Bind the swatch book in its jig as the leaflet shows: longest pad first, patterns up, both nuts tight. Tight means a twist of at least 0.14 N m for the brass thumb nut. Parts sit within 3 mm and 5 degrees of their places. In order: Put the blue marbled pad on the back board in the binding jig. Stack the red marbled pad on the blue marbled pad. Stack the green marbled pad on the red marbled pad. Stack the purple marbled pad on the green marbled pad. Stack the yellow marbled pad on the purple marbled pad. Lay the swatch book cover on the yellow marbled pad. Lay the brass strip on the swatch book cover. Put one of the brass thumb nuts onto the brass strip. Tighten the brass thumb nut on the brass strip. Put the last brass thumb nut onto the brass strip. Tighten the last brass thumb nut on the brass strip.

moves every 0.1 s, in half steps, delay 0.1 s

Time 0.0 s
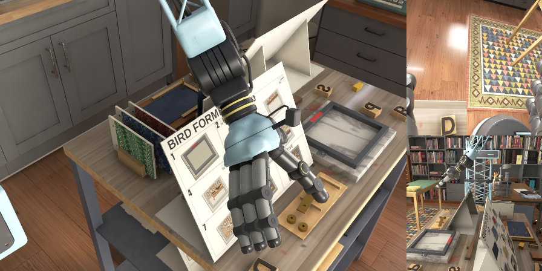C541 R541632353544560434430478433152t500408676i530590678m500590678r470590678e451494421

hold
R491494508t500503500i500497500m500497500r500497500
R480486523502500501500t500507500i500493500m500493500r500493500
R464478541510498503500t500510500i500490500m500490500r500490500
R450472557521498506500t500510499i500490499m500490499r500490499
R445470564528496509500t500509499i500490499m500490499r500490499
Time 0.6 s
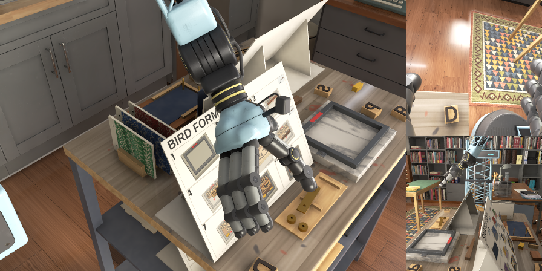C541 R535629360544564437431480431141t500416677i530581679m500581679r470581679e448488419

R448470559534496511500t500507500i500490500m500490500r500490500
R455474554538494513500t500507500i500490500m500490500r500490500
R458478549538494513500t500507500i500489500m500489500r500489500e502410431
R461480546538496513500t500507500i500489500m500489500r500489500e507420430
R461480546538496513500t500508499i500489500m500489500r500489500e517424428
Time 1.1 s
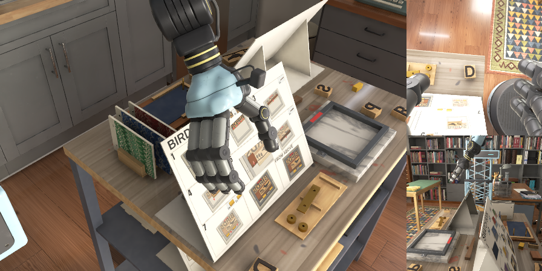C541 R522622375540584463435497424113t500428676i530564678m500564678r470564678e443463405

R460480547539494514500t500508499i500489500m500489500r500489500e524428425
R458482549539494514500t500509499i500489500m500489500r500489500e528436423
R452484554536494515500t500509500i500489500m500489500r500489500e529444424
R445484564536496515500t500510500i500489500m500489500r500489500
R438484573529496514500t500511500i500488500m500488500r500488500
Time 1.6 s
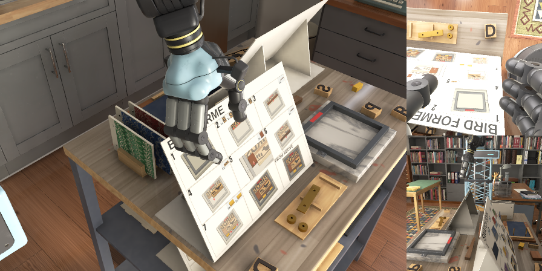C541 R510618390531595495438516423085t500439676i530548678m500548678r470548678e447446387

R433488582522498511500t500510500i500488500m500488500r500488500
R431496586516500512500t500510500i500488500m500488500r500488500
R430506587513500512500t500511500i500488500m500488500r500488500
R436520585513500512500t500512500i500488500m500488500r500488500
R439536582514502511500t500512500i500490500m500490500r500490500
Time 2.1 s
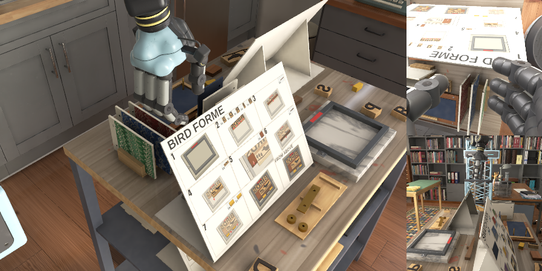C541 R492616412522597511437523426052t500454676i530530678m500530678r470530678e447441380

R444554578512502511500t500512500i500495500m500495500r500495500
R449570572505502514500t500512500i500497500m500497500r500497500
R465574556496502515500t500512500
R480566540490500517500t500502500i500498500m500498500r500498500e582558527
R483560532486500519500t500510497i500493498m500493498r500493498e600558513
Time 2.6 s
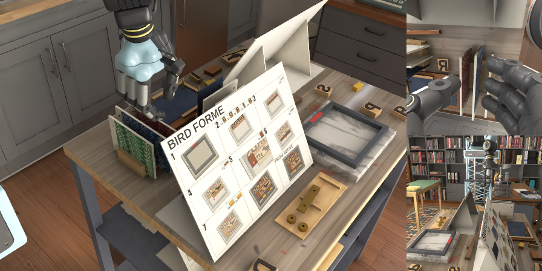C541 R480632431512598513433518428028t500471676i530522678m500522678r470522678e452453392

R483564530482502521500t500502500i500499500m500499500r500499500e608572513
R486576529476502522500t500504500i500501500m500501500r500501500e604590521
R489578524478500519500t500503500i500500499m500500499r500500499
R492572517486500512500t500511496i500495498m500495498r500495498
R495548506t500501501i500502501m500502501r500502501
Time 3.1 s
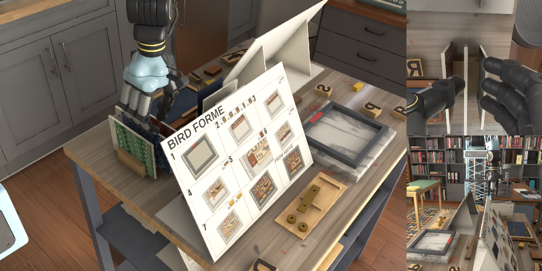C541 R476650438495600495432493427019t500476675i530519677m500519677r470519677e475473398

R499522502499500502500t500501500i500501501m500501501r500501501
Rt500496502i500504501m500504501r500504501
hold
hold
R504512501t500502501i500497501m500497501r500497501
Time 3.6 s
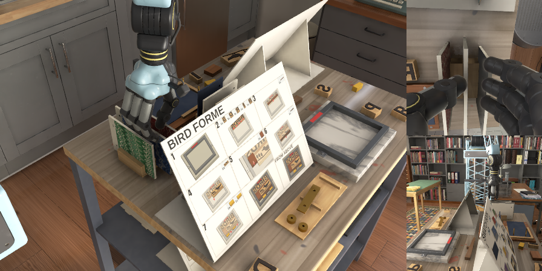C541 R476655438494600493432491427020t500477675i530521678m500521678r470521678e479480401

R509524502500498500500t500504500
R513532502t500504500i500496500m500496500r500496500
R512528501500498500500t500505500i500494500m500494500r500494500
R509520502i500494500m500494500r500494500
R504512501t500504500i500495500m500495500r500495500
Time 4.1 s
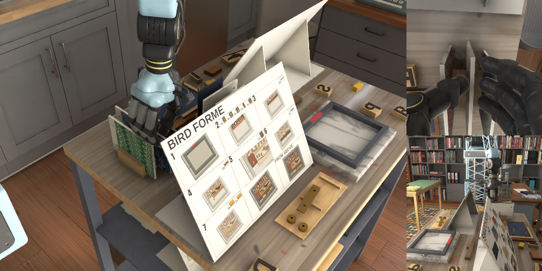C541 R478661439494600493433491426010t500482676i530516678m500516678r470516678e481485403

R502506501t500505501i500494500m500494500r500494500
Rt500505500i500494500m500494500r500494500
Rt500501499i500499499m500499499r500499499
Rt500510495i500495497m500495497r500495497
Rt500521489i500490495m500490495r500490495
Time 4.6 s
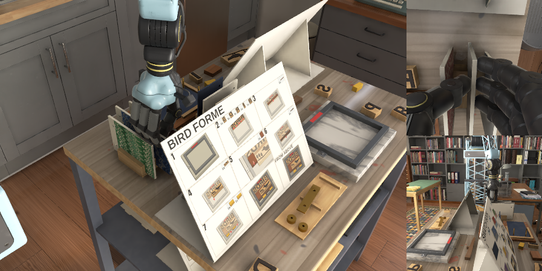C541 R479662439494600493433491426003t500484676i530511678m500511678r470511679e481486404

R500494500t500527485i500486493m500486493r500486493
R500470500m500486494
R500444500i500486494r500485493
R496426502t500525487
R492416504
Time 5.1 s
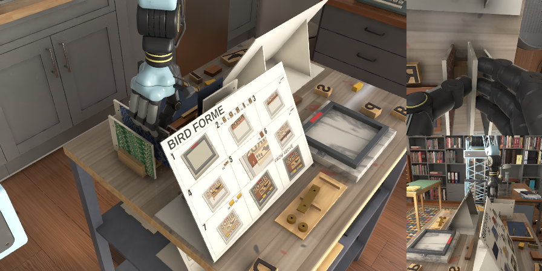C541 R479655439494600493433491426000t500487675i530510677m500510677r470510678e481482401

R483412510e479434464
R475412514e472436467
R469430514503508500500e469448474
R471450516506518499500e468460483
R475464514507526498500
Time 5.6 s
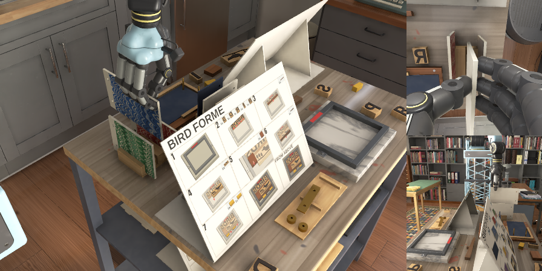C541 R473634442495600495430493429000t500487675i530510677m500510678r470510678e474465393

R474468515507532498500
R474470515508536499500
R474474518511536498500
R471478518511536498500
R472480521511536498500
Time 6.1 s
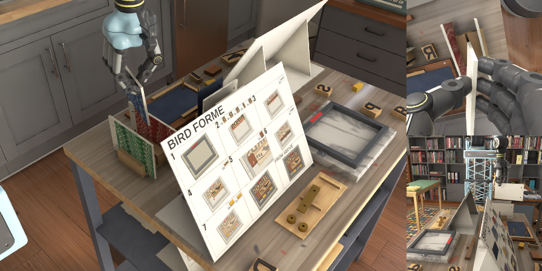C541 R466626447497600505412499453000t500487675i530510677m500510678r470510678e464457391

R470486523510536500500
R472490527510536500500
R473492530512536501500
R473494530512536501500
R474500531513534502500
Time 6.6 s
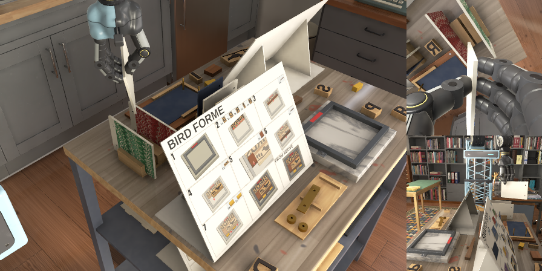C541 R458623454500599515401502486000t500487675i530510677m500510678r470510678e452453392

R477504530513534502500
R480506533512536504500
R480508533512536504500
R482510534514536505500
R485512534514534505500
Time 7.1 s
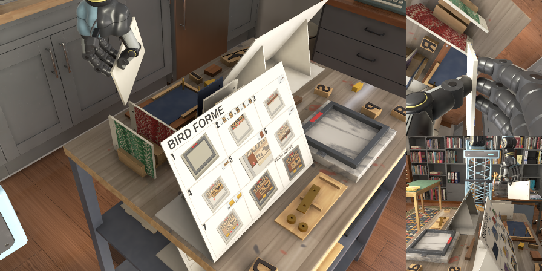C541 R452625463503597524402498519000t500487675i530510677m500510678r470510678e442454397

R488514533514534508500
R488516533514534508500
R489516534514534508500
R489518534514534508500
R492520531514534508500
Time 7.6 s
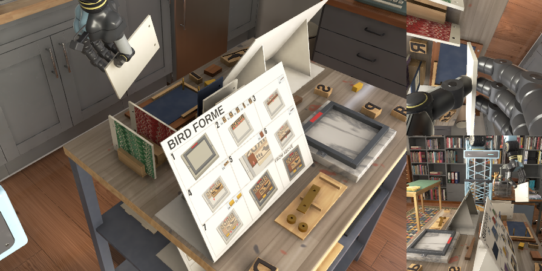C541 R449629473505594534413487548000t500487675i530510677m500510678r470510678e438459402

R492522531516532509500
R493524530516532512500
R496524529516532512500e528532519
R497526528516532512500e531534518
R494528528515532514500e538538519
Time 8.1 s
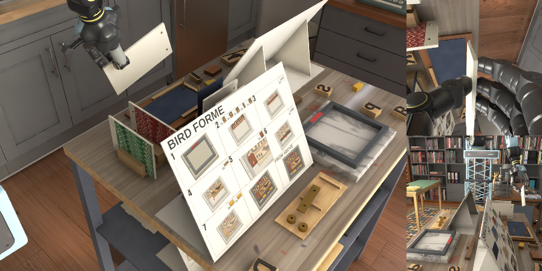C541 R447635482508589544434472569000t500487675i530510677m500510678r470510678e440467408

R495530526515532514500e544542518
R499530524516532515500
R497534520516530515500
R498534519516530515500
R497536518517530518500
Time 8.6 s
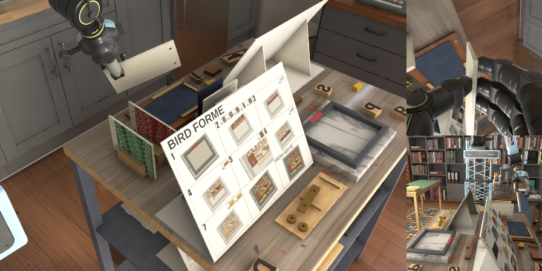C541 R446644489511584553461454580000t500487675i530510677m500510678r470510678e451478413

R498538516517528518500
R500540513517528518500
R498540509517528518500
R497540508518528519500
R499540504518528519500
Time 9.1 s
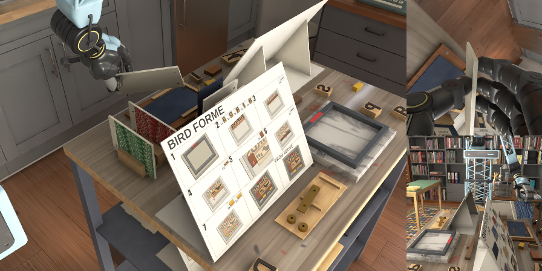C541 R446654493513578561492439579000t500487675i530510677m500510678r470510678e465494416

R500542503517526520500
R500540500516522519500e556578495
R498526499510514510500e538554496
Re517524498
R500498500503500500500
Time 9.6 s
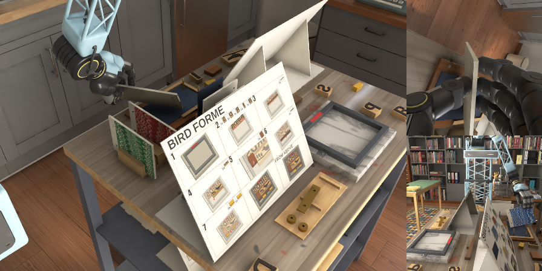C541 R446663494515572568516431570000t500487675i530510678m500510678r470510678e479512416

hold
hold
R494506505500500497500t500519491i500490496m500489496r500489496
R488512509498500496500t500507498i500496499m500496499r500496499
R490512507t500499500i500501500m500501500r500501500
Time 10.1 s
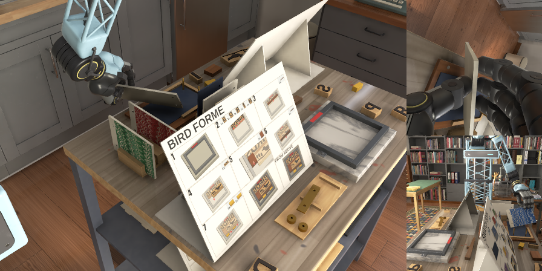C541 R445664495515572568515430570000t500487675i530510678m500510678r470510678e479513416

R496508502
R500508490499498502500t500499499m500501499r500501499
R499512482495498504500i500500499
R496522475489500504500t500498500i500503500m500503500r500503500
R493530472486500505500t500493500i500509500m500508500r500508500
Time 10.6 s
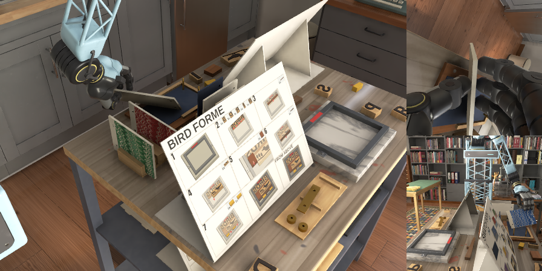C541 R444667493514574566516433572005t500484675i530512678m500512678r470512677e478515417

R494538475484500505500t500487500i500511500m500511500r500511500
R497542480480500503500t500483500i500512500m500512500r500512500
R499542492478500503500t500485500i500512500m500512500r500512500
R498538499475500504500t500488500i500512500m500512500r500512500
R502524501474500505500t500490500i500512500m500512500r500512500
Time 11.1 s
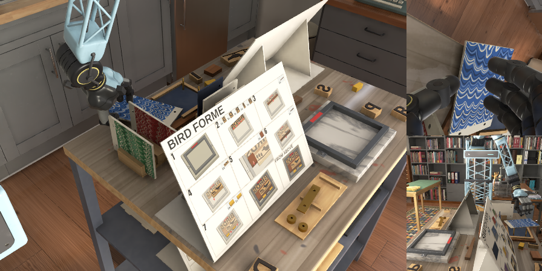C541 R443678488511585552518447583038t500466675i530528678m500527678r470527678e473516420

R500510500472500507500t500490500i500511500m500512500r500512500
R502500501476500505500t500489500i500511500m500512500r500512500
R499498504482500504500t500489500i500511500m500512500r500512500e417474520
R502500504483500502500t500488500i500512500m500512500r500512500
R504500505486500502500t500488500i500512500m500511500r500512500
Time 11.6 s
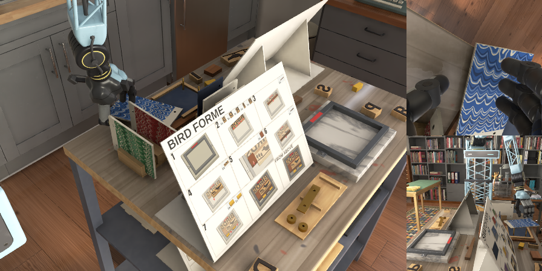C541 R443681488507594534520465592070t500452675i530545678m500546678r470545678e454510426

R501500508489500502500t500488500i500512500m500511500r500511500
R502502507489500502500t500488500i500512500m500511500r500511500
R501496508489500502500t500488500i500511500m500512500r500511500e346512515
R500492513490500500500t500487500i500511500m500512500r500512500
R499494512490500500500t500487500i500511500m500511500r500512500
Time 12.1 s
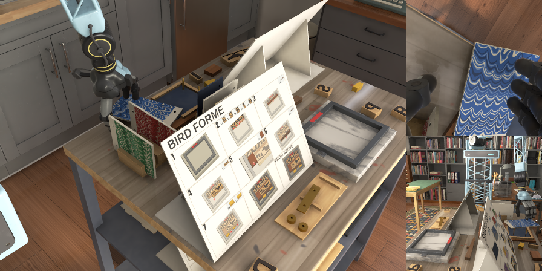C541 R443681490504597524521476595105t500435676i530563678m500563678r470563678e424509431

R502500507490500500500t500488500i500511500m500511500r500511500
R505502514486500502500t500488500i500511500m500511500r500511500
R504502518479500504500t500489500i500511500m500511500r500511500
R502504521476500505500t500488500i500511500m500510500r500510500
R504506521479500502500t500490500i500511500m500511500r500507501
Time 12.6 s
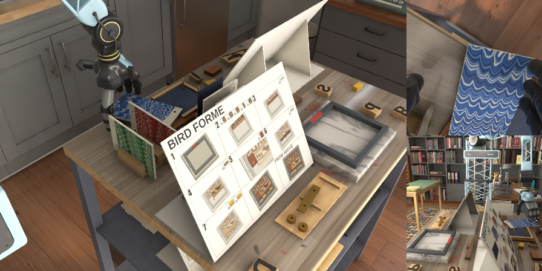C541 R444681494501600510521490597141t500417676i530581678m500581678r470581678e402519432

R507504518486500502500m500507500r500507500
R505502516492500501500t500496500m500504500r500505500
R505500516i500501500
R504502515
R502498511
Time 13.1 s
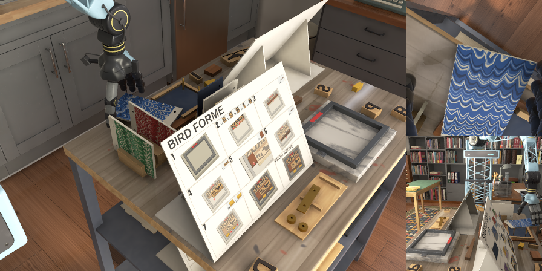C541 R445682498500600499521501598152t500407676i530591678m500591678r470591678e399530433

R501498506
hold
hold
R500514510502510501500t500501500i500499500m500499500r500499500
R500526520502522501500t500505500i500495500m500495500r500495500
R500530520502524501500t500508500i500492500m500492500r500492500
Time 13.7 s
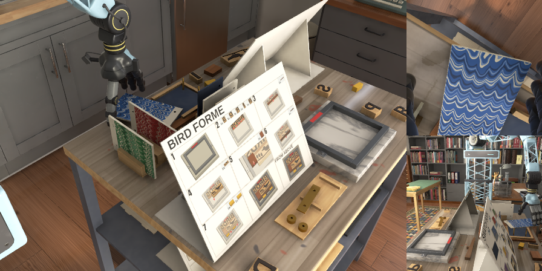C541 R445683500500600500524500597152t500407676i530590678m500590678r470590678e400532433

R500524517503520500500t500510500i500490500m500490500r500490500
R503514510503514500500t500510500i500490500m500490500r500490500
R501506506t500509500i500490500m500490500r500490500
R502502501502502501500t500507499i500490499m500490499r500490499
Rt500506499i500490499m500490499r500490499
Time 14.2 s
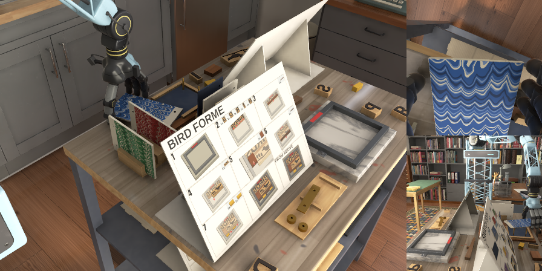C541 R445688504500600501539499592131t500421677i530575679m500575679r470575679e400539433

Rt500506500i500496500m500496500r500496500
Rt500507500i500496500m500496500r500496500
Rt500500501
Rt500509502i500492501m500491501r500491501
R500500500t500520503i500488501m500487501r500487501
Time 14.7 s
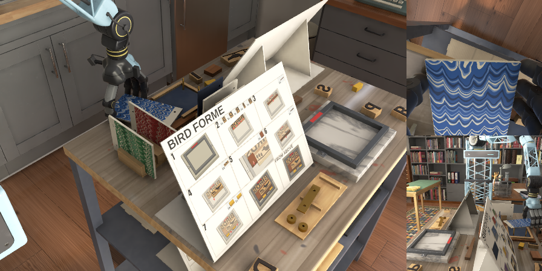C541 R445688504499600502539499592117t500426676i530566678m500567678r470567678e401539433

Rt500523502i500488501m500487501r500487501
Rt500526500i500486500m500485500r500484500
Rt500524500r500485500
Rt500522501i500487500m500486500r500486500
R500496500t500519501i500489500m500488500r500488500
R500482500500496500500t500516501i500492500m500491500r500490500
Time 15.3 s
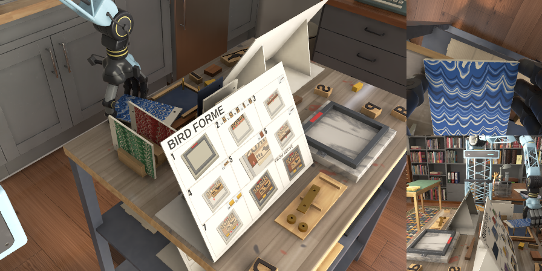C541 R445688504499600502539499592114t500426676i530563678m500564678r470564678e401539433

R501470498500488500500t500513501i500494500m500493500r500492500
R501470498501478498500t500511501i500495500m500494500r500494500
R501480496500470497500t500509501i500496500m500495500r500495500
R500488497498466499500t500507501i500497500m500496500r500496500
R501490498498464499500t500506501e503490500
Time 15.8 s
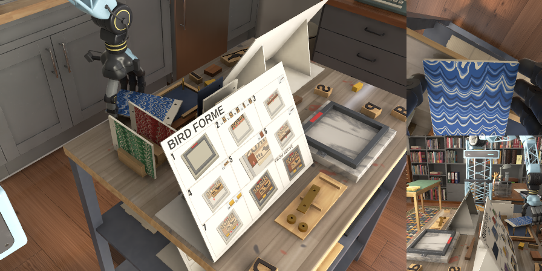C541 R445683504500600502525498597115t500425675i530563678m500564678r470564678e401533433

R502490497498464499500t500505501m500497500r500497500e498492499
R500490497500464497500i500498500e501486498
R501490496500466497500t500505501e510482500
R504490495500466500500e510484500
R505490494500464500500e513482500
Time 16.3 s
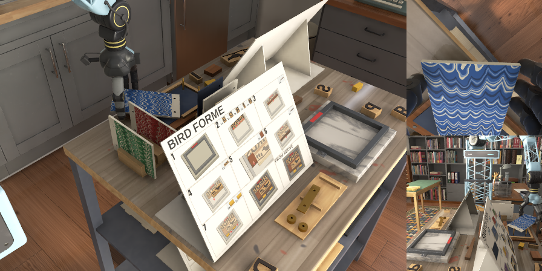C541 R445681503501600501492499600116t500424675i530564677m500564678r470564678e403530433

R509490492500464500500i500497501e517482500
R510492490500464500500
R513492490500464500500
R512492487500464500500
R518492483500466500500t500506501i500496500
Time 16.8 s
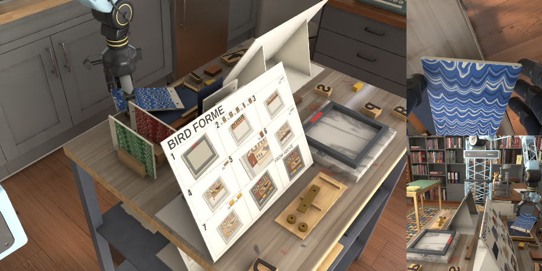C541 R448679501500600502459498591116t500424675i530564678m500564677r470563678e408525433

R525492476500466500500
R531492468500466500500
R540496460500472500500
R546496455497480500500e541476496
R544496455497484500500e536478495
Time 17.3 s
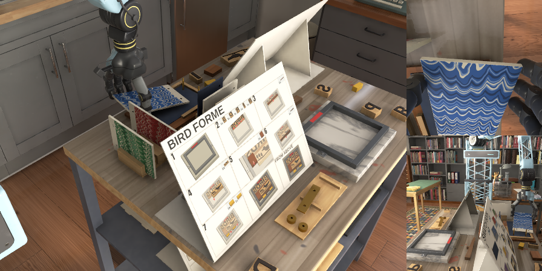C541 R455677494500600502433498575116t500424675i530564678m500564677r470563678e418517432

R539496462500488500500e534480495
R522498477500494500500
Rt500505501i500497500r500499500
Ri500498500m500496501
hold
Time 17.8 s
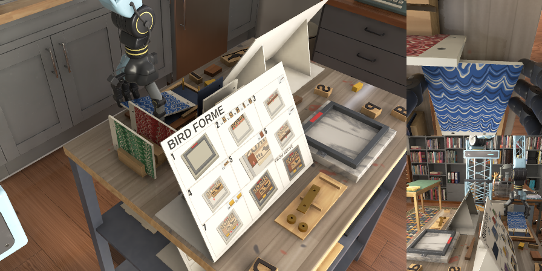C541 R462677486499600502426498568116t500425675i530563678m500565677r470563678e424513432

hold
hold
R501506498502500497500t500506501m500495500
R503512500508500493500
R503516500509500492500i500497500
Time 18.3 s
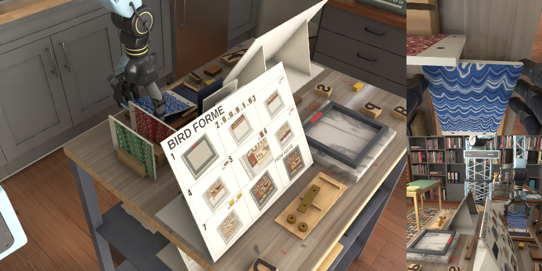C541 R462677486500600502426499568116t500425676i530564678m500565678r470563678e424513432

R503516500509502492500
R502518501508502493500
R502516501508500493500
R502516501509500492500
R502514501509500492500
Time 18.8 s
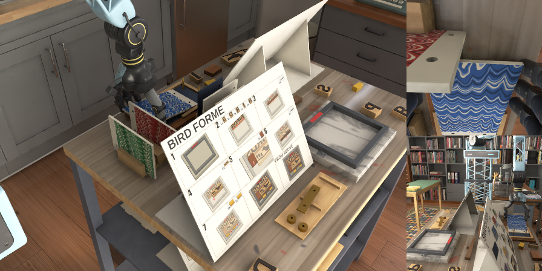C541 R463682487507599510426499567116t500426676i530564678m500565677r470564678e423515432

R500508500t500505501
hold
Rt500504501
R500500500
Ri500508500m500490501r500508500
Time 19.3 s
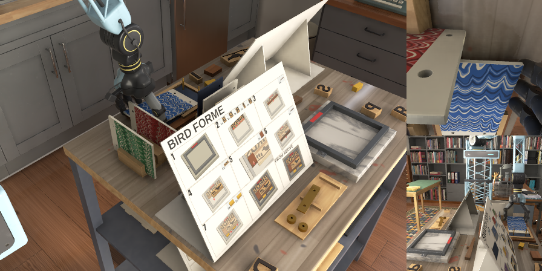C541 R463684487511598514426499567116t500425676i530564678m500565677r470564678e423516432

Ri500510499m500486501r500510499
Ri500511499r500510499
R501498498t500505501i500507500m500488501r500506500
Rt500506501i500502500m500489500r500502500
Ri500499501r500500501
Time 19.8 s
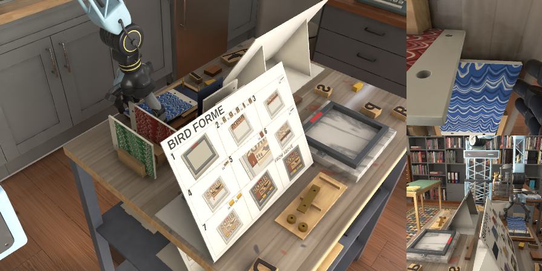C541 R463684488511598514426499567115t500424676i530575677m500563678r470574677e423516432

hold
hold
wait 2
R502500501492502507500
R503500502485502514500
R503498502481500518500
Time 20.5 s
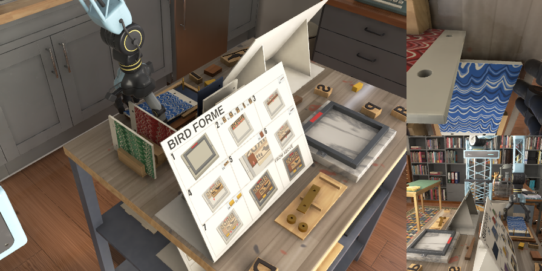C541 R463684488509599512426499567115t500424676i530574678m500563678r470574678e424516432

R503498502478500519500
R503500502478500519500e519538504
R503500502482500517500
R502500501490500510500
hold
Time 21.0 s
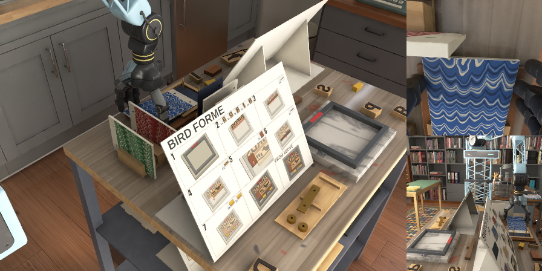C541 R463684488493600494426499567115t500424676i530574678m500563678r470574678e429524433

R500500500
hold
Ri500491501r500491501
Ri500487502r500487502
Ri500488501r500488501
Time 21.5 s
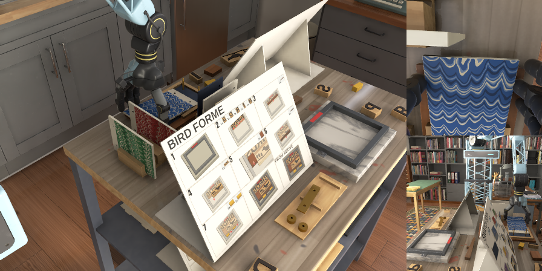C541 R463684488492599493426498567115t500424676i530572678m500563678r470572678e429525433

Ri500491500r500491500
Ri500492500r500492500
Ri500490500m500491500r500490500
Ri500489500m500492500r500488500
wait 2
Ri500494499r500493499
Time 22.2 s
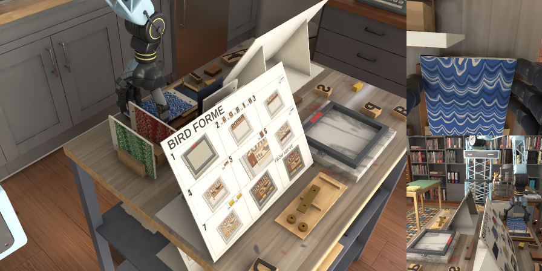C541 R463684488492599493425498567115t500421675i530559679m500560677r470559679e429525433

Ri500493499m500494500r500492499
Ri500492499r500491499
Ri500489500r500488500
R502498497i500487500r500486500
R501488498i500486500m500495500
R497478500502504497500
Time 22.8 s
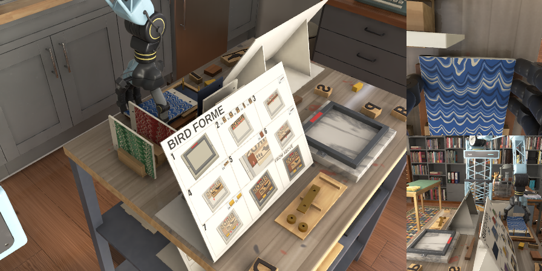C541 R463684488492599493425498566116t500420675i530558678m500559677r470559678e429525433

R496474499505504494500
R494474498506504492500i500497500r500497500
R493476500504504491500i500496499m500495500r500495499
R494478501504504491500i500494499m500493500r500494499
R496486499505502494500i500491499m500492500r500492499
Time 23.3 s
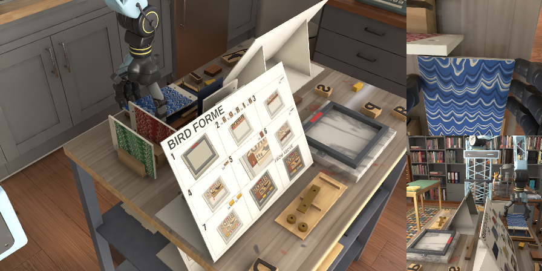C541 R462678488496600497427500568116t500419674i530557678m500558677r470558678e425518432

Ri500489499r500490499
Ri500488500m500493500r500488499
hold
R499498502501500498500
R501492506505498494500
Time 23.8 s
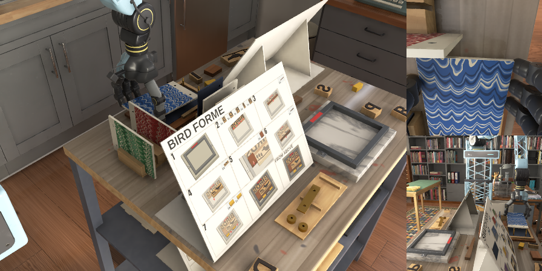C541 R461677488499600499427500569115t500417674i530555677m500556677r470555678e423516432

R504486511510496490500
R509488514509496492500
R515492516e493506502
R522498521
R522500527
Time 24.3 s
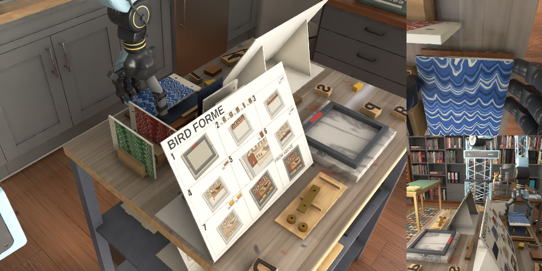C541 R463675491504600504426500567115t500417674i530555677m500555677r470555678e421514432

R520500523
R517500518
R512504511
R505506504
R502506501
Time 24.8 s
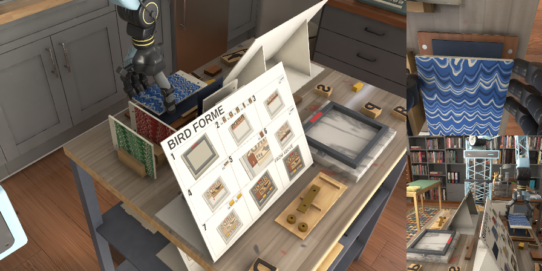C541 R468675497504600503426501567115t500417674i530555677m500555677r470555678e423519433

R500506500
R500510500
R500512500
R501518498500500500500
R501522498499500502500
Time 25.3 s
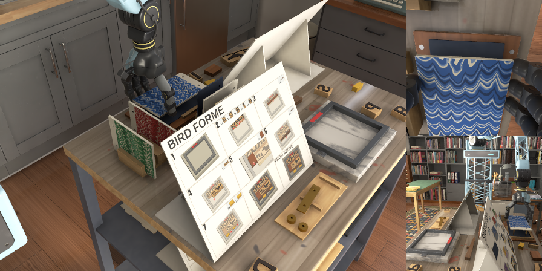C541 R468678497504600504426501567115t500417674i530555677m500555677r470555678e423521433

R500526500498500503500
R499526502
R498526499499500502500
R498522499499500502500
R500512500499500502500
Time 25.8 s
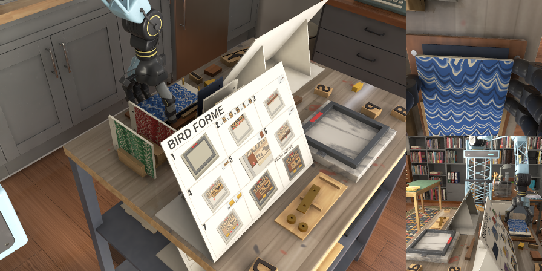C541 R468685497502600502426500567115t500417674i530555678m500555677r470555678e426528434

hold
R500500500
hold
Rt500498501i500511500m500510500r500510500
Rt500509506i500514499m500514499r500514499
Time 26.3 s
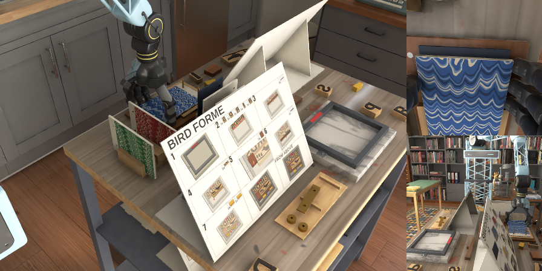C541 R468686497501600501426500567116t500416674i530555678m500555677r470555678e427530434

Ri500514499m500514499r500514499
Rt500510505i500512498m500509499r500510499
Rt500510505i500505500m500502500r500502500
Rt500510505i500500501m500498501r500498501
Ri500497501
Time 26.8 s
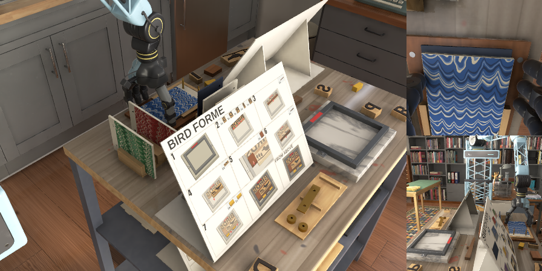C541 R469686497502600501426501567126t500420679i530572677m500570677r470570677e426529434

Rt500504503
R496504502500500503500t500496499
Rt500486495
R499504502t500477490
Rt500476488
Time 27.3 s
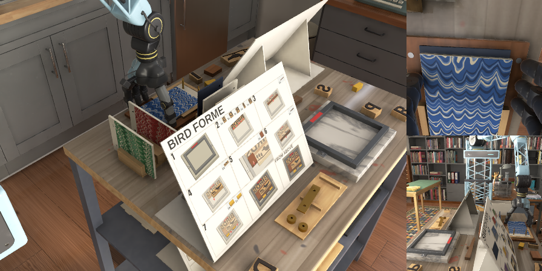C541 R468686497501600500426501567132t500413678i530569677m500568678r470567678e426530434

Rt500488494
Rt500502501m500501500r500501500
Rt500509505i500499501
R501492498t500509505e490496500
R501476498t500506503e488482499
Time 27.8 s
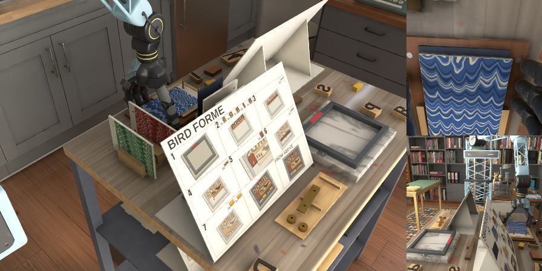C541 R468686497501600501426500567143t500402673i530569678m500568678r470568678e427530434

R502468497e497472498
R510472493t500502501
R512484491
Rt500501500
hold
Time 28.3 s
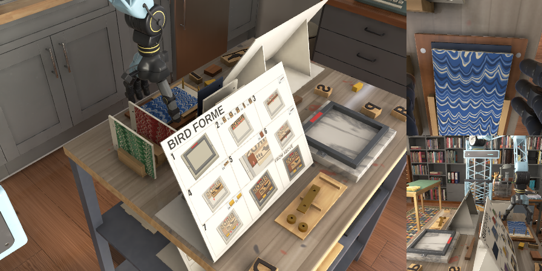C541 R470681496501600501426500567138t500406676i530568678m500568678r470568678e426524433

hold
hold
R501476498510490497500t500503500i500497500m500495500r500496500
R501456496519478494500t500507500i500494500m500492500r500492500
R499448492526476492500t500510500i500491500m500489500r500489500
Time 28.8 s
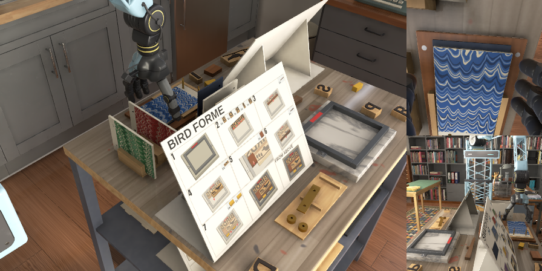C541 R470676496503600508421497561130t500411676i530566678m500564678r470564678e429516432

R500458487527478490500t500511500i500489500m500489501r500489501
R500464490528480489500t500511500i500489500m500489501r500489501
R498468489527482488500t500511500i500488500m500488500r500489500
R499462484524480488500t500511500i500488500m500488500r500489500
R499454482520474487500t500512500i500488500m500489500r500489500
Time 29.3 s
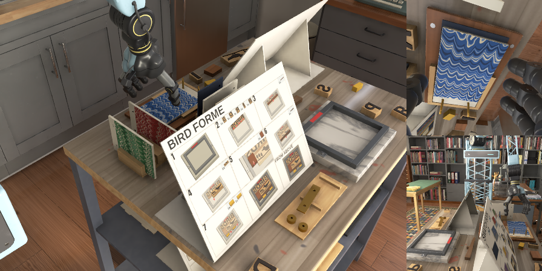C541 R469667494509595531411494546100t500425676i530550678m500549678r470549678e443500426

R501444478511470486500t500512500i500489500m500489500r500488500
R500440473504466485500t500512500i500489500m500489500r500488500
R502440467496464485500t500512500i500489500m500488500r500488500
R508446459494464485500t500512500i500488500m500488500r500488500
R513454452494464485500t500512500i500488500m500488500r500489500
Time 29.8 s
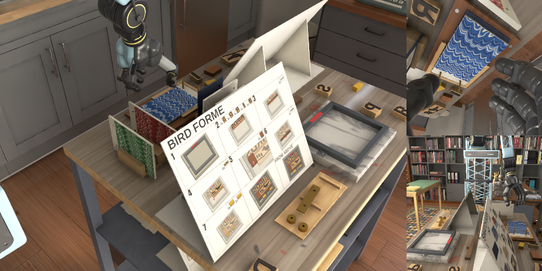C541 R470652487511591539402505517066t500442676i530533678m500532678r470532678e454485416

R516464445495466484500t500511500i500495500m500495500r500494500
R520472440495466484500t500511500i500495500m500495500r500495500e512462471
R524480438493466482500t500511500i500496500e515468474
R528488439493466482500t500512500m500498500
R528496439493466482500t500512500
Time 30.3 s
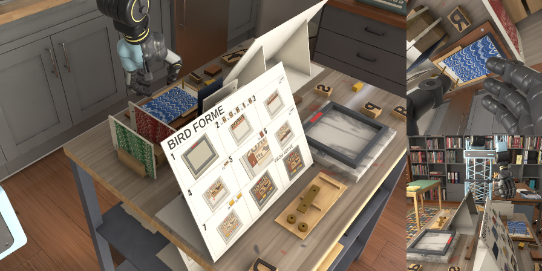C541 R475644471513591539404521484040t500458677i530523678m500522678r470522679e457474408

R526502439489466484500t500513500
R523506442484468488500t500513500
R519508452478472496500t500504498i500498499m500498499r500498499
R516510462472476504500t500502500i500499500m500500499r500500499
R513512470467480508500t500503500i500501500m500501500
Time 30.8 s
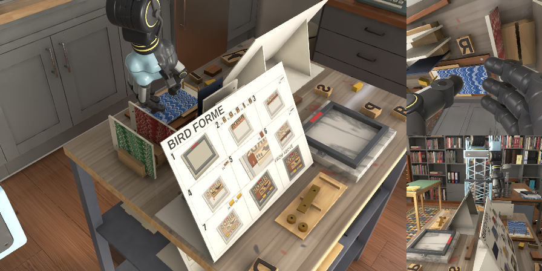C541 R481645456511595530415525454025t500473676i530521678m500521678r470521678e460470405

R510514473467482510500t500507499i500498500m500498500r500498500
R507518478468480513500t500512496i500495498m500495499r500495499
R508524479466480515500t500501500i500501500m500501500r500501500
R506532485472478514500m500502501
R503540490478476513500i500503501m500503501
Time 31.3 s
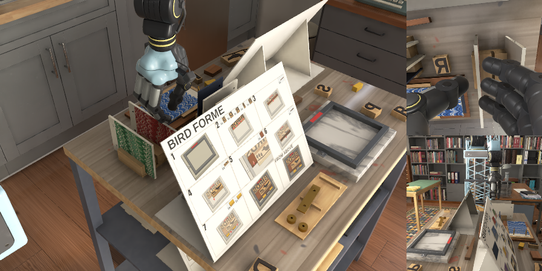C541 R483650449499600502425500434017t500480675i530520677m500520677r470519677e468475404

R499530494488482509500e538540503
R502512497495492504500e521518498
hold
hold
R497514500t500501500m500499500
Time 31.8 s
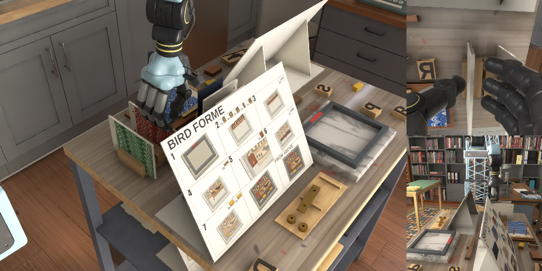C541 R483655448494600493432491427021t500477676i530521678m500521678r470522678e475483405

R497526500t500504500i500496500m500495500r500497500
R497530500t500505500i500495500r500496500
R499526502500498500500t500505500i500495500m500495500
R497518500t500505500i500495500m500495500r500496500
R498512499t500505500i500495500m500495500r500496500
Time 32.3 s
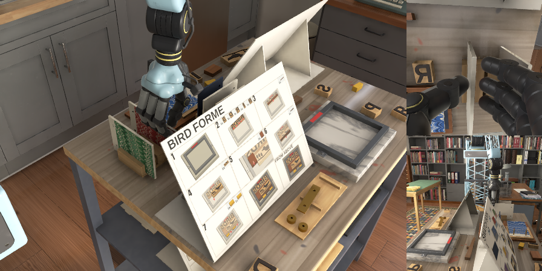C541 R483661448494600493433491426012t500481676i530517678m500516678r470518678e476487408

Rt500505500i500495500m500494500r500496501
Rt500505500i500495500m500494500r500496500
Rt500501500i500495500m500498500r500495500
R500500500t500499500i500499500m500500499r500495500
Rr500495500
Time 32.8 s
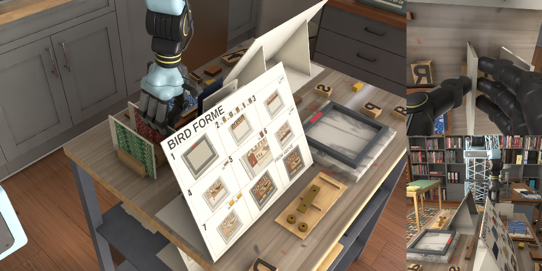C541 R483662448494600493433491426003t500485676i530511679m500511679r470512678e476489408

R500496500t500506498i500496499m500496499r500498499
R500474500t500517493i500491497m500490497r500494497
R500452500t500527487i500486494m500486495r500489495
R498450503502506501500t500529484i500485493m500485493r500486493
R496462509505512504500m500484493
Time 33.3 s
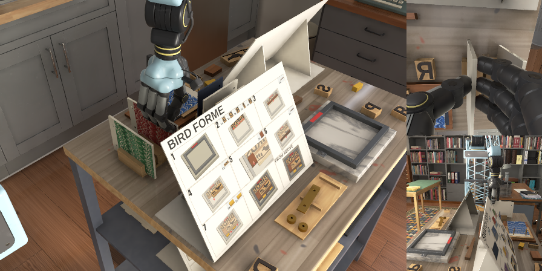C541 R483656448494600493432491427000t500486676i530509678m500510678r470511678e475485406

R491476518507522508500t500527485r500485493
R488482526507530510500e518490483
R488486526509534512500
R484486528509536512500
R485486526508534513500
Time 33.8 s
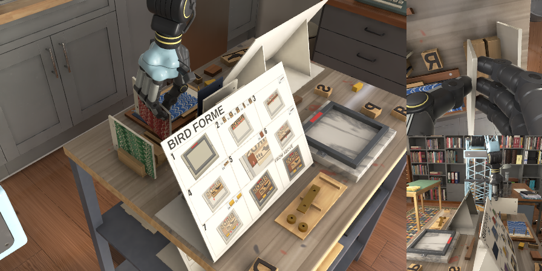C541 R480650454486599502417490445000t500487676i530509678m500510678r470510678e478480402

R487488528508534513500
R487490530508534516500
R487490530507534518500
R488492529505534516500
R487496530505534516500
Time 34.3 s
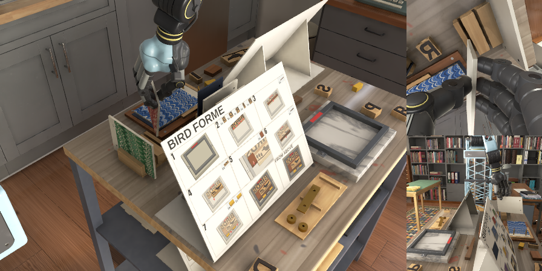C541 R476647462476596514406481472000t500487676i530509678m500510678r470510678e486481397

R487500530504532518500
R488504529503532520500
R488508529503532520500
R488512529503532520500
R488514529503532520500e544542485
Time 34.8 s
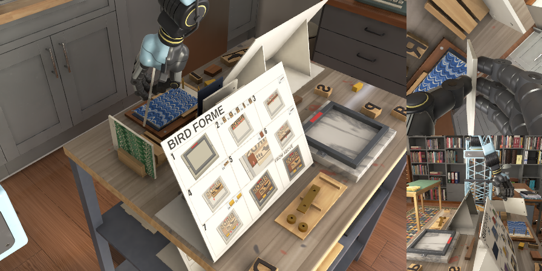C541 R472648470467591524406466500000t500487676i530509678m500510678r470510678e495487394

R490518527503532522500e544546485
R488518526502530524500e545552484
R489520524500530523500e547556480
R488522523500528523500
R490522523499528524500
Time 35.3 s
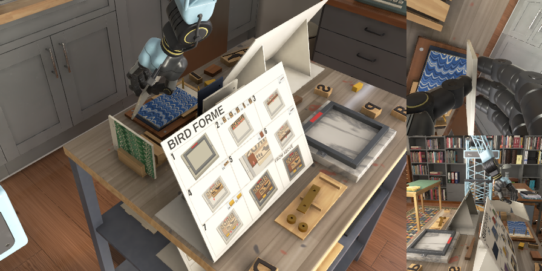C541 R469653478458584535419448526000t500487676i530509678m500510678r470510678e505499391

R489524522499528524500
R488526519498528526500
R491530516498528526500
R494530511498524523500
R496520505499516514500
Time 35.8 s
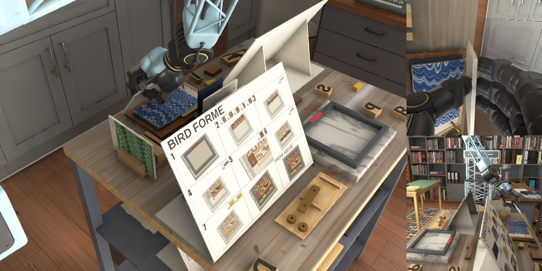C541 R466660484450574545441433546000t500487676i530509678m500510678r470510678e515516386

Rm500483493
hold
R500500497502500501500
R501500498
R501502498t500521490i500489496m500487494r500489495
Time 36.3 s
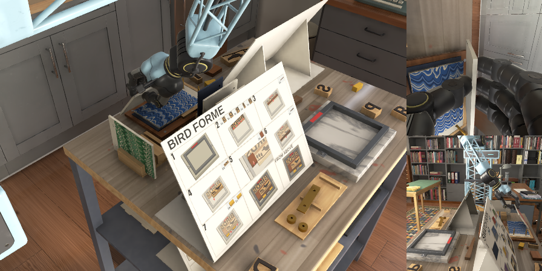C541 R466662484449572547447431549000t500487676i530509678m500509678r470510678e518522384

R500510500501504498500t500507497i500496498m500496498r500496498
R498518499502508497500t500499500i500500499m500501500r500501500
R500516497i500500499
R502512497i500501500r500501500
R508512493499498502500t500500499m500501500
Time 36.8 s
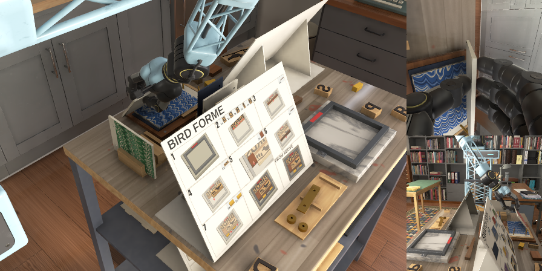C541 R466665484451572549448431550003t500484676i530510678m500511679r470512678e520525382

R514516488498494503500t500498499i500503500m500503499r500503499
R519522484497496500500t500493500i500508500m500509500r500506500
R520530480495498496500t500489500i500510500m500511500r500509500
R519536482493500492500t500485499i500512500m500511500r500511500e484498521
R514540488490500490500t500483499i500512500m500511500r500512500e472496537
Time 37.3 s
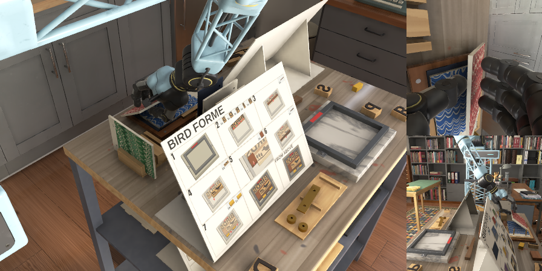C541 R470671480450574546446432550021t500476676i530519678m500520678r470519678e520528382

R505538494488500486500t500482498i500512500m500511500r500512500e461490548
R501534496485500484500t500482498i500512500m500511500r500512500e446474559
R501520498483500482500t500485499i500512500m500511500r500512500e426456572
R500506500481500478500t500493501i500511500m500511500r500512500e411444578
R498500503480500477500t500496502i500511500m500512500r500511500
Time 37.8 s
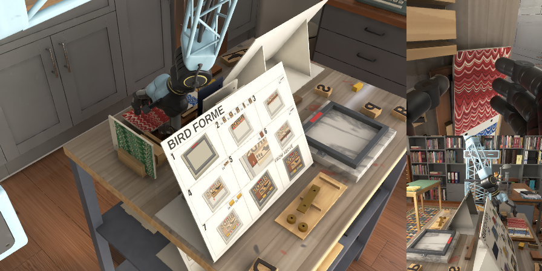C541 R472679478460584536439446558061t500452674i530537678m500537678r470537678e509523395

R492498507480500477500t500495501i500511500m500512500r500511500
R489498512480498477500t500493501i500512500m500512500r500511500e373452580
R488498513480498477500t500490500i500512500m500512500r500512500e369466574
R488498513480500477500t500489500i500512500m500512500r500512500e366476569
R486500512480500477500t500488500i500511500m500511500r500512500e363484562
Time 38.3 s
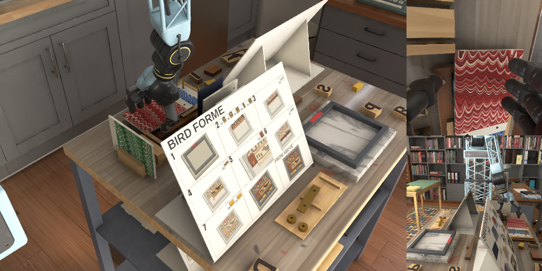C541 R470680480477595520430469565088t500443676i530554678m500555678r470554678e481512414

R485502514480500477500t500488500i500511500m500511500r500511500e362496557
R482506514480500477500t500487500i500511500m500511500r500511500e362510551
R482506517481500478500t500486500i500512500m500511500r500511500e364522545
R482506514484500481500t500488500i500512500m500511500r500511500e382524534
R485502514491498486500i500511499m500511499r500511499e413520522
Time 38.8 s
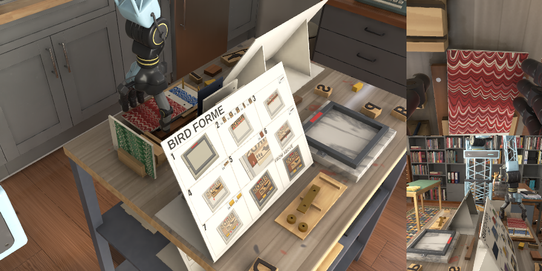C541 R466681484496600503427495569127t500423676i530574679m500574679r470574678e443513429

R486500512494498491500t500491500i500511499m500511499r500511499e446512512
R487500510t500490501i500509500m500510500r500511500e472510507
R490500507t500489500i500506501r500506501e485506504
R495502504i500506500m500506500r500506500e493506502
Rr500503500e499504502
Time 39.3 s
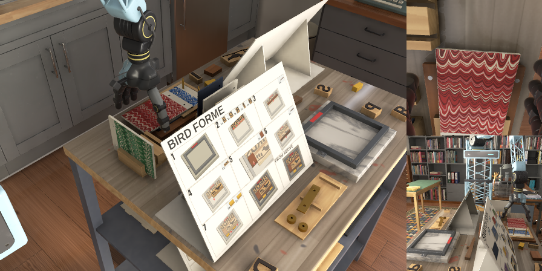C541 R463681487500600500427500568152t500410676i530588678m500588678r470588678e436515431

hold
hold
R497510498502502501500t500503500i500496500m500496500r500495500
R495520496502504501500t500507500i500492500m500492500r500492500
R498522496502504501500t500509500i500490500m500490500r500490500
R498518499502502501500t500510499i500490500m500490500r500490500
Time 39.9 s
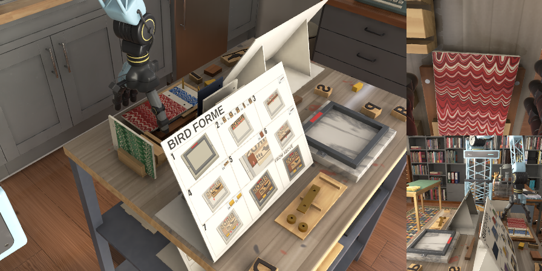C541 R462684486500600501428499569148t500413677i530584678m500584678r470584678e436518431

R498512499t500509499i500490500m500490500r500490500
R498506499502500501500t500508500i500490500m500490500r500490500
Rt500507500i500489500m500490500r500490500
R500500500t500507500i500495500m500496500r500495500
R497500500t500507500i500495500m500496500r500500499
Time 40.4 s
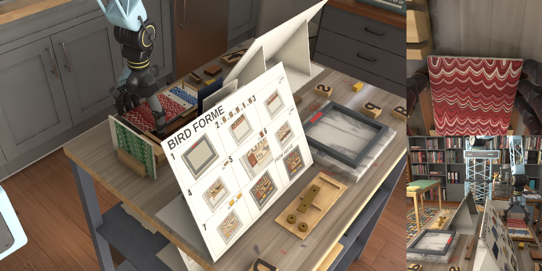C541 R462686486499600502428498570122t500424676i530570678m500570678r470570678e437519431

Rt500503500i500499500m500500499r500499500
Rt500503501i500495500m500496500r500495500
Rt500511502i500491501m500492501r500491501
Rt500518502i500488501m500489501r500489501
Ri500490501
Rt500522501i500486501m500487501r500487501
R501498498i500486500
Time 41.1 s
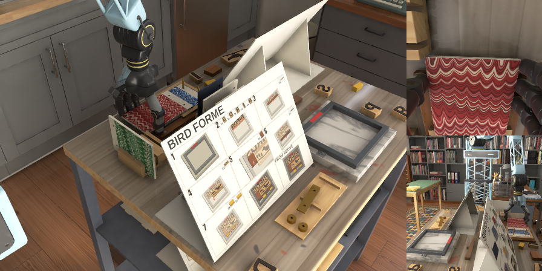C541 R462686487499600501428498570115t500428677i530565678m500566678r470566678e437519431

R500486500
R502472501t500520500i500487500
R505460504t500519501i500489500m500489500r500489500
R508454506500498500500t500518501m500490500r500490500
R510456507500496500500t500516501i500491500m500492500r500491500
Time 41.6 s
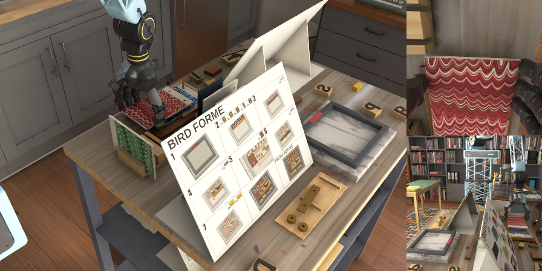C541 R462680487499600502428498570114t500427676i530564678m500565678r470565678e437515431

R508464506500496500500t500515501m500493500r500493500
R505478504t500513502i500493501m500494501
Rt500512502i500494501m500495501r500495501
Rt500510502
Rt500510501m500495500r500495500
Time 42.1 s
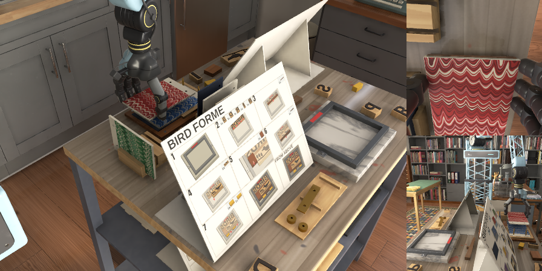C541 R464674488499600502427498568115t500427676i530565678m500565678r470566678e438509429

R503498502501500498500t500513501m500494500r500493500
R514498515502498497500t500515501i500492500m500493500e489508504
R524498531501498496500
R533500540t500513501
R534500538501500498500
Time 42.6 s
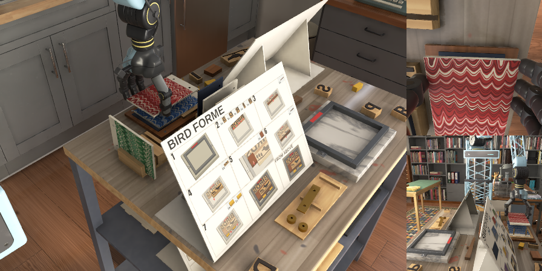C541 R467674492501600502426499567115t500427676i530565678m500565678r470565678e436511430

R532500531t500512501i500493501m500494500r500494500
R522502521t500511501i500494501r500495500
R510504513t500510502m500495501
R507504508
R503506502i500495501m500495501
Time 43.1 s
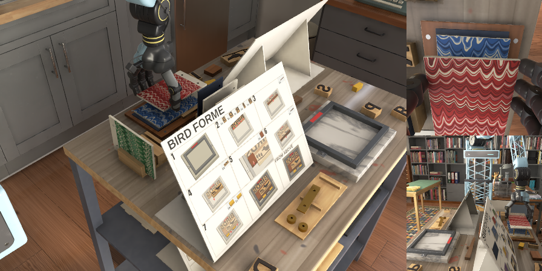C541 R473675499501600502426499567116t500426676i530565678m500565678r470565678e440517431

R500508500t500511501
R498512499t500513501i500493500m500494500
R500512500t500514501r500494500
R503518500499500502500m500493500
R503526500496500505500
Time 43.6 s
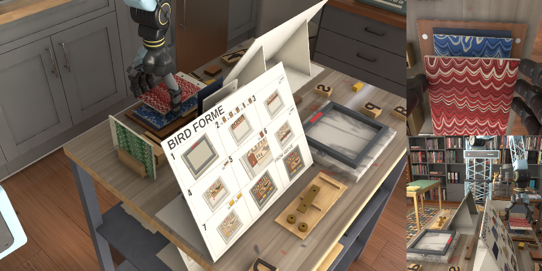C541 R473677499501600502426499567115t500427676i530565678m500565678r470566678e440520431

R500532500494500505500t500512502m500494501
R500532500494500505500t500511502r500494501
R499518502t500510502i500494501r500495501
Rt500510501m500495500
Rt500511501
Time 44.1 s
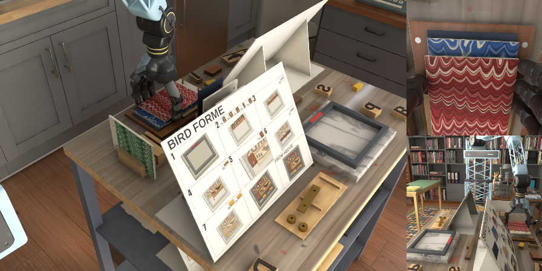C541 R474684499497600498426499568115t500426676i530565678m500565678r470565678e443529432

Rt500513501r500495500
Rt500510501i500495500m500496500r500496500
Rt500503500i500498500m500498500r500498500
R500496500t500499500i500500501m500500501r500501500
Rt500499500i500501500m500501500
R500496500t500499500r500501500
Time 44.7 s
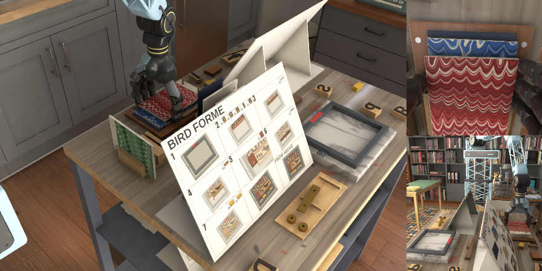C541 R474684499497600499426499568118t500425676i530566678m500566678r470566678e443528432

R500480497t500499500i500504500m500503500r500504500
R501464498t500497500i500508500m500507500r500507500
R500470500t500496500i500509500m500509500r500508500
R500490500t500498500
R500500500
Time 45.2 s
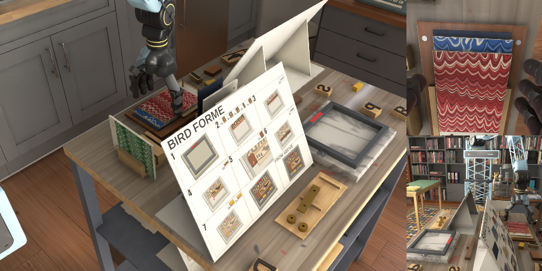C541 R473678499497600499426499567128t500422676i530574678m500574678r470574678e443523431

hold
hold
hold
R500490487506492499500t500506500i500496500m500497500r500496500
R496478475511482496500t500510500i500493500m500494500r500493500
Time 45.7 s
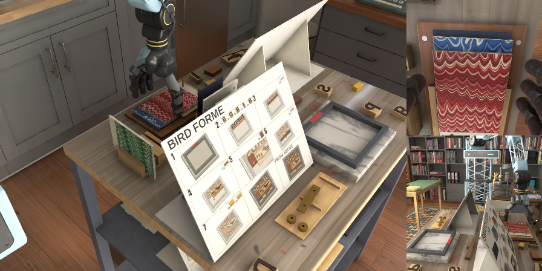C541 R473678499498600499426499567130t500422676i530575678m500575678r470575678e443523431

R496470465522476491500t500512500i500490500m500491500r500490500e503420482
R497470460530474487500t500509500i500489500m500489500r500489500e515414476
R497472458535474484500t500506500i500489500m500489500r500489500e537414468
R498470456534474481500t500505500i500489500m500489500r500489500
R498468453533474480500t500506500i500489500m500489500r500489500
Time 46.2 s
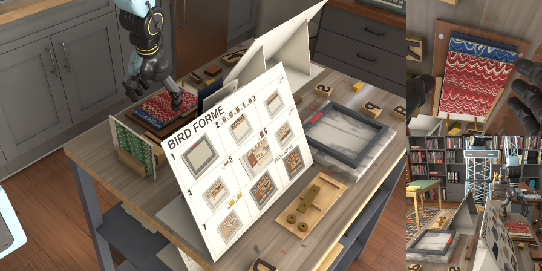C541 R472671490506597523412494547103t500435676i530560678m500561678r470560678e447504426

R495458446523466480500t500507500i500489500m500488500r500488500
R496446435510456477500t500508500i500488500m500488500r500488500
R499438424500448477500t500509500i500488500m500488500r500488500
R501436418492446477500t500510500i500488500m500489500r500489500
R505442414488446476500t500510500i500489500m500489500r500489500
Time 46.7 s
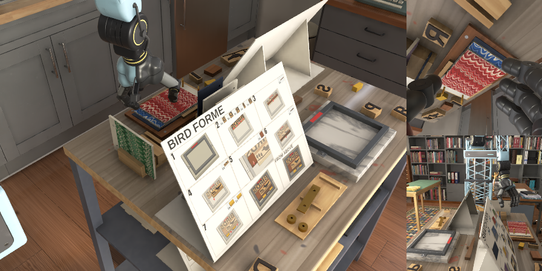C541 R471658473512591539401509510075t500445676i530542678m500543678r470542678e456487416

R506446412488444476500t500510500i500489500m500489500r500488500
R502460411487446478500t500511500i500488500m500488500r500488500
R500476410484450481500t500512500i500488500m500488500r500488500
R496494419472454491500t500512500i500495500m500494500r500495500
R492506434458460503500t500512500i500496500m500495500r500495500
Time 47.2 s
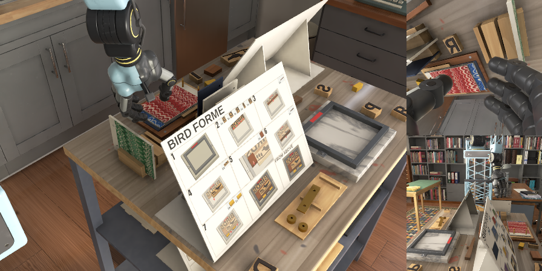C541 R471647450512593534412526460043t500460676i530525678m500526678r470525678e449471409

R496516449453466512500t500512500i500497500m500496500
R497520460455470516500t500508500i500499500m500499500r500500501
R496524469460474517500t500505499i500496499m500495499r500496499e593536482
R494530478470476513500t500501500i500499500m500499500r500499500e571544496
R492530487483480510500t500503500m500499500e549540502
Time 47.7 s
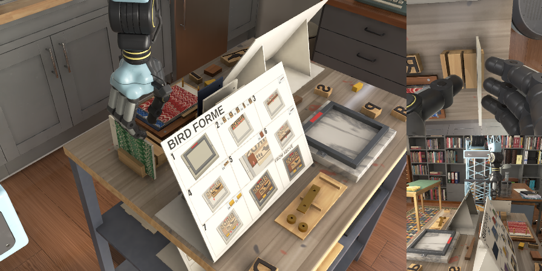C541 R469652437497600500428497431025t500473675i530522678m500521678r470521678e467473403

R498518493491490506500t500504499i500499500m500498500r500498500
Rt500500501i500500501m500501500r500501500
Rt500502500m500501500r500501500
R500500500t500504499i500498499m500498499r500499499
R500504500t500502500i500497499m500497500r500497500
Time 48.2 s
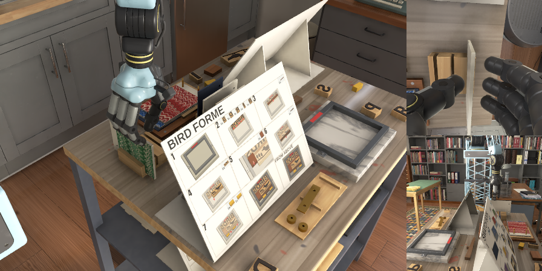C541 R468655436494600493433491427023t500475676i530522679m500521678r470521678e473478403

R501516498t500504500i500494499m500496500r500496500
R500526500t500503501i500496501m500496501r500496501
R500528500t500504500i500496500m500496500r500496500
R500524500t500504500i500496500m500495500r500495500
R500518497t500505500i500495500m500495500r500495500
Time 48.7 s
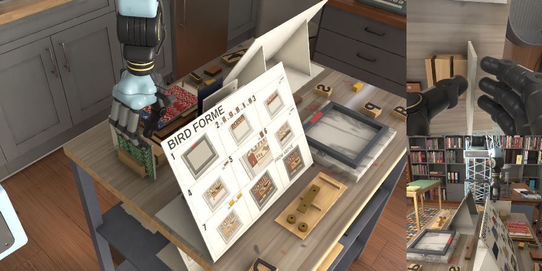C541 R468660436494600493433491427012t500480676i530516678m500516678r470516678e474482405

R500510500i500495500m500495500r500495500
Rt500504500i500495500m500495500r500495500
Rt500505500i500495500m500495500r500495500
Rt500507497i500497498m500496498r500497498
Rt500517492i500492496m500492496r500492496
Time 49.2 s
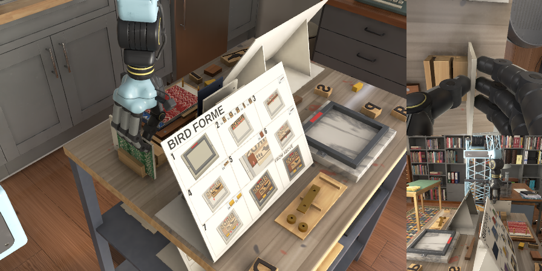C541 R468662436494600493433491427002t500484676i530510679m500510679r470510679e474484407

Rt500526485i500487493m500487493r500487493
R500490500
R500464500t500525487i500486495m500486494r500486494
R500448503502504501500i500487495
R501452506503508502500
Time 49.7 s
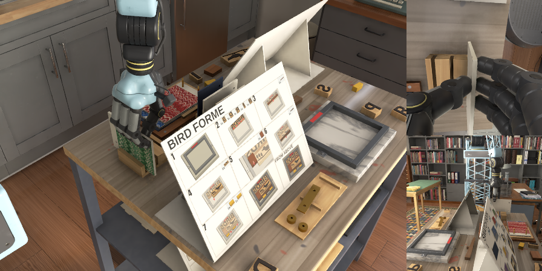C541 R468658436494600494432491427000t500486675i530509677m500509678r470509677e474482405

R502468514504514505500i500487494
R500480530507524508500
R500484537508532509500
R498484539509536512500
R501484538508536513500
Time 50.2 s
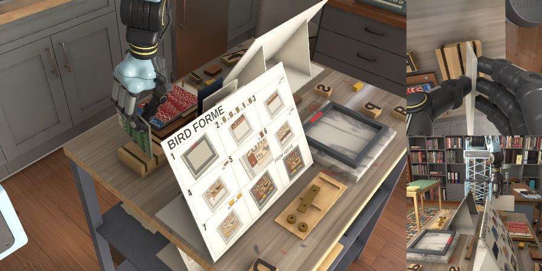C541 R468651442488599501419491442000t500486675i530509677m500509678r470510678e478476399

R503484540509534514500
R502486541508534516500e541510476
R500488540506534515500e540514477
R499490542505534516500e545518476
R502492541507534518500
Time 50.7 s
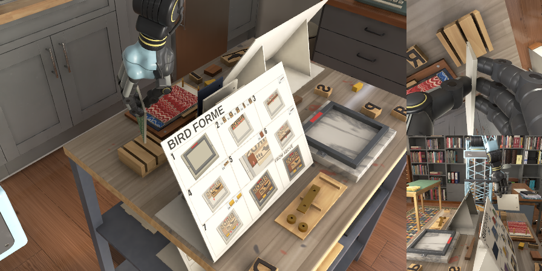C541 R468647453478597512407483469000t500486675i530509677m500509678r470510678e488478393

R502496541506534519500
R502502541504534518500
R502508541503532520500
R503514540503532520500
R504518538504532521500
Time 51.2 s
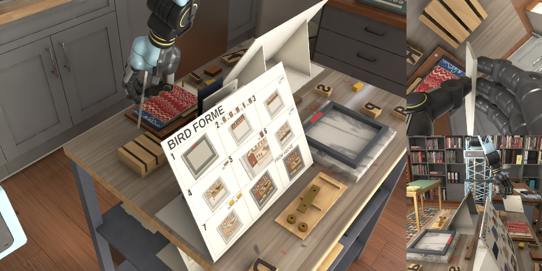C541 R468647465468592523406467498000t500486675i530509677m500509678r470510678e499486389

R504518538503532522500
R502520537500532523500
R502522537500530523500
R502524537500530523500
R504524535500530523500
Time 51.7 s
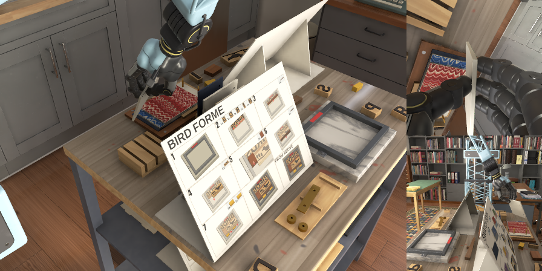C541 R469652475458584534417450524000t500486675i530509677m500509678r470509678e510501385

R502522537499528524500
R502522537498528526500
R502522534498528526500
R500522530498524523500e524562485
R500518523498518519500e515552494
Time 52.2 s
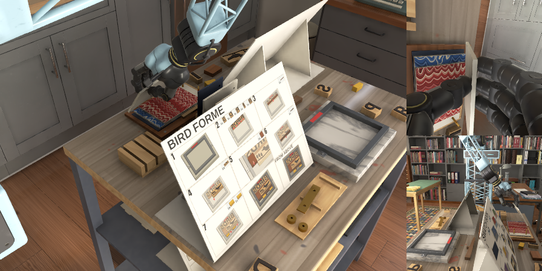C541 R469658485450575544439434544000t500486675i530509677m500509678r470509678e519518382

R500510513500510510500e510530493
Re506512495
hold
hold
R498508499t500515493i500492496m500491496r500491496
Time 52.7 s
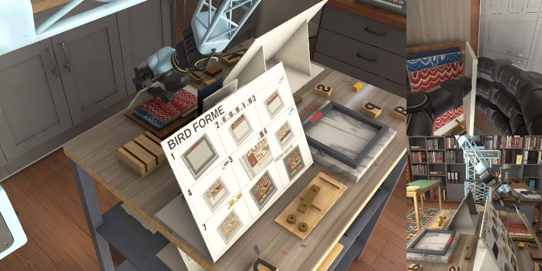C541 R469660488448572546447431548000t500486675i530509677m500509678r470509678e520525381

R497516498501502498500t500503499i500499499m500498499r500498499
R497516498t500499500i500501500m500501500r500501500
R500512497
R508512493t500499500m500501500r500501500
R516518485499498502500i500501500r500501500
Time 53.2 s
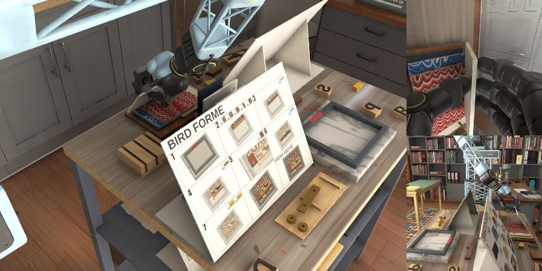C541 R469663487449572547447431548004t500484675i530511678m500511678r470511678e521528381

R522524481497498500500t500497500i500504500m500504500r500504500
R522530481495500496500t500491500i500510500m500509500r500509500
R518536483493500492500t500486500i500512500m500512500r500512500
R514540485491500488500t500482499i500513500m500513500r500513500
R506540492490500487500t500480499i500513500m500513500r500513500
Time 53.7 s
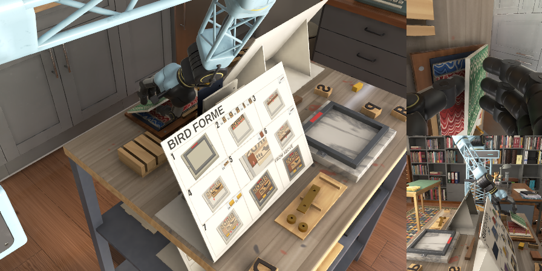C541 R474671483451575544444434551024t500473676i530521678m500521678r470521678e521531381

R502534497486500485500t500480498i500512500m500513500r500512500
R501520498483500480500t500482499i500512500m500512500r500512500
R504506498481500478500t500492500i500512500m500512500r500512500
R499498502480500477500t500496501i500512500m500511500r500512500
R492498507478500476500t500496501i500512500m500512500r500512500
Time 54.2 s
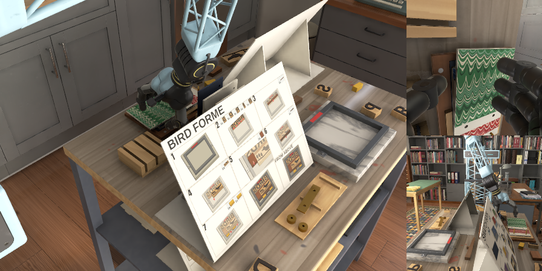C541 R476678482463587533436451559066t500450674i530540678m500540678r470539678e509523395

R486498512478498473500t500493501i500511500m500512500r500512500e375448586
R485498514479498474500t500490501i500511500m500512500r500511500
R486498512478500476500t500488501i500511500m500511500r500511500
R485502514478500476500t500488500i500512500m500511500r500511500e363484570
R480504517479500474500t500488500i500512500m500511500r500512500e369498562
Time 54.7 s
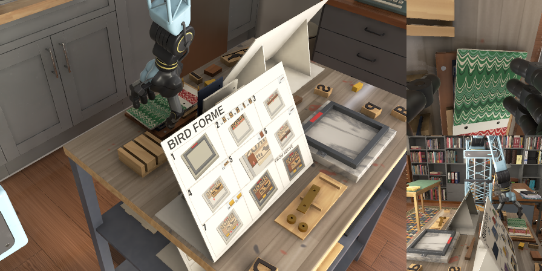C541 R473678484482597515428476565095t500439676i530557678m500557678r470557678e479512415

R482506517479500474500t500488500i500512500m500512500r500512500
R484506515481500478500t500486500i500511500m500512500r500512500
R482504514488500486500t500488500i500511500m500511500r500511500
R485502514494498491500t500488500i500511500m500511500r500511500
R488500509496498495500t500491501i500511500m500511500r500511500
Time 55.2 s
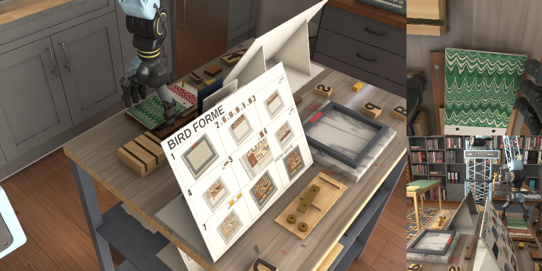C541 R469679488498600501426498567131t500421676i530575678m500575679r470575678e451514427

R488500509t500491501i500510500m500510500r500510500
Rt500492500i500510500m500510500r500508500
Rt500494499i500506500r500506500
hold
R498500499
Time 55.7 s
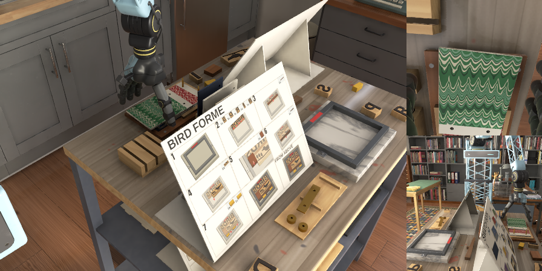C541 R467679490500600500426500567152t500409676i530591678m500591678r470590678e447515429

Rm500499500
Ri500499500r500499500
R500506500502504501500t500504500i500496500m500496500r500496500
R497518500502508501500t500508500i500493500m500493500r500492500
R496524499502508501500t500510500i500491500m500490500r500491500
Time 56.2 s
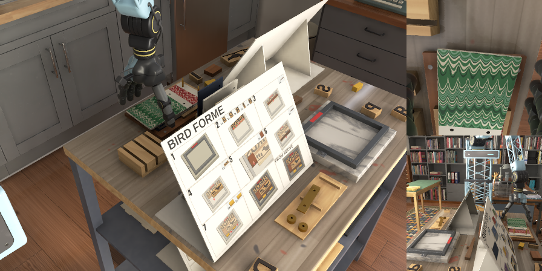C541 R467680490499600500427499568152t500410676i530587678m500588679r470587679e447515429

R494522501502506501500t500510499i500490499m500490499r500490499
R497514500503504500500t500509499i500490499m500490499r500490499
R498508499t500507500i500490500m500490500r500490500
R498502499500502500500t500506500i500490500m500490500r500490500
R499500502t500506500i500494500m500495500r500495500
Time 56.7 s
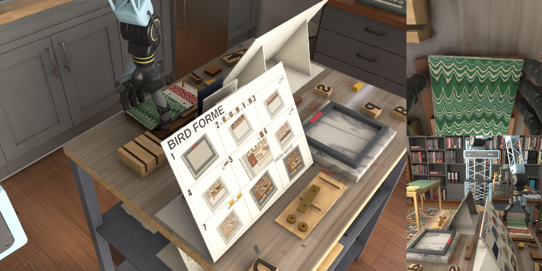C541 R466685490499600502430498571124t500424676i530571678m500571678r470571678e447519430

Rt500507500i500495500m500496500r500499500
R500500500t500499500i500499500m500499500r500499500
Rt500505502i500495501m500495501r500494501
Rt500513502i500491501m500491501r500490501
Rt500519502i500489501m500490501r500489501
hold
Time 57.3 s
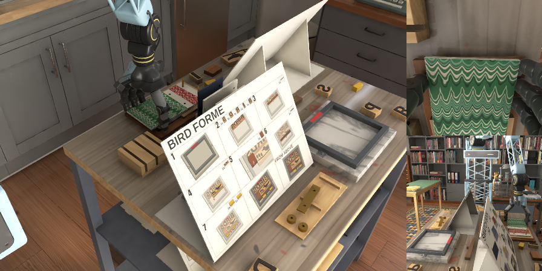C541 R465685490499600501430498572115t500427677i530565678m500566679r470566678e447519430

Rt500522501i500487500m500487500r500487500
Rr500486500
R502486501i500487500r500487500
R503464502502498501500t500520501i500488500m500489500r500488500
R511448508502492501500t500519501i500490500m500490500r500490500
R519446512500488500500t500517501i500491500m500492500r500492500
R514464511500490500500t500515501i500493500m500493500r500493500
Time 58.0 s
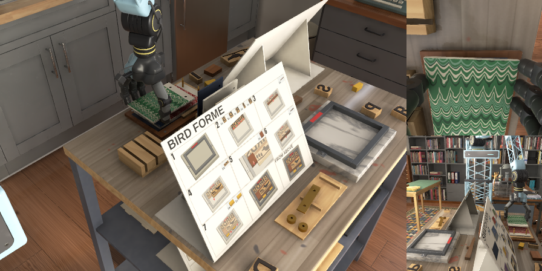C541 R467677491499600502428498569114t500426676i530564678m500564678r470565678e448514428

R505484506t500513501m500494500r500494500
Rt500511502i500494501
Rt500510502i500495501m500495501r500495501
Rt500508501m500496500
R509500512500500497500t500509501
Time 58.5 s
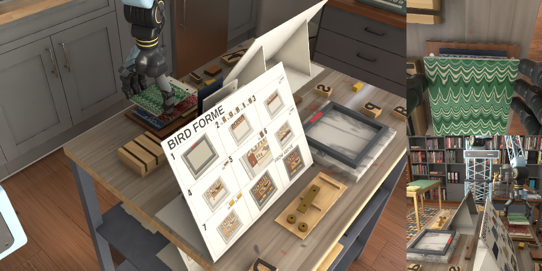C541 R468674492499600502425498567116t500426676i530564678m500565678r470565678e449511427

R519500524500502497500t500511501m500495500
R526500535500502497500t500513501i500494500m500494500r500494500
R532500537
R527500530
R522500524t500511502m500494501
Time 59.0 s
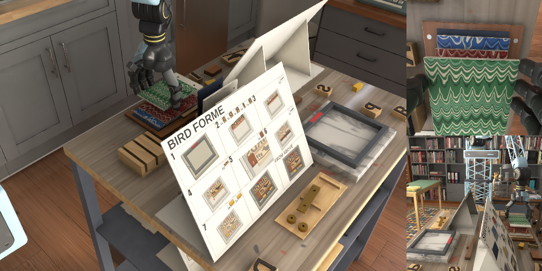C541 R474674500500600501426500567115t500426676i530565678m500565678r470565678e450517428

R512504514
R507506508t500510502
R502506501t500510501r500495500
R500506500t500511501
R500510500m500495500
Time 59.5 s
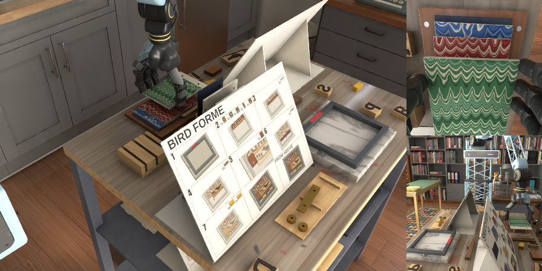C541 R477675502500600501426499567115t500426676i530564678m500565678r470565678e452521429

R500512500
R500518500
R500524500
R500530497t500510502i500495501
R501532498e496528505
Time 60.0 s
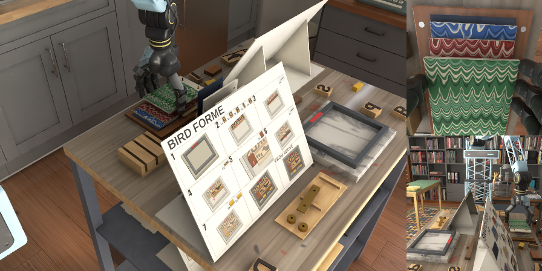C541 R477680503500600501426500567115t500426676i530564678m500565678r470565678e452525429

R500522500t500509502e496522505
R500508500t500511501e499508502
Rt500512501i500494500e500500500
hold
R500500500499500502500t500510501i500495500
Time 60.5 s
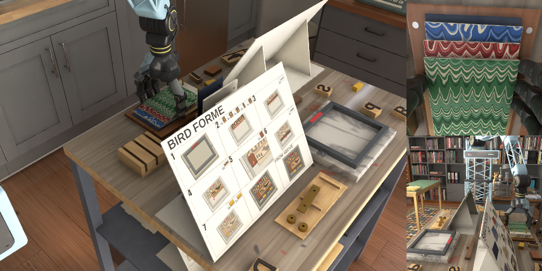C541 R477684503500600501426499567115t500426676i530564678m500565678r470566678e451529430

R500498500t500504500i500498500m500498500r500497500
Rt500499500i500500501m500500501r500501500
Ri500501500m500501500
R498498499t500499500r500501500
R500484500i500501500m500501500r500501500
R500464500t500498500i500502500m500502500r500502500
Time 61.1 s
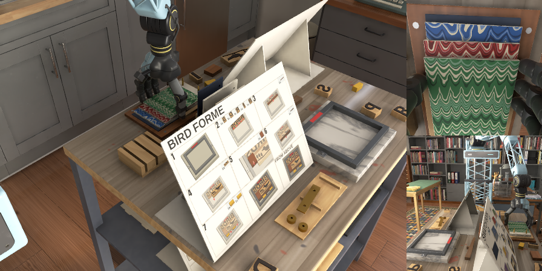C541 R477684503500600501426499567119t500424676i530566678m500566678r470567678e452529430

R500466500t500495500i500506500m500506500r500507500
R500484497i500509500m500509500r500509500
Rt500498500m500507500
Rt500501500r500503500
R500498500t500506500i500499500m500499500r500498500
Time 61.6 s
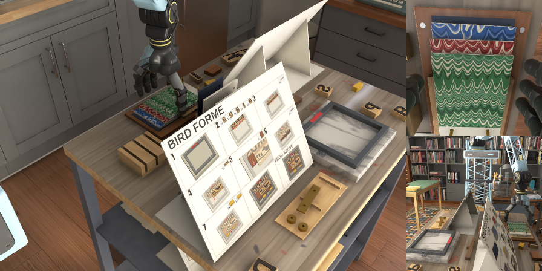C541 R477679502500600501426499567131t500420676i530574678m500574678r470575678e452524429

R501484498507500498500t500510500i500495500m500495500r500494500
R504466498519500494500t500512500i500491500m500492500r500491500
R504456495529500492500t500510500i500490500m500490500r500490500
R504460491533500490500t500507500i500489500m500489500r500489500
R506466492534500488500t500505500i500489500m500489500r500489500
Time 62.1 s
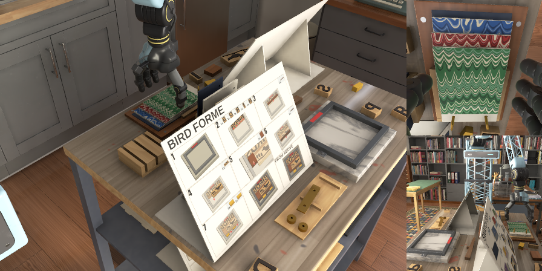C541 R477673502503599513426494567112t500432676i530567678m500567678r470567678e452514427

R506466492534500488500t500505500i500489500m500489500r500489500
R512454487527500490500t500507500i500489500m500489500r500489500
R523442482516502495500t500508500i500489500m500489500r500489500
R540434477508502496500t500509500i500488500m500489500r500488500
R554432471t500509500i500488500m500488500r500488500
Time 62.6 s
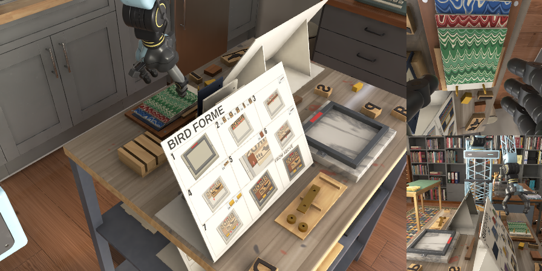C541 R480661500512592537425484564087t500440676i530550678m500550678r470550678e454498421

R570442463498502496500t500509500i500488500m500488500r500488500
R582458457496502495500t500510500i500488500m500488500r500488500
R580480457494502498500t500511500i500488500m500488500r500489500
R575496464490500503500t500512500i500489500m500488500r500489500
R560506473483500510500t500512500i500490500m500489500r500489500
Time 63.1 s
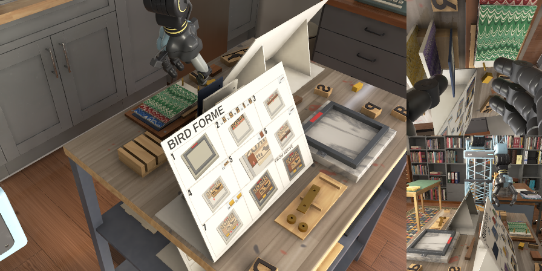C541 R498649490516592536426487566056t500453676i530532678m500533678r470532678e464486412

R546508482475500514500t500512500i500495500m500495500r500496500e547524490
R536510489471500518500t500512500i500496500m500496500r500496500e542534497
R529514492470498523500t500512500e547546498
R528520489473498522500t500502500i500498500m500497500
R524528488480500520500t500501500i500499500m500499500r500501500
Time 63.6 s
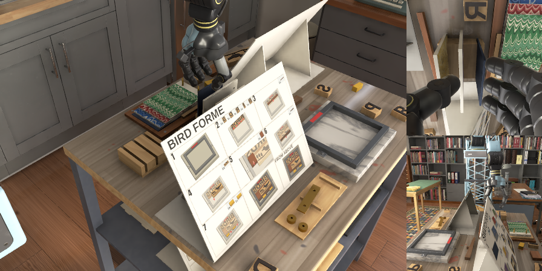C541 R510651484503599516427491567029t500470676i530522678m500522678r470523678e477493409

R512524494488500513500t500502500r500499500
Ri500499500m500499500
R500500500t500509498i500496499m500496499r500496499
Rt500501500i500501500m500501500r500500501
Rt500501500i500499500m500499500r500500501
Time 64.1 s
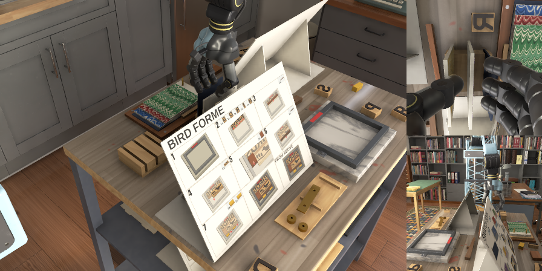C541 R514655482493600506427491568022t500474676i530520678m500520678r470521678e484502409

R502508501i500501501m500500501
R500520500500498500500t500503500i500497500m500496500r500496499
R500526500t500504500i500495500m500495500r500494499
R500526500500498500500i500495500m500494500r500494500
R500520500t500504500i500495500m500495500r500496500
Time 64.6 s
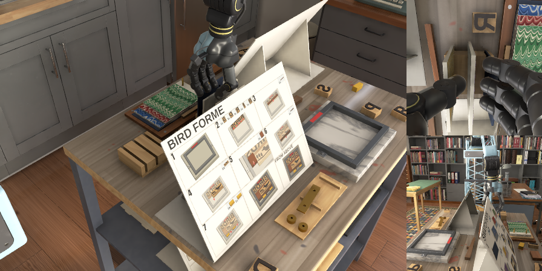C541 R514659482493600506427491567016t500478675i530518678m500517678r470518678e484505410

R500514497t500504500i500495500m500495500r500496500
Rt500504501i500495500m500494500r500495500
R500502500t500504501i500495500m500495500r500495500
Rt500504500i500495500m500495500r500495500
Rt500502499i500499500m500498499r500499500
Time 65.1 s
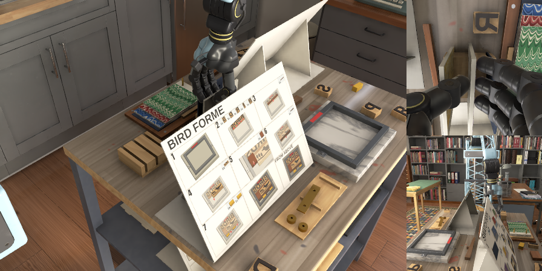C541 R514662482493600506426491567004t500483676i530511678m500510679r470511678e485507411

Rt500513494i500494497m500493496r500495497
Rt500522489i500489495m500488494r500490495
R500480500t500527486i500487494m500485493r500487494
R500454500m500485493
R501436496i500487494m500484493r500487494
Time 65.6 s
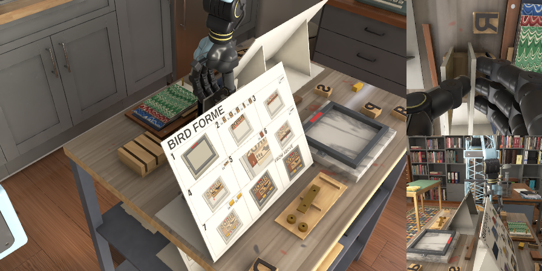C541 R514661482493600506426491567000t500485675i530508678m500509678r470509677e485506410

R500436490
R497428488
R490416483
R479406484e474422475
R467408490e467426478
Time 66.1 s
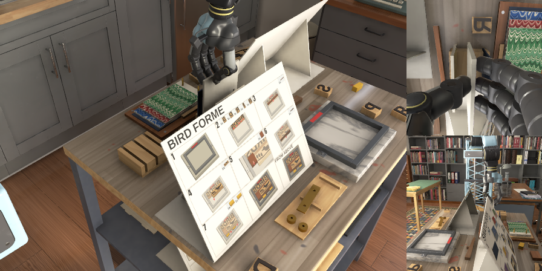C541 R513642480493600506426491567000t500485675i530508677m500508678r470509677e482490405

R455426504505500506500e482440474
R448450513510498513500
R441478518516500519500
R434504525518500523500
R427530530522500527500
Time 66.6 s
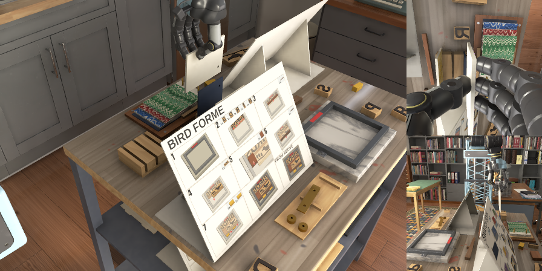C541 R500626481486598513427481566000t500485675i530508677m500508678r470509677e480476398

R426554532524500528500
R434568528526500529500
R442576524526500529500
R450580517527502528500e593614472
R456584512525502526500e579618474
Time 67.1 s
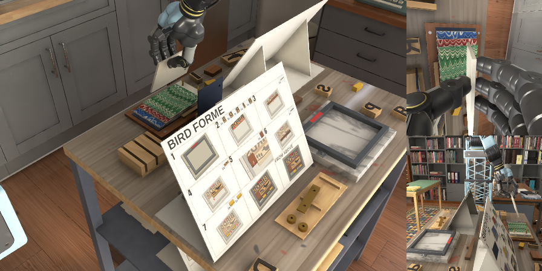C541 R482639489464588531435452559000t500486675i530508677m500508678r470509677e500493392

R462580507522502524500e573620470
R473568502520500520500e570618460
R486548499516500515500e555596464
R494524498e530552477
hold
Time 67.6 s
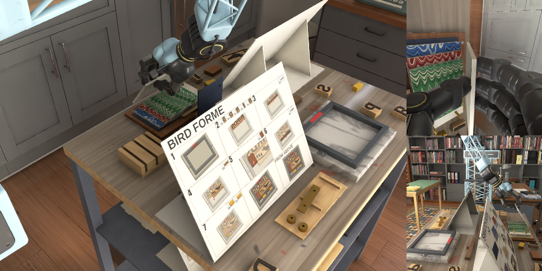C541 R473657492449573545445432548000t500486675i530508677m500508678r470509677e516520386

hold
hold
hold
R502510497499502502500t500520490i500489495m500487494r500489495
R502518497498500503500t500508497i500496498m500495498r500496498
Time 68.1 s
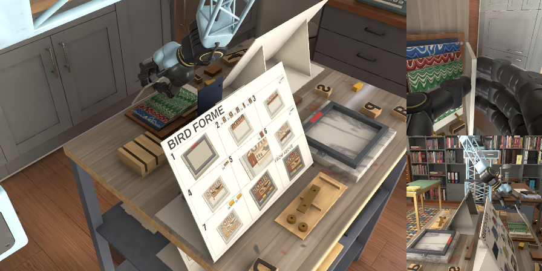C541 R473658492448572547446430548000t500486675i530508677m500508678r470509677e518523385

R502518497t500499500i500501500m500501500r500501500
R502514497
R506512492501500498500r500501500
R514516485t500499500i500501500m500501500
R519524482500500497500t500498500i500502500m500502500r500503500
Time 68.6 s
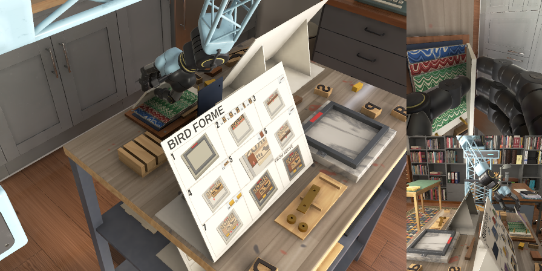C541 R474662491448572546447430548004t500483675i530510678m500510678r470511678e518526385

R522530481496500495500t500493500i500509500m500508500r500507500
R516534485493498492500t500488500i500512500m500512500r500511500
R511538488491498488500t500485500i500514500m500514500r500513500
R505540494488500486500t500483499i500513500m500513500r500513500
R502532497486500485500t500482499i500512501m500512500r500512501
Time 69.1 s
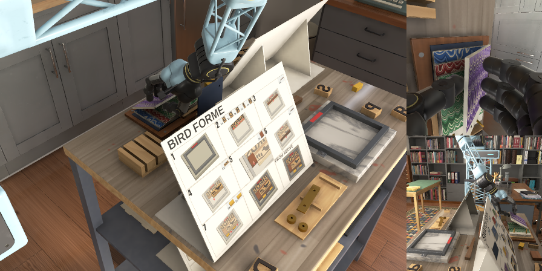C541 R478671486451576543443435550026t500472676i530521678m500521678r470521678e517528386

R502518497484500481500t500481498i500512500m500512499r500512500
R504506498481500478500t500486499i500512500m500512500r500512500
R498498503478500476500t500493501i500512500m500512500r500512500
R491496508478500473500t500495501i500511500m500512500r500512500e385442584
R485498514478500473500t500494501i500511500m500511500r500512500e377454580
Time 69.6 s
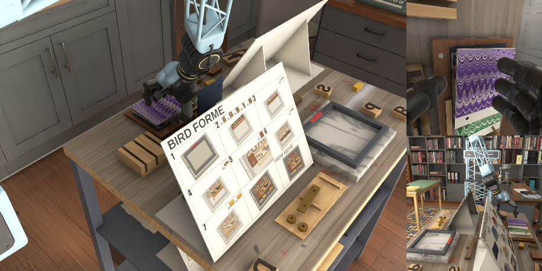C541 R479676485465588531434453559066t500450675i530540678m500540678r470540678e500519402

R485500514478500473500t500492501i500512500m500511500r500512500e372468577
R484500515478500473500t500490500i500512500m500511500r500511500e369480572
R481502516478498473500t500488500i500512500m500512500r500511500e369492564
R481504516478498473500t500488500i500511500m500512500r500511500e368504559
R482506517479500474500t500488500i500511500m500512500r500512500
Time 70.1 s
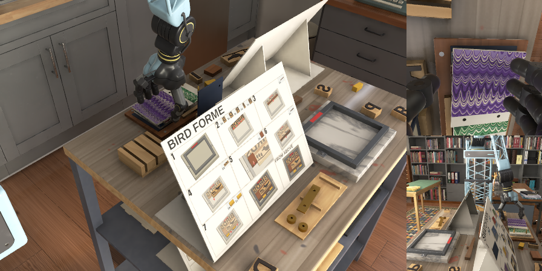C541 R476676489485598512427481565094t500439676i530557678m500557678r470557678e470512420

R484506515484500481500t500487500i500511500m500511500r500512500
R483502512490500487500t500488500i500511500m500511500r500511500
R487500510t500489500i500511500m500511500r500511500
R487500510t500490500i500511499m500511499r500511499
R490500507t500487500i500511500m500511500r500511500
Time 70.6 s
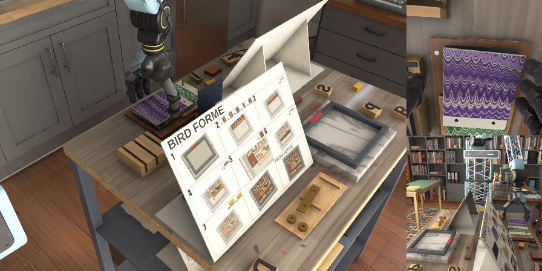C541 R472677492499600500425499567130t500421676i530575679m500575679r470575678e449516428

R495500504t500489500i500511500
Rm500507500r500507500
Ri500504500m500505500r500505500
Ri500500499m500501500r500501500
R497508500501502498500t500504500i500496500m500494500r500494500
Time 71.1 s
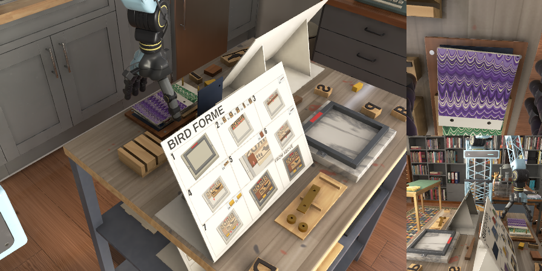C541 R471677493499600500425499567152t500408676i530590678m500589678r470590678e448516429

R496518499503506500500t500507500i500492500m500490500r500490500
R494524498503508500500t500509500i500491500m500490500r500489500
R498522499503506500500t500510500i500490500m500490500r500490500
R498516499503504500500t500509500i500490500m500490500r500490500
R498510499t500508499i500490500m500489500r500490500
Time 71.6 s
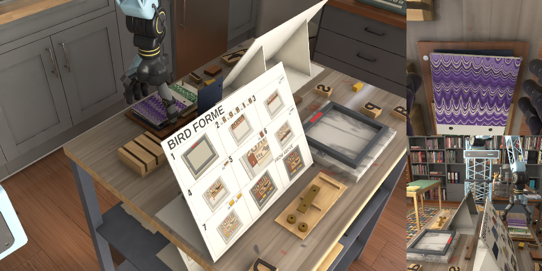C541 R470682494500600502428499570136t500418677i530578678m500577678r470576678e447519430

R500504500501502498500t500507499i500489500m500496500r500496500
R500500500t500507499i500496500m500496500r500496500
R500498500t500508500i500496500m500496500r500501500
R500498500t500500501i500498500m500498500r500498500
Rt500507502i500493501m500495501r500493501
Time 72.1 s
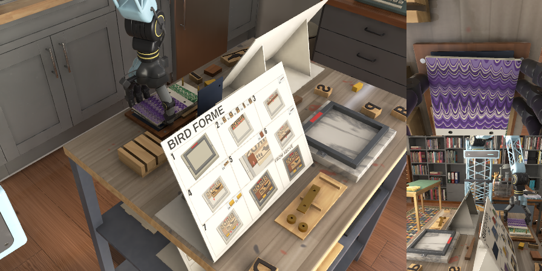C541 R469683494501600503430498571117t500427676i530568678m500568678r470569678e446520430

R499500502t500516503i500490501m500491501r500489501
Rt500518502i500490501m500490501
Rt500522501i500487500m500488500r500488500
R502488501m500488500
R505470504502498501500i500487500r500488500
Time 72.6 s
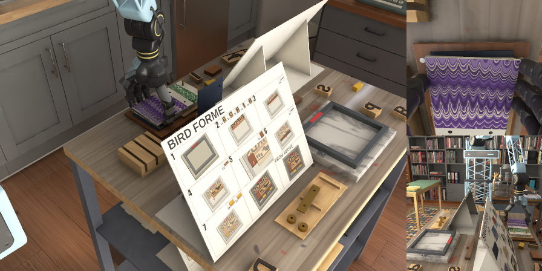C541 R469683494501600503430499571114t500428677i530565679m500566679r470566678e446520430

R511456508502494501500
R519456514500490500500t500520500i500489500m500490500r500490500
R518468516500490500500t500519501i500490500m500491500
R508486509t500517501i500491500r500492500
Rt500515502m500492501
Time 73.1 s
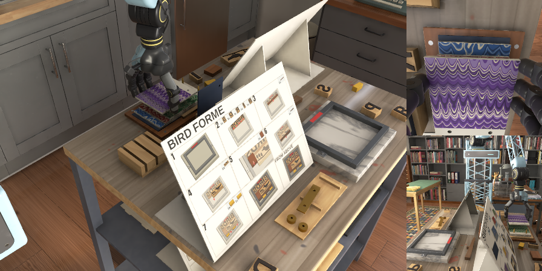C541 R472674497501600503426498567114t500427676i530564678m500565678r470565678e449514428

R498498499t500514502i500492501m500493501r500493501
Rt500512502i500493501m500494501r500494501
Rt500511501m500495500
R503500502i500494500
R511500516500502497500t500513501i500493500m500494500
R521500528t500514501
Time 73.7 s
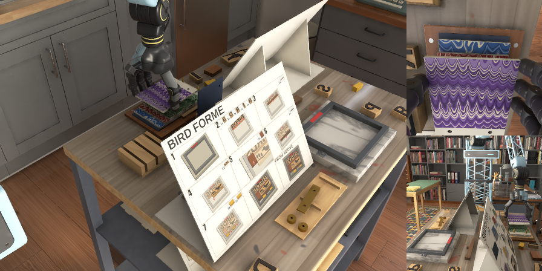C541 R473674497500600503425498566115t500426676i530565678m500565678r470566678e449514428

R525500536
R529500534500502500500t500512502
R524500525
R517502518
R510504510
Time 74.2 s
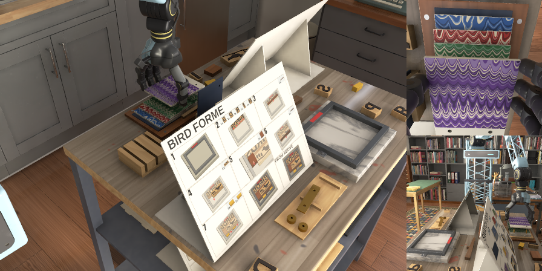C541 R479674505501600502426499568115t500427676i530565678m500565678r470566678e451521429

R506506505
R502506501
R500508500
R500510500
R500512500
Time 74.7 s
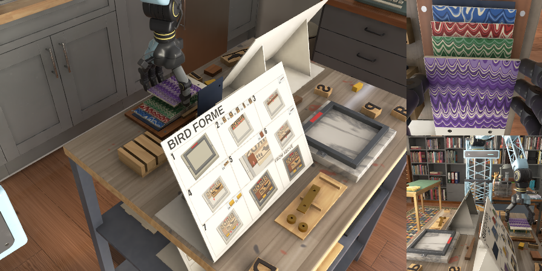C541 R480676506501600503426499568115t500427676i530565678m500565678r470566678e451524429

R500516500
R498522499
R498526499e492526507
R500522500
R500512500
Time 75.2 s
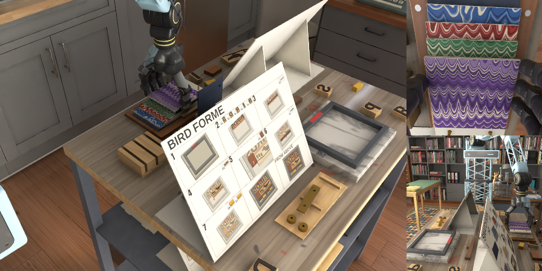C541 R480681506501600503426499568115t500427676i530565678m500565678r470566678e451529430

R501504498500500500500
hold
hold
Rt500509501i500495501m500496501r500496500
R500496500t500503500i500499500m500499500r500499500
Rt500499500i500501500m500501500r500501500
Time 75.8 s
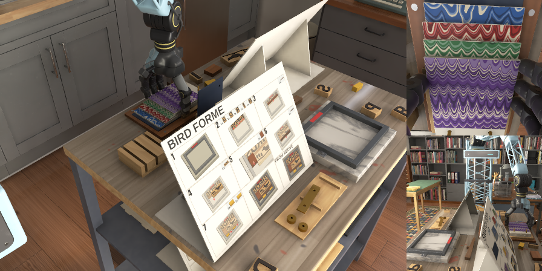C541 R480683506502600502426499568115t500426676i530565678m500565678r470566678e451531430

R500494500
R500480500t500499500i500501500m500501500r500501500
R500464500t500499500i500501500m500501500r500501500
R500470500t500497500i500503500m500504500r500504500
Rt500495500i500509500m500508500r500507500
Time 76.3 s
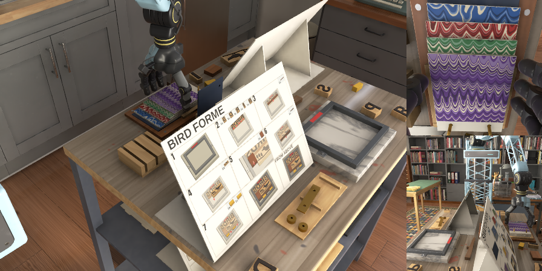C541 R480678506502600503426499568119t500425676i530566678m500567678r470567678e451527430

Rt500497500m500508500r500507500
Rt500499500i500506500
Rt500501500
R501490498503500500500t500509500i500496500m500497500r500497500
R502470497514500495500t500512500i500492500m500493500r500494500
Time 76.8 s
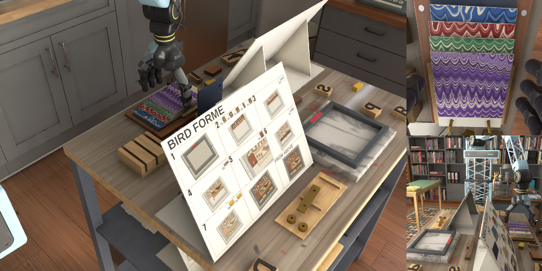C541 R480677506502600503426499568131t500421676i530575678m500575678r470575678e451526430

R504454495525500494500t500512500i500489500m500490500r500491500
R503450492532500491500t500508500i500489500m500489500r500489500
R508458489534500491500t500505500i500489500m500489500r500489500
R510460490536500489500t500504500i500489500m500489500r500489500
R516452485530500490500t500506500i500489500m500488500r500489500
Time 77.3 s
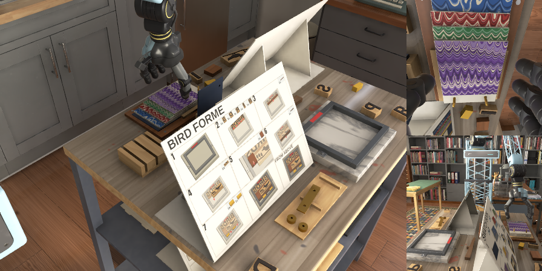C541 R481667506508597524426489566104t500434676i530561678m500562678r470562678e452508426

R530438477518500493500t500507500i500489500m500488500r500489500
R546432469506500495500t500509500i500489500m500488500r500488500
R566438459501500496500t500509500i500488500m500489500r500488500
R573452450498500496500t500510500i500488500m500489500r500488500
R582466441496502495500t500509500i500488500m500489500r500489500
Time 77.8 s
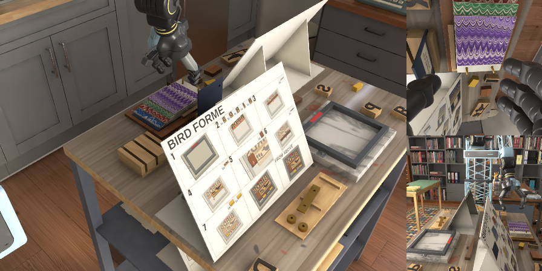C541 R491652499514591539425485564077t500444676i530544678m500544678r470545678e459491417

R580482443492500497500t500510500i500488500m500488500r500489500
R573498450488500503500t500511500i500488500m500488500r500488500
R563508460480500510500t500512500i500489500m500488500r500488500
R552512471474500518500t500512500i500495500m500495500r500494500e552526484
R543514480472498521500t500512500i500495500m500495500r500495500e553540490
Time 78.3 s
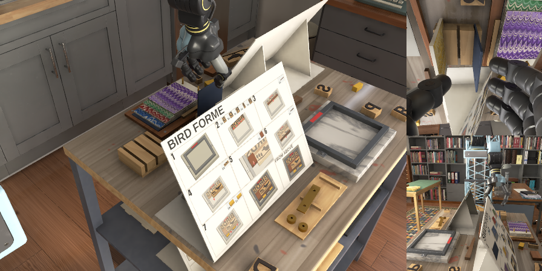C541 R510648485514594530425490565045t500458676i530526678m500527678r470527678e473487409

R539520482472498524500t500512500r500497500e556554492
R539522482475498524500t500505500i500499500m500499500r500499500
R536524482481500518500t500506498i500496499m500495499r500495499
R525522486490500510500t500502500i500499500m500499500r500499500
R510512493t500505500
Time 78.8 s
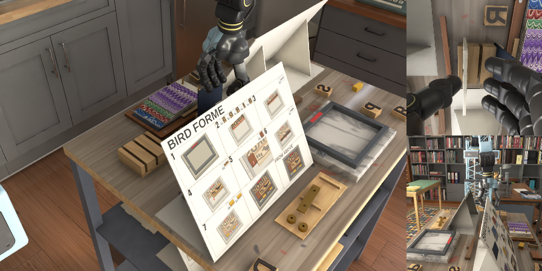C541 R522654478494600507426491567026t500472675i530521678m500521678r470521678e488501406

Ri500501500
R500498500500500500500t500505498i500498499m500498499r500498499
R500500500t500502500i500501500m500501500r500501500
Rm500501500r500501500
R500504500t500501501i500499501m500498501r500498501
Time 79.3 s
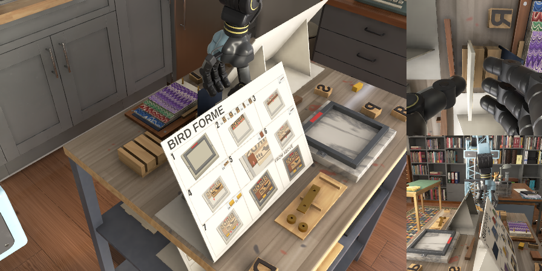C541 R522655478493600506426491567020t500477675i530520677m500520678r470520678e488502406

R500516500t500504500i500496500m500496500r500495500
R500526500t500504500m500495500
R500530500t500504500i500495500m500495500r500494500
R498524499t500504500i500496500m500495500r500495500
R498516499t500504500i500496500m500495500r500495500
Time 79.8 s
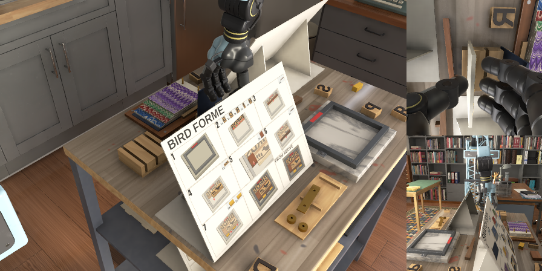C541 R523659478493600506426491567013t500480676i530517678m500516678r470516678e489506407

R500510500t500504500i500495500m500495500r500494500
Rt500504500m500495500r500495500
Rt500504500i500495500m500495500r500495500
Rt500499500i500495500m500499500r500500499
Rt500507497i500497499m500496498r500495498
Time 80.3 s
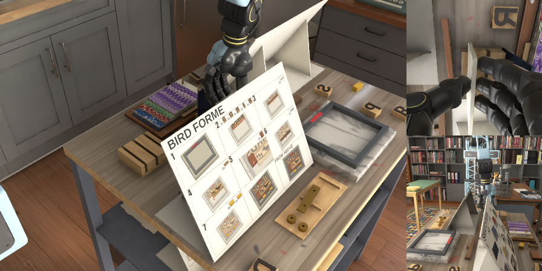C541 R522662478493600506426491567003t500484676i530511678m500510679r470510679e489507408

Rt500518491i500493496m500491495r500489495
R500490500t500528485i500488493m500486493r500484493
R500462500i500487494
R500436500
R496418499m500486494
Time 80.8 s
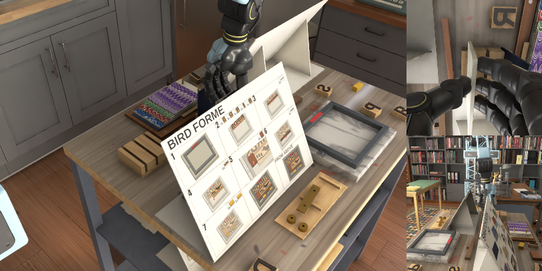C541 R522659478493600506426491567000t500486675i530509677m500509677r470508678e489505407

R487410500
R474402505
R456404509500500503500
R440414513504500508500e470434483
R430436520510500513500e487448478
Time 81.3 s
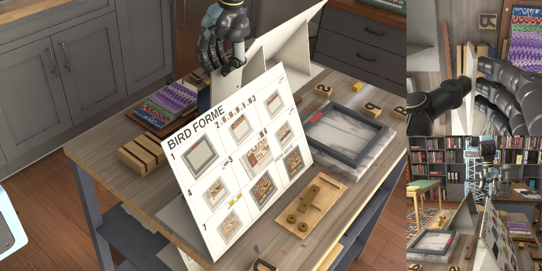C541 R517635479493600507426490567000t500486675i530509677m500509678r470508678e483486402

R421464526516500519500
R417494528519500524500
R417526530524500528500
R419552532527500530500
R427572530527500530500
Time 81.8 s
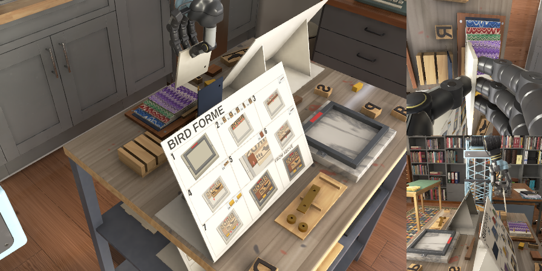C541 R496628486477595521429468564000t500486675i530509677m500509678r470508678e488481396

R437580528527500530500e594608475
R448586523527500530500e582620481
R456584519524502528500e574626481
R468576513520502523500e566618475
R480560510518502516500
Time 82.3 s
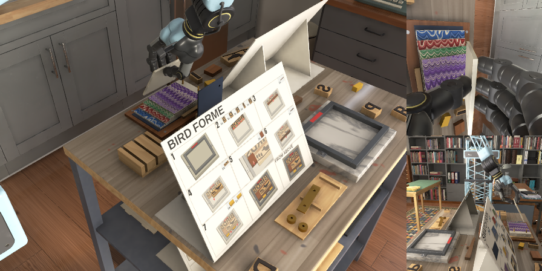C541 R479648494454579540441439553000t500486675i530509677m500509678r470508678e508507391

R492534504
R497512500505500504500
hold
hold
hold
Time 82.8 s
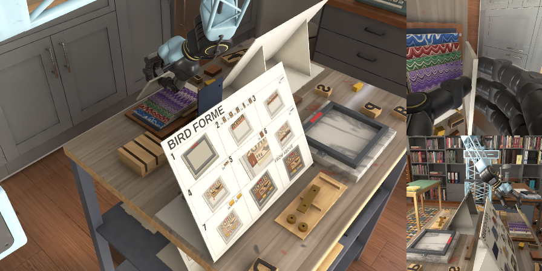C541 R476656495449572546446431548000t500486675i530510677m500509678r470508678e515521388

Rt500524488m500487494r500486494
R500510500t500512495i500494497m500494497r500493497
R500518500501498498500t500499500i500500501m500499500r500499500
R501518498i500501500m500501500r500501500
R501512498
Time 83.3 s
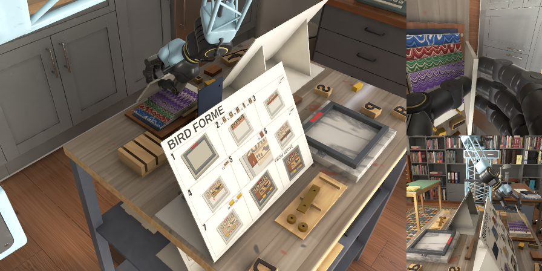C541 R476658495449572546446431548001t500485675i530511678m500510678r470509678e515523388

R506512492499500502500t500500499i500501499m500501499r500501499
R515516486t500499500m500501500r500502500
R523524482497502500500t500495500i500506500m500506500r500506500
R522530481495502496500t500489500i500510500m500511500r500513500
R518534483493500492500t500487500i500513500m500513500r500514500
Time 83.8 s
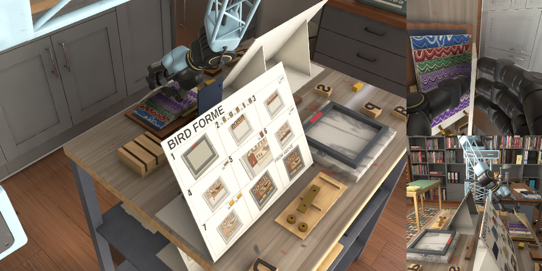C541 R479663493448573546446431548007t500482675i530513677m500512678r470512678e516526387

R511538488493500490500t500486500i500513500m500513500r500514500
R508540493490500487500t500485500i500512500m500512500r500512500
R502534497485500484500t500483500i500512500m500512500r500511500
R502520497483500480500t500482499i500512500m500512500r500511500
R502506497481500478500t500484499i500512500m500512500r500512500
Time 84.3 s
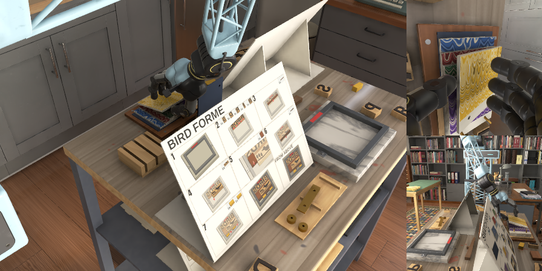C541 R482673490456581539440441554047t500461676i530532678m500531678r470532678e510526394

R500498500480500477500t500490500i500511500m500512500r500512500
R492496507478498473500t500493501i500511500m500512500r500512500e392448574
R485498514476498472500t500493501i500512500m500512500r500511500e381460576
R481498516476500472500t500491500i500512500m500511500r500511500e375472574
R482500517476500472500t500490500i500512500m500511500r500511500e367484570
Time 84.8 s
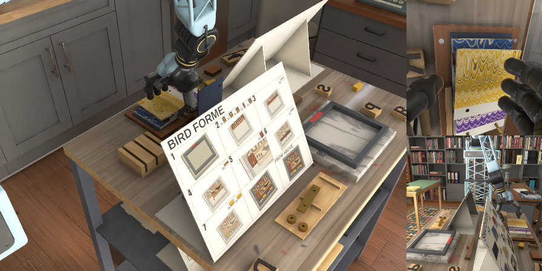C541 R482674490473594523430465562081t500445676i530549678m500549678r470549678e487515411

R481504516476500472500t500489500i500511500m500511500r500512500e366498565
R480506517478500473500t500488500i500511500m500512500r500512500e376510555
R480506517481500476500t500488500i500511500m500512500r500512500e386516545
R482504514486500482500t500488500i500511500m500512500r500511500e412520534
R483502512491498488500t500488500i500511500m500511500r500511500e440514520
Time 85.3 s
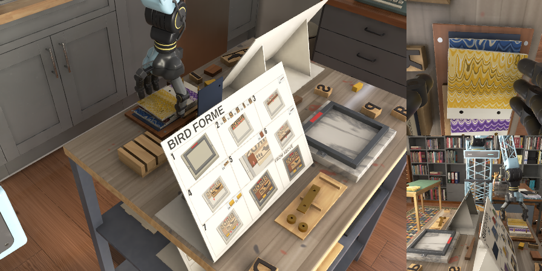C541 R477675494495600504426493567115t500429676i530567678m500567678r470567679e458515426

R486500512t500488500i500511500m500511500r500511500e464508511
R488500509498500499500t500489500i500511500m500511500r500511499e480508507
R492500507t500489500i500508501m500511500r500510500e490504503
Ri500507501r500508500
Ri500506500m500505500r500505500
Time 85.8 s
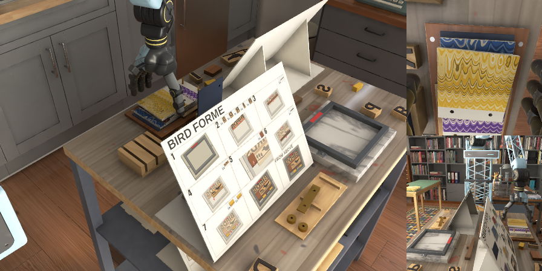C541 R474676497500600500425499567151t500412676i530585678m500586678r470585678e449518429

Rm500502500
R501502498t500501500i500499500m500498500r500499500
R498510499503504500500t500505500i500495500m500494500r500495500
R496522499505508496500t500508500i500491500m500491500r500491500
R494524498505508496500t500510500i500490500m500490500r500490500
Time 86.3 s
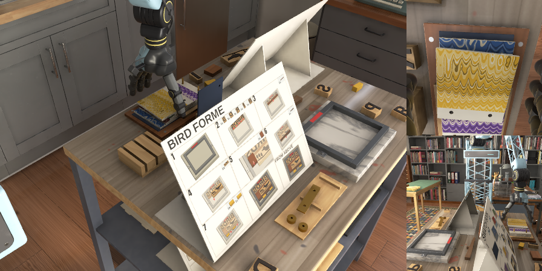C541 R474677497500600501426499567152t500410676i530587679m500587678r470588678e449518429

R496520499505506496500t500510500i500490500m500490500r500490500
R499512502504504498500t500509499i500490499m500490499r500490499
R498508499503502500500t500507499i500490499m500490499r500490499
Rt500506500i500491500m500491500r500491500
R497500500t500507500i500496500m500496500r500496500
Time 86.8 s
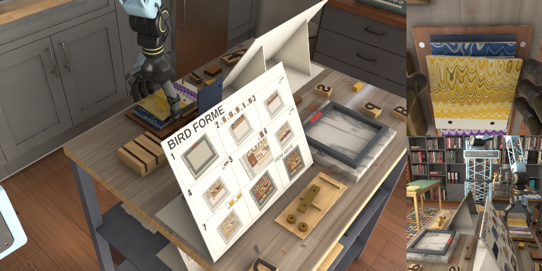C541 R473681497502600504430498571123t500424676i530570678m500570678r470570678e447521430

Rt500508500i500497500m500497500r500499500
Rt500502501i500497500m500496500r500496500
Rt500509502i500492501m500491501r500491501
Rt500518503i500488501m500487501r500487501
R500500500i500490501m500489501r500489501
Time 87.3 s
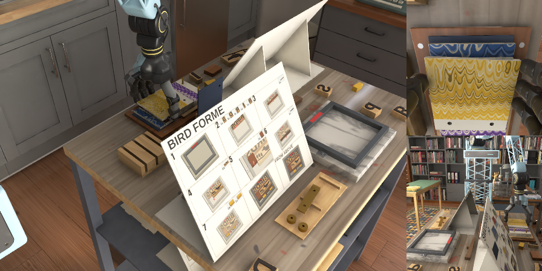C541 R473681498502600505430498571115t500427676i530565678m500565678r470566678e446521430

R502498501t500523501i500487500m500486500r500486500
R503484502t500522501r500487500
R506468505502498501500t500520501i500488500m500487500
R515460514502494501500t500518501i500491500m500490500r500490500
R523466520500488500500t500516501i500493500m500492500r500492500
R518480516t500513501i500494500m500493500r500494500
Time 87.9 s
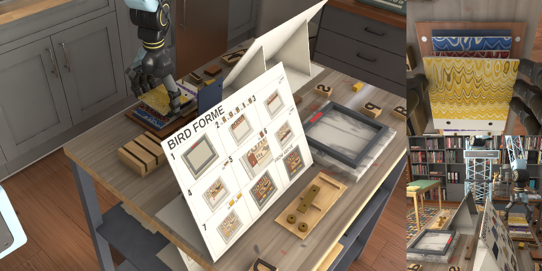C541 R474676499502600505428498570114t500426676i530563678m500564678r470564678e448517429

Rt500511501i500495500m500494500
Rt500509501i500496500r500495500
Rt500508501m500495500
R502500501t500506501i500497501m500496501r500496501
R509500512r500497501
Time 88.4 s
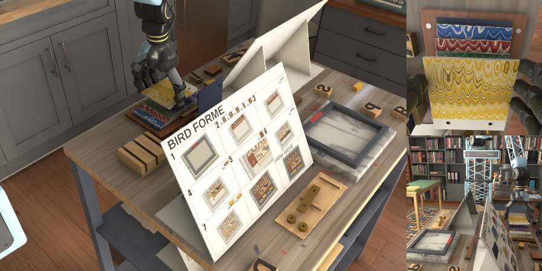C541 R476674501502600505426498567115t500425676i530564678m500564677r470564677e449517429

R518498526500500497500t500505501
R525498534t500508501r500496500
R524500531498500499500t500512502i500495500m500495500r500495500
R522502524t500513502m500494500r500494500
R517502518
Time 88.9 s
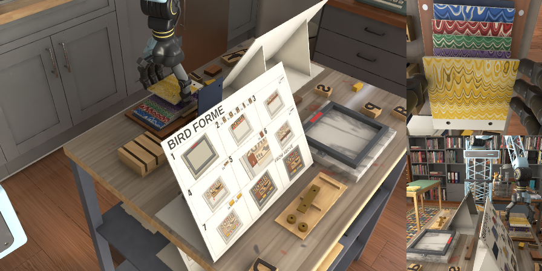C541 R481673507503600504426499567116t500425676i530564678m500564678r470565678e450522429

R510504513t500512501
R505506506t500511501
R502508501
R500508500
R500508500t500510501r500495500
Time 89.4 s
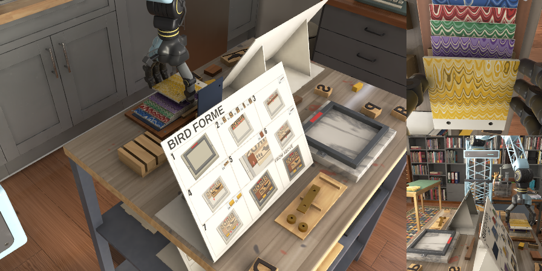C541 R484675510503600504426500567115t500426676i530564678m500564678r470565678e452527430

R500512500
R500520500499500502500t500509501i500496500m500495500
R498526499498500503500
R501522498
Rt500508502r500496501
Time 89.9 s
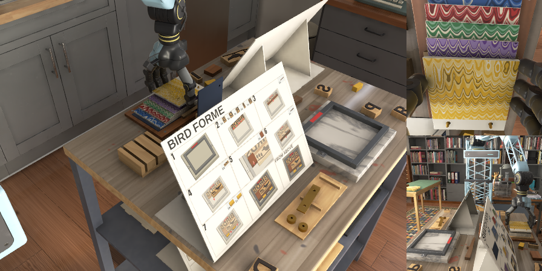C541 R484680510502600503426499567115t500425675i530564678m500564678r470565678e453532430

hold
R498498499t500507501i500497500m500496500
Rt500508501
Rt500510501i500496500
Rt500505501i500498500m500497500r500498500
R501498498t500501500i500499500m500499500r500499500
Rt500499500i500501500m500501500r500501500
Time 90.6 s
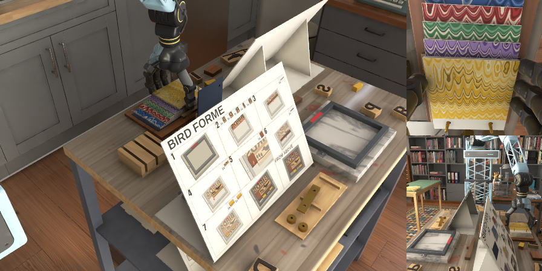C541 R484681510502600503426499567117t500425676i530564678m500565677r470565678e453533430

R500498500t500499500
R500488500t500499500i500501500m500501500r500501500
R500470500t500499500i500502500m500502500r500502500
R500464500t500496500i500505500m500505500r500505500
R500478500t500495500i500510500m500510500r500509500
Rt500498500r500508500
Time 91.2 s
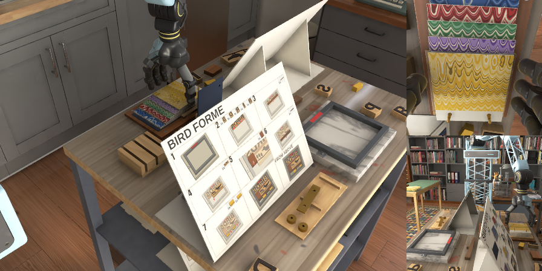C541 R484676510502600503426499567122t500422675i530567678m500567678r470568678e453528429

Rt500501500m500505500
Rt500503500
R501496498t500507500i500498500m500498500r500499500
R501486498508500499500t500509500i500495500m500494500r500495500
R502472497519500494500t500511500i500491500m500491500r500492500
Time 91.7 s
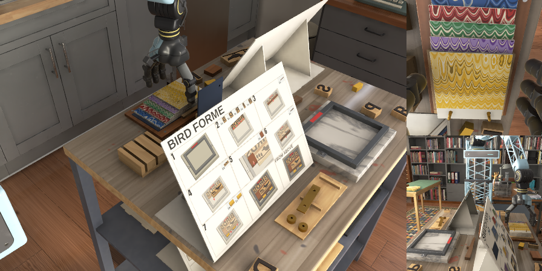C541 R484675510502600503426499567129t500423675i530575678m500575678r470575678e453528429

R504466495526502492500t500510500i500490500m500489500r500490500
R502468494530502490500i500489500m500489500r500489500
R505474494533500490500t500505500i500489500m500489500r500489500
R506472492532500491500t500505500i500489500m500489500r500489500
R511462488526500492500t500507500i500489500m500489500r500489500
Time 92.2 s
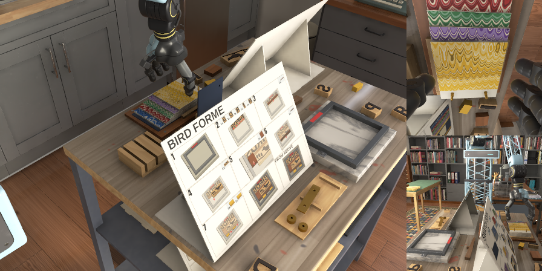C541 R484668510509596526426489566101t500435675i530560678m500560678r470561678e453511426

R516452489516500495500t500508500i500488500m500488500r500489500
R529446484506500495500t500509500i500488500m500488500r500489500
R546442475t500509500i500488500m500488500r500488500
R559448464500500497500t500510500i500489500m500489500r500488500
R565460456498500496500t500510500i500489500m500489500r500488500
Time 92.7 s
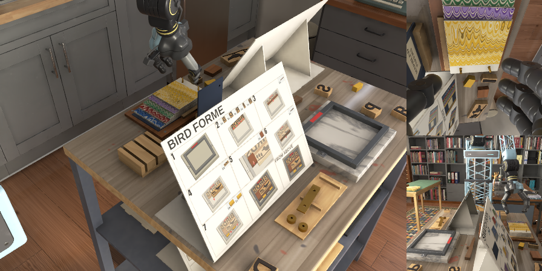C541 R490655506514591538425484564074t500445675i530542678m500542678r470544678e458497420

R558480459492500501500t500511500i500488500m500489500r500488500
R546492469485500506500t500512500i500488500m500489500r500489500
R534504478479500512500t500512500i500489500m500490500r500489500e530514493
R525508486474498518500t500512500i500496500m500496500r500495500e528528499
R520510490473498520500t500512500i500496500m500496500r500495500e534540501
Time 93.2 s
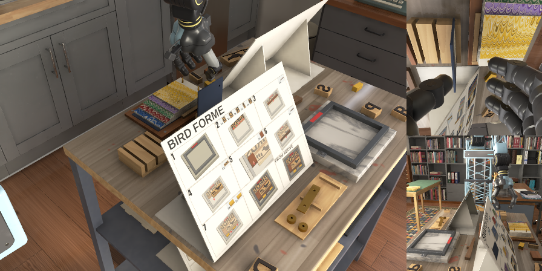C541 R504650496511595530425488565042t500460676i530525678m500526678r470526678e468492414

R520510493473498520500t500512500i500498500e536548502
R520516490476500519500t500501500m500499500e532554504
R519520492481500516500t500505498i500496499m500495499r500495499
R509516494488498509500t500502500i500500501m500499500r500499500
R504506498t500504500i500501500r500501500
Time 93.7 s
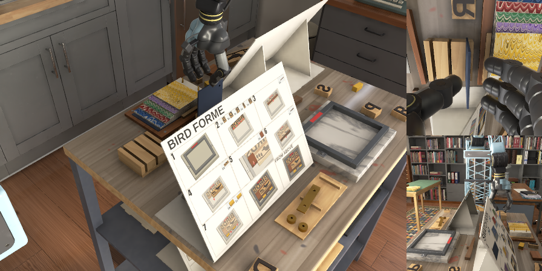C541 R509654493495600508426491567027t500472675i530521678m500522678r470521678e476504415

Rt500503501
Rt500503499i500498499m500498500r500499499
R500502500t500500501i500499500m500500501r500499500
R500512500t500502500i500496500m500497500r500496500
R500522500t500503501i500496501m500496501
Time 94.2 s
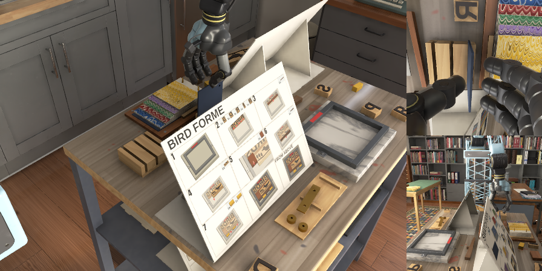C541 R510655493493600506426491566020t500476675i530520678m500520678r470520678e477506415

R501528498t500504500i500496500m500495500r500496500
R503528500t500504500i500495500m500495500r500495500
R502522501t500505500i500495500m500494500
R500514500i500495500m500495500r500495500
R500506500t500504500i500495500m500495500r500495500
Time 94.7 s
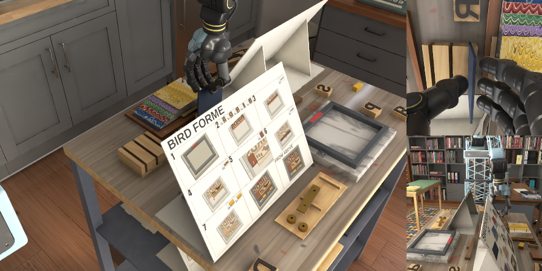C541 R510661493493600506426491567010t500480676i530514678m500514678r470514678e478512416

Rt500505500i500495500m500494500r500495500
Rt500505500i500495500m500496500r500495500
Rt500502499i500499499m500498499r500499499
Rt500512494i500494497m500493496r500495497
R500498500t500522489i500489495m500488494r500490495
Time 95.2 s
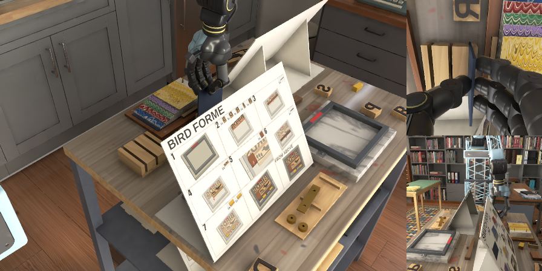C541 R510662493494600506426491566001t500484676i530509678m500509679r470509678e478512416

R500478500t500526486i500486494m500485493r500487494
R500452500i500487494
R497444500502502504500i500487494m500485493r500486494
R493454500505500506500
R480460503510500513500
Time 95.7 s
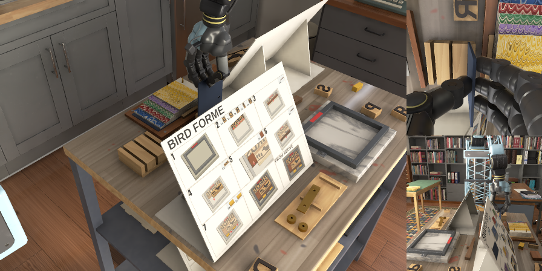C541 R510654493493599507426490567000t500487675i530508677m500508678r470508677e478506414

R462454507517500520500
R447456508522500527500
R438464509526500529500
R430484510524500531500
R428502513524500531500
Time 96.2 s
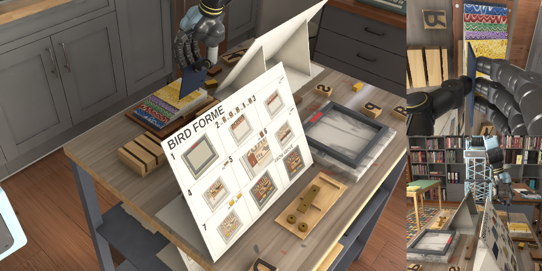C541 R498644495476594522430467563000t500487675i530508677m500508678r470508677e490497403

R430524513527500530500
R437544510527500530500
R456554505526500529500
R473554502521502526500e574612451
R490538500515502516500
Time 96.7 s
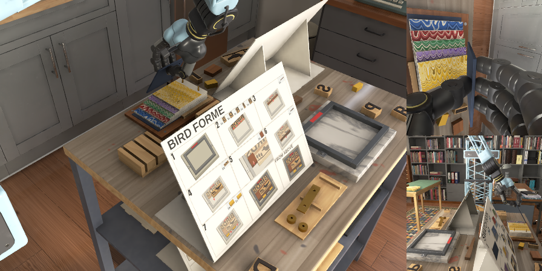C541 R481652499452577543443436551000t500487675i530508677m500508678r470508677e514520388

R494516501
hold
hold
hold
hold
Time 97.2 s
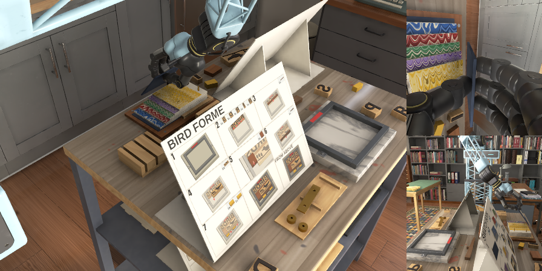C541 R480655499449572547446431548000t500487675i530508677m500508678r470508677e517524386

R501512496t500515493i500492497m500491496r500492497
R501522496499498502500t500503499i500499500m500498500r500499500
R502522497t500499500i500501500m500501500r500501500
R503514500
R508512493t500500499i500501499m500501499r500501499
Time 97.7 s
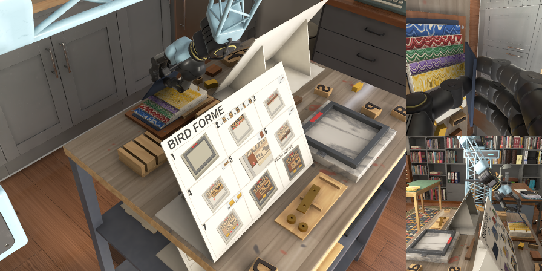C541 R480659498448572546446431548000t500485675i530509678m500509678r470509678e517528386

R512514487t500500499
R518522483500500497500t500496500i500504500m500504500r500504500
R520528483496500495500t500491500i500510500m500511500r500511500
R518534486493500492500t500487500i500513500m500513500r500513500
R511538488490500490500t500487501i500514501m500514501r500513501
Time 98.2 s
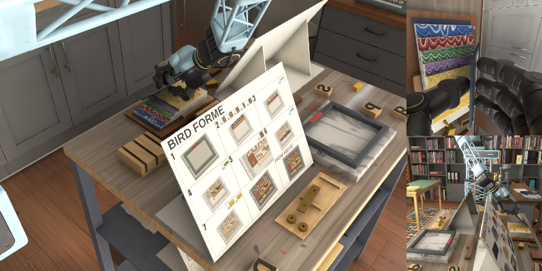C541 R484665495450574545445433549014t500479675i530516677m500516678r470516677e517531386

R505538494488500486500t500488501i500513501m500512501r500512501
R501532498488500483500t500488501i500512501m500512500r500512501
R502518497484500481500t500488500i500512500m500512500r500512500
R504506495481500478500t500488500i500512500m500512500r500512500
R500498500478500476500t500488500i500512500m500512500r500512500
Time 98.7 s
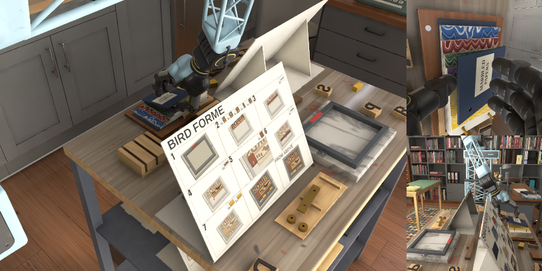C541 R486673493458583537438444555047t500463676i530533678m500533678r470533678e509527395

R491496508478500473500t500488500i500511500m500511500r500511500
R485496514476500472500t500488500i500511500m500511500r500511500
R482500514476498472500t500487500i500512500m500512500r500511500e375470576
R481502516476498472500t500487500i500512500m500512500r500512500e378488569
R482504517474500471500t500487500i500512500m500512500r500512500e380502563
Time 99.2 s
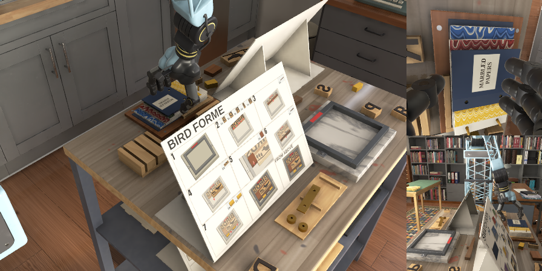C541 R484673495478596519429471564082t500446676i530551679m500551679r470551678e483516414

R481504518478500473500t500488500i500511500m500511500r500512500e384510555
R480506517482500477500t500488500i500511500m500511500r500511500e398518546
R482504514488500483500t500487499i500511499m500511499r500511499e423518532
R484502511491500488500t500488499i500511499m500511499r500511499
R487502510t500488500i500512500m500512500r500512500
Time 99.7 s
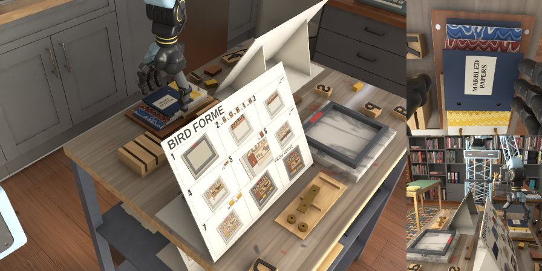C541 R480674499497600502425497567117t500428676i530568679m500568679r470568678e458518426

R487502510t500488500i500512500m500512500r500511500
Rt500489500i500510500m500510500r500509500
R497500500t500491500i500510500m500510500r500506501
Rt500494500r500506501
Rr500505500
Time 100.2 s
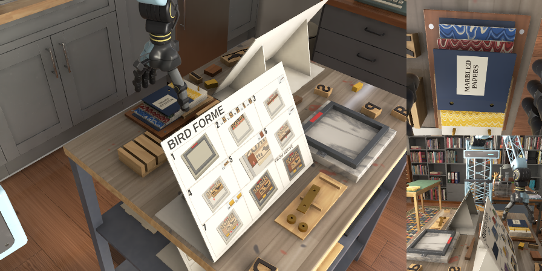C541 R477675501500600500425500567152t500410676i530587678m500587678r470585678e454520428

Rt500502500i500497500m500497500r500498500
R500510497503500500500t500506500i500493500m500493500r500493500
R498524496506502499500t500509500i500491500m500491500r500490500
R498528496507504498500t500510500i500491500m500491500r500490500
R498522499t500510500i500490500m500490500r500490500
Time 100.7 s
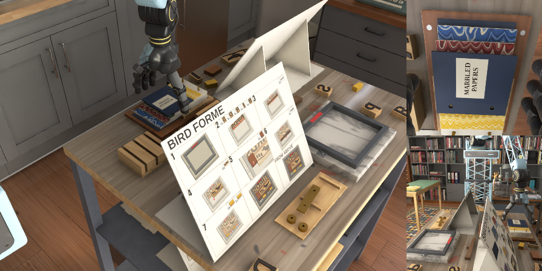C541 R477677501500600502426499567146t500414676i530583678m500583678r470581679e454521428

R498512499504500498500t500508499i500490499m500490499r500490499
R498508499t500507499i500489499m500490499r500490499
R500502500t500506500i500496500m500496500r500497500
Rt500507500i500496500m500496500r500501500
R499500502t500499500i500499500m500499500r500498500
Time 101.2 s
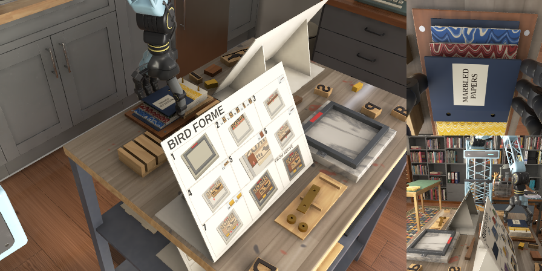C541 R477681501502600505426498568119t500426676i530568678m500568678r470568678e453523429

R497500500t500503501i500494500m500495500r500494500
Rt500512502i500490501m500491501r500490501
Rt500519502i500489501m500489501r500489501
Ri500491501
R502498501t500523501i500487500m500487500r500486500
R505482504t500522501
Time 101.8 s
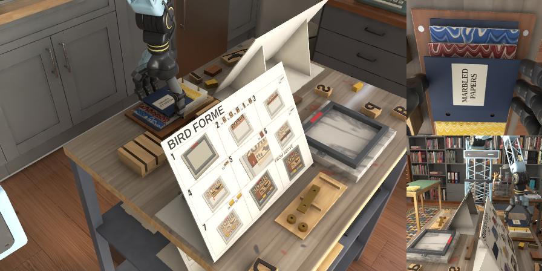C541 R476681501502600505426498568115t500427677i530565678m500565678r470565678e453523429

R508468509t500520501i500488500m500488500r500487500
R518466519500498500500t500518501i500490500m500490500r500489500
R525476526500496500500t500516501i500492500m500492500r500492500
R519488522t500513501i500494500m500494500r500493500
Rt500511502i500495501m500495501r500494501
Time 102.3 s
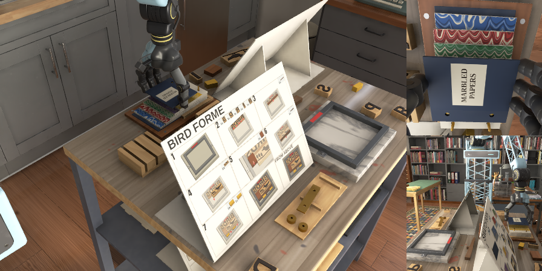C541 R480675504502600505425498567115t500426676i530564678m500564678r470564678e454521428

Rt500509502i500495501m500496501r500495501
Rt500507501i500496500
R502500501t500508501
R509500512t500511501i500495500m500495500
R518498523
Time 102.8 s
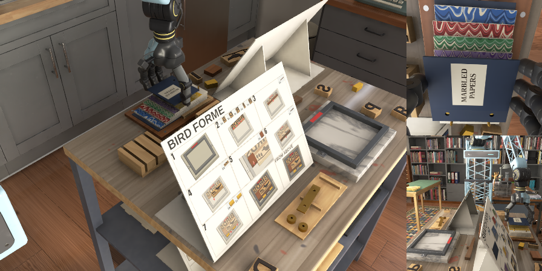C541 R481674506502600505425498566116t500425676i530564678m500564678r470564678e455521428

R523500530
R524500528t500510501r500494500
R519500522
R514502515
R509504512
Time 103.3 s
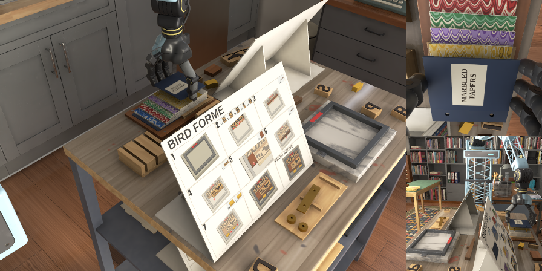C541 R486674512502600505425498566115t500426676i530564678m500564678r470564678e457528428

R505506506t500509501r500495500
R502508501
R501508498t500508501m500496500
R500510500
R500512500499500502500
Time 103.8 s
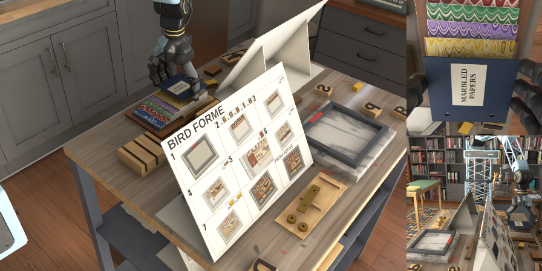C541 R487676514502600505425498566116t500425676i530564678m500564678r470564678e458532428

R500514500495500504500t500507501
R502514501492500507500i500496500r500496500
R500510500494500505500
Ri500496501
hold
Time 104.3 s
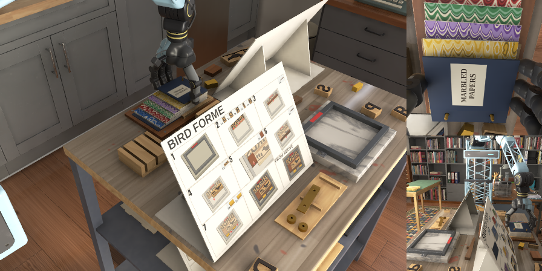C541 R487679514498600500425498567116t500425675i530564678m500564678r470564678e459539428

Rt500506502i500497501m500497501
Rt500505501r500497501
Rt500502502i500503500m500501501r500506501
Rt500493502i500521498m500510502r500524499
Rt500484500i500546489m500520501r500548487
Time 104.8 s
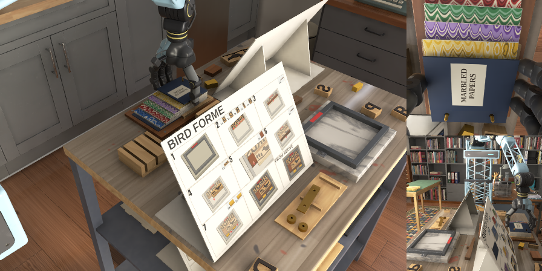C541 R487679514498600500425499567117t500424676i530565678m500565678r470566678e459539428

Rt500485499i500552481m500522499r500548481
Rt500491499i500535483r500529486
Rt500498501i500516488m500507499r500513491
Rt500499501i500506494r500507494
Rt500498500
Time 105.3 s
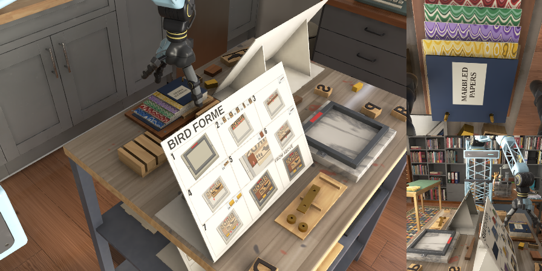C541 R487679514498600500425499567152t500409676i530621660m500590678r470621661e459539428

Rr500503497
R500498500t500499499r500503497
Ri500501500
Rr500503497e496502502
Rr500503497e497502500
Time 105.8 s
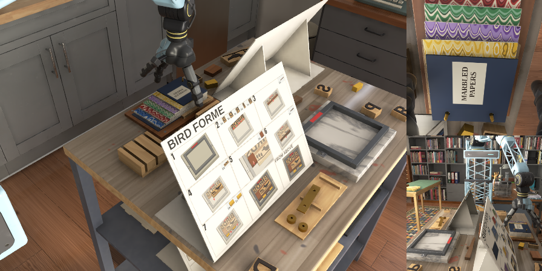C541 R487679514498600500425499567152t500408676i530626656m500591678r470617663e459539428

Re497502500
R502494501r500505496e501500498
Rr500506495e501504498
Rr500505496e500506497
Rr500505496e497506498
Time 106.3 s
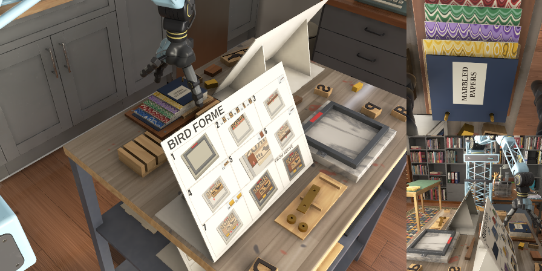C541 R487679514498600501425498567152t500407676i530625657m500591678r470618663e459539428

Rr500505496e497508498
Rr500505496e498508496
Re500510497
Re500510497
R502500501r500502498e498512496
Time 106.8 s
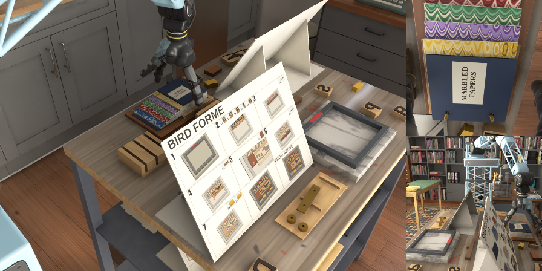C541 R487679514498600500425499567152t500407676i530625657m500591678r470623658e458541427

Re498512496
Re500510497
R500498500e500506497
Re501506498
hold
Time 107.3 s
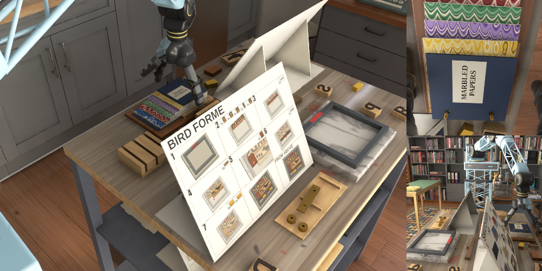C541 R487679514498600501425498567152t500407676i530625657m500591678r470623659e458543426

hold
R500502500
hold
hold
hold
R514476485502512501500t500501500m500498500r500502498
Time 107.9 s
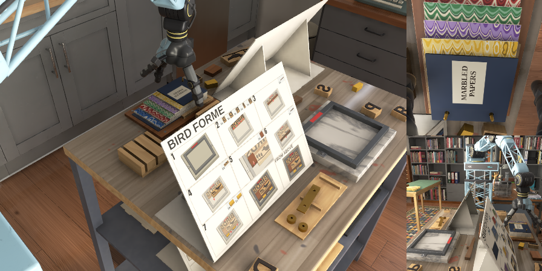C541 R487679514498600500425499567152t500407676i530625657m500591678r470623659e458543425

R529454472503524500500t500505500m500495500
R540434460511534496500t500508500m500492500
R542432454516542495500t500510500m500490500
R546428452524546495500t500510499m500490499
R548426449528546493500t500509499m500490499
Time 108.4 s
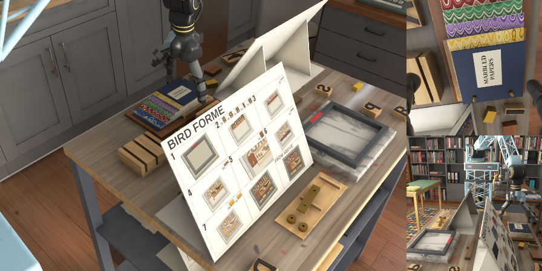C541 R494668507501600508443494582143t500415676i530625657m500582679r470622659e459526420

R548424446533548492500t500507500m500490500
R549418442534552495500t500506500m500490500
R558414436531554498500t500507500m500489500
R564412431525556504500t500507500m500489500
R563416430514556511500t500508500m500489500e489430442
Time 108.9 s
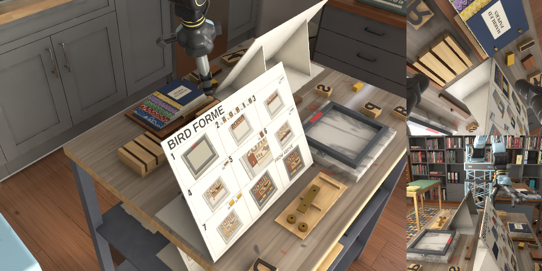C541 R508647492515593533485469594115t500427676i530625657m500565678r470622659e459497403

R563418430509556514500t500508500m500489500e483442450
R564422428508556516500t500509500m500489500e483448452
R568428423508556516500t500509500m500489496e488452456
R571438418508556516500t500509500m500488491e490460460
R573452412509556514500t500509500m500489486e495468464
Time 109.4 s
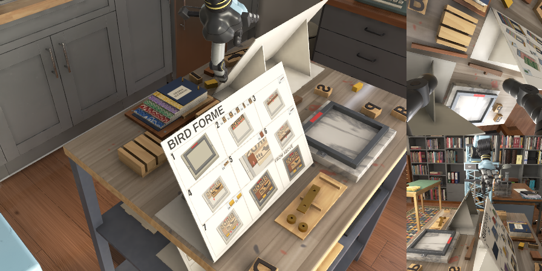C541 R525625472522591535538459583086t500438676i530625657m500548677r470622659e456481388

R576466409509556514500t500509499m500490486
R576484405508556513500t500509498m500491491
R578500403509556512500t500510494m500496496
R574524405509556512500t500511489m500497499
R574540405510556513500t500511485m500496500
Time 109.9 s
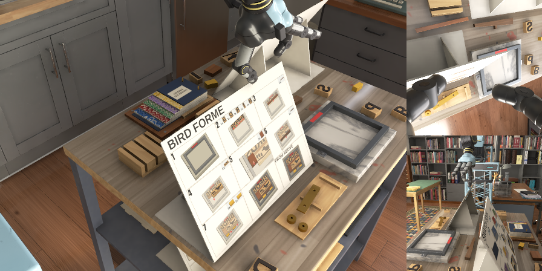C541 R544618447527591530579461548057t500452674i530625657m500532660r470622659e459475379

R569560412512556511500t500510487
R564572418512556511500t500509492
R554584428510556513500t500505499
R550592437508556516500t500497505i500499501m500494498r500501499
R538588453501548518500t500494504i500499500m500499500r500503498
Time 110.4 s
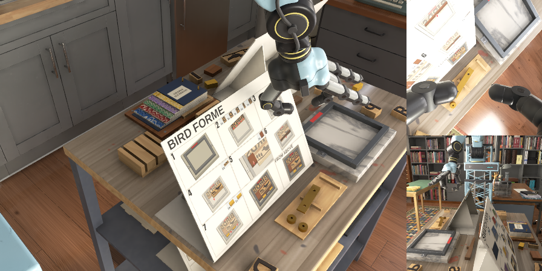C541 R562634425530592525595469497037t500468657i530625657m500528660r470622659e475482378

R530576467493540522500t500499499m500501500
R521568478488536526500t500503497i500501499e501590586
R520572483482536527500e514598575
R520580483478538529500e531606558
R518586486476536529500t500504499e547612540
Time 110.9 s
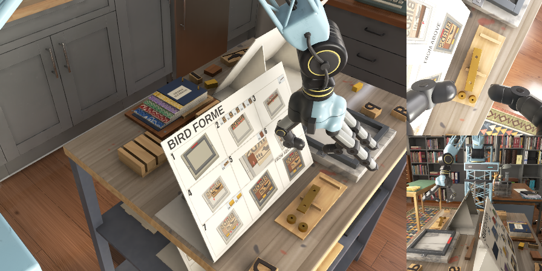C541 R569656415516598509591489460038t500466659i530621660m500527660r470624657e481504395

R512598487474524528500t500505498i500501499m500494498r500498502e566616519
R510604490476512525500t500508497i500497502m500488495r500493506e574614501
R509592492485504516500t500501500i500502498m500499500r500501500e558592496
R504566495494502508500i500505496m500505502e530562500
R497532500i500508493
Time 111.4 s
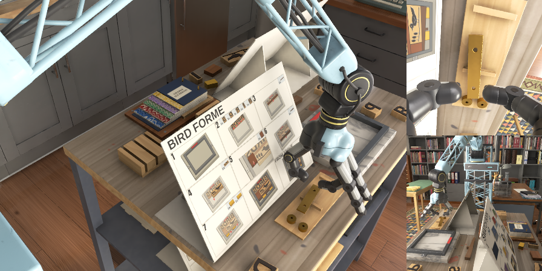C541 R573681411492599487583499444024t500473656i530618663m500520657r470621660e497533400

Ri500505496
hold
hold
R501510498t500504500m500498500
R502522497503498500500t500506500m500495500
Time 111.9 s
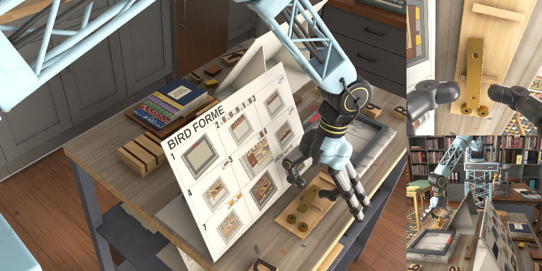C541 R573685411491599486583499444033t500470658i530623658m500527660r470625657e498537400

R504526495
R504522495t500504500m500495500
R501514498m500495500
R500508500t500502500m500495500
R500504500t500502500m500495500
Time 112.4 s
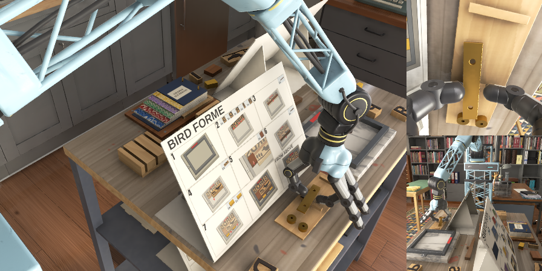C541 R573690411492599487583500445020t500477657i530623659m500521660r470625657e501540399

Rt500503500m500495500
Rt500503501m500495500
Rt500503501m500495500
Rt500503501m500501500
Rt500503501m500501500
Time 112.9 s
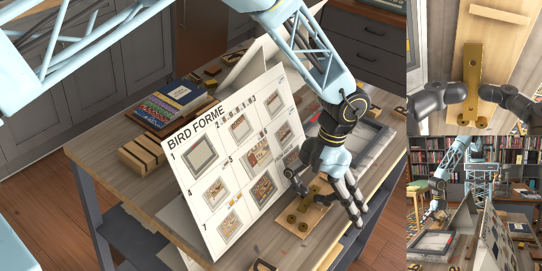C541 R574690411492599488583500445010t500480657i530623659m500514660r470625657e501540399

Rt500504501
R498500499
R500488500t500504501
R500472500t500504500
R497450500501500498500t500504500
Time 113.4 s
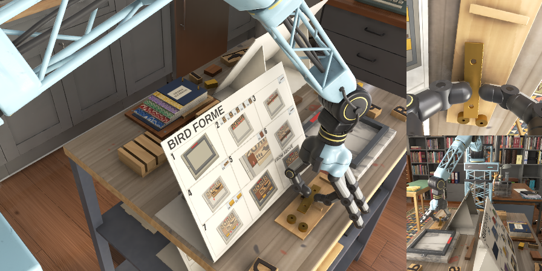C541 R574689411492599488583500445007t500486658i530623659m500516660r470625657e500539399

R497432500505500496500t500504500
R493416502511500488500t500504500e463412492
R489408504517500480500t500500499i500501499m500496498r500499501e450392487
R481408508519500474500t500499500i500502498m500499500r500501500e450384473
R478414509522500474500t500501500i500502498m500496500e458386456
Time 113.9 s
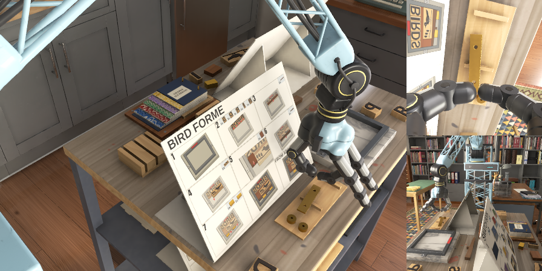C541 R571669412503600498583496445001t500490658i530623659m500514660r470624657e493520397

R476420512522500474500m500496500e465390444
R471420516525498474500m500495500e473394430
R463418522524496475500m500495500e478398419
R457416528522492477500t500501499i500502498m500497498r500499500
R452416537514484481500t500502499i500499501m500497498r500497503
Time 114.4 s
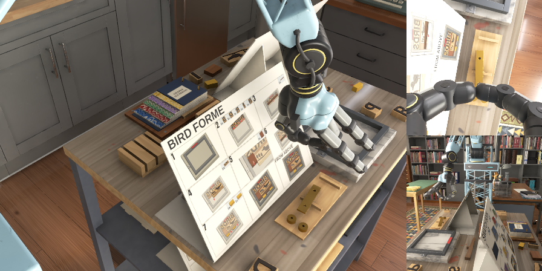C541 R564647417526595519583488445000t500490658i530622659m500510661r470624658e484491381

R448418543504474488500i500497502m500497498r500496503
R439424554496466492500i500497503r500497502
R438432559494464495500t500502499i500497502r500497502
R436440562494466495500i500495504r500494505
R435448566494466495500r500493505
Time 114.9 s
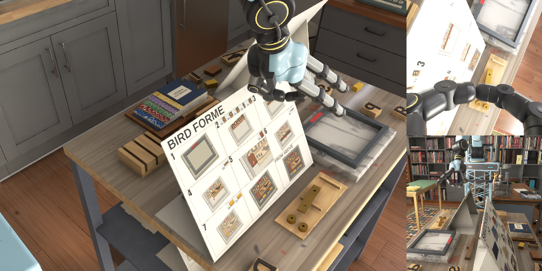C541 R549626430530591528593479469000t500490658i530618663m500510660r470618663e470475371

R431458576494466495500i500496503r500495503
R433468580494466495500r500499501
R435480584495466494500m500498499r500499501
R435492586495464494500i500499501r500498501
R437506588496464495500t500501499i500499501r500501499
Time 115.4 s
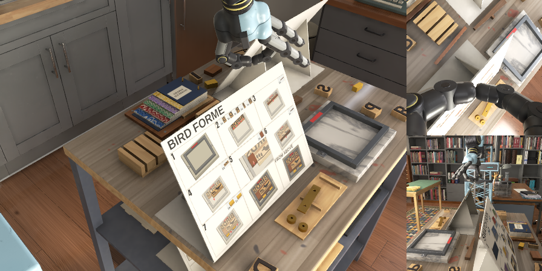C541 R531618451526591531596473501000t500490658i530613666m500510660r470612667e456471376

R440516590496466495500i500499500r500500499
R444526588495466494500i500502499r500499500
R446534589496466492500i500501499
R449544584496466492500i500499501
R453552582496466492500i500499500
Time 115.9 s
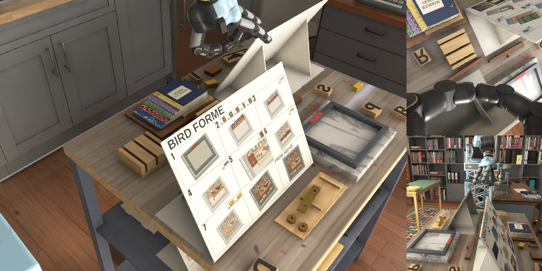C541 R516624475521592534589468532000t500490658i530613666m500510660r470610668e452478386

R457556580497466490500i500499500
R457562580499466492500
R461564576495466494500i500499501
R464566571488466496500
R467568568482474501500
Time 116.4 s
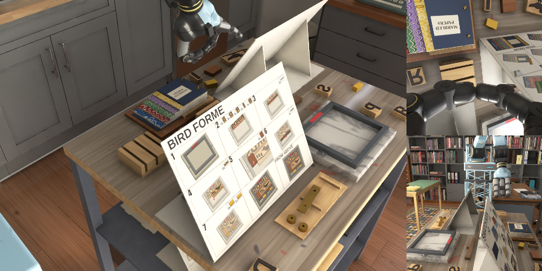C541 R505639496516593534572465560000t500490658i530612667m500510660r470610668e453492401

R465570566477482508500
R467568560474490511500i500499500
R473564552474496511500e505604554
R475560546477500510500e508608549
R479562542480500507500e505610544
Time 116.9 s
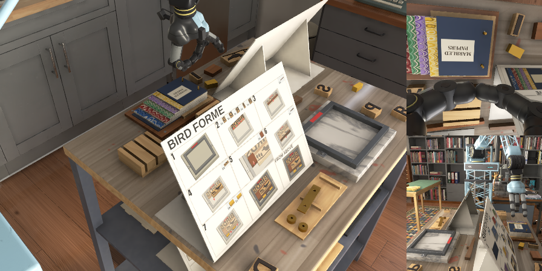C541 R496657512505599514566486574000t500490658i530610668m500510660r470610668e453518418

R478564539482500507500e505610536
R480564533485500506500e508608529
R488560523492500504500e509590522
R492552514496500502500
R495528506
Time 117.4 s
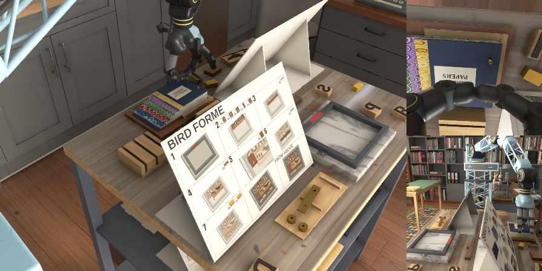C541 R492674521500600500566500575000t500490658i530610668m500510660r470610668e454547427

Rt500501499
hold
hold
R509474492503500500500t500500499i500501500m500499498r500501500
R517448480504500498500t500494500i500505497m500504499r500505497
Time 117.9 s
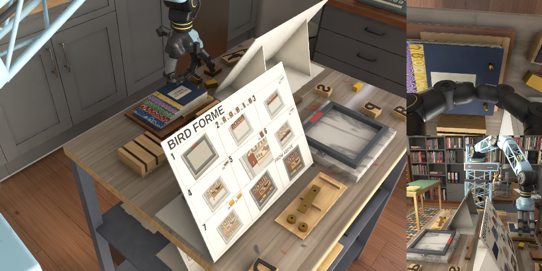C541 R492676521500600500566500575000t500490658i530610668m500510660r470610668e454551428

R528428469511500496500t500486501i500511492m500512500r500510493e496398475
R534430458518500493500t500482501i500512490m500516501r500513490
R536430455522500491500i500510492
R539430452526500489500t500492500i500505496m500506500
R541430448527502488500
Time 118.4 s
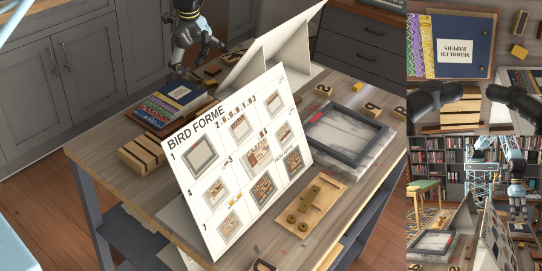C541 R500658512506599515566485574029t500473658i530624657m500525660r470624658e455525420

R546428445528502486500t500499500
R552428441526502485500
R558426436518506489500t500501500
R556428435511510496500
R558434436506518502500
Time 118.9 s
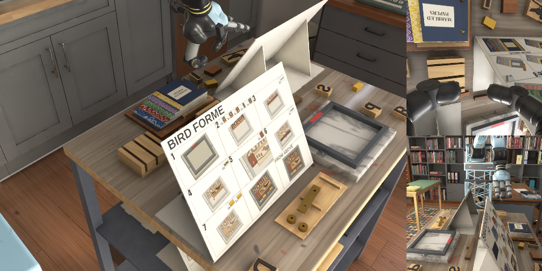C541 R513639496518592536565462566031t500472658i530625657m500526660r470625657e459497403

R562438434504526505500
R564442431502528507500
R566446429502528507500
R568454426501530506500
R568462423501530506500
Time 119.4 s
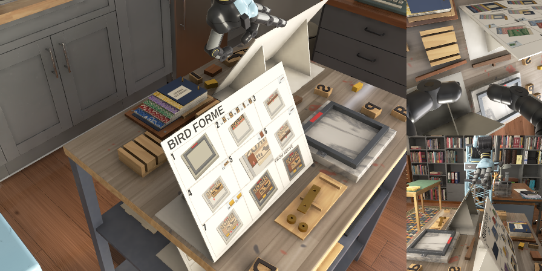C541 R529623478522591535580462547030t500472658i530625657m500526660r470625657e462484388

R567474420504528505500
R571484416504528505500
R572496414502530504500
R566508415502530504500
R561522416502528504500
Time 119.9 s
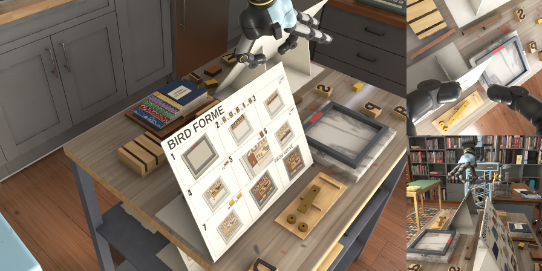C541 R549619453528591530592466520030t500472658i530625657m500526660r470625657e468477377

R562534414504528505500
R558546416505528504500
R552556421505528504500
R545566426505530504500
R542574431504530505500
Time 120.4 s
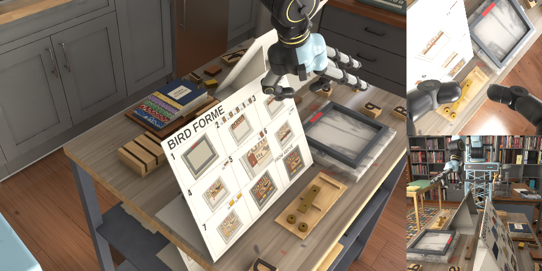C541 R564632432531591527595469493030t500472658i530625657m500526660r470625657e481482372

R537580438500528510500
R531582446495526516500
R525578456487524520500
R521574468483524522500
R517570478482522524500
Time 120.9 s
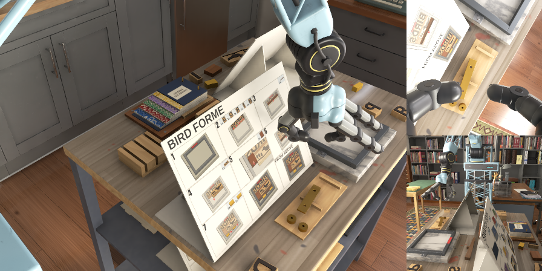C541 R571651419523596516595481474030t500472658i530625657m500526660r470625657e490493377

R514570481481520526500
R513570482479520524500
R510574487478520523500
R507580490479522522500
R508584493481522518500
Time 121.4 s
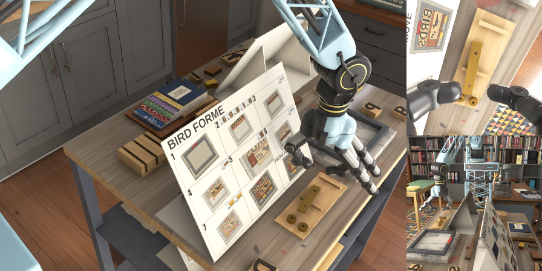C541 R574671414501600495590497457030t500472658i530625657m500526660r470625657e495517393

R505576496486520512500
R501560498491516506500
R498532499496510502500
hold
hold
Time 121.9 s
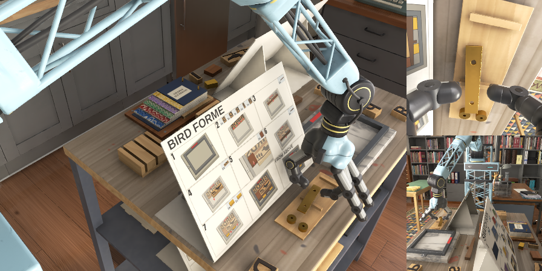C541 R575686413491599486583499444030t500472658i530625657m500526660r470625657e500538399

hold
R500510500t500502500m500498500e500508503
R501522498503498500500t500505500m500495500e503516502
R501526498
R501522498502500501500m500495500
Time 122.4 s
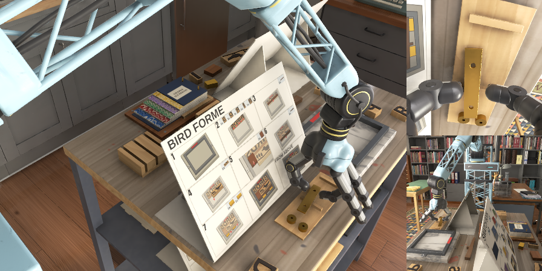C541 R575689412492599487583500445023t500476658i530625657m500522660r470625657e501541400

R500512500t500503500m500495500
R500506500m500495500
R500504500t500502501m500495500
Rt500503501m500495500
Rm500495500
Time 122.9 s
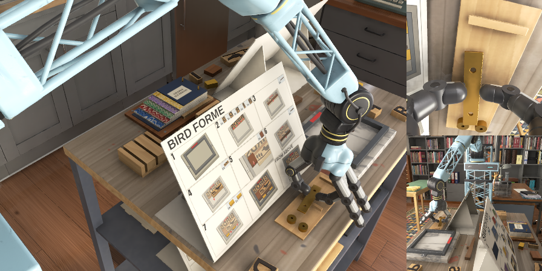C541 R575691413491599488583501445013t500479657i530625657m500516660r470625657e501542399

Rt500503501m500499500
Rt500503501
Rt500503501m500501500
Rt500503501
Rt500503501
Rt500503501
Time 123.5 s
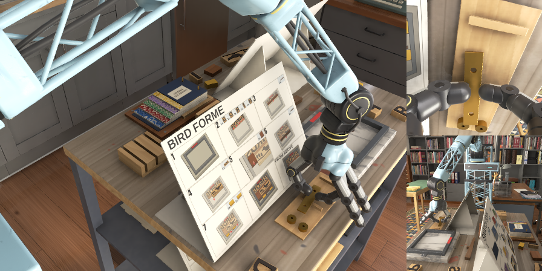C541 R575690413491599488583501445008t500484657i530625657m500516661r470625657e501542399

Rt500503501
R500498497t500503501
R500490497t500503501m500499499
R500484500t500503500
R502482501t500500499m500497498
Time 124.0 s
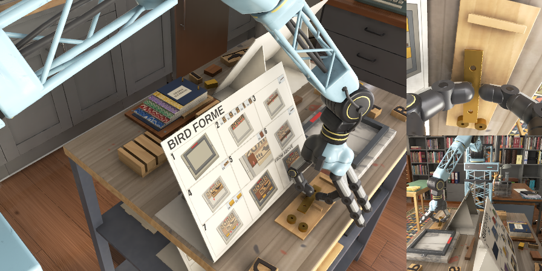C541 R575689412491599488583501444004t500488658i530625657m500516660r470625657e501541399

R500490500t500502498i500497502m500492497r500497502
Rt500502500i500500499m500497500r500500499
Ri500501499m500497501r500501499
Rm500497502
Rt500495500m500501500
R500498500t500492500m500506500
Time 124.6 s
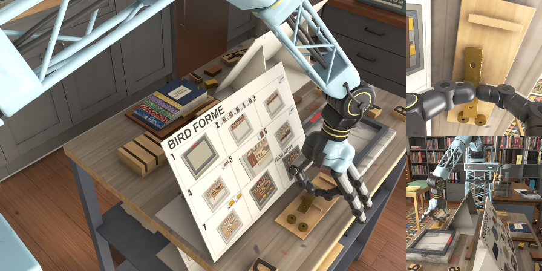C541 R575687412491599488583501445000t500490658i530625657m500511660r470625656e501540399

Rt500489500m500509500
R500498500t500488500m500511500
Rt500488500m500511500
Rt500491500m500508500
Rm500505500
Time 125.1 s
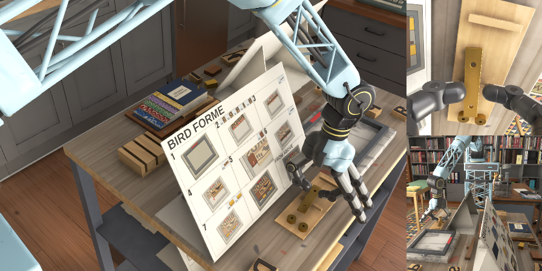C541 R575687412491599488583501445022t500476658i530625657m500522660r470625657e501540399

hold
hold
R498506499
R498512499502500501500
R498516499
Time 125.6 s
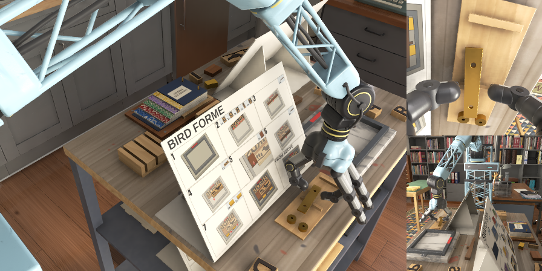C541 R575688412491599488583501445033t500471658i530625657m500527660r470625657e501540399

R500516500502502501500
R500510500
R500506500
hold
hold
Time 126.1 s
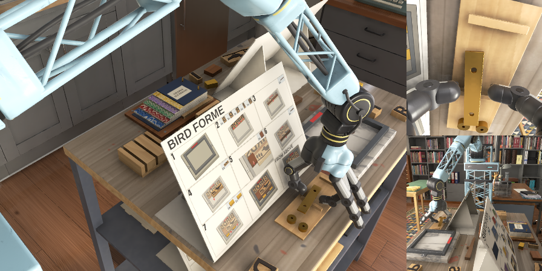C541 R575691412490599489583502444033t500471658i530625657m500527660r470625657e502542399

hold
R501498498t500505500m500496500
Rt500507500m500495500
R503498500t500506500m500495500
Rm500495500
Rt500502500m500495500
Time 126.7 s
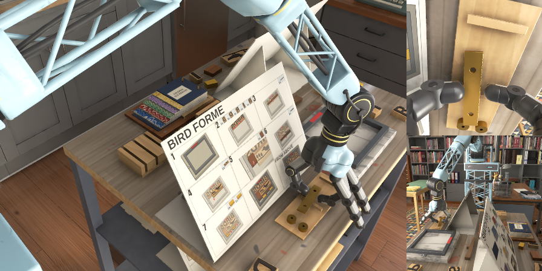C541 R575691412490599489583502444022t500477658i530625657m500522660r470625657e502542398

Rt500502500m500495500
Rt500503500m500495500
Rt500504500m500495500
Rt500504500m500495500
Rt500501498m500497498r500499501
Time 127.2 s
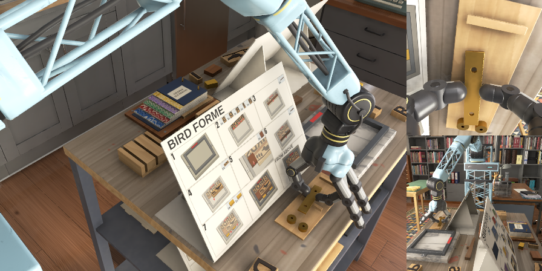C541 R575691412490599489583502444014t500479659i530625657m500516661r470625657e502542398

Rt500504496i500495505m500492495r500494505
R498500499t500507495i500493506m500487492r500493506
R500494500t500508495i500493506r500492506
R500488500t500510495i500492506m500486492r500492506
R500484500i500492506r500492506
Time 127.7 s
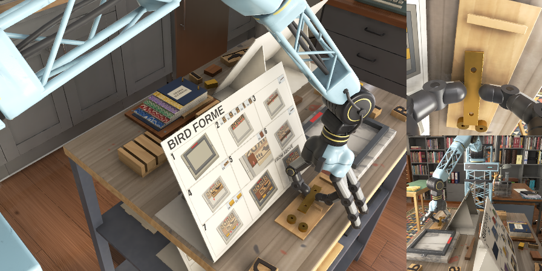C541 R575690412490599489583502444014t500478658i530618663m500516660r470617663e502542398

R500486500i500492506r500492505
R500490500i500492505r500492505
Ri500492505r500492505
Ri500493504r500492505
Ri500493504r500492505
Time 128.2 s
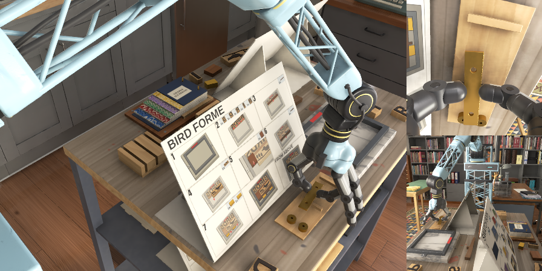C541 R575688412490599489583502444014t500478658i530605672m500516660r470603672e502540398

R500494500
R497464500502500497500
R496430502506500492500i500497501
R492408507512500484500e458404496
R488406509516500479500i500497501e448392489
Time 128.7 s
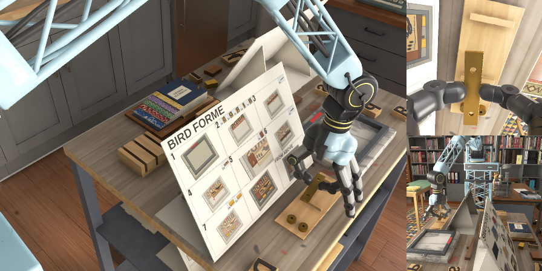C541 R575678413494600492583500444014t500478658i530598675m500516660r470598675e499532397

R485408514519500474500i500497501e452384474
R482412514522500474500e457384458
R477414518523498472500e462388447
R473418522523498472500e469396434
R468418529522492474500e476406429
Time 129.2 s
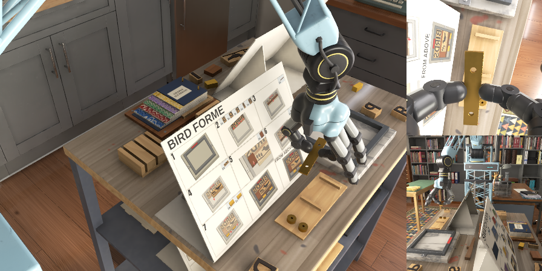C541 R570655417519598512582491444014t500479658i530595676m500516660r470598675e488502389

R465422534517484478500
R460422543508474483500
R456422549501468488500
R448426559496466492500
R446432562495466494500
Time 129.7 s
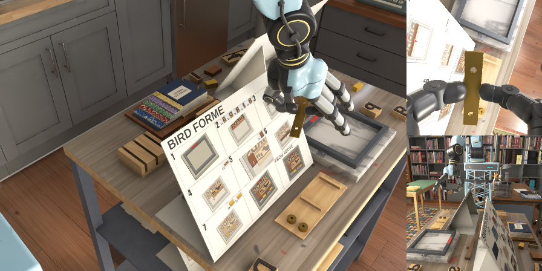C541 R560634429531592526590481461014t500478659i530595676m500516660r470598675e479482375

R443438570494464495500
R442444571492464494500
R436454575493466492500
R432464577495466494500
R431476578494464495500
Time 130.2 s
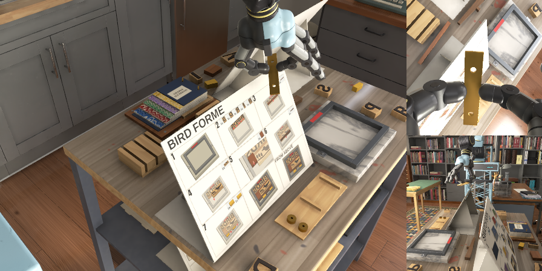C541 R544619448528591530596473493014t500478659i530595676m500516660r470598675e462475377

R433484580494464495500
R433496582495466494500
R430508583498466493500
R433522582498464493500
R436530579496464492500
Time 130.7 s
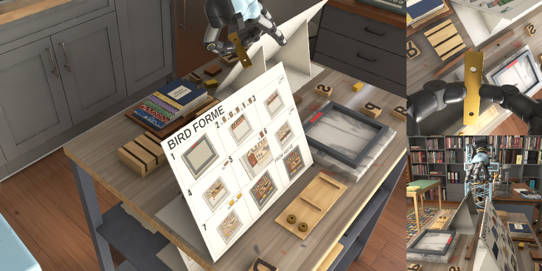C541 R525618470523591534591468525014t500478659i530595676m500516660r470598675e455476383

R437540578496464492500
R441550576496466492500
R447560570496466492500
R451564568496466492500
R454570565495468494500
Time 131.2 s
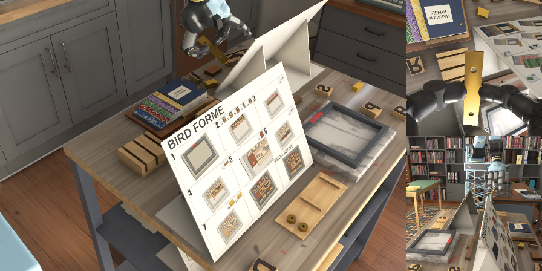C541 R510631490518592536576464555014t500478659i530595676m500516660r470598675e453486395

R456574562490470497500
R459576562482480504500
R463578560477492510500
R466576555476498512500
R472570547474500511500e505606556
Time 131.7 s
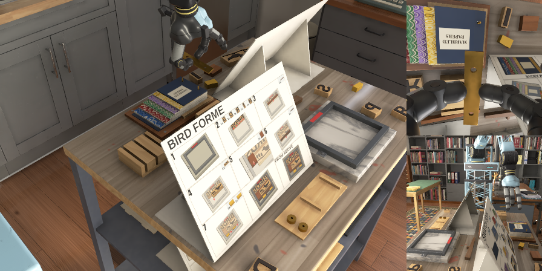C541 R499651507509597524565476572014t500478659i530595676m500516660r470598675e453506411

R478566543476500509500
R480566540478500509500
R477566540484500508500e510614540
R481562536488500506500e510606530
R485556526492500504500e504590521
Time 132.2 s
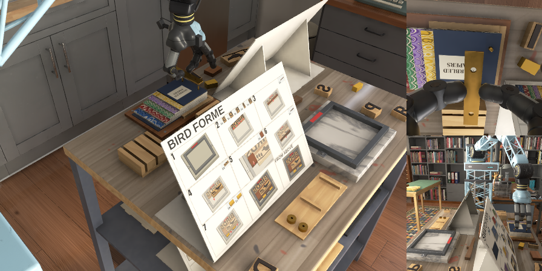C541 R493669518501600503566497575014t500479659i530595676m500516660r470598675e454536425

R488542519e502562514
R493520510500500500500
hold
hold
hold
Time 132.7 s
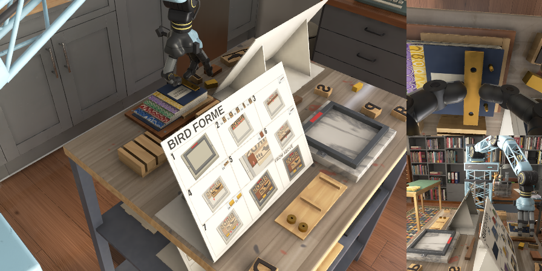C541 R491676521500600500566500575014t500479659i530595676m500516660r470598675e455551428

hold
R506500505
R511502508498500499500
R516504512497500500500
R514506511497500500500
R514504511
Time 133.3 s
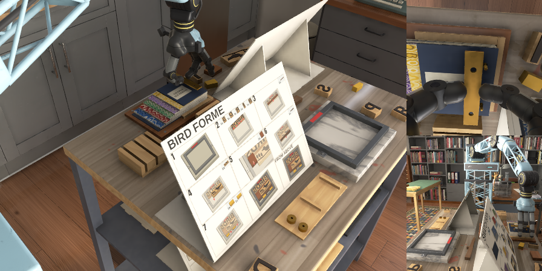C541 R493677523500600499566500575014t500479659i530595676m500516660r470598675e456555428

R510502507498500499500
R506500505
R503502502
R502504501
R500506500
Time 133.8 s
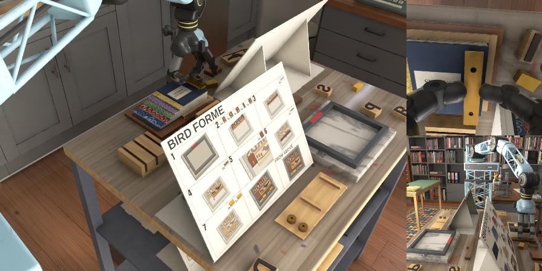C541 R496677525501600498566501575014t500479659i530595676m500516660r470598675e457561428

R500508500
R500508500
R501510498
R500510500
R500510500
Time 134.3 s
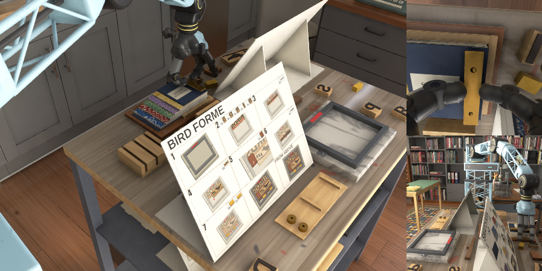C541 R496680525501600498566501575014t500479659i530595676m500516660r470598675e457563429

R498508499
R500504497
hold
hold
Rt500505498m500492497
Rt500499500m500499500
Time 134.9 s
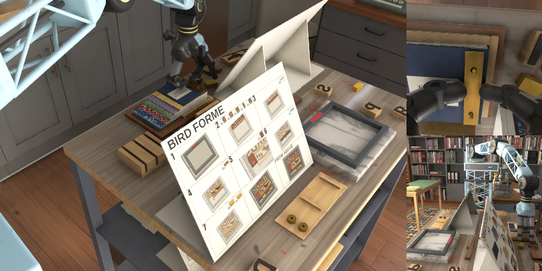C541 R496681525501600498566501575014t500479658i530595676m500516660r470598675e457564429

Rm500501500
R501496498
R502478497t500498500m500502500
R506460492t500498500i500502499m500502500r500502499
R514446478506500499500t500495500i500512494m500506500r500511494e496414492
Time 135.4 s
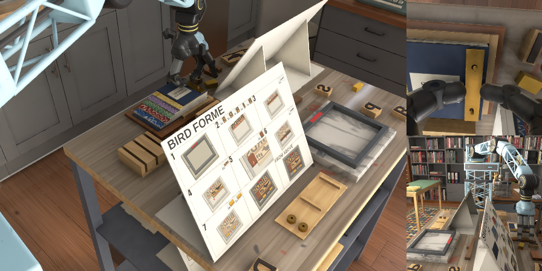C541 R496678524501600498566501575017t500477658i530595676m500517661r470598675e457563428

R524442465510500497500t500493500i500520489m500508500r500515491
R527438460514502495500t500491500i500520488m500511500r500514491
R527440458515500494500t500492500i500515489m500509500r500511492
R527442458518500493500t500495500i500510492r500510492
R528442456522500491500i500507494r500510492
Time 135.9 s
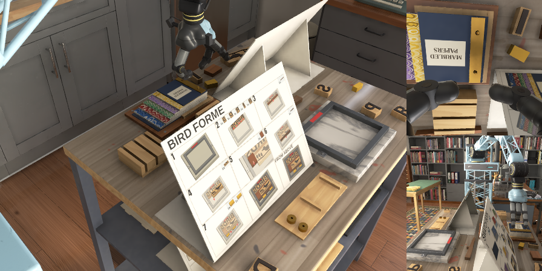C541 R502664515505599509566490574038t500468658i530619662m500529661r470616664e457535423

R530438450524498488500t500499500
R531432446525498486500
R536426439524496485500i500501499
R542422434521496486500r500501499
R543422432513496490500
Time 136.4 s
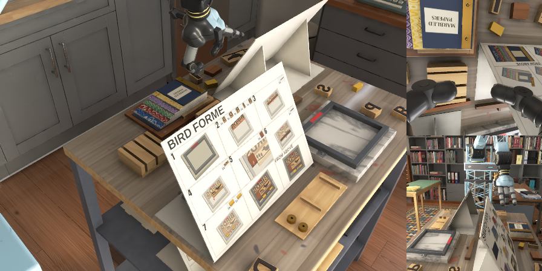C541 R511646501516593532561465571041t500466658i530624657m500531661r470624658e459505409

R543422430504494491500
R544426428498494493500
R545432426496496495500
R549440422495496496500
R551446416494496495500
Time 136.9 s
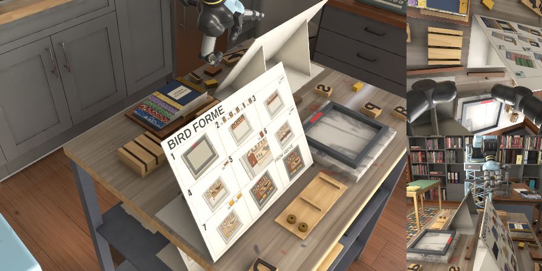C541 R522626482521591536555458572041t500466658i530625657m500531661r470625657e462485390

R550456410494496495500
R550468407495496494500
R552482404495496494500
R552496401492496494500
R549510402492496494500
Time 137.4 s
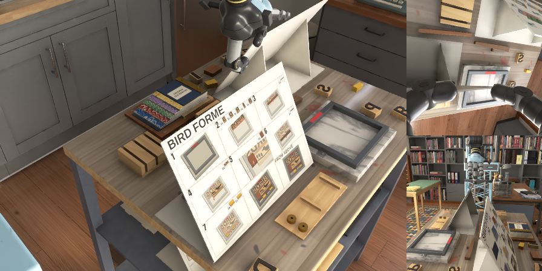C541 R535618457525591533549459576041t500466658i530625657m500531661r470625657e466474373

R548520403493496492500
R546532402493496492500
R545540404492496494500
R542550407494496495500
R540556413494496495500
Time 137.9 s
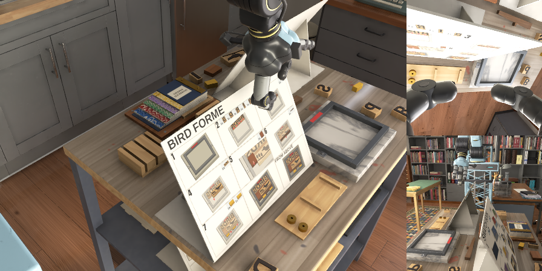C541 R547625431530591528543461581041t500466658i530625657m500531661r470625657e474472363

R536562415494496495500
R536566419492496494500
R534572421490496497500
R534576425489496502500
R530582433487498510500
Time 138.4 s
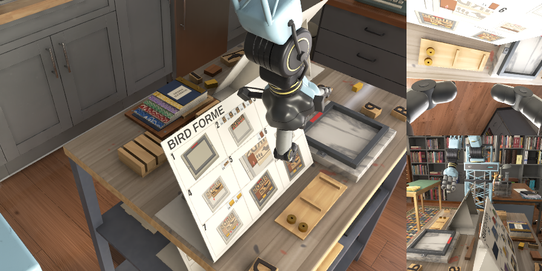C541 R557643409531592523539465586041t500466658i530625657m500531661r470625657e487479360

R528588439484498518500
R527594448481498526500
R522598457481500528500
R518600466484500528500
R514600475488500523500
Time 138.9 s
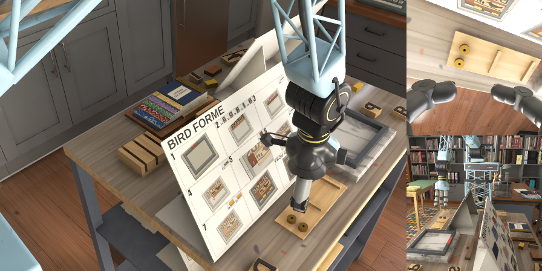C541 R564668395512599509542487590041t500466658i530625657m500531661r470625657e508497357

R508586483494500515500
R503566492497500508500
R500534497
R499512502
hold
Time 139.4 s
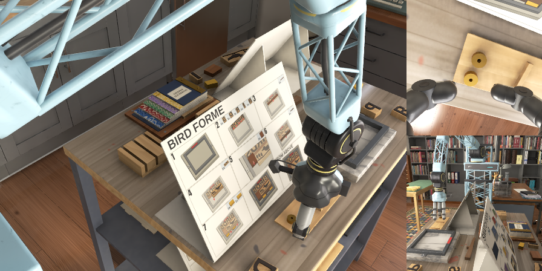C541 R565685392502600504543496590041t500466658i530625657m500531661r470625657e520515357

hold
R500512497t500503500m500498500
R501524496t500506500m500494500
R500528493
R501522496t500504500m500494500
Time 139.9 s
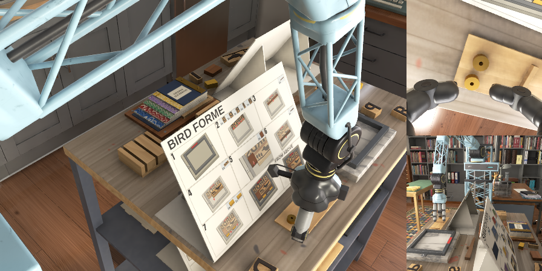C541 R565688391502600504543496590034t500470658i530625657m500528661r470625657e521517358

R500514497t500503500m500494500
R500506500t500503500m500494500
Rt500503500m500494500
R500500503t500504499m500494499
Rt500504499m500494499
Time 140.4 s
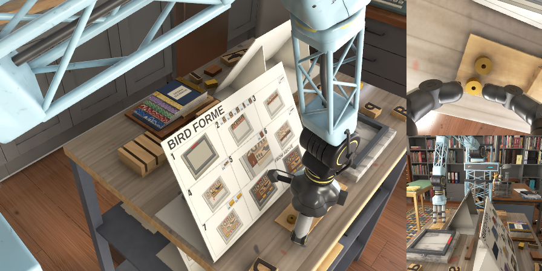C541 R565691391502600504543496590021t500474658i530625657m500519661r470625657e522520358

Rt500504500m500495500
Rt500504500m500495500
Rt500504500m500495500
Rt500501499m500498499
Rt500503497i500496503m500494496r500496503
Rt500506496i500493506m500489493r500493506
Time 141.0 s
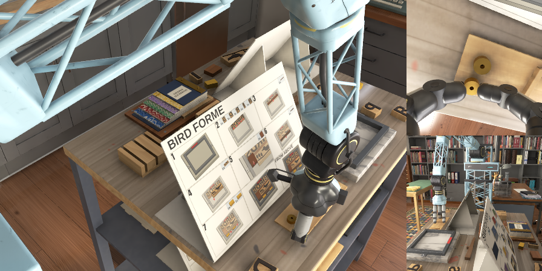C541 R565691391502600504543496590012t500478659i530625657m500514661r470625657e522520358

R500498500t500507496i500492506m500488493r500493506
R500484500t500508496i500492506m500487493r500492506
R500466500i500492506r500492506
R499442502502500497500i500492505r500492506
R495422504503500492500i500492505r500492505
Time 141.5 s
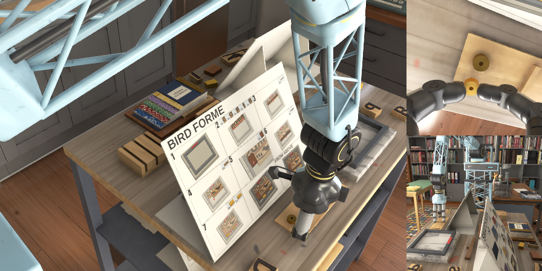C541 R565688391502600504543496590012t500478658i530614665m500513660r470614665e521517358

R490402510508500483500i500492505r500492505
R484390518514500475500i500492505r500492504
R479384524517500470500t500509496i500492505r500492504
R473386532517500470500i500492504r500493504
R465392544516500475500r500493503
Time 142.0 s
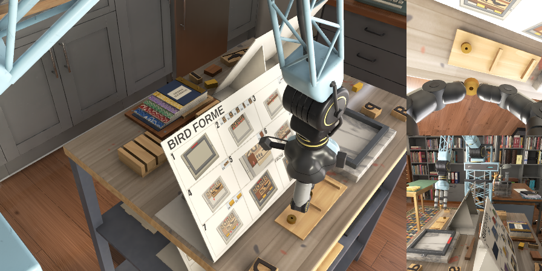C541 R562662395520597514541479589012t500478658i530601673m500513660r470602673e506493356

R461396556514500481500
R459402562510496490500i500498501
R454410571504490498500
R452420581495470496500
R447430590487448490500
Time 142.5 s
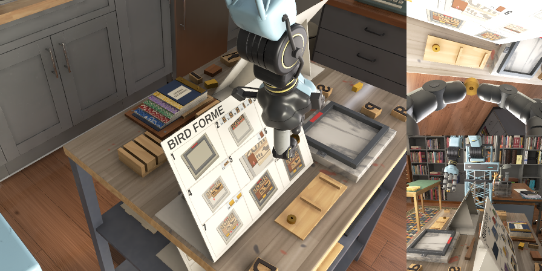C541 R552635410533591525534464587012t500478659i530595676m500513660r470595676e483474357

R445444596484438488500
R444456601485436486500
R445472604487436488500
R441484608487436488500
R443498610488436486500
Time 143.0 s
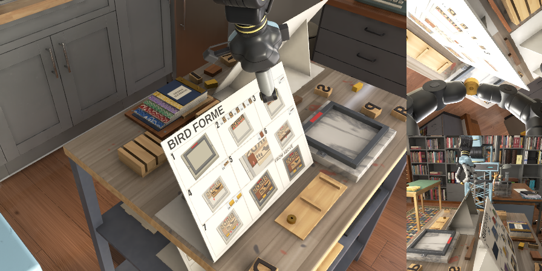C541 R537621436528591529480476595012t500478659i530595676m500513660r470595676e473469359

R443512610489436484500
R444526608489436484500
R446534605490436483500e510542560
R448542603490436483500
R449550602489436482500
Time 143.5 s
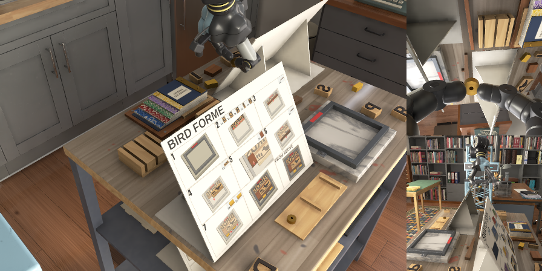C541 R523625465522592533427493568012t500478659i530595676m500513660r470595676e475477371

R450556597490436480500
R451560596492436481500
R450564593490436483500
R453568590486438485500
R458562583482444491500
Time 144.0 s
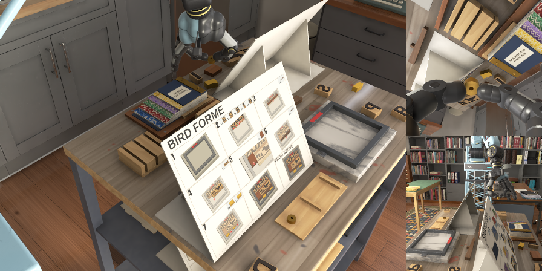C541 R510640491517592535402513515012t500478659i530595676m500513660r470595676e481495388

R462554571478450496500
R469548562476454499500e522602551
R472546557476458502500e494596561
R470544557476460505500e474594568
R470544553476462505500e464598568
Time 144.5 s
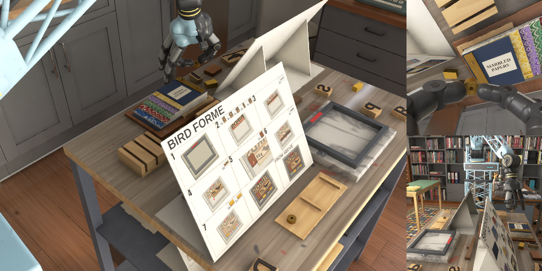C541 R500654510508598520407514466012t500478659i530595676m500513660r470595676e488522402

R474542548481464506500e463600562
R476540545484466505500
R476538542486468505500
R476538542488472503500
R477538540493482502500
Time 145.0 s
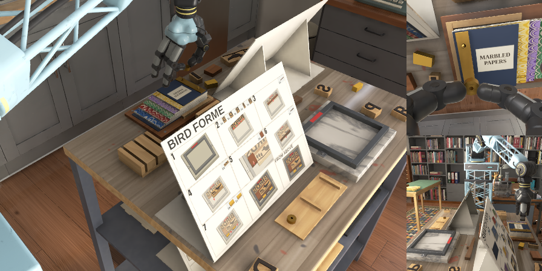C541 R493665523498600502423500436012t500478659i530595676m500513660r470595676e479550418

R479534532497492500500
R490520517
hold
hold
hold
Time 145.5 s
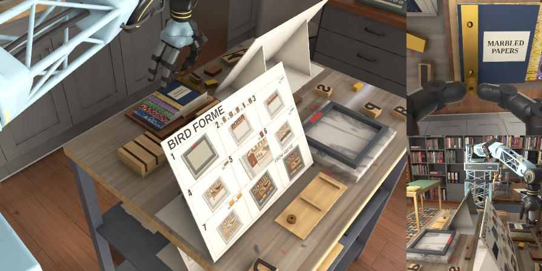C541 R489672530497600497429496430012t500478659i530595676m500513660r470595676e470567424

R502508497t500509495
R505516496t500510494m500486492
R506520495
R505514496
R502508497
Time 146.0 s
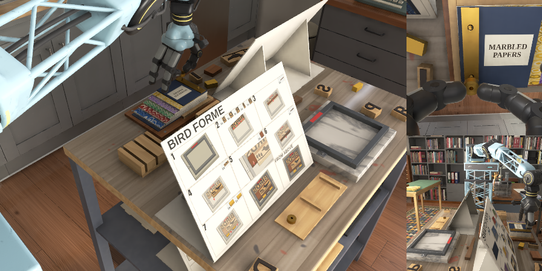C541 R490675529497600498429496430012t500478659i530595676m500513660r470595676e470569424

R501504498
R501504498
R501506498
R500506500
R500508500
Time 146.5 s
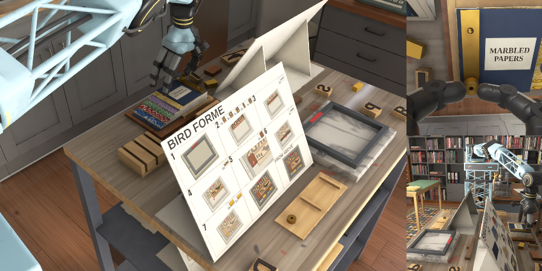C541 R491676528497600498429496430012t500478659i530595676m500513660r470595676e471569423

R500508500498500499500
R500506500498506499500
R500504500500540500500
R499504502500574500500
R499502502500590500500
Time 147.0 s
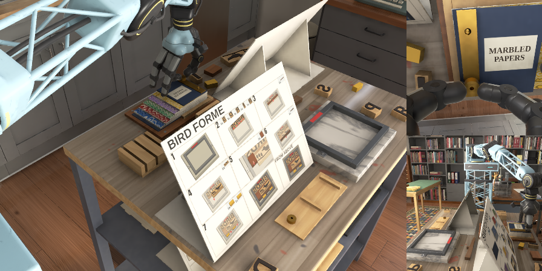C541 R491678529497600498421497439012t500478658i530595676m500514661r470595676e470571424

R500502503500590500500
R500502503500590500500
R502502501500588500500
R502502501500588500500
R502502501500588500500e446474522
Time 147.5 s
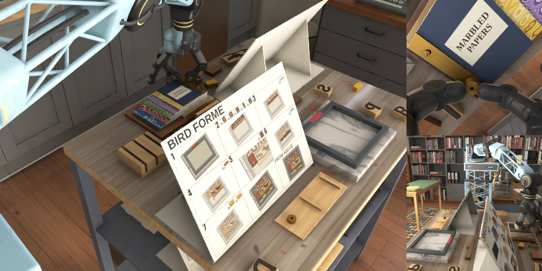C541 R490678529497600501401496516012t500478658i530595676m500514661r470595676e469567424

R502502501500588500500
R502500501498598499500
R502500501500596500500
R504502501500588500500
R503500500500586500500
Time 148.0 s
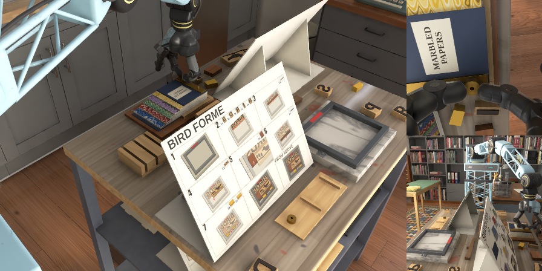C541 R491678530498600504444496583012t500479658i530595676m500514660r470595676e461561427

R502500501500586500500
R500500500500586500500
R500500500500586500500
R501500498500586500500
R501500498498588499500
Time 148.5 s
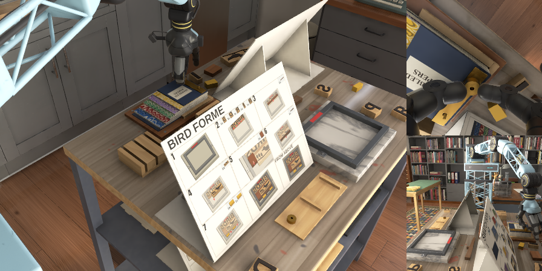C541 R491678530501600504521495598012t500479658i530595676m500514660r470595676e455560429

R501500498498588499500
R500500500500586500500
R498500499500586500500
R501500498500586500500
R500500500500560500500
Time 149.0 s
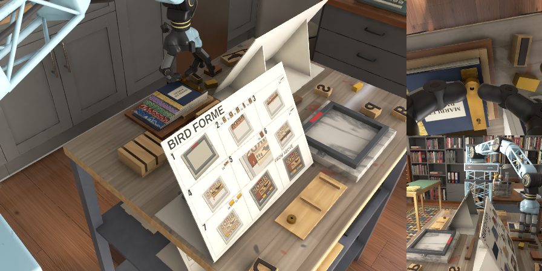C541 R492678529504600502586496551012t500479658i530595676m500514661r470595676e450562430

R498500499500526500500
hold
hold
Rt500508496m500486493
R500498500500492500500t500504498m500493497
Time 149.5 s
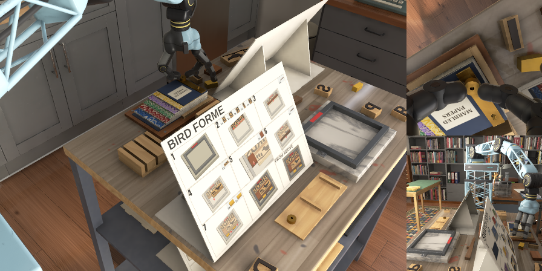C541 R492678529504600501597496526012t500479658i530595676m500514661r470595676e449563431

R498498499500462500500t500499500m500499500
R497498500500430500500m500501500
R497500500500416500500
R498500499500412500500t500498500m500501499
R500500497500412500500t500497500m500502499
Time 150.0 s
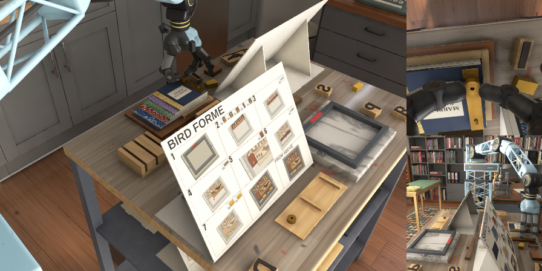C541 R491678530503600503572496569014t500478658i530595676m500516661r470595676e451561430

R500500497500414500500t500495500i500505497m500506499r500505498
R500500497502414501500t500498500i500517491m500507500r500517491
R500500497500414503500t500501500i500520489m500504500r500520489
R501500498499414502500t500501500i500518488r500519488
R501500498500412500500t500501500i500511491r500514490
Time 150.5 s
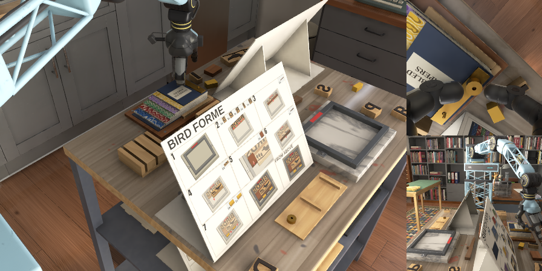C541 R491678529500600504499496600023t500475658i530613667m500522660r470612667e457559428

R502498501500412500500i500505496r500509493
R500498500500414500500i500506495r500505495
R501500498500414500500i500504497
R500502500502414501500i500505496r500502498
R500500500502414501500i500505496
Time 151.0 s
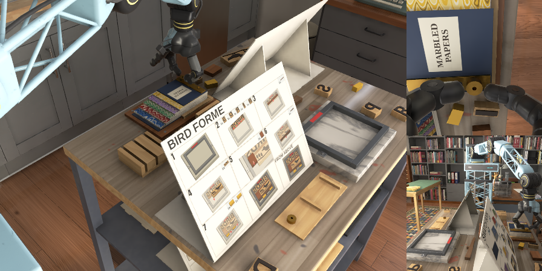C541 R491678529498600503426496568023t500476658i530619662m500522660r470623658e462562426

R501500498500414500500i500505495
R500498500500414500500i500503497
R500500500500414500500
R500502500500414500500e516528495
R500500500500412500500e526534492
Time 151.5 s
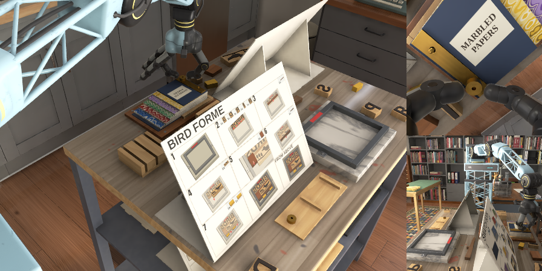C541 R491678529496600500400496494023t500476658i530624657m500522660r470625657e466566426

R500500500500410500500e528536489
R500502500500410500500
R500500500502436501500
R500500500500472500500
hold
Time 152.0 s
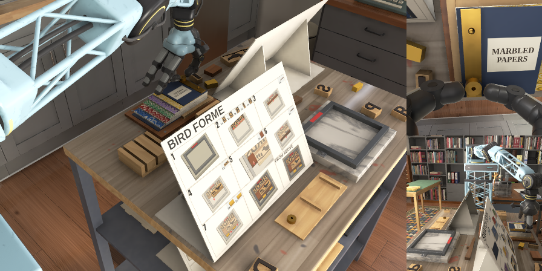C541 R491678529497600498429496430023t500476658i530624657m500522660r470625657e470573424

hold
R498500496m500499500
R496498495t500504500m500496500
Rt500505500m500495500
Rm500495500
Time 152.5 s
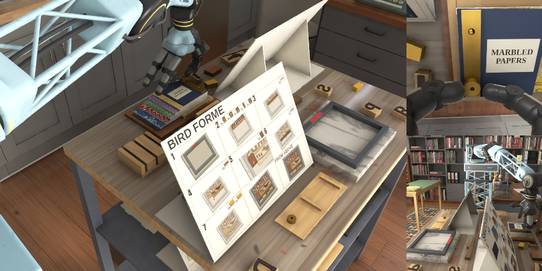C541 R491678529498600497429497430019t500477658i530624657m500520660r470625657e471572424

Rt500499500m500495500
R498502496499506502500m500495500
R497502498499538502500m500498500
R499500502500574500500t500505498i500498502m500495497r500497502
R500500503500590500500t500506497i500493506m500494496r500493506
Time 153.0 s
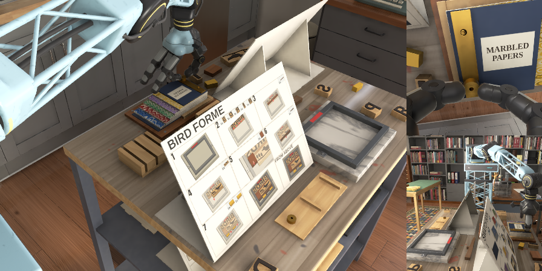C541 R491678529497600498417496445014t500477658i530624657m500514660r470625657e471572424

R502498501500588500500t500504498m500496497r500493506
R502498501500586500500t500505498i500493505m500493497r500494505
R502498501500586500500t500506498i500494504m500492496r500493505
R502498501500586500500i500494504m500491496r500494505e450466520
R500500503498586499500t500507497i500495504m500490495r500494504
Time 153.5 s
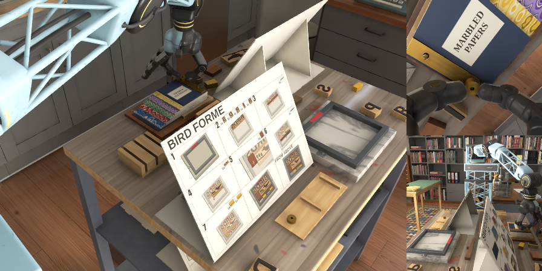C541 R491678529496600501403496522013t500479658i530614665m500515660r470614665e470568424

R500498503498598499500i500495504m500489494
R500498503501596498500i500495503m500488494r500498501
R504500501500588500500t500508496m500488493r500496502
R503500500500586500500i500497502m500487493r500496503
R500500503500586500500t500509496i500497502m500485492r500495503
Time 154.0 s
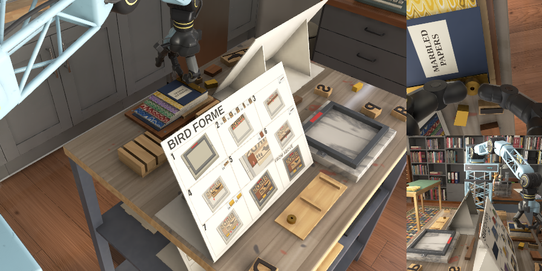C541 R491678529498600504450496587012t500479658i530607670m500515660r470608669e461562427

R502500501500586500500
R502500501498586499500t500510495i500496502m500484491r500497502
R500500500498586499500t500511494i500496502r500496502
R500500500500586500500i500496502m500483490r500496502
R500500500500586500500t500512494i500496502m500482489
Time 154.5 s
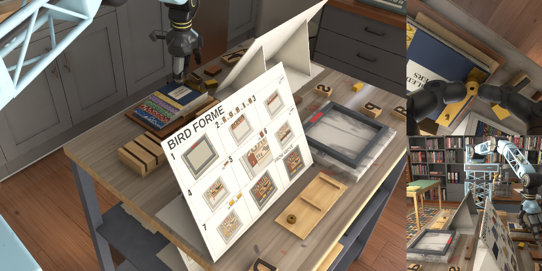C541 R492678530501600504528496596012t500479659i530602673m500514661r470602673e456561428

R500500500500586500500i500496502r500496502
R500500500500586500500t500513493i500496502m500481488r500496502
R500500500498586499500
R500500500498584499500i500497501r500497501
R500500500501560498500
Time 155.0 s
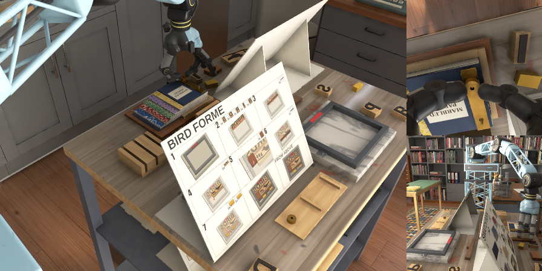C541 R492678529503600501589496546012t500479659i530597675m500515661r470597675e451563430

R500500500501526498500
hold
hold
Rt500508496m500487493
R500498500500494500500t500502499m500497498
R497498500500464500500t500499500m500501500
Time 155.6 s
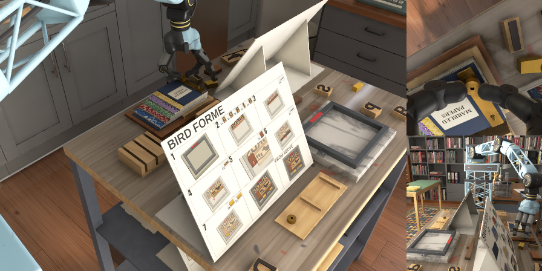C541 R492678529504600501596496528012t500479659i530595676m500515661r470595676e449563431

R497498500500432500500
R498500499500416500500t500498500m500501500
R500500497500412500500t500498500m500501500
R500500497500412500500t500495500m500504500
R500500497500414500500t500496500i500512494m500507499r500512494
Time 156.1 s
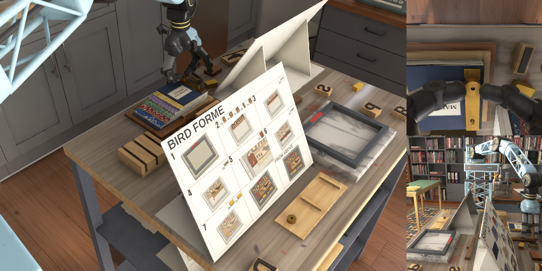C541 R492678529503600503564496576015t500478658i530595676m500516661r470595676e453561429

R500500497500414500500t500499500i500517491m500505499r500520489
R501500498500414500500i500517490r500520488
R501500498499414502500i500515489r500516489
R501500498499414502500i500513490r500510492
R503500500502414501500r500507494
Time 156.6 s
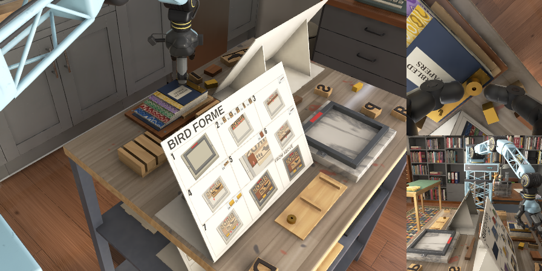C541 R491678529500600504489496599023t500475658i530614665m500522660r470617663e459560428

R501498498502414501500i500505496m500499500
R501500498500414500500i500502498r500504496
R500500500500414500500i500502499
R500502500500414500500r500504496
R501500498500414500500r500503497
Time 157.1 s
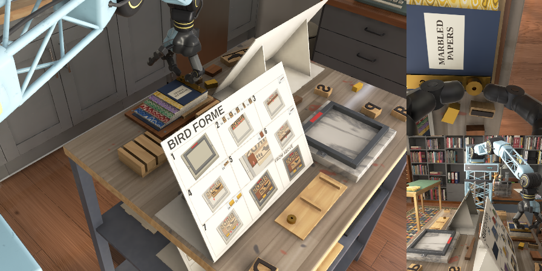C541 R491678529497600503421496561022t500476658i530624657m500521660r470622660e464563426

R500498500500414500500
R500498500500416500500
R500502500499416502500e514528495
R500502500499414502500r500503497e526536489
R501502498502410501500
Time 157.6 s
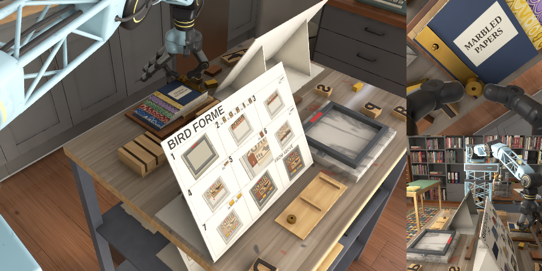C541 R491678529496600499401496485022t500476658i530625657m500521660r470621661e467569425

R500504497502410501500
R499496502500434500500r500503497
R499498502500472500500
R500500500r500503497
Rr500506494
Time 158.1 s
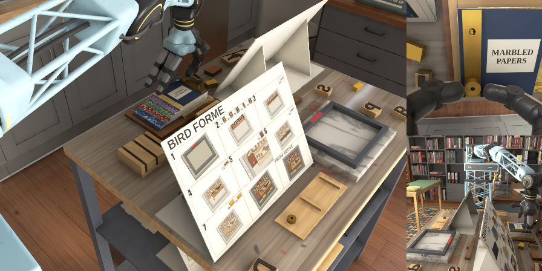C541 R491678529497600497429496429022t500476658i530625657m500521660r470618662e469573424

hold
Rt500501500m500499500
Rt500505500m500496500
R497498498m500495500
Rt500505500m500495500
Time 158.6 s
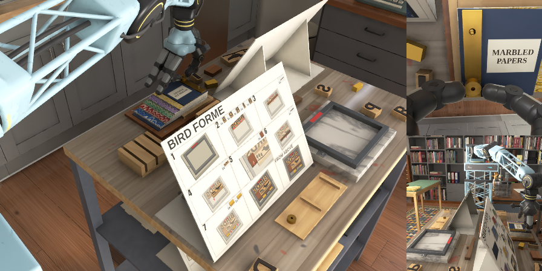C541 R491678529497600497429496430018t500478658i530625657m500519660r470619662e469573424

Rt500500499m500495500
Rm500495500
Rt500502498m500498499
R498502499500528500500t500507496i500496503m500493495r500503497
R499502502500566500500t500511494i500493506m500487491r500499500
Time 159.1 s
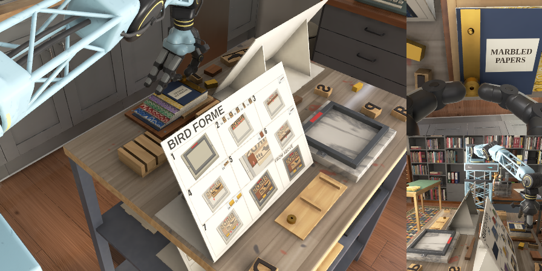C541 R491678529497600497427496432014t500477659i530625657m500515661r470619662e469572424

R499500502498588499500t500513493i500493506m500483489r500496503
R499500502498590499500i500492506r500495504
R499500502500588500500t500513494i500492506r500497502
R500500503500586500500i500492506m500482490r500498501
R500500503500584500500i500492505r500498501
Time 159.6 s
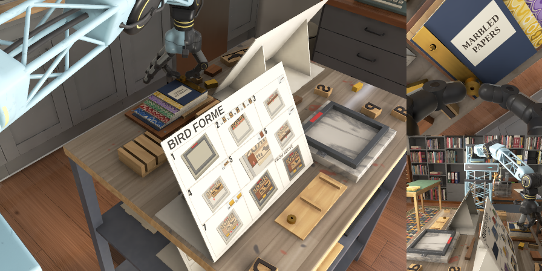C541 R491678529496600500400496503014t500478658i530613666m500516660r470610669e469569424

R500500503500584500500i500492505m500481489r500495503e459472514
R502500501500584500500i500493504r500494504e444472521
R502500501500592500500i500492504r500494503
R502500501500594500500
R502500501500588500500i500494503r500498501
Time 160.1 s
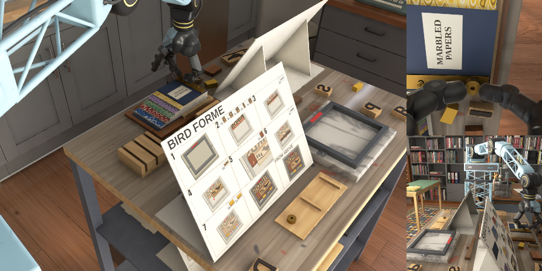C541 R491678530497600503432496573014t500479659i530601673m500516661r470603673e461563427

R503500502498584499500i500495502r500496502
R503500502498584499500
R502500501500584500500
R502500501501584498500m500481488r500497501
R502500501500584500500
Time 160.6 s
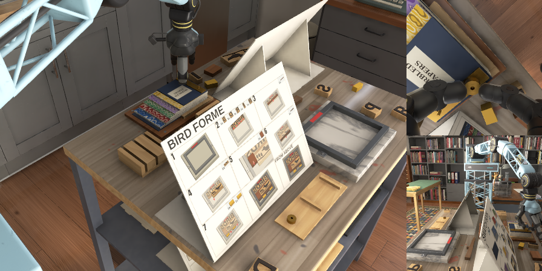C541 R491678530500600504505496600014t500479659i530595676m500516661r470598675e456561429

R502500501500584500500r500497501
R503500500500586500500
R503500500498586499500
R502500501498584499500
R502500501501584498500
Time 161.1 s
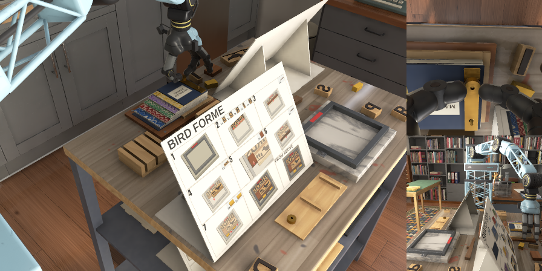C541 R492678530503600502575497567014t500479659i530595676m500516661r470595676e451562430

R500500500501584498500
R500500500500562500500
R500500500500528500500
hold
hold
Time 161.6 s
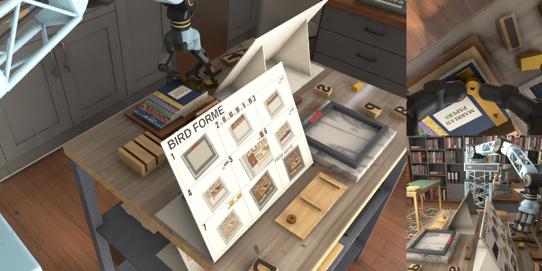C541 R492678530504600501598496520014t500479659i530595676m500516661r470595676e448564431

Rt500509496m500486492
R500498500500494500500t500503499m500496498
R500498500500466500500t500499500m500501500
R499498502500434500500
R498500499500416500500t500498500m500501500
R500500497500414500500t500497500i500508496m500504500r500508496
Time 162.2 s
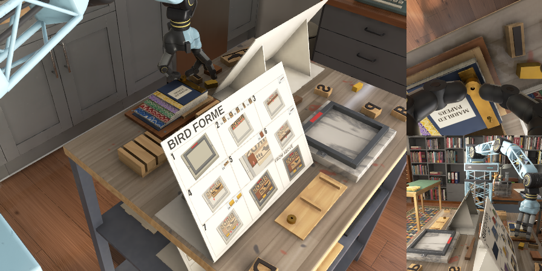C541 R492678530504600502590496544014t500478659i530595676m500516661r470595676e449563431

R498500499500416500500t500497499i500516491m500506499r500519490
R500500497500416500500t500499499i500517490m500505499r500520488
R501500496500416500500i500516490r500515489
R500500497502414501500i500512492m500501500r500506495
R501500498502414501500i500510493r500507495
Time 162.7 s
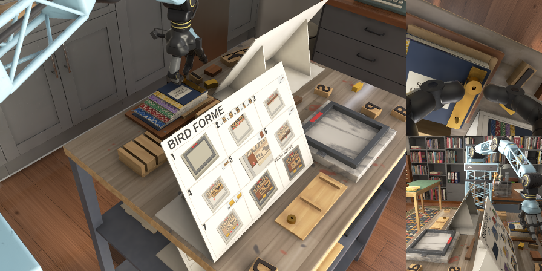C541 R491678529502600504531496595022t500476658i530613666m500522660r470613666e454560429

R503500500500416500500i500507494
R501498498500416500500i500504496
R501500498500416500500r500507494
R501500498499416502500i500505496
R501500498499416502500i500505496
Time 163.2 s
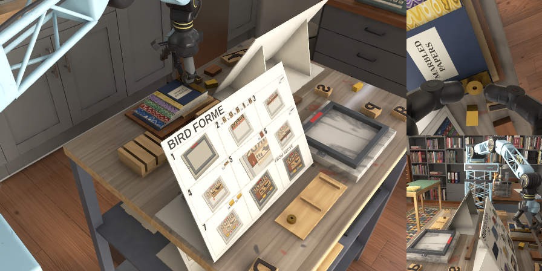C541 R491678529499600504454496589023t500476658i530620661m500522660r470621661e460561427

R500500500502416501500
R500498500502416501500
R502498501500416500500
R500502500500416500500
R497502500500416500500
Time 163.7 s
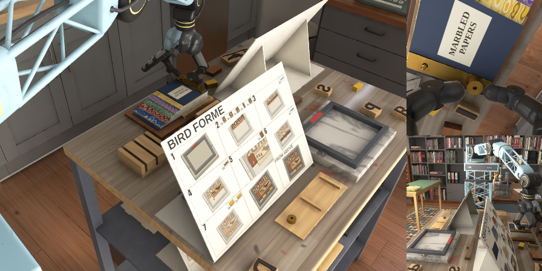C541 R492678529496600501405496530023t500476658i530624657m500522660r470625657e464566426

R498500499500416500500e519524492
R500500500502414501500e530530490
R503502500502410501500
R501500498500410500500
R497498500500440500500
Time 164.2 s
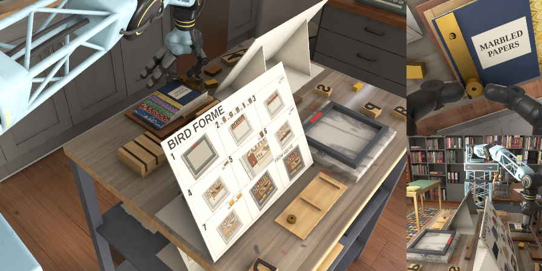C541 R492678529496600498413496451023t500476658i530625657m500522660r470625657e468572425

hold
R503500500500498500500
Re527516488
hold
hold
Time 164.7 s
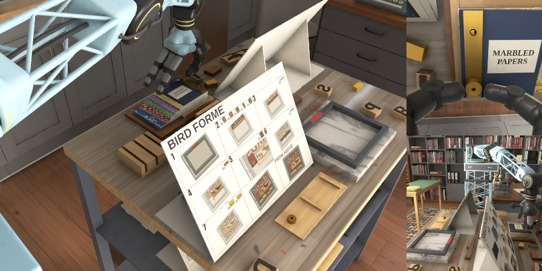C541 R492678529497600497429496430023t500476658i530625657m500522660r470625657e468574425

R498500499t500501500m500499500
R495500496t500505500m500495500
hold
Rt500504500m500495500
Rt500499499m500495500
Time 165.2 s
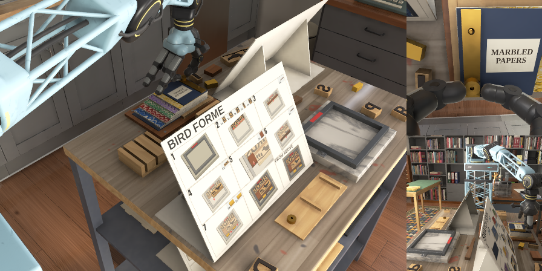C541 R491678529497600497429496430016t500478659i530625657m500518660r470625657e468573425

R498500499500506500500m500495500
R498500499500540500500m500495500
R500500500500574500500t500501500m500499500
R500500503500590500500t500504499i500498501m500496497r500498502
R500500503500590500500i500496503m500495496r500496503
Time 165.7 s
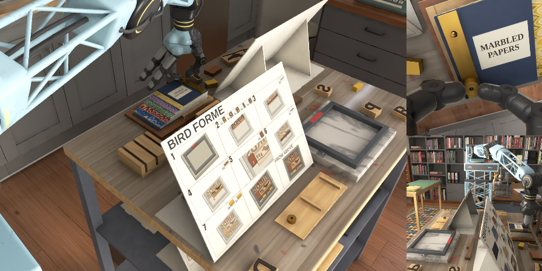C541 R491678529496600499408496460014t500477658i530624657m500514661r470625657e468571425

R500498503500588500500t500505498i500494505m500492496r500495504
R500498503498588499500t500505498i500494505m500491496r500496504
R500500503498588499500t500506497i500493505m500490495r500493506
R500500503500586500500i500492506r500492506e446474519
R500500503500586500500t500507497i500493505m500489494r500496503
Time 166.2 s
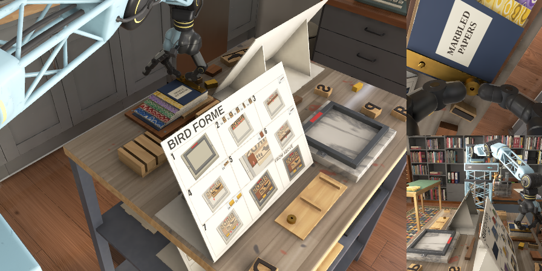C541 R491678530497600501408496539013t500478658i530615664m500515661r470617664e467567425

R502500504500598500500i500494504m500488494
R502498504500598500500t500508496i500495503r500497502
R503500502500590500500i500496503m500487493
R503500502500586497500t500509495i500496502m500486492r500495503
R502500501500586497500i500496502r500496503
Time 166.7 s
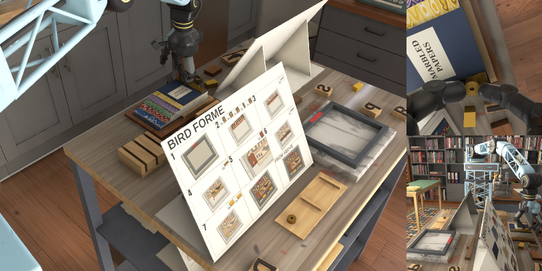C541 R491678530498600504467496594013t500478658i530607670m500515661r470611668e458563428

R503500500500586500500t500510495i500496502m500485491r500495503
R503500500500586500500
R503500500500584500500t500511494i500496502m500484490
R503500500500584500500i500496502m500483490r500497502
R503500500500584500500t500512494i500496502r500496502
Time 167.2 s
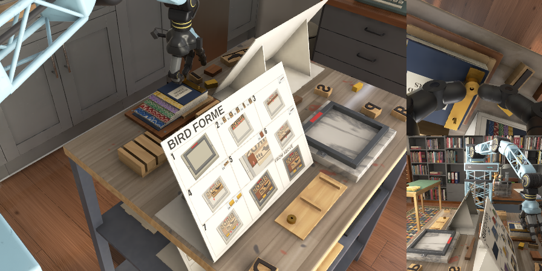C541 R492678530501600504545496589013t500478658i530601673m500514661r470605671e453562430

R500500500498584499500t500512493i500496502m500482489r500496502
R500500500498584499500
R500500500498584499500i500497502r500496502
R500500500501568498500
R500500500501534498500i500498501m500481489r500496502
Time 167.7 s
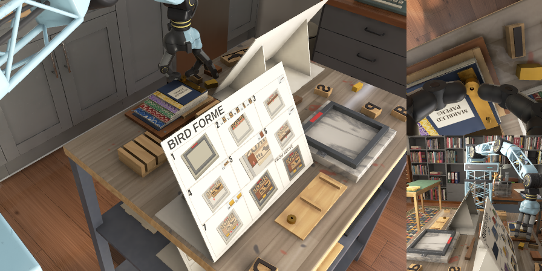C541 R492679530503600501595496532013t500478658i530597675m500515661r470599674e449565431

hold
hold
R499498502t500510495m500485491r500498500
R499498502500494500500t500504498m500494497r500499500
R499498502500464500500t500499500m500501500r500501500
R497498500500432500500
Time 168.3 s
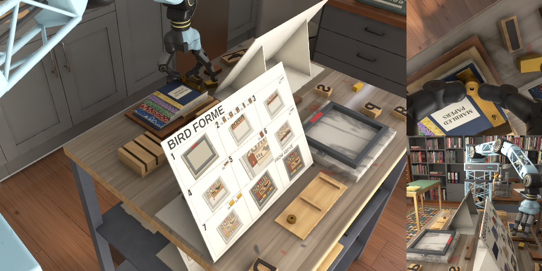C541 R492678530504600501597496525013t500478658i530595676m500514661r470595676e448565431

R498500499500418500500t500498500m500502500r500501500
R500500497500416500500t500498500m500502500
R500500497502416501500t500496500m500503500
R498500499500416503500t500496500i500509496m500506500r500508496
R500500497499416502500t500498500i500518490r500516491
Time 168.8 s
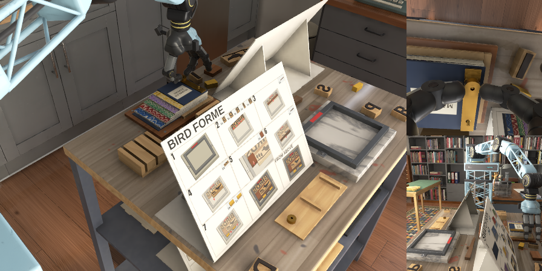C541 R492679530503600504557496582017t500476658i530595676m500517661r470597676e452561430

R500500497500416500500t500501500i500519489m500503499r500520487
R500498497500414500500i500516489r500516488
R501498498500412500500t500502500i500513490r500512491
R501502498502412501500r500507494
R503502500502414501500i500505495r500505496
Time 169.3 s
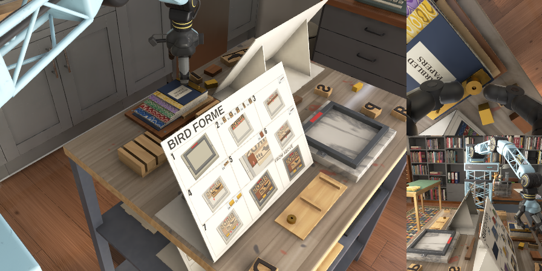C541 R491678530500600504480496598022t500475658i530619662m500521660r470620661e457561428

R501498498500414500500i500502498
R500498500500414500500i500502498
R500500500500412500500
R500500500500412500500
R500500500500414500500
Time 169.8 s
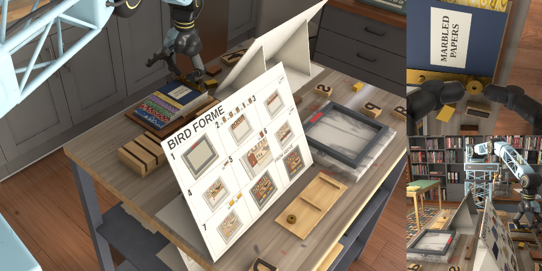C541 R492678530497600502415496553022t500476658i530624657m500521660r470625657e462564427

R500500500499412502500
R500500500500410503500e527534490
R500502500502408501500e537534488
R503500500502404501500
R498500499500404500500
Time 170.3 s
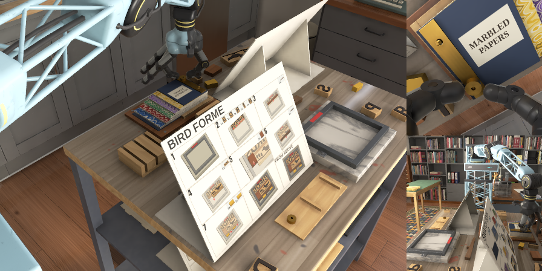C541 R492678530496600499404496473022t500476658i530624657m500521660r470625657e468572425

R497500500500430500500
R500500500500468500500
Re524516488
Re527514488
hold
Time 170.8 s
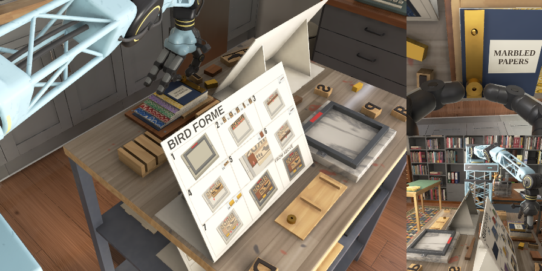C541 R492678530497600497429496429022t500476658i530624657m500521660r470625657e468575425

hold
hold
R498498496t500504500m500496500
R496498495t500505500m500495500
R498498496t500505500m500495500
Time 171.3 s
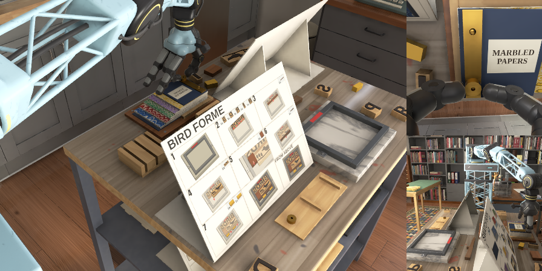C541 R491678529497600497429496430019t500478658i530624657m500520660r470625657e468574425

Rt500499499m500495500
Rt500499499m500495500
R498500499500506500500t500502499m500497499
R499500502500540500500t500507497i500495504m500492495r500497503e486488505
R499500502500576500500t500511494i500493506m500486491r500493506
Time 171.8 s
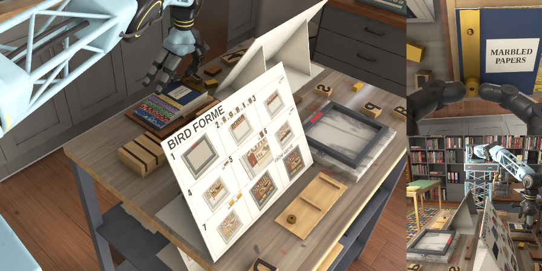C541 R491678529497600497425496433014t500478658i530624657m500515661r470625657e468573425

R498500503500590500500t500512493i500492506m500483489r500491508
R499500502500590500500t500513494i500492506m500481489r500492506
R500500503498590499500i500492506r500492506
R500500503498588499500i500492505r500493505
R500500503500588500500i500492505e464480515
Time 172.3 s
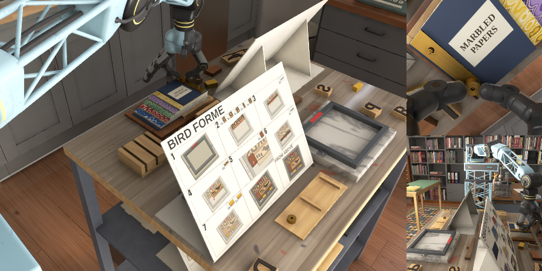C541 R491678529496600500401496510014t500479658i530612666m500516661r470609669e466568425

R500500503500588500500i500492505
R501500506500594500500i500492505r500501499
R502500504500592500500i500492505m500481488
R502500504500586500500i500492504
R502500504498584499500
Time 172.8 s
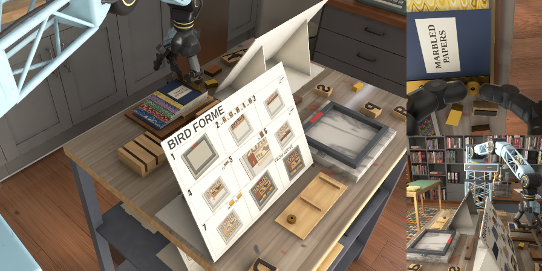C541 R491678530497600503439496579014t500479659i530600674m500516661r470603673e460564428

R503500502498584499500
R503500502500584500500i500498501
R503500502501584498500
R503500502501584498500
R503500502500584500500
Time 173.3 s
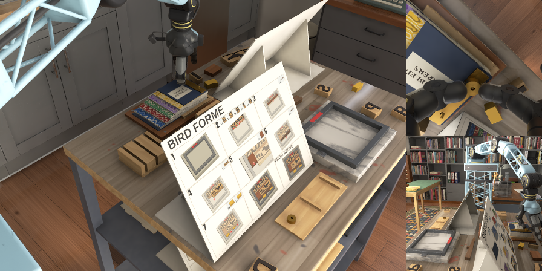C541 R491678530501600504513496599013t500479659i530595676m500516661r470603674e455562429

R503500502500586500500
R504500501500586500500
R503500500498584499500
R503500500498584499500
R503500500500584497500
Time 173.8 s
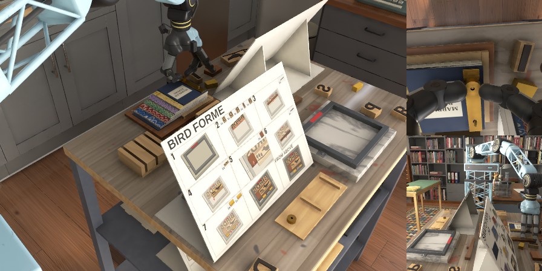C541 R492678530503600501585497553013t500479659i530595676m500516661r470603674e450564431

R503500500501574498500
R502500501500542500500
hold
hold
Rt500511494m500483489
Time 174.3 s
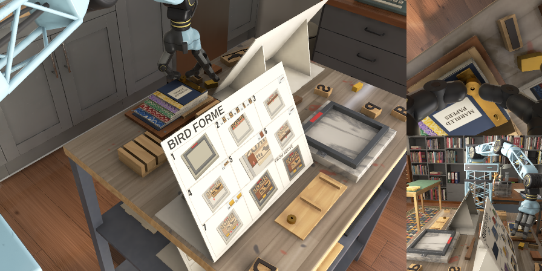C541 R492678530503600500598497521013t500479659i530595676m500516661r470603674e448566431

R502498501501494498500t500505498m500492496r500502499
R500498500501464498500t500499500m500499500r500501500
R500500500500432500500m500501500
R500500500500416500500t500499500
R500500497500414500500t500498500m500502500r500499501
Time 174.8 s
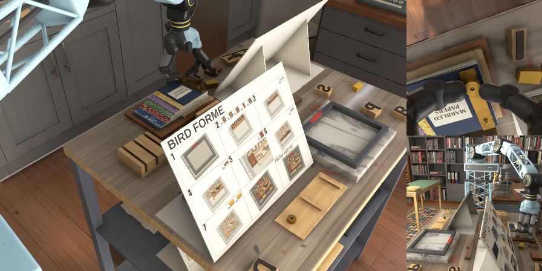C541 R492678530503600502586496551014t500478659i530595676m500516661r470603673e449564431

R498500499500414500500t500498500i500504498m500504500r500501499
R498500499502416501500t500496499i500514492m500506499r500510493
R500500497500416503500t500499499i500517491m500504499r500516489
R501500496499416502500i500516490r500517488
R500500497500416500500i500515489r500511491
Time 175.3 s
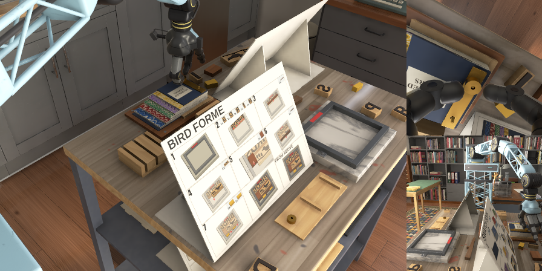C541 R492678530501600504515496599023t500475658i530612667m500521660r470617664e455561429

R501500498502416501500i500512491r500506494
R501498498502414501500i500509493r500505496
R501500498500416500500r500503497
R500500500500416500500
R500500500500416500500r500505496
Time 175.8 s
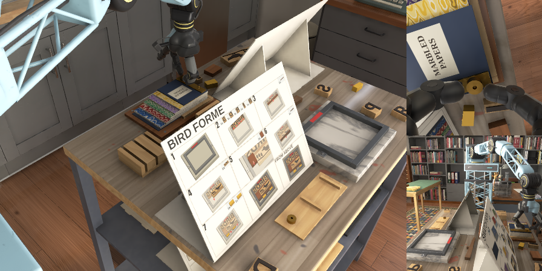C541 R491678529498600503447496585022t500476658i530624657m500521660r470619662e460562427

R503500500500416500500
R500500500502416501500
R500500500502416501500r500505496
R501500498500416500500
R500500500500416500500r500502498
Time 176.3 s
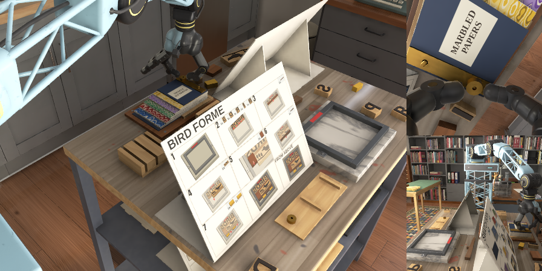C541 R492678529496600501402496522022t500476658i530624657m500521660r470624658e464566426

R497500500499416502500
R499500502500414500500e522532494
R500502500502410501500
R503498500502408501500
R498500499500440500500
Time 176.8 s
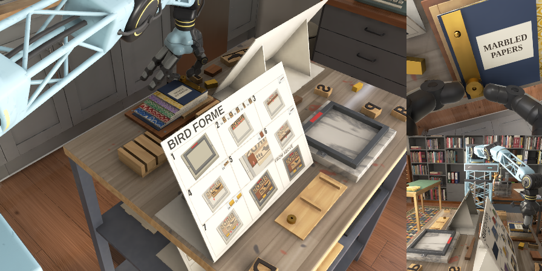C541 R492678530496600498417496444022t500476658i530624657m500522660r470625657e467573425

R497500500500478500500
hold
hold
hold
hold
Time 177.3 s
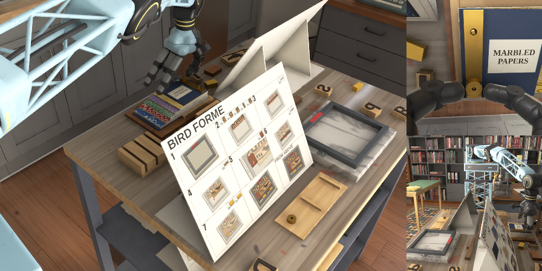C541 R492679530497600497429496430022t500476658i530624657m500522660r470625657e467575425

R500500497t500503500m500497500
R496498495t500505500m500495500
R496498495m500495500
Rt500504500m500495500
Rt500499499m500495500
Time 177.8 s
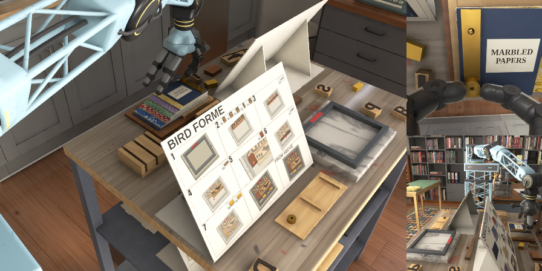C541 R491678529497600497429496430015t500478659i530624657m500517660r470625657e467572425

R500502497500506500500m500495500
R498502499500534500500t500500499m500499500
R500500500498568499500t500506498i500499501m500495497r500497503
R500500503498584499500t500510496i500495504m500488493r500493506
R500500503500586500500t500513494i500491507m500483489r500493506
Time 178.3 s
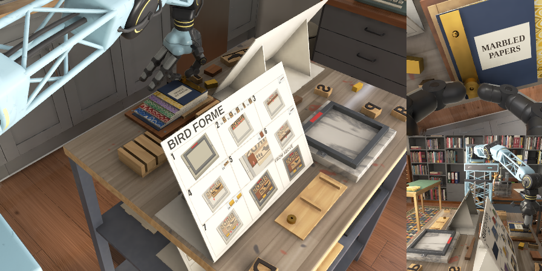C541 R491678529496600498410496458013t500478658i530624658m500514661r470624658e467571425

R500500503500586500500i500492506r500492506
R500500503500586500500t500513493i500492506m500481488r500492506
R500500503500586500500i500492505r500492506e461476516
R500500503500586500500i500492505r500492505
R500500503498592499500t500512494i500492505r500492505
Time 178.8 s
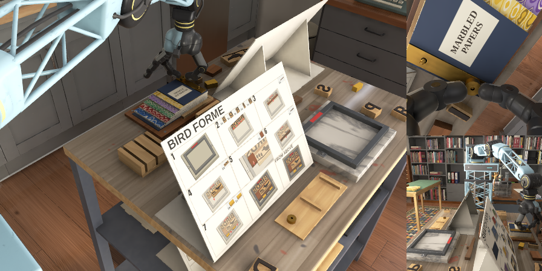C541 R491679530496600501405496532013t500479658i530610668m500515661r470611668e465567426

R500500503498590499500i500492505r500492505
R502500501500586500500i500492505r500492505
R503500502500586500500i500492504
R503500502500584500500
R503500502498584499500
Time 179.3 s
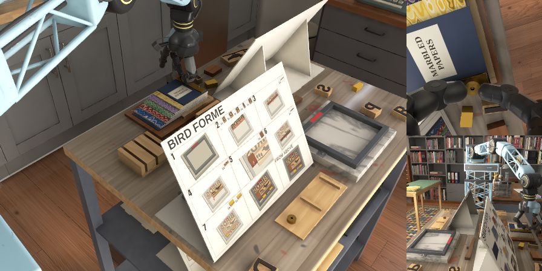C541 R491679530498600503461496592012t500479658i530599675m500515661r470600674e459563428

R503500502498586499500i500497501
R502500501500586500500
R502500501501586498500
R502500501501586498500
R502500501498586499500
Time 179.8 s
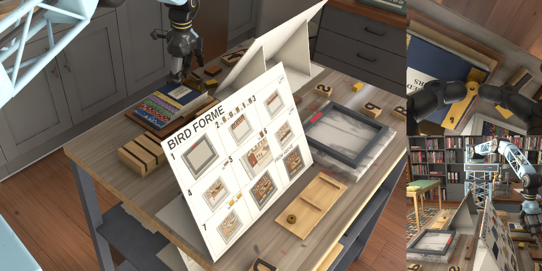C541 R492679530501600503539496592012t500479659i530595676m500515661r470600675e454563429

R502500501498584499500
R503500500500584500500
R503500500501586498500
R502500501500586497500
R500500500498564499500
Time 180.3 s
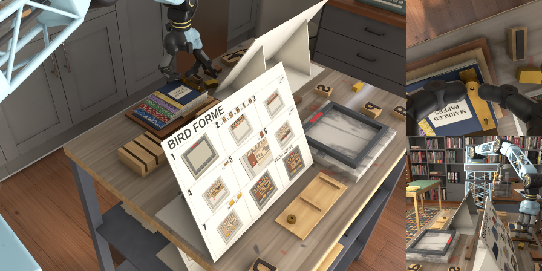C541 R492679530503600501593496536012t500479659i530595676m500515661r470600675e449564431

R500500500500528500500
hold
hold
Rt500509496m500486492
R500498503500494500500t500503499m500496498
R499498502500464500500t500499500m500501500
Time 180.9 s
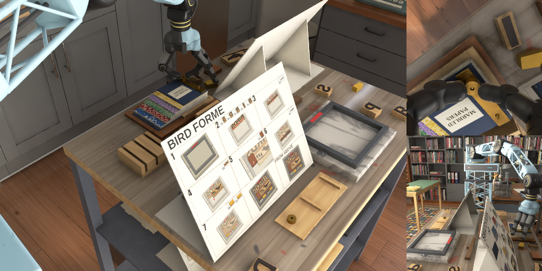C541 R492679530504600501599496516012t500479659i530595676m500515661r470600675e448566431

R499500502500430500500
R498500499500414500500t500498500m500502500
R500500497500414500500t500498500
R500500497500414500500t500496500m500504500
R500500497502414501500i500511494m500506500r500509494
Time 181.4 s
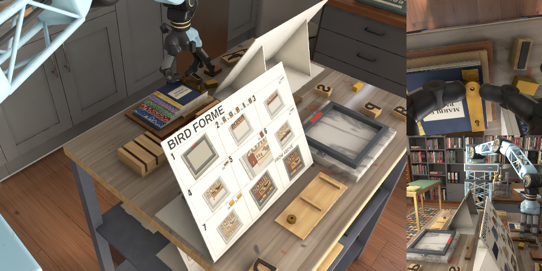C541 R492679530503600503568496573016t500477659i530595676m500516661r470600675e452563430

R500500497502414501500t500499499i500520489r500514491
R500498497500414500500i500520488m500503499r500519487
R500500497500414500500i500514490r500515489
R501500498499416502500t500501500i500511491r500511492
R501500498499416502500i500508494r500506495
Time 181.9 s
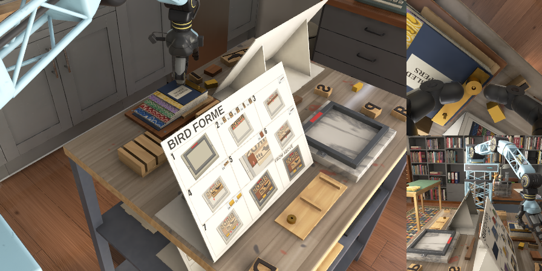C541 R492679530500600504502496600023t500475658i530615664m500522660r470618663e456561428

R501500498502414501500r500504497
R500500500502414501500i500503498
R500500500502414501500
R500500500500414500500
R502498501500416500500
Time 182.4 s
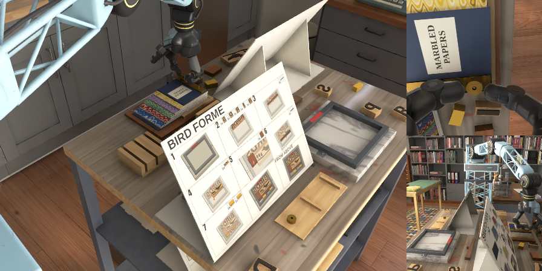C541 R492679529497600503430496571023t500476658i530625657m500522660r470625657e462564427

R500498500500416500500
R501502498502414501500
R500502500500412503500e523530492
R500500500500410500500e530536490
R501500498500408500500
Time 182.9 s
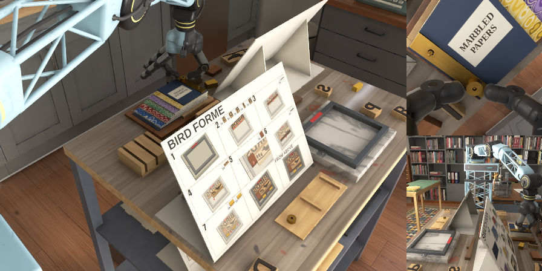C541 R491679530496600500400496498023t500476658i530625657m500522660r470625657e466570426

R497502498502408501500
R499498502502414501500
R501500498500446500500
Re520524490
Re532528487
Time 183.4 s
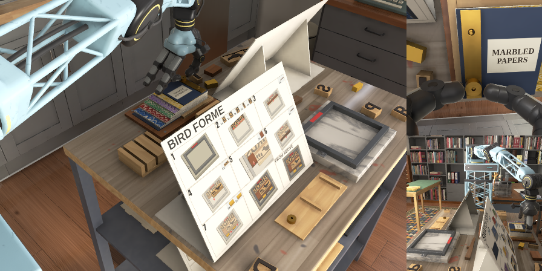C541 R492679529497600497428496430023t500476658i530625657m500522660r470625657e467575425

hold
hold
R497500500500500500500
hold
Rt500502500m500499500
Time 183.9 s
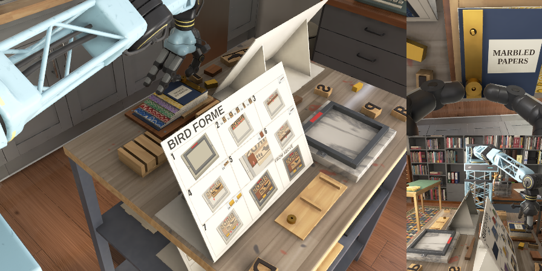C541 R492679530497600497429496430023t500476658i530625657m500522660r470625657e471578423

R497500498t500505500m500495500
R492500497
Rt500504500m500495500
Rt500499499m500495500
Rm500495500
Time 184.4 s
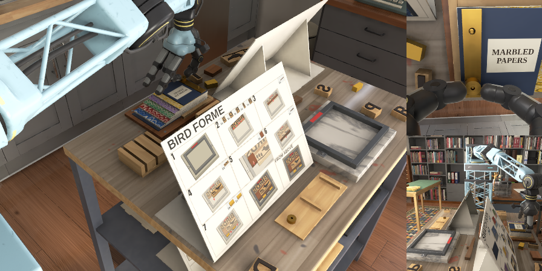C541 R491678529497600497429496430015t500479659i530625657m500517660r470625657e472577423

R498500499500506500500t500500499m500499500
R500500500500540500500t500506498i500498502m500494497r500498502e491484506
R500500503500576500500t500510496i500494505m500488493r500494505e479472512
R499500502498594499500t500513494i500492507m500484490r500492507e470466513
R499500502498594499500t500512494i500492506r500492506
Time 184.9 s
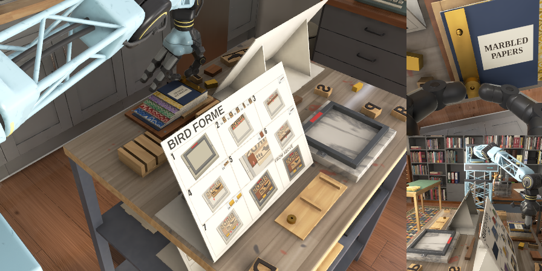C541 R491679529496600498412496453014t500478658i530623659m500516660r470623659e470574424

R500500503498592499500t500513493i500492506m500482489r500492506
R500498503500590500500i500492506r500492506
R500498503500588500500i500492505m500481489r500492505
R500498503500586500500i500492505r500492505
R500500503500584500500e454474515
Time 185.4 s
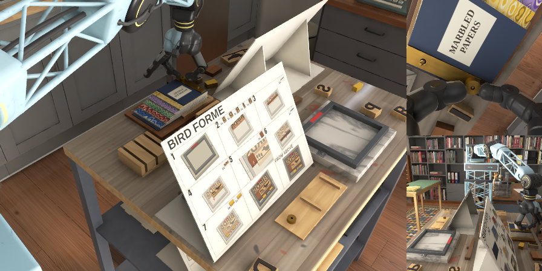C541 R491679530496600501407496536014t500479658i530610669m500516660r470610669e467568425

R500500503500584500500t500513493i500493504r500494504
R500498503498594499500
R502500504498592499500
R500500503500586500500i500496502r500500499
R500500503501584498500
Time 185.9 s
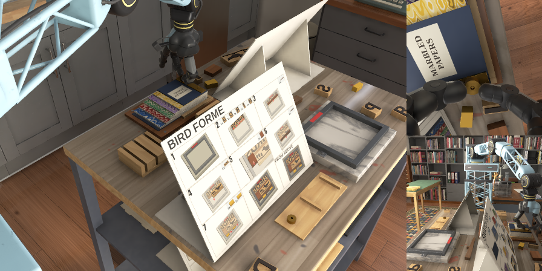C541 R491679530498600503468496595013t500479659i530600674m500516661r470601674e459563428

R500500503498584499500r500500499
R500500503498586499500i500498501r500495502
R500500503500586500500t500513493r500494503
R500500503501586498500
R500500503500586500500
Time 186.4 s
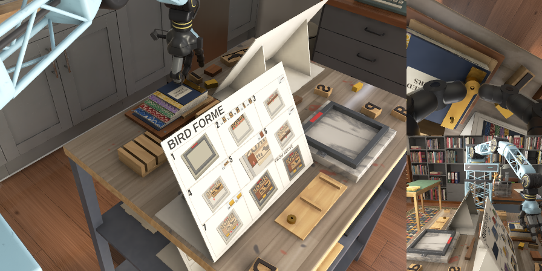C541 R492679530501600503539497592013t500478659i530597676m500515661r470598675e455563429

R500500503498586499500
R500500503498584499500
R500500503500584497500
R500500503501578498500
R499500504501548498500
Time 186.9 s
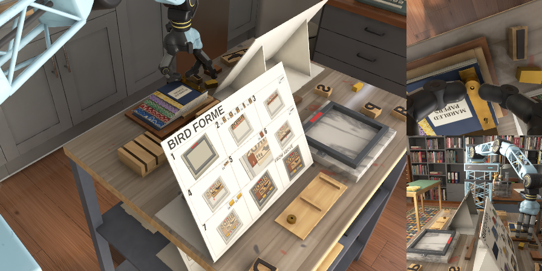C541 R492679530503600501593497537013t500478659i530597676m500515661r470596676e450565430

R499500504500516500500
hold
hold
R499498504t500509495m500486492r500499500
R499498504500492500500t500503499m500496498r500499500
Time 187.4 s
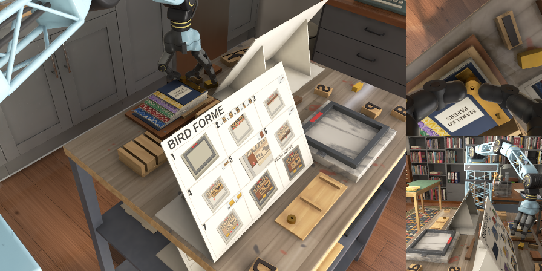C541 R492679529503600500599497516013t500478659i530597676m500515661r470596676e449566431

R499498504500464500500t500499500m500501500r500501500
R498498503500432500500r500501500
R497500500500416500500t500498500m500502500
R500500497500412500500t500497500i500510494m500505500r500510494
R500500497502412501500t500497499i500516490m500506499r500517490
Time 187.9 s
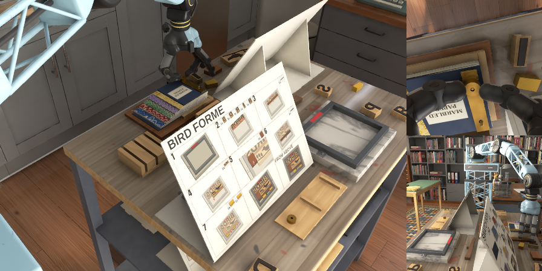C541 R492679530503600502579496561016t500477659i530597676m500516661r470596676e451564430

R500500497502414501500t500499499i500516490r500522486
R500500497500416500500i500516489m500502500r500518488
R500500497500414500500i500512491r500511491
R501500498500414500500i500509493r500506495
R501500498502414501500i500505496r500502498
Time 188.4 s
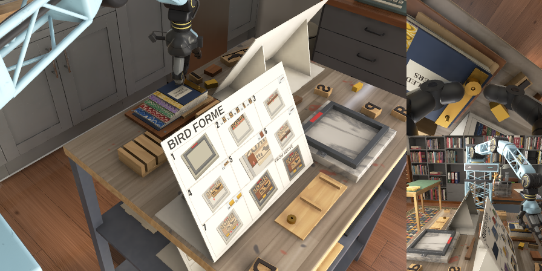C541 R491679530501600504510496599022t500476658i530621660m500522660r470621660e456561429

R501500498500416503500
R501500498499416502500r500505496
R501500498500414500500
R500498500502414501500r500503497
R500498500502414501500
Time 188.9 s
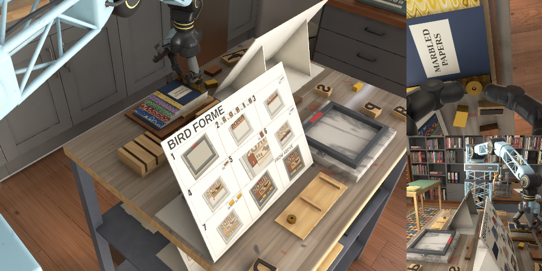C541 R491679530497600503436496576022t500476658i530624657m500522660r470625657e462564427

R503500500500416500500i500500499
R501502498500416500500
R500500500502414501500i500501499
R500498500502414501500i500503497
R499500502500414500500i500503497
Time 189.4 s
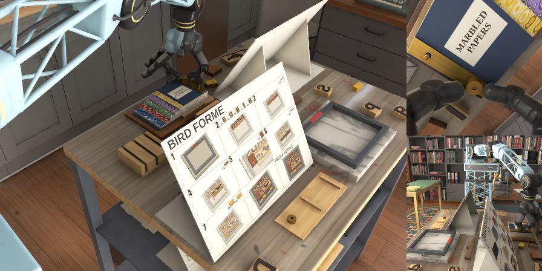C541 R492679530496600500400496507022t500476658i530621660m500522660r470625656e465568426

R498502499500414500500i500505496
R498502499502412501500
R501498498502412501500
R500500500500438500500i500503497
hold
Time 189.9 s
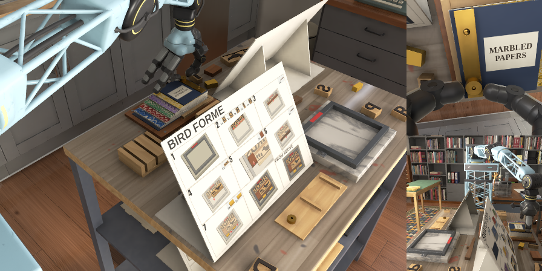C541 R492679530497600497426496433022t500476658i530623658m500522660r470625656e465573426

R500500500
Ri500503497
R501498498500500500500
Re526516489
Re536522485
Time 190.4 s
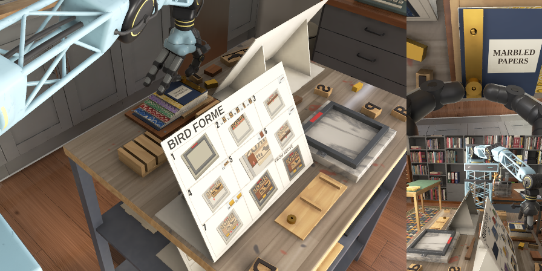C541 R492679530497600497429495430022t500476658i530622659m500522660r470625656e465574426

hold
Rt500503500i500503497m500497500
R497500498t500505500m500495500
R498500496503502500500t500505500m500495500
Rt500504500i500503497m500495500
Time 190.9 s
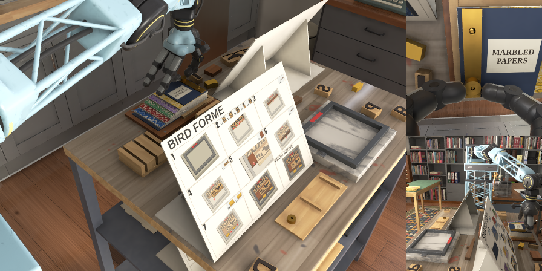C541 R491679529497600497429496430017t500478658i530622660m500518660r470625656e470577424

Rt500498500m500495500
Rt500501499m500497498r500499501
R498502499499514502500t500508495i500501499m500487492r500495505
R500500500499552502500t500515492i500497502m500479486r500493506
R499500502498582499500t500518489i500494505m500474482r500493506
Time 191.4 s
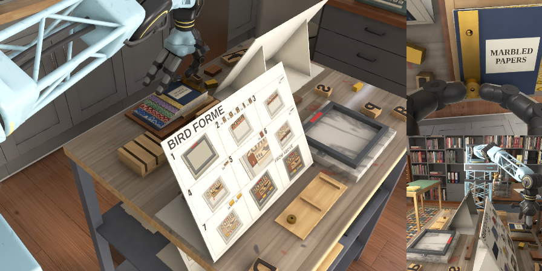C541 R492679529496600498418496443014t500479658i530618663m500516660r470621660e471574423

R500500503498592499500i500493505r500492506
R500498503500590500500t500519489i500495503m500472481r500492506
R502498504500586500500i500496503r500492506
R502498504500586500500t500518489i500493504r500492505
R502498504500586500500i500493504r500492505
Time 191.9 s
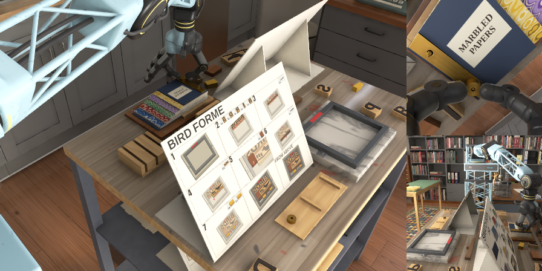C541 R491679529496600501401496513013t500480658i530610669m500516661r470611668e471570423

R504498505500586500500i500496502r500493504
R504498505500586500500i500495502r500493504e457474518
R505498504500588500500i500495503e418470533
R503498502500594500500i500494503r500496502
R503498502500606500500i500495502r500497501
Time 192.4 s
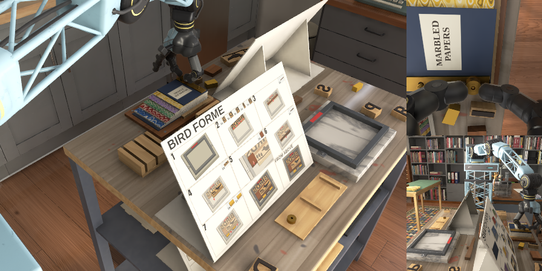C541 R491679530497600503434496575012t500480658i530600674m500516661r470601674e465565426

R503498502500602500500
R504498501500590500500i500497501r500497501
R504498501500586497500r500496501
R506498502498586499500
R504498501500588500500
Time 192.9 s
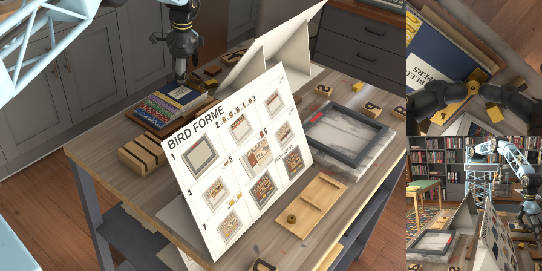C541 R492679530501600504517496599012t500480658i530595676m500515661r470595676e456562429

R504498501500588500500
R504498501501586498500
R504498501501586498500
R504498501500588500500
R504498501498588499500
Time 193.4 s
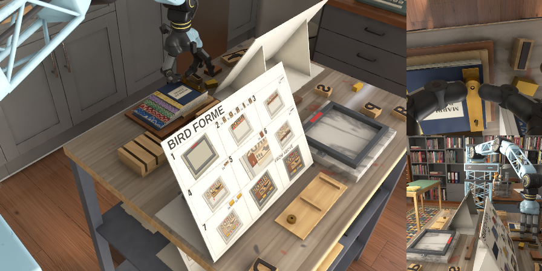C541 R492679530503600503582496557012t500479659i530595676m500515661r470594676e451562430

R504498501498578499500
R503498502501546498500
hold
hold
R504498501500502500500t500517490m500475483
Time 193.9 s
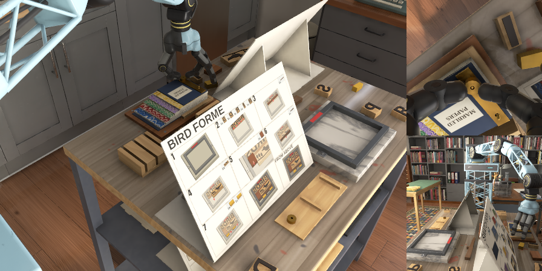C541 R492679529504600501598496517012t500479659i530595676m500515661r470594676e448565431

R504496501t500508496m500488494
Rt500499500m500499500
R504492501m500501500
R504472501m500502500
R504450495501498498500t500499499m500503500
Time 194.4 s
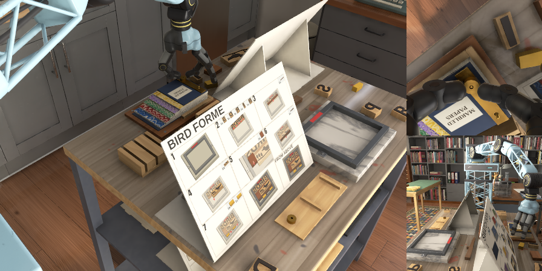C541 R493678530504600501599496516014t500477660i530595676m500515661r470594676e448564431

R504432485504494498500t500498499i500510495m500505499r500510495e469416494
R506428472510492497500t500495499i500517491m500507499r500516491e456392492
R510428467512492497500t500493499i500517490m500509499r500522488e463384482
R513434460515492494500t500491500i500516489m500510500r500516490
R516440455518492493500t500492500i500514490m500509500r500512491
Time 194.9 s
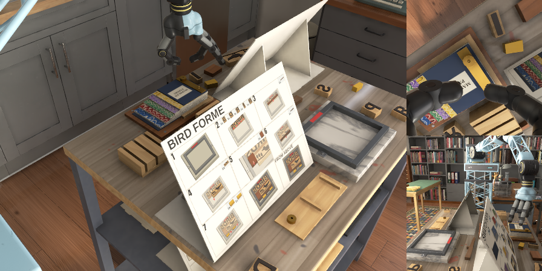C541 R494660524506599510597492521028t500472658i530611667m500524660r470614665e442542429

R513442452518492493500t500495500i500510492r500506495
R517442448519492492500t500498500i500506495r500504496
R520440443520492490500
R523436432521490488500r500505495e511394436
R528430423520488487500
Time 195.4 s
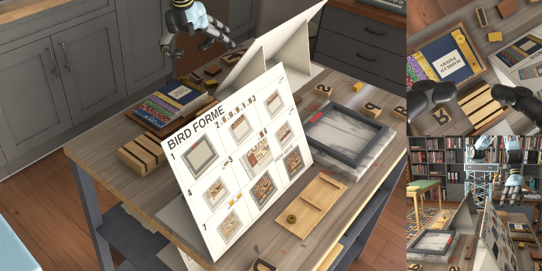C541 R499645511512595529594480526041t500467658i530624657m500531660r470620661e441511416

R532430417511490488500r500504497
R538434416504490491500
R541440416499488492500
R543444412493488492500
R547450410493490492500
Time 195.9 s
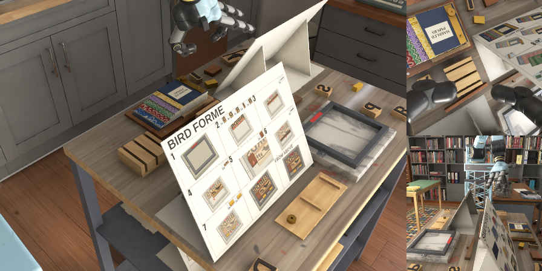C541 R508627489519591538588468535041t500467658i530624657m500531660r470625657e447487396

R548456409493490492500
R552464407493490492500
R555472406492490491500
R556480405492490491500
R556488405492490491500
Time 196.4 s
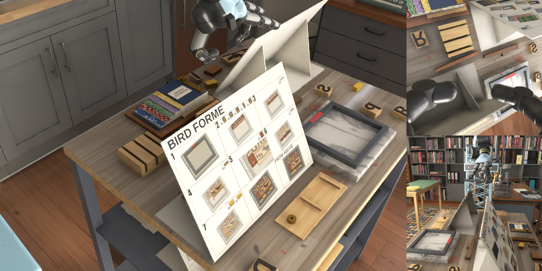C541 R521617464523591535581463545041t500467658i530624657m500531660r470625657e452474380

R559498404492490491500
R559510404492490491500
R558520403492490491500
R555528406492492491500
R554536408492490491500
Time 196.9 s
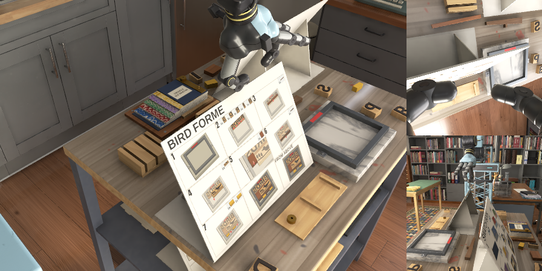C541 R536619438527591531573460555041t500467658i530624657m500531660r470625657e461469367

R550546413490490493500
R551556416490492493500
R547564420492494494500
R541574426492496497500
R537582430492498501500
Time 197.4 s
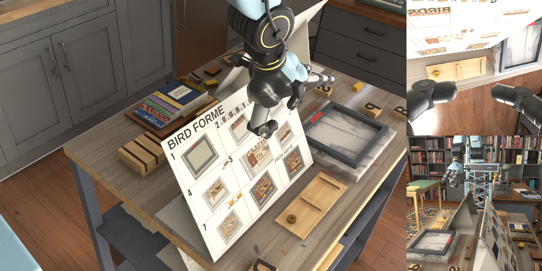C541 R549634415531592526566460564041t500467658i530624657m500531660r470625657e476473360

R532588441488500506500
R530594450485502514500
R526598459482500521500
R522604467481500526500
R516606475482500527500
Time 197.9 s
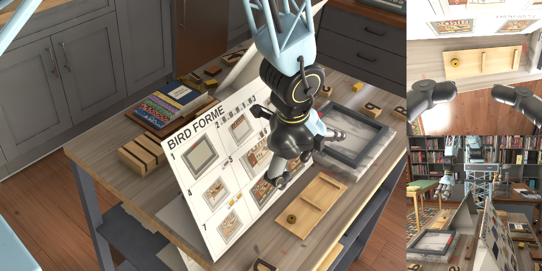C541 R557659401519597514569477568041t500467658i530624657m500531660r470625657e495488363

R512608481485500524500
R507596488490500517500
R503580492494500511500
R502550497
R500522500
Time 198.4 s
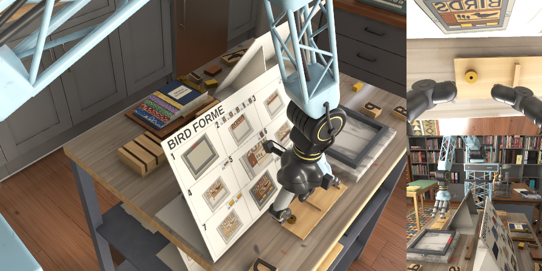C541 R559684397502600503571496570041t500467658i530624657m500531660r470625657e510512370

hold
hold
hold
R500512497t500504500m500496500
R499524494t500506500m500495500
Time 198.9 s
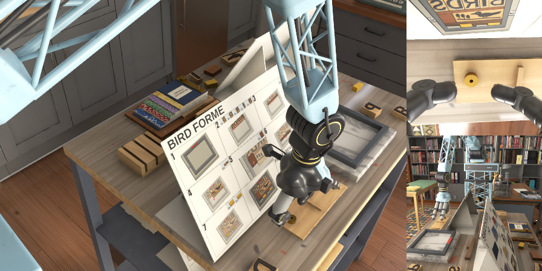C541 R559685397503600504571496570041t500467658i530624657m500531660r470625657e511514370

R501528496m500495500
R501522498t500504500m500495500
R498514499t500503500m500495500
R498506499m500495500
R500502500t500503500m500495500
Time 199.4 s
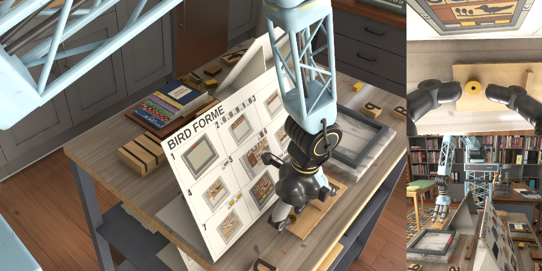C541 R559691397503600504571496570027t500473658i530624657m500523660r470625657e514518371

R502500501t500504500m500495500
Rm500495500
R502500501t500504500m500495500
Rt500504499m500495500
R500500500t500504499m500495500
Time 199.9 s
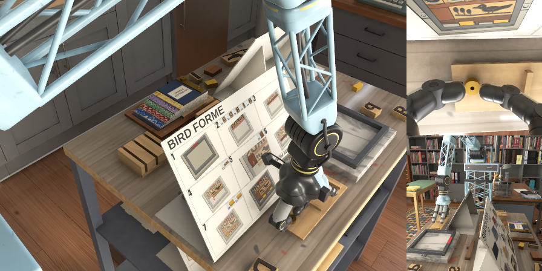C541 R559691397503600504571495570015t500477659i530624657m500516660r470625657e514519371

Rt500505499m500495500
Rt500501499m500497498r500499501
Rt500504497i500494505m500493495r500496503
R500498500t500506496i500493506m500488493r500493506
R500484500t500507496i500492506m500488493r500493506
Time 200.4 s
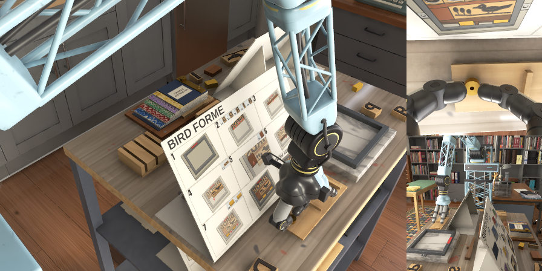C541 R559691397503600504571496570012t500478658i530622660m500514660r470622659e514519371

R500464500t500508496i500492506m500487494r500492506
R498438503501500496500i500492506m500487493r500492506
R495418506504500491500i500492505r500492506
R494398515512500481500t500509495i500492505r500492505
R492388521516502475500i500492505r500492505
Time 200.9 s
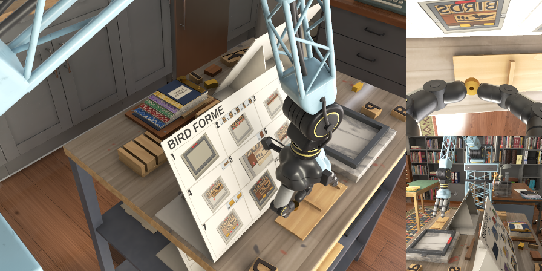C541 R559676398508599506571490570012t500478659i530609669m500514660r470611668e508508369

R485384534520502470500i500492505
R481386546522500471500i500492505r500494503
R477390558517494478500
R475394566509486484500r500496502
R473404580501472488500i500499500r500495502
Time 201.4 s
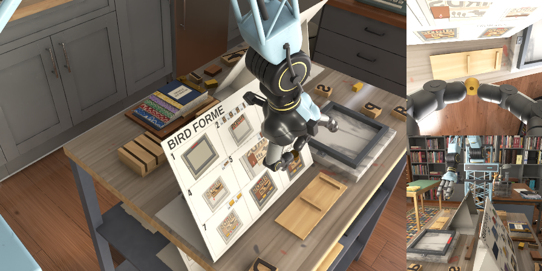C541 R555646410531592523564462567012t500478659i530598675m500514660r470601674e490484362

R468412589493458490500
R466422595488450489500
R462430601487448490500i500498501r500497501
R457444608490448490500
R456458612490448490500
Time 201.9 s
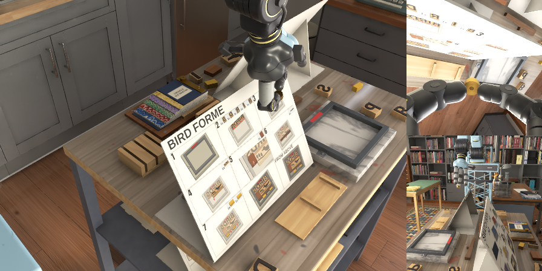C541 R545624435529591528527464589012t500478659i530597676m500514660r470595676e474474363

R453474612490448490500
R448488616491448488500
R445506614492448487500
R446522612492448487500
R444538608494450488500
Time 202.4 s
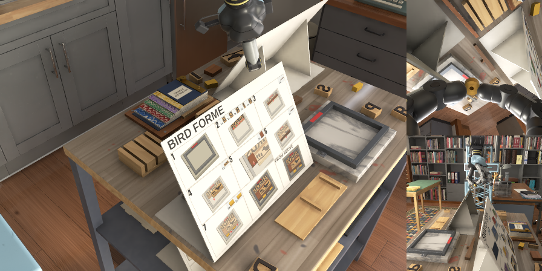C541 R532621465524591533479472594012t500478659i530596676m500514660r470594676e471477372

R445550604494450488500
R445562596492448487500
R448570593491448486500
R451576588487450490500e517580568
R454578585481450496500e524592568
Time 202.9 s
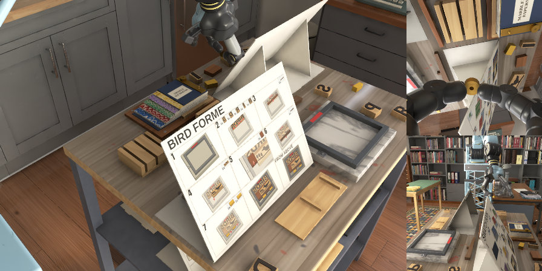C541 R518636492519592534435486575012t500478659i530596676m500514660r470594676e474492389

R462572574476454502500e520600567
R469566562472460507500e506604569
R471560556473464510500e492608571
R474558551476466509500e484608568
R479558544480468510500e478608563
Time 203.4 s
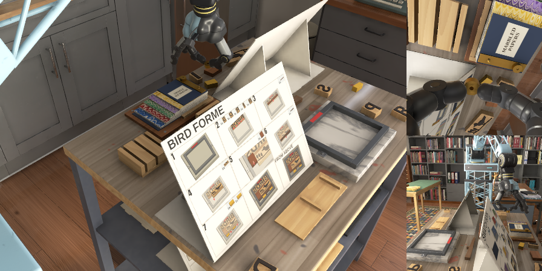C541 R509654510504599515411497546012t500478659i530596676m500514660r470594676e476519407

R480558540483468510500e474612558
R482558534486476505500e476608549
R486560525490488503500e483594532
R492546514496496502500
R498522506
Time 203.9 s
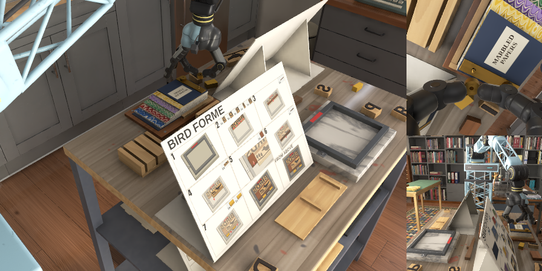C541 R504670518496600501404496528012t500478659i530596676m500514660r470594676e471548421

hold
hold
R501498498
R500504497t500510495m500486493
R499512494m500486492
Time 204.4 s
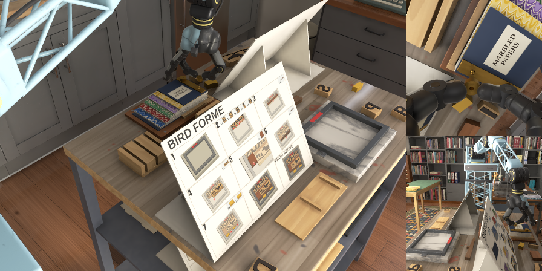C541 R504671519496600501404496527012t500478659i530596676m500514660r470594676e470551422

R498518493
R498518493t500510494
R498512496
R500508497
hold
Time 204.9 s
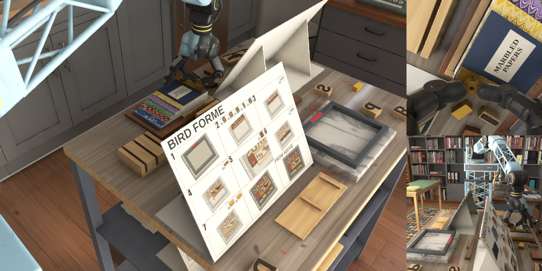C541 R504675518496600501404496527012t500479659i530596676m500514661r470594676e471552422

R500504497
R498506499
R500508500
R500508500
R500508500
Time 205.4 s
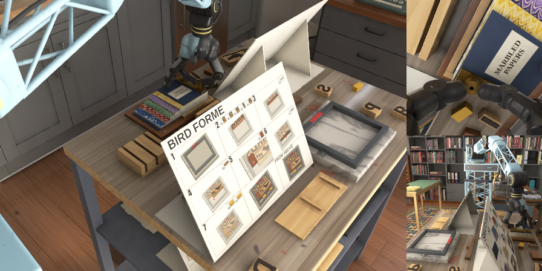C541 R504677518496600501404496527012t500479659i530596676m500514661r470594676e471553422

R500506500500520500500
R500502500500554500500
R502502501500580500500
R502502501500590500500
R502500501500590500500
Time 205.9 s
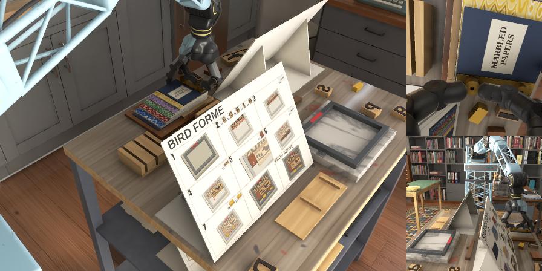C541 R504678518497600503424495565012t500479658i530596676m500515661r470594676e469553423

R503500500500590500500
R503500500498590499500
R503500500497590500500
R503500500500588500500
R503500500500588500500
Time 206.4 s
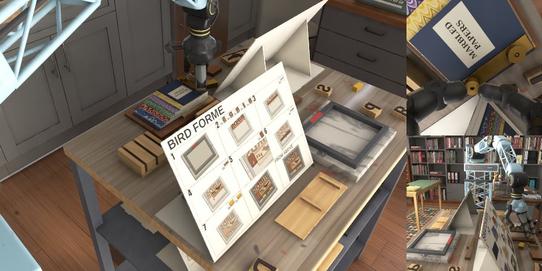C541 R504678518500600504497496600012t500479658i530596676m500514661r470594676e462551425

R503500500500590500500
R503500500500584500500
R503500500500552500500
hold
hold
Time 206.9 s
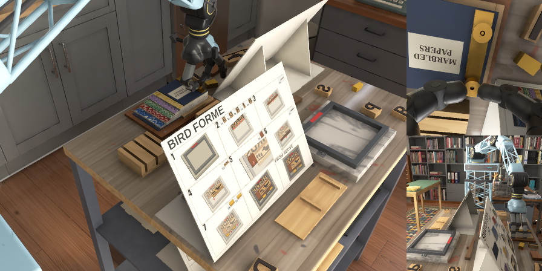C541 R505678518502600504559496581012t500479658i530596676m500514661r470594676e456552427

hold
Rt500505498m500492496
R500498500500494500500t500500501m500499500
R500498500500464500500t500499500m500501500
R498500499500428500500
R500500497500412500500t500498500m500502500
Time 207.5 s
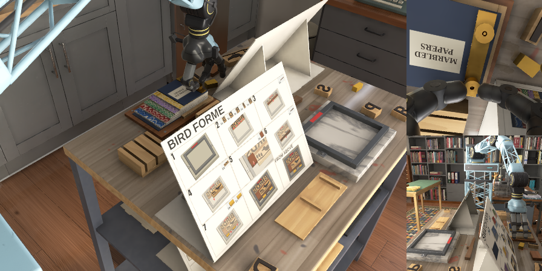C541 R505678518502600504550496587013t500478659i530596676m500515661r470594676e457552427

R500500497500410500500t500498500m500502500
R500500497500410500500t500495499i500502499m500506499r500502499
R500500497502410501500t500497499i500515491m500506499r500515492
R501500498502412501500t500499499i500520488r500520489
R501500498500412500500t500501500i500520487m500502500r500517490
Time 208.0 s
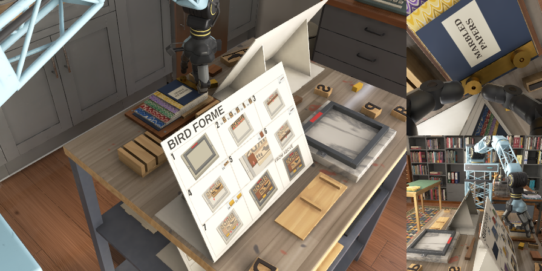C541 R504678517499600504469496595022t500475658i530599674m500520661r470598674e465551424

R500502500500410500500i500514490r500514490
R500500500500410500500t500501500i500510492r500511491
R501500498502412501500t500501500r500509493
R501500498502432501500
R500502500500466500500i500502498
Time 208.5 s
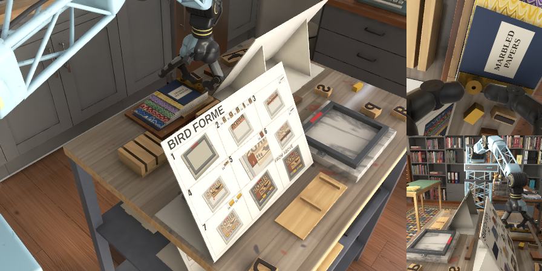C541 R505678517496600502409496541023t500476658i530623659m500522660r470622659e472554421

hold
hold
hold
R498498499t500503500m500496500
R496498499t500505500m500495500
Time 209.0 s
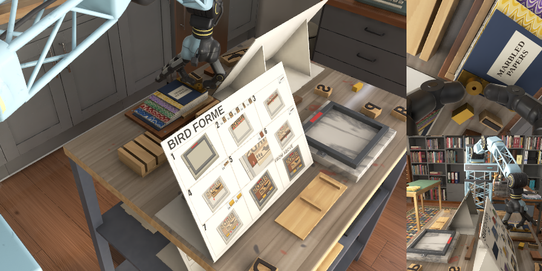C541 R505678517496600501404496527023t500476658i530625657m500522660r470624657e473555421

R496498499m500495500
Rt500504500m500494500
Rt500499500m500495500
R497500500500506500500t500500499m500499499
R499502502500538500500t500504497i500497503m500493495r500497502
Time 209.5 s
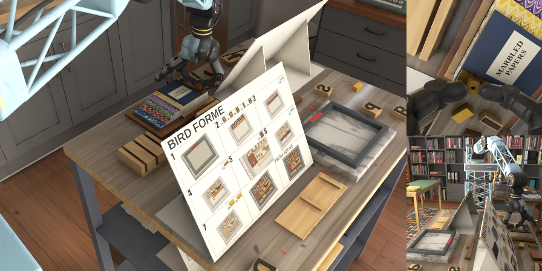C541 R504678517496600502404496527014t500479659i530625657m500516661r470624657e473554421

R502502501500570500500t500509495i500493506m500488492r500493506
R500500500500586500500t500512494i500493506m500483490r500492506e474488511
R502500501500590500500i500492506r500492506
R500500503500590500500t500512494i500492506m500482490r500492506
R500500503500590500500i500492506r500492505
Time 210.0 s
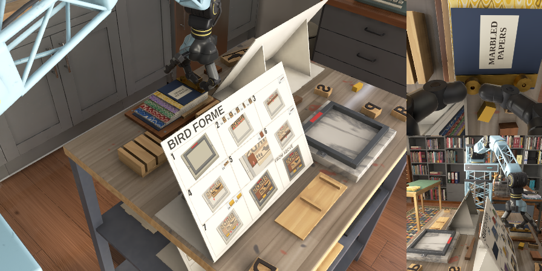C541 R504678518498600503436496577014t500479658i530617663m500516660r470616664e468552423

R500500503500590500500i500492505r500492505
R500500503500588500500i500492505r500492505
R502500501500588500500i500492505r500492505
R502500501500588500500i500492505r500492505
R503500502500590500500i500493504r500492504
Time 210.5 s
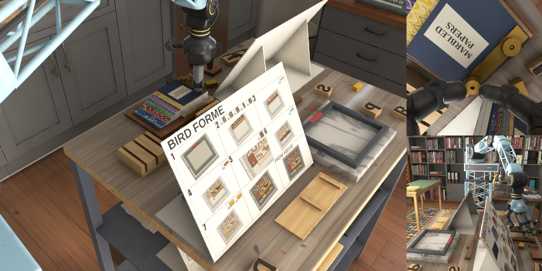C541 R504678518500600504514496599013t500479658i530605671m500515660r470604672e461551426

R500500503500570500500
R500500503500534500500
R500500503i500498501r500497501
hold
hold
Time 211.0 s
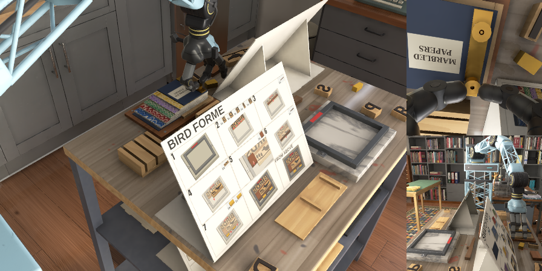C541 R505678518502600503559496581013t500479658i530598675m500515660r470595676e457552427

R500498503t500507497m500491495r500501500
R500498503501492498500t500500501i500501500m500499500
R499498502501462498500t500499500m500501500
R500498500500428500500e515496494
R501500498500412500500t500499499m500502500
R500500497500410500500t500498500m500502500
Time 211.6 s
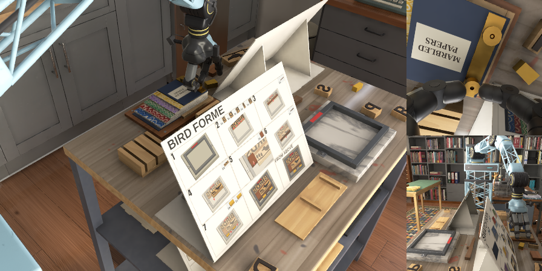C541 R504678518502600504535496593014t500478659i530599675m500516660r470596676e458551427

R501500496500410500500t500496500i500511493m500506500r500513493
R501500496502410501500t500498500i500517489r500517490
R502500497502410501500t500500499r500516490
R501500498500410500500i500513490r500516489
R500500500500412500500i500511491r500512491
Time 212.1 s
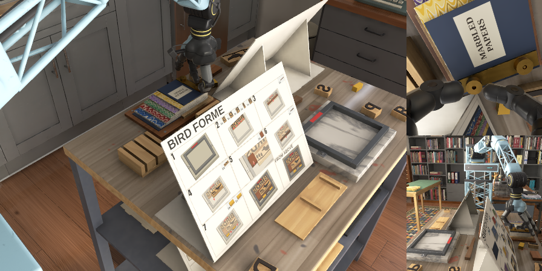C541 R505678517498600504454495589023t500475658i530613667m500522661r470611668e466551423

R500500500500412500500r500509493
R501500498500412500500i500505496
R501500498500430500500r500504496
R500502500500466500500i500501499r500502498
Rr500502498
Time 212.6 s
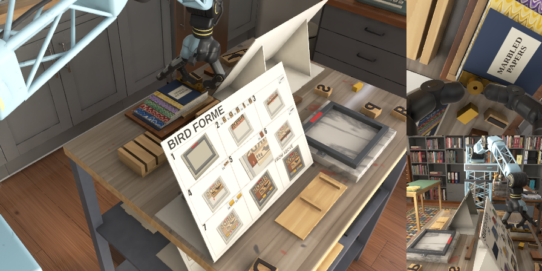C541 R505678517497600501405496530023t500476658i530624657m500522661r470623658e472554421

Rr500504497
hold
R498498499t500503500m500496499r500502498
R494500501t500505500m500494499
R494500501
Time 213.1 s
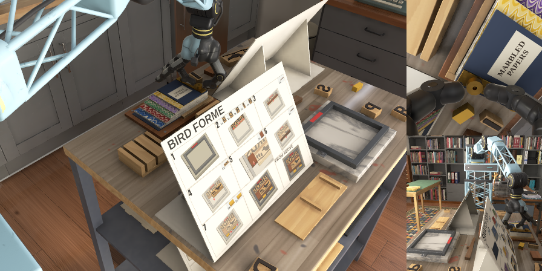C541 R505678517497600501404496527021t500477658i530624657m500521660r470625657e472554421

Rt500504500m500495500
Rt500499500m500496500
Rt500501499m500497499r500499501
R497502500500520500500t500505497i500494505m500491495r500494505
R500502500500554500500t500510494i500493506m500486491r500493506
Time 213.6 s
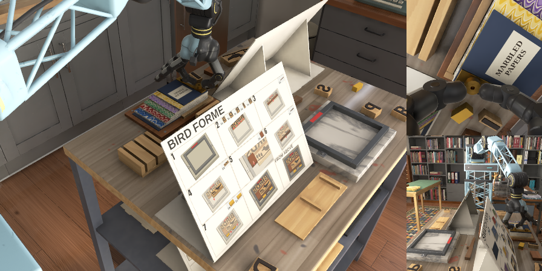C541 R504678518497600501404496527014t500478658i530625657m500516660r470625657e472554421

R500500500499580502500t500511494i500492506m500484490r500493506
R500500500499590502500t500513494i500492506m500482490r500492506
R502500501500590500500i500492506r500492506
R502500501501588498500i500492505r500492506
R502500501500588500500i500492505r500492505
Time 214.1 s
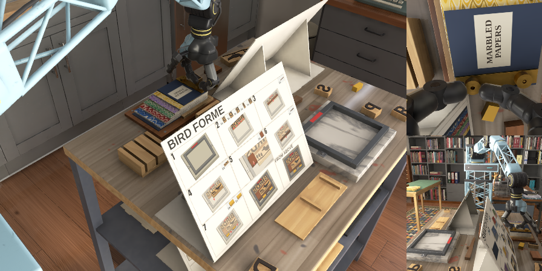C541 R504678518497600503442496582014t500479658i530613666m500516660r470614666e468552423

R502500501500590500500i500492505r500492505e465496514
R502500501500590500500i500492505r500493504
R502500501500588500500i500492505r500493504
R502500501500588500500i500493504r500494503
R502500501498582499500
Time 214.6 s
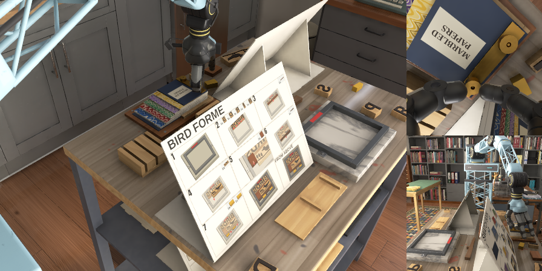C541 R504678518500600504522496598013t500479658i530601674m500516660r470603673e460551426

R502500501498552499500m500482489r500497501
Rr500496501
R503500500501502498500
hold
hold
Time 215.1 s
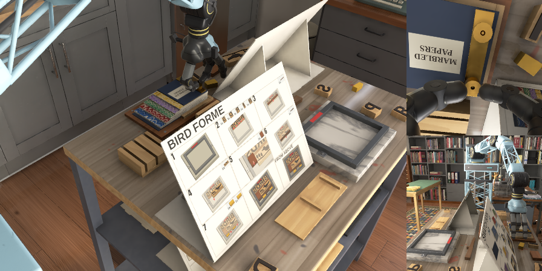C541 R504678518502600503558496581013t500479659i530597676m500516660r470595676e456552427

Rt500509495m500486492
R502498501500492500500t500503499m500495498
R500498500500462500500t500499500m500501500
R501500498502430501500
R500500497502414501500t500499500m500502500
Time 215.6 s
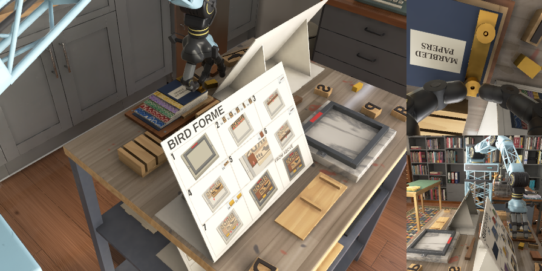C541 R504678518502600503548496587013t500479659i530597676m500516661r470595676e457552427

R500500497500410500500t500497500i500508496m500504500r500508496
R498500499500410500500i500516491m500505500r500515492
R500502497500410500500i500520487r500522487
R502500497500412500500i500517488r500518488
R501500498500412500500t500500499r500513490
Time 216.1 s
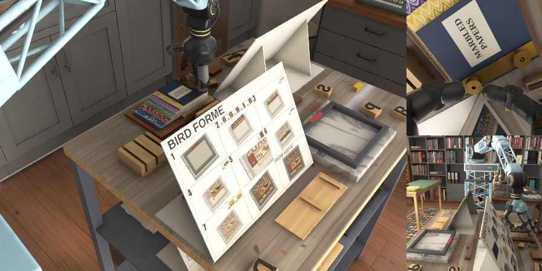C541 R504678518499600504469496595021t500476658i530611668m500521661r470610668e465551424

R500500500502412501500i500507494r500508494
R500500500502412501500i500504496r500505496
R500498500500412500500i500503497e516514495
R500500500500430500500
R500502500500466500500r500504497
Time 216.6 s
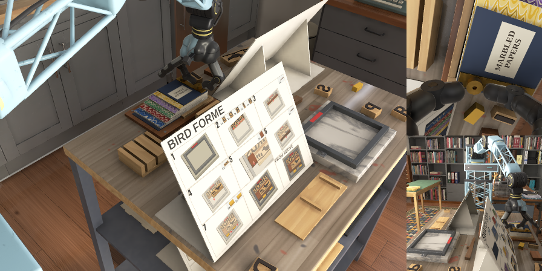C541 R505678517497600502409496541022t500476658i530623658m500522661r470622659e472554421

hold
Rr500503497
hold
R497500500t500503500m500496499
R493500500t500505500m500494499
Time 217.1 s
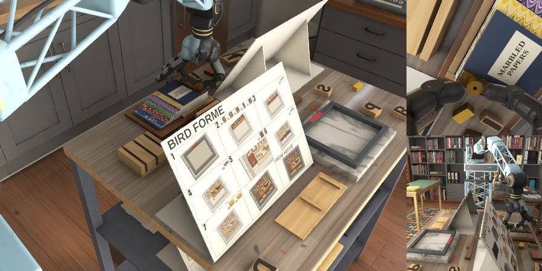C541 R505678517496600501404496527022t500476658i530624657m500521661r470625657e472555421

R492500501
Rt500504500m500495500
Rt500499500m500495501
Rm500499500
R497502500499520502500t500504497i500498502m500494496r500497502
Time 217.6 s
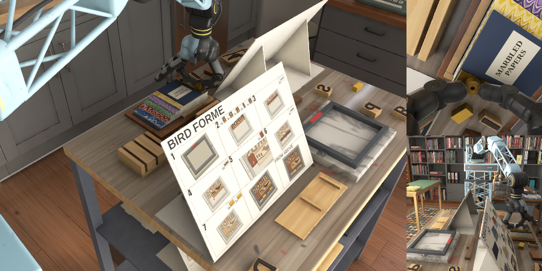C541 R504678518497600502404496527013t500479658i530624657m500515661r470625657e472554421

R500502500499554502500t500509495i500493506m500489492r500493506
R502500501500580500500t500512494m500484490r500493506
R500500503500590500500i500492506r500492506
R500500503500590500500t500513494i500492506m500482490r500492506
R500500503500588500500i500492506r500492506
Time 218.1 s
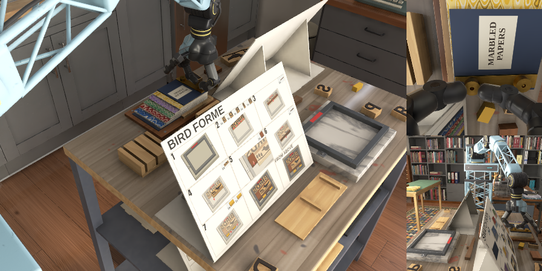C541 R504678518497600503436496577012t500479658i530616664m500514660r470616664e469553423

R502500501500588500500i500492505r500492505
R502500501500590500500i500492505r500492505
R502500501500590500500i500492505r500492505e462500517
R502500501498590499500i500492505r500492505
R500500503498588499500r500492504
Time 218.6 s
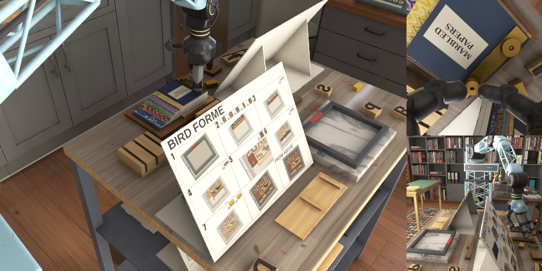C541 R504678518500600504514496599012t500479659i530604672m500515660r470604672e461552425

R502500501501582498500
R502500501501552498500
Rr500497501
R500500503500502500500
hold
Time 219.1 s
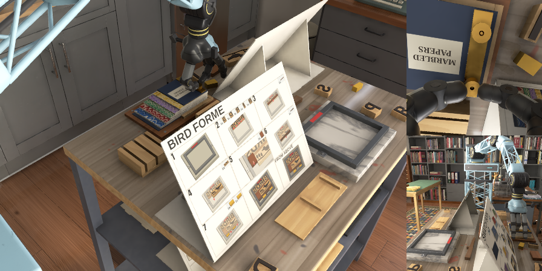C541 R504678518502600503559496581012t500479659i530599675m500514660r470596676e455552428

hold
Rt500509495m500486492
R499498502500492500500t500503499m500495498
R499498502500462500500t500499500m500501500
R498500499500428500500
R500500497502410501500t500499500m500502500
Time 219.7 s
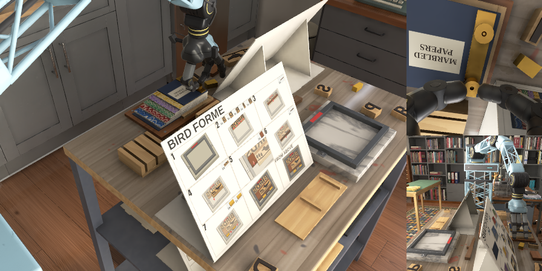C541 R504678518502600503550496586012t500478659i530599675m500514661r470595676e456552427

R500500497502408501500t500498500
R502500497500410500500t500496500m500503500
R500500497500410500500i500508495m500506500r500510495
R502500497500412500500t500499499i500514491r500519489
R502500497502412501500i500519487r500520488
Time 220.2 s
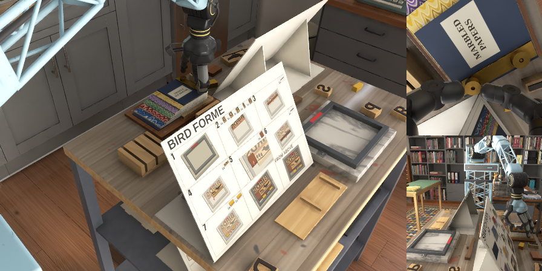C541 R504678518499600504469496595020t500475659i530601674m500518661r470597675e464552424

R501500498502410501500i500515489r500518488
R500500500500410500500t500501500i500512491r500512491
R500500500500412500500r500508494
R501500498500432500500i500504497
R501500498500466500500r500502498
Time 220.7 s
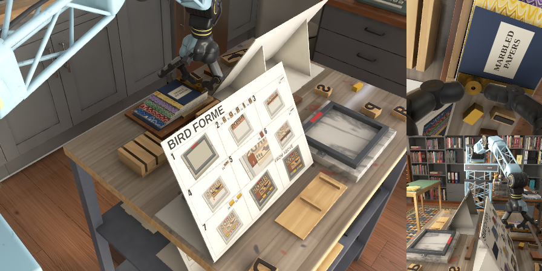C541 R504678518497600502409496541023t500476658i530623658m500522661r470622659e472554422

hold
Ri500501499r500501499
Rr500504496
R500500500t500504500m500496500r500503497
R496500502t500505500m500494500
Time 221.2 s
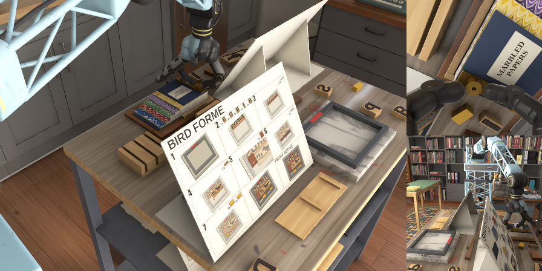C541 R504678517496600501404496527022t500476658i530623658m500522661r470622659e472555421

R494500501t500505500r500503497
Rt500504500m500494500
Rt500499499m500494499
Rt500501498m500496498
R497502500500520500500t500506496i500498501m500490494r500501499
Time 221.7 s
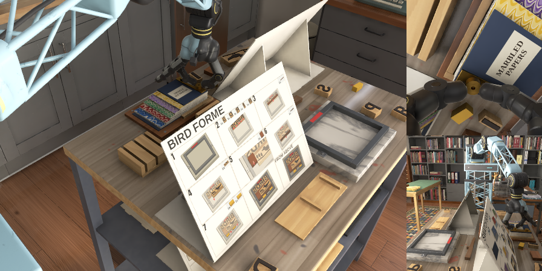C541 R504678518496600501404496527014t500478659i530623658m500515661r470621661e472555421

R499502502500556500500t500511494i500495505m500485491r500497502
R499500502500580500500t500513493i500492507m500483489r500494505
R500500503500588500500t500514493i500492506m500482489r500493505
R500500503500590500500i500492506r500495503
R500500503500590500500i500493505r500496503e469494512
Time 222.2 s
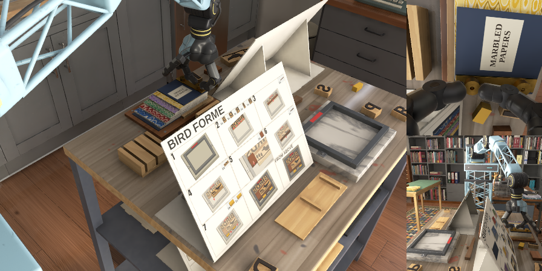C541 R504678518497600503429496571014t500478658i530615665m500515661r470613667e469553423

R500500503500590500500t500513493i500495503r500493504
R500500503500590500500
R500500503500590500500i500498501r500497502
R500500503500588500500i500495503r500496502
R500500503500588500500
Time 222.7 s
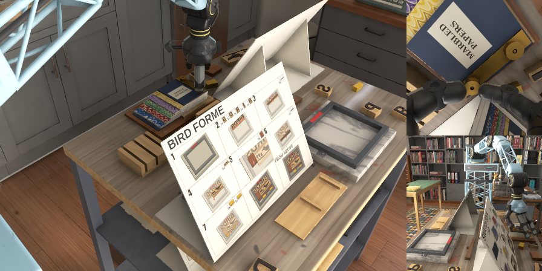C541 R504678518500600504506496600013t500478659i530607671m500515661r470605672e461552425

R500500503500584500500
R500500503501554498500i500498501r500497501
Rr500497501
Ri500499500r500496502
R499500504500498500500i500498501r500496502
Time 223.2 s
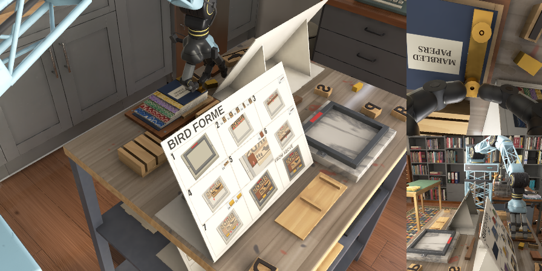C541 R505678518502600504559496581013t500478659i530602674m500515661r470599675e456552427

hold
Ri500497501
Rt500510495i500498501m500486492
Rt500503499i500501500m500495498r500501500
R499498504500492500500t500499500i500502499m500501500
R499498502500462500500
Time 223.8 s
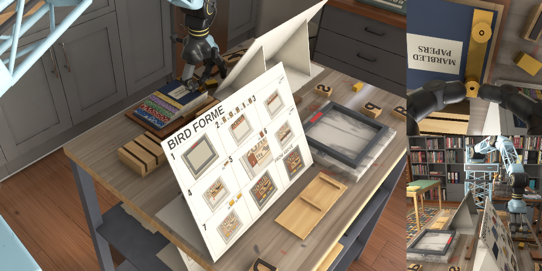C541 R505678518502600503559496581013t500478659i530599675m500515661r470595676e456553427

R497500500500430500500t500499500m500502500
R500500497500412500500t500499500m500502500
R502500497502410501500t500496500m500504500
R502500497502410501500i500507496m500506500r500508496
R501500496500410500500t500499499i500516490r500518489e526500489
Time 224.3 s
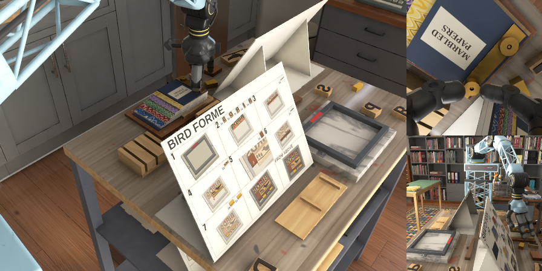C541 R504678518500600504502496600018t500476659i530600674m500517661r470596676e462552425

R500500497500410500500t500501499i500516489r500519488
R501500498502412501500i500515489m500501499r500517488
R501500498502412501500i500510492m500500499r500512491
R501500498500412500500t500501500i500507494r500508493
R500500500500410500500i500504497
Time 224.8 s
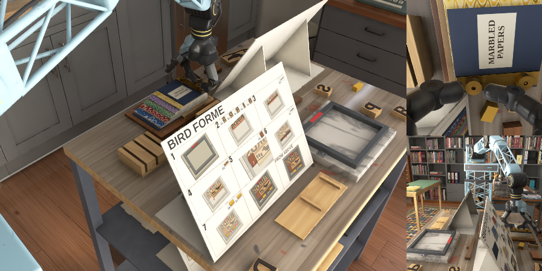C541 R504678518497600503427496569023t500475658i530620660m500522660r470620661e470553422

R500500500500430500500r500503497
R501500498500466500500i500501499r500505496
hold
Rr500503497
hold
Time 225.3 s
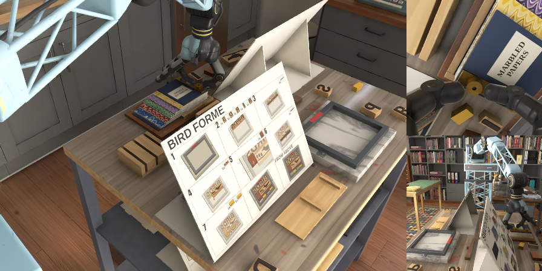C541 R504678518496600501404496526022t500476658i530624657m500522660r470624657e473555421

R500500500t500503500m500497500
R494500501t500505500m500495500
hold
R497498500t500504500m500495500
Rt500499500m500495500
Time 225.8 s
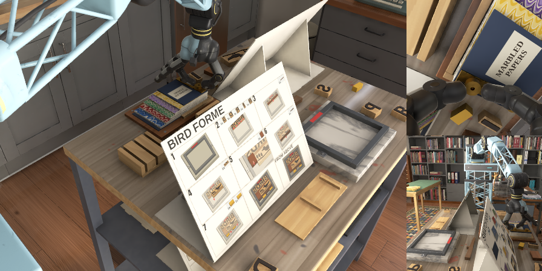C541 R504678518496600501404496527016t500479658i530625657m500518660r470625656e472555421

Rm500495500
R497500500500520500500t500502498i500499501m500497498r500499501
R500500500500556500500t500508496i500494505m500492495r500494505
R502500501500580500500t500512494i500493506m500486491r500493506
R500500503500588500500t500513493i500492506m500484490r500492506e473490510
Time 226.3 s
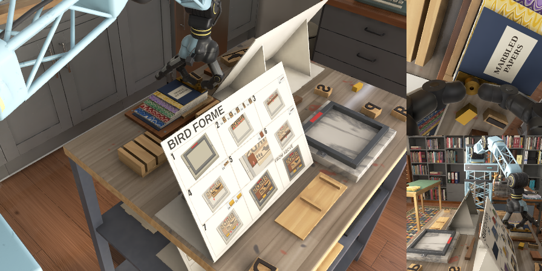C541 R504678518497600502410496544014t500478658i530623658m500515660r470623658e471554422

R500500503500590500500t500514493i500492506m500483490r500492506
R500500503500590500500i500492506r500492506
R500500503500590500500i500492505r500492505
R500500503500588500500i500492505r500492505
R500500503500588500500t500513493i500492505r500492505
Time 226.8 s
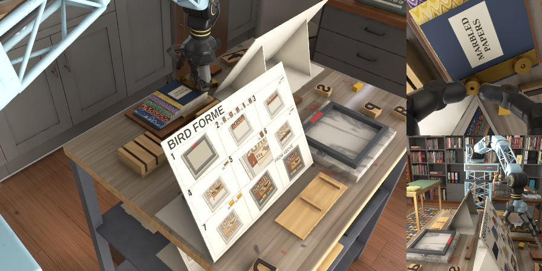C541 R504678518499600504473496596013t500479659i530611668m500515660r470611667e465552424

R500500503500590500500i500492505r500492505
R500500503500590500500i500492504r500492505
R500500503500582500500i500493504r500492504
R500500503501552498500i500494503
hold
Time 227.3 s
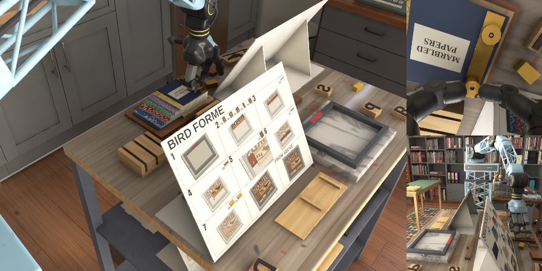C541 R504678518501600504551496586013t500478659i530599674m500515660r470599675e458552427

hold
R500500503500498500500m500482489r500498501
hold
Rt500510495m500486492r500499500
Rt500504499m500495498r500501500
R499498504500492500500t500499500m500501500
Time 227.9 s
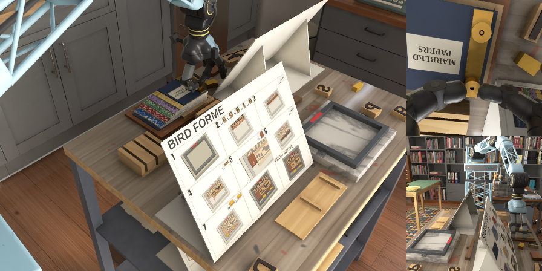C541 R505678518502600504559496581013t500478659i530595676m500515660r470594676e457552427

R499498502500462500500
R497500500500428500500t500499499m500502500
R500500497500412500500t500498499m500502500e522496491
R502500497500410500500t500497500m500504500
R501500496500410500500t500497500i500510495m500506500r500509495
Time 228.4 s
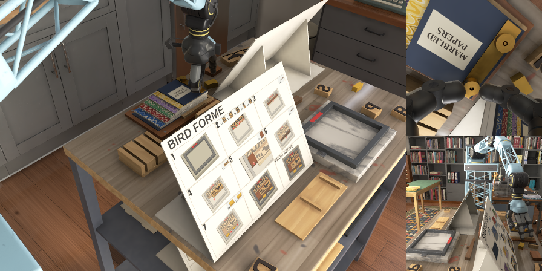C541 R504678518500600504511496599016t500477658i530595676m500517660r470596676e460552426

R501502496500410500500t500499500i500517491r500519489
R502500497502410501500i500519489r500520487
R501500498502412501500t500501500i500515490m500501500r500517488
R500500500500412500500i500510492r500511491
R500500500500412500500i500506494r500507494
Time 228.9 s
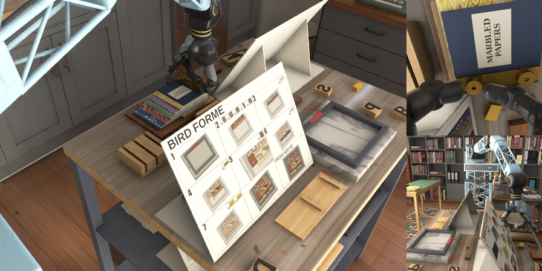C541 R504678518497600503434496575023t500475658i530617664m500522660r470619662e468552423

R500500500500410500500i500505496r500503497
R501500498502430501500i500503497r500505496
R501500498502466501500
Ri500505496r500503497
Ri500508493
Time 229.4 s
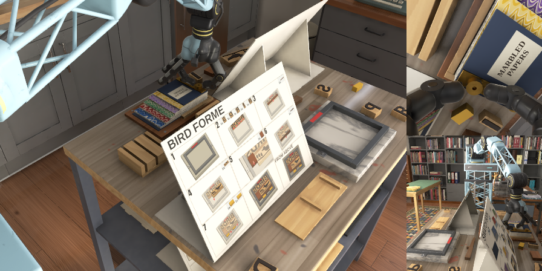C541 R504678518496600502404496526023t500476658i530616664m500522660r470624657e473555421

Ri500509492
R497498500t500504500i500505495m500496500
R494498501498502499500t500505500m500495500
R494500501t500505500m500495500
Rt500501500m500495500
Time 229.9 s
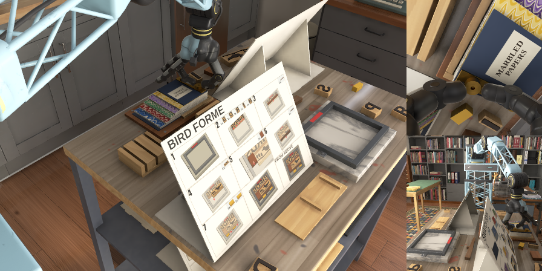C541 R504678518496600501404496528016t500478658i530620661m500518660r470625657e472555421

Rt500499500m500495500
R496500499t500500499m500499499
R497500500500520500500t500504497i500503497m500494496r500497502
R500500500500554500500t500509495i500499500m500488493r500493506
R502500501500580500500t500512493i500496503m500483490r500492506
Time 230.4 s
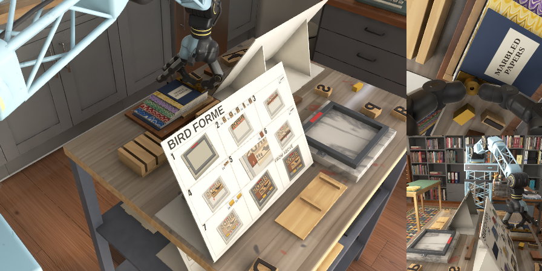C541 R504678518497600501408496538014t500478658i530619662m500515660r470623658e472555422

R500500503500590500500i500495504r500492506
R502500501500590500500t500513493i500496503m500482490r500492506
R502500501498588499500i500497502r500492505
R502500501498588499500r500492505
R502500501500590500500i500499500r500492505e468498513
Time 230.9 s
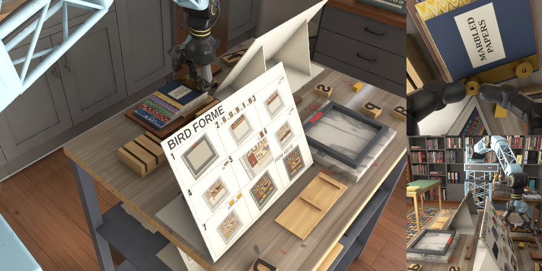C541 R504678518499600503465497593013t500478659i530608670m500515660r470610668e466553424

R502500501500590500500i500501499r500492505
R502500501501588498500r500492504
R502500501500588497500r500492504
R502500501498582499500i500504497r500493504
R500500503500552500500
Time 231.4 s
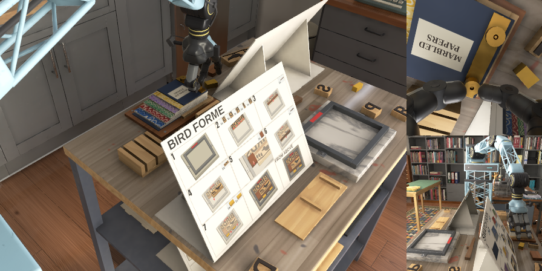C541 R505678518502600503545496589013t500478659i530603673m500515660r470598674e458553427

hold
R500500503501502498500
hold
hold
Rt500510495i500505497m500487493
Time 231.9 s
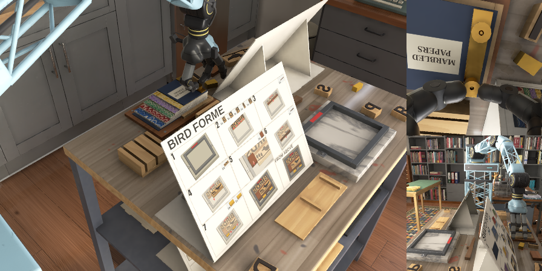C541 R505678518503600503559496581013t500478659i530602674m500515660r470595677e456553427

R499498502500492500500t500503499i500502499m500495498
R499498502500462500500t500499500i500501500m500501500
R497500500500428500500i500499500
R498500499500412500500t500499500m500502500
R501500496499410502500t500499500i500498502m500502500
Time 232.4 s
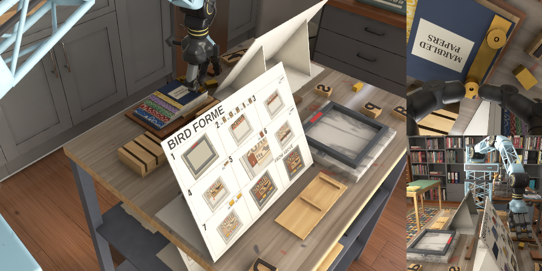C541 R504678519502600504527496596014t500477659i530601674m500515660r470595677e458552427

R502500497500410503500t500497500i500501500m500505500r500506497
R502500497502410501500t500497499i500509494m500506500r500515492
R501500496502410501500t500499499i500514491r500517490
R500500497500412500500i500517487m500502500r500516490
R500500500500412500500t500501500i500515489r500515489
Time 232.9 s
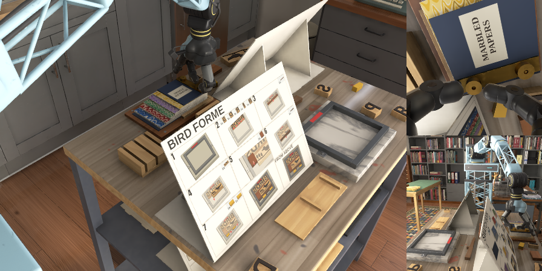C541 R504678518498600503447496585023t500475658i530609669m500521660r470609669e467552423

R502500501500412500500t500501500i500508494r500512491
R500500500499410502500i500505496e515518494
R501500498499430502500i500505495r500504497
R500500500500466500500
Ri500504496
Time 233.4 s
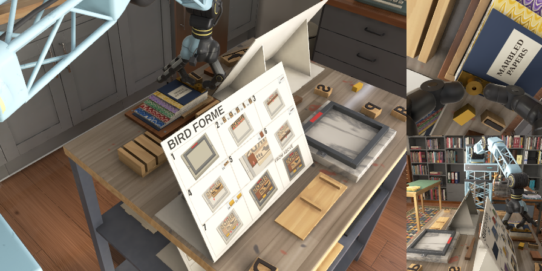C541 R504678518496600501404496528022t500476658i530621660m500521660r470624658e472556422

Ri500505496r500502498
hold
R498500499t500504500m500496500r500502498
R496498499t500505500i500501499m500495500
R494498501t500505500m500495500
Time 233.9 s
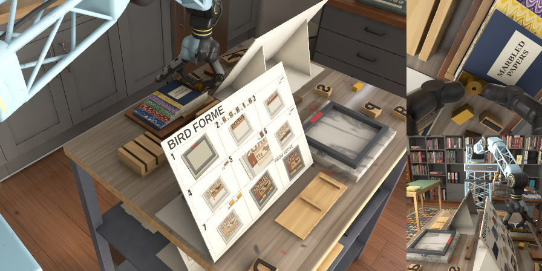C541 R504678518497600501404497527019t500477658i530625657m500520660r470622659e472556422

Rt500504500m500495500
R497500500t500499500m500495500
Rt500501498m500497498
R497502500500520500500t500506496i500496503m500491494r500499500
R500502500500556500500t500511494i500493506m500486491r500496503
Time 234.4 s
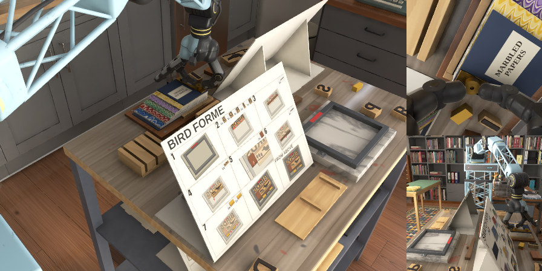C541 R504678518497600501404497529014t500478658i530624657m500515660r470622660e472555422

R500500503500580500500t500512494i500493506m500483490r500493506
R500500503500588500500t500513493i500492506m500482489r500494504
R500500503500590500500i500492506r500495503
R500500503500590500500i500492506r500496503
R502500501500590500500i500492505r500492505
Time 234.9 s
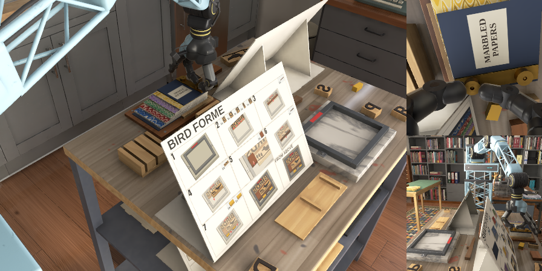C541 R504678518498600503450497586014t500478658i530613667m500515660r470610668e467553423

R502500501500590500500i500492505r500493504
R503500502501590498500i500494504r500497502
R503500502501588498500i500493504r500497502
R502500501501588498500i500496502r500497502
R502500501500582500500i500498501r500499500
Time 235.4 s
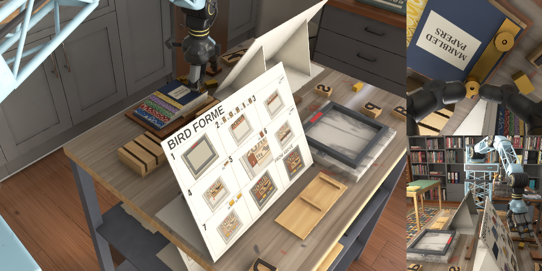C541 R504678518501600504530496595014t500478658i530602674m500515660r470604673e460552426

R500500503500552500500i500498501
Rr500500499
R500500503501502498500r500497502
Rr500495503
hold
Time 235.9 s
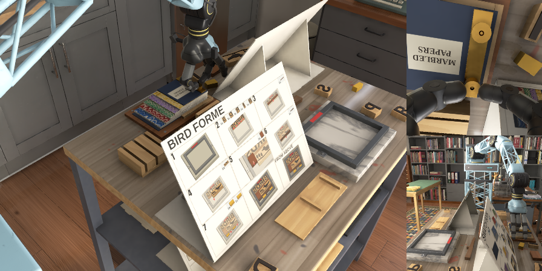C541 R504678518502600503559496581014t500478658i530599675m500515660r470601674e457553427

Rt500510495i500499500m500486492r500499500
Rt500503499m500495498r500502499
R500498503500492500500t500499500i500501500m500501500
R499500502500462500500r500502499e503500500
R498500499500428500500t500499500m500502500
R500500497500412500500t500499500m500502500
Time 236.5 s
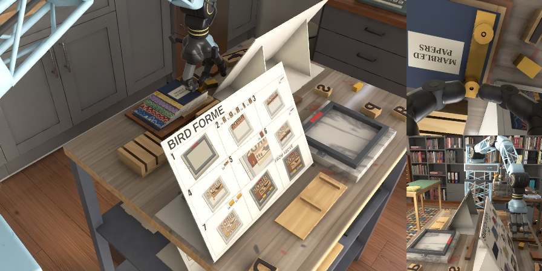C541 R504678519502600503550496587015t500477659i530600675m500515660r470601674e457553427

R501500496500410500500t500497500i500509494m500505500r500509494
R501500496500410500500t500498500i500512492m500505500r500515490
R500500497499410502500t500500499i500513491r500516489
R502500497499412502500i500515489r500514490
R502500497502412501500i500513490r500510492
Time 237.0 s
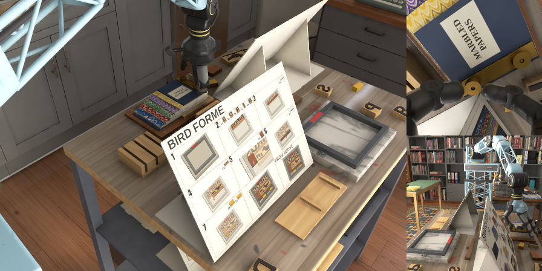C541 R504678518499600503469497595022t500475658i530610668m500521660r470614666e464552424

R500498500502410501500i500510492r500506495
R500498500500410500500
R500500500499412502500
R501502498499432502500r500501499
R501500498502466501500
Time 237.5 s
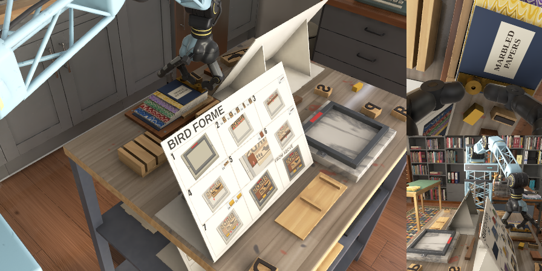C541 R504678518497600501409497541022t500476657i530624657m500521660r470624658e471555422

hold
hold
hold
R499500502t500503501m500496500
R496500502t500505501m500495500
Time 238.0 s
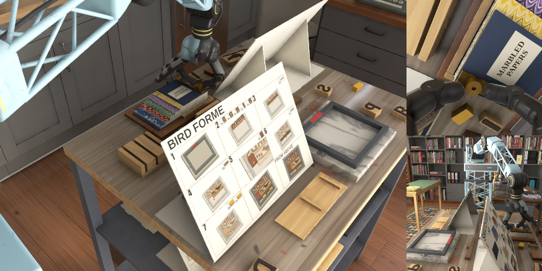C541 R504678518496600501404496527022t500476658i530624657m500521660r470624657e473555421

Rt500505500m500495500
R498502499t500504500m500495500
Rt500499499m500495499
R497500500500506500500m500495499
R497500500498538499500t500503497i500498502m500494496r500498502
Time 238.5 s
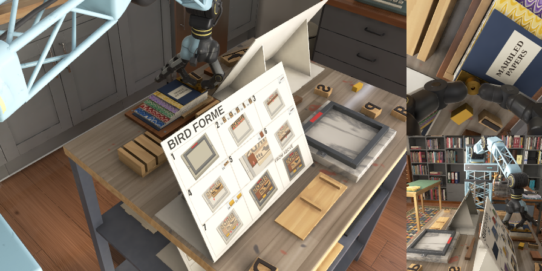C541 R504678518496600501404496528013t500479658i530624657m500515661r470624657e473555421

R500500500498572499500t500509495i500493506m500489493r500493506
R502500501500586500500t500513494m500484490r500493506
R502500501500590500500i500492506r500492506
R502500501500590500500t500513494i500492506m500482490r500492506
R500500503500588500500i500492506r500492506
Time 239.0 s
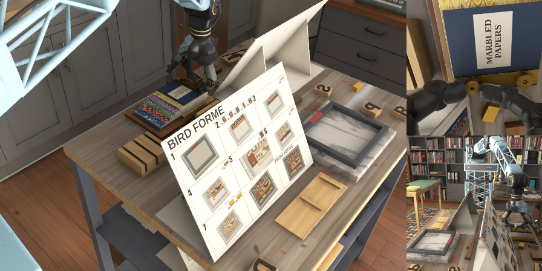C541 R504679518498600503443496582012t500479658i530616664m500515660r470616664e468554423

R502500501500588500500i500492505m500482489r500492505
R502500501498590499500i500492505r500492505e464498511
R502500501500590497500i500492505r500492505
R500500503500588497500i500492505r500492505
R502500501500588500500
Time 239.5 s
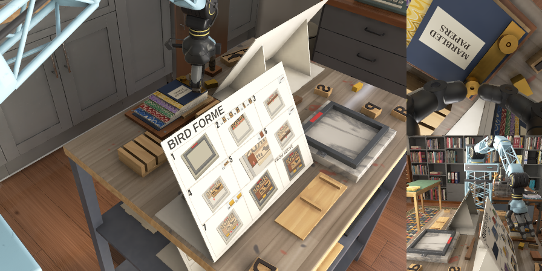C541 R504679518501600503523496597012t500479659i530604672m500514661r470604672e461553426

R500500503500570500500
R500500503501534498500
hold
hold
Rt500510495m500486492
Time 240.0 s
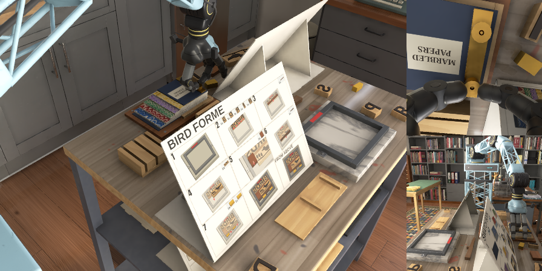C541 R505679518502600503559496581012t500479659i530599675m500514661r470599675e457553427

R500498503500492500500t500503499m500495498
R499498502500462500500t500499500m500501500
R499500502500428500500
R498500499500412500500t500499500m500502500
R502500497502410501500t500499500m500502500
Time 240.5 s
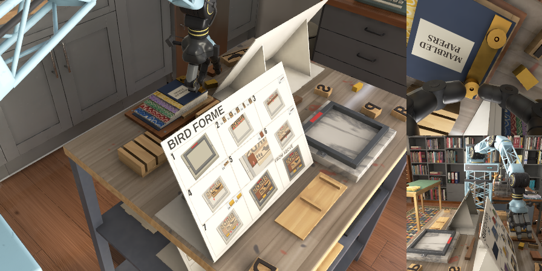C541 R504679518501600503528496596014t500478659i530599675m500515661r470599675e459553427

R501500496502408501500t500497500m500504500
R502502497500410500500t500495499i500508495m500506499r500508495
R500500497499410502500t500497499i500514491r500514491
R501500498499410502500t500500499i500519487m500503500r500515490e524512491
R501500498502412501500t500502500i500515489r500515489
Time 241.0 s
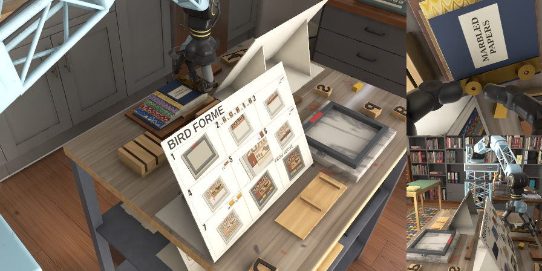C541 R504679518498600503447497585024t500474658i530609669m500521660r470609669e467553423

R501500498502412501500i500511491r500512491
R500500500500410500500i500507494r500509493
R500500500500430500500
R498500499500468500500
R500498500500494500500i500501499
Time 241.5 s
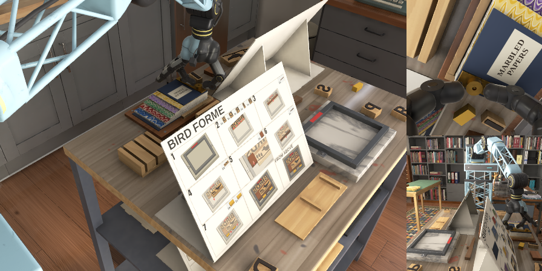C541 R504679518496600501404496528022t500476658i530624658m500522660r470624657e472556421

hold
hold
R497500500t500504500m500496500r500500499
R494500501t500505500m500495500
Rt500505500m500495500r500501499
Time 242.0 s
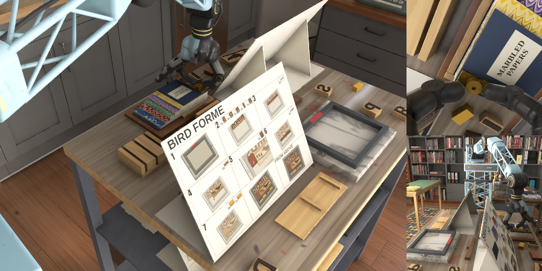C541 R504679518497600501404496528019t500477658i530624657m500520660r470623658e472556421

Rt500499500m500495500
Rm500495500
R497500500500506500500t500501498m500497498r500499501
R500502500500536500500t500507497i500496504m500492495r500494505
R502502501500570500500t500511494i500493506m500486491r500493506
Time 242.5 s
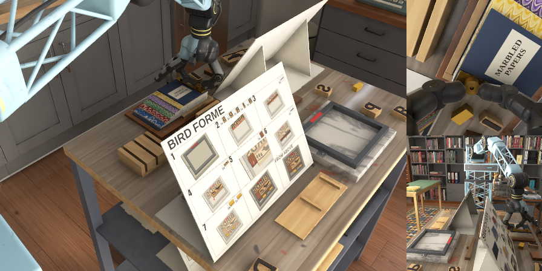C541 R504679518497600501405496532014t500478658i530624657m500515660r470625657e472556422

R500500503500586500500t500512494i500492506m500484490r500492506
R500500503500590500500t500513494i500492506m500482490r500492506
R500500503500590500500i500492506r500492506
R500500503500590500500i500492505r500492505
R500502503500588500500i500492505r500492505e466496512
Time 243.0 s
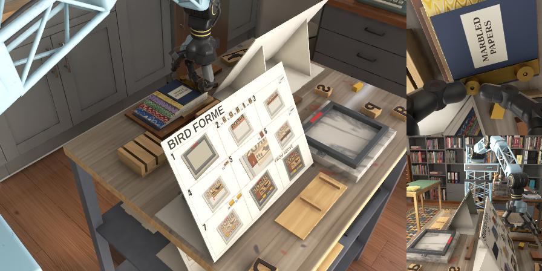C541 R504679518498600503458496590013t500478658i530612667m500515660r470612667e467553423

R500502503498588499500i500492505r500492505
R502502504498590499500i500492505r500492505
R502502504501590498500i500492505m500482489r500492505
R502502501501588498500i500492504r500492504
R500502503501568498500
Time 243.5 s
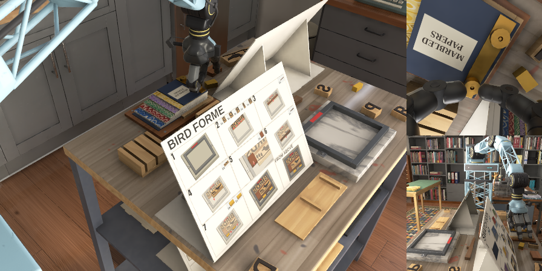C541 R505679518501600503538496592013t500478659i530600674m500515661r470600674e459553426

R500502503500534500500
Ri500498501r500498501
hold
hold
R500500503t500506497m500491495
R500500503501494498500t500499500i500501500m500499500r500501500
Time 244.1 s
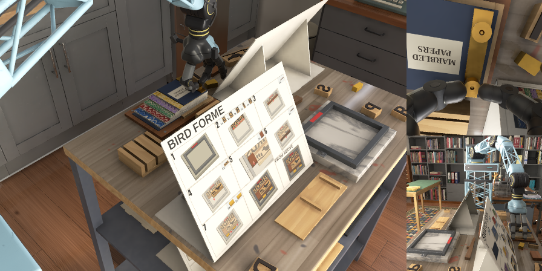C541 R505679518502600503559497581013t500478659i530595676m500515661r470595676e457553427

R499500502501462498500m500501500
R499500502500428500500t500499500
R500500497500412500500t500499500m500502500
R502500497500410500500t500498500m500502500
R500500497500410500500t500496500i500503498m500505500r500503498
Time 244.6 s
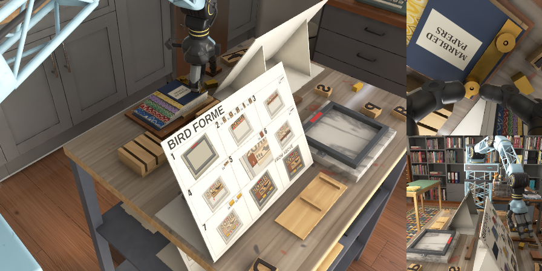C541 R504679518501600504512496599016t500477659i530596676m500516661r470596676e460552426

R501500498500410503500t500498500i500514492m500506500r500514492
R500500497500410503500t500500499i500521487m500504500r500521487
R502500497500410500500i500521486r500520487
R501500498500410500500i500514489r500514489
R501500498500412500500t500501500i500508493r500508493
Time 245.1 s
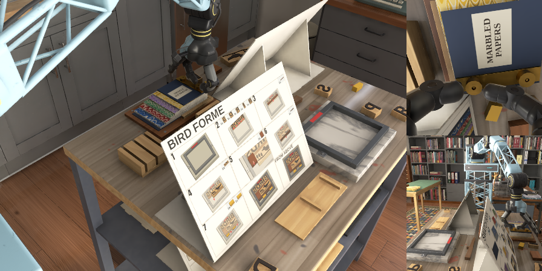C541 R504679518498600503433497574023t500475658i530618663m500521661r470618663e468553423

R501500498500412503500i500505496r500505495
R500500500502432501500
R500500500500466500500
Rr500501499
hold
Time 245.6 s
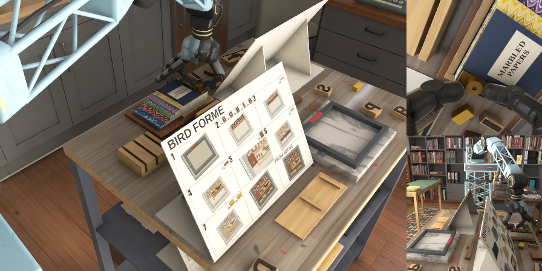C541 R504679518496600501404496527022t500476658i530625657m500521661r470624657e473556421

hold
R497500500t500503500m500496499
R493500500t500505500m500494499
hold
Rt500499500m500495500
Rm500495500
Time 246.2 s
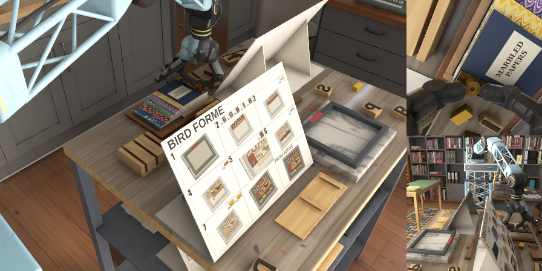C541 R504679518497600501404496527015t500478658i530625657m500517660r470624657e473556421

R497500500500506500500t500502499m500498499r500500501
R500500500500538500500t500507497i500497503m500492495r500497503e485494506
R502500501500570500500t500511494i500493506m500487491r500493506
R500500503500586500500t500512494i500491508m500483490r500493506
R500500503500590500500t500513494i500492506m500482490r500492506
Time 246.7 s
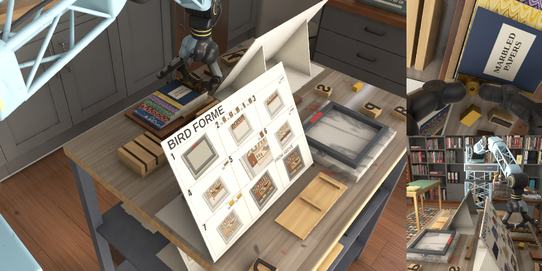C541 R504679518497600502414496552014t500478658i530622660m500515660r470622659e470555422

R500500503500590500500i500492506r500492506
R502500504498590499500i500494504m500482489r500492506
R503500502498590499500i500498501r500492505
R503500502501588498500r500492505
R503500502501588498500i500503498r500492505
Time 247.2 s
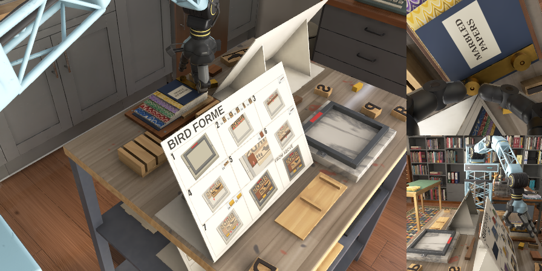C541 R504679518499600503481497598013t500478658i530606672m500515660r470610668e464553425

R503500502501588498500r500492505
R503502502498590499500i500504497r500493504
R503500502498570499500
R502500504501534498500
hold
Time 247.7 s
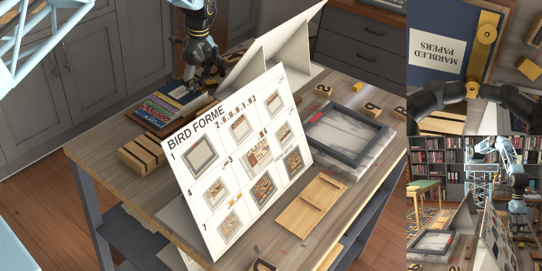C541 R504679518502600502556497583013t500478659i530603673m500515660r470599675e457554427

hold
R500500503500498500500t500510495i500505497m500486492r500499500
R500500503500492500500t500503499i500502499m500495498
R500500503500462500500t500499500i500501500m500501500r500501500
R500500500500428500500
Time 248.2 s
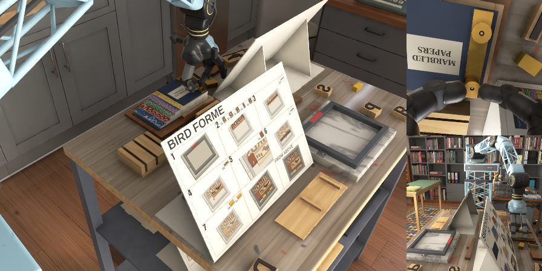C541 R504679518502600503558496581013t500478659i530603673m500515661r470597675e457553427

R501500498500410500500t500499500m500502500
R501500496502408501500t500498500i500498501m500502500
R500500497502410501500t500496500i500503499m500505500r500504497
R501500496500410500500t500496500i500505497m500506500r500507496e526502492
R500500497500410500500t500499500i500513491r500514491
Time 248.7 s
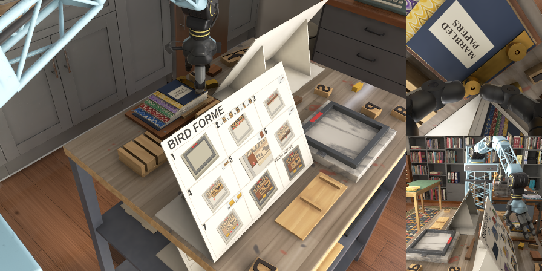C541 R504679518500600504486496599018t500476659i530603674m500517660r470600675e464552424

R501500498500410500500t500501500i500508494m500502500r500516490
R501500498500412503500t500502499i500514489r500514490
R503500500500412503500i500511492r500511491
R500500500500410500500r500507494
R500500500500430500500r500505496
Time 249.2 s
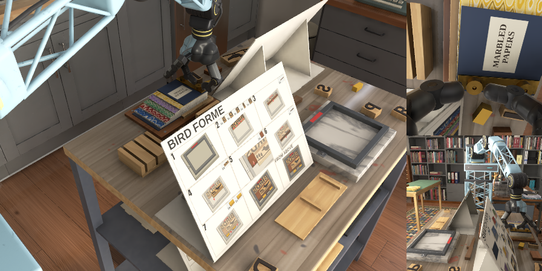C541 R504679518497600502417496556023t500476658i530613667m500522661r470619662e471555422

R499498502500466500500i500505496
R500500500i500505496r500501499
Ri500505496
Ri500505496
Rt500503500m500496499
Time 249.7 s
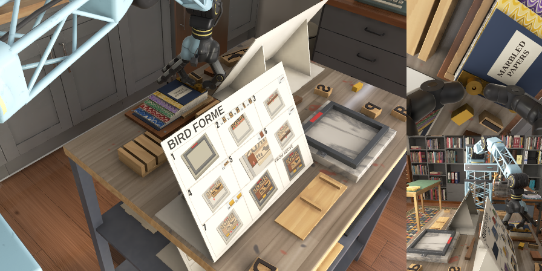C541 R504679518497600501404496527023t500476658i530622660m500522661r470624657e473556421

R496500499t500505500m500494499
R494500498
Rt500504500m500495500
Rt500499500m500496501
R497500500t500499499m500500501
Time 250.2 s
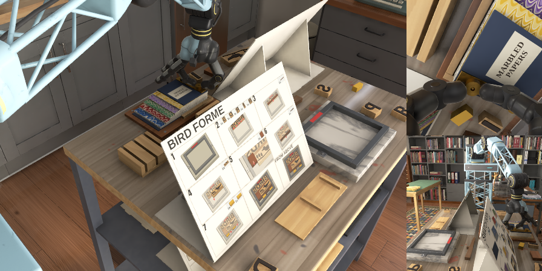C541 R504679518497600501404497527014t500479658i530623659m500516660r470624657e473556421

R499500502500520500500t500504497i500500499m500494496r500498502
R502500501500556500500t500509495i500497503m500488492r500493506
R500500503500582500500t500512494i500493505m500484490
R500500503500590500500i500493506r500492506
R500500503500590500500t500512494i500492506m500482490r500492506e469490512
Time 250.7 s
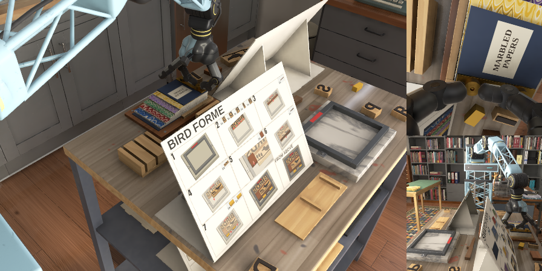C541 R504679518497600502419496559013t500479658i530618663m500515660r470619662e471555422

R500500503500588500500i500492505r500492506
R500500503498588499500i500493505r500492505
R502500501498588499500i500493504r500492505
R503500502501590498500i500494504r500492505
R503500502501590498500i500497502r500492505
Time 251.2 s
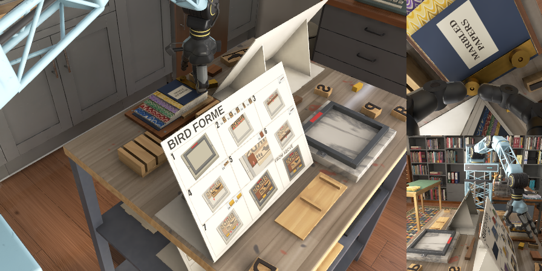C541 R504679518500600503497497600012t500479658i530605672m500514660r470606671e462553426

R503500502501588498500i500497502
R502500501500582500500i500499500
R500500503500552500500
R500500503
R500500503500502500500i500497501
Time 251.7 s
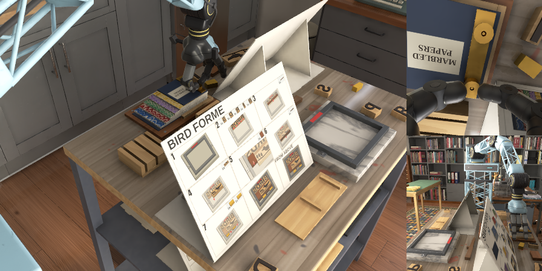C541 R505679518502600503558496581012t500479658i530602673m500514660r470599675e457553427

hold
Ri500495502
Rt500510495m500487492
Rt500503499i500501500m500495498
R500498503501492498500t500499500i500503499m500501500
R499498502501462498500
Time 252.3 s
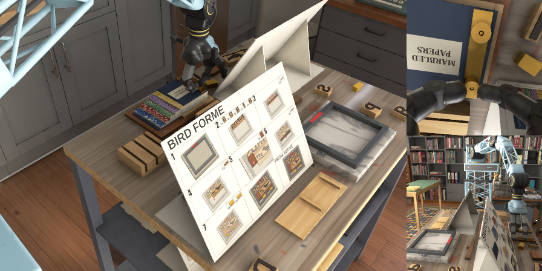C541 R505679518502600503559497581012t500478658i530598675m500514660r470599675e457554427

R498500499500428500500t500499500m500502500
R500500497500412500500t500499499m500502500
R502500497500410500500t500497499m500504500
R500500497499410502500t500495500i500508495m500506500r500508495
R501502496499410502500t500498500i500515490r500514491
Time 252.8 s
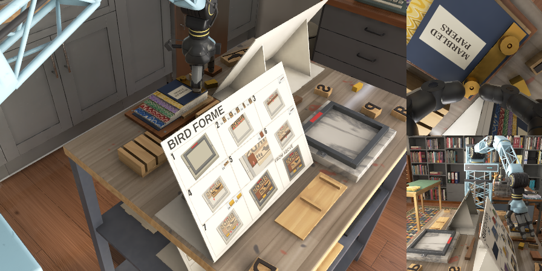C541 R504679518501600504503496600017t500476658i530600674m500516660r470599675e462552425

R501502496502410501500t500501500i500516489r500519487
R501500498502412501500i500514490r500515489
R500498500500412500500t500502500i500510493r500511491
R500500500500410500500i500507494r500507494
R500500500499410502500i500504497e515518494
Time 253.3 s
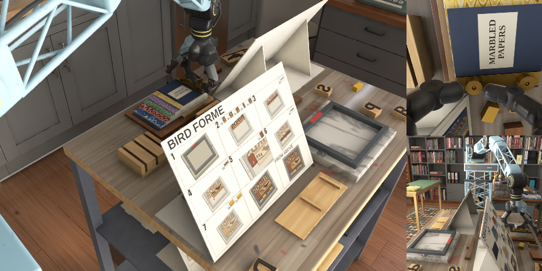C541 R504679518498600503428496569022t500475658i530621660m500521660r470620661e470554422

R501500498499432502500
R500500500500468500500i500504496
Ri500503497
hold
Ri500503497
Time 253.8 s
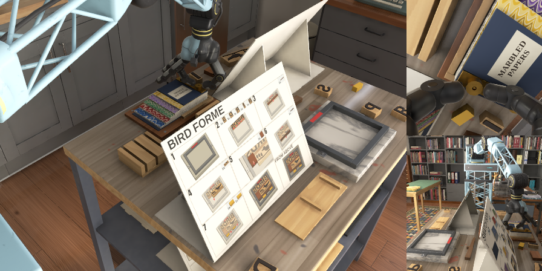C541 R504679518497600501404497527022t500476658i530623659m500521660r470624657e472556422

R497500500t500504500i500502498m500496500
R496498499t500505500m500495500
R496498499t500505500m500495500
Rt500499500i500503497m500494500
R497500500m500495500
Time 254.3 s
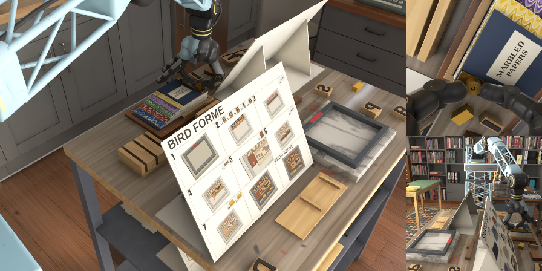C541 R504679518497600501404497528014t500479659i530621660m500517661r470624657e472556422

Rt500502498m500496498
R500502500500518500500t500504498i500501499m500496497r500497503
R500502500500554500500t500506498m500496497r500494505
R499500502500580500500t500506498i500499500m500494497r500493506
R500500503500590500500t500506498i500499500m500493497r500494505
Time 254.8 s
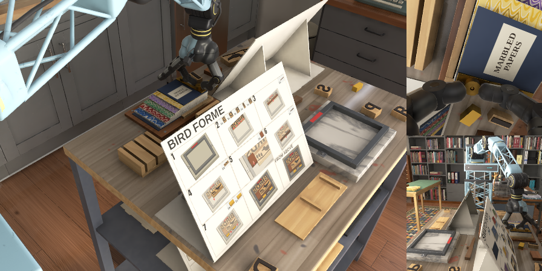C541 R504679518497600502414497551014t500478658i530619662m500515660r470620661e471555422

R502500501500590500500t500507497i500499500m500492496r500494504
R502500501500590500500
R500500503500590500500t500507497i500503498m500491495r500496503
R500500503500590500500t500508496i500503497m500490494r500495503
R502500504498588499500
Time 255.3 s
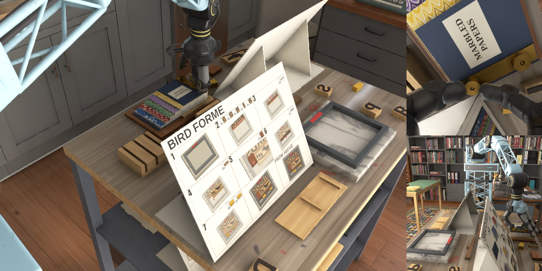C541 R504679518499600504481496598014t500478658i530613667m500515661r470613666e465553424

R503500502500588497500t500509496i500501499m500488494r500495503
R503500502500590497500m500488493r500496502
R502500504501584498500t500510495i500503498m500487493r500496503
R500500503500552500500
R500500503t500511495i500502499m500486492r500497502
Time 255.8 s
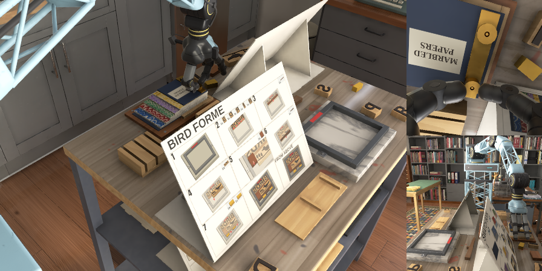C541 R505679518502600503556496582014t500478659i530611668m500515661r470606671e458553427

Rt500511494m500485491r500496502
R500500503501498498500t500512494i500498501m500484491r500496502
Ri500498501m500484490r500496502
Rt500513493i500496502m500483490r500496502
Rt500510495i500497502m500487492
Rt500503499i500501500m500495498r500501500
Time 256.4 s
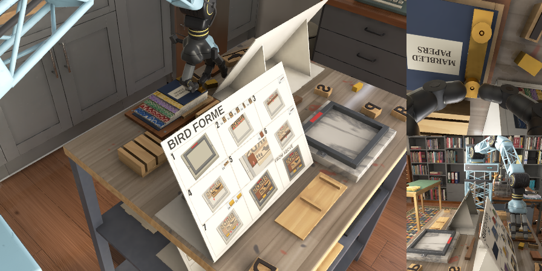C541 R505679518502600503559496581014t500478659i530609669m500515661r470599674e457553427

R500498503500492500500t500499500m500501500r500503499
R499498502500462500500i500502499e505496496
R500500500500428500500t500499500m500502500
R500500497500412500500t500499500m500502500
R502500497502410501500t500496500m500504500
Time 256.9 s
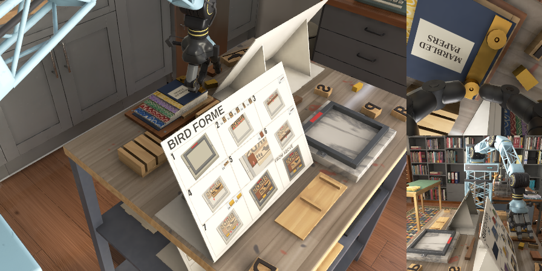C541 R504679518502600503527496596016t500477659i530611668m500516661r470602673e459553427

R500500497500410503500t500497500i500505496m500506500r500510494
R501500496499412502500t500499499i500509492r500514491
R501502496500412500500t500501499i500509493m500502499r500517488
R501500498502410501500i500508493r500512491
R500500500502410501500i500506495r500509493
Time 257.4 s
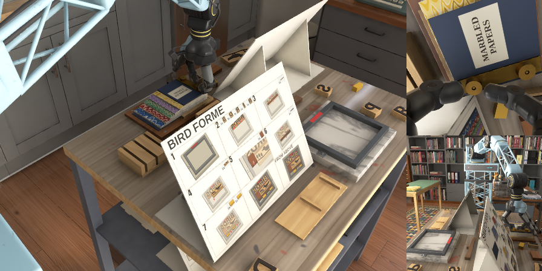C541 R504679518498600503440496580023t500475658i530617663m500521660r470619662e469553423

R503500500500412500500t500501500i500505496
R501500498500412500500i500503497r500503498
R501500498500432500500i500505496
R500500500500466500500i500505496
Ri500508493
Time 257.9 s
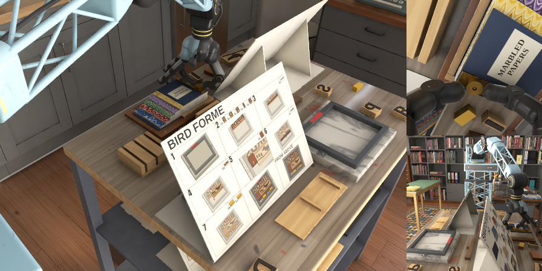C541 R504679518497600501404497528022t500476658i530619662m500521660r470624658e473556421

Ri500504496
Ri500502498
R498498499t500503500m500497500
R494500498t500505500m500495500
R493500500
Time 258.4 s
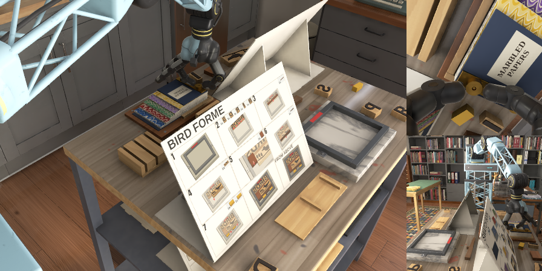C541 R504679518497600501404497527019t500477658i530625657m500520660r470624657e473556421

Rt500504500m500495500
Rt500499499m500495500
Rt500499499m500495500
R499500502500520500500t500503498i500499501m500496498r500499501
R502500501500556500500t500511495i500494505m500487492r500494505e484492505
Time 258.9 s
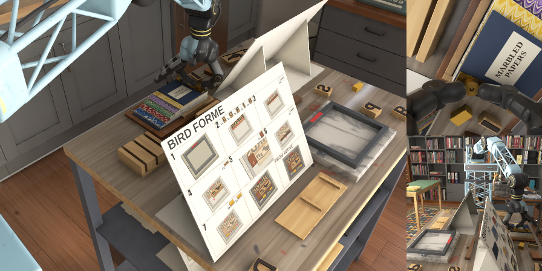C541 R503679518497600501404497529013t500477658i530625657m500514660r470624657e473556421

R502500501500580500500t500518491i500493506m500478485r500493506
R500500503500588500500t500518489i500492506m500475482r500492506
R500500503500590500500t500520489i500492506m500473482r500492506
R500500503500590500500i500492506m500473481r500492506
R503500502500590500500i500492505r500492505
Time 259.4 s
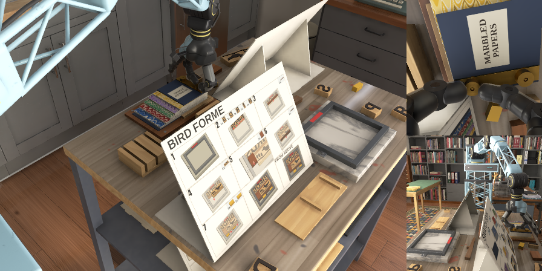C541 R504679518498600503450496587012t500479658i530614665m500515661r470614665e468553423

R503502502500588500500i500492505r500492505
R503502502500588497500i500492505r500492505
R503502502500590497500i500492505r500492505
R503502502500590500500i500492505r500492504
R503500502500582500500
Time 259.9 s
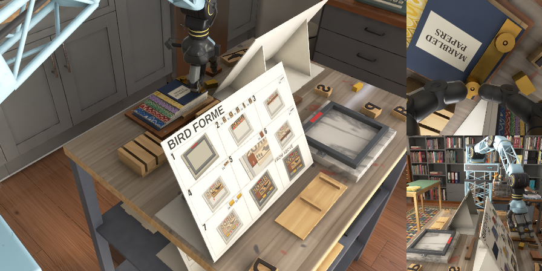C541 R504679518501600503531497595012t500479659i530602673m500515661r470602673e461553426

R503500502501552498500r500495502
hold
hold
hold
Rt500510495m500485491
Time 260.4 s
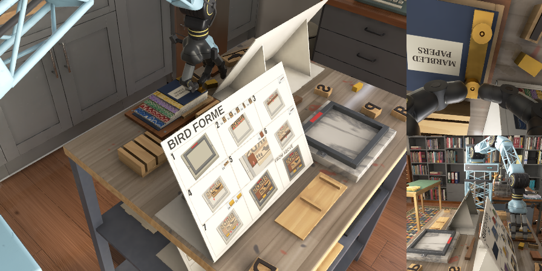C541 R504679518502600503559496581012t500479659i530598676m500515661r470596676e457553427

R502500501500494500500t500501500m500499500r500501500
R502500501500462500500t500499500m500501500e504500498
R500500500500428500500
R500500497500412500500t500499500m500502500r500499500
R502502497500408500500t500499500m500502500r500499500
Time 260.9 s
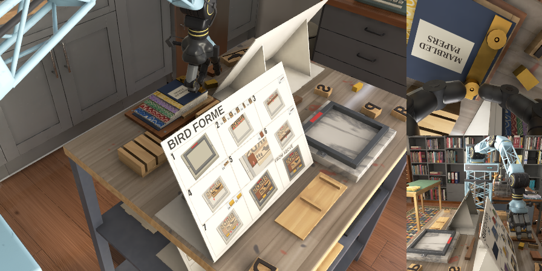C541 R504679518501600503528496596014t500478659i530598676m500515661r470597675e459553427

R502502497500408500500t500495499i500502499m500506500r500502499
R501500496500410500500i500514492r500515492
R500500497502410501500t500498499i500519487r500520489
R501500498500410503500t500501500i500517488r500518488
R501500498499410502500t500502500i500513489m500501499r500513490
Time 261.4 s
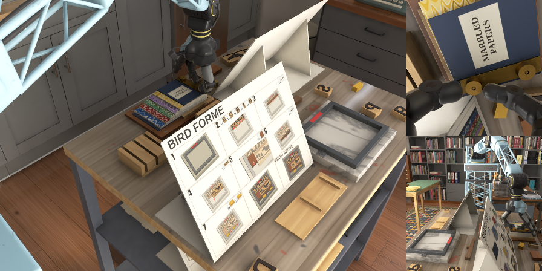C541 R504679518498600503447496585024t500474658i530612667m500521661r470613667e467552423

R501500498500412500500i500509493m500500499r500505496
R498500499502412501500i500506495r500506495
R501500498502432501500
R502500501500466500500i500501499r500505496
Rr500505496
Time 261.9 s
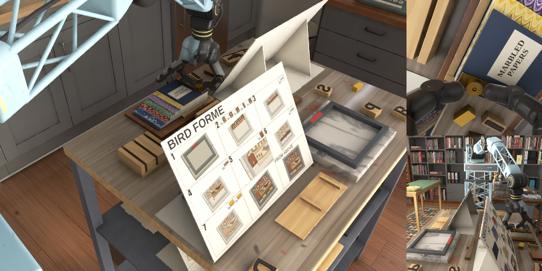C541 R504679517496600501404496528022t500476658i530624658m500521660r470620662e473556421

Rr500504496
Rr500502498
R498500499t500504500m500497500
R496500499t500505500m500495500
R494498498t500505500
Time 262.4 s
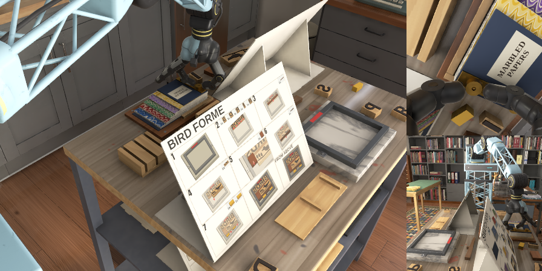C541 R504679518496600501404496527019t500477658i530624657m500520660r470622660e473556421

Rt500499500m500495500
R497500500m500495500
Rm500495500
R500500500500520500500t500504498m500496498
R502500501500556500500t500511495i500494505m500487492r500499500
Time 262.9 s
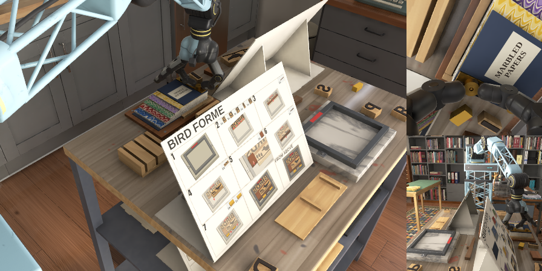C541 R503679518496600501404496529014t500477658i530624657m500514660r470622660e473556421

R502500501500580500500t500517491i500493506m500478485r500496504
R502500501500588500500t500518489i500492506m500475482r500493506
R502500501500590500500t500519489i500492506m500473481r500493505
R502500501498590499500i500492506r500493505
R502500501498590499500i500492505r500493504
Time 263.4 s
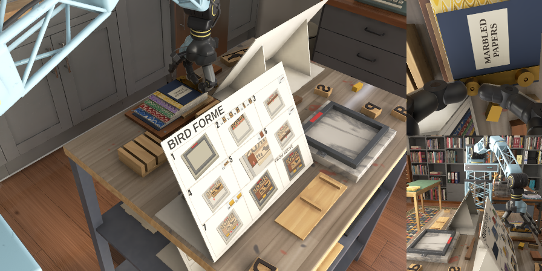C541 R504679518498600503450496586012t500479658i530614665m500515660r470613667e468553423

R502500501500590500500i500492505r500493504e466498515
R503500502501590498500i500492505r500493504
R503500502501590498500i500492505r500492505
R503500502500590500500i500492505r500493504
R502500501500584500500
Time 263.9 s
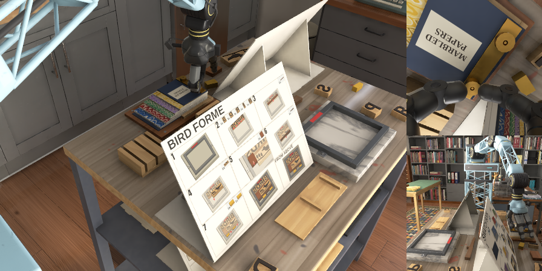C541 R504679518501600504530496595012t500479658i530602673m500515660r470602673e460553426

R502500501501554498500
hold
Rr500498501
R502500501500500500500
hold
Rt500514492m500478486
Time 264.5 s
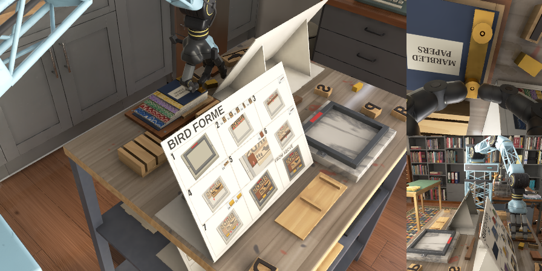C541 R504679518502600503558496581012t500479659i530598676m500515660r470598676e457553427

Rt500505498m500492496r500501500
Rt500499500m500501500
hold
R500496500t500499500m500502500
R500480500t500499500m500502500
R496462499t500497500m500504500
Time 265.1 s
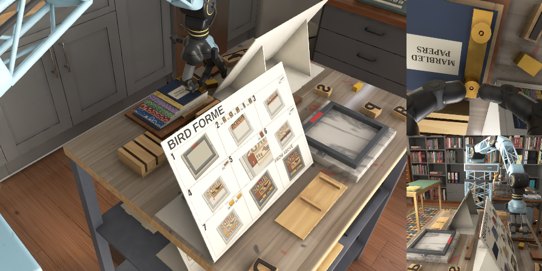C541 R505679518503600503559496581014t500478659i530598676m500515661r470599675e457553427

R486450495507500498500t500494500i500509495m500508500r500508495
R474446485515500494500t500492500i500515491m500510500r500512493
R462442477520500493500t500490501i500519487m500511500r500514491e455380476
R455438474523500492500t500491499i500517488m500510499r500513491e454378468
R449438472526500492500t500495499i500512491r500510492e457380460
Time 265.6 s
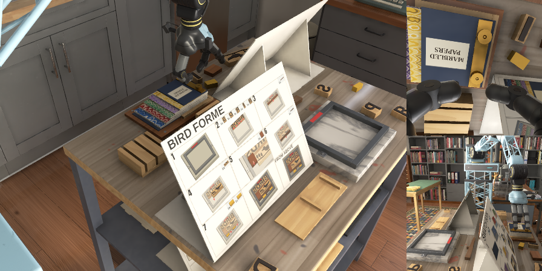C541 R499666516506599513558486580032t500470659i530611668m500526661r470610669e451533424

R444436468527500490500i500507494m500504500r500510492
R443440470526500492500i500503497r500508493
R455454476520500493500i500502498
R472472487514500495500i500505496
R488488496
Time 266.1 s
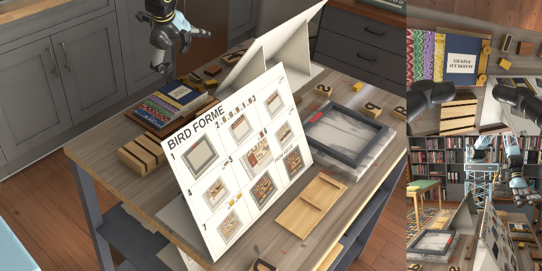C541 R485651509513592536556463574044t500465658i530621660m500533660r470623658e442505413

Ri500503497
hold
hold
hold
hold
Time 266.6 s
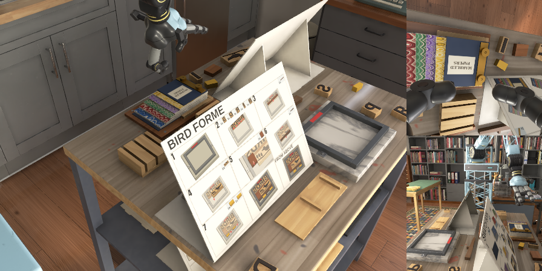C541 R484649509514591538556461573044t500465658i530625657m500533660r470624657e441503411

hold
hold
R500498500
hold
hold
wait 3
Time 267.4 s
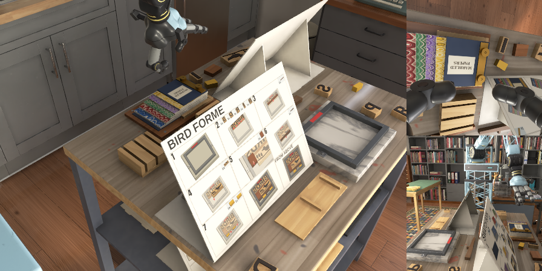C541 R484649509514591538556461573044t500465658i530625656m500533660r470624657e441503411

hold
hold
hold
hold
hold
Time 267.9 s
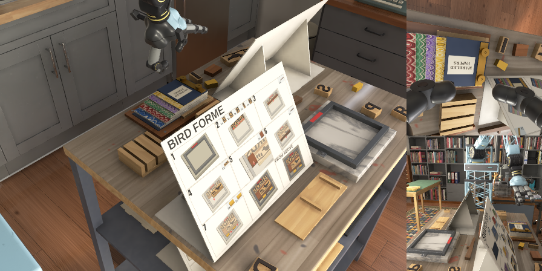C541 R484649509514591538556461573044t500465658i530625656m500533660r470624657e441503411

done
